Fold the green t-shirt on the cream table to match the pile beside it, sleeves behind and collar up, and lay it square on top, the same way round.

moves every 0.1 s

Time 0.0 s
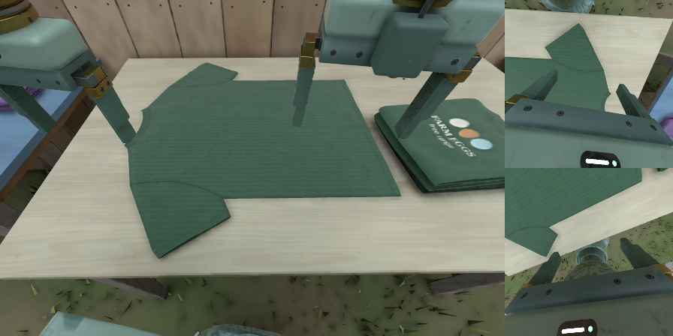C553 R530546300500600500599500483110e598499275 L445554307499600500402499517110e379516282 E510553

hold
E490500
E465499
E431498
E400498
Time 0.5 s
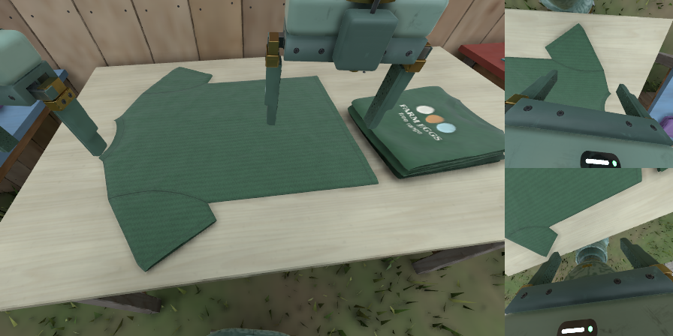C553 R519546304500600500600500500110e590499290 L433554296499600500400499501110e373516261 E500553

E383498
E384498
E405498
E439498
hold
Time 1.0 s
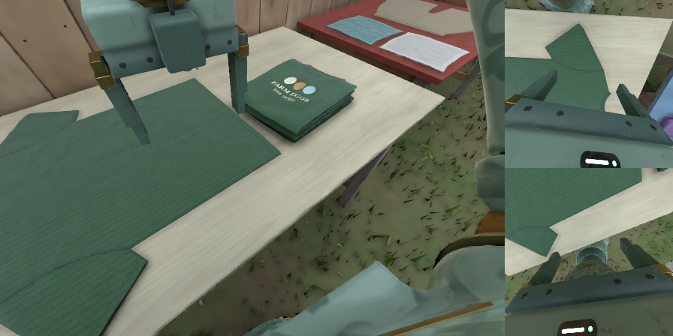C552 R483547303500600500588500548110e551499325 L411554256499600500412499453110e375517195 E471552

hold
hold
hold
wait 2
R500499499 L500499499
R501494499e501495498 L501495499e501494498
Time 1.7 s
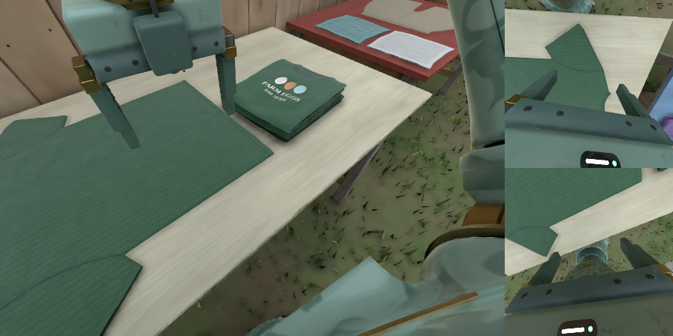C552 R481546303500600500587500550110e549499326 L411554253499600500413499451110e376517192 E470552

R501487498e502488496 L501487499e503486497
R502479498501500501500e503481493 L502478498501500501500e505478496
R502473498e503477492 L502473498e505474496
R501474499e502476492 L501474499e505474496
R500476500e501476492 L500476500e505474497
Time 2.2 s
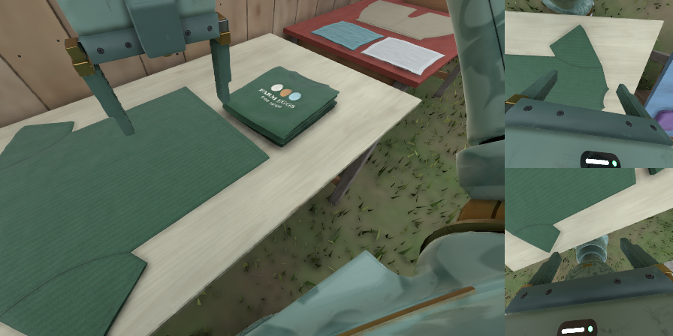C552 R479544306499600501587500550110e548499327 L409552257499600501413499451110e376516195 E470552

R500478500e501477492 L500478500e505475496
R500481500e501480494 L500481500e504478497
R500481500e501480494 L500480500e504478497
R500481501500500500500e501480494 L500480501e504478498
R500482501e501481495 L500482501e503479498
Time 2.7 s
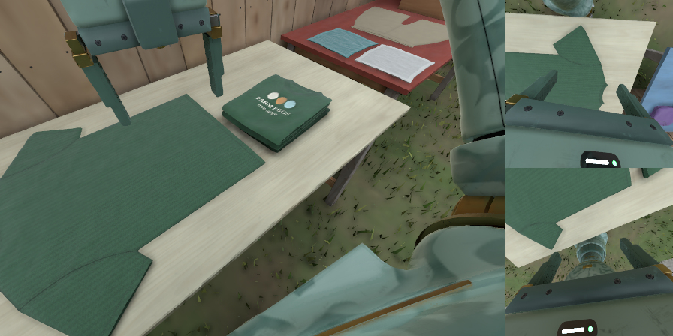C552 R477545311500600501587500550110e546499327 L406552262499600500413499451110e376514198 E470552

R500487501e500482496 L499487501e502480498
L499493500500500499500e502487498
R500499500 L500498500
R500500501499500499500
hold
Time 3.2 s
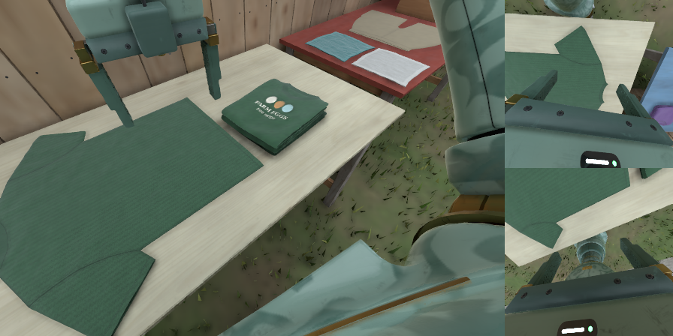C552 R475547313500600500587500550110e546499328 L405555263500600500413500451110e376514198 E470552

R501498499500500500500
R501499498
B496497504
B488490511
B478482521
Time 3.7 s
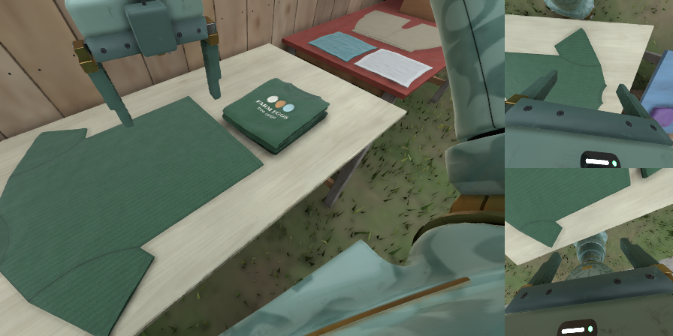C552 R476548313501600500587500550110e546499328 L405555263500600500413500451110e375513199 E470552

L504498497500500501500 B470474529
B465470534
B463468535
B464469534
B468473530
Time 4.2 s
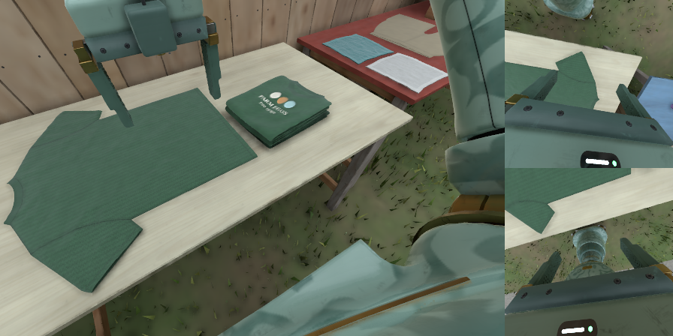C552 R475547313500600500587500550110e544499329 L405555263499600500413499451110e373514201 E470552

B476479524
B485487515
hold
hold
hold
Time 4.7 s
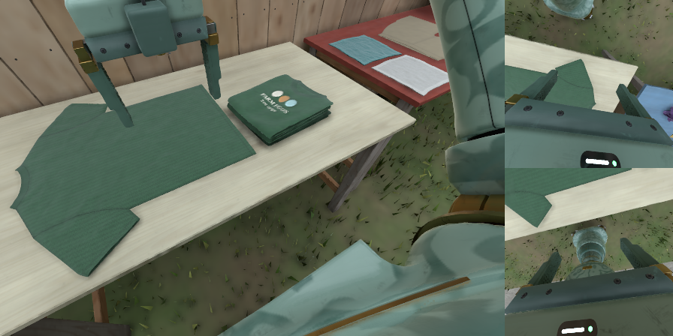C552 R475547313500600500587500550110e546499328 L405555263499600500413499451110e376513198 E470552

hold
L502498499
hold
hold
hold
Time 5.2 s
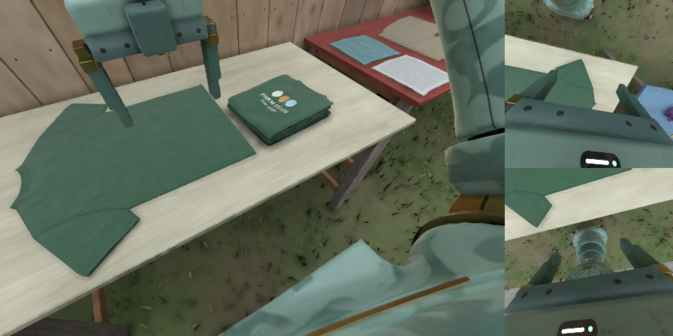C552 R475547313500600500587500550110e545499328 L405555263499600500413499451110e376513199 E470552

E512499
E538497
E569495
E588493
E586493
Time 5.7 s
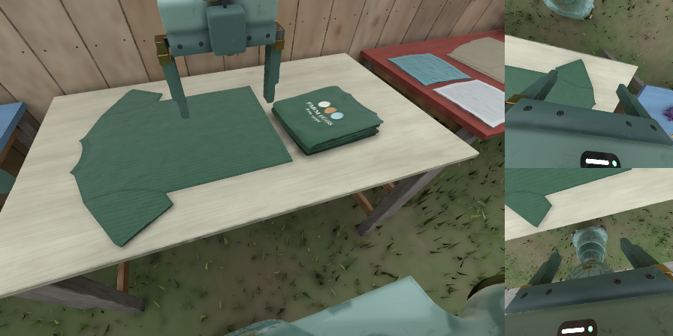C551 R498548317500600500597500525110e569500313 L417555288499600500403499476110e371514233 E485551

E562495
hold
hold
hold
hold
hold
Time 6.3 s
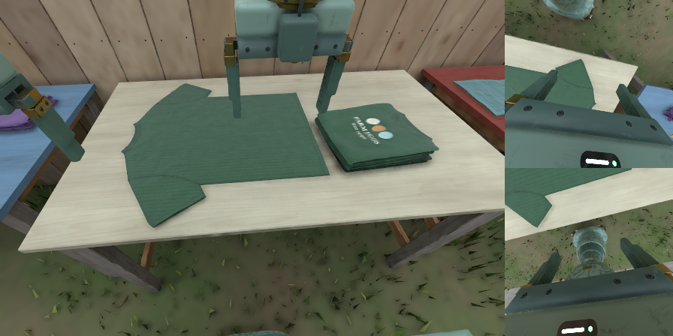C550 R512548316500600500600500509110e582500300 L427555301499600500400499492110e373514254 E495550

hold
R506503505500502500500 L501504501500503500500
R512506511500503500495 L501509502500506500495
R517509516500504500500 L502513504500509500500
R518510518500505500495 L502515504500510500497
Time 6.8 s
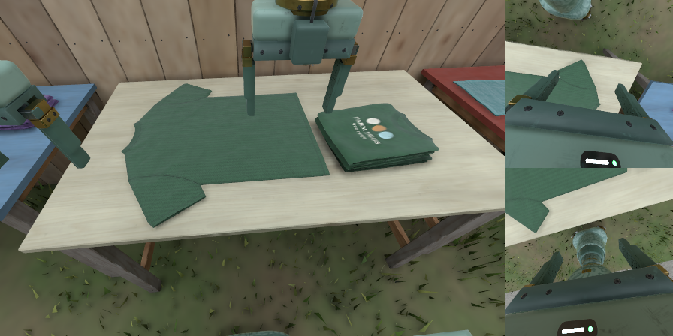C550 R517551321500600500600500504101e585502300 L427560302499600500400499501102e373516256 E495550

R520512520500506500500 L502517504500512500500
R521514522500506500496 L502518505500513500497
R523517523501506500500 L502520506501514500500
R525518524501507500496 L502522506501514500495
R525520524500508499500 L502523506500515500500
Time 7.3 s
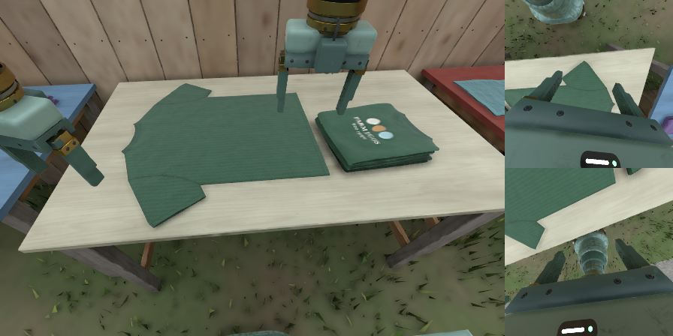C550 R527558332500600500600500494093e592507300 L428569305499600500403499523094e373522259 E495550

R524522524500508499495 L503524507500517500496
R524524524500509500500 L503526508500517499500
R524525524501509500495 L503526507501517499495
R524527523501509500500 L503526507501518500500
R523528522501509500495 L503527508501519500495
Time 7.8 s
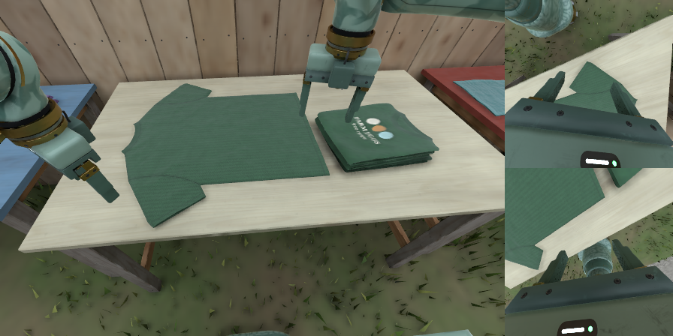C550 R541573346500600500597500476078e597515301 L430585309500600500417499555079e373530263 E495550

R522530521500509500500 L503528509500519500500
R520531520500509499494 L502528508500519500495
R518532519501509499500 L503528507501519500500
R517532517501510500495 L503528508501519500496
R515532515500510500500 L503528508501519500500
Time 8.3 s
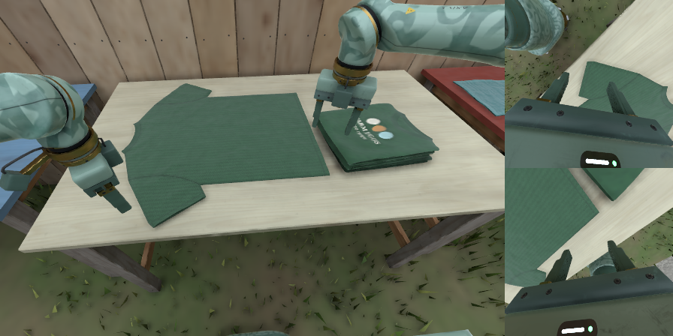C550 R551589356500600500592500460067e599525303 L431600314500600500441500580071e375539268 E495550

R514532513500509500495 L503528508500519500495
R511532511501509500500 L503527508500518500500
R509532509501509500496 L502526508501518500496
R507532508501508500500 L503525507501518500500
R506531506500507500495 L503525507501517500496
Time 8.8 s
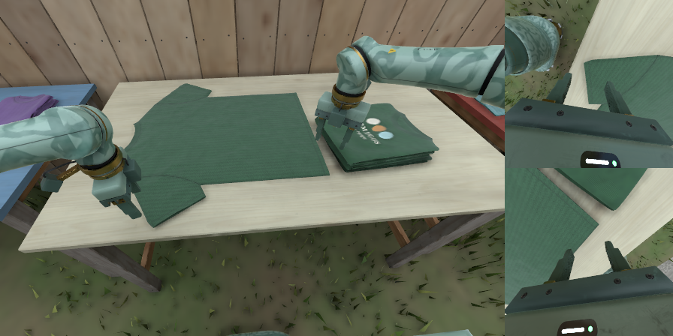C550 R556607362500600500584500446053e598535305 L433614318500600500470500595057e378548271 E495550

R505531505500506500500 L502524507501516500500
R505530505501505500497 L502522506501515500497
R504529504501504500500 L502520506500514500500
R503528503501504500497 L502519506500513500497
R502527502500504500500 L502518505501512500500
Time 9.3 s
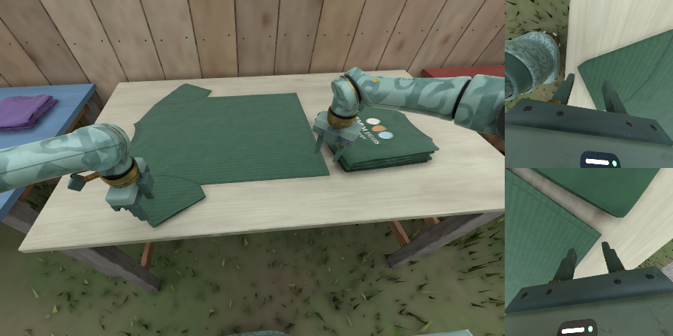C550 R558621364500600500580500439047e596544307 L433625321500600499494501600052e381556274 E495550

R502525501500503500500 L501516505501510500500
R501521500500503500500 L501513504501509500500
R501517500 L501510503500508500500
R500510500501501500500 L501506501
R500503499501501500497
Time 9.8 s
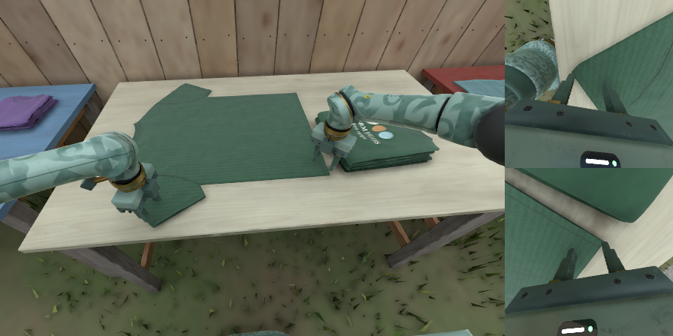C550 R558632364500600500577500436047e593550307 L434632323500600500509500600052e383559275 E495550

hold
R500499500500500500500
hold
hold
R500499499
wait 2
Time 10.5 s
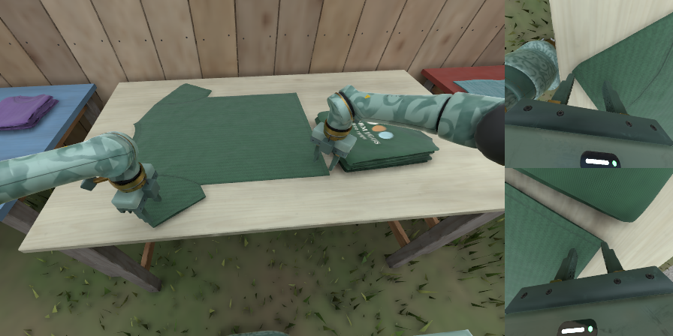C550 R558632364500600500576500436044e594550307 L434632323500600500509500600052e383559275 E495550

R501503499 L500503499
R502506498 L500506499
R502509498 L501509498501500499500
R502511498 L501510498
R502510498 L501510498
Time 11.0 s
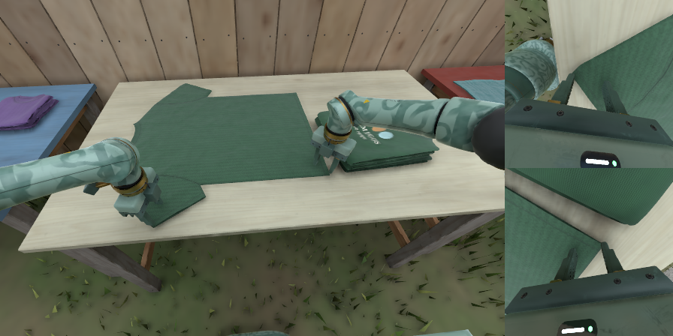C550 R559635364500600500576500436044e593552307 L434635322500600500509500600052e383561274 E495550

R502508498 L501508498
R501504499 L500504498
L500501499
hold
hold
R500500500 L500500500
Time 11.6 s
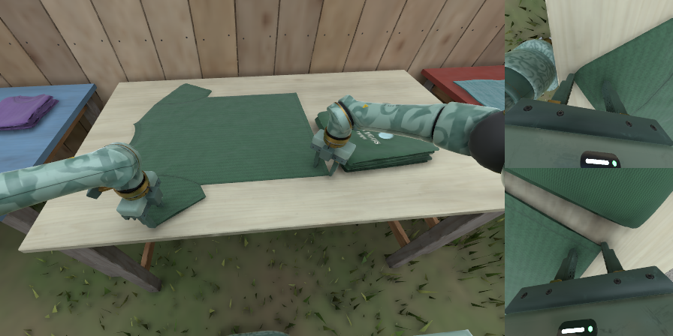C550 R559637363500600500576500436044e593554307 L434638322500600500509499600052e383563274 E495550

R500502499 L500501500
R500503499 L500502499
R500503499 L500503499
R500503499 L500503500
L500503500
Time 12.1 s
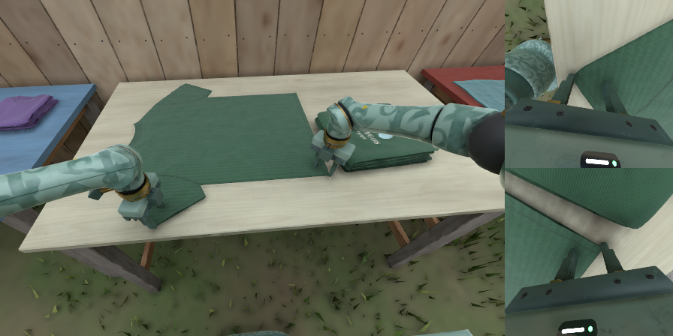C550 R559638364500600500576501435044e593554307 L434639322500600501509499600052e384563274 E495550

L500502500
L500502500500500500497
L500503500500500500508
L500503500
hold
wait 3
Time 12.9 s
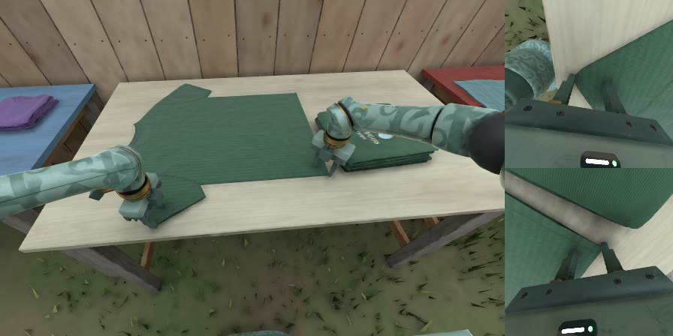C550 R559638364499600501576501435044e593554307 L434640322500600500509499600050e384564274 E495550

R500503500499500499496 L500503500500500500495
R498502501 L500503502
R498503501499500499496 L500502504500500500493
R498503502 L500502504
R498503501500500500495 L500503503500500500495
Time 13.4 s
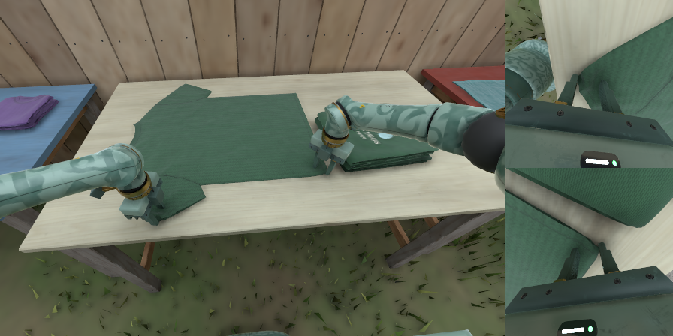C550 R558638364500600500576500435036e592554308 L435640323501600500509500600039e384564275 E495550

R498503501 L500502503
R498502501500499500496 L500502503500500500495
R498503502 L500503504
R498503501499500499496 L500502503500500500495
R498503501 L500503503
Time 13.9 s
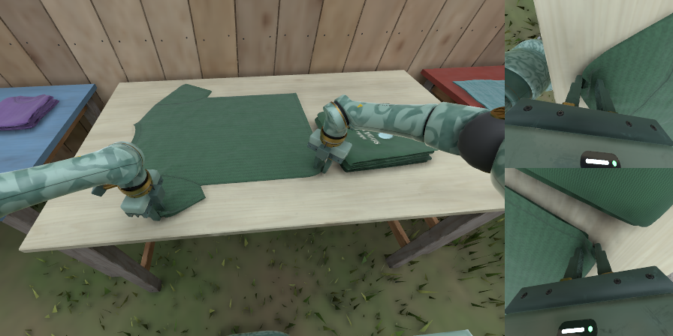C550 R557638365500600500577500436022e590555308 L435640325501600500509500600025e385564276 E495550

R498502501500500500496 L500503503500500501495
R498503501 L500502503
R498503501500500500495 L500503502500500500495
R498503502 L500503503
R498503501499500499497 L500503503500500500495
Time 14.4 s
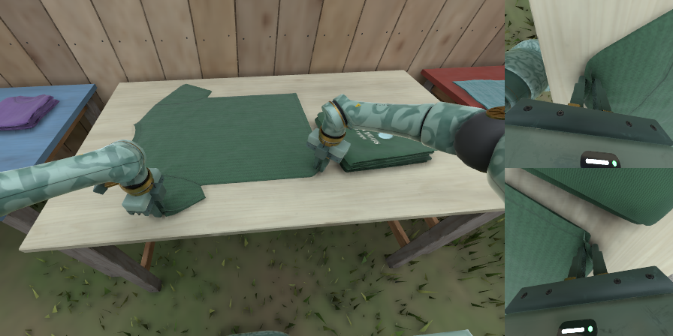C550 R556638366500600500576500436010e589555308 L435640326501600501509499600010e386564277 E495550

R498502502 L500503503
R498503502500500500497 L500502503500500500497
R498503502 L500503503
R498503501500500500495 L500503502
L500503501
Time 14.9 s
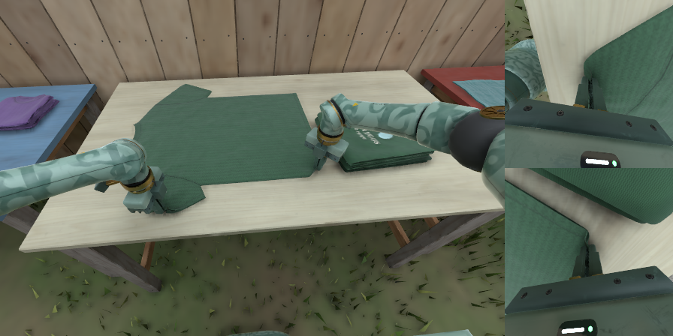C550 R556638367500600500576500435003e588555309 L435640328501600501509499600004e386564277 E495550

L500503501
L500503501
hold
R499502500
hold
hold
R500503500
L500502500
hold
L500503500
hold
hold
hold
hold
hold
hold
hold
hold
hold
L500504500
L500503500
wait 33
R499500500 L500500499
R499497499 L500497499
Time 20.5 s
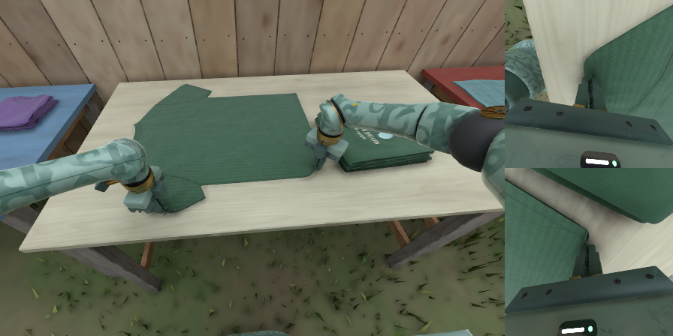C550 R555638367500600500576500435003e588555309 L435639328501600501509499600004e387564277 E495550

R499494498 L499494497499500501500
R500492496500499500500 L499491495
R500492493 L499491493
R499492492 L499492492
R498493490 L498493490
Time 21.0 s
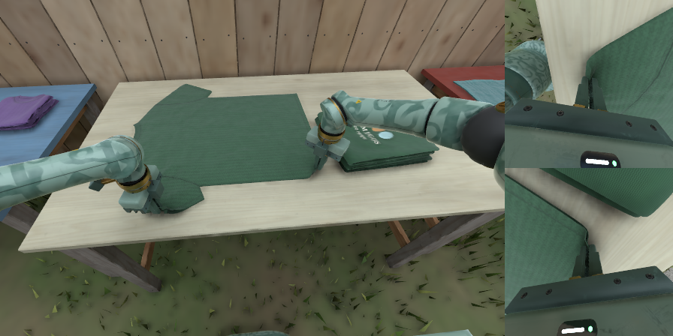C550 R555635364500600500577500436003e591552308 L434636325500600500509500600004e385562276 E495550

R498494488 L499494487499499500500
R498496486 L498495486
R499496486 L498496486
R498497487 L498498487
R498498490 L499499489
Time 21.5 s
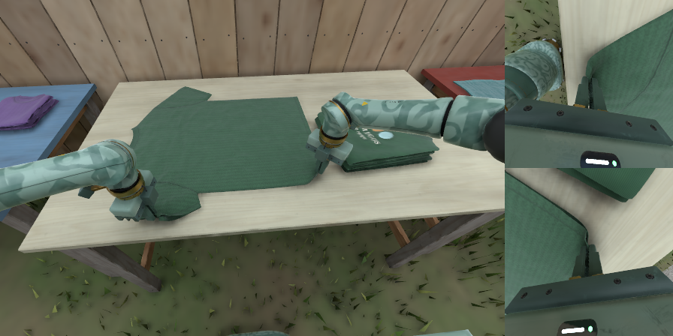C550 R554632358500600500577500436003e596550306 L433633319500600500508500600004e381560272 E495550

R499500494
L500500498
hold
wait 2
L500499499
R500499498 L500499498
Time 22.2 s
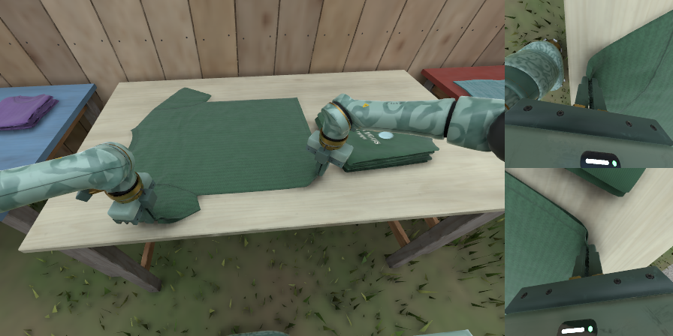C550 R554632356500600500577500436003e597550306 L433633317500600499508501600004e381560271 E495550

R500499497 L499499497
R500499495 L499499495
R499499494 L499499494500501500500
R499498493 L499499493
R499498493499501501500 L499499493
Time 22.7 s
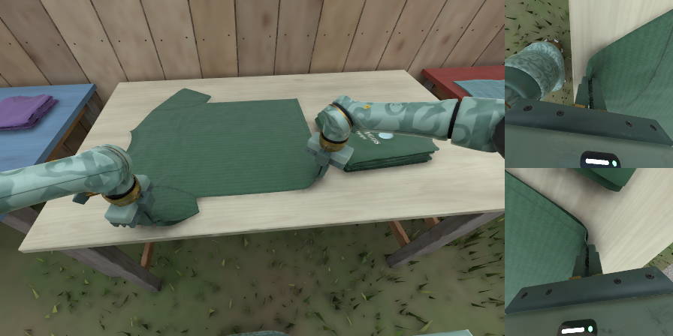C550 R553632354500600500577500436003e598549305 L433633315500600500509501600004e379560270 E495550

R499499494 L499499493500500499500
R499499495 L499499494
R500499496 L499499496
hold
hold
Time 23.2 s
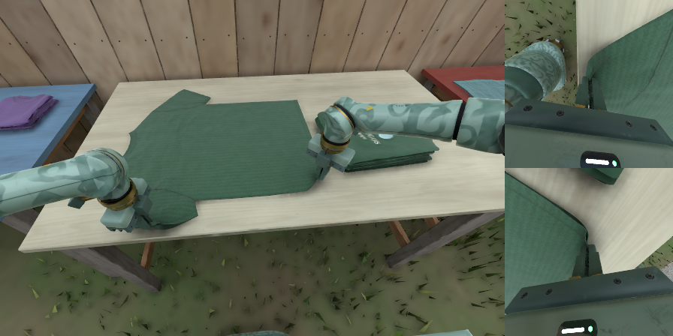C550 R553632352500600499576500436003e600549304 L432633313500600500509500600004e378560268 E495550

hold
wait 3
R499499496 L500499496
R499499492 L499499492
R499500490 L498500489
R498500489 L498500488
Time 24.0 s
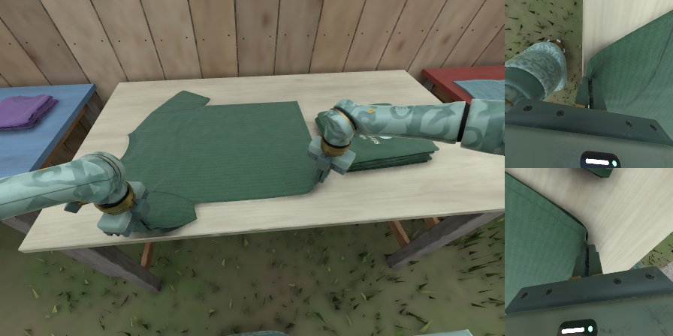C550 R553632350499600499576500436003e601549304 L432633310500600500509500600004e377559267 E495550

R498500487 L499500487
R498499485 L498500485
R498499483 L498500483
R497499483 L498499482
R497500482 L497500482
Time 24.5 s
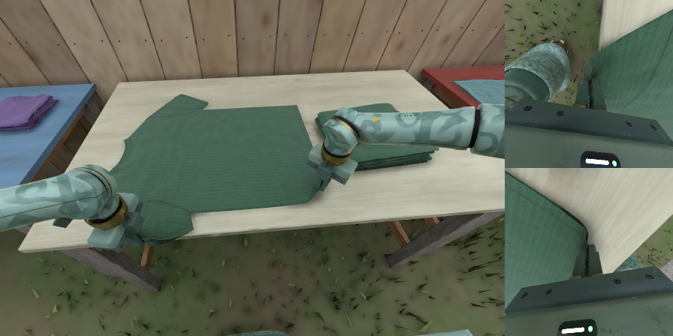C550 R551632341500600499576500436003e604548302 L431633302500600500509500600004e374559262 E495550

R497500482 L497500482
R497500481500500500500 L497500481
R497499480 L497499480
R497499480 L497499480
R497499480 L498500480
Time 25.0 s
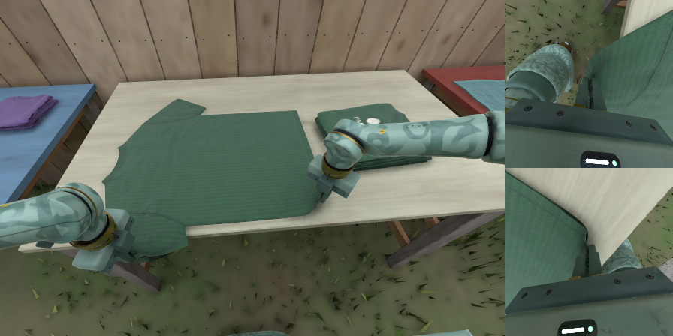C550 R550632331500600500576500435003e608548299 L429633292500600500509500600004e371558255 E495550

R498500481500500500500 L498500481
R498500481 L497500481
R497500482 L498500481
R497500483 L498500482
R497500484 L498499484
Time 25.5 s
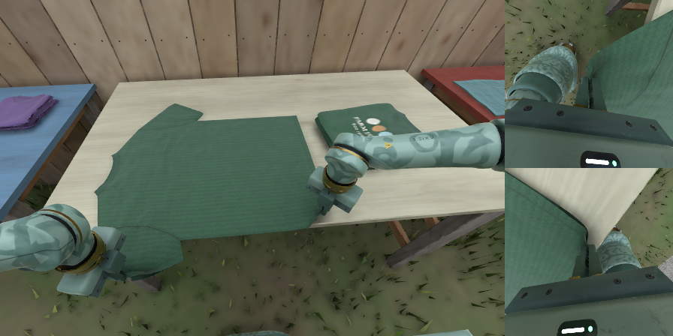C550 R548632322500600500576500436003e610548297 L428633283500600500509500600004e368557249 E495550

R498500485 L498499485
R498499486 L498500486
R498499487 L498500487
R498500489 L498500489
R499500491 L499500491
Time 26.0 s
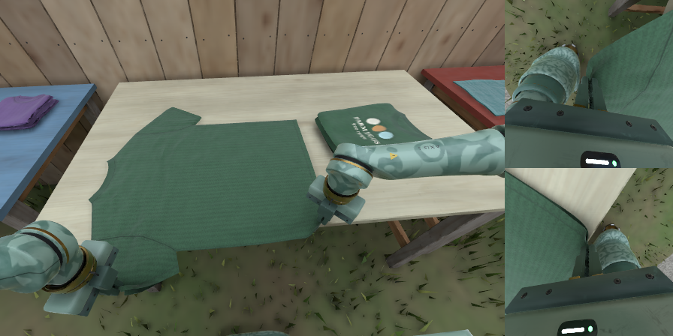C550 R547632315500600500576500436003e611549296 L427633276500600500509500600004e366555244 E495550

R500500495
R500500498 L500499498
hold
R500499499501500499500
hold
R500500500500500500500
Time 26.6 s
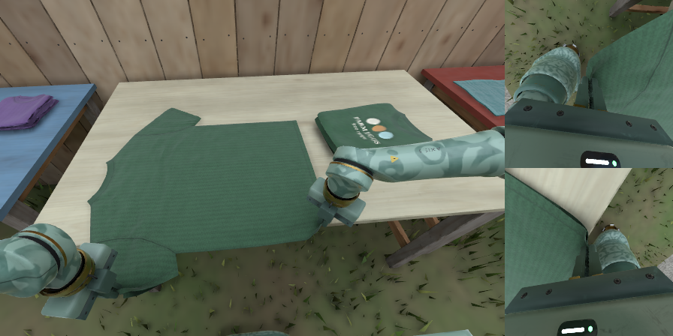C550 R547632314501600501576500435003e611549296 L427633275500600500509500600004e366555243 E495550

R500500500 L500500500
hold
hold
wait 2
R500499501 L500495501
R500497503 L499490503
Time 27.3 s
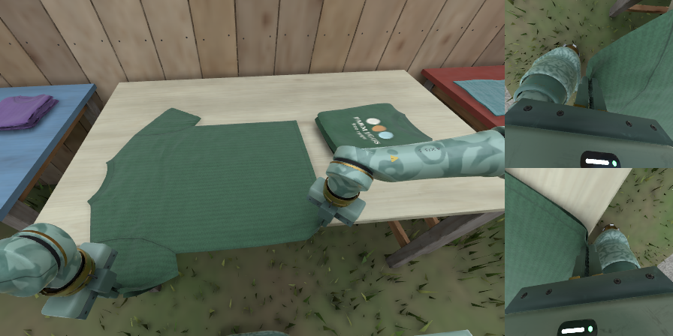C550 R547632315500600500576500436003e611549296 L427632276500600500509500600004e366555243 E495550

R499496504 L499486505
R499495504 L499484506501499501500
R499495505 L499482508
R500495505 L499482509500500500500
R500494506 L499481511
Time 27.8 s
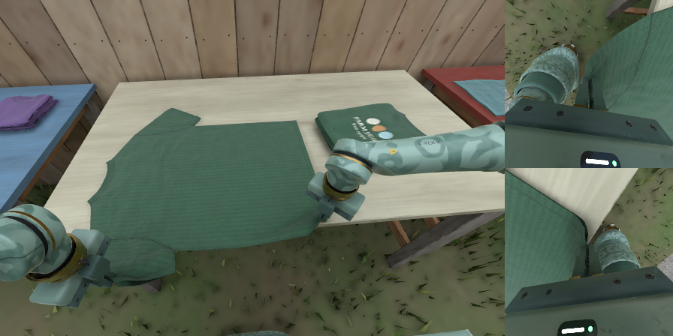C550 R547630317500600500576500435003e611547297 L427625279499600501508499600004e366552244 E495550

R499494506 L499480513
R499494506 L499480515
R500493507 L498480516
R500493507 L498480518
R499493507 L498481520
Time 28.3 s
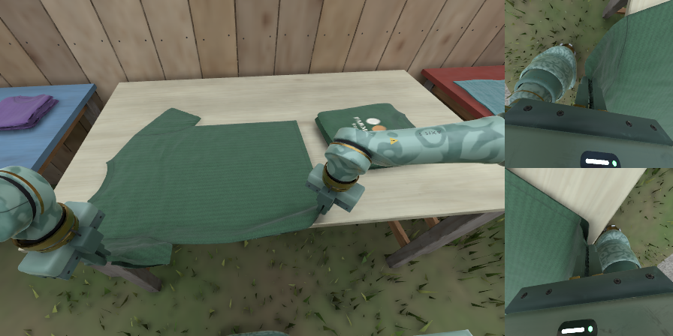C550 R547626321500600500576500436003e610546298 L426613287500600500509500600004e366549247 E495550

R499494508 L498482522
R499494509 L498482524
R499494510 L498483527
R499493511 L497484529e506491518
R499494512 L497486530500500501500e506493518
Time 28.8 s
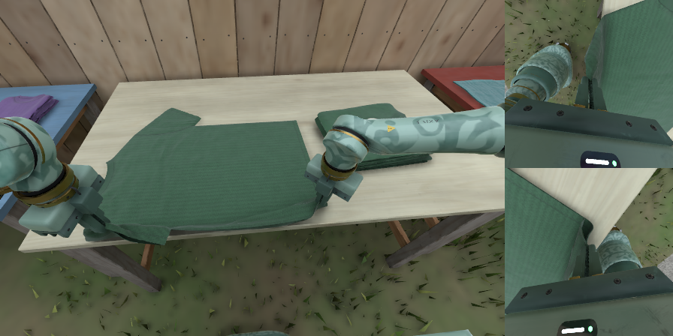C550 R546623326500600500576500436003e609544299 L425604301500600500509500600004e369546255 E495550

R499495512 L497488530e508496519
R499497511499500500500 L498492529
R500499510 L497494529499500500500
R500499510498500500500 L497496527498500500500
R499499510497500500500 L497498526498500500500
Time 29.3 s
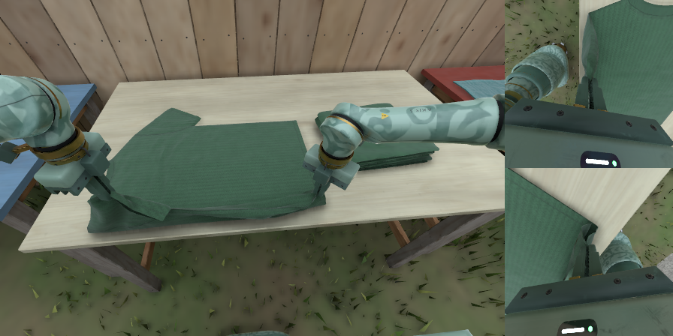C550 R546622332500600498577499436003e606543301 L423600316500600498509502600004e373545265 E495550

R499499509497500500500 L498498525498500500500
R499499508497500500500 L498498523498500500500
R499499508 L498499521498500500500
R500500507498500499500 L498499519498500500500
R500500506498500499500 L499499516
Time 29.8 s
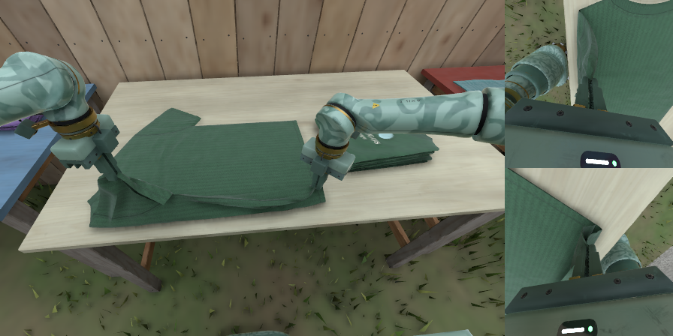C550 R545622336500600493577495436003e602543303 L422600328500600493509507599004e379545273 E495550

R500499504 L499499513499499500500
R500499502499500500500 L499499507
hold
hold
hold
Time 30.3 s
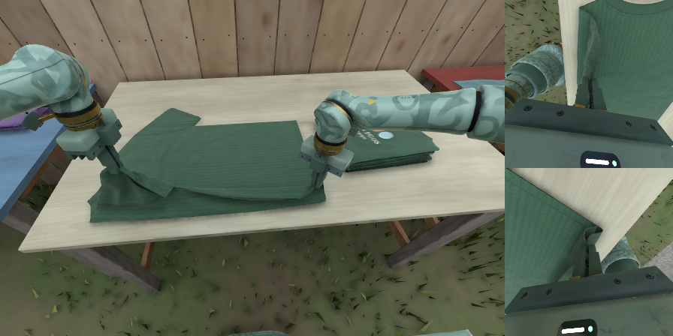C550 R545622337501600491577494436003e601543304 L422600332501600492508508599004e381545276 E495550

hold
hold
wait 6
R500500499 L500500499 B501500500
R500500497 L501500497 B502500500
R501500496 L501500496 B504500500
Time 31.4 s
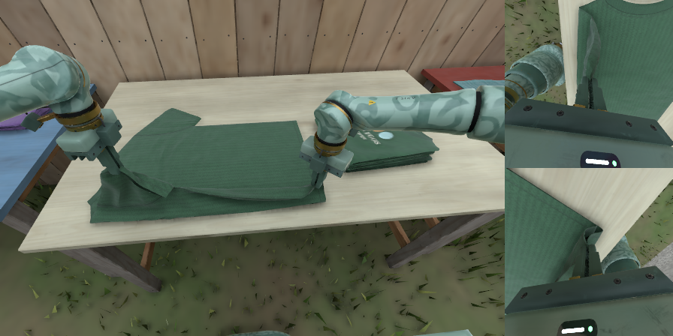C550 R545622337501600491577494436003e601543304 L422600331501600492508508599004e381545276 E495550

R502499495 L501499495 B505501500
R501499494 L501499494 B506501500
R501499492 L501500492 B507501500
R502499491 L501500491 B508501500
R502500490 L502500490 B510501500
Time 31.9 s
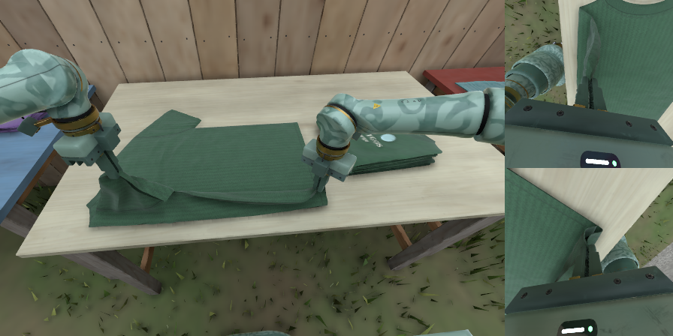C550 R546622334501600492577494436003e603543302 L422600328500600492508508599004e379545274 E495550

R502500489 L503499489 B511501500
R502500488 L503499488 B512501500
R503499487 L502499487 B512501500
R503499487 L502500486 B513501500
R503500486 L503500486 B514501500
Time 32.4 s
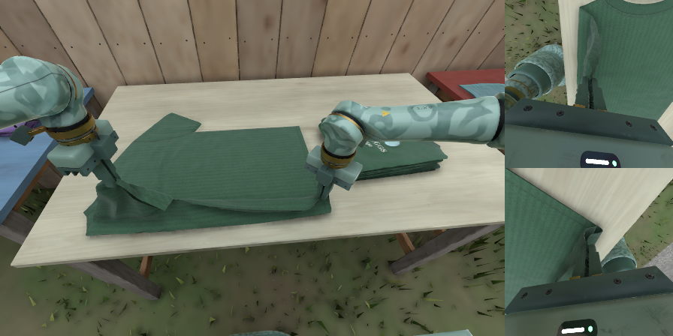C550 R547622328501600492577494436003e607543300 L424600322500600492508508599004e377545271 E495550

R503500485 L503500485 B515502500
R503500484 L503500484 B516502500
R503499483 L503500483 B516502500
R503499483 L503499483 B517501501
R504499483 L503499483 B517502501
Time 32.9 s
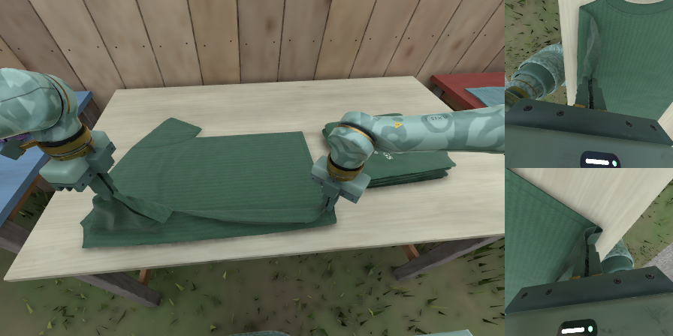C550 R549622320501600492577494436003e611543298 L425600314500600492508508599004e374544267 E495550

R503500483 L504500483499501500500 B517502500
R503500483 L503500483 B517502500
R503500483 L503499482 B518501500
R504499482 L504499482 B518502500
R504500482 L504500483 B517502500
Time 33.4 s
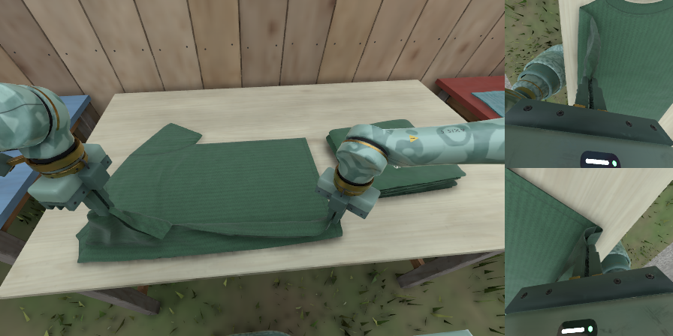C550 R551622310501600492577494436003e615543294 L427600305500600492509508599004e372544262 E495550

R503499483 L503500483 B517502500
R503499483 L503499483 B517501500
R504500484 L503499484 B517502500
R504500484 L503500484 B516502500
R502499484 L503500484 B515502500
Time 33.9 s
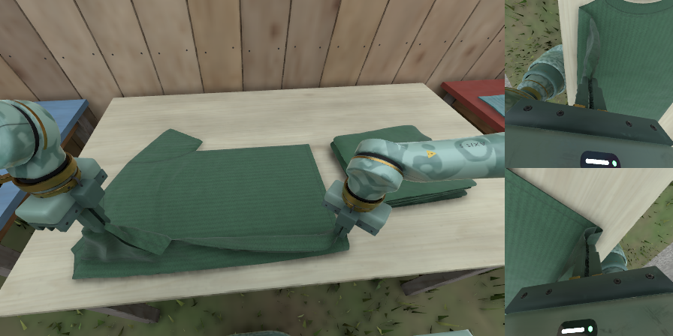C550 R552622302501600492577494436003e618544290 L429600296500600492509508599004e370543258 E495550

R502499485 L502500485 B514501500
R503500486 L503499486 B514501501
R503500487 L503499487 B513501500
R502500488 L502500488 B512501500
R502499489 L502500489 B511501500
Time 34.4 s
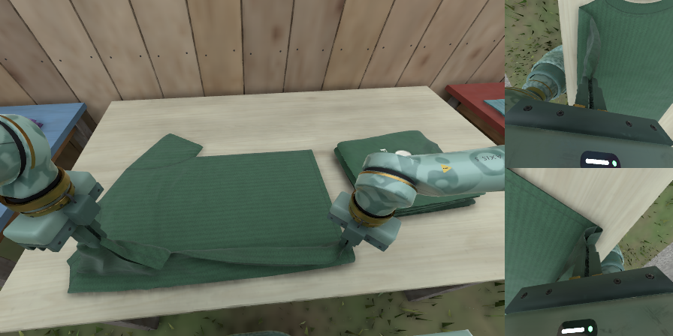C550 R553622295501600491577494436003e621544288 L430600289500600492509508599004e369543255 E495550

R502499490 L502500489 B510501500
R502500491 L502499491 B509501500
R502500492 L502499492 B508501500
R501499493 L501500493 B506501500
R501499494 L501500494 B505501500
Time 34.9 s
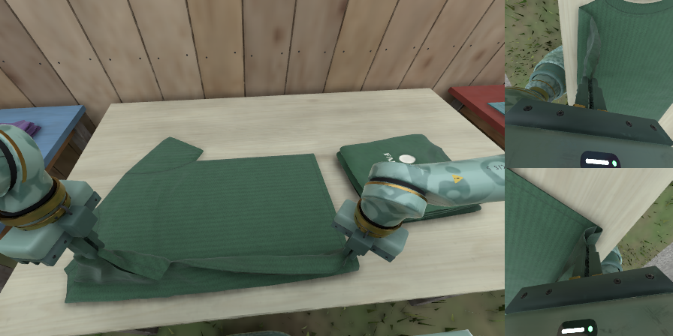C550 R554622291501600491577494436003e622545286 L431600285500600492509508599004e368543253 E495550

R501500495 L501499495 B504500500
B503500500
L500500499
L500500499
R500499499
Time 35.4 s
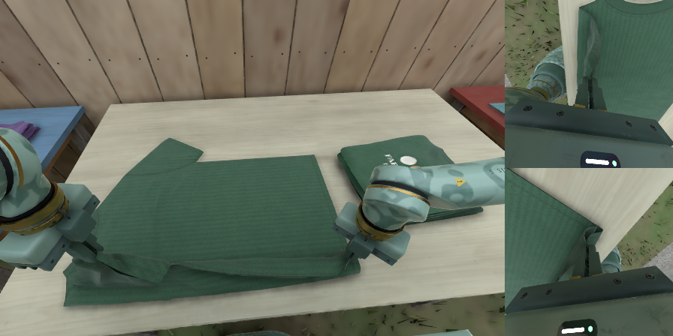C550 R555622290501600491577494436003e622545286 L431600284500600492509508599004e368543253 E495550

hold
hold
hold
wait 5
R500500501499503500500 L500500503499499500500
R500500503499505499500 L499501508497499500500
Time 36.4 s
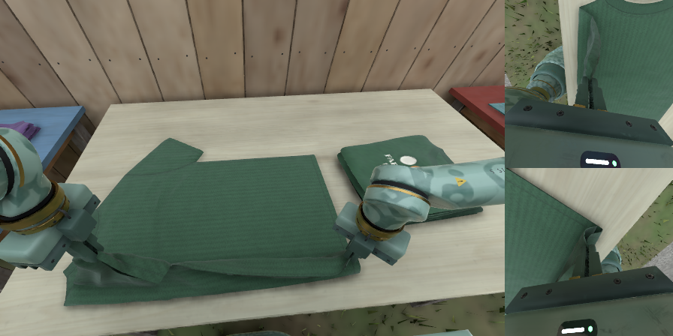C550 R555622290501600491576494436003e622545286 L431600284500600492509508599004e368543254 E495550

R500501505499507498500 L499502512496498500500
R499501505498509498500 L499503513496498500500
R499501505498511498500 L499503514495498500500
R500501506498512498500 L498503515494498500500
R500501507497513498500 L498504517494497500500
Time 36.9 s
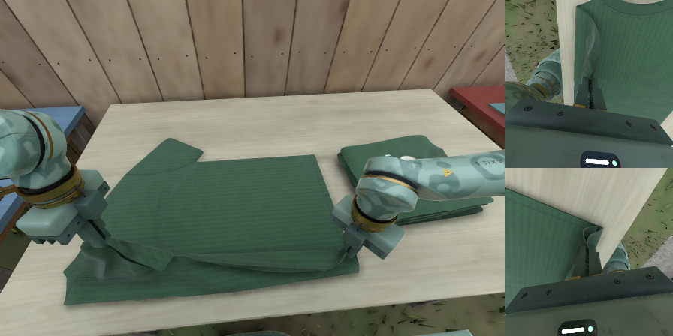C550 R554622293502599487563489423003e621546287 L431602291501598482505518598004e371544260 E495550

R499501507497513498500 L499506518494497500500
R499502507497514498500 L499507518493497500500
R499503506497515498500 L499507517493497500500
R500502506497515498500 L498507517493496500500
R499502506497515497500 L498508516493496501500
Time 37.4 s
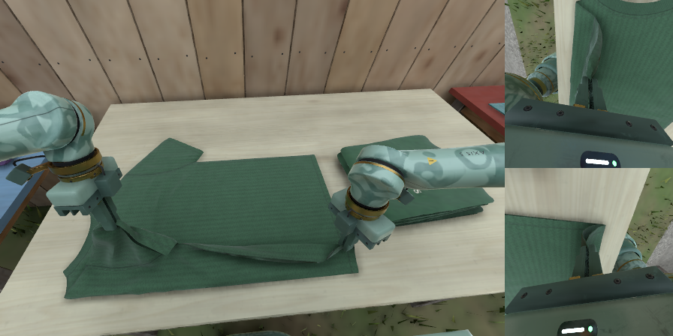C550 R554624296502598481541482411003e619547289 L430605301503595470499530595004e376546268 E495550

R499503506497515496500 L499509515493497501500
R500503506497515496500 L499509515493497501500
R500503506497515496500 L499510515493497501500
R500503505497514496500 L498511513493497501500
R500504504497513496500 L498511512493497501500
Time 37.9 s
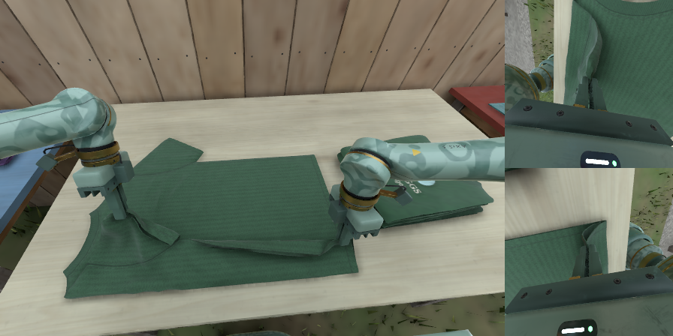C550 R554625299503597474514474404003e617549291 L429611308503590457493543590004e382548277 E495550

R500504504497513496500 L499511512493497501500
R499503504497513496500 L500511510494497501500
R499503503497512496500 L500511509495497501500
R500503502498510496500 L499510508495498501500
R500503502498509497500 L499509507496498501500
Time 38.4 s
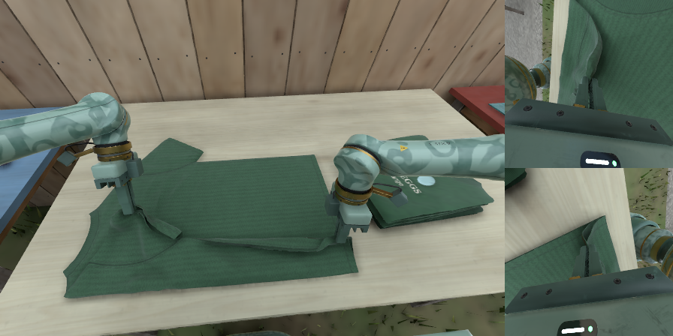C550 R554627301504595469492469405003e615552293 L429617314505584447488554584004e389551284 E495550

R500502502498508498500 L499508505496498501500
R500502501498507498500 L500507504497499501500
L500504502
R500500500 L500501500500500500500
hold
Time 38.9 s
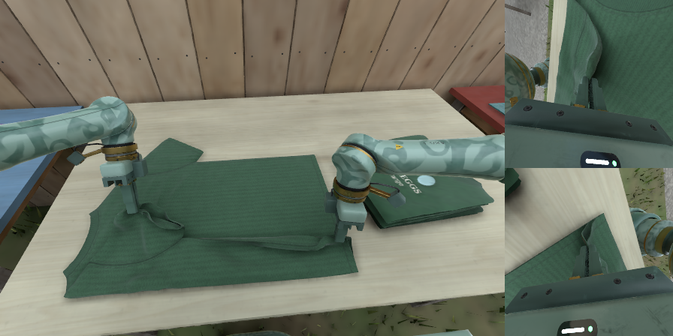C550 R553628302503594466482467407003e614553293 L429620315505582443486557581004e393553286 E495550

hold
hold
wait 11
R500500500499503499500 L500501501499499500500
R500501500498505497500 L500503502
R500502501497507496500 L500505502499499501500
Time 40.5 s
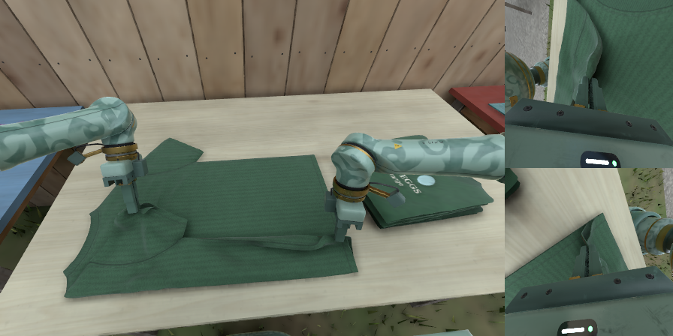C550 R553629302503593464478466409003e613553294 L429620316505582442486558580004e393553287 E495550

R501502500497508495500 L500506502498499501500
R501501501496509495500 L500507503498499501500
R501502501496510494500 L499508503498499501500
R500502501496511493500 L499509504498499501500
R500502501495512493500 L500509504498498501500
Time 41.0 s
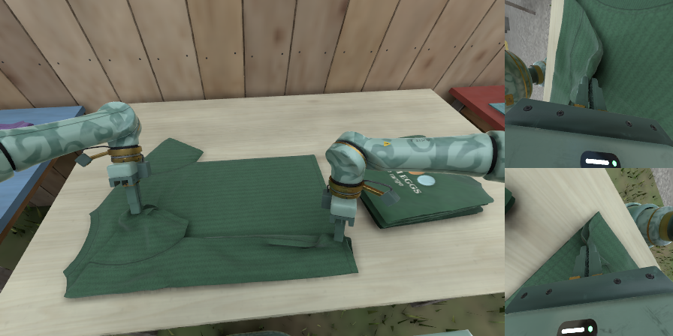C550 R554630303506591458462463415003e610554296 L428624317505580440483560578004e397556289 E495550

R500502501495512493500 L500509504498498501500
R501503501495512493500 L500509504498499501500
R500503501495512493500 L499509504498499501500
R500502501495512493500 L500509504498498502500
R500502501495511493500 L500509504498498502500
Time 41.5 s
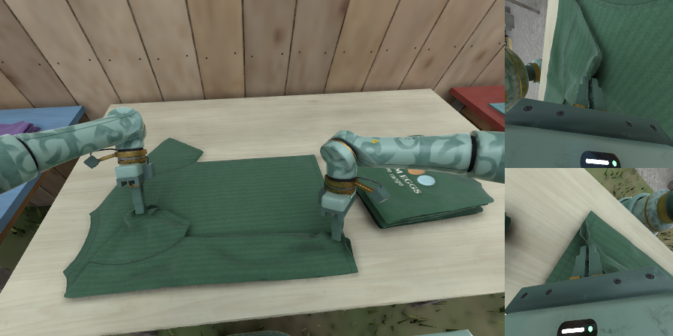C550 R554631304507585448440462430003e607557298 L428629320505577436480563575004e403559292 E495550

R500502501495510494500 L500508504498499501500
R500502501496509494500 L499508504499499501500
R500502501497509495500 L499507503499499501500
R500501500497508496500 L500505502499499501500
R500501500497506497500 L500504502
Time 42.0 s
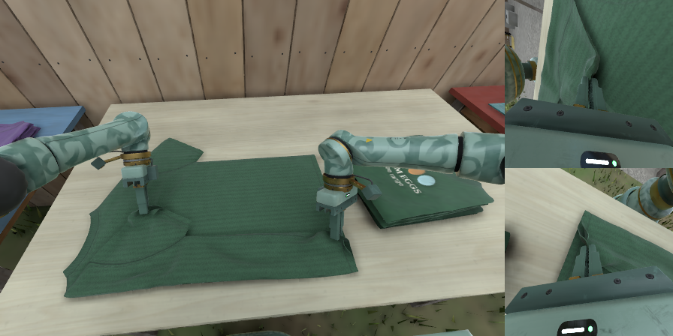C550 R554632305505580440424464446003e604558299 L428633322505575434477565572004e409563294 E495550

R500500500499503498500
R500500500 L500501500500500500500
hold
hold
hold
R501499500500500500510 L500499500499500500504
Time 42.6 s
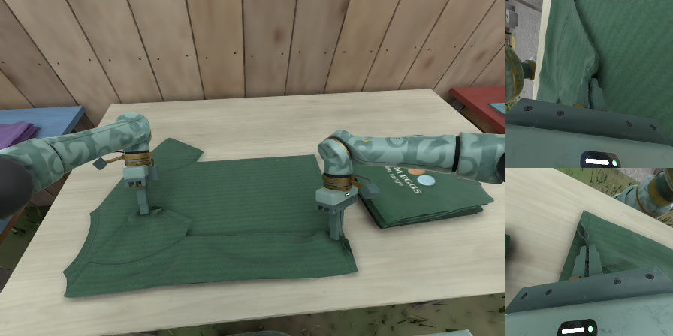C550 R554633305505579439422465448003e604559299 L428634322505575434477566572004e410563294 E495550

R501499500499500499512 L500499500499500500511
L500499500
R500500500500500500508 L499498500500500500508
R501499500 L499497501
R502498501501500500504 L500497502501500500504
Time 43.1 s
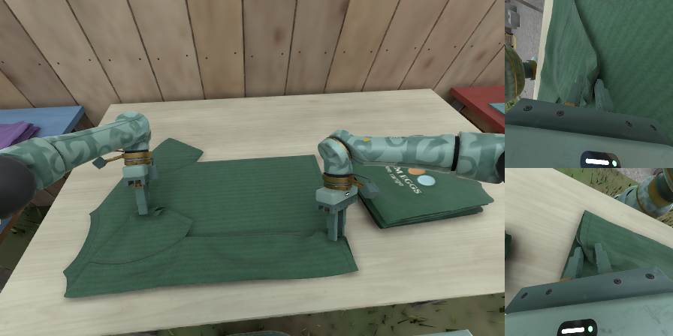C550 R554632305505579439422465448023e604559300 L428634322506574433477566571023e411563294 E495550

R503497502501499500500 L500497504502500500500
R503496504502499501505 L499495506503500500505
R504494507503499501500 L498493508503500500500
R505492509504499501504 L498491510503500500504
R504492510504498502500 L499491511504500500500
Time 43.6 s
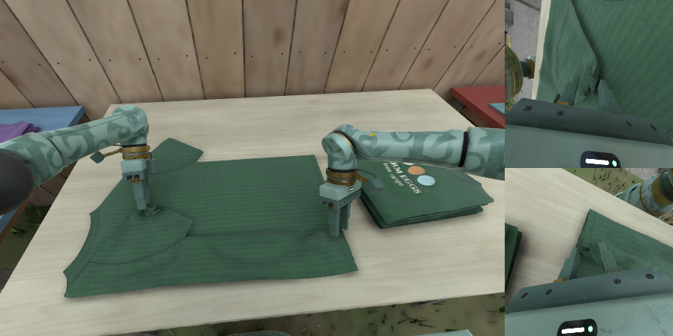C550 R556630308505581442423466445036e605556299 L427631326506577436477563574036e411561295 E495550

R503492511505498502500 L499491511505500501503
R502492513507498502500 L499492511508500501500
R501491516510497502503 L499492511511500501500
R500492518511496502500 L498491511513500501500
R499491520511497502500 L499491512512500501504
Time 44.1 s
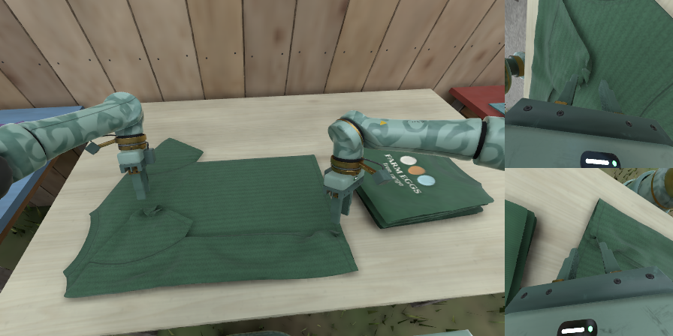C550 R557626315505588453427471438039e608552298 L427627332504585447476552582039e405557294 E495550

R499491522511497502500 L500491512512500501500
R499491523511497502503 L500491512512500501503
R498491523510497502500 L499491511511500500500
R497490523510497502500 L499491510510500500500
R497490524510497502500 L500491510510500501500
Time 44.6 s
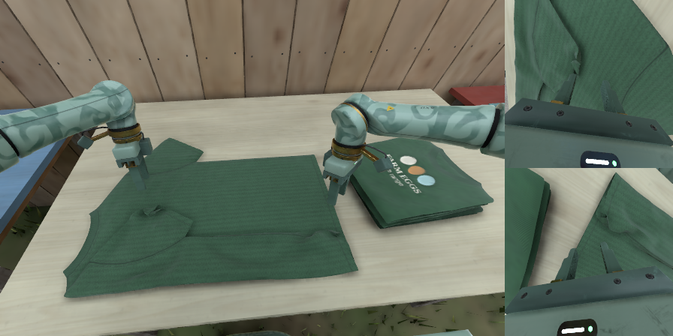C550 R556621328503596472432482429042e608549299 L426622339503595468475532591046e399554291 E495550

R497490524509497502503 L500491509510500501504
R496491523508498501500 L500491509509500500500
R496492521507498501500 L500491508508500500500
R498495513505499501500 L500494505505500500500
hold
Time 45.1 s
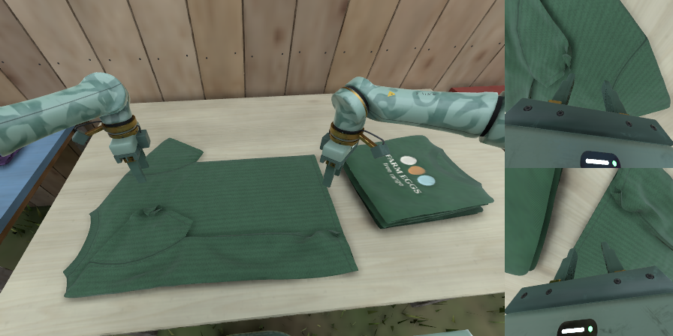C550 R554617339502599485435490425045e606547300 L426618343502598482475518595050e395552288 E495550

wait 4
R500499499 L500500499
hold
hold
hold
R499499499500499500500 L499500498
R498499498 L498500495500499500500 B502501497
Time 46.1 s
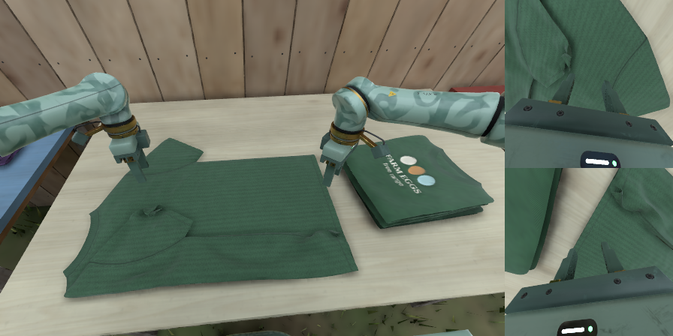C550 R554617339501599486435490424045e606547300 L426618343502598482475518595050e395552288 E495550

R496500498500499500500 L496499492500498500500 B503501494
R495500498500498500500 L494499490500498500500 B505502491
R493500498500497500500 L494500487500498500500 B507503489
R492499497500497500500 L492500484500497500500 B509504486
R490500496500497500500 L490500481500496500500 B510504483
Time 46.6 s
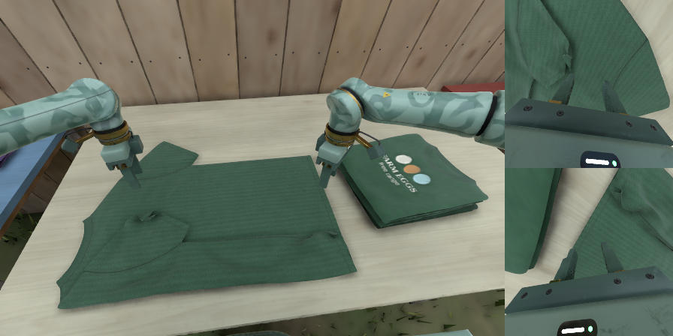C550 R551617338502599486438490422045e605547301 L423618337502598483471517594050e389551283 E495550

R489500495500497500500 L490500478499496500500e483494484 B511504481
R489499495500496500500 L490499476499496500500 B512505479
R488499495500495500500 L489499475500496500500 B513505478
R487499494500495500500 L488500473500496500500 B513506477
R487500493500496500500 L489500472499495500500 B513506477
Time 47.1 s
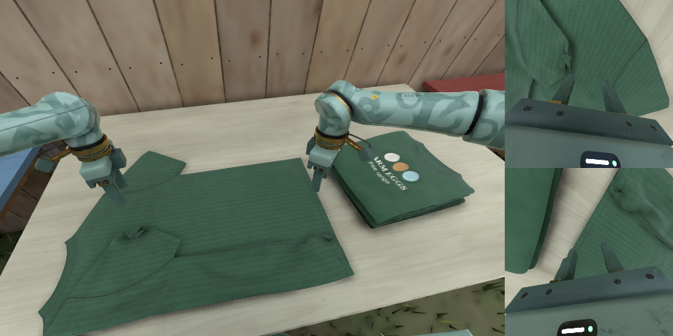C550 R545617335503599486444490417045e602547303 L417618325503599483464517592050e379549273 E495550

R488500493500496500500 L490500472499495499500 B514506476
R488500493500495500500 L491500472499495499500 B514505477
R488499494500495500500 L491500474500496500500 B514505477
R488499494500496500500 L492499475500496500500 B513505478
R490499493500496501500 L493499476500496500500 B512505480
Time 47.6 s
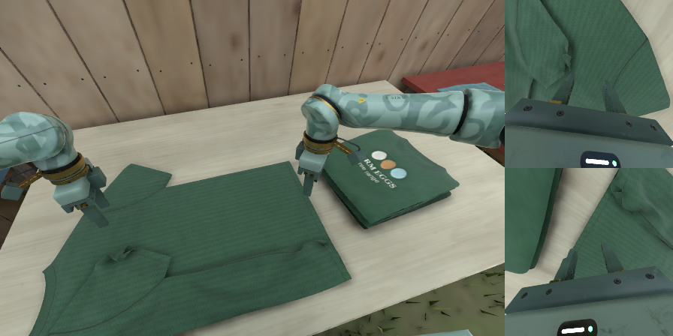C550 R539617332505599486451490413045e598547305 L412618311505599484456517588050e371548260 E495550

R491500493500496501500 L494500478499496500500 B510504482
R492499494500497500500 L495500480499497500500 B509504484
R493499495500498500500 L496499483500498500500 B508503486
R494499496500498500500 L496499486500498500500 B507503489
R496500497 L497500490 B505502492
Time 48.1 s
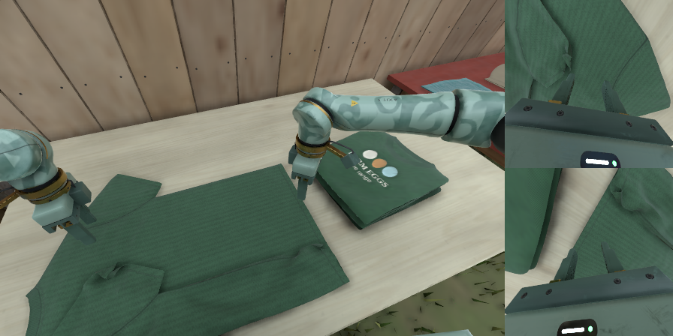C550 R535617329505599487456490411045e596547306 L410618302506598484452517586050e368547252 E495550

R498500498500499500500 L499500494 B503502495
L500499497500499500500
hold
hold
hold
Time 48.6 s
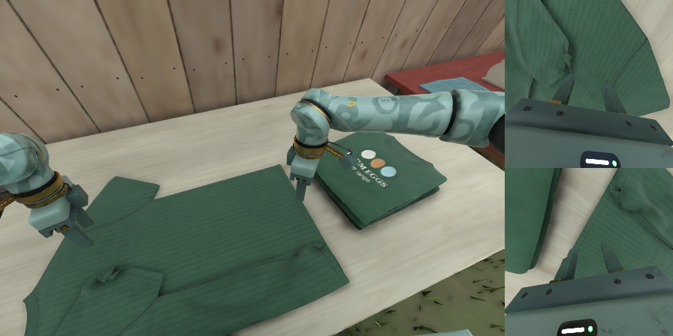C550 R534617329505599487457490410045e595547307 L409618300506598484450517585050e367547250 E495550

hold
R498500505501500500500 L497500508501500500500
R496500512502500501500 L495500516502500501500
R494501518502500501500 L493501524503500501500
R493501520502500501500 L491501529504500501497
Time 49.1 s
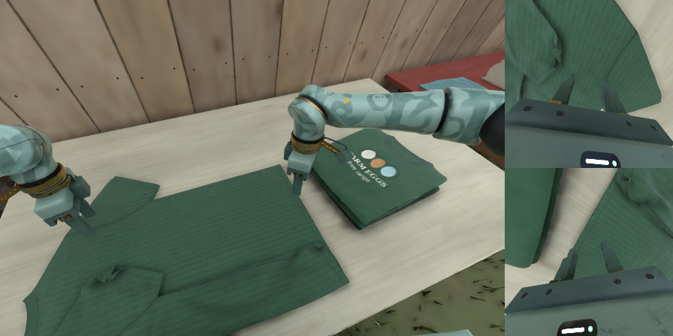C550 R532618334504599489457491410045e593547308 L407619308505599486450514586050e368547253 E495550

R491502522503500501500 L489502532504500502500
R491503524504500501497 L489503534505500502500
R491505525505500501500 L489504537505500502500
R491506526505500502500 L488504538505500502500
R491507526504500502500 L488505538506501502500
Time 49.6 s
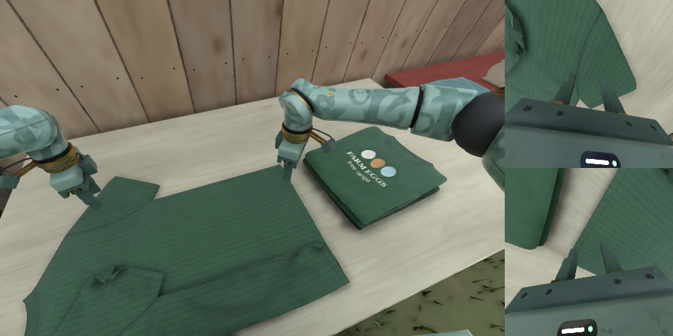C550 R527620347502600495457496410042e586549310 L401621326502600493450507586047e373550263 E495550

R491508525504500502500 L488507537506501502497
R491508524504500501500 L488508536505500502500
R492509523503500501500 L489509534504500502500
R493511520 L490510532503500501500
R494514518 L490513529
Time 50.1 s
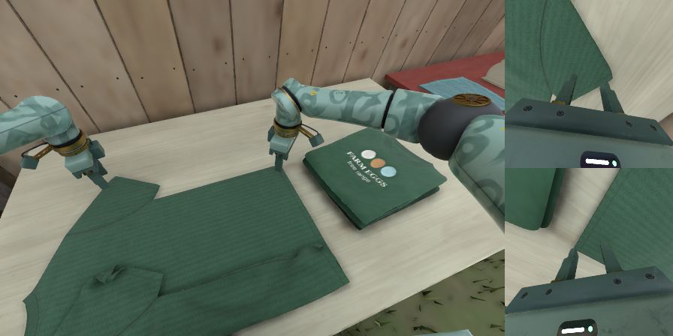C550 R523625359500600499457499410042e576553312 L395626344501600499451501587044e381554274 E495550

R495514516 L491515525
R495514513 L493514522501500501500
R496512511 L494513518
R497510508501500500500 L495510514
R498506504 L497506508
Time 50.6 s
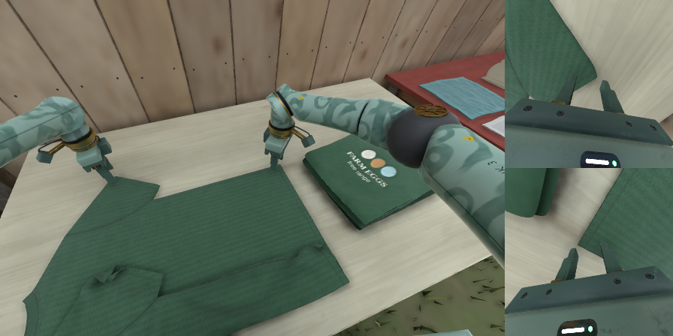C550 R521632365500600499457499410042e566557312 L392633353500600499451501587044e391559283 E495550

hold
hold
hold
hold
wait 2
L500498500
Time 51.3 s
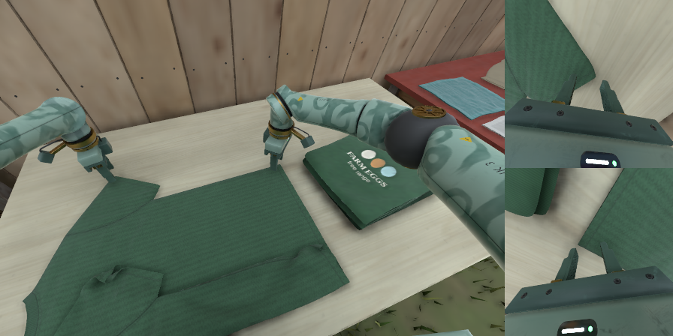C550 R521632366500600500457500410042e565558312 L392633353500600499451501587044e392559284 E495550

hold
hold
hold
R501502499 L501503498
R502505499 L502506495501500500500
R503508498 L503508493
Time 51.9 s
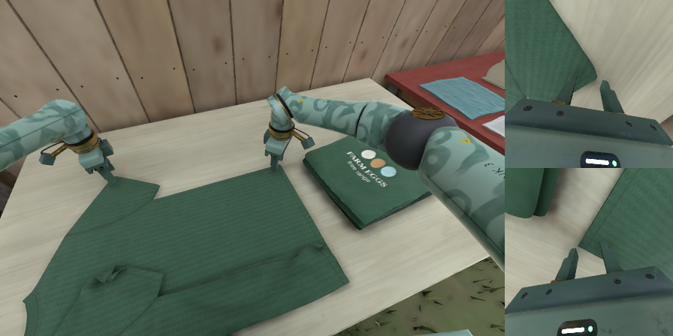C550 R521634366500600500457500410042e566558312 L393635352500600500451500587044e391560283 E495550

R503509497 L503509492e495500495
R503509497500499500500 L502509493
R503507498 L502507495
L501504496
hold
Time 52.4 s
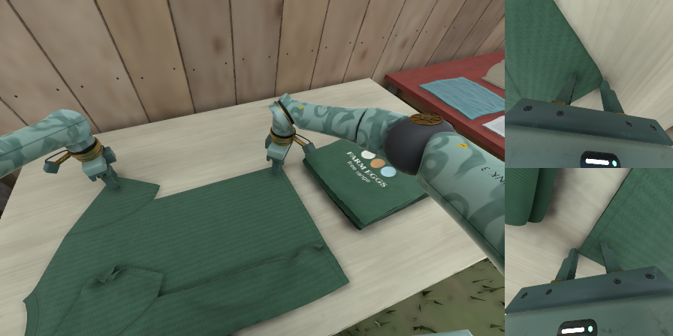C550 R522637365500600500458500409042e566560312 L394638350500600500451500587044e390561281 E495550

hold
hold
R500501500 L500501500
R500502500 L500502500
R500502499 L500502500
R500502499 L500502499
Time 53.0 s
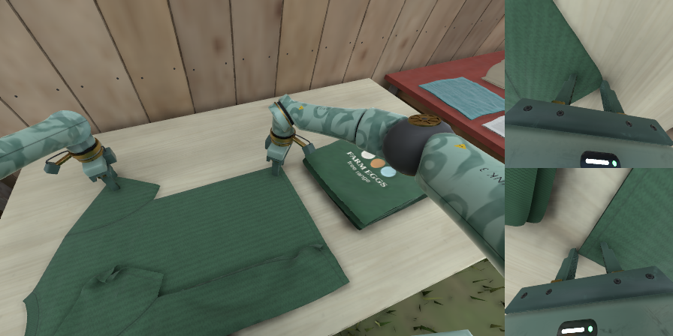C550 R522638365500600500458500409042e566561312 L393639350500600500451500587044e390561281 E495550

R500503499 L501503499
R500503499 L501503500
R500503499 L500503500
L500504500
R499503499500500499495 L501503499500500500495
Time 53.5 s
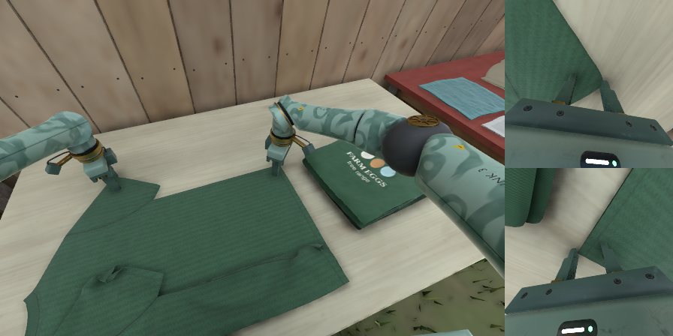C550 R522638365500600500458500409042e565561312 L393640350500600500451500587044e390562282 E495550

R499503497 L502503497
R499503497501500500494 L502503496500500500490
R498503496 L502503496
R499503496500500500495 L502503496500500500495
R499503496 L502503496
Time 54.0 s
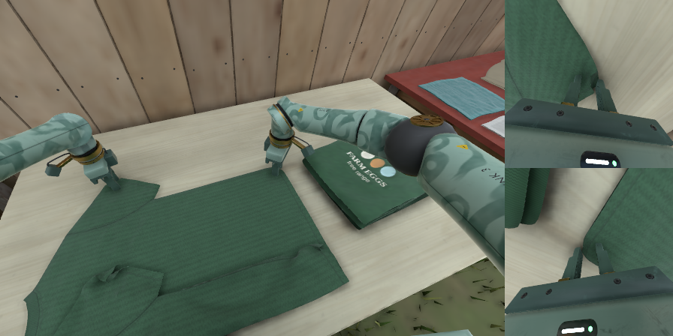C550 R522638364500600500458500409026e567561312 L394640349500600500451500587027e389561281 E495550

R499503497500500499495 L502503496500500500494
R499503496 L502503495
R499503497500500500495 L502503496500500500495
R499503496 L502503496
R499503497500500500495 L502503496500500500494
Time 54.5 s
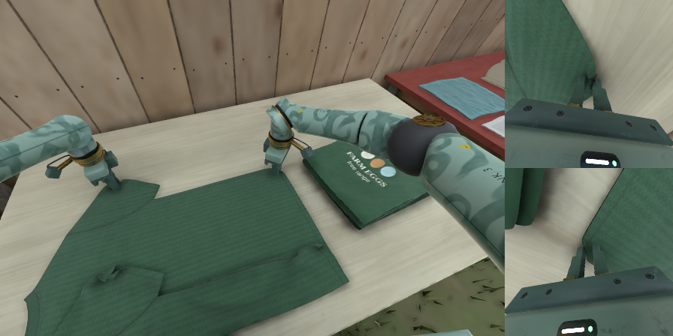C550 R521638362500600500457500410011e567561312 L395640347500600501451499587011e388561279 E495550

R498503496 L502503495
R498503496500500500495 L501503496500500500495
R499503496500500500495 L501504496499500500495
R499503497 L501503497
L501503497
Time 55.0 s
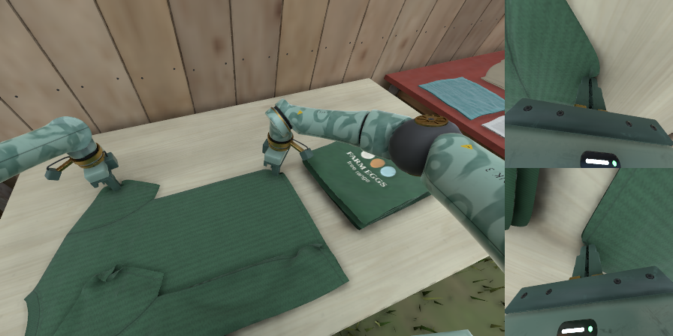C550 R520638361500600500457500410003e568561312 L396640346500600501451500587003e386561278 E495550

L500503498500500500500
hold
hold
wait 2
R500501499 L500499498
R500499498499498499500 L501494497
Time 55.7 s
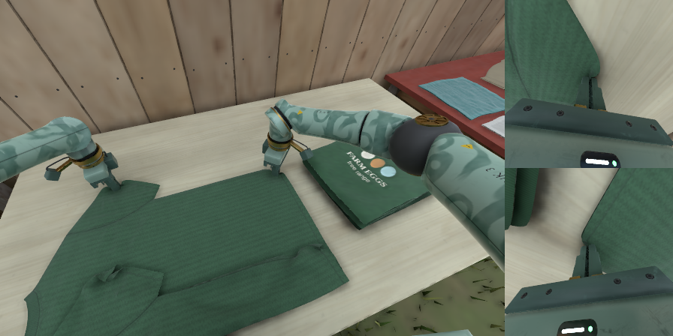C550 R520638361500600500458500409003e568561312 L396639346500600501451499587003e386561278 E495550

R500496498 L501488497499500500500
R501494498500498500500 L501484496
R501492498500498500500 L501481495
R501491497500497500500 L502480494
R501491497501494500500 L502479493
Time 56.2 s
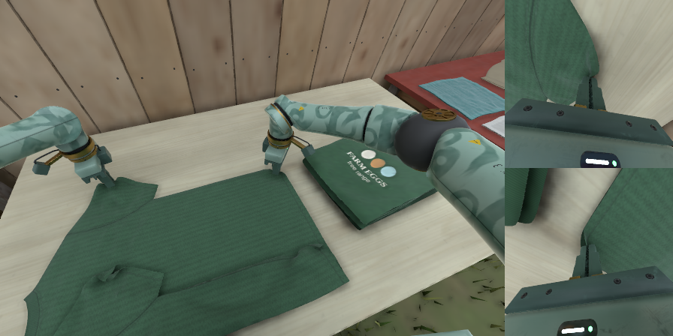C550 R520635360501600500461500408003e570559312 L397632344500600500451500587003e383557275 E495550

R501491497502491501500 L503478492502501501500
R501491496503490501500 L504477489503502501500
R502490495504490501500 L505477487503502501500
R502491493504489501500 L506477485503502501500
R503491493504488501500 L506478483503502502500
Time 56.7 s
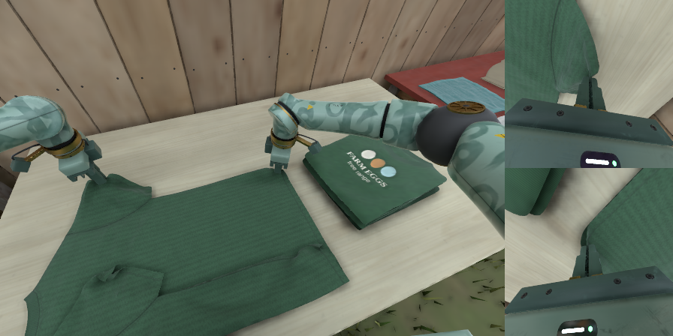C550 R521630357498600506481506402003e576555312 L399619338498600506453493588003e376551268 E495550

R503491492504488501500 L507479481504502502500
R503491492504487501500 L508480479504503501500
R503492491504487500500 L508480478504503501500
R504492490505488500500 L509482477503503502500
R503493490505489500500 L509485476503503502500
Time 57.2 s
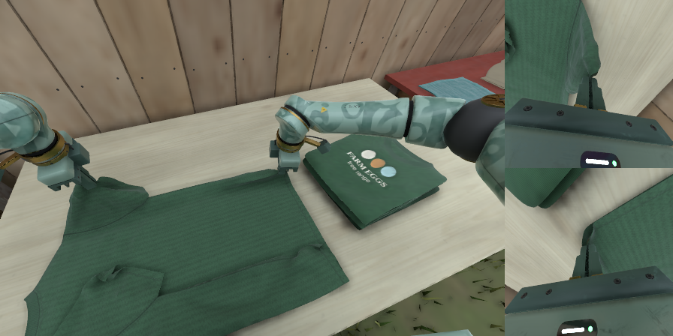C550 R523626353496599513501513401003e585552310 L403609328495599513457486589003e370547258 E495550

R504495491504490500500 L508487477503503501500
R503496491504490500500 L508489478503502501500
R503496491504491500500 L508491479503502501500
R503496492503492499500 L508492480503502501500
R502497493503493499500 L506493482502502501500
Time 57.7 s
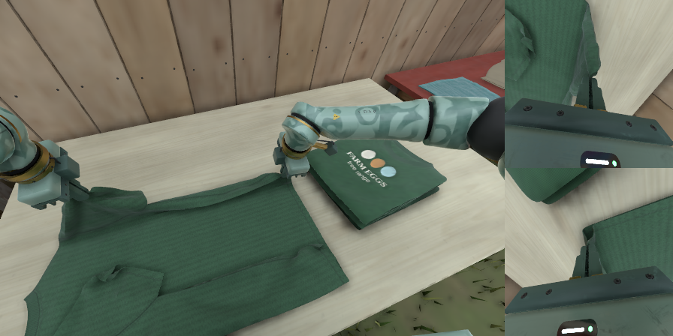C550 R525624349493598520518521404003e591549308 L407604317493598520462479590003e366544249 E495550

R502498494502494500500 L505495484502501501500
R502499495502495500500 L505496487501501501500
R502499496 L503498492
R501499498
L500500499500500500500
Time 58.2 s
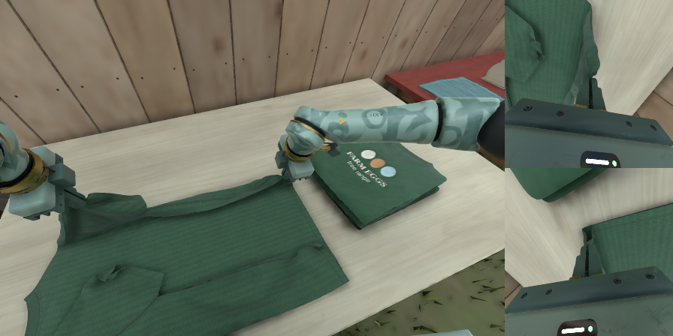C550 R525623347492597522525523406003e593549307 L408602312492597522464476590003e365544245 E495550

hold
hold
hold
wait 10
R500500500 L500500501
R500500501 L500500502 B499500501
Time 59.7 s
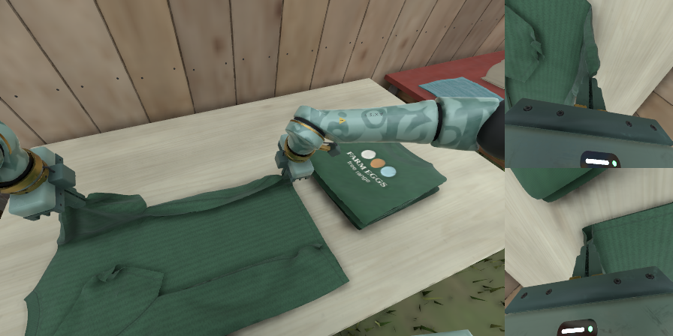C550 R525623347492597522525523406003e593549308 L408602312492597522464476590003e365544245 E495550

R501500502 L500499504500501500500 B498499502
R502499502501501500500 L501499505 B496498503
R503499503 L501499507 B495498505
R503499504500501500500 L501499509500501500500 B494497506
R502499506500501500500 L501499511500502500500 B493497507
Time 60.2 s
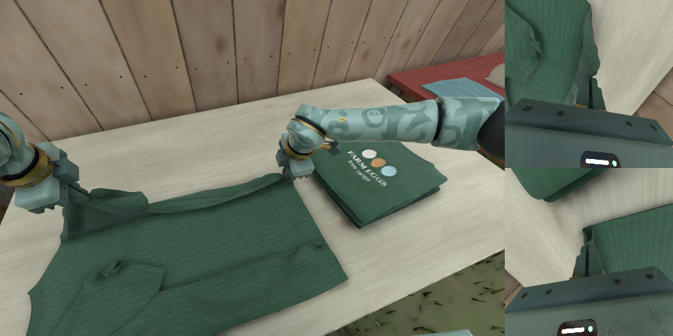C550 R526624348492597523524524406003e593549307 L408602315492597522464476590003e366544247 E495550

R503500507500502500500 L502500514501502500500 B491496508
R504500508500502500500 L502499515501502500500 B490496509
R504499508500502500500 L502499516500502500500 B489495510
R505499509500502500500 L502499518500502501500e505498515 B489495511
R505500510500502500500 L502500520500502500500 B488494512
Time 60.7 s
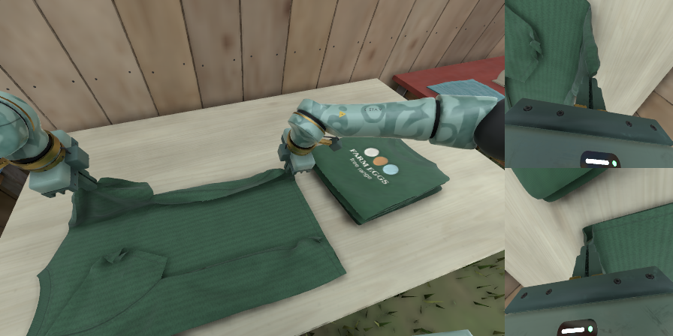C550 R528623353493597523520523405003e593549308 L410602324493597522468477592003e369545255 E495550

R505500511500503500500 L503499522501502500500 B487494513
R505499511501503500500 L503499522501503500500 B486493513
R506499511501503500500 L503499523501503500500 B485493514
R507499512500503500500 L504499524500503500500 B485493514
R507500512500503500500 L505499524500503501500 B484493515
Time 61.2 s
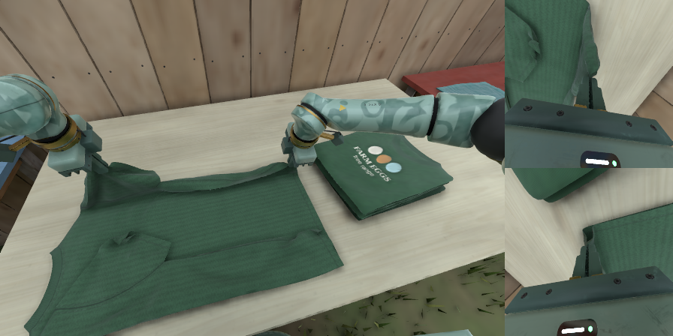C550 R531623359495597523515524404003e591549308 L411602336494597523473477593003e373545264 E495550

R507499512 L504499525501503501500 B484493515
R507500512500503500500 L505499524501503500500 B484493515
R507499512500503500500 L505498524501503500500 B485493515
R507500512500503500500 L505499525501503500500 B485493515
R508499512501503500500 L505499525501503500500 B484493515
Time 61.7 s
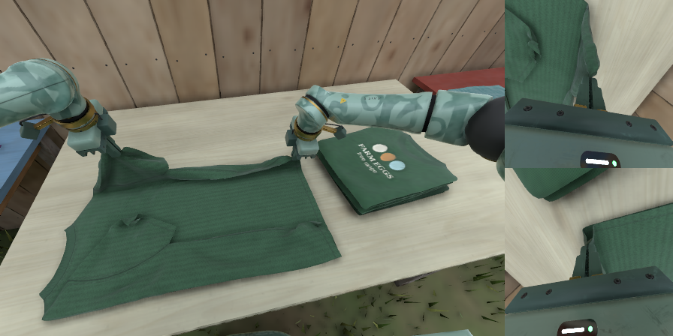C550 R535623366496597523510523403003e590550308 L414602349495597523478476595003e379546274 E495550

R508499511501503500500 L506499523500503500500 B484493514
R508499510500503500500 L506499522 B485493514
R507500510500503500500 L506499522501502501500 B486493514
R506500511 L505500522501503501500 B487494513
R506499510500502500500 L505499520501503500500 B487494512
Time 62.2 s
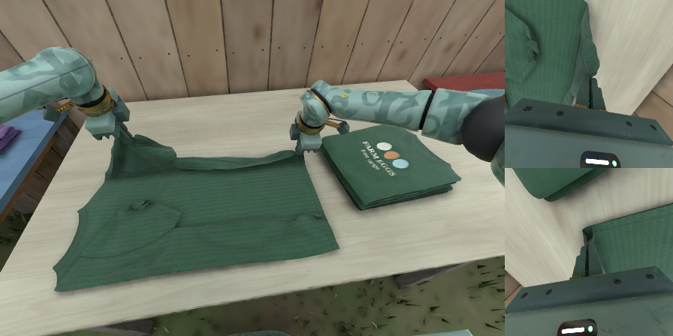C550 R538624372497597523505524403003e589550309 L417602361496597523483477596003e388547283 E495550

R506499509500502500500 L505498518501502500500 B488494511
R506499507500502500500 L505499516501502500500 B489495511
R506499507501502500500 L505499515 B490496510
R505500506501502499500 L504500514500502500500 B491496509
R504499505500502499500 L504499512 B492496507
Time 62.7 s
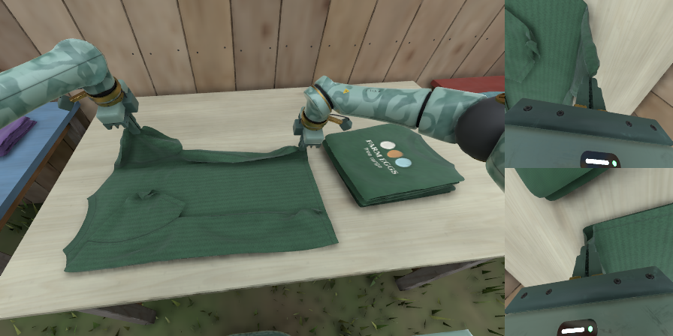C550 R541623376498597524502524403003e588551309 L419602369498597523486477596003e395548289 E495550

R504499505 L504498510 B493497506
R503499504 L503499508501501500500 B494498505
R502500502500501500500 L501499506 B496498504
R501500501 L501499504 B497498503
hold
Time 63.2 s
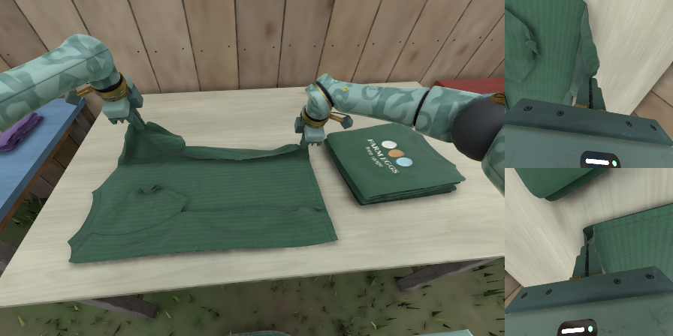C550 R543623378499597523500523403003e586551310 L421602373498597524487476596003e399548292 E495550

hold
hold
R500499500
hold
hold
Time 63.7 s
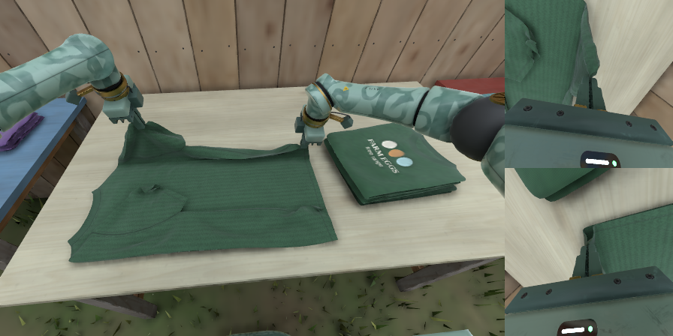C550 R543623378499597523500523403003e586551310 L421602374498597524487476596003e399548292 E495550

hold
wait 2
R500499497501498500500 L501498494501500500500
R501498494502496499500 L501498488502501500500
R501497492503495498500 L501498483503501501500
R501497491503494498500 L502497480503501501500
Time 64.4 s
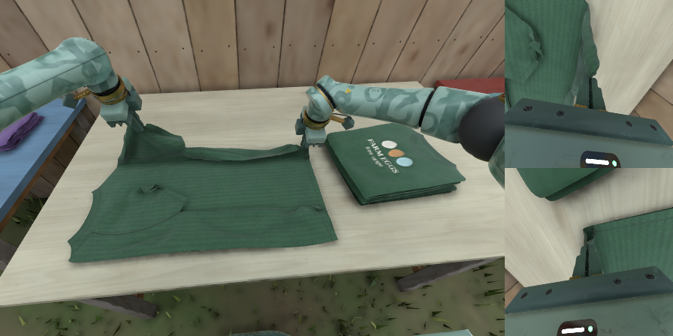C550 R543623376499597526505526403003e589550309 L421601370497596526488473596003e395548288 E495550

R501498491503492498500 L502497478503502500500
R501499490504491498500 L502498477503502500500
R501499488504491498500 L502499475504502501500
R501499488504491498500 L502499474504502501500
R501499488504490498500 L502499473505502501500
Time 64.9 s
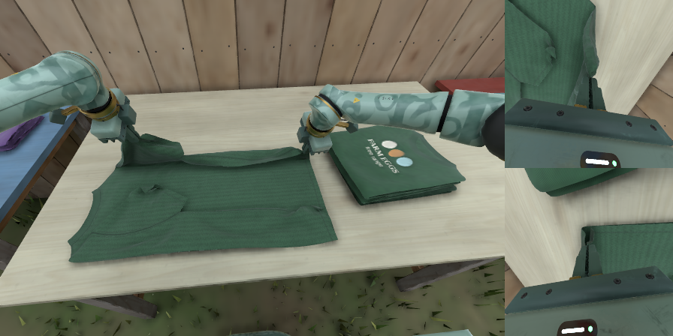C550 R543623371498595532520532407003e595548306 L422600358497594534492466594003e384549279 E495550

R501499488505490498500 L502500472505502501500
R500499488505490497500 L503501471504502501500
R501500488505490496500 L503503471504502501500
R501502488505490496500 L503507472504502501500
R501504488505490496500 L502510472504502501500
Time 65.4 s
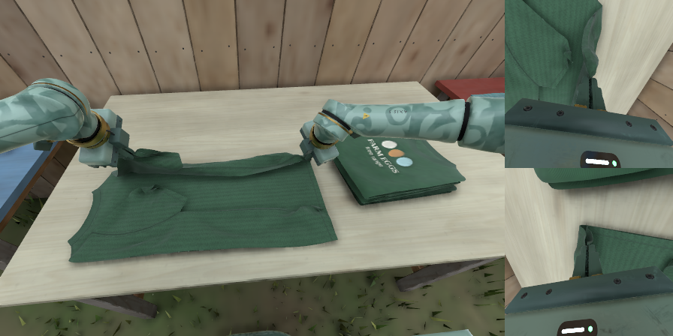C550 R544623365497591540539538416003e601548303 L423602344496591542496458590003e376550268 E495550

R501504489505490496500 L502511473504502501500
R501505490505490496500 L502512474504502501500
R501504490505490495500 L502512476504502501500
R501505490505491495495 L503512477504502501500
R501504492504491496500 L503513479504502501500
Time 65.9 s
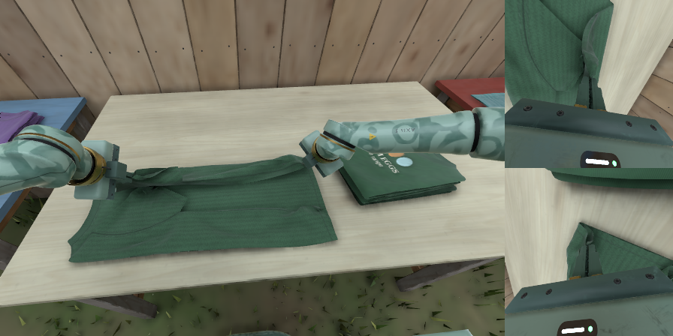C550 R544625360496588548556542429002e604548301 L424608331496587550500450587003e371552258 E495550

R501505492504492496500 L502514480504502501500
R501505493504492496500 L501515482504502501500
R500505493504493496500 L502514484504501501500
R500504495503493496500 L501514486503501501500
R500504496503494496500 L501513488503501501500
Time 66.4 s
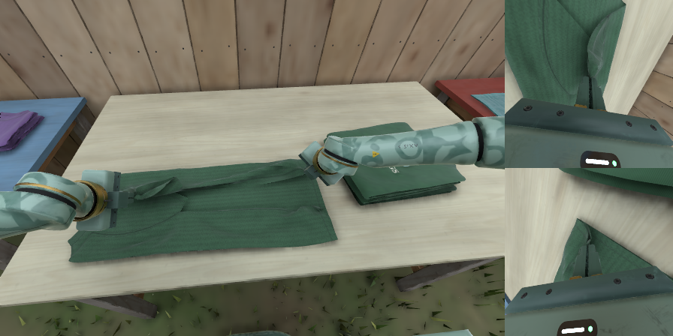C550 R545628356495584553568542440002e606549300 L425616322495583556504444583003e369556252 E495550

R501504496503495497500 L501511490503501501500
R501503496502496498500 L501509491502501501500
R500502498 L501505494
hold
hold
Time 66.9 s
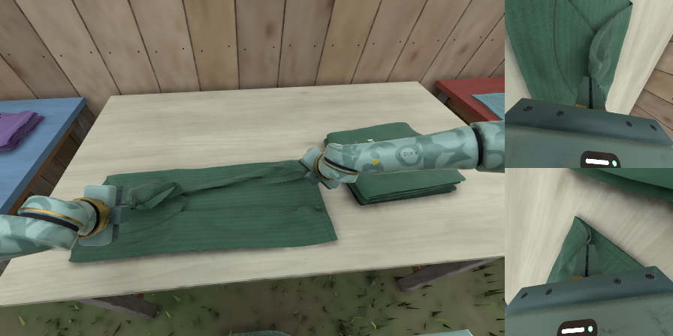C550 R545630355495583555573541445002e606550300 L426620318495581558506442581003e368557249 E495550

hold
hold
hold
hold
hold
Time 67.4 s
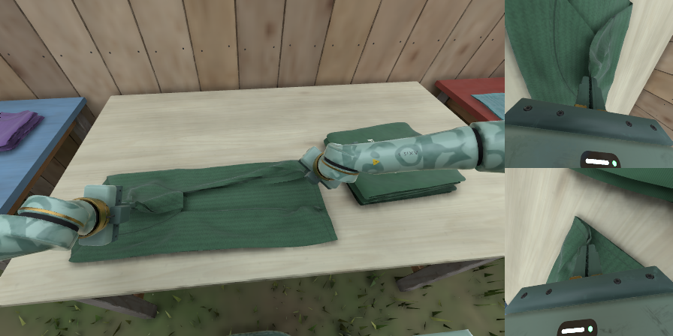C550 R545630355495583555573541445002e606550300 L425620318495581558506442581003e369557249 E495550

hold
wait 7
R501500499501498498500 L500503499501500500500
R501501498500496497500 L500506498502500500500
R501502497500495497500 L500508497502501501500
R501503497500494496500 L500509497503501501500
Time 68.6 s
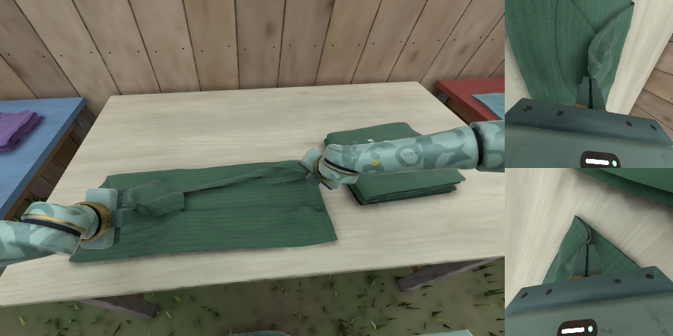C550 R545630355495583555576539448002e606549300 L425621318495580560506441580003e369558249 E495550

R502503496500494496500 L500511497503501501500
R501503496499493495500 L500513496503501501500e501504500
R502503496499493495500 L501513496503501501500
R502503497499493495500 L501512496503501501500
R501503496500493496500 L500512496503501501500
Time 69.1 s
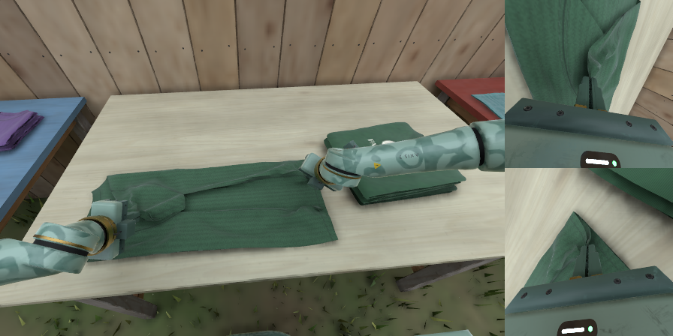C550 R546632353495584554585532458002e606548300 L426628316494576564509436577003e369561248 E495550

R501503496500494496500 L500511496503501501500
R501502497500495496500 L501509496502501501500
R501501498499496497500 L501507497
hold
R500500499500499499500 L500501500501500500500
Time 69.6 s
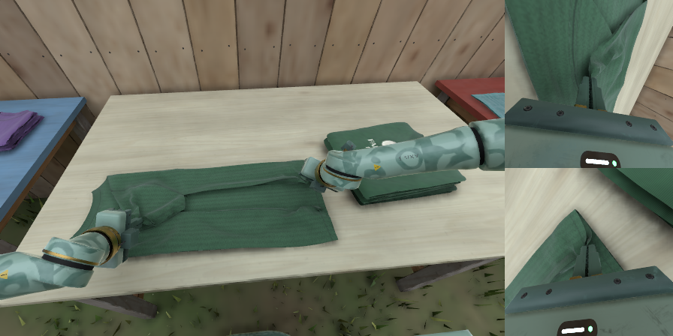C550 R546633351496585553590527465002e605548301 L426633315494574567511434574003e370563247 E495550

R500500500
hold
hold
hold
R501499498 L500499499
R501500496 L499500498
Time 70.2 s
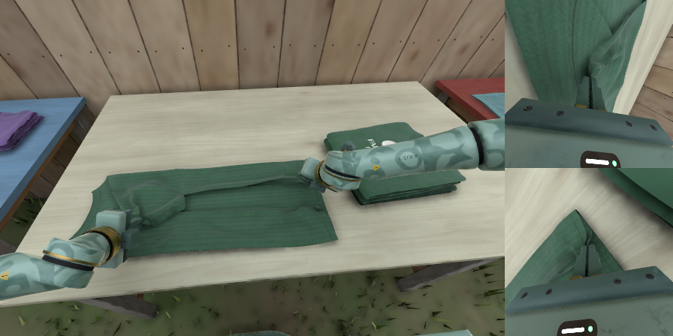C550 R546633351496585553590526465002e605548301 L426633315494574567511434574003e370564247 E495550

R501500495499500501500 L499500498499500500500
R501500494 L500500498
R501500496499500500500
R501500497499500500510 L500500498500500500508
R500499498499500500509 L500499498
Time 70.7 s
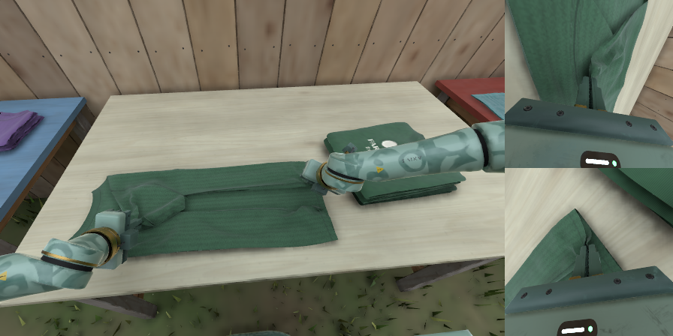C550 R547634349495585552590526465012e606548300 L426633314494574567511434575004e369563247 E495550

R500499498499500500508 L500499498500500500516
R501499499499500500500
R501499499498500500505 L501499499500500500506
R502498497497500500500 L501498496498500500500
R502496494496501500505 L501497494497500500505
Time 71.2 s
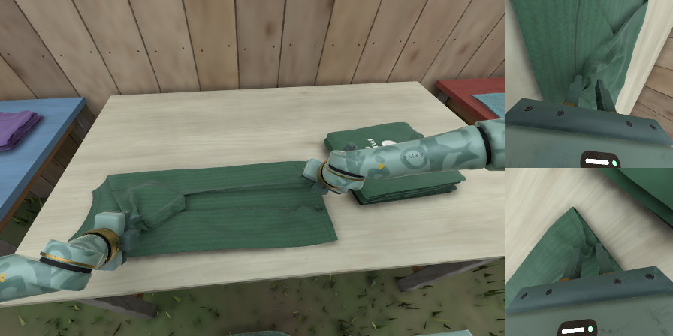C550 R547633348495587549590525464026e607547300 L426632313494575566511435575026e369563247 E495550

R504494491496501500500 L501494491496500500500
R505493489495501500505 L501492489495501500505
R506492489495502500500 L500491489495500500500
R506491491494502500500 L500491491494500499500
R505490494493502500500 L501490494492499499500
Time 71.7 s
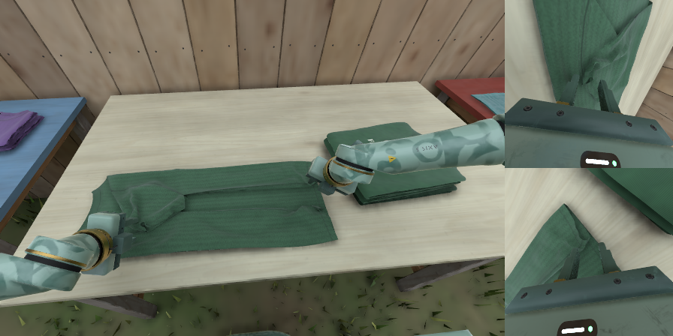C550 R550629343496591541589522459036e610543298 L426629308495581559511442581036e368560245 E495550

R503490495492503500504 L500490495490498499503
R503489496492504500500e500487500 L500491495489498498500
R503489496491504500500e498487501 L500490495488498498500
R503488497491504500500 L500489496488498498500
R503488497492503500503 L501489496489498498503
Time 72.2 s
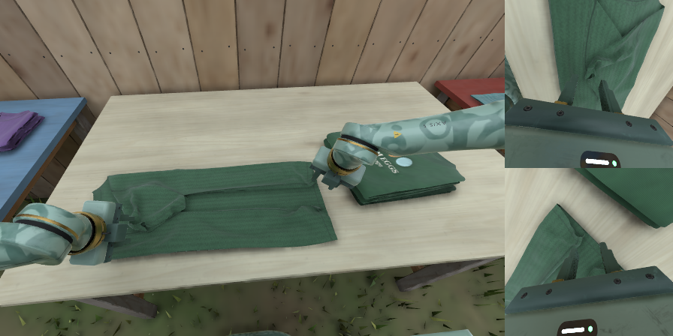C550 R551625342498596529586516452040e609538298 L426624306496590544506457590039e368556248 E495550

R502487497492503500500 L500488496490498499500
R502487497492503500500 L500488496490498499500
R502487498493503500500 L500488497490498499500
R502488497493503500500 L500489497490499498503
R501488498494503501500 L500489497491499499500
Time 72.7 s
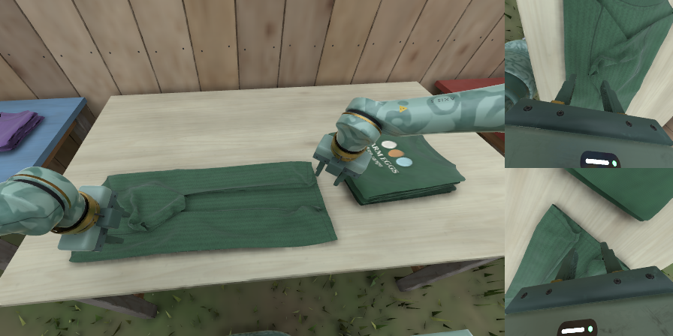C550 R552618340499599514583508445043e609534298 L426618304498597524502476597045e368552251 E495550

R500489498495502501503 L500489497492499499500
R501493499496501500500
L500497500
R500499499
hold
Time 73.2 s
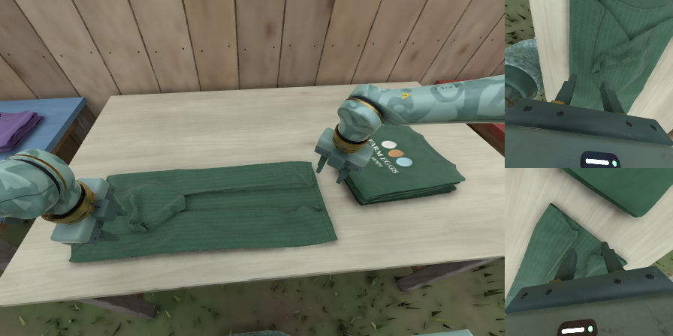C550 R553615340499600508582506443046e609532298 L426615304499598517501483598045e369551253 E495550

hold
R500500500
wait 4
R499499499 B500499500
R498499499 B501498500
R497500498 B501497500
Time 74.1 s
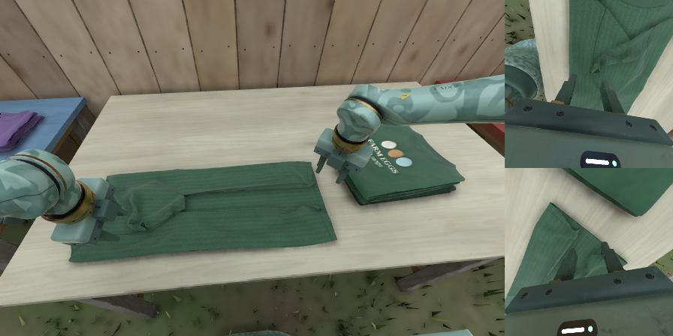C550 R552615340499600509582506443046e609532299 L426615304499598518501483598045e369551253 E495550

R496500498 B501495500
R494500497 B501494500
R493499497 B502493500
R492500497 B503492500
R491499497 B503491500
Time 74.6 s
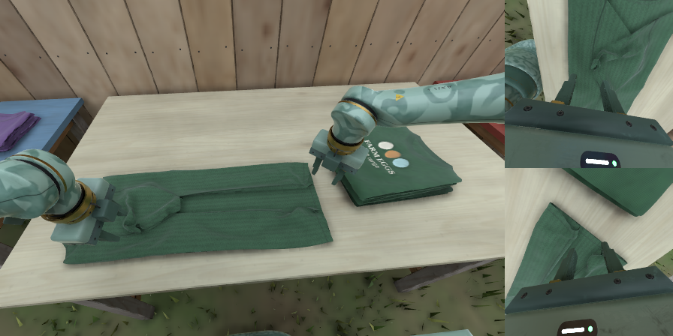C550 R549615338499600509582506443046e607532300 L426615304499598518501482598045e369551253 E495550

R491500496 B503491500
R490499495 B503490500
R488499495 B503488500
R487500495 B503487500
R488500495 B504487500
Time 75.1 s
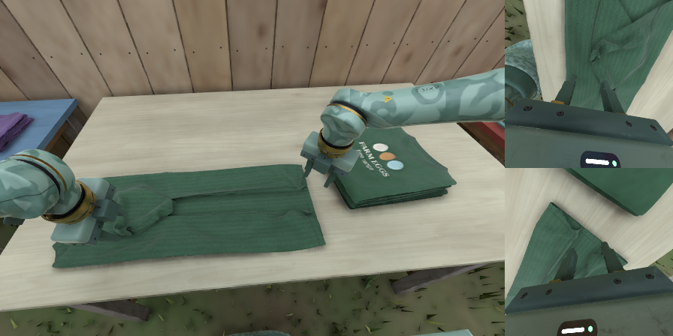C550 R544615336499600509582506443046e604532302 L426615304499598517501483598045e369551253 E495550

R487500494 B504486500
R485500494 B504485500
R485500494 B504485500
R485499494 B505485500
R484499493 B505484500
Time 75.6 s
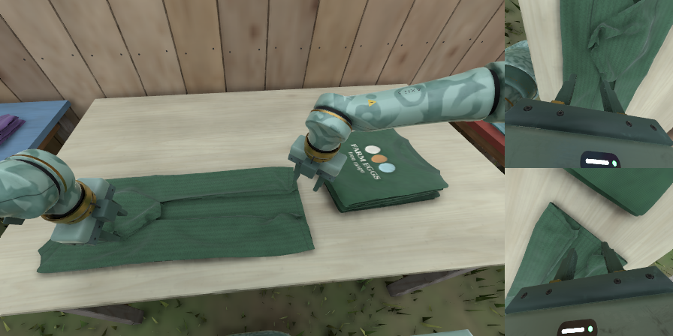C550 R536615334499600509582506443046e599532305 L426615304499598517501483598045e369551253 E495550

R484499493 B505483500
R484500493 B505483500
R484500493 B505483499
R483500493 B505483499
R483499493 B505483500
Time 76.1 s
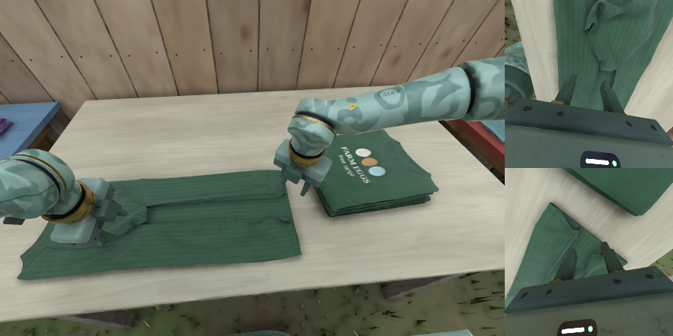C550 R528615330499600508582505443046e593533308 L426615304499598517501483598045e369551253 E495550

R483499493 B505483500
R484499493 B505483500
R484500493 B505484500
R484500494 B505484500
R484499494 L500500499 B504484500
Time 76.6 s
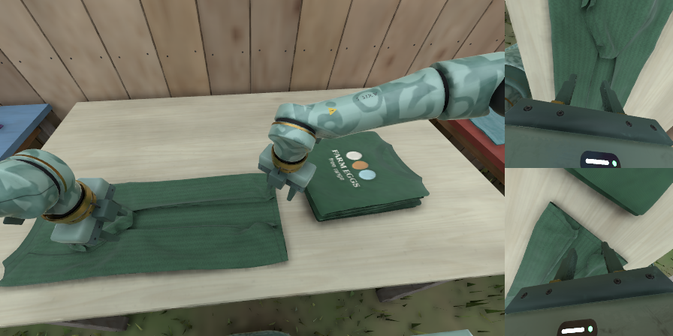C550 R518615326499600508582505443046e585533311 L426615304499598517501483598045e369551253 E495550

R485499494 B504484500
R486499494 B504485500
R485500494 B504486500
R486500494 B504486500
R487500494 B504487500
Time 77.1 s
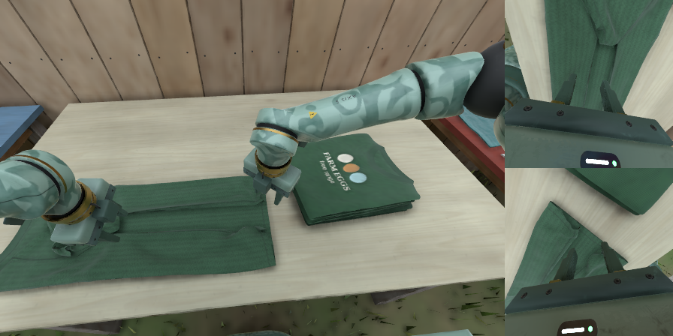C550 R511615323499600508582505443046e578534313 L426615304499598517501483598045e369551253 E495550

R489499495 B504488500
R489499495 B504489500
R489499495 B503489500
R491500496 B502490500
R492500496 B502491500
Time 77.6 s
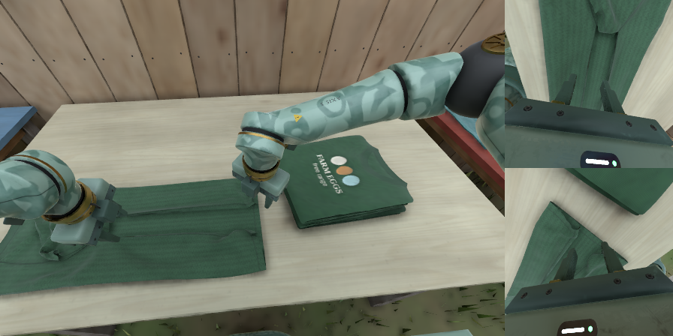C550 R505615321499600508582505443046e573534313 L426615304499598517501483598045e369551253 E495550

R493499496 B502493500
R493499498 B502494500
R495500498 B502495500
R496500498 B502495500
R498500498
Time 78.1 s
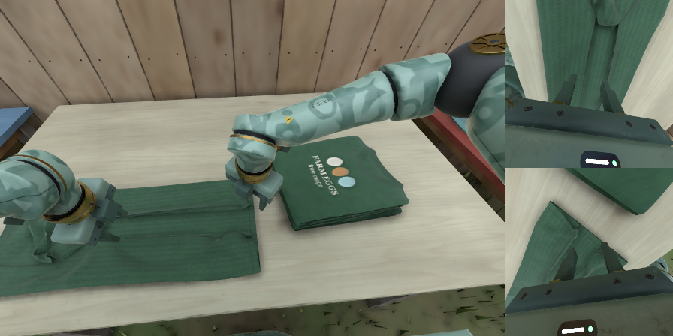C550 R502615320499600508582505443046e570535314 L426615304499598517501483598045e369551253 E495550

R498499499 B500498500
hold
hold
hold
hold
hold
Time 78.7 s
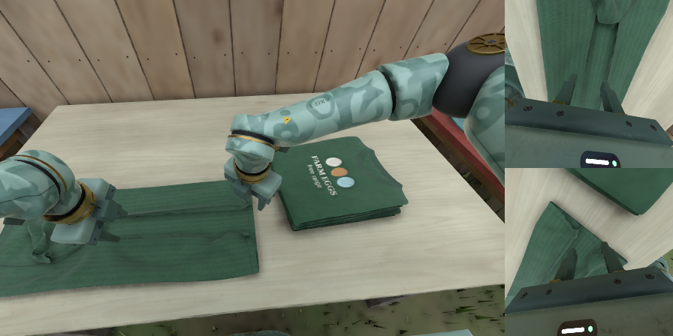C550 R501615320499600508582505443046e569535314 L426615304499598517501483598045e369551253 E495550

R500500495 L507499505499502500500
R501500491499501500500 L513500511499504500500
R501500488 L519500516498506501500
R501500487499501500500 L522500518498507501500
R500501485499501500500 L525500520498509501500
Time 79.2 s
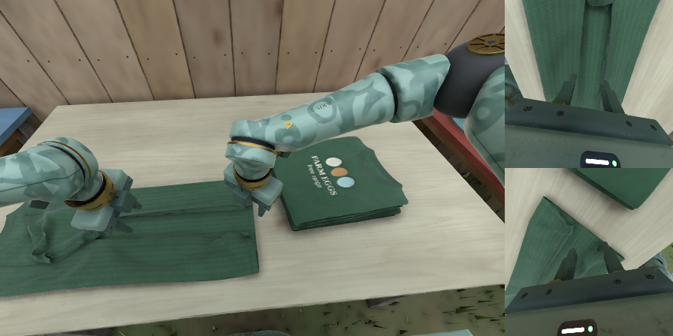C550 R502615315499600507581505442046e569535314 L434615310499599515509485599045e373553263 E495550

R501502484498501500500 L528501521497509500500
R501503483498501500500 L530501522497510500500
R501504482498502500500 L532501524497511501500
R500505481498502500500 L533501524497511501500
R500505482498502500500 L534502524497511501503
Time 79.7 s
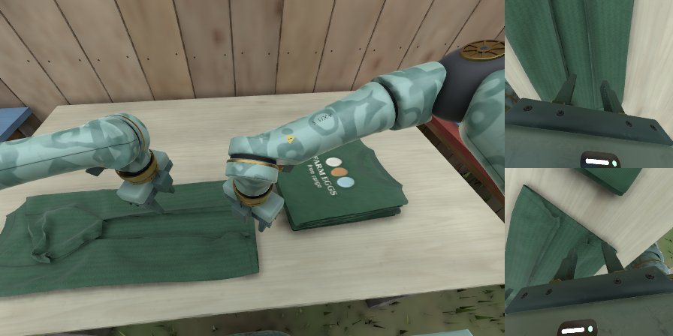C550 R502617308500600505580503440046e569537314 L448616321500600509525491596045e387555281 E495550

R500506483498502500500 L534503523497512500500
R500506484498501500503 L535504523497512500500
R499507484498501500500 L535504521496512501500
R499507485498502500500 L535504520497512501500
R499508487 L534506520498510500500
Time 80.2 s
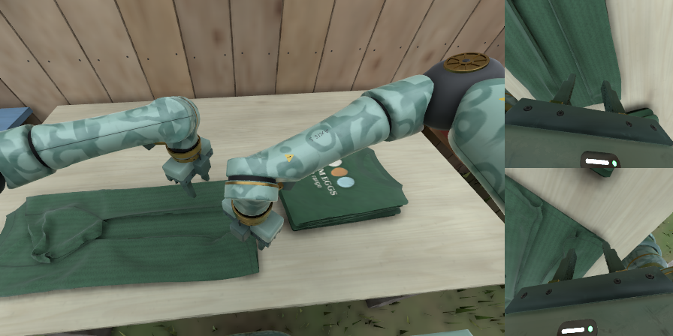C550 R501621298500600501578501437049e567540314 L468618334500600500547500588048e407557294 E495550

R499508489 L533508519500508500500
R499510490 L531511517501507500500
R499510490500501500500 L530513515501506500500
R499511491 L528515514501505499500
R499511493 L526515513501505499500
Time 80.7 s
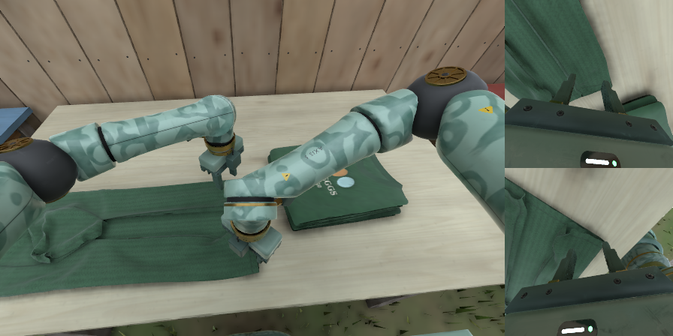C550 R501626293500600500577500436049e565545314 L484624342500600499558501581048e426562300 E495550

R499511495 L523516510501505500500
R499510495 L521515509502504500500
R499508496500501500500 L517513507502503500500
R499506497 L514510506501503500500
R499504498 L508505503
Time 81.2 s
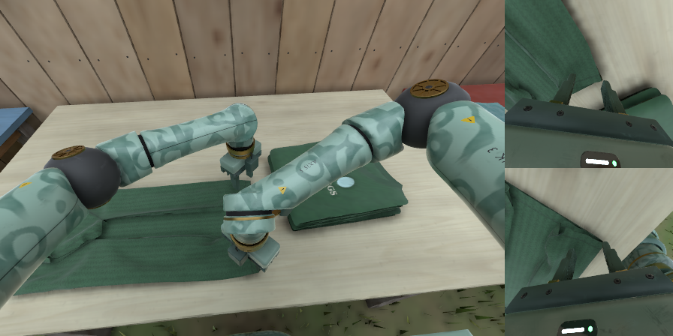C550 R500631291500600500576500436049e563548314 L494632346500600499564501577048e440566300 E495550

hold
L499500500
hold
hold
R501502499 L500502499
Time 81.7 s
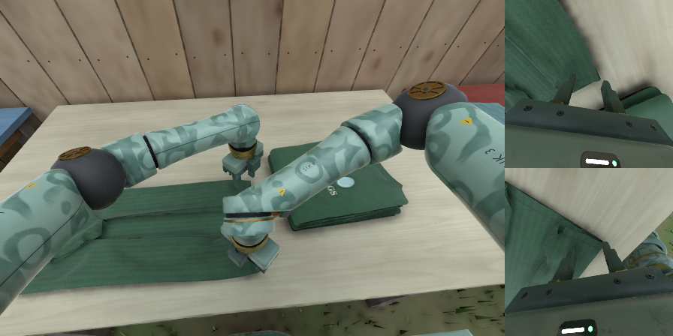C550 R500631291500600500576500436049e563549314 L495632347500600500565500576048e441566300 E495550

R501506499 L500506498
R502509498 L500509496
R502509498 L500510496
R502508498 L500509497
R501507498499500500500 L499507497
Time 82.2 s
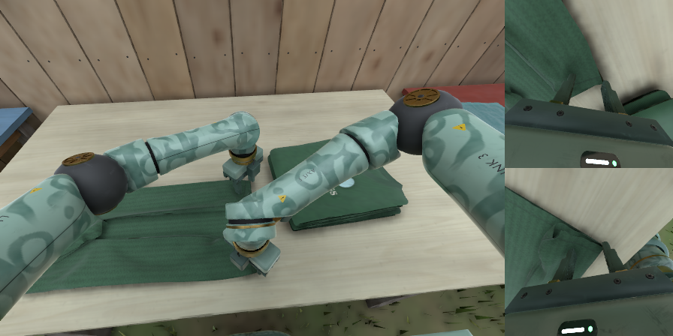C550 R501636291500600500576500436049e563552314 L495637346500600500564500576048e441569299 E495550

R501505499 L500504498
R500502500500500500497
R500499500501500500509
hold
hold
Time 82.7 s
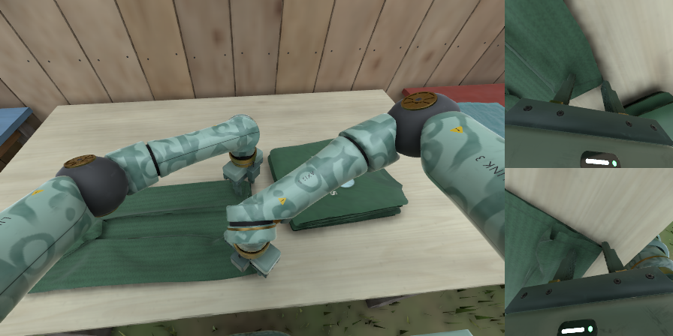C550 R501637290500600500576500436048e563552314 L495638345500600500564500576048e441569299 E495550

hold
R500501500 L500500499
R500502500 L500502499
R500502499 L500503500
R500502499 L500503500
R500503499 L500503500
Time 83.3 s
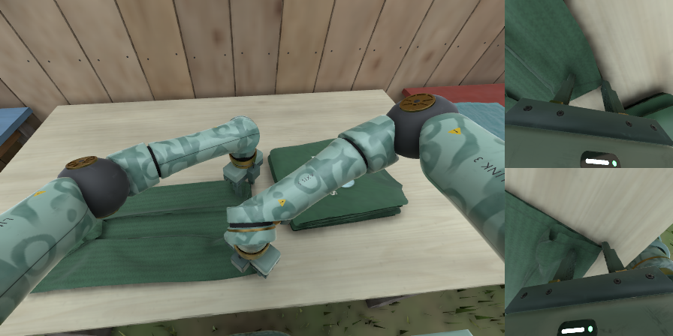C550 R501638290500600500576500436048e563553313 L495639345500600500564500576048e442570299 E495550

R500503500 L500503500
R500503500 L500503500
hold
L500503500
L500503500501500499500
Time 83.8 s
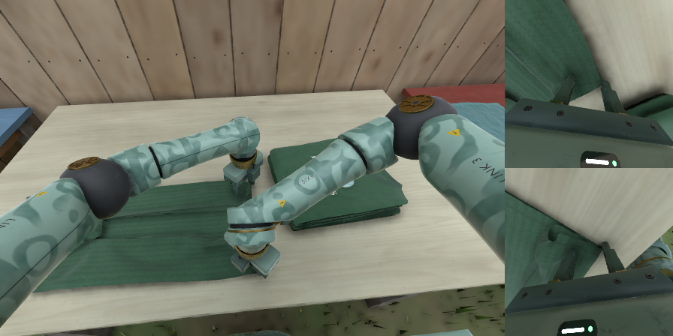C550 R501638291500600500576501436047e563553314 L495640345499600500564501576048e442570299 E495550

R500503499 L500503500501500499497
L500503500500500499509
R500502500499499500497 L500503499500500500497
R499502501 L499503498
R498502501499500499495 L498503497501500499497
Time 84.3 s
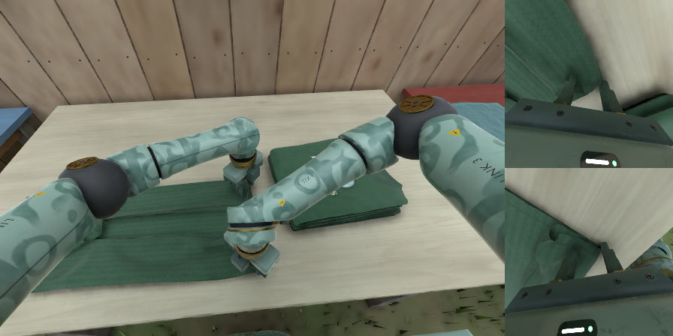C550 R501638291499600500577501436040e563554314 L495640345499600500564500576040e442570299 E495550

R498502501 L498503497
R499503501499500500497 L498503498500499499497
R499503502 L498503498
R499502501500500499497 L498503498500500500497
R498502502500500499500 L498503497
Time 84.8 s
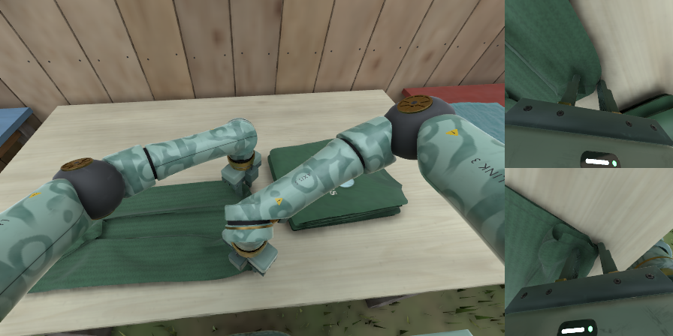C550 R500638292500600500577500436033e562554314 L494640344500600500564500577033e439570299 E495550

R498502502500500499496 L498503497500500500496
L498503497
R499503501500500500496 L498503498500500500497
R498503501 L498503497
R499502501499500500497 L498504498500500500496
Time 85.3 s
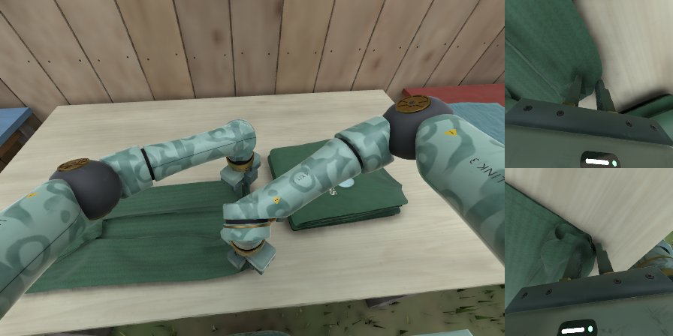C550 R499638292499600500577501436022e561554314 L493640343500600500564500577022e438571298 E495550

R498502502 L497503497
R498503502500500499496 L498503498500500500497
L498504498
R499502501500500500496 L498504498500500500496
R499502502 L497503497
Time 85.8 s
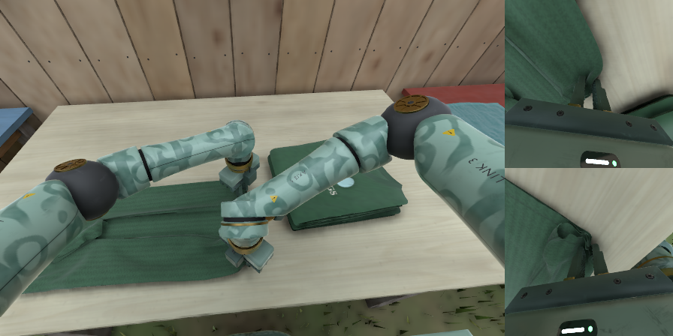C550 R498638293499600500577501436015e561553314 L493640342500600501564500577014e437571298 E495550

R499503502499500500496 L498503497500500500496
R498503502 L498504497
R498502501500500499494 L498504498500500500495
R499503501500500499494 L498503498499500500495
hold
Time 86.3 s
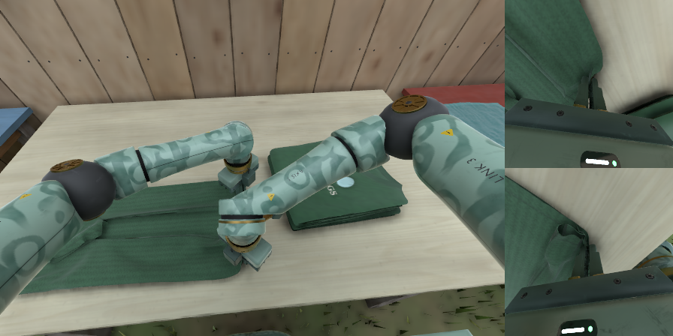C550 R497638294500600500577500436005e560553314 L492640342500600500564500577004e436571298 E495550

hold
R500502500
R500502500500500500490
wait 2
R499499500 L498500498500501500500
R498495500500499500500 L496496498
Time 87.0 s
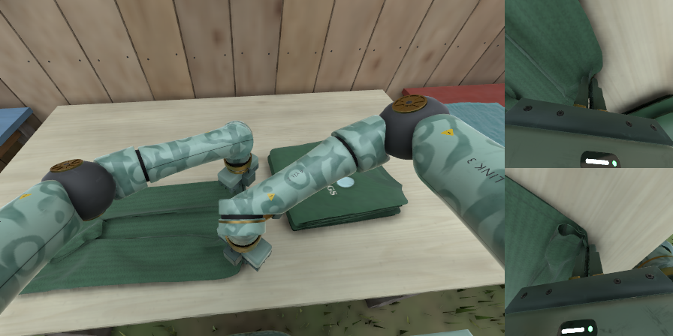C550 R497638294500600500577500436004e560553314 L492639341500600500564500576004e435571298 E495550

R497491500500498500500 L496492499500502500500
R496487499500498500500 L496487499500503500500
R495484499500497499500 L495483499500504500500
R494482499500495499500 L493481499500505499500
R492479499500492499500 L492479498500507499500
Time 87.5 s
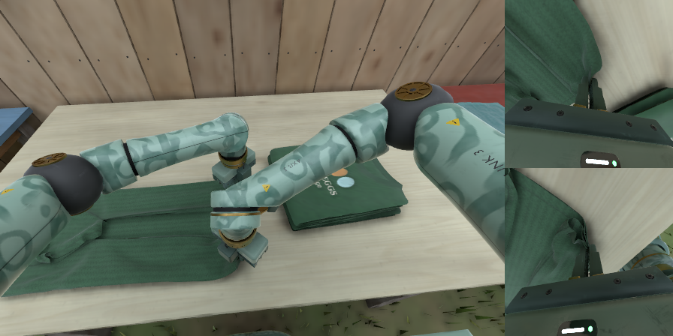C550 R495631294500600500580500440004e558548314 L489633341501600501569499572004e431568299 E495550

R490476498500490499500 L490477498500509499500
R488473499500490499500 L489474498500511499500
R487472499500490499500 L487472498500511499500
R485472499500489499500 L485472498500511499500
R484472498500488498500 L484472498500511499500
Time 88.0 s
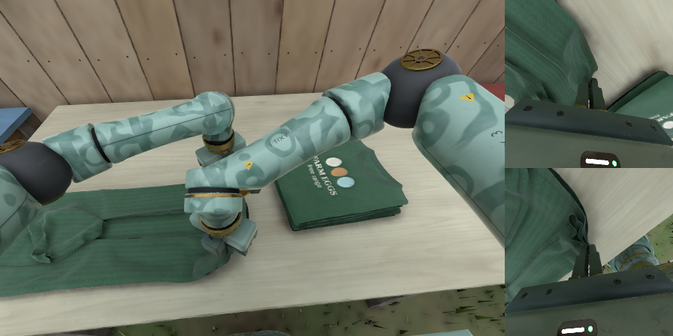C550 R489617293502600500590498456004e552538314 L483619340503600501581497559004e422561299 E495550

R484472498499488498500 L484472498500512499500
R483472498499488499500 L483473498500512499500
R483474498500488499500 L483474497500511499500
R481475498500489499500 L482474498501511499500
R481476497499489498500 L481476498501511499500
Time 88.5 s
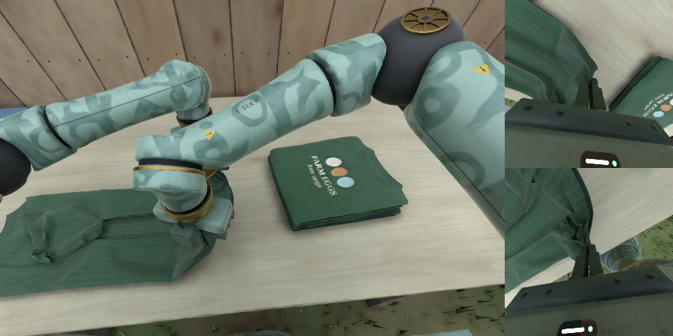C550 R480603292505600500597495476004e543528311 L474605340505600501591495540004e412554297 E495550

R481477498499489499500 L481477498501511499500
R482478498500489499500 L481479497500511499500
R482479498500489499500 L482480498500511499500
R482481498499490499500 L482481498501510499500
R482483498499491499500 L483483498501509500500
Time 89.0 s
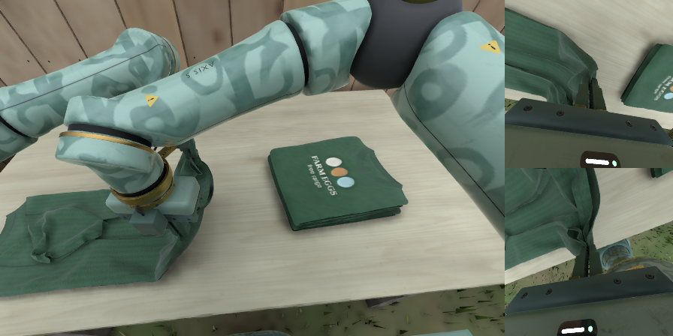C550 R470592291507600500600493495004e534520307 L464594339508600501597492522004e404549294 E495550

R484485498500492499500 L484485498501508500500
R486486498500493499500 L486486498500507499500
R488488498500494499500 L488488498500506499500
R490491499500495500500 L490491499500505500500
R494495499500497500500 L494495499
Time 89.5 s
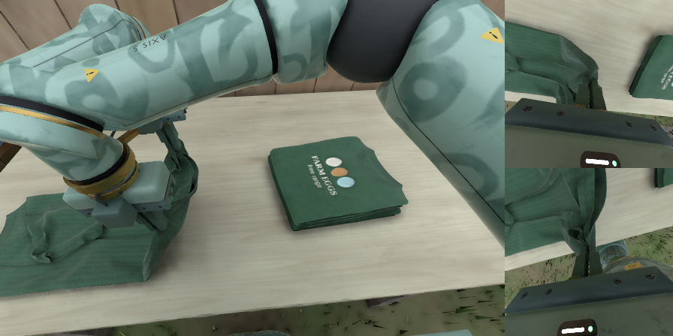C550 R463586291509600501599491507004e528517303 L457587338509600501599491509004e399547291 E495550

hold
hold
hold
hold
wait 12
B500501500
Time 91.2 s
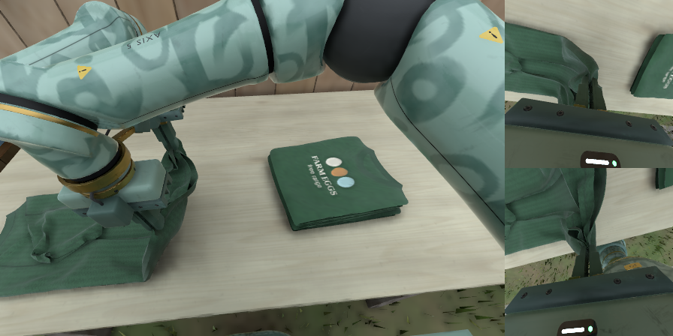C550 R462585291509600501599491508004e527517302 L456587338509600500599491509004e398546291 E495550

B500505500
B500513500
B500522500
B500531500
B500538500
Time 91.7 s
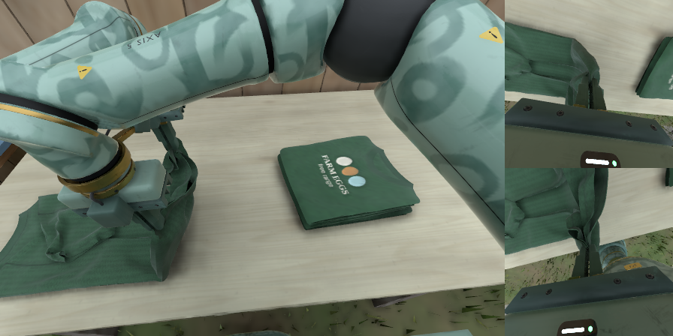C550 R462585291509600501599491508004e529517302 L456587338508600500599491509004e400546291 E495550

B500544500
B500548500
B500552500
B500555500
B500556500
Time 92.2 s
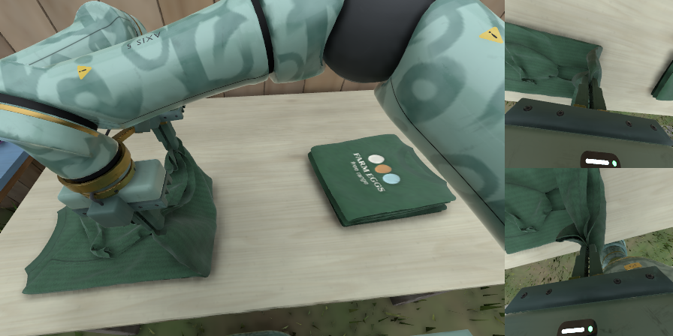C550 R462585291509600501599491508004e527517302 L456587338509600500599491509004e398546291 E495550

B500555501
B499552501
B499549500
B500545500
B500539500
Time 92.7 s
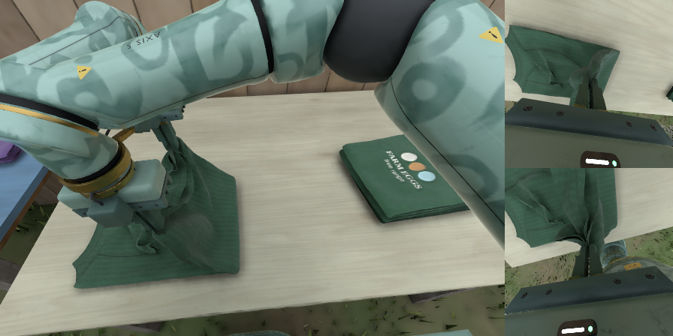C550 R462585291509600501599491508004e529517303 L456587338509600501599491509004e400546291 E495550

B500532500
B500524500
B500515500
B500507500
hold
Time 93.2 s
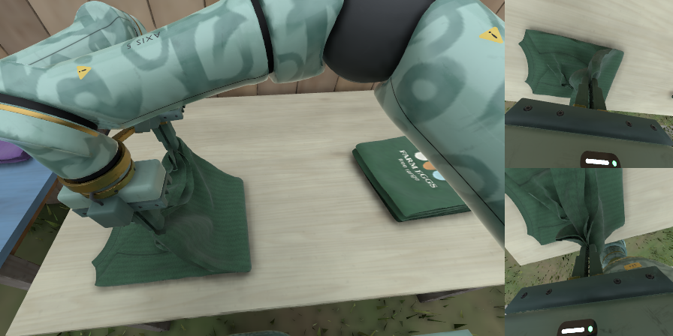C550 R462585291509600501599491508004e527517302 L456587338509600500599491509004e399546291 E495550

hold
hold
hold
hold
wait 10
R501499500 L501499500
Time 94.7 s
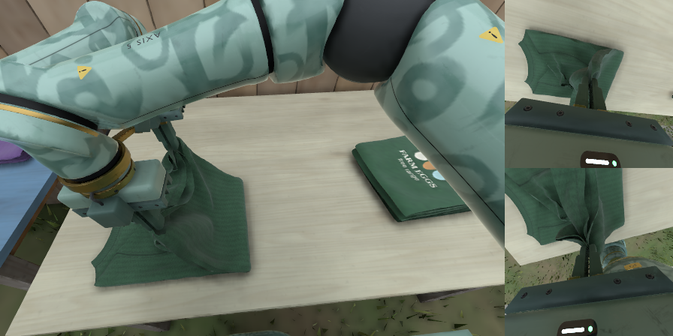C550 R462585291509600501599491508004e527517302 L456587338509600500599491509004e398546291 E495550

R503499500 L503499500 B500502501
R504500500 L505500500 B500503501
R505500500 L506500500 B500505502
R507500501 L507500501500501500500 B500506502
R509499502500501500500 L510499502 B500507503
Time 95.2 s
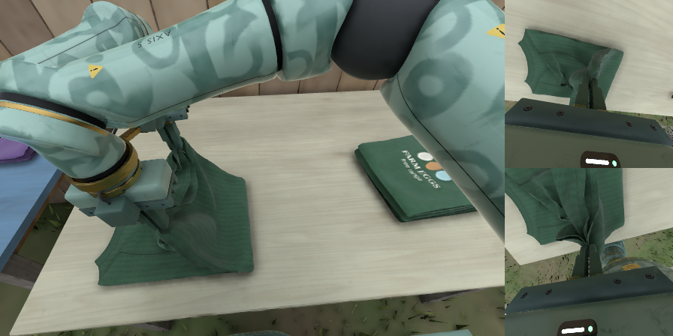C550 R464585291509600501599491508004e529516303 L458587338509600500599491509004e400546292 E495550

R510499501 L511499502 B499508503
R512499501500501500500 L513499501 B499510504
R513500501 L514499501500501500500 B500511504
R514500502500501499500 L515499502 B500512504
R516500503 L518500503500502500500 B499513505
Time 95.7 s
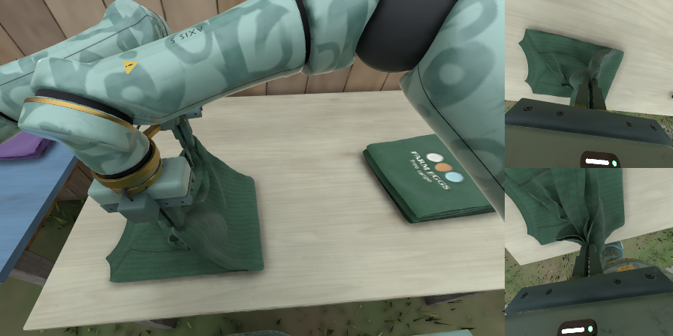C550 R471585292509600501599491506004e535515306 L466587340509600500599491507004e406546296 E495550

R517499503500501500500 L519500503 B499514505
R518499502500501500500 L519499502501501500500 B499514506
R518499503 L520499502 B499515506
R519500503500501500500 L522500503500501500500 B500516506
R520500502500501500500 L522499503500502499500 B500517506
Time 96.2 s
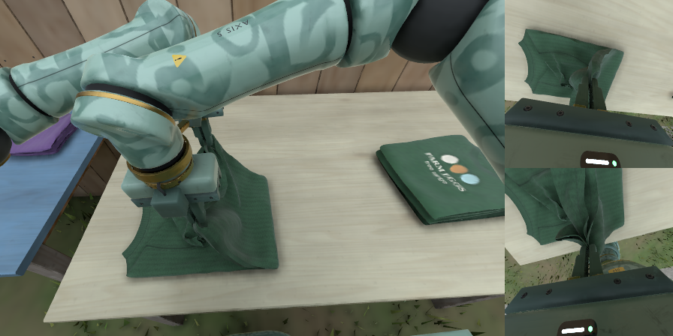C550 R479585294509600500600491505004e543514308 L475587341508600500600492505004e413545299 E495550

R521500502500501499500 L522499503 B499517507
R521499502500501499500 L523499502501501500500 B499517507
R521499502500502500500 L524499501501501500500 B499517506
R521499503 L524499502500502500500 B499517506
R521500503 L523500503 B499517507
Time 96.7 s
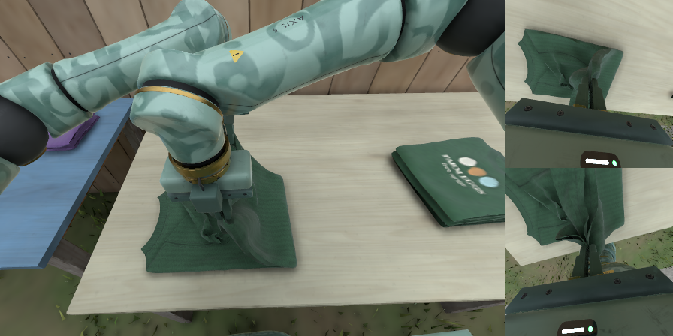C550 R491585295508600500600492501004e555514309 L488587343509600500600491502004e425545302 E495550

R521499502500501499500 L523499503 B500518507
R520499501 L523499502501501500500 B499518507
R520500501500501500500 L522499502501502500500 B499517506
R520500501500501500500 L521499501 B499516506
R520499502 L522499501 B500515506
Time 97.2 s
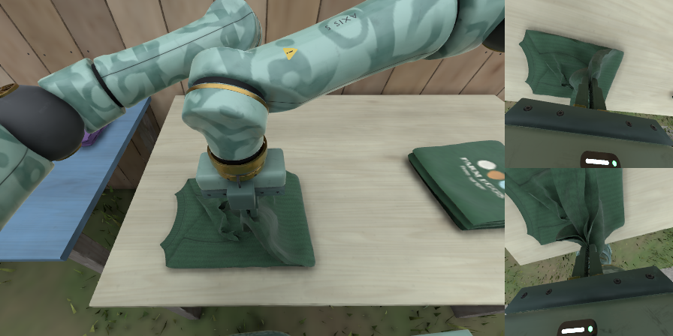C550 R501585296508600500600492500004e565513310 L499587344509600500600491500004e436544304 E495550

R518499502500501499500 L520500502500501500500 B500514506
R516500501 L518500502 B499514505
R516500501500501500500 L517499501501502500500 B499514505
R515499500500501500500 L516498500 B499512505
R513499500500501500500 L515499501 B500511504
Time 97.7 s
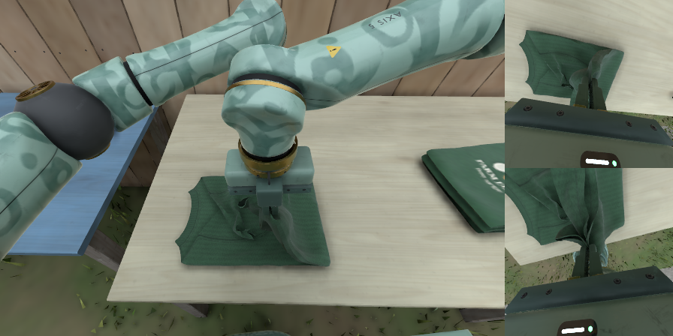C550 R511585297509600500600491498004e575513308 L510587345508600500600492498004e447543304 E495550

R512500501 L514500501 B500510504
R511500501 L512500500500501499500 B500509503
R509499500500501499500 L510499500 B499507503
R507499499 L508499500 B499506502
R506499499 L507499500 B500505502
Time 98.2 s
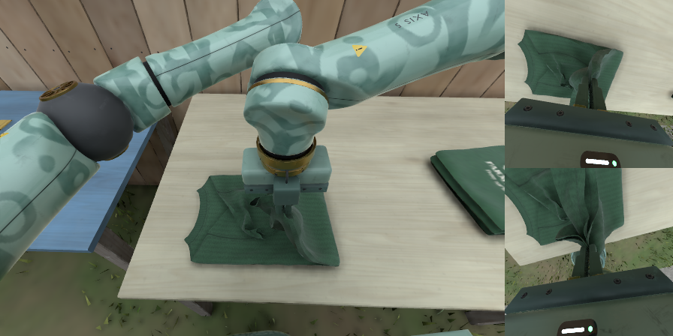C550 R516585298509600500599491496004e580512307 L516587345509600499600491497004e453543303 E495550

R504500500 L504499500 B500504501
R502500501 L503500500
hold
R501499499500500501500 L501499499
hold
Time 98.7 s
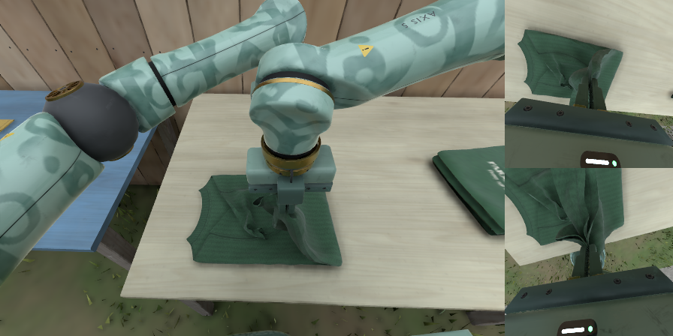C550 R517585298509600500600491496004e581512307 L517587346509600500600491497004e454543303 E495550

hold
hold
hold
hold
R496502499500498499500 L496501500500502499500
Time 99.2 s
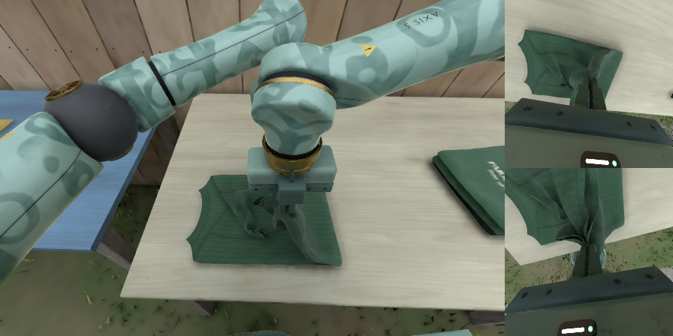C550 R517585298509600500600491496004e581513307 L517587346509600500600491497004e454543303 E495550

R492504499499495499500 L492504500501504499500
R488506500499493499500 L488506500501506499500
R487507500499493498500 L487507500501508498500
R485508500499492498500 L486507500501509498500
R484509500499491498500 L484509501502509498500
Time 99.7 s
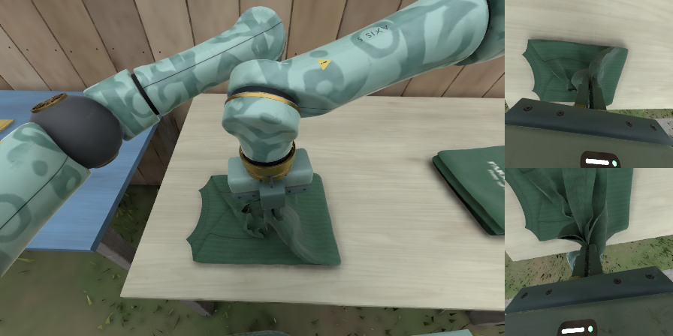C550 R510589298512599499599488509004e573514309 L510591346512599500598488484004e447547304 E495550

R483511500499489498500 L483510501502510497500
R482513499498489497500 L482512501501511497500
R481514499498488497500 L482513500501511497500
R480514500499488497500 L481514500502511497500
R480516500499488497500 L481515500502512497500
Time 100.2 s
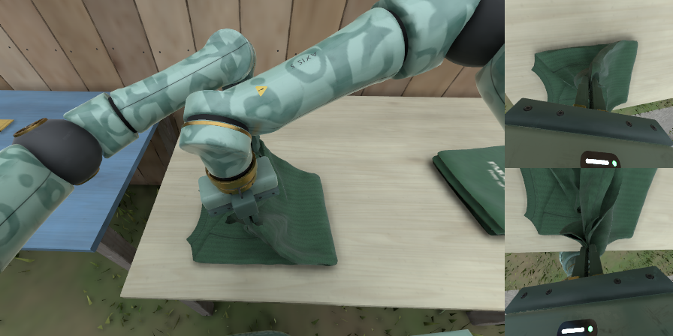C550 R500596298518598499594483529004e559517311 L501598346518598500592483464004e436555303 E495550

R481517500498487497500 L481516501502513497500
R481517500498487497500 L482517501503513497500
R481518500497487497500 L482518501503512497500
R482519500497487497500 L482518500503512496500
R483519500497487497500 L482519501504513496500
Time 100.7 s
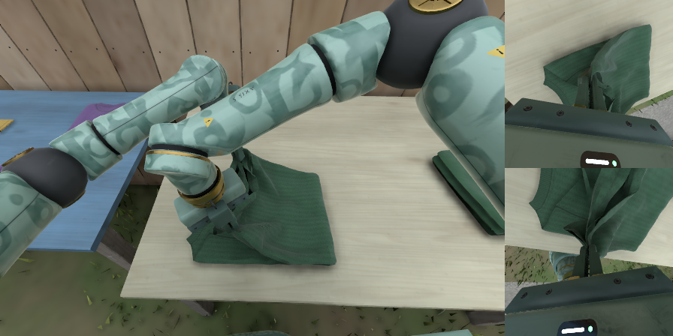C550 R491606299524597498583480551004e543523310 L491607347524597500580480444004e427565299 E495550

R483520500497488497500 L483520501504513496500
R483520500497488497500 L484520500504512496500
R485520500497488496500 L485520500504511496500
R486519500497489497500 L486519500503511496500
R487518500497490497500 L487519500503510497500
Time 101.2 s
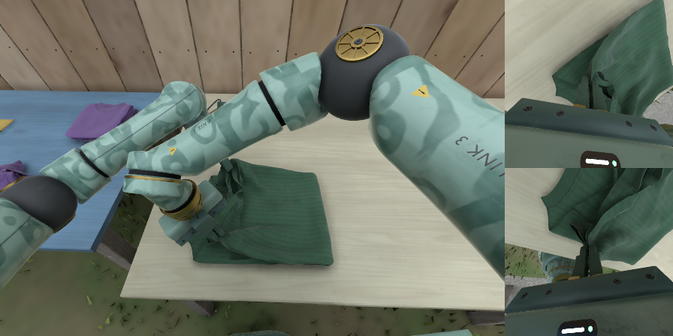C550 R483616299530595498571479567004e530530307 L484617347530595500566479428004e420574293 E495550

R489518500497490497500 L489518501503509497500
R490516499498491498500 L490516500503509497500
R491515499498492498500e487517494 L491514500503508498500
R492512500498493498500e490517495 L492513500502506498500
R494510500499494498500e493515496 L494511500502505498500
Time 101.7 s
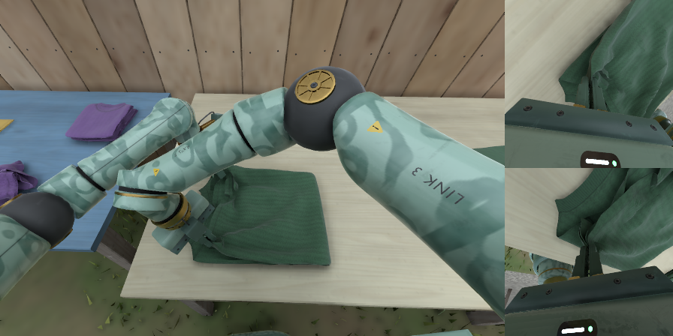C550 R478625299536593498558479579004e522539303 L478627347535594499553479418004e417580289 E495550

R497506500
R499502499500499500500 L499501499
hold
hold
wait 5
L500500500500501500500
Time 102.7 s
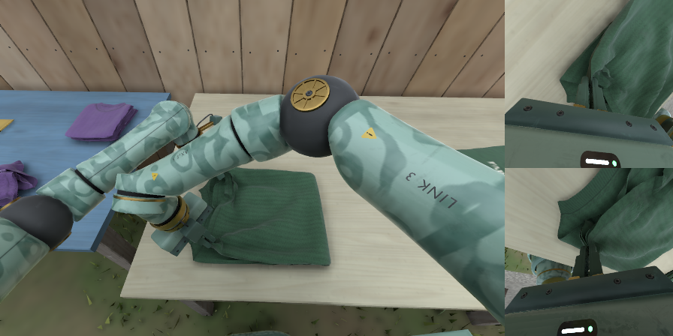C550 R477626299536593499556479580004e521541303 L477627347536593499551480417004e417581288 E495550

hold
hold
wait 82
R499503500 L500502500
R499506500e501509500 L499506500
R498509499500501501500e503513501 L498509500500500501500
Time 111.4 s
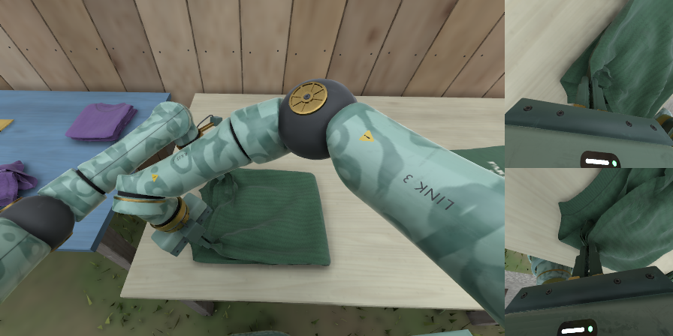C550 R477627299536593499556479580004e521542303 L477629348536593499551479416004e417581288 E495550

R498511499e501514500 L498510501
R498511499501501501500 L498511501
R498511499501501501500 L497511500500500501500
R498509499 L498510500
R498507499500501501500 L498507501
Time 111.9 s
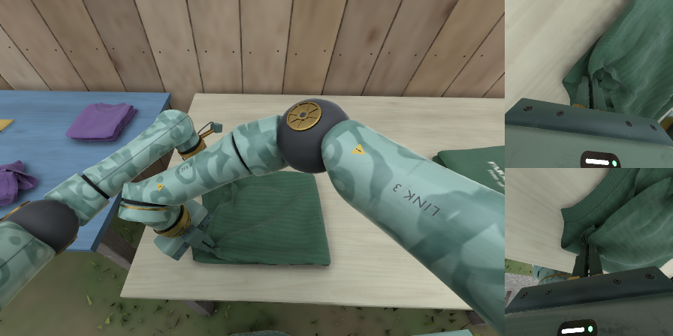C550 R476633299535594499559480578004e521548302 L476634348534594499551480416004e419583288 E495550

R499504500 L499504500
hold
hold
R500500499 L500499500
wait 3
R500500500500500500510
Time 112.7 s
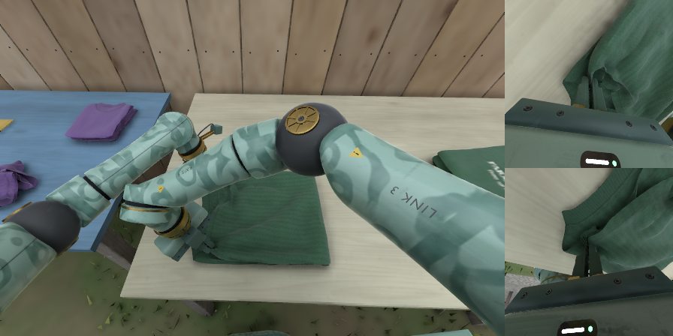C550 R475634299534594499559480578004e520549302 L476636348534594499551480416004e419583288 E495550

L499499500500500501509
R499500499
R499499499500500501508 L499499501500500501508
R499499498
R499500499501500501504 L499499501500500501504
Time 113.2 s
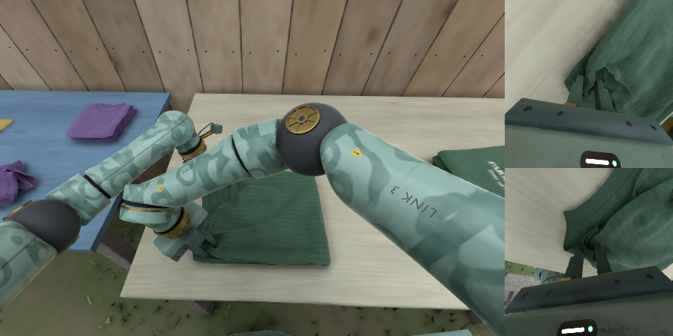C550 R475634299533594499560480578026e520549302 L475635348533594498551481416026e419583288 E495550

R497500497501501503500 L497499501500499503500
R495499496501502504504 L495499502500498504504
R493498496500502505500 L494498504500498505500
R492498495500502506504 L492498506500498505505
R492498495501502506500 L491497506500498505500
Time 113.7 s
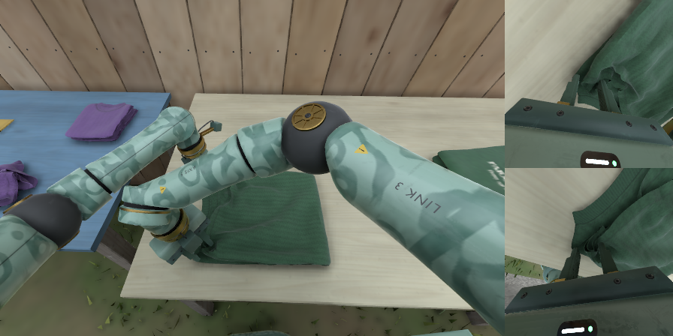C550 R472634297525597499564485576034e522549303 L472635351526597499555485418034e420581290 E495550

R492497495501502506505 L493497505500498505504
R494496497501502506500 L495496503500498506500
R497495499501503506504 L497495502500497506505
R498492499501503506500 L499492502500496506500
R499490499500503506505 L499491501499496507504
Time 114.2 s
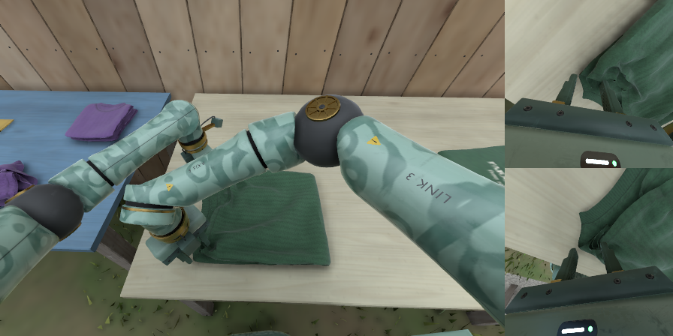C550 R469631296515599500568490572048e526548305 L470632352515599500561491421048e421578292 E495550

R499488499500502506500 L499488500499496507500
R499486500500502506504 L499486500500496507504
R499485500501503506500 L499485500500496506500
R499485500501503506503 L499485500500497506503
R500485500500502505500 L499485499499497506500
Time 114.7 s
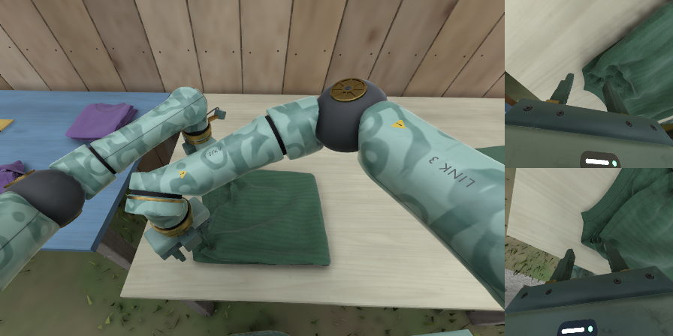C550 R469624296504600500572497569055e533545309 L469625353503600500566498425054e423573295 E495550

R500486500500502505500 L499486499500497505500
R500491500 L499491500500498503500
hold
hold
hold
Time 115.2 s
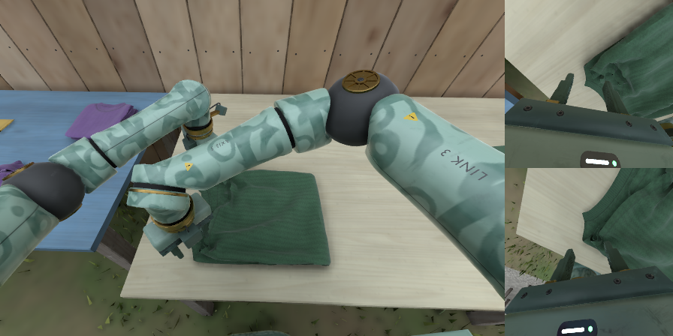C550 R469621296500600500573500568055e536543310 L469622353500600500568500427054e424570296 E495550

R500500499 L506499494
L513498488500500500495
L518498484
L521499483499500500496
L523500482
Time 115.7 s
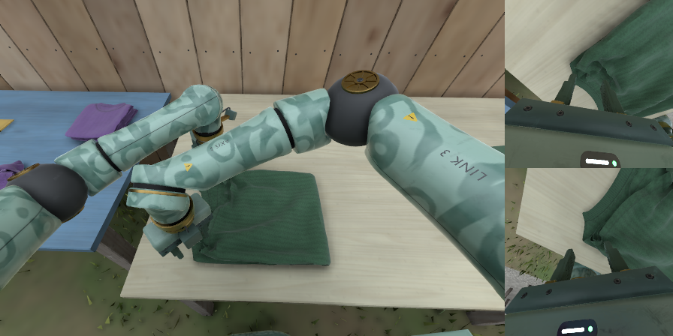C550 R469621296500600500573500568055e535543310 L477622347499600500568500427045e425571296 E495550

L526500482
L529502482500500499500
L531506483500500499497
L531511485
L527515487
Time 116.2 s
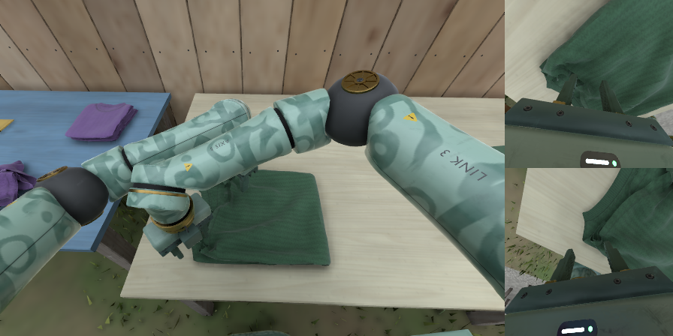C550 R469621296500600500573500568055e535543310 L492625338500600500568500427042e432573297 E495550

L517516492
L507516496
L501515498
L499514499
L498512500
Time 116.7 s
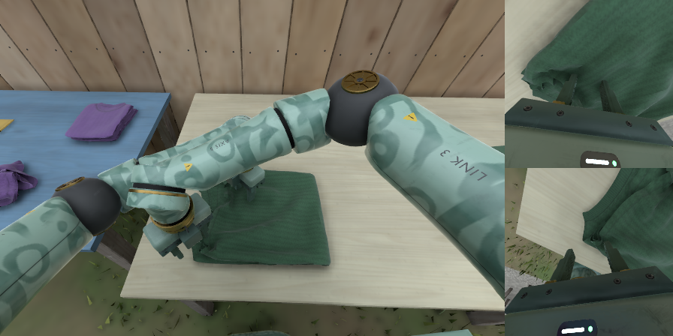C550 R469621296500600500573500568055e535543310 L495633336500600500568500427042e436577295 E495550

L498509501
L498505501
hold
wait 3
L499499499
L496499499
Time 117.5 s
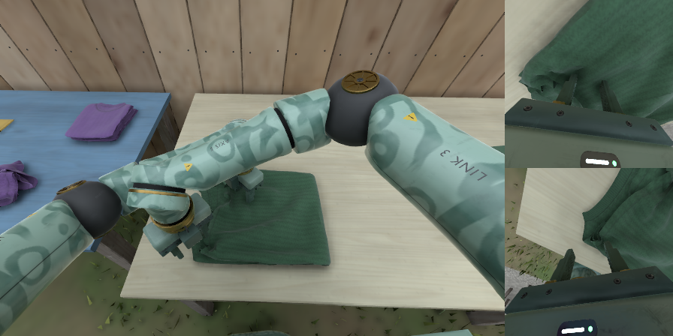C550 R469621296500600500573500568055e535543310 L494635337500600500568500427042e436579294 E495550

L495500500
L494500500
L494500500
L494500499
L494500500
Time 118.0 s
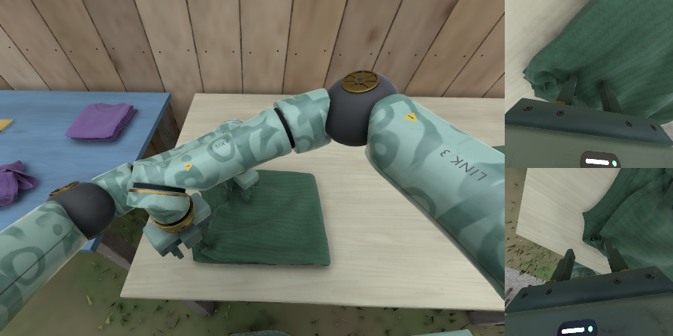C550 R469621296500600500573500568055e535543310 L491635337500600500568500427042e433579294 E495550

L494500500
L495499500
L495499499
L494500500
L493500500
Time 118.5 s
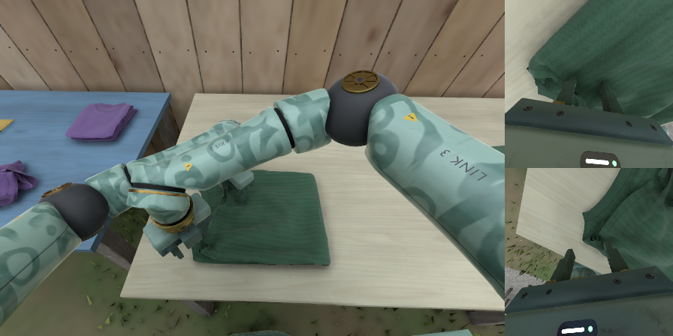C550 R469621296500600500573500568055e535543310 L488635337500600500568500427042e430579293 E495550

L494500500
L494500500
L494500500
L494500500
L494500500
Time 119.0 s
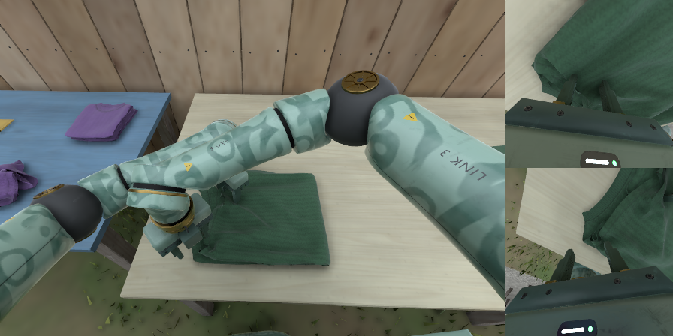C550 R469621296500600500573500568055e535543310 L485636337500600500568500427042e428579293 E495550

L494500500
L494499500
L494500500
L494500500
L495500500
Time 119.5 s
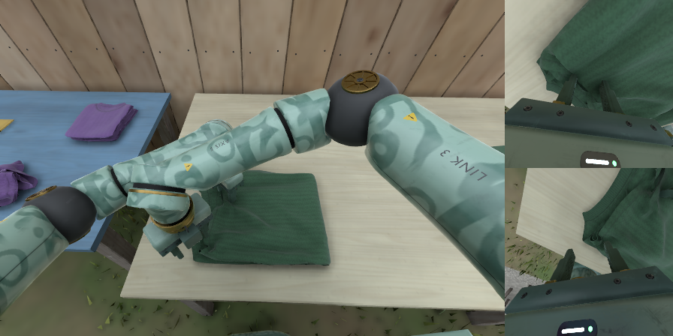C550 R469621296500600500573500568055e535543310 L482636337500600500568500427042e425579292 E495550

L495499500
L494500500
L494500500
L494500500
L494500499
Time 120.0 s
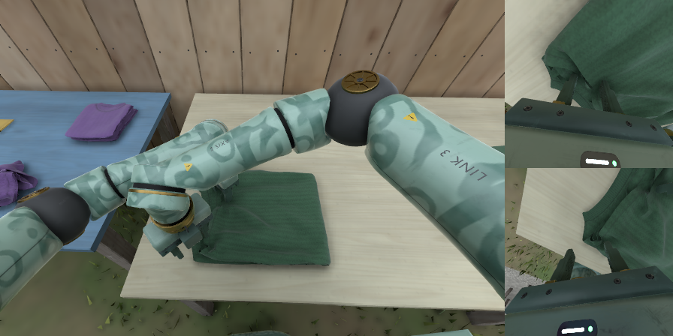C550 R469621296500600500573500568055e535543310 L479636338500600500568500427042e423579291 E495550

L494500499
L495500500
L495500500
L494500500
L494500500
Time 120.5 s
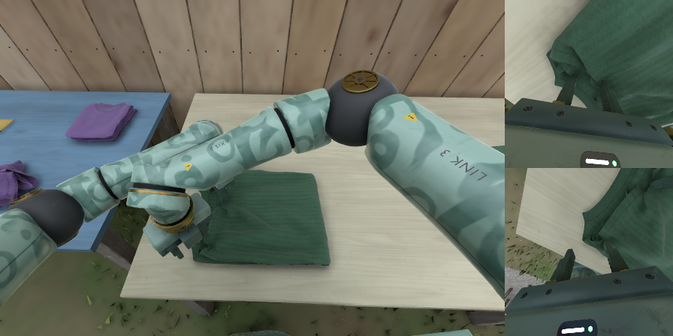C550 R469621296500600500573500568055e535543310 L475636338500600500568500427042e421579291 E495550

L494500500
L494500500
L494500500
L494500500
L494500500
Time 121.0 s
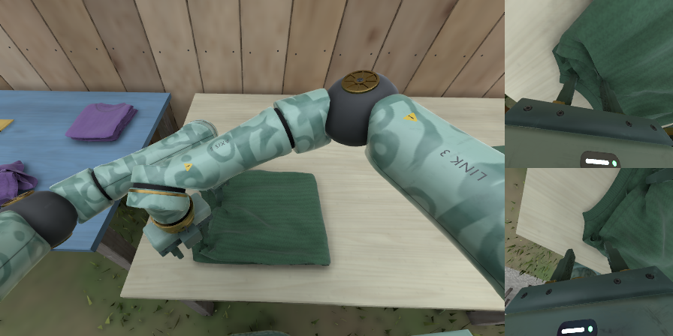C550 R469621296500600500573500568055e535543310 L472636338500600500568500427042e418579290 E495550

L494500500
L495500500
L494500500
L494500500
L494500500
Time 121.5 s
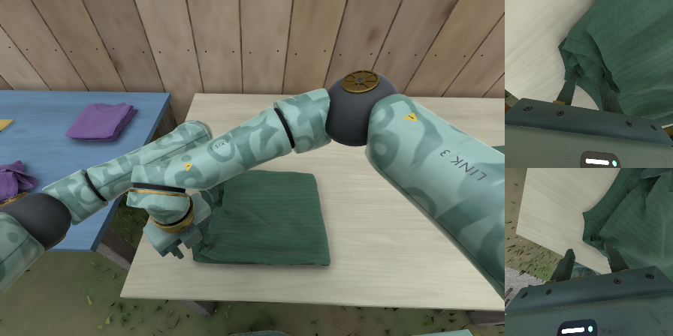C550 R469621296500600500573500568055e535543310 L469637338500600500568500427042e416580289 E495550

L495499500
L495499500
L494500500
L494500500
L494500500
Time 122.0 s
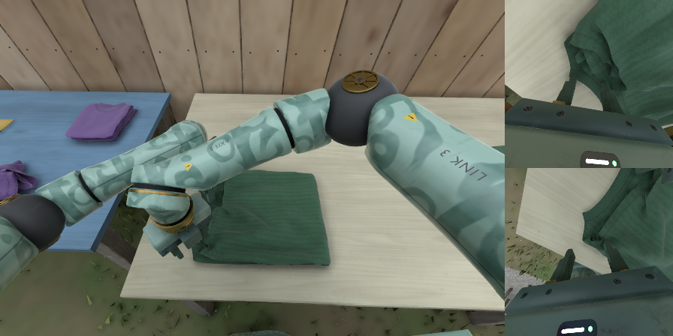C550 R469621296500600500573500568055e535543310 L466637338500600500568500427042e414579288 E495550

L494500500
L495500500
hold
hold
hold
R501501500 L500496500
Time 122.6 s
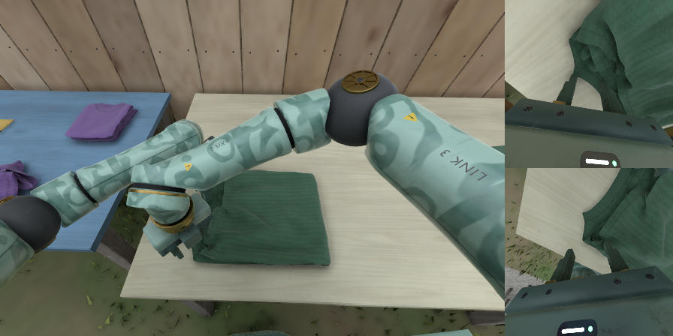C550 R469621296500600500573500568055e535543310 L464637338500600500568500427042e413579288 E495550

R502503500 L500493501500500500503
R502505500 L500490502
R503506501500500500503e503507501 L500490502500500500503
R503506501 L500490504
R504506501 L502492506
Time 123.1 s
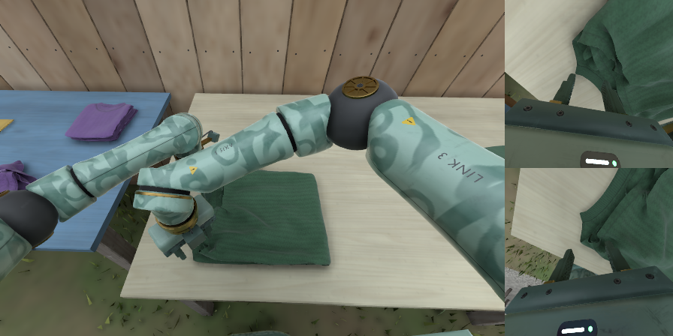C550 R470623296500600500573500568058e537545310 L464632340500600500568500427048e413577289 E495550

R504507502501500499500 L507494510
R505507503502500498500 L511496515498500499505
R505507503503500498500 L515497520498500498500
R505507503503500498500 L518497521498500497500
R504508502502500498503 L515498515498500498500
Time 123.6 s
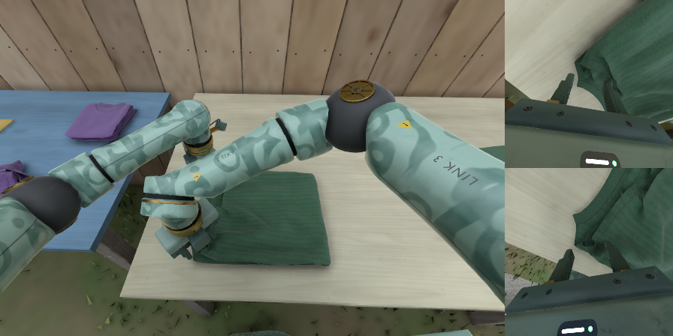C550 R472627298503600503573495568058e536546310 L470631348503600497568495427053e423574294 E495550

R503508501502500498500 L510499509499500498500
R501509500 L504503505
R500510499 L501507502500500500503
R501510500 L501509500500500500500
R501509500 L501510500
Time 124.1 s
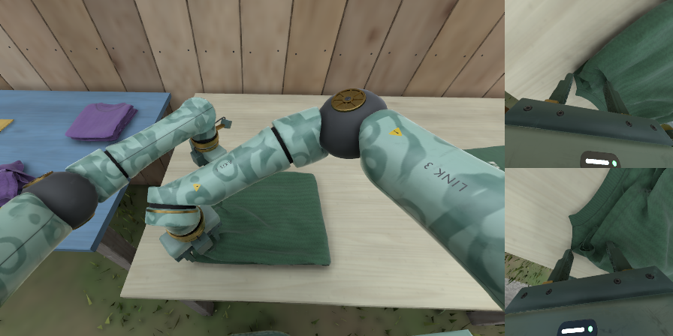C550 R473632298505600505573493568061e535549309 L473633350504600495568493427056e428574295 E495550

R500508500 L500510500
R499507499 L499509500
hold
L500501499
R501499499500500500497 L501499499500500500497
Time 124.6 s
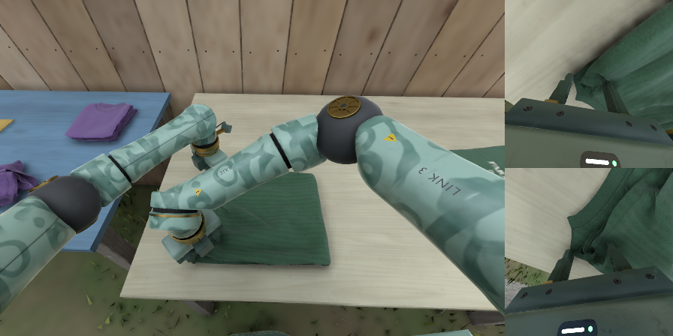C550 R473635298505600505573493568061e534551309 L473636351505600495568493427056e429576295 E495550

R501500500500500500496 L500500499500500500496
R500500500
R500500500500500500503 L500500500500500500503
hold
hold
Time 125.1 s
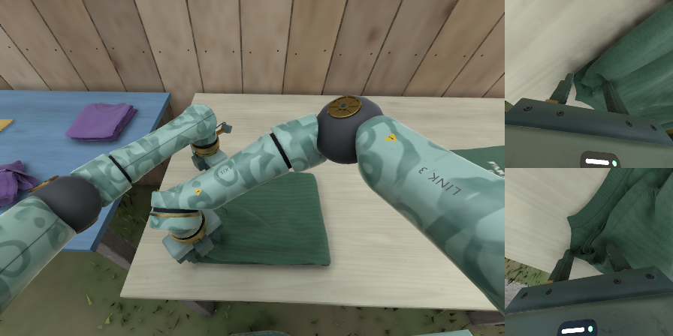C550 R473635298505600505573493568060e535551309 L473637351505600495568493427055e429576295 E495550

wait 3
R500501499 L500501499
R500502499 L500502499
R500503499 L500503499
R500502500 L500503500
R500502500 L500503500
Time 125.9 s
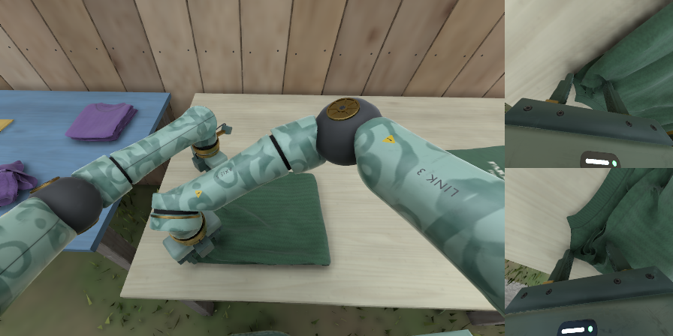C550 R473636298505600505573493568060e534551309 L473638350505600495568493427055e429576294 E495550

R500503500 L500503500
R500503500 L500503499
R501502500
L500502500
R500502500
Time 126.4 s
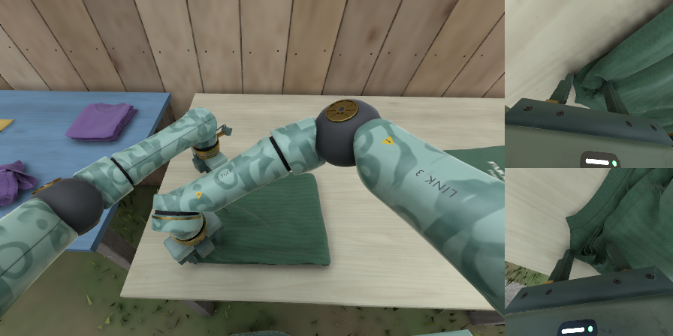C550 R473637299505600505573493568060e534552309 L473639351505600495568493427055e429577294 E495550

L501502500
hold
hold
L500502499
hold
hold
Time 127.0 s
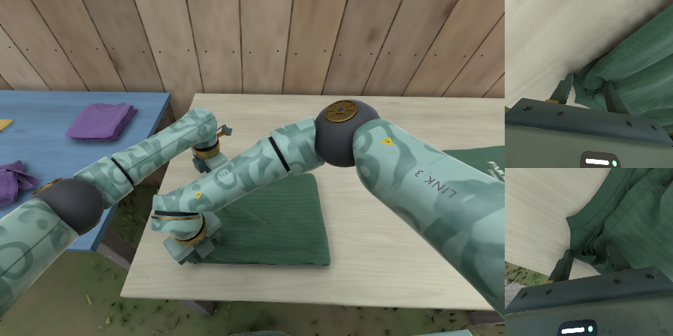C550 R473637299505600505573493568060e534552309 L473639351505600495568493427055e429577294 E495550

L500502500
hold
R500502500
L500503500
hold
R501502500499500500496 L500503499500500501497
R502502501500500499500 L501503498500500500497
R502502502501500499490 L502503498499500499494
R502502502 L502503498
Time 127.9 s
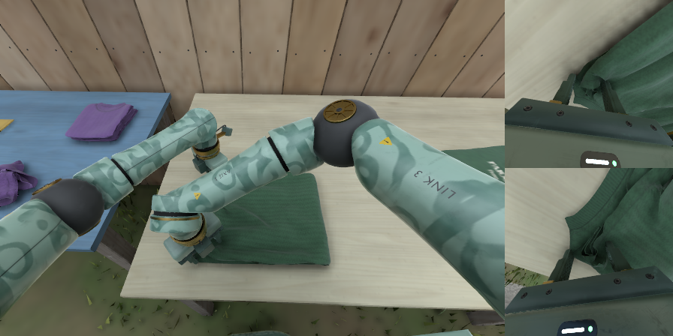C550 R473638299506600506573491568060e533552309 L473639350506600494568492427049e429577294 E495550

R503502503500500500490 L502503498499500500496
R503502503500500499490 L502503498499500500500
R503503502501500499493 L501502498499500500496
R503502502 L502503498499500499500
R502502502500500499496 L502503498499500499496
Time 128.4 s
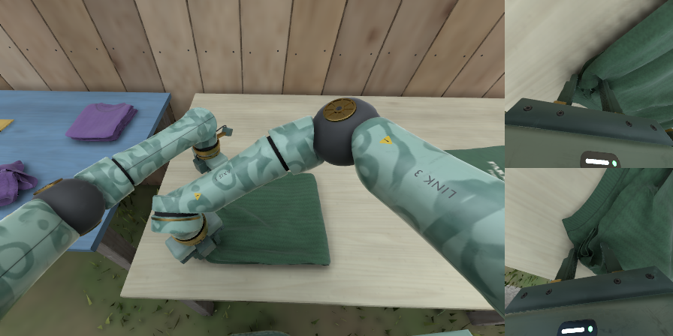C550 R474637300508599508573489568043e533551309 L474639349508599492567489427041e430577294 E495550

R503503502500500499500 L502503497
R503502502501500499496 L501503498499500500496
R503502502501500499500 L501503498499500499500
R502502502501500499495 L501503498498500499496
R502502502502500498500 L502503497498500499500
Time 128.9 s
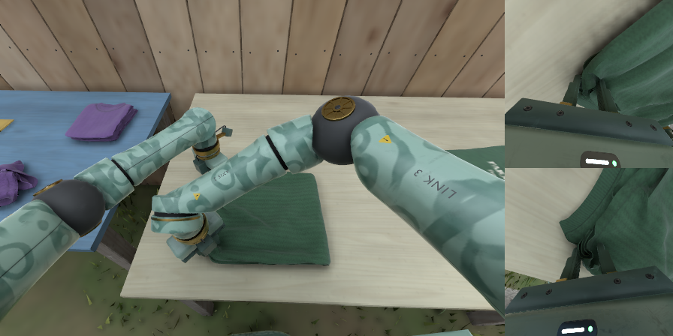C550 R475637301510599509573486567031e533550309 L475639349510599490567486427030e430578294 E495550

R502503502502500498496 L502503498498500499495
R503502502 L502503497
R503502502500500500495 L501503498500500500496
R503502502500500500500 L502503498
R502502502500500500495 L501503498500500501495
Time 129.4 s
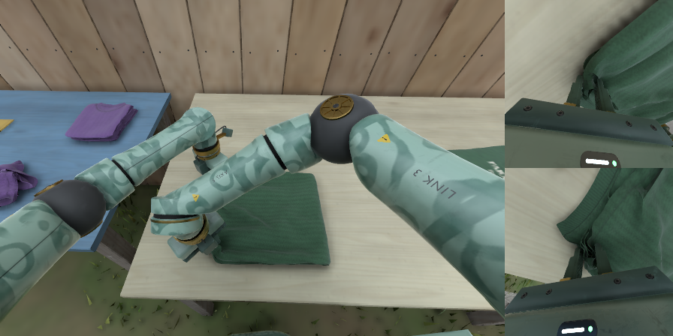C550 R476637302512599512572483567023e532550308 L476639348512599488567484428022e430578294 E495550

R502502502 L502503497
R503502502500500500495 L502503497500500501495
R503502502
R502502502499500500492 L501503498500500500493
R502502502499500500492 L502503497499500500493
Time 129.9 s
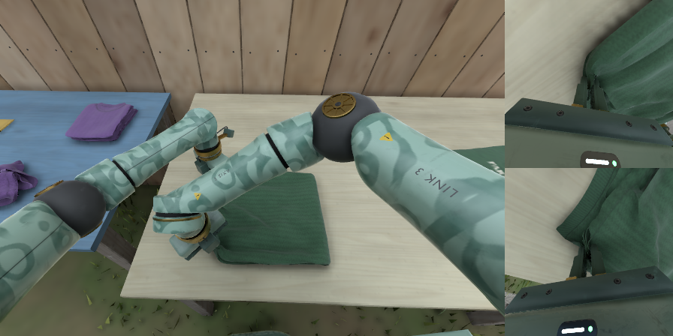C550 R477637302512599512572483567010e533549309 L477639347511599489567484427008e430578294 E495550

R502503501500500500495
R502502500500500500495
hold
R501503500
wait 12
R501502500
hold
R501503500
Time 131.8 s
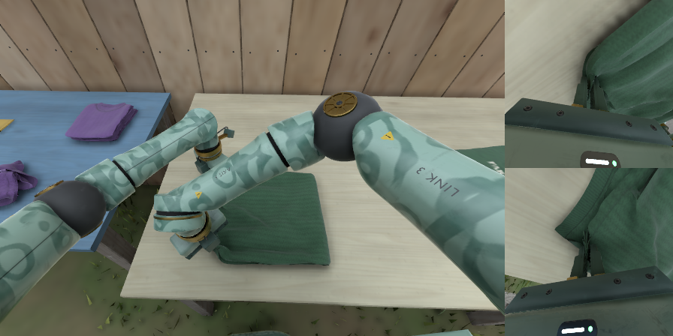C550 R477637303512599512572483567008e533549309 L477639347511599488567484428007e430578294 E495550

hold
hold
hold
hold
hold
L501504499
hold
hold
L500503499
hold
hold
hold
hold
R501502500
hold
R501503500
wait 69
R501501500498500500500 L501502498502499500500
R501499500496500500500 L501499497504499500500
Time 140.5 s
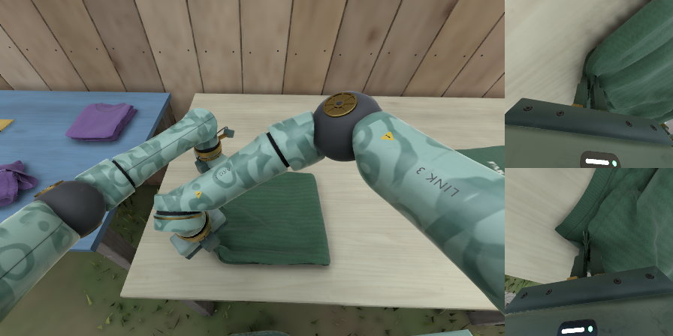C550 R477637303512599511572483567008e533549309 L477639347511599489567484428007e429578294 E495550

R501496500494499500500 L500496498505499500500
R501494499493499501500 L500493498506498500500
R501491499493500501500 L502490498506497500500
R501488499494502500500 L502487498504497500500
R502485500497503500500 L503485499502497500500
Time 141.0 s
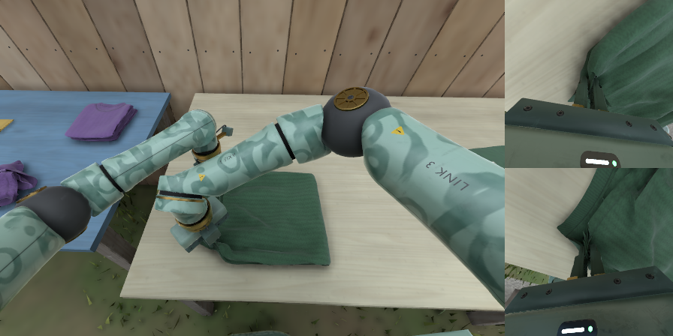C550 R478634302511599501572491569007e536548310 L477635346512599499570491429006e423579292 E495550

R503484500500504501500 L503484500500497501500
R504484500500504501500 L505483499499497501500
R505484499500504500500 L506483499499497501500
R505485499500503500500 L505485499500497500500
R504488499500503500500 L504488499500497500500
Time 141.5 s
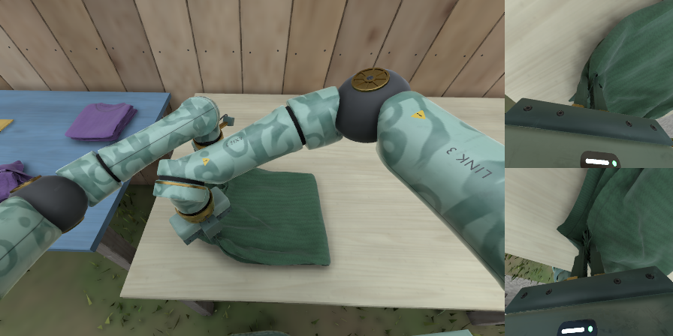C550 R480625302511599499577492564007e540542311 L480626346510599500574492433006e423575294 E495550

R502493499
R501497499 L501497500
hold
hold
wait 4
R500500500500500501500
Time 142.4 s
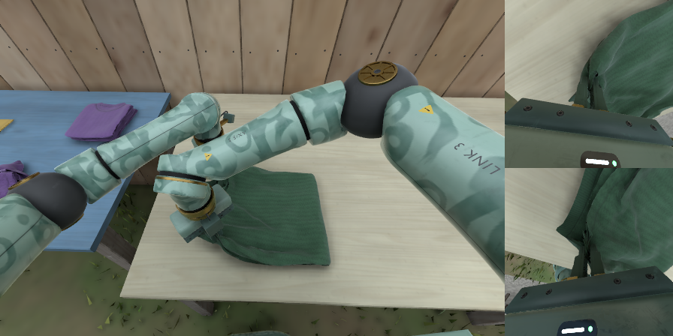C550 R481623302511599499578492563007e541541312 L480625346510599500575492434006e424574295 E495550

hold
hold
R502494499500502500500 L503494499500499501500
R505488499500503500500 L506489499500497501500
R507483499500504501500 L509484499500496501500
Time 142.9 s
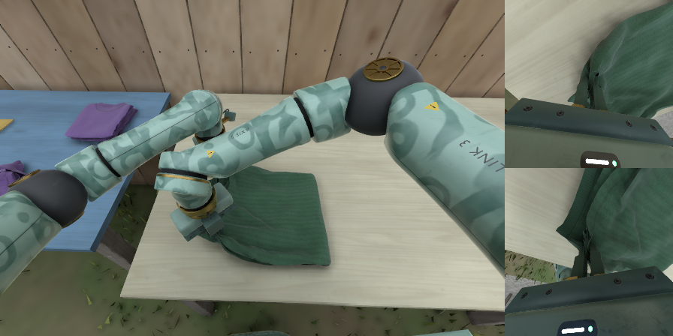C550 R481621302510599499579493561007e543540312 L481622346509600500576493436006e424572295 E495550

R509481499500505501500 L509481499499495501500
R509479498501506501500 L510478499499494501500
R510477498501507501500 L510477498499494501500
R510474498500508502500 L511474498500493501500
R511472499500508502500 L512472498500493502500
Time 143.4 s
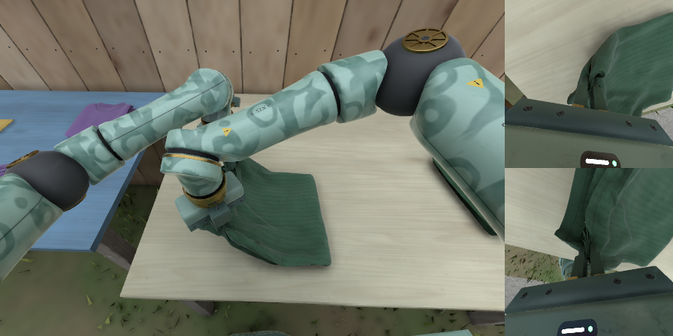C550 R486611302508600500585494553007e550533313 L486613345508600500582493443006e427565299 E495550

R511471499500508502500 L512471498499492502500
R511469498500508502500e519487500 L511470498499492502500
R510468498501509501500 L510468498499491502500
R510467498501509501500 L509467498499491502500
R509466498500509502500 L507466498499491502500
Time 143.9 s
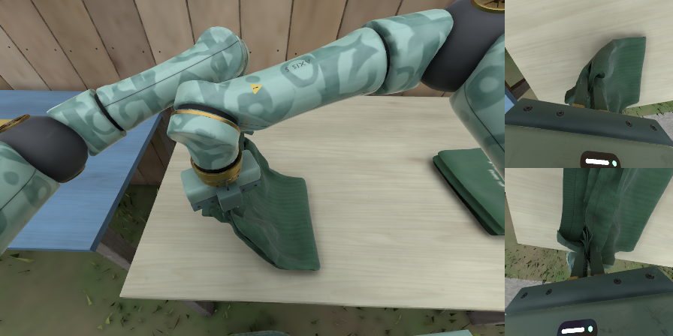C550 R492593301504600500592496538007e559524313 L492595345504600500591496458006e432552303 E495550

R509466498500509502500 L507465498500490502500
R509466498500509502500 L506465498500488502500
R508465498499509502500 L506465498500488502500
R508465498499509502500 L505466498500488502500
R508466498499509501500 L505466498500488502500
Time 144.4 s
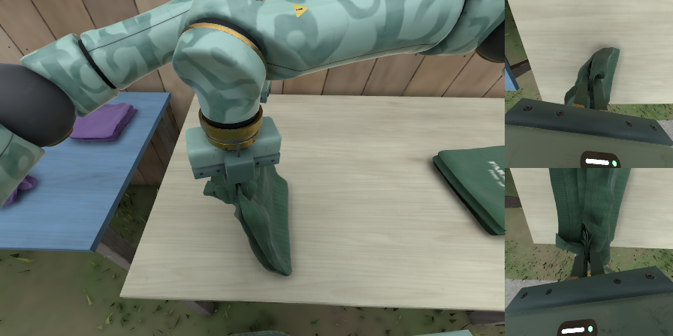C550 R496577300500600499597500524007e568515310 L495579344501600501597499475006e437537304 E495550

R507467498500509501500 L504467498500488502500
R506467498500508502500 L503467498500489501500
R505469498500507502500 L503469498500489501500
R505471499499507501500 L503470498500490502500
R504472499499507501500 L502472498500490502500
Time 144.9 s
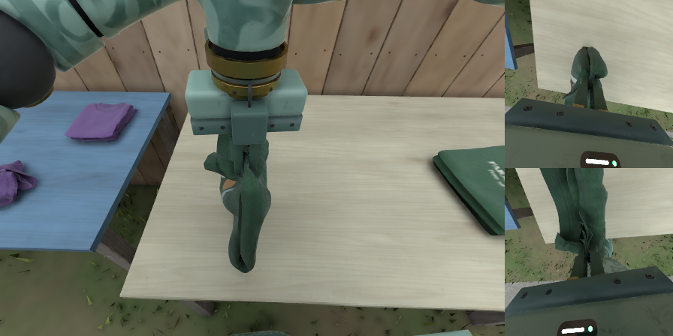C550 R500559300497600500600503509007e573507306 L497560344497600500600503497006e442522302 E495550

R504474498500507501500 L501474498500491502500
R503476498500506501500 L501476499500492501500
R503479499500505501500 L500478499500493501500
R502482500500505501500 L500482499500494501500
R501485499500504501500 L500485499501495501500
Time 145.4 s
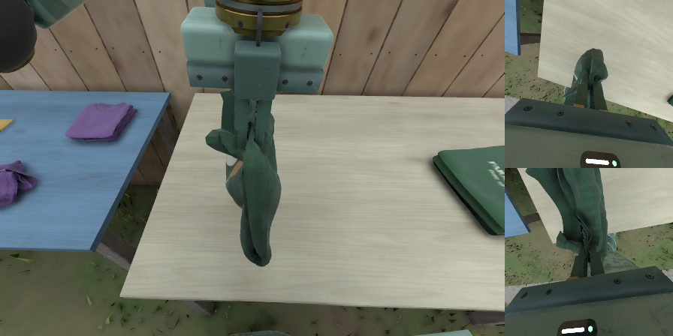C550 R501547299495600500600505499007e576501303 L498548343495600500599505511006e446513299 E495550

R500491499 L500491499
R500496499 L500496499500499500500
hold
hold
hold
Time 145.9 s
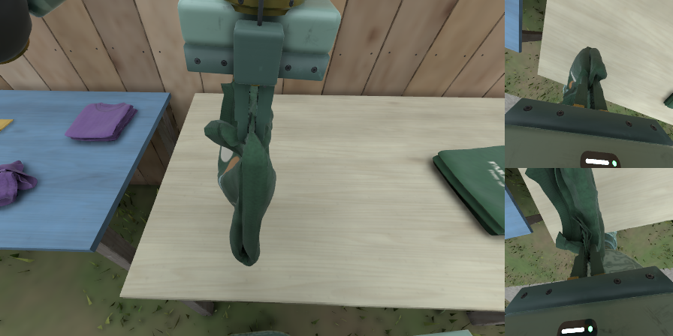C550 R501545299494600500600506497007e576500302 L498546343495600500599505514006e447511298 E495550

hold
hold
hold
hold
hold
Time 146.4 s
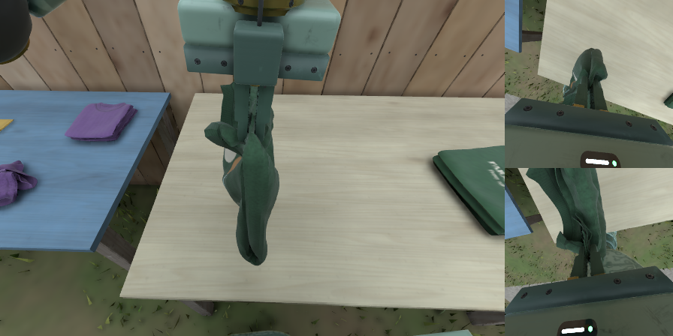C550 R501545299494600500600506497007e576500302 L498546343495600500599505514006e447511298 E495550

R500499499500501500500
hold
hold
hold
hold
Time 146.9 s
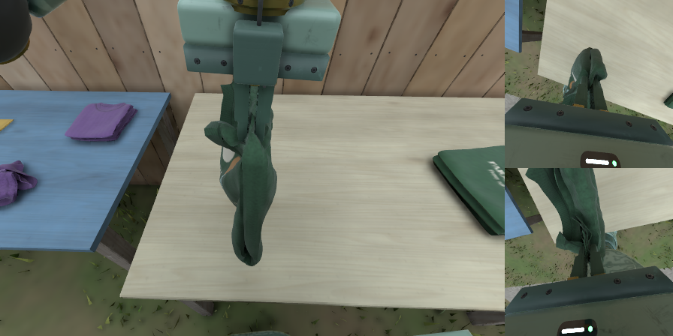C550 R501545299494600500600506496007e576500302 L498546343495600500599505514006e447511298 E495550

hold
hold
hold
hold
hold
hold
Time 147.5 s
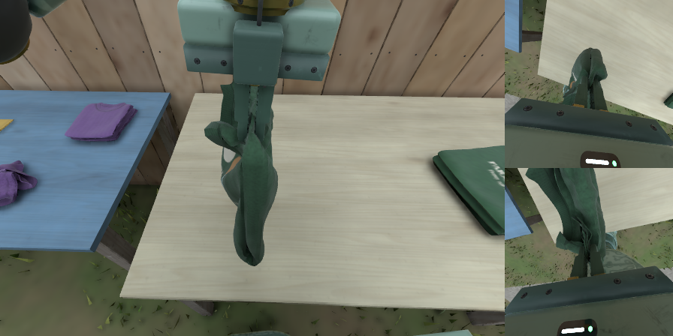C550 R501545299494600500600506497007e576500302 L498546343495600500599505514006e447511298 E495550

hold
hold
hold
B501497498
B503491495
B506483490
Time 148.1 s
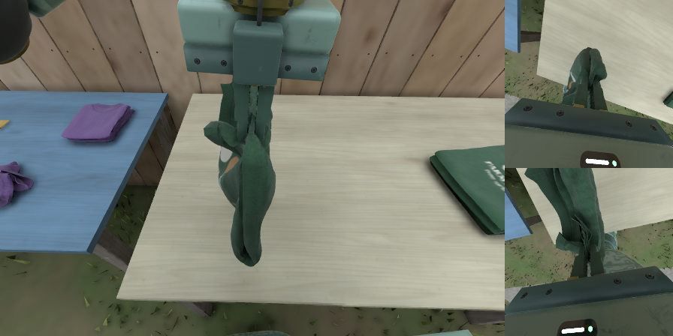C550 R502545299495600500600505496007e576500302 L498546343495600500599505514006e447511298 E495550

B509476485
B511468481
B513461477
B515455474
B517449470
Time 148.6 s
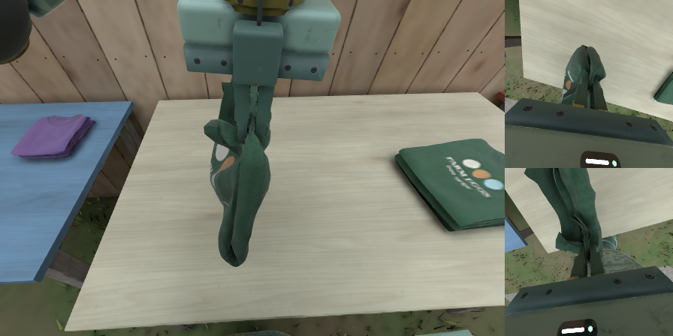C550 R501545299494600500600506496007e576500302 L498546343495600500599505514006e447511299 E495550

B518444466
R502500500 B520439464
B521436462
B521433460
B522431459
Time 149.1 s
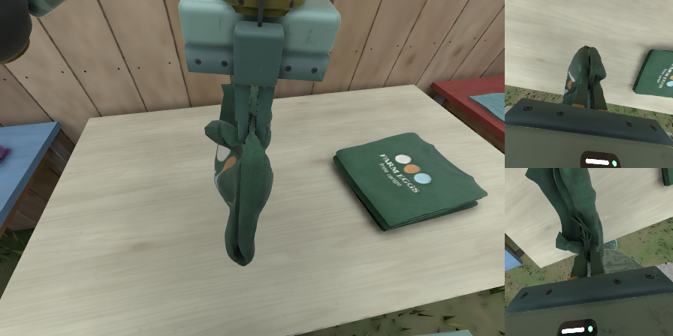C550 R502545299494600500600506496007e572500301 L498546343495600500599505514006e443511296 E495550

B523430459
B523429458
B522430458
B521432459
B521435461
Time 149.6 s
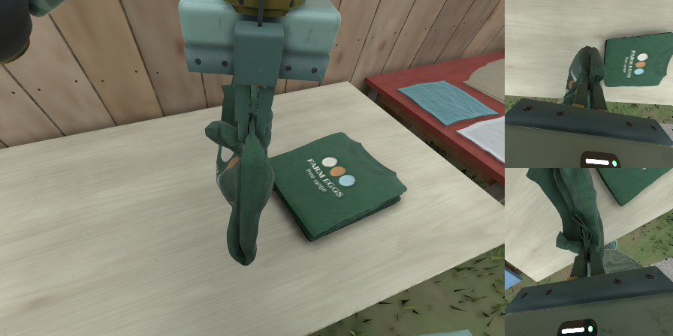C550 R501545299494600500600506497007e571500301 L498546343495600500599505514006e442511296 E495550

L499499498 B520438463
B519442466
B517447469
B516452472
B514458475
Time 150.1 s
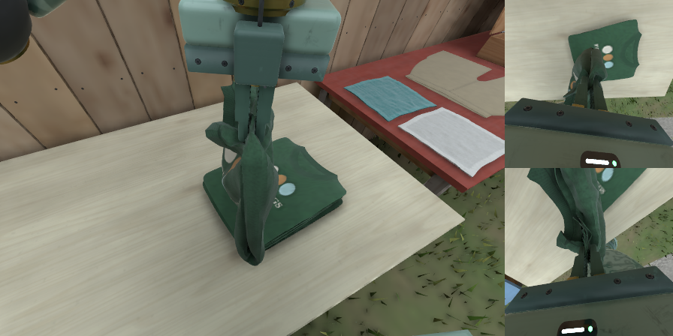C550 R501545299494600500600506497007e573500301 L498546343495600500599505514006e444511297 E495550

B512465479
B509473484
B507480488
B504488493
hold
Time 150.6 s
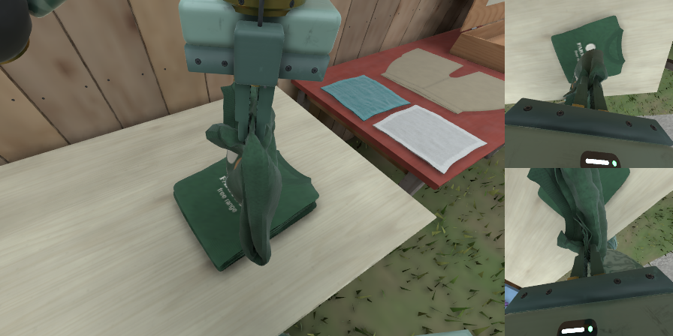C550 R501545299494600500600506497007e576500302 L498546343494600500599505514006e447511298 E495550

hold
hold
hold
hold
hold
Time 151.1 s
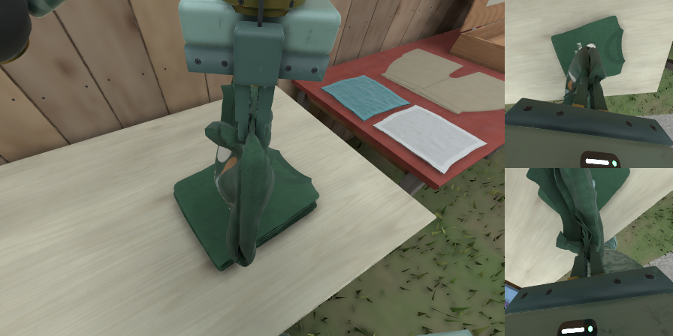C550 R501545299494600500600506497007e576500302 L498546343495600500599505514006e447511298 E495550

hold
hold
hold
hold
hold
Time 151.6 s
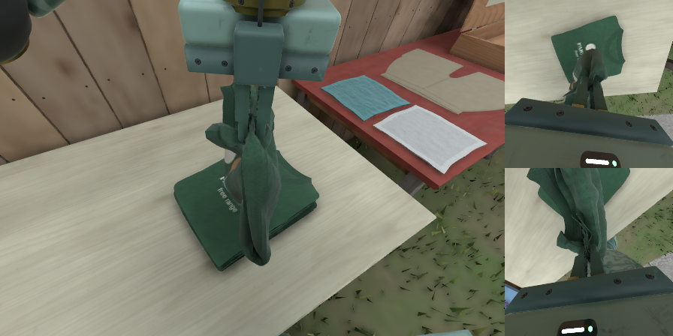C550 R502545299494600500600506497007e576500302 L498546343495600500599505514006e447511298 E495550

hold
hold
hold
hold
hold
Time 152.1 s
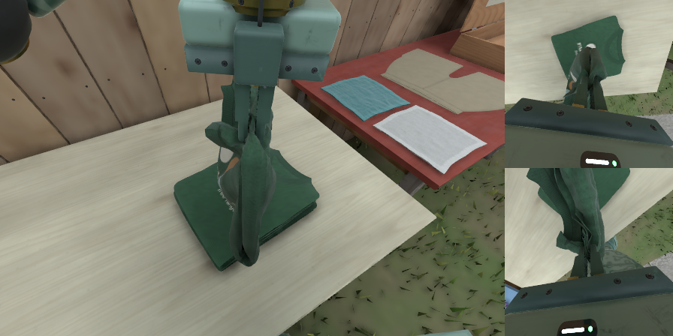C550 R502545299494600500600506497007e576500302 L498546343495600500599505514006e447511298 E495550

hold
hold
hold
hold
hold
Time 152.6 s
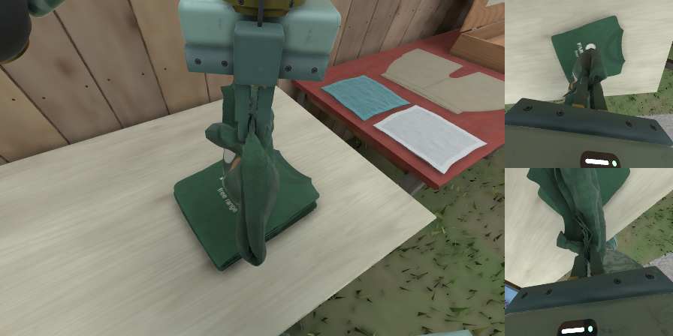C550 R502545299494600500600506497007e576500302 L498546343495600500599505514006e447511298 E495550

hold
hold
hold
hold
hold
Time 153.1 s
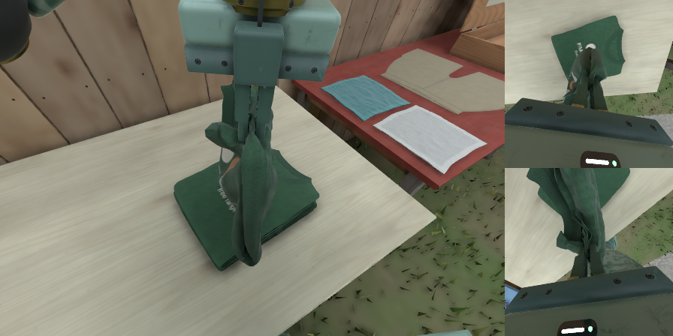C550 R502545299494600500600506497007e576500302 L498546343495600500599505514006e447511298 E495550

R498500499 L496500498500498500500
R496500498 L493500497500495500500
R494500498 L489499496500493500500
R494499498 L487499496500491500500
R493499497499501500500 L486500495500490501500
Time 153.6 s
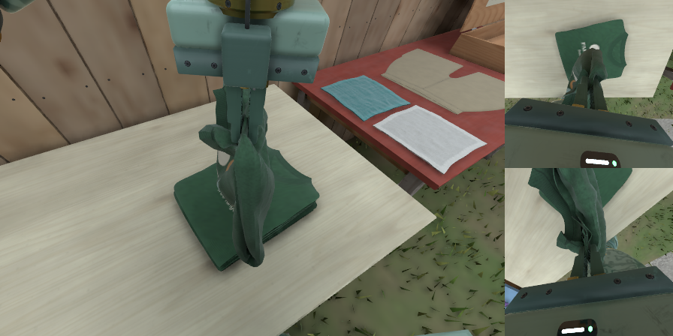C550 R500545299494600500600506496007e574500302 L494546342495600499597505523006e442510298 E495550

R492500497 L485500494500490501500
R491500497 L484500494500489500500
R491500497 L482500494500488500500
R490500497499501501500 L481500494500487501500
R490500497 L480500493500486501500
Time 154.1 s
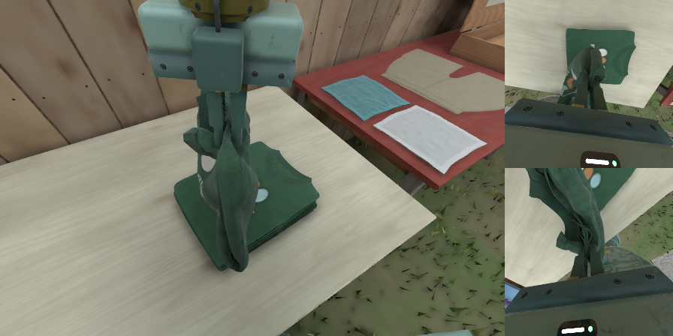C550 R494545298494600498600506495007e570500303 L484547339494600499589506545006e432507297 E495550

R490500497 L480500493500486501500
R489500496 L479500493500486501500
R488500496 L478500492501486500500
R489500496499501500500 L478500492501485500500
R489500496 L478500493500485501500
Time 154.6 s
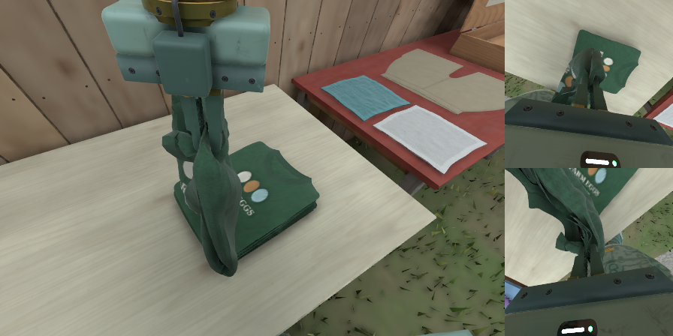C550 R489546296494600497600506494007e564500303 L473547335494600498574506567006e421505293 E495550

R489500497 L479500493500485501500
R489500497 L479500493500485501500
R489500497499501501500 L479499493500485501500
R489500496 L480499493500486500500
R490500497 L480500493500486500500
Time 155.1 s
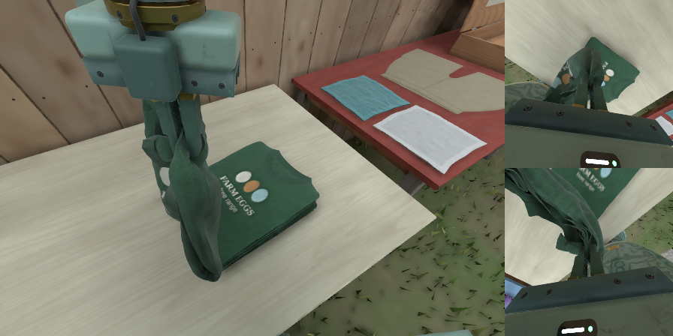C550 R483546295493600496600507494007e558500303 L462547332493600497554506584006e412502288 E495550

R490500497 L481500493500487501500
R491500497499501500500 L482500494500488501500
R492499497 L484500494500488501500
R492500497 L484500495500489501500
R493500497 L486500495500490500500
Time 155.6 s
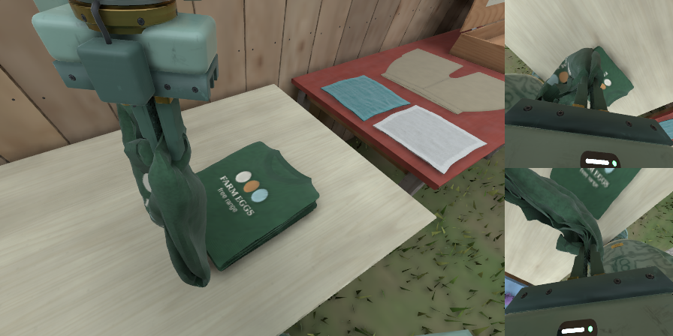C550 R479546294493600495600506493007e554500303 L453548329493600496536507593006e404501283 E495550

R493500497 L487499495500491500500
R495499498 L489499496500493500500
R496499499499501500500 L492500497500494501500
R498500499 L495500498
R499500499
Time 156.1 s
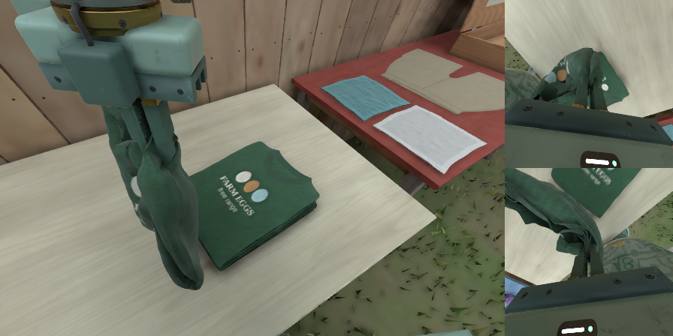C550 R476547293493600495600506492007e551501303 L448548328493600495524507597006e401500280 E495550

hold
hold
hold
hold
R501499499 L501499500
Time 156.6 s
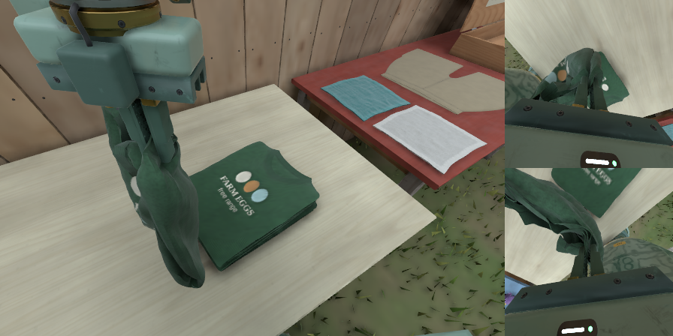C550 R476547293493600495600506493007e551501303 L448548328493600495525507597006e401500280 E495550

R502499499
L501499499
hold
R500499500
hold
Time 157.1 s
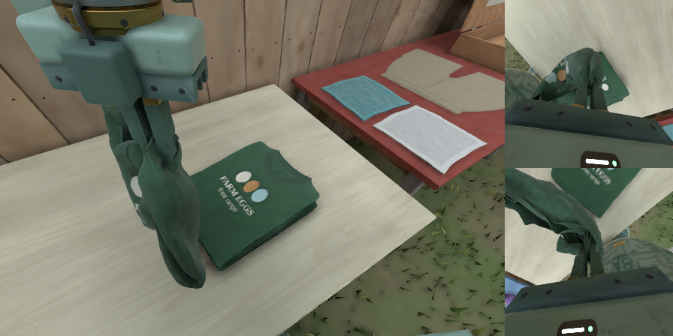C550 R476546293493600495600506493007e551501303 L448548328493600495525507597006e401500280 E495550

hold
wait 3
R502500501 L502500501500499500500
R505500502 L505500503
R507500503 L506500504
R507499504500501501500 L506499504
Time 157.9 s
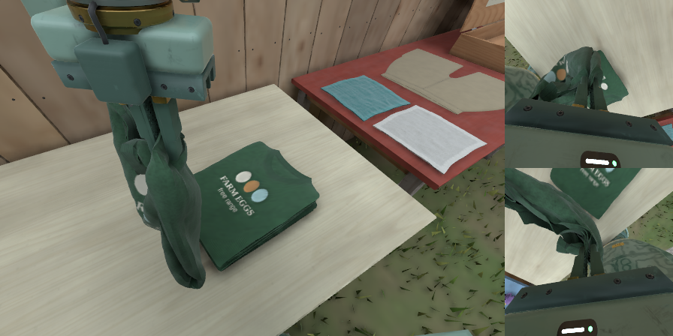C550 R478547294493600495599507492007e553501303 L450548329493600494524507597006e402500281 E495550

R506500504 L506500504500499501500
R506501503 L506500504
R506501503 L506501504
R506501504499501500500 L506501504
R505502503 L505502504500499501500
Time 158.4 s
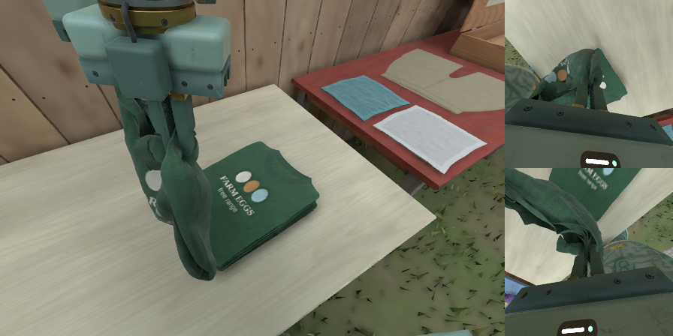C550 R481547296492600494599507492007e557502304 L453549331492600494523507597006e406500283 E495550

R505502502499501501500 L504502503
R504503502 L503504502500499501500
R503505501499501501500 L503505502500499501500
R502508500499501501500 L502507502499499502500
R503510501499502501500 L501509501
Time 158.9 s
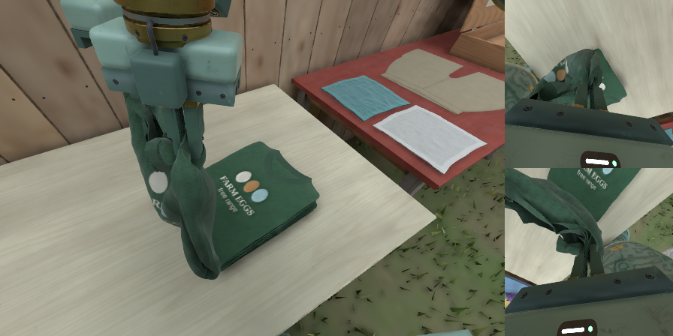C550 R483550297490599493599509490007e559504306 L455552333490599493521509597006e409501285 E495550

R504511501499502502500 L502511501499499502500
R504511501498501502500 L504511502499499502500
R506511503498501503500 L507511505499499503500
R509511506497502503500 L508511507498499504500
R512511508497502503500 L511512508498498504500
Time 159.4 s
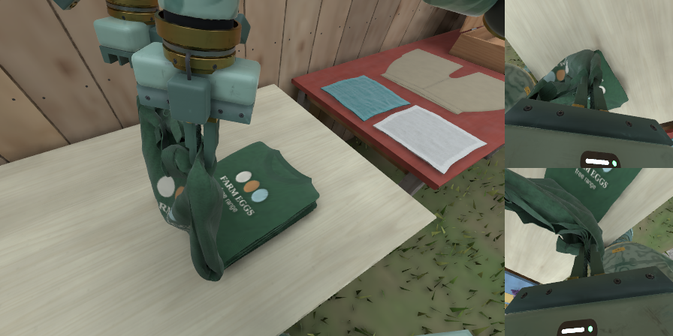C550 R486557300485598489598513487007e565510308 L458558335485598489518513597006e413503289 E495550

R514512509497502503500 L513512509498498504500
R514513509497502503500 L513512510498499504500
R514513508497501503500 L513512510498499504500
R514513508497501504500 L513512509498498503500
R514512508497502504500 L513513509498498504500
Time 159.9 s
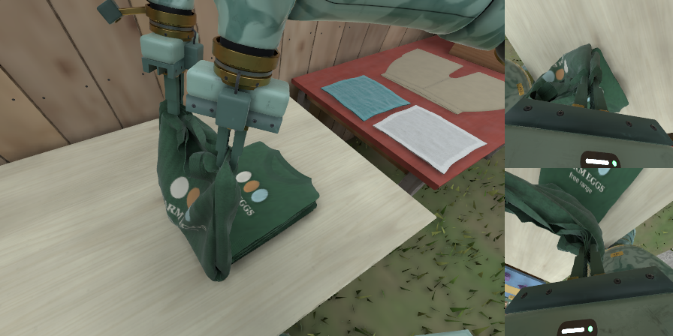C550 R493564305479597485597519484007e575518310 L465565340479597484514519597006e425507295 E495550

R513512508497502503500 L512512509499499504500
R513512509497502503500 L513512509499499504500
R513512508497502503500 L512512509499498504500
R513512508497502503500 L512512509498498504500e525517508
R512512508498502502500 L512511508498499503500e523519508
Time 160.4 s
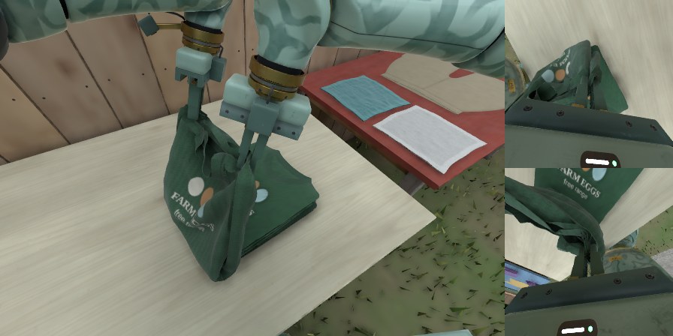C550 R500571309473594480595523480007e585526310 L471572345473594480510523597006e439514300 E495550

R511511507498501502500 L511511508499499503500e523516505
R510510506498501502500 L509510507499499503500e522515503
R509508506498501502500 L509508507e521515504
R506505504 L506504504500500501500
hold
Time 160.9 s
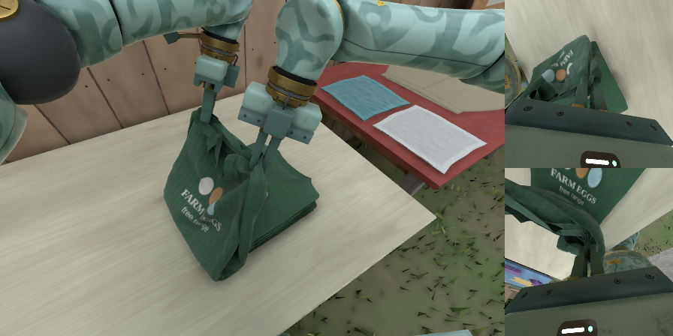C550 R504575312470593478594525478007e590530308 L475576348470593478508526596006e449521301 E495550

hold
hold
hold
hold
R500499499
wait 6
B500499500
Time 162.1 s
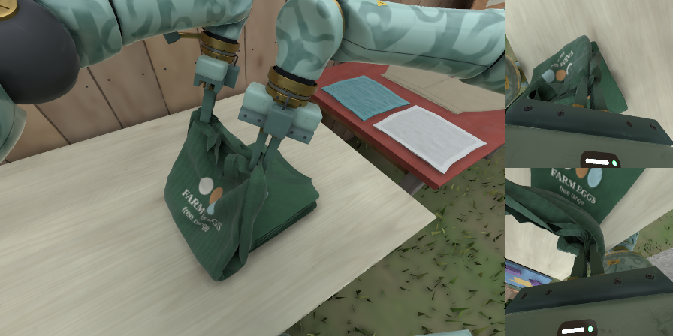C550 R504575312470593478594525478007e590530308 L475576348470593478508525596006e449521302 E495550

R499499498 L499500499 B501498500
R498499497 L497500498 B502497500
R496499497 L496499497 B502496499
R495500496 L495499496 B503495499
R494499495 L494499495 B504495500
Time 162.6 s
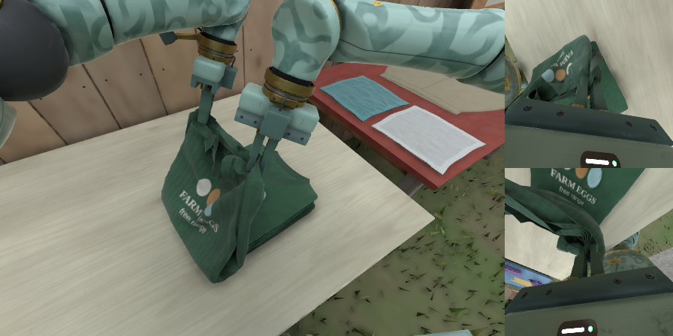C550 R502575311470593478594525478007e589530309 L474576347470593478508525596006e446520302 E495550

R493499495 L493499495 B504494500
R492500495 L492499495 B504492500
R492500493 L492499493 B505491500
R492499492 L491499492500499501500 B506490500
R490499492500500501500 L489500492 B507489499
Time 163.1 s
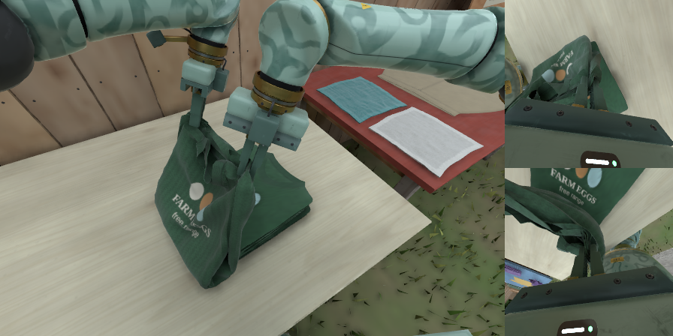C550 R498575309470593478594525478007e586530310 L470576344470593479508525597006e439518301 E495550

R488499492 L488500492 B507489499
R489499491 L489499491 B507488499
R488499490 L487499490 B507487500
R487499490 L487499490 B508487500
R486500490 L487500490 B508487499
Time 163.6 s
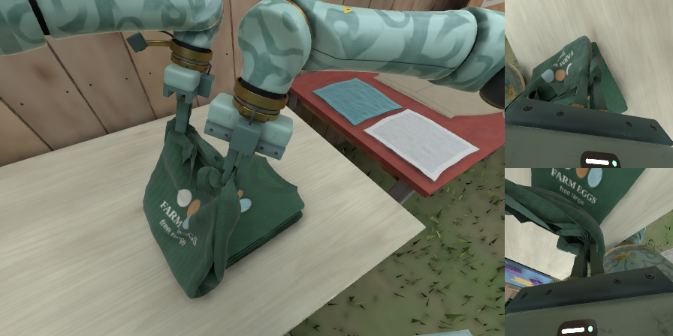C550 R493575305470593479594526478007e581530312 L464576341470593479508525597006e431516300 E495550

R486500490 L485499490 B509486499
R486499489 L485499489 B509485500
R486499489 L486499489 B509485500
R486499489 L486500489 B509485499
R485499488 L485499489 B509485499
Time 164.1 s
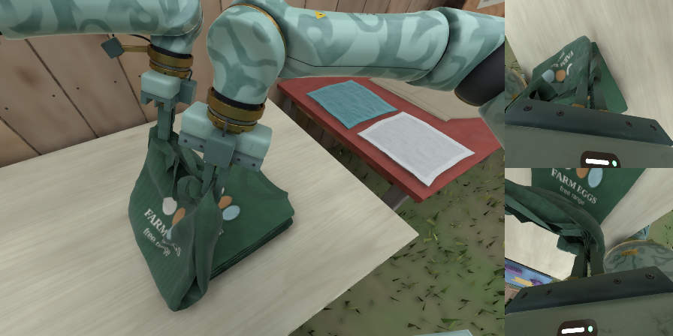C550 R484575299470593478594526478007e573530313 L456576335470593479508525597006e421514297 E495550

R486499489 L485499489 B509485499
R486499489 L486499489 B509485499
R486499489 L486499489 B509485500
R486500489 L486500489499499500500 B509485500
R486500489 L486500489 B509486499
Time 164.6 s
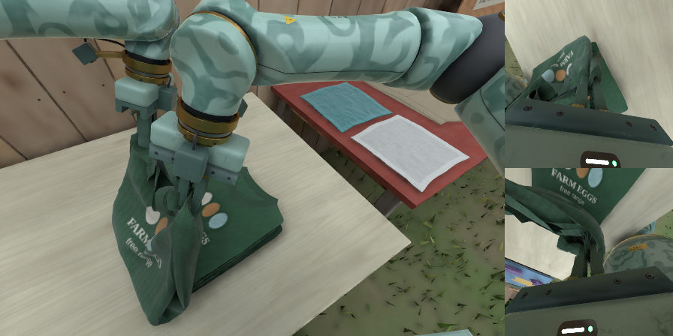C550 R477575293470593478594526478007e565530314 L448576329470593478507525597006e412513293 E495550

R487499490 L486499490 B508486499
R487499491 L487499491 B508487500
R488499490 L488499490 B508487500
R489500491 L488500491500500500500 B507488499
R489500492 L489500492 B507489499
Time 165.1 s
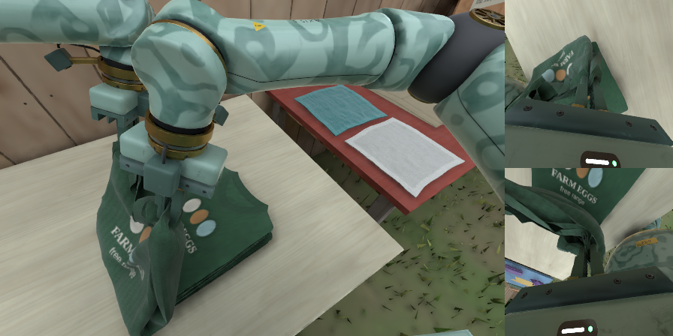C550 R470575289470593478594526478007e558529313 L441576324470593478507525597006e404512289 E495550

R490499491 L490499492 B506489500
R491499492 L490499492 B506490500
R492499493500499500500 L491499493 B505491500
R493499494 L493499494 B505492499
R493500495 L493499495 B504493500
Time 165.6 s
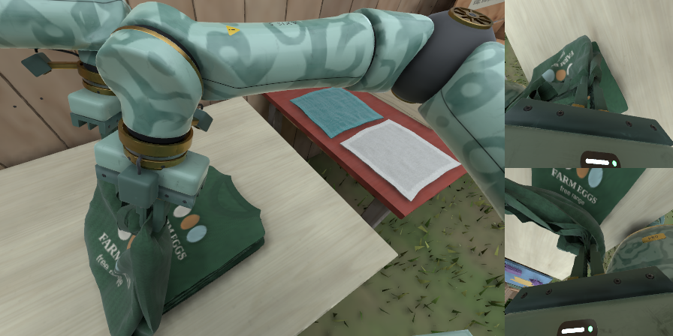C550 R466575285470593478594525479007e552529313 L436576321470593478507525597006e399512286 E495550

R495500495 L495499495 B504494500
R495499496 L495500496 B503495500
R496499497 L496500497 B502496499
R498499498 B501498500
R499499498 L499499498 B501499500
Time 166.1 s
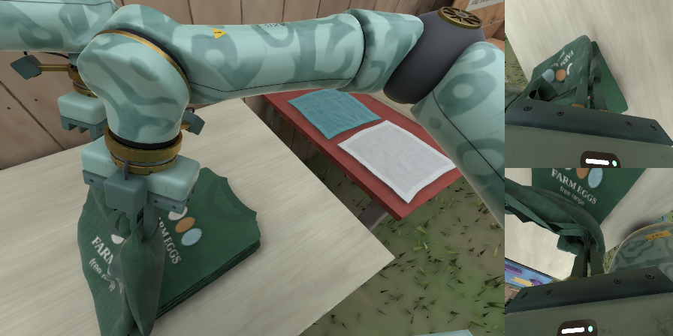C550 R463575284470593478594526479007e550529313 L434576319470593478507525597006e397512284 E495550

hold
R500500499
hold
hold
hold
hold
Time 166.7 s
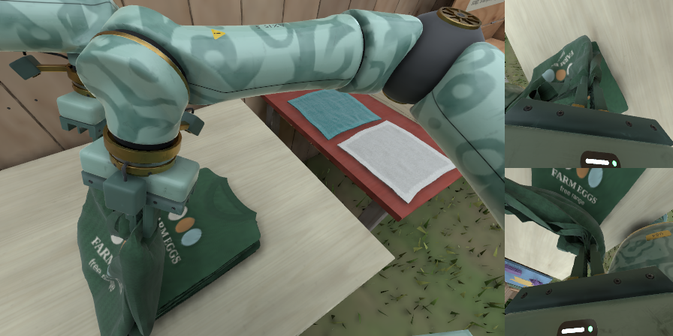C550 R463575283470593478594526479007e550529313 L434576319470593478507525597006e397512284 E495550

R504500502 L504499502500500501500
R508500504499501501500 L508499505
R511500506498501502500 L512500508499499502500
R511500507498501502500 L512500509499499502500
R512501508498501501500 L513500509499499502500
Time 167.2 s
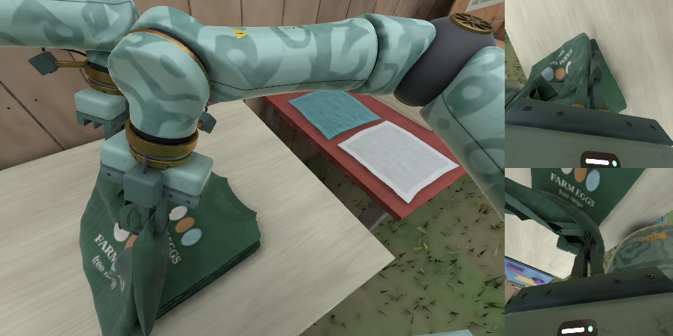C550 R467575286468592477594527478007e555530313 L438576322468592476505527596006e402511288 E495550

R512501508498502501500 L513499508499499502500
R513502508497502502500 L514499509499499503500
R514503508 L515499510499499503500
R514504509498501501500 L514501510500499502500
R513505509498502501500 L514503510500499502500
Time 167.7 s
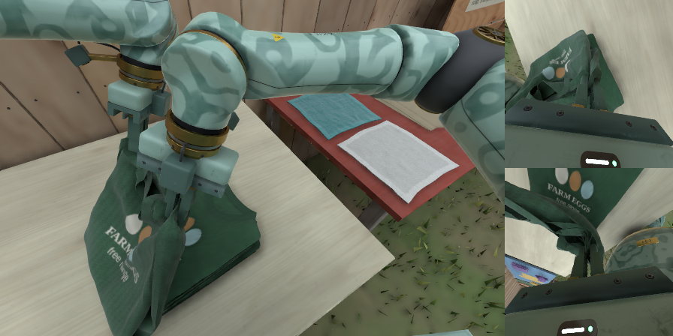C550 R473576290465590474593528475007e564534314 L445576327465590474503529596006e413511293 E495550

R513508509498502501500 L513506510500499502500
R514512509498501501500 L514510510500499502500
R513515509498501501500 L513514510500499502500
R512517508498502501500 L512518509500498502500
R512519508498502501500 L512520508500498502500
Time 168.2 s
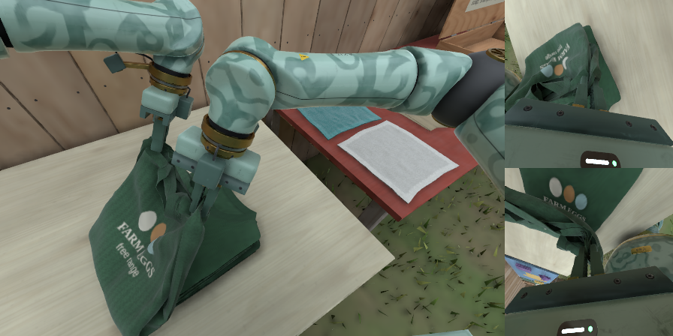C550 R480583296463588472591529471007e573540314 L452583332462588472499530595006e423516298 E495550

R512520507 L512522508500499502500
R511521507499501501500 L511522508
R509520506499501501500 L509521507500499501500
R508519506498501501500 L508520506500499501500
R508517505 L506518505500500502500
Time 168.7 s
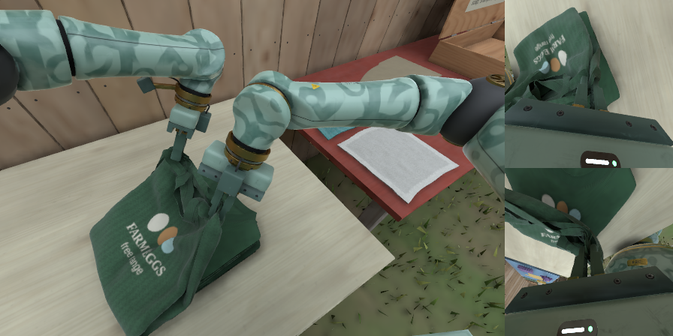C550 R485594299460587470590530469007e579547312 L458594336461587470496531595006e432525302 E495550

R505510503 L504510503500500501500
L501503501
R500499499500501500500
hold
hold
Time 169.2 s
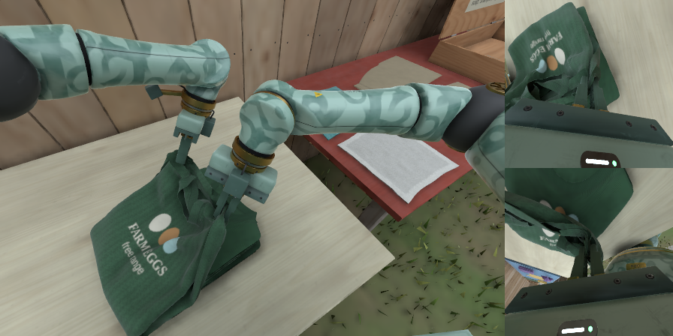C550 R487596300460587470590531468007e581548312 L459597337460587470496531595006e434528303 E495550

hold
hold
R499499499 L499499499
hold
R499500499
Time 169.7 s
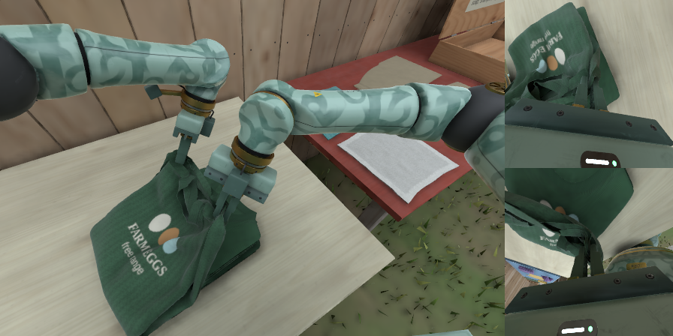C550 R486596300460587470590531468007e580548312 L459597337460587470496531595006e433528303 E495550

hold
hold
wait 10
R497493497501499499500 L496493498501501499500
R493487495502498498500 L493487495501502498500
R490482492503498498500 L490481493502502496500
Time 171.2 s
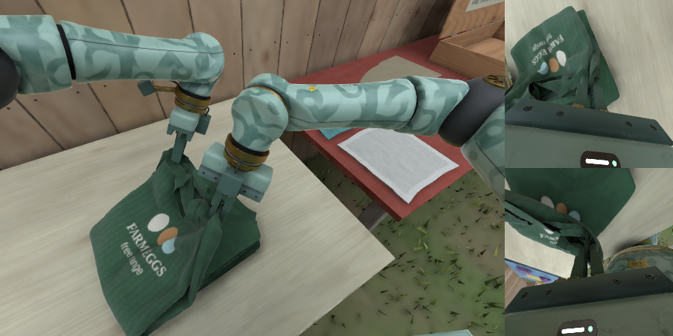C550 R485594299462588471591530470007e578546312 L457595336461587471498530595006e430525302 E495550

R488479491504498498500 L489478491502503495500
R487476490504497497500 L486475490502503495500
R485475490505496496500 L485474490502503495500
R483474489505496496500 L483473489502504494500
R481474488505496496500 L482472488502504494500
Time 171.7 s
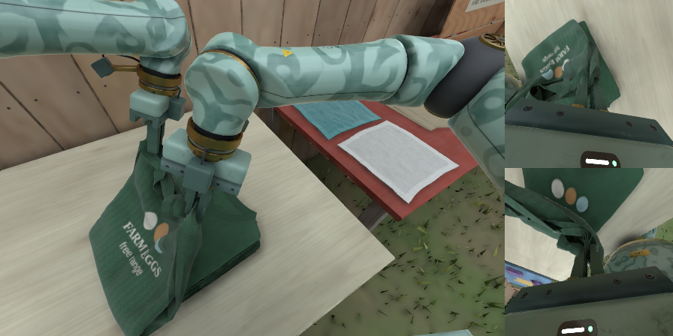C550 R478582295468592476594527478007e567535314 L450582332468592477506526596006e415516296 E495550

R480474487505496496500 L480472487502504494500
R480474487505496496500 L479473487502504495500
R480475487504497497500 L479474487502503495500
R480477488504497497500 L479475487502502495500
R480479488503498497500 L480477488502502496500
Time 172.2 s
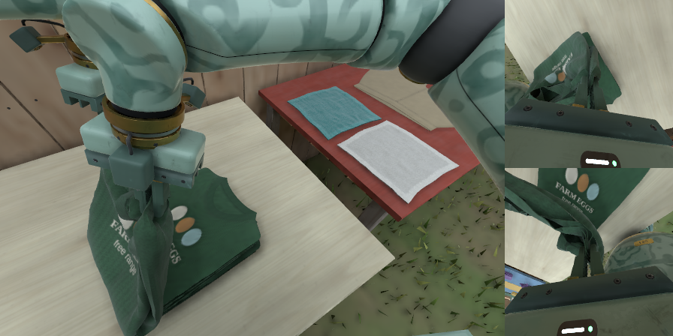C550 R467569288476596483597521486007e551522312 L439569325476596483514520597006e400510285 E495550

R480481489503498497500 L480479489502503496500
R482483490503498497500 L481482489501503496500
R484485490503498497500 L483484490501502497500
R486487492502498498500 L486487492501501498500
R489490494502499498500 L489490494501501498500
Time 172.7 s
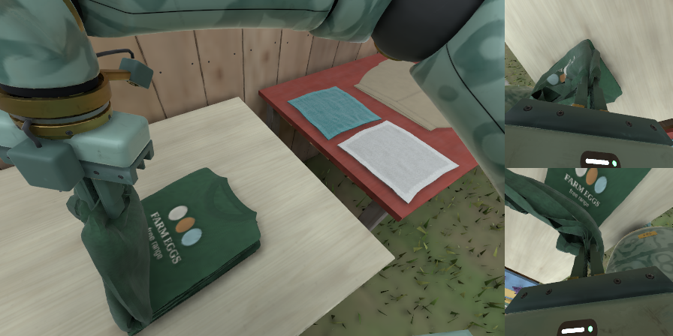C550 R457561283483598487598516491007e538513306 L429559320482598487520516597006e390508275 E495550

R494495496 L494494496
hold
hold
hold
L500499500
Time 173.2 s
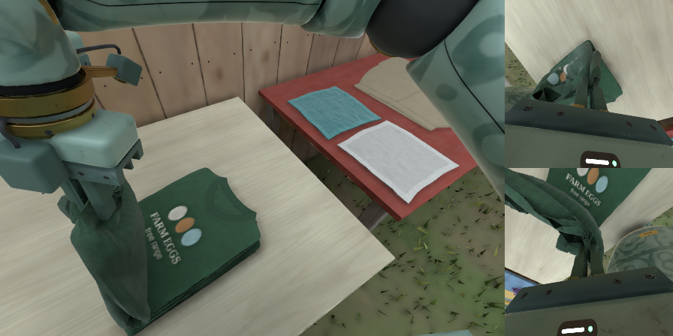C550 R456560283483598488598516491007e536512304 L428558319483598487520516597006e388508273 E495550

R500499499500499500500
hold
hold
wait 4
R499497498 L498497498
R496495497499500500500 L496495496501500499500
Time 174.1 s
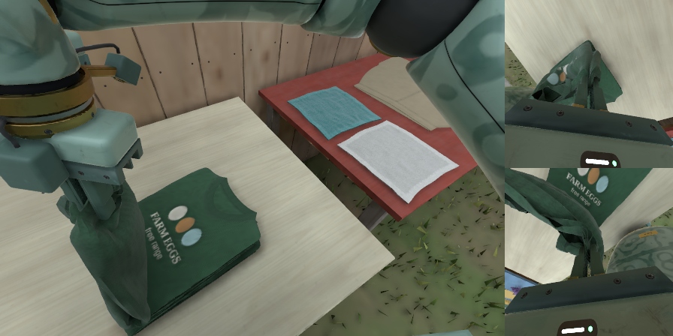C550 R456560282483598488598516492007e536512304 L428558319483598487520516597006e388508273 E495550

R494493495499500501500 L493493493
R492491493498500502500 L491492492501500498500
R491490491498500503500 L491491491501500498500
R489489490498500503500 L490490490502500498500
R488490490498500502500 L488490489502500498500
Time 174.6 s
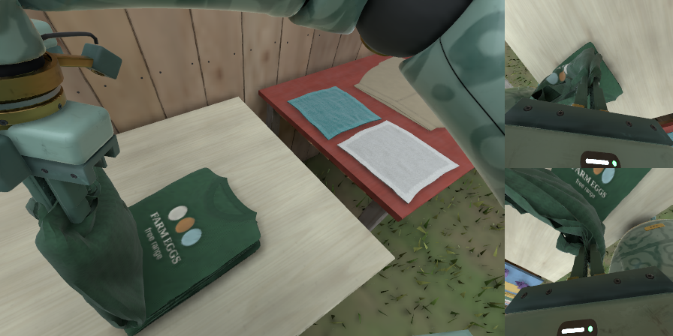C550 R452555279480597485598519491007e533511303 L423554315486599490520513597006e383508267 E495550

R488491489497500503500 L487491489502500498500
R488492489497500503500 L487492489502500498500
R489494490497500503500 L488494489501500498500
R489495490498500504500 L489495490501500498500
R490496490498499504500 L490496491501500498500e492501485
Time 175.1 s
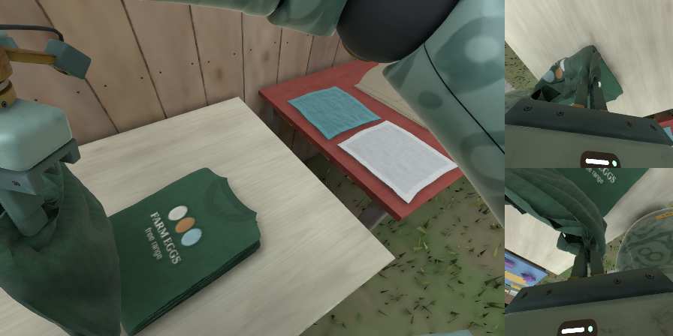C550 R445552274474595481597524490007e529512301 L417551310491599493521509597006e377509258 E495550

R492496492498500503500 L491496491501501498500e494498485
R493497493498500503500 L493497492501500499500
R494498494498500502500 L494498494501500499500
R496499495498500502500 L496499496
L498499498
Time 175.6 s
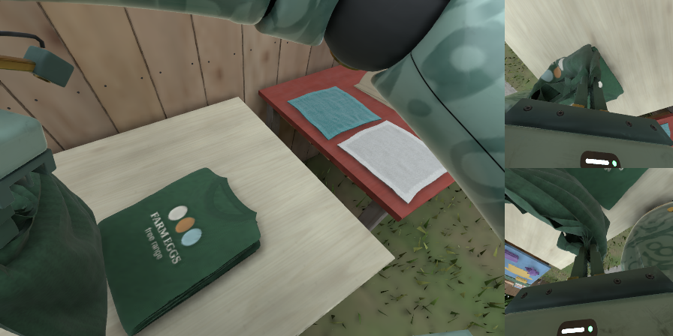C550 R442551271470593477595528489007e527513301 L413550307493600495522507597006e374510253 E495550

R500499499
hold
hold
hold
hold
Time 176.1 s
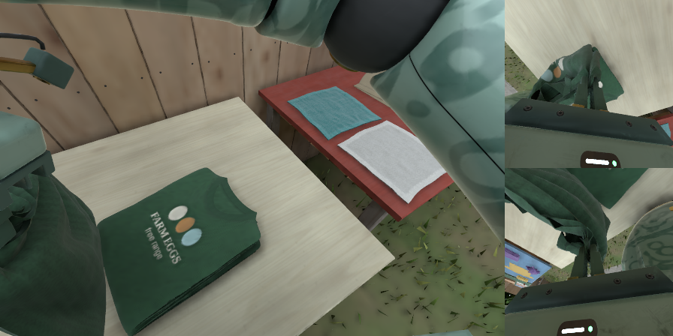C550 R441551271470593477595528489007e527513301 L413550307493600495522507597006e374510253 E495550

hold
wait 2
R501500502 L500499501
R501500504501500499500 L501499503
R502500504 L502500504
R502499504 L502500504500500501500
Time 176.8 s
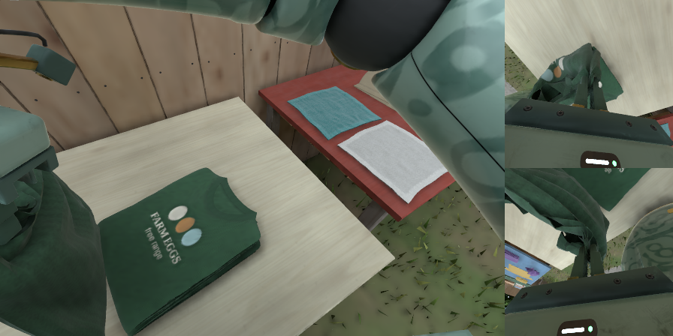C550 R442551272471593478596528490007e527513301 L413550308493600494522507597006e375510253 E495550

R502500504500500499500 L502500504
R502500504501500499500 L502500504
R502500503501500499500 L502500504
R502500503501500499500 L502500503500499501500
R502501502 L503501502
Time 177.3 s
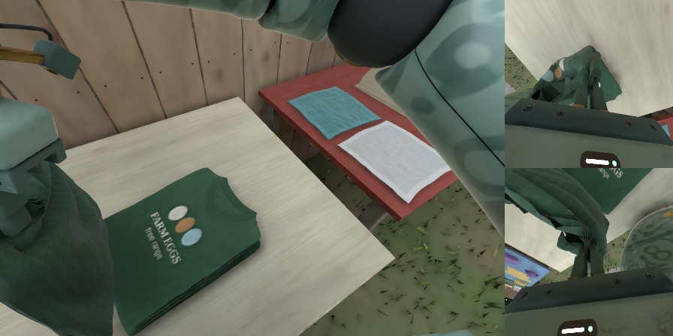C550 R443551274472594479596526490007e527512301 L414550310492599494521508598006e376509256 E495550

R503502502501500499500 L503502502500500501500
R503504501 L502504502499501501500
R502506500 L502505501499500501500
R502508501500500499500 L503507501499500502500
R503509502 L504509501
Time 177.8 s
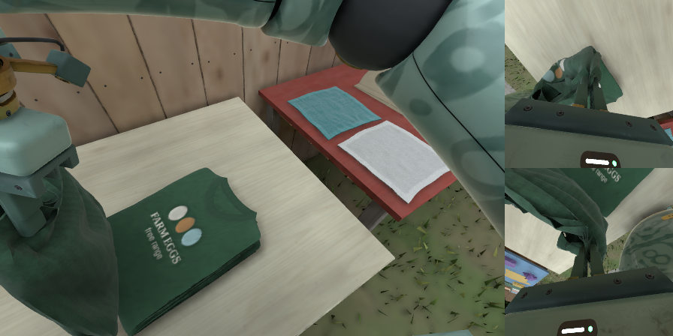C550 R444554275474595480596524490007e528513301 L415553311489599492521510597006e377509258 E495550

R505511502 L505511503499499503500
R507512504500501500500 L507512505498499504500
R511514507499502500500 L510514507497499505500
R514516509e514515512 L513517509497498505500
R516518509499501501500 L515518511497498505500e517496522
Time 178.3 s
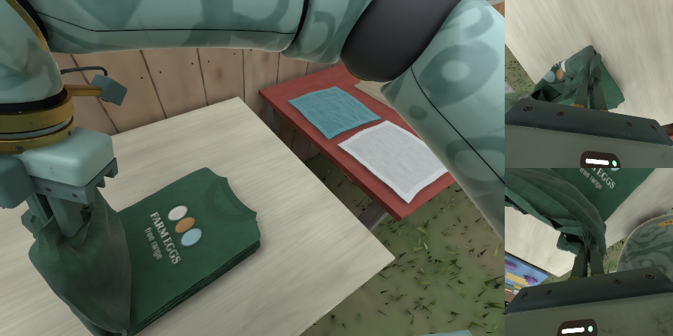C550 R449562278473594480596525488007e532517305 L420561314482598487517516597006e381508265 E495550

R516519510499502501500 L516518512497498505500e519497524
R517518510498503501500 L517517511497498505500
R518518510497503501500 L518519511497497506500
R519518512497503502500 L519519513497497506500
R520519512497503502500 L520519514497497506500
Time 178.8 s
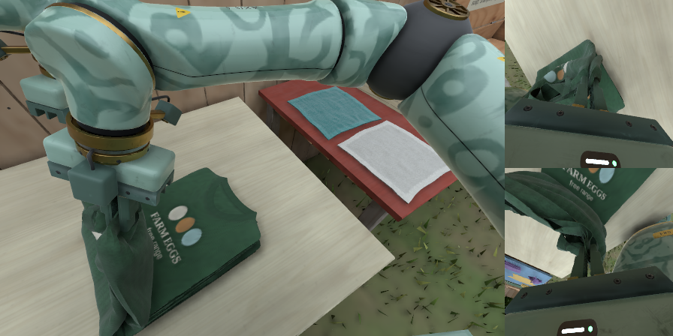C550 R458572285469593478595527482007e544526311 L430571321473594480511524597006e393509279 E495550

R520519512497503502500 L520519513497497506500
R520518511497503501500 L520518512498496506500
R519518511497503501500 L519518512498497506500
R518518511497502501500 L518519512499498505500
R518518511497502501500 L518519512499498503500
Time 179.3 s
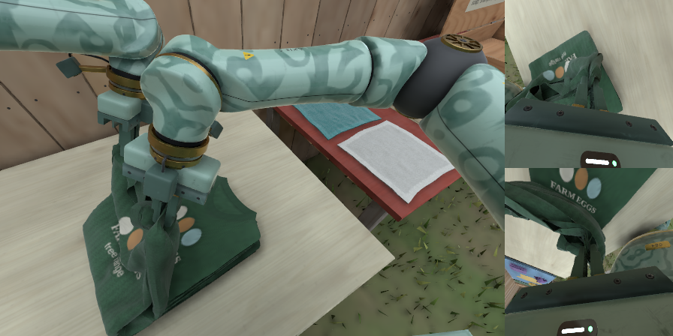C550 R467581290466591475593528476007e557535314 L439581327465590475504528596006e408512291 E495550

R518518510498502501500 L518518512500498502500
R517517510498502501500 L517518511500498502500
R516517510498502501500 L516517510500499502500
R515517510498502501500 L516517510500499502500
R515516509498502501500 L515516510500499502500
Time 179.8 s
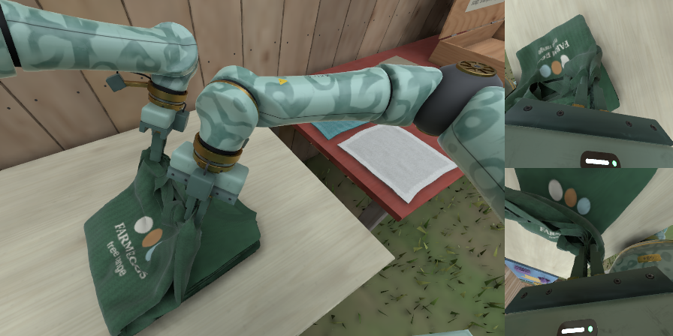C550 R476591297463589472591529472007e568543314 L449591334462588472499530595006e420519298 E495550

R515515508498501501500 L514516510500499502500
R514515508498501501500 L513515509500499502500
R513515508498502501500 L513515508500498502500
R511513507 L512513507500499502500
R507507504499501501500 L508508504
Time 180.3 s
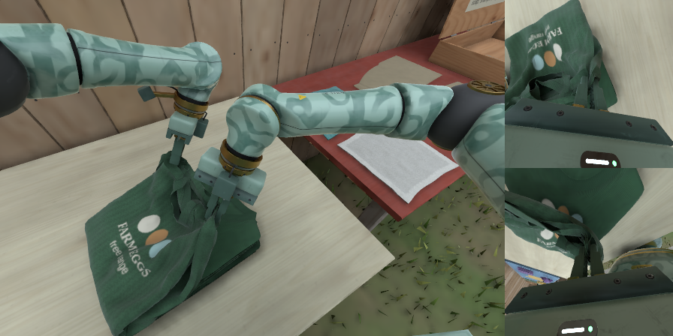C550 R482599301461587470590530469007e576548313 L455599338460587470496531595006e431527302 E495550

hold
hold
hold
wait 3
R500500499
hold
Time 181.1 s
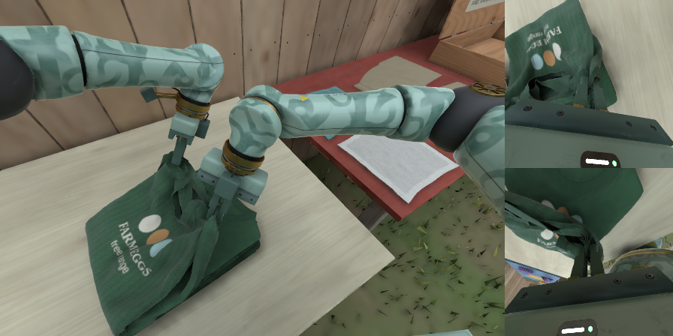C550 R483599301460587470590531469007e577549313 L455599338460587470496531595006e432528303 E495550

hold
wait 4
R503501501 L502502501500499501500
R505504502 L504504503e506509502
R508507503499501500500 L507507505e507515503
R509509504 L509509506500499501500e511518503
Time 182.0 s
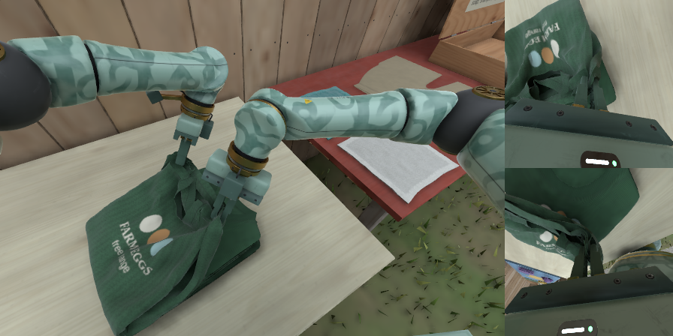C550 R485601302460586470590530468007e578550312 L457601340460586470495531595006e434531303 E495550

R510511505499501501500 L510511506e515517503
R511512505499501501500 L510513506501499502500
R512514504498502501500 L510515506501499502500
R511515505 L509515507
R510516504498501501500 L509516506500499501500
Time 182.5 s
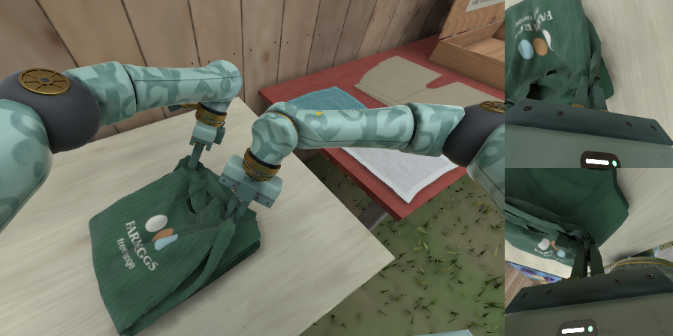C550 R490608305458585469589531466007e584554310 L462609343458585469492531595006e443540304 E495550

R509516504498501501500 L508516506e519524499
R508516503498501501500 L507516505501500502500
R507515503499501501500 L505516504
R506515502499501501500 L505515504501500501500
R505513501499501501500 L505513504
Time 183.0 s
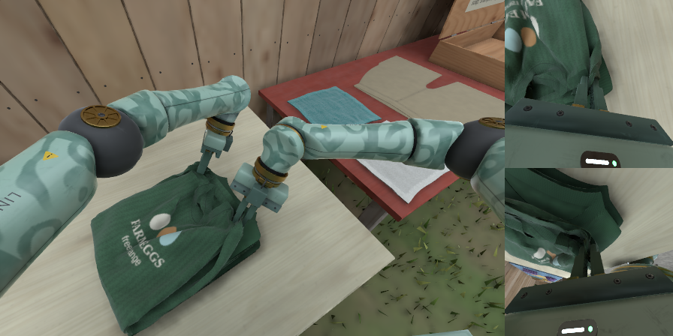C550 R494617307455583467587532464007e587559308 L466618345457584468490531595006e453550303 E495550

R504511500498501501500 L504510503501499501500
R503508501 L502508502
R502504500
L500501500
hold
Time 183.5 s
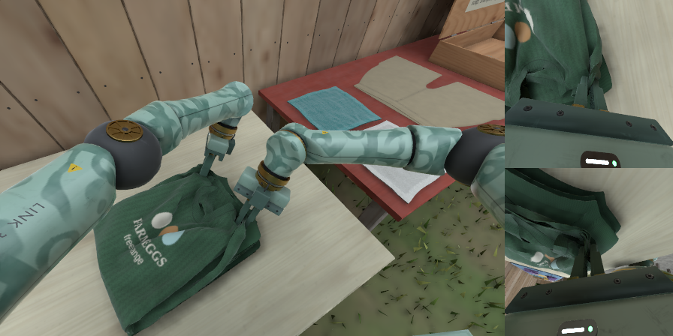C550 R495619307454582466587533463007e588562307 L466621346456584468489530595006e459554301 E495550

hold
hold
hold
hold
hold
hold
hold
hold
L500500500
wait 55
R501501500 L500500500
R501501500500500500507 L500501500499500499507
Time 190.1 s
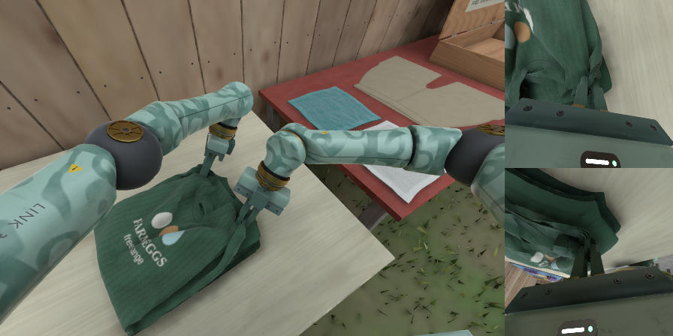C550 R495620307454582466587533463012e588562307 L466621346456584468489530595011e459555301 E495550

R500501499
R500501499501500500508 L500501500500500499509
hold
R501500500501501499504 L500500500501501499504
R502499500502500498500 L501500501501501498500
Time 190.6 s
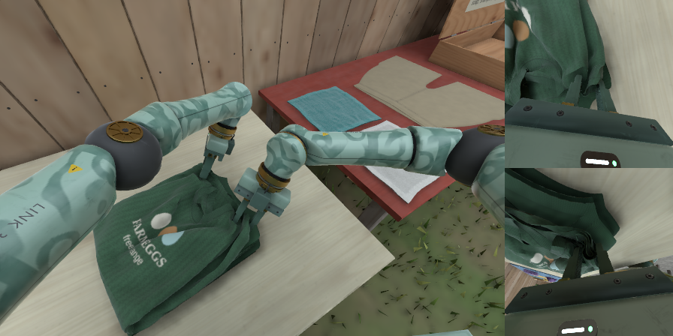C550 R495620307455583467587532463026e589562307 L466621346458585468491531595027e459555301 E495550

R504499500503499497503 L501499502502502496500
R506498499504498496500 L502498504503502494500
R509497499505497496503 L501497507503502493506
R510496499505497496500 L502497508503502493500
R510496499505497495500 L503496508503503493500
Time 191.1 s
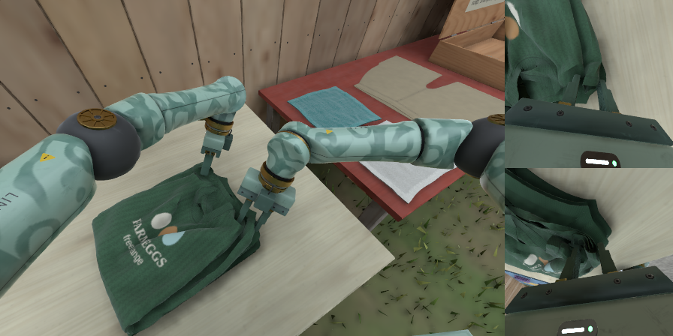C550 R499619307462588472590529469032e589558307 L467621349466590474497527596033e452552303 E495550

R508495499506497494500 L502494507504503493500e480495502
R506494498506497493500 L501493505505503492500
R504491498507498492500 L500492503506503491500
R503489498507497491500 L500490502506503491500
R503487499508497491500 L501487501505503491500
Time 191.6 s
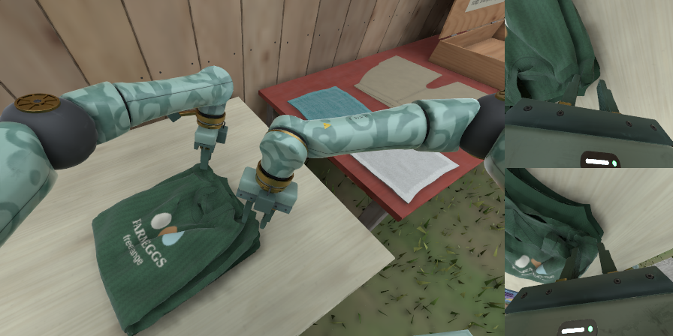C550 R502616306474595481595521475032e587550310 L468617352477596484505518598033e438547304 E495550

R502486499508497491500 L500485501505502491500
R502484499507498491500 L500483501506502491500
R502482499507497491500 L499482500505503492500
R502481499507497491500 L498482499505503492500
R502482499506498492500 L498482500505502493500
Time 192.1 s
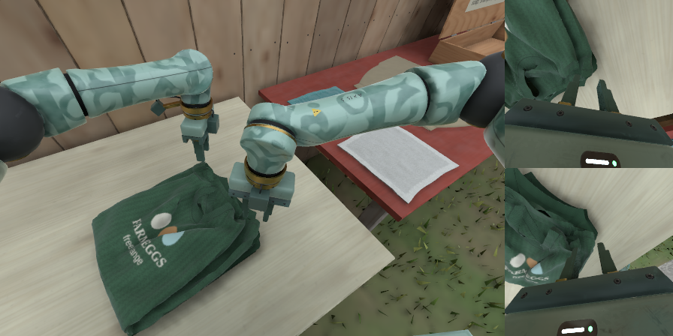C550 R503607306491599493598508482032e579538312 L467609352492599494512507599033e424542302 E495550

R501482499506498493500 L498482500504502493500
R501483499505498494500 L499484499503502494500
R501489499503499496500 L499490499502501496500
R500496499
hold
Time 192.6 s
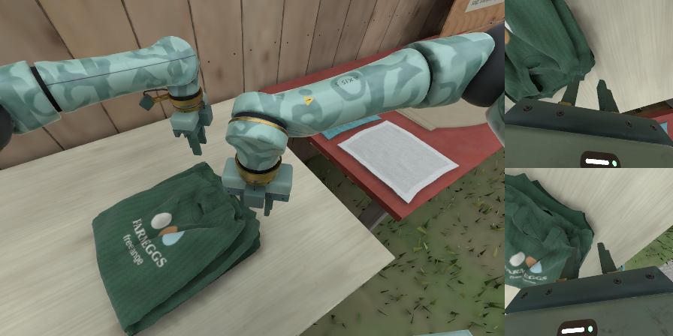C550 R504601306500600500599500485032e574530313 L467602353500600499515501599033e417540300 E495550

hold
hold
L500499499
R498501501500500500497 L500500497500500500497
R495503502 L499503493
R491506503500499500500 L498506490500500500493
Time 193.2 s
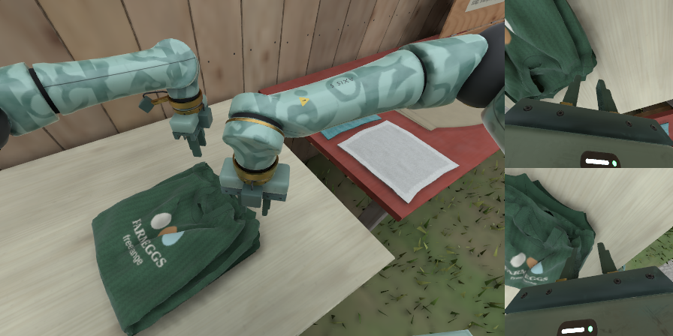C550 R503602306500600500599500485032e573530313 L467603351500600499515501599030e416540300 E495550

R488508505 L497508487
R488510505500500500484 L497510485500500500492
R488511505 L497512484
R489513505501500500494 L497513486500500500493
R490514504 L497513488
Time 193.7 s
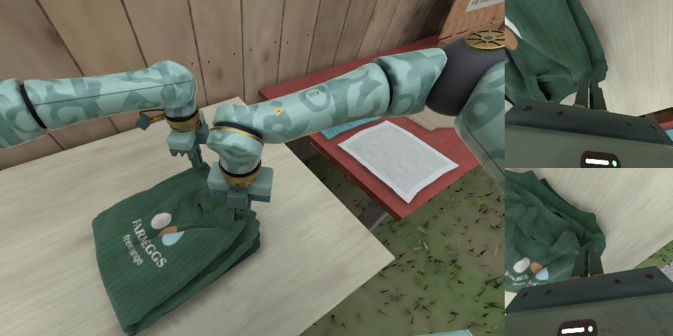C550 R496608309500600500599500485005e566534314 L465609344500600500514500599005e411543298 E495550

R493514503500499500495 L498514492500500500495
R496515501 L500515495
R499516500 L500515498
R500515500 L500515499
R500514499 L500515500
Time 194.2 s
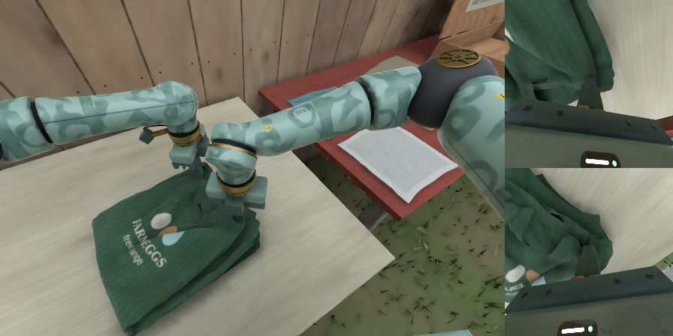C550 R495616310500600500599500486000e563539314 L464617342500600500515500599000e410548297 E495550

R500514499 L500514500
R500513499 L500512500
R500510499 L501510499
R500506500 L500506499501500500500
L500503499
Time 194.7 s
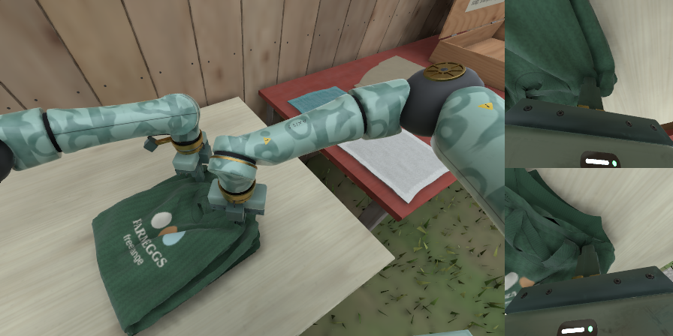C550 R495621310500600500599500486000e563543314 L465623342500600500514500599000e410551297 E495550

hold
R500500499
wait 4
L500500500
R500501500 L500501500
hold
hold
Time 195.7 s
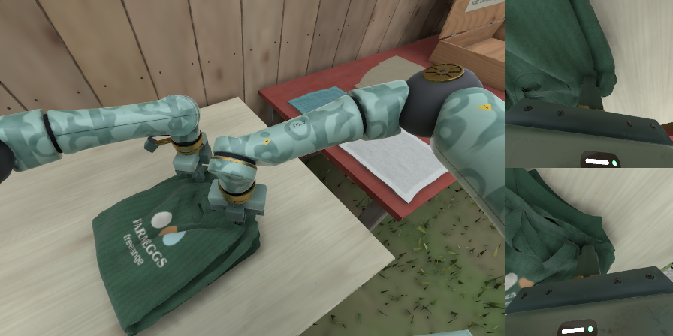C550 R495622310500600500599500486000e563543314 L464623342500600500514500599000e410552297 E495550

R500501499 L500501500
hold
hold
L501500499
hold
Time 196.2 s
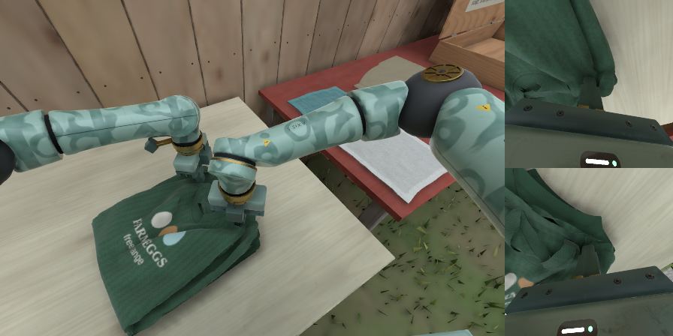C550 R495622310500600500599500486000e562544314 L465624342500600500514500599000e410552297 E495550

R501500500 L500501499
hold
L500501500
L500501500
hold
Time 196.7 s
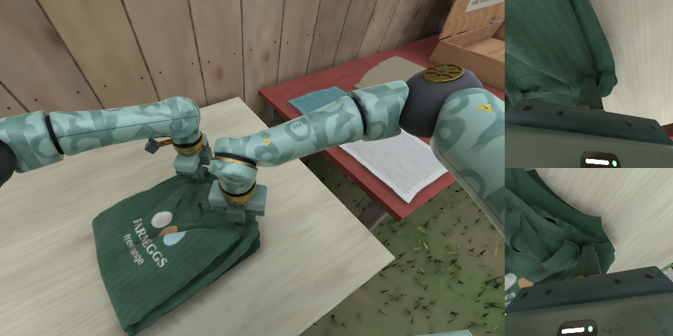C550 R495622310500600500599500486000e563543314 L465624342500600500514500599000e410552297 E495550

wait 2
R500501500
hold
R500500499 L500501500
hold
R500500500
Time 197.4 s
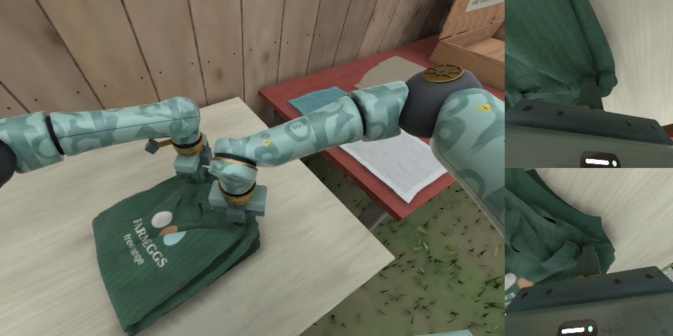C550 R495623310500600500599500486000e563544314 L464625342500600500514500599000e410552297 E495550

R500501500
hold
hold
L500501499
hold
hold
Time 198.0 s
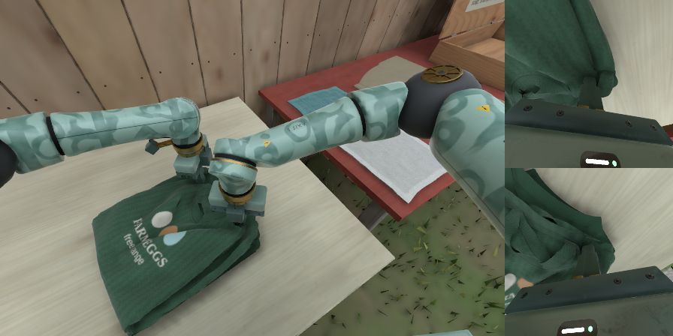C550 R495623310500600500599500486000e563544314 L464625342500600500514500599000e410553297 E495550

hold
R500501500
hold
R501500499 L501500501
R502500499 L501501502
R503500499 L501501503
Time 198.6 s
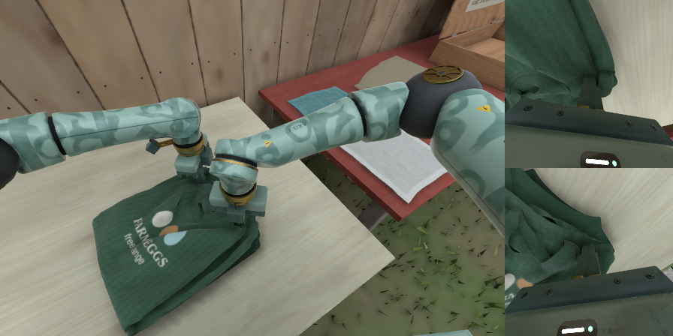C550 R495623310500600500599500486000e563544314 L465625343500600500514500599000e411553297 E495550

R504501498 L501500504
R504500498 L501500505
R504500498 L500500504
R503500499 L500500504
R503500498 L501500504
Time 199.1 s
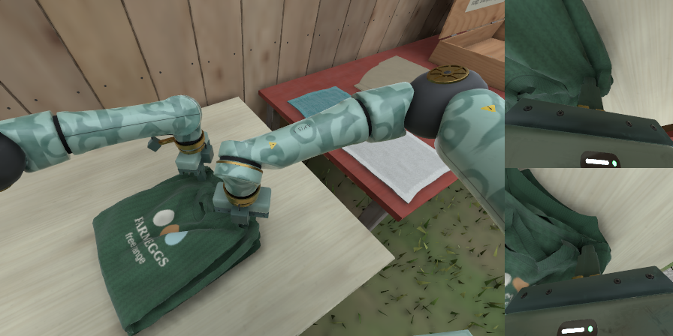C550 R497623309500600500599500486000e565544314 L465625345500600500514500599000e413553298 E495550

R504500498 L501500504
R504501498 L501500504
R504500499 L501501504
R503500499 L501501504
R503500499 L500501504
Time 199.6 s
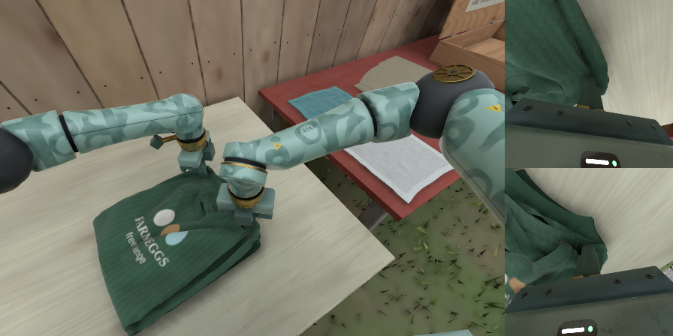C550 R499623309500600500599500486000e566544314 L465626347500600500514500599000e414554298 E495550

R504501498 L500501504
L501501503
L501500502
hold
hold
hold
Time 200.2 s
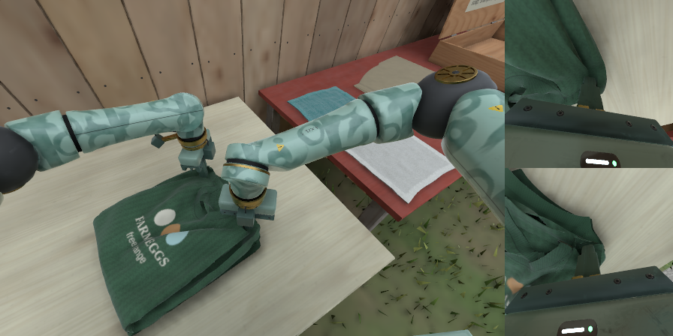C550 R500624309500600500599500486000e567544314 L465626348500600500514500599000e416554299 E495550

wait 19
R500496499 L500496499
R500492499 L500492499
R500490500 L500489500
R500489500500500500510 L500488499500500500510
R500488500500501500507 L500487499500500500507
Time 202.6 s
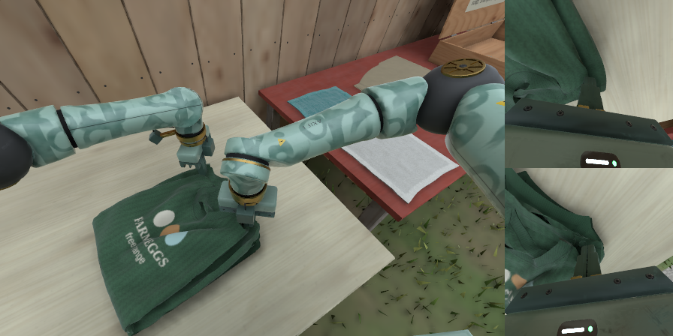C550 R500620308500600500599500486010e568541314 L465622348500600500514500599000e415552299 E495550

R499488499501501500510 L500486498500500500521
R497488499 L499487497
R495489500500500500530 L499489495500500500535
R493491500 L498490493
R492493500500500500509 L498491492500500500529
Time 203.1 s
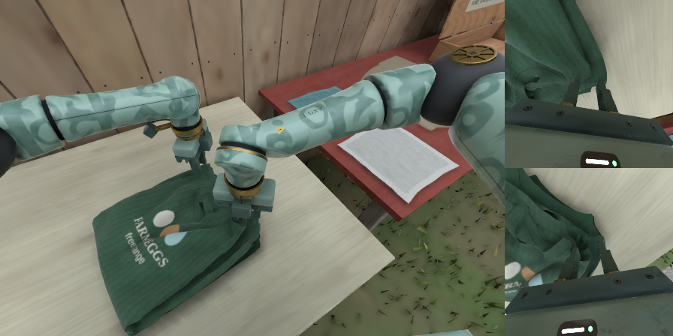C550 R498615309500600500599500485035e566538314 L465617347500600501514500599030e412548298 E495550

R492494501 L498493493
R493495501 L498495494
L499497496
hold
hold
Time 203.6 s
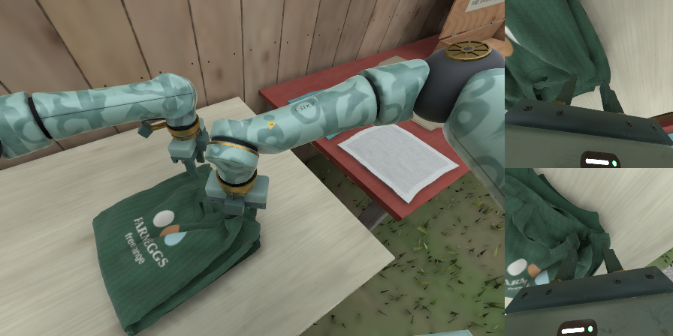C550 R495613309500600500599500485044e564537314 L464614344500600500514499599044e410547297 E495550

hold
R501496500
R501492500
R501490500
R501490499499499500500
R501491499
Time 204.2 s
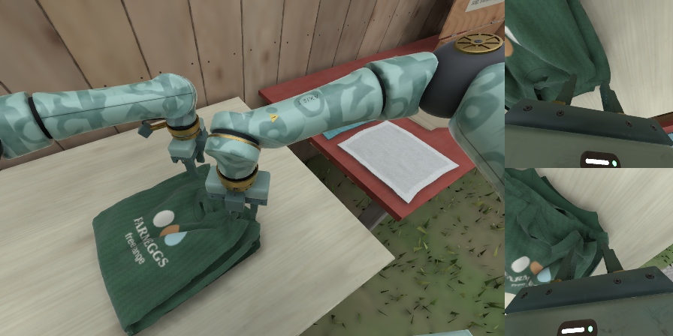C550 R496609309500600500599500486044e565535314 L464614344500600500514500599044e410547298 E495550

R500493498
R498496495
R496498493
R494498492
R495499493
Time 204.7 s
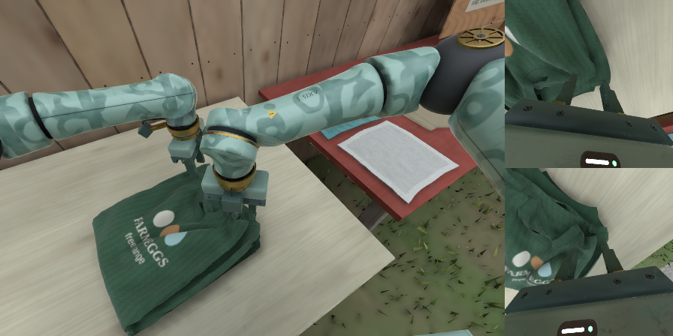C550 R494607307500600500599500486044e564534314 L464614344500600500514500599044e410547298 E495550

R497499495
hold
hold
hold
R501502500500500498500 L500500499502500500500
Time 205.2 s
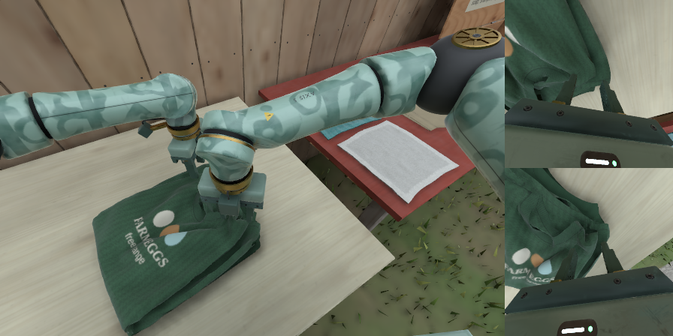C550 R493607305500600500599500486044e563534314 L464614344500600500514500599044e410547297 E495550

R502504500500500496500 L499500498503500499500
R502505499500500495500 L497501497505500499500
R503506499499500494500 L497502498506500499500
R503508499499500493500 L498503498507500499500
R503509500499501493500 L499504499507500499500
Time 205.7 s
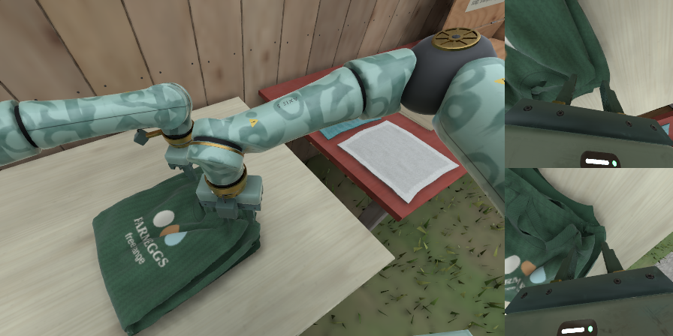C550 R495611306511599498598489486044e558534314 L463615344502599511514489598044e405548295 E495550

R502511499 L500505499
R501512499500500498500 L500507499
R500513499 L500509500
R500513500 L500510500501500500500
R500513500 L500511500
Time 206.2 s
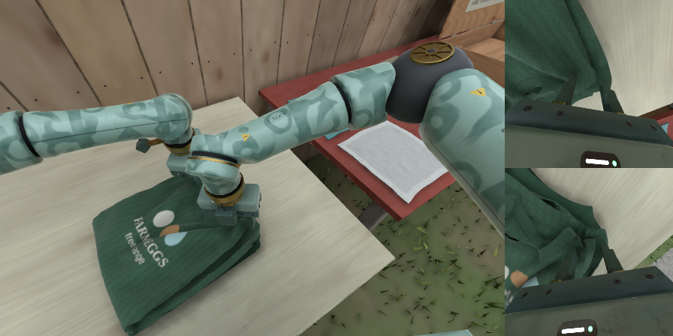C550 R495617305514599498598486486044e554537314 L463619344502599514514486598044e404551294 E495550

R500512499 L500511499
R500511499 L500510499
R500509500 L500508499
R500505500 L500505500
hold
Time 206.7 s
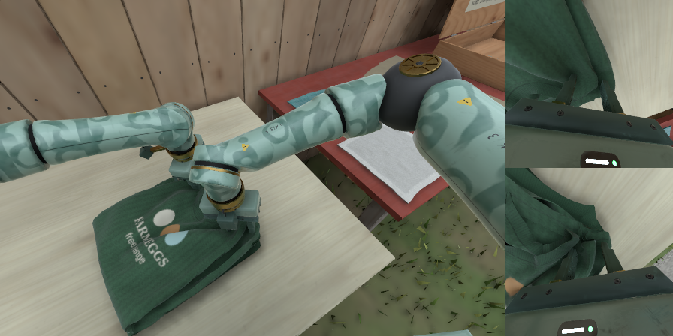C550 R495622306514599498598486486044e554540314 L463624344502599514514486598044e405553294 E495550

hold
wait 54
R499500500500500500495 L500500498500500500496
R498500500500500500490 L500500497500500500491
L500500497
R498500499500500500497 L500500497500500500497
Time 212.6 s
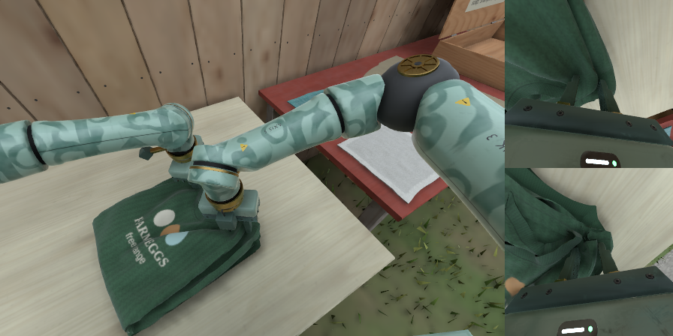C550 R494622306514599498598486486034e553540314 L463624343502599514514486598035e405553294 E495550

R498500500
R498500500500500500496 L500500498500500500495
R498500500 L500500497
R498500500500500500496 L500500497500500500496
L500500498
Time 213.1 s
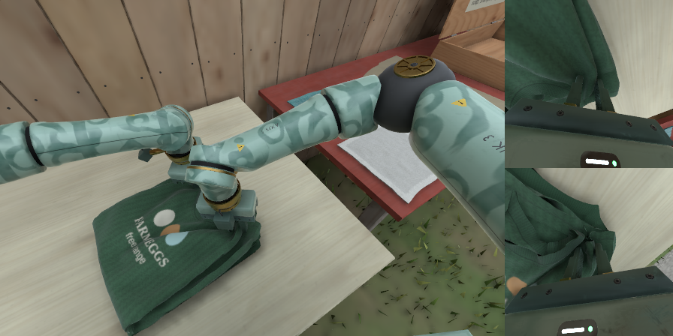C550 R493622306514599498598486486023e552541314 L463624342502599514514486598023e404554294 E495550

R499500500500500500496 L500500498500500500496
R498500500 L500500498
R498500499500500500495 L500500497500500500496
R498500499
R498500500500500500496 L500499498500500500496
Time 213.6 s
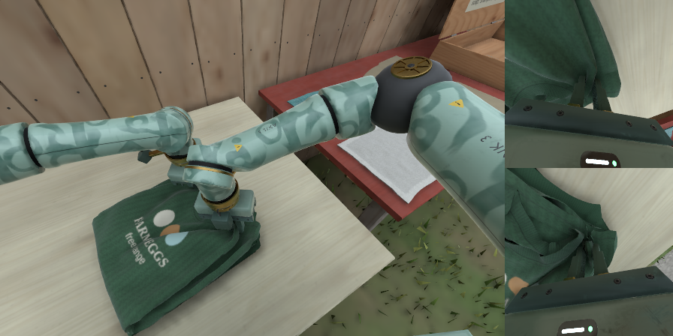C550 R492622306514599498598486486015e551541314 L463625341502599514514486598015e404554293 E495550

L500499498
R498500500500500500494 L499500498500500500494
R498500499500500500494 L499500498500500500494
R498500499 L500500498
L500500498
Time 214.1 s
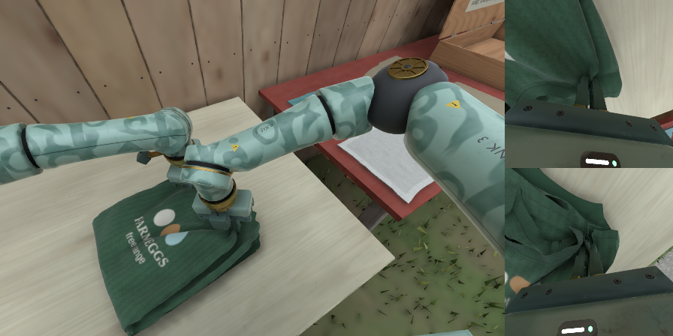C550 R491622306514599498598486486005e550541314 L462625340502599514514486598005e403553293 E495550

hold
R500500500500500500490 L500500499500500500490
hold
hold
hold
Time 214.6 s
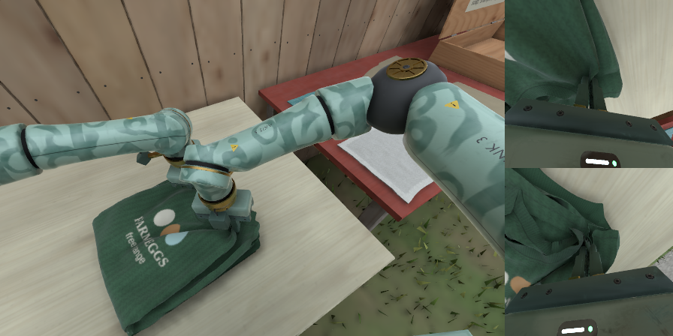C550 R491623306514599498598486486004e550541314 L462625340502599514514486598004e403554293 E495550

R501497500501500502500 L500497500499500500500
R501495500501500503500 L501494501497500500500
R501493499501500505500 L501492501495500501500
R501491499501500506500 L500492501495500501500
R502490500501500506500 L500492501495500501500
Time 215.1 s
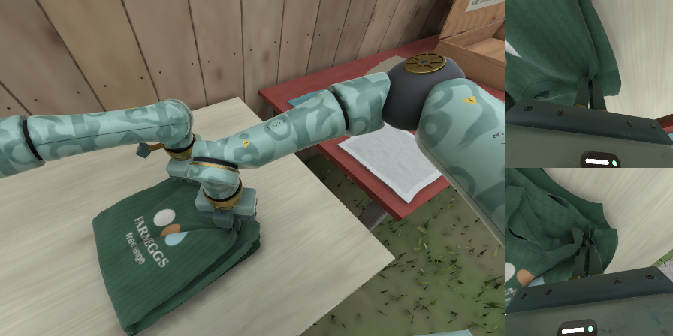C550 R492619306506600499599494485004e555540314 L462622340501600507514493599004e405552294 E495550

R502491500501499505500 L500491501495500501500
R501493500501499505500 L501492501495500501500
R501494500501500504500 L501493501496501500500
R500496499
R500498499500500501500 L500498500499500500500
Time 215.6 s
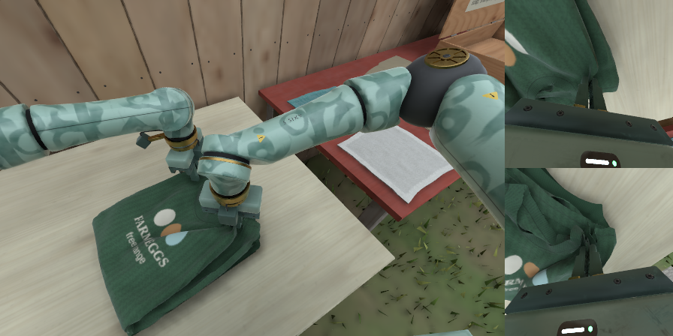C550 R492616306500600501599500486004e560539314 L463619341501600501515499599004e407549296 E495550

hold
hold
hold
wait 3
R501498500500500501500 L500498501499500500500
R503497499500500502500 L500497502498500500500
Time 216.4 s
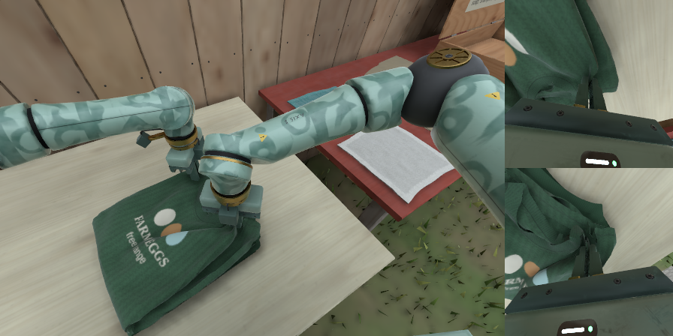C550 R492616306499600500599501486004e561539314 L463618341500600499514501599004e408549296 E495550

R504496499500500503500 L501496503497500501500
R504496499500500503500 L502496503497500501500
R504497499501500503500 L502496504497500501500
R504497499501500504500 L500496504497500501500
R504497499500500504500 L501497504497500501500
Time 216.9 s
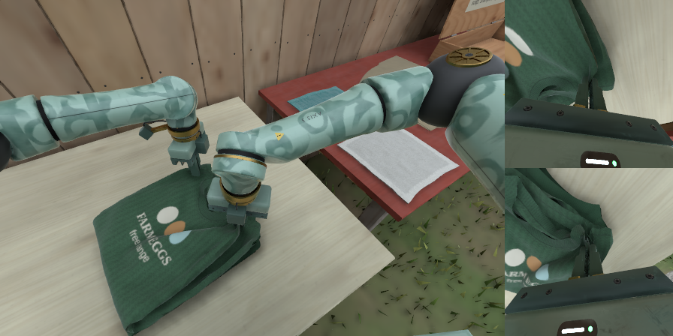C550 R494614306493600501599507486004e566539314 L463616343499600494514506599004e411548298 E495550

R504498499500500503500 L501497504497500501500
R505498500500500503500 L501498505496500500500
R504498499500500504500e514506499 L501498505496500500500
R505499499501500504500 L501499504497500501500
R505500499501500504500 L502499504496500501500
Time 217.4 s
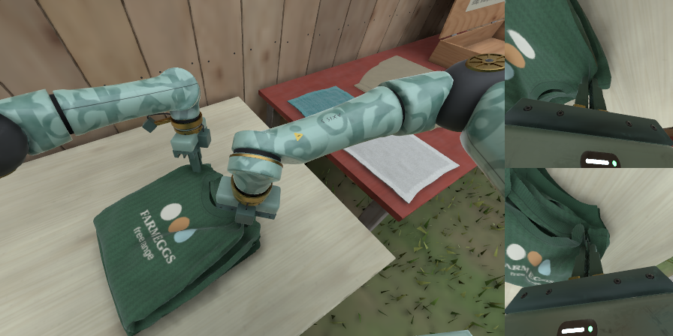C550 R497614305487599502598513486004e572540314 L464616346498599487514513598004e416548300 E495550

R504500500501500505500 L502499504495500501500
R504500500500500505500 L501500505495500501500
R504501500500500505500 L501501505496500501500
R504502500501500505500 L501501504496500501500
R504502499501500505500 L502501503495500501500
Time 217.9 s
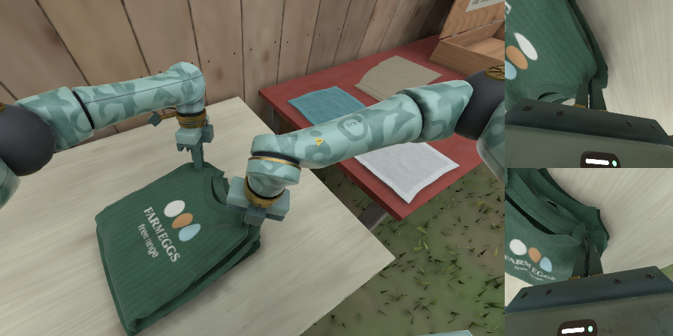C550 R499614306479598503597521486004e580543312 L464616348497598479514521597004e424549302 E495550

R504502499501500505500 L502502503495500501500
R504502499501500505500 L502503504496500501500
R504502499500500504500 L501503504496500501500
R503503499500500504500 L501502503496500501500
R502503499500500504500 L501502502
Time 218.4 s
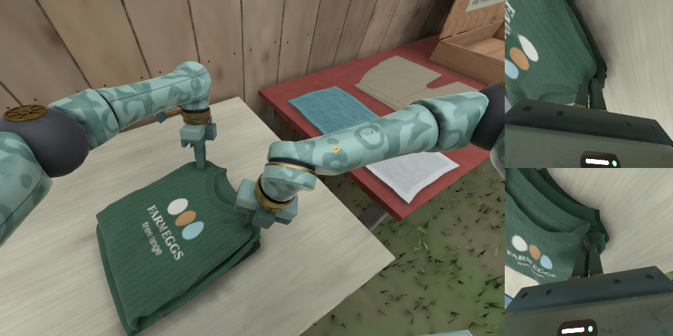C550 R500616305470595504594530486004e586546310 L465618350495595470513530594004e434551303 E495550

L501501501499500500500
R501500500
hold
L499500500
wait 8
R499501499501499501500 L499501499499500501500
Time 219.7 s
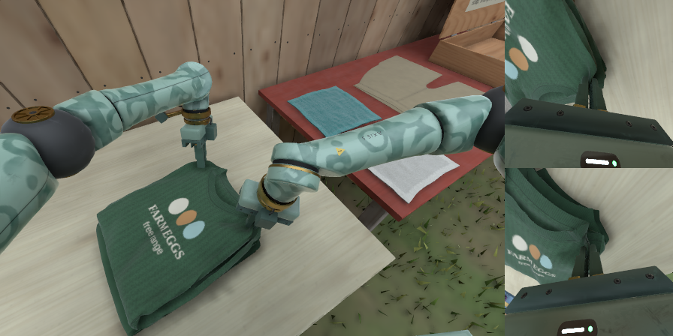C550 R501616306469595504594531486004e588547310 L465618350496595470513531594004e435551303 E495550

R499503498 L499503499
R499505497 L499504499498501500500
R499505497500500502500 L499505499498501500500
R498505498 L499505499498500500500
R499504498 L498504499
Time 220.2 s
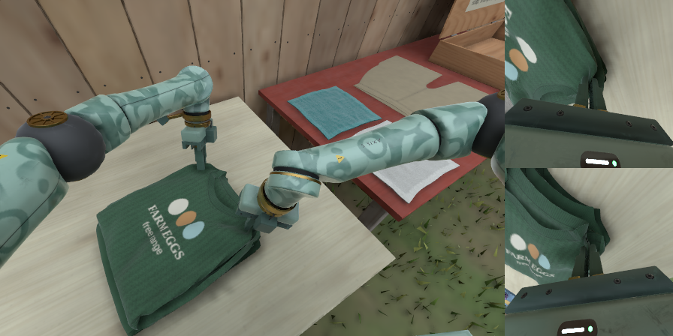C550 R500619305467594505593533487004e588549309 L465620350495594467514534593004e439553303 E495550

R499502498500500501500
hold
hold
hold
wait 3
R501500500501500500510 L500499500500500500510
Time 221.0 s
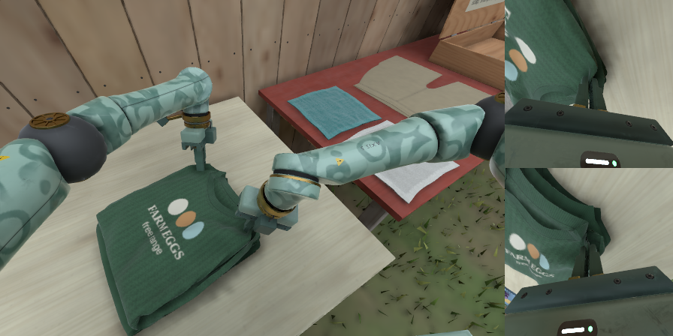C550 R500619304466594505593534487004e588550309 L464621350495594466513534593004e439554303 E495550

R501500500500500499509 L500499500500500500509
hold
R500499499500500499508 L500499500500501500508
R501498499 L500499500501500500500
R501498500500500499504 L501498501502500500504
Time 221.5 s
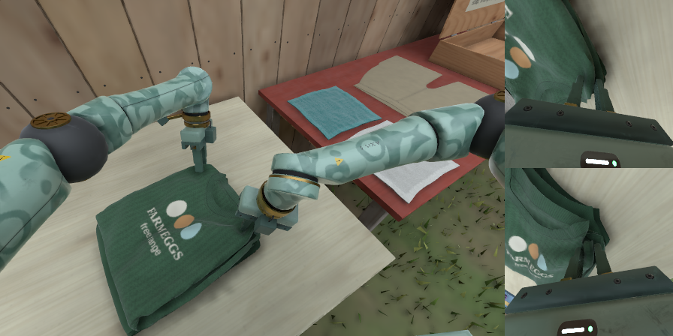C550 R500619304468594505593533487021e587549310 L464621350495594466514534593021e439553303 E495550

R502497500500500498500 L501497502503500500500
R504496499500500497504 L501496504504500499504
R505494498499500496500 L501493506505500499500
R506492498499500496505 L501491507506500499505
R506490499500500496500 L500490506506500499500e489489500
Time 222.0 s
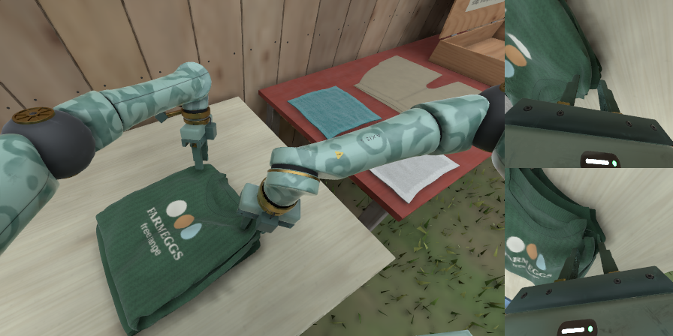C550 R502617304473596504595528486035e587546310 L465618352496597474514526595035e435551303 E495550

R506489499500500495504 L500490504506500499504
R506488500499500494500 L500488502507500499500
R506487501499500494504 L500487501508500499504
R506485501499500494500 L500485500508500498500
R506483500499500494504 L499484499507500498504
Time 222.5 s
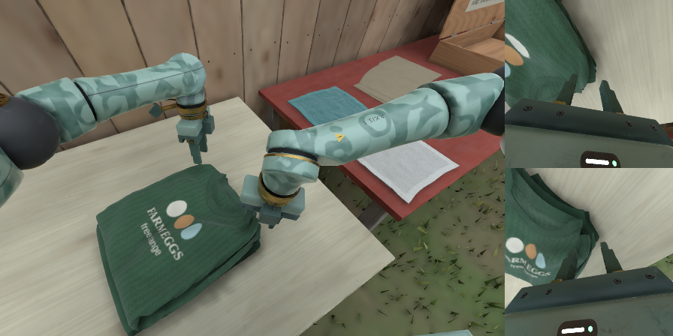C550 R506611305482598503597518486043e585539311 L465612354498599487515513598043e425546302 E495550

R506482500499500494500 L499484498506500499500
R505482500499500494503 L499483497506500499503
R505483501499500494500 L499484496506500499500
R505484501499500495500 L498485497505500499500
R503490500 L499491498503500499500
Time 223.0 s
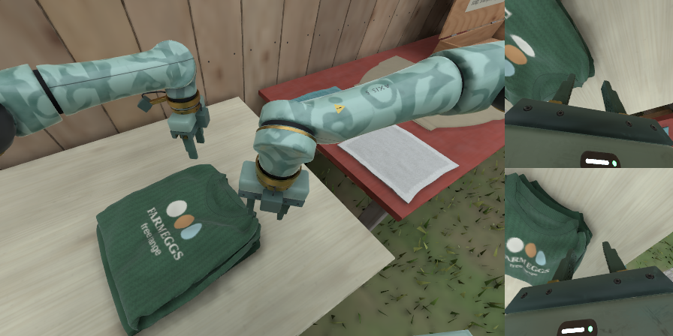C550 R509602305492600501599508486050e583530311 L464604353500600498515502599050e417541300 E495550

L500496499
hold
hold
R501495500500499499504 L499495497500499500504
R502490500500499499510 L498490495500499500510
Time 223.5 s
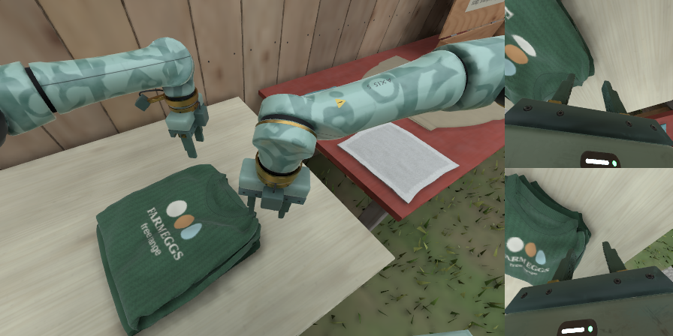C550 R509600305493600501599507486053e583529311 L464603353500600499514501599054e415540300 E495550

R503486500500499498500 L496485493500498500500
R505485500500499498508 L495483490500498500508
R508482500500499498500 L492481488500498501500
R510481500500499498509 L490481485500498501509
R512480500500499497500 L489480483500497500500
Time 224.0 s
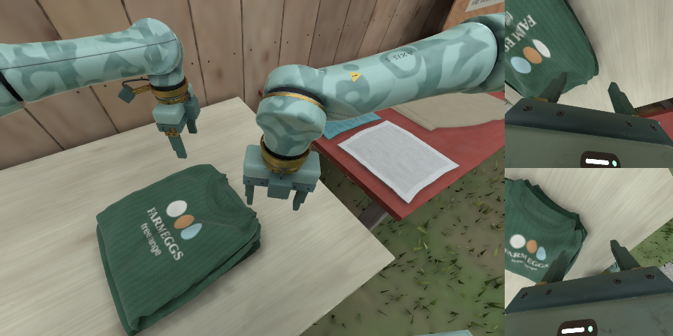C550 R512592305497600501599503488077e585523309 L461594348499600500511500599077e409534297 E495550

R513481500499499497507 L487480480500497500507
R515481501499498498500 L485479478499497500500
R518482501500498498507 L483480475499496500507
R521482499500498499500 L481481472499495500500
R523483498500497499506 L479482469499495500506
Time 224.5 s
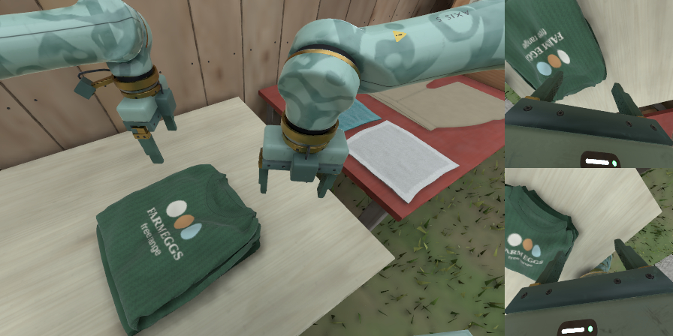C550 R521582306500600500600500491091e592517304 L452583336500600501504499600091e397526289 E495550

R526484499500497500500 L477483467499496500500
R529485498500497500506 L475484465499496500506
R531487498500497500500 L474485464499496500500
R530488497500497499504 L474487464499496500504
R529490497500498499500 L475489466499496500500
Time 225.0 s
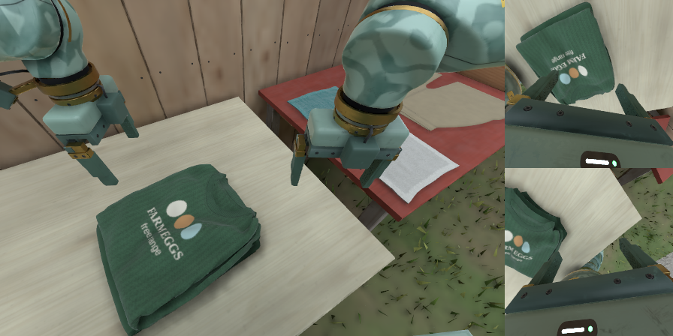C550 R536575305500600501600500497107e607514294 L439575319500600501496499600107e382522274 E495550

R527491498500498499503 L477491469499496500503
R524493498 L480493473
R519495498500499499500 L484494478499498501500
R511497499 L490496487
hold
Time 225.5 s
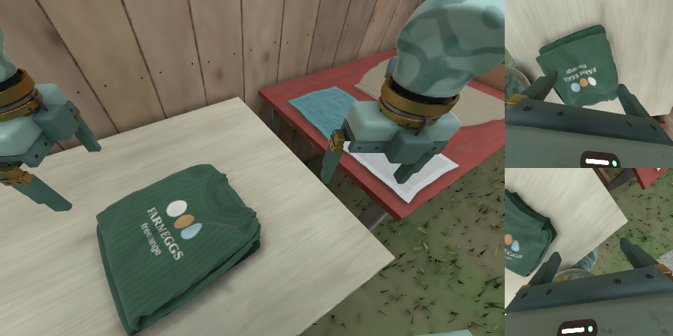C550 R546572304500600501600500499110e616515286 L430572306500600500492500600110e374522262 E495550

hold
L500500500
hold
hold
hold
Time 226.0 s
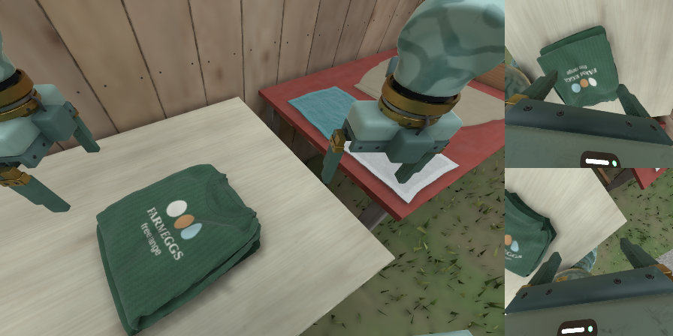C550 R547572304501600501600499499110e616515286 L430572306499600500492500600110e374522261 E495550

hold
hold
hold
hold
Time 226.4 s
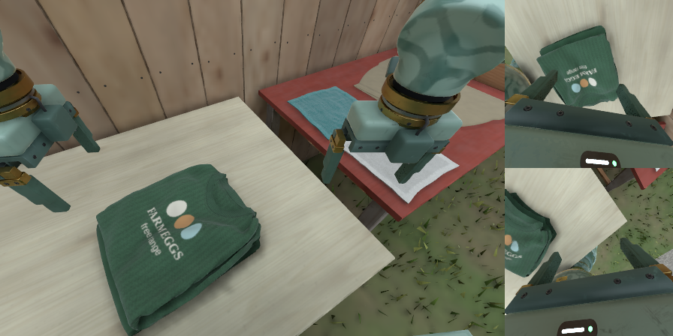C550 R547572304501600501600499499110e616515286 L430572306499600500492500600110e374522261 E495550

hold
hold
hold
hold
hold
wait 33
done
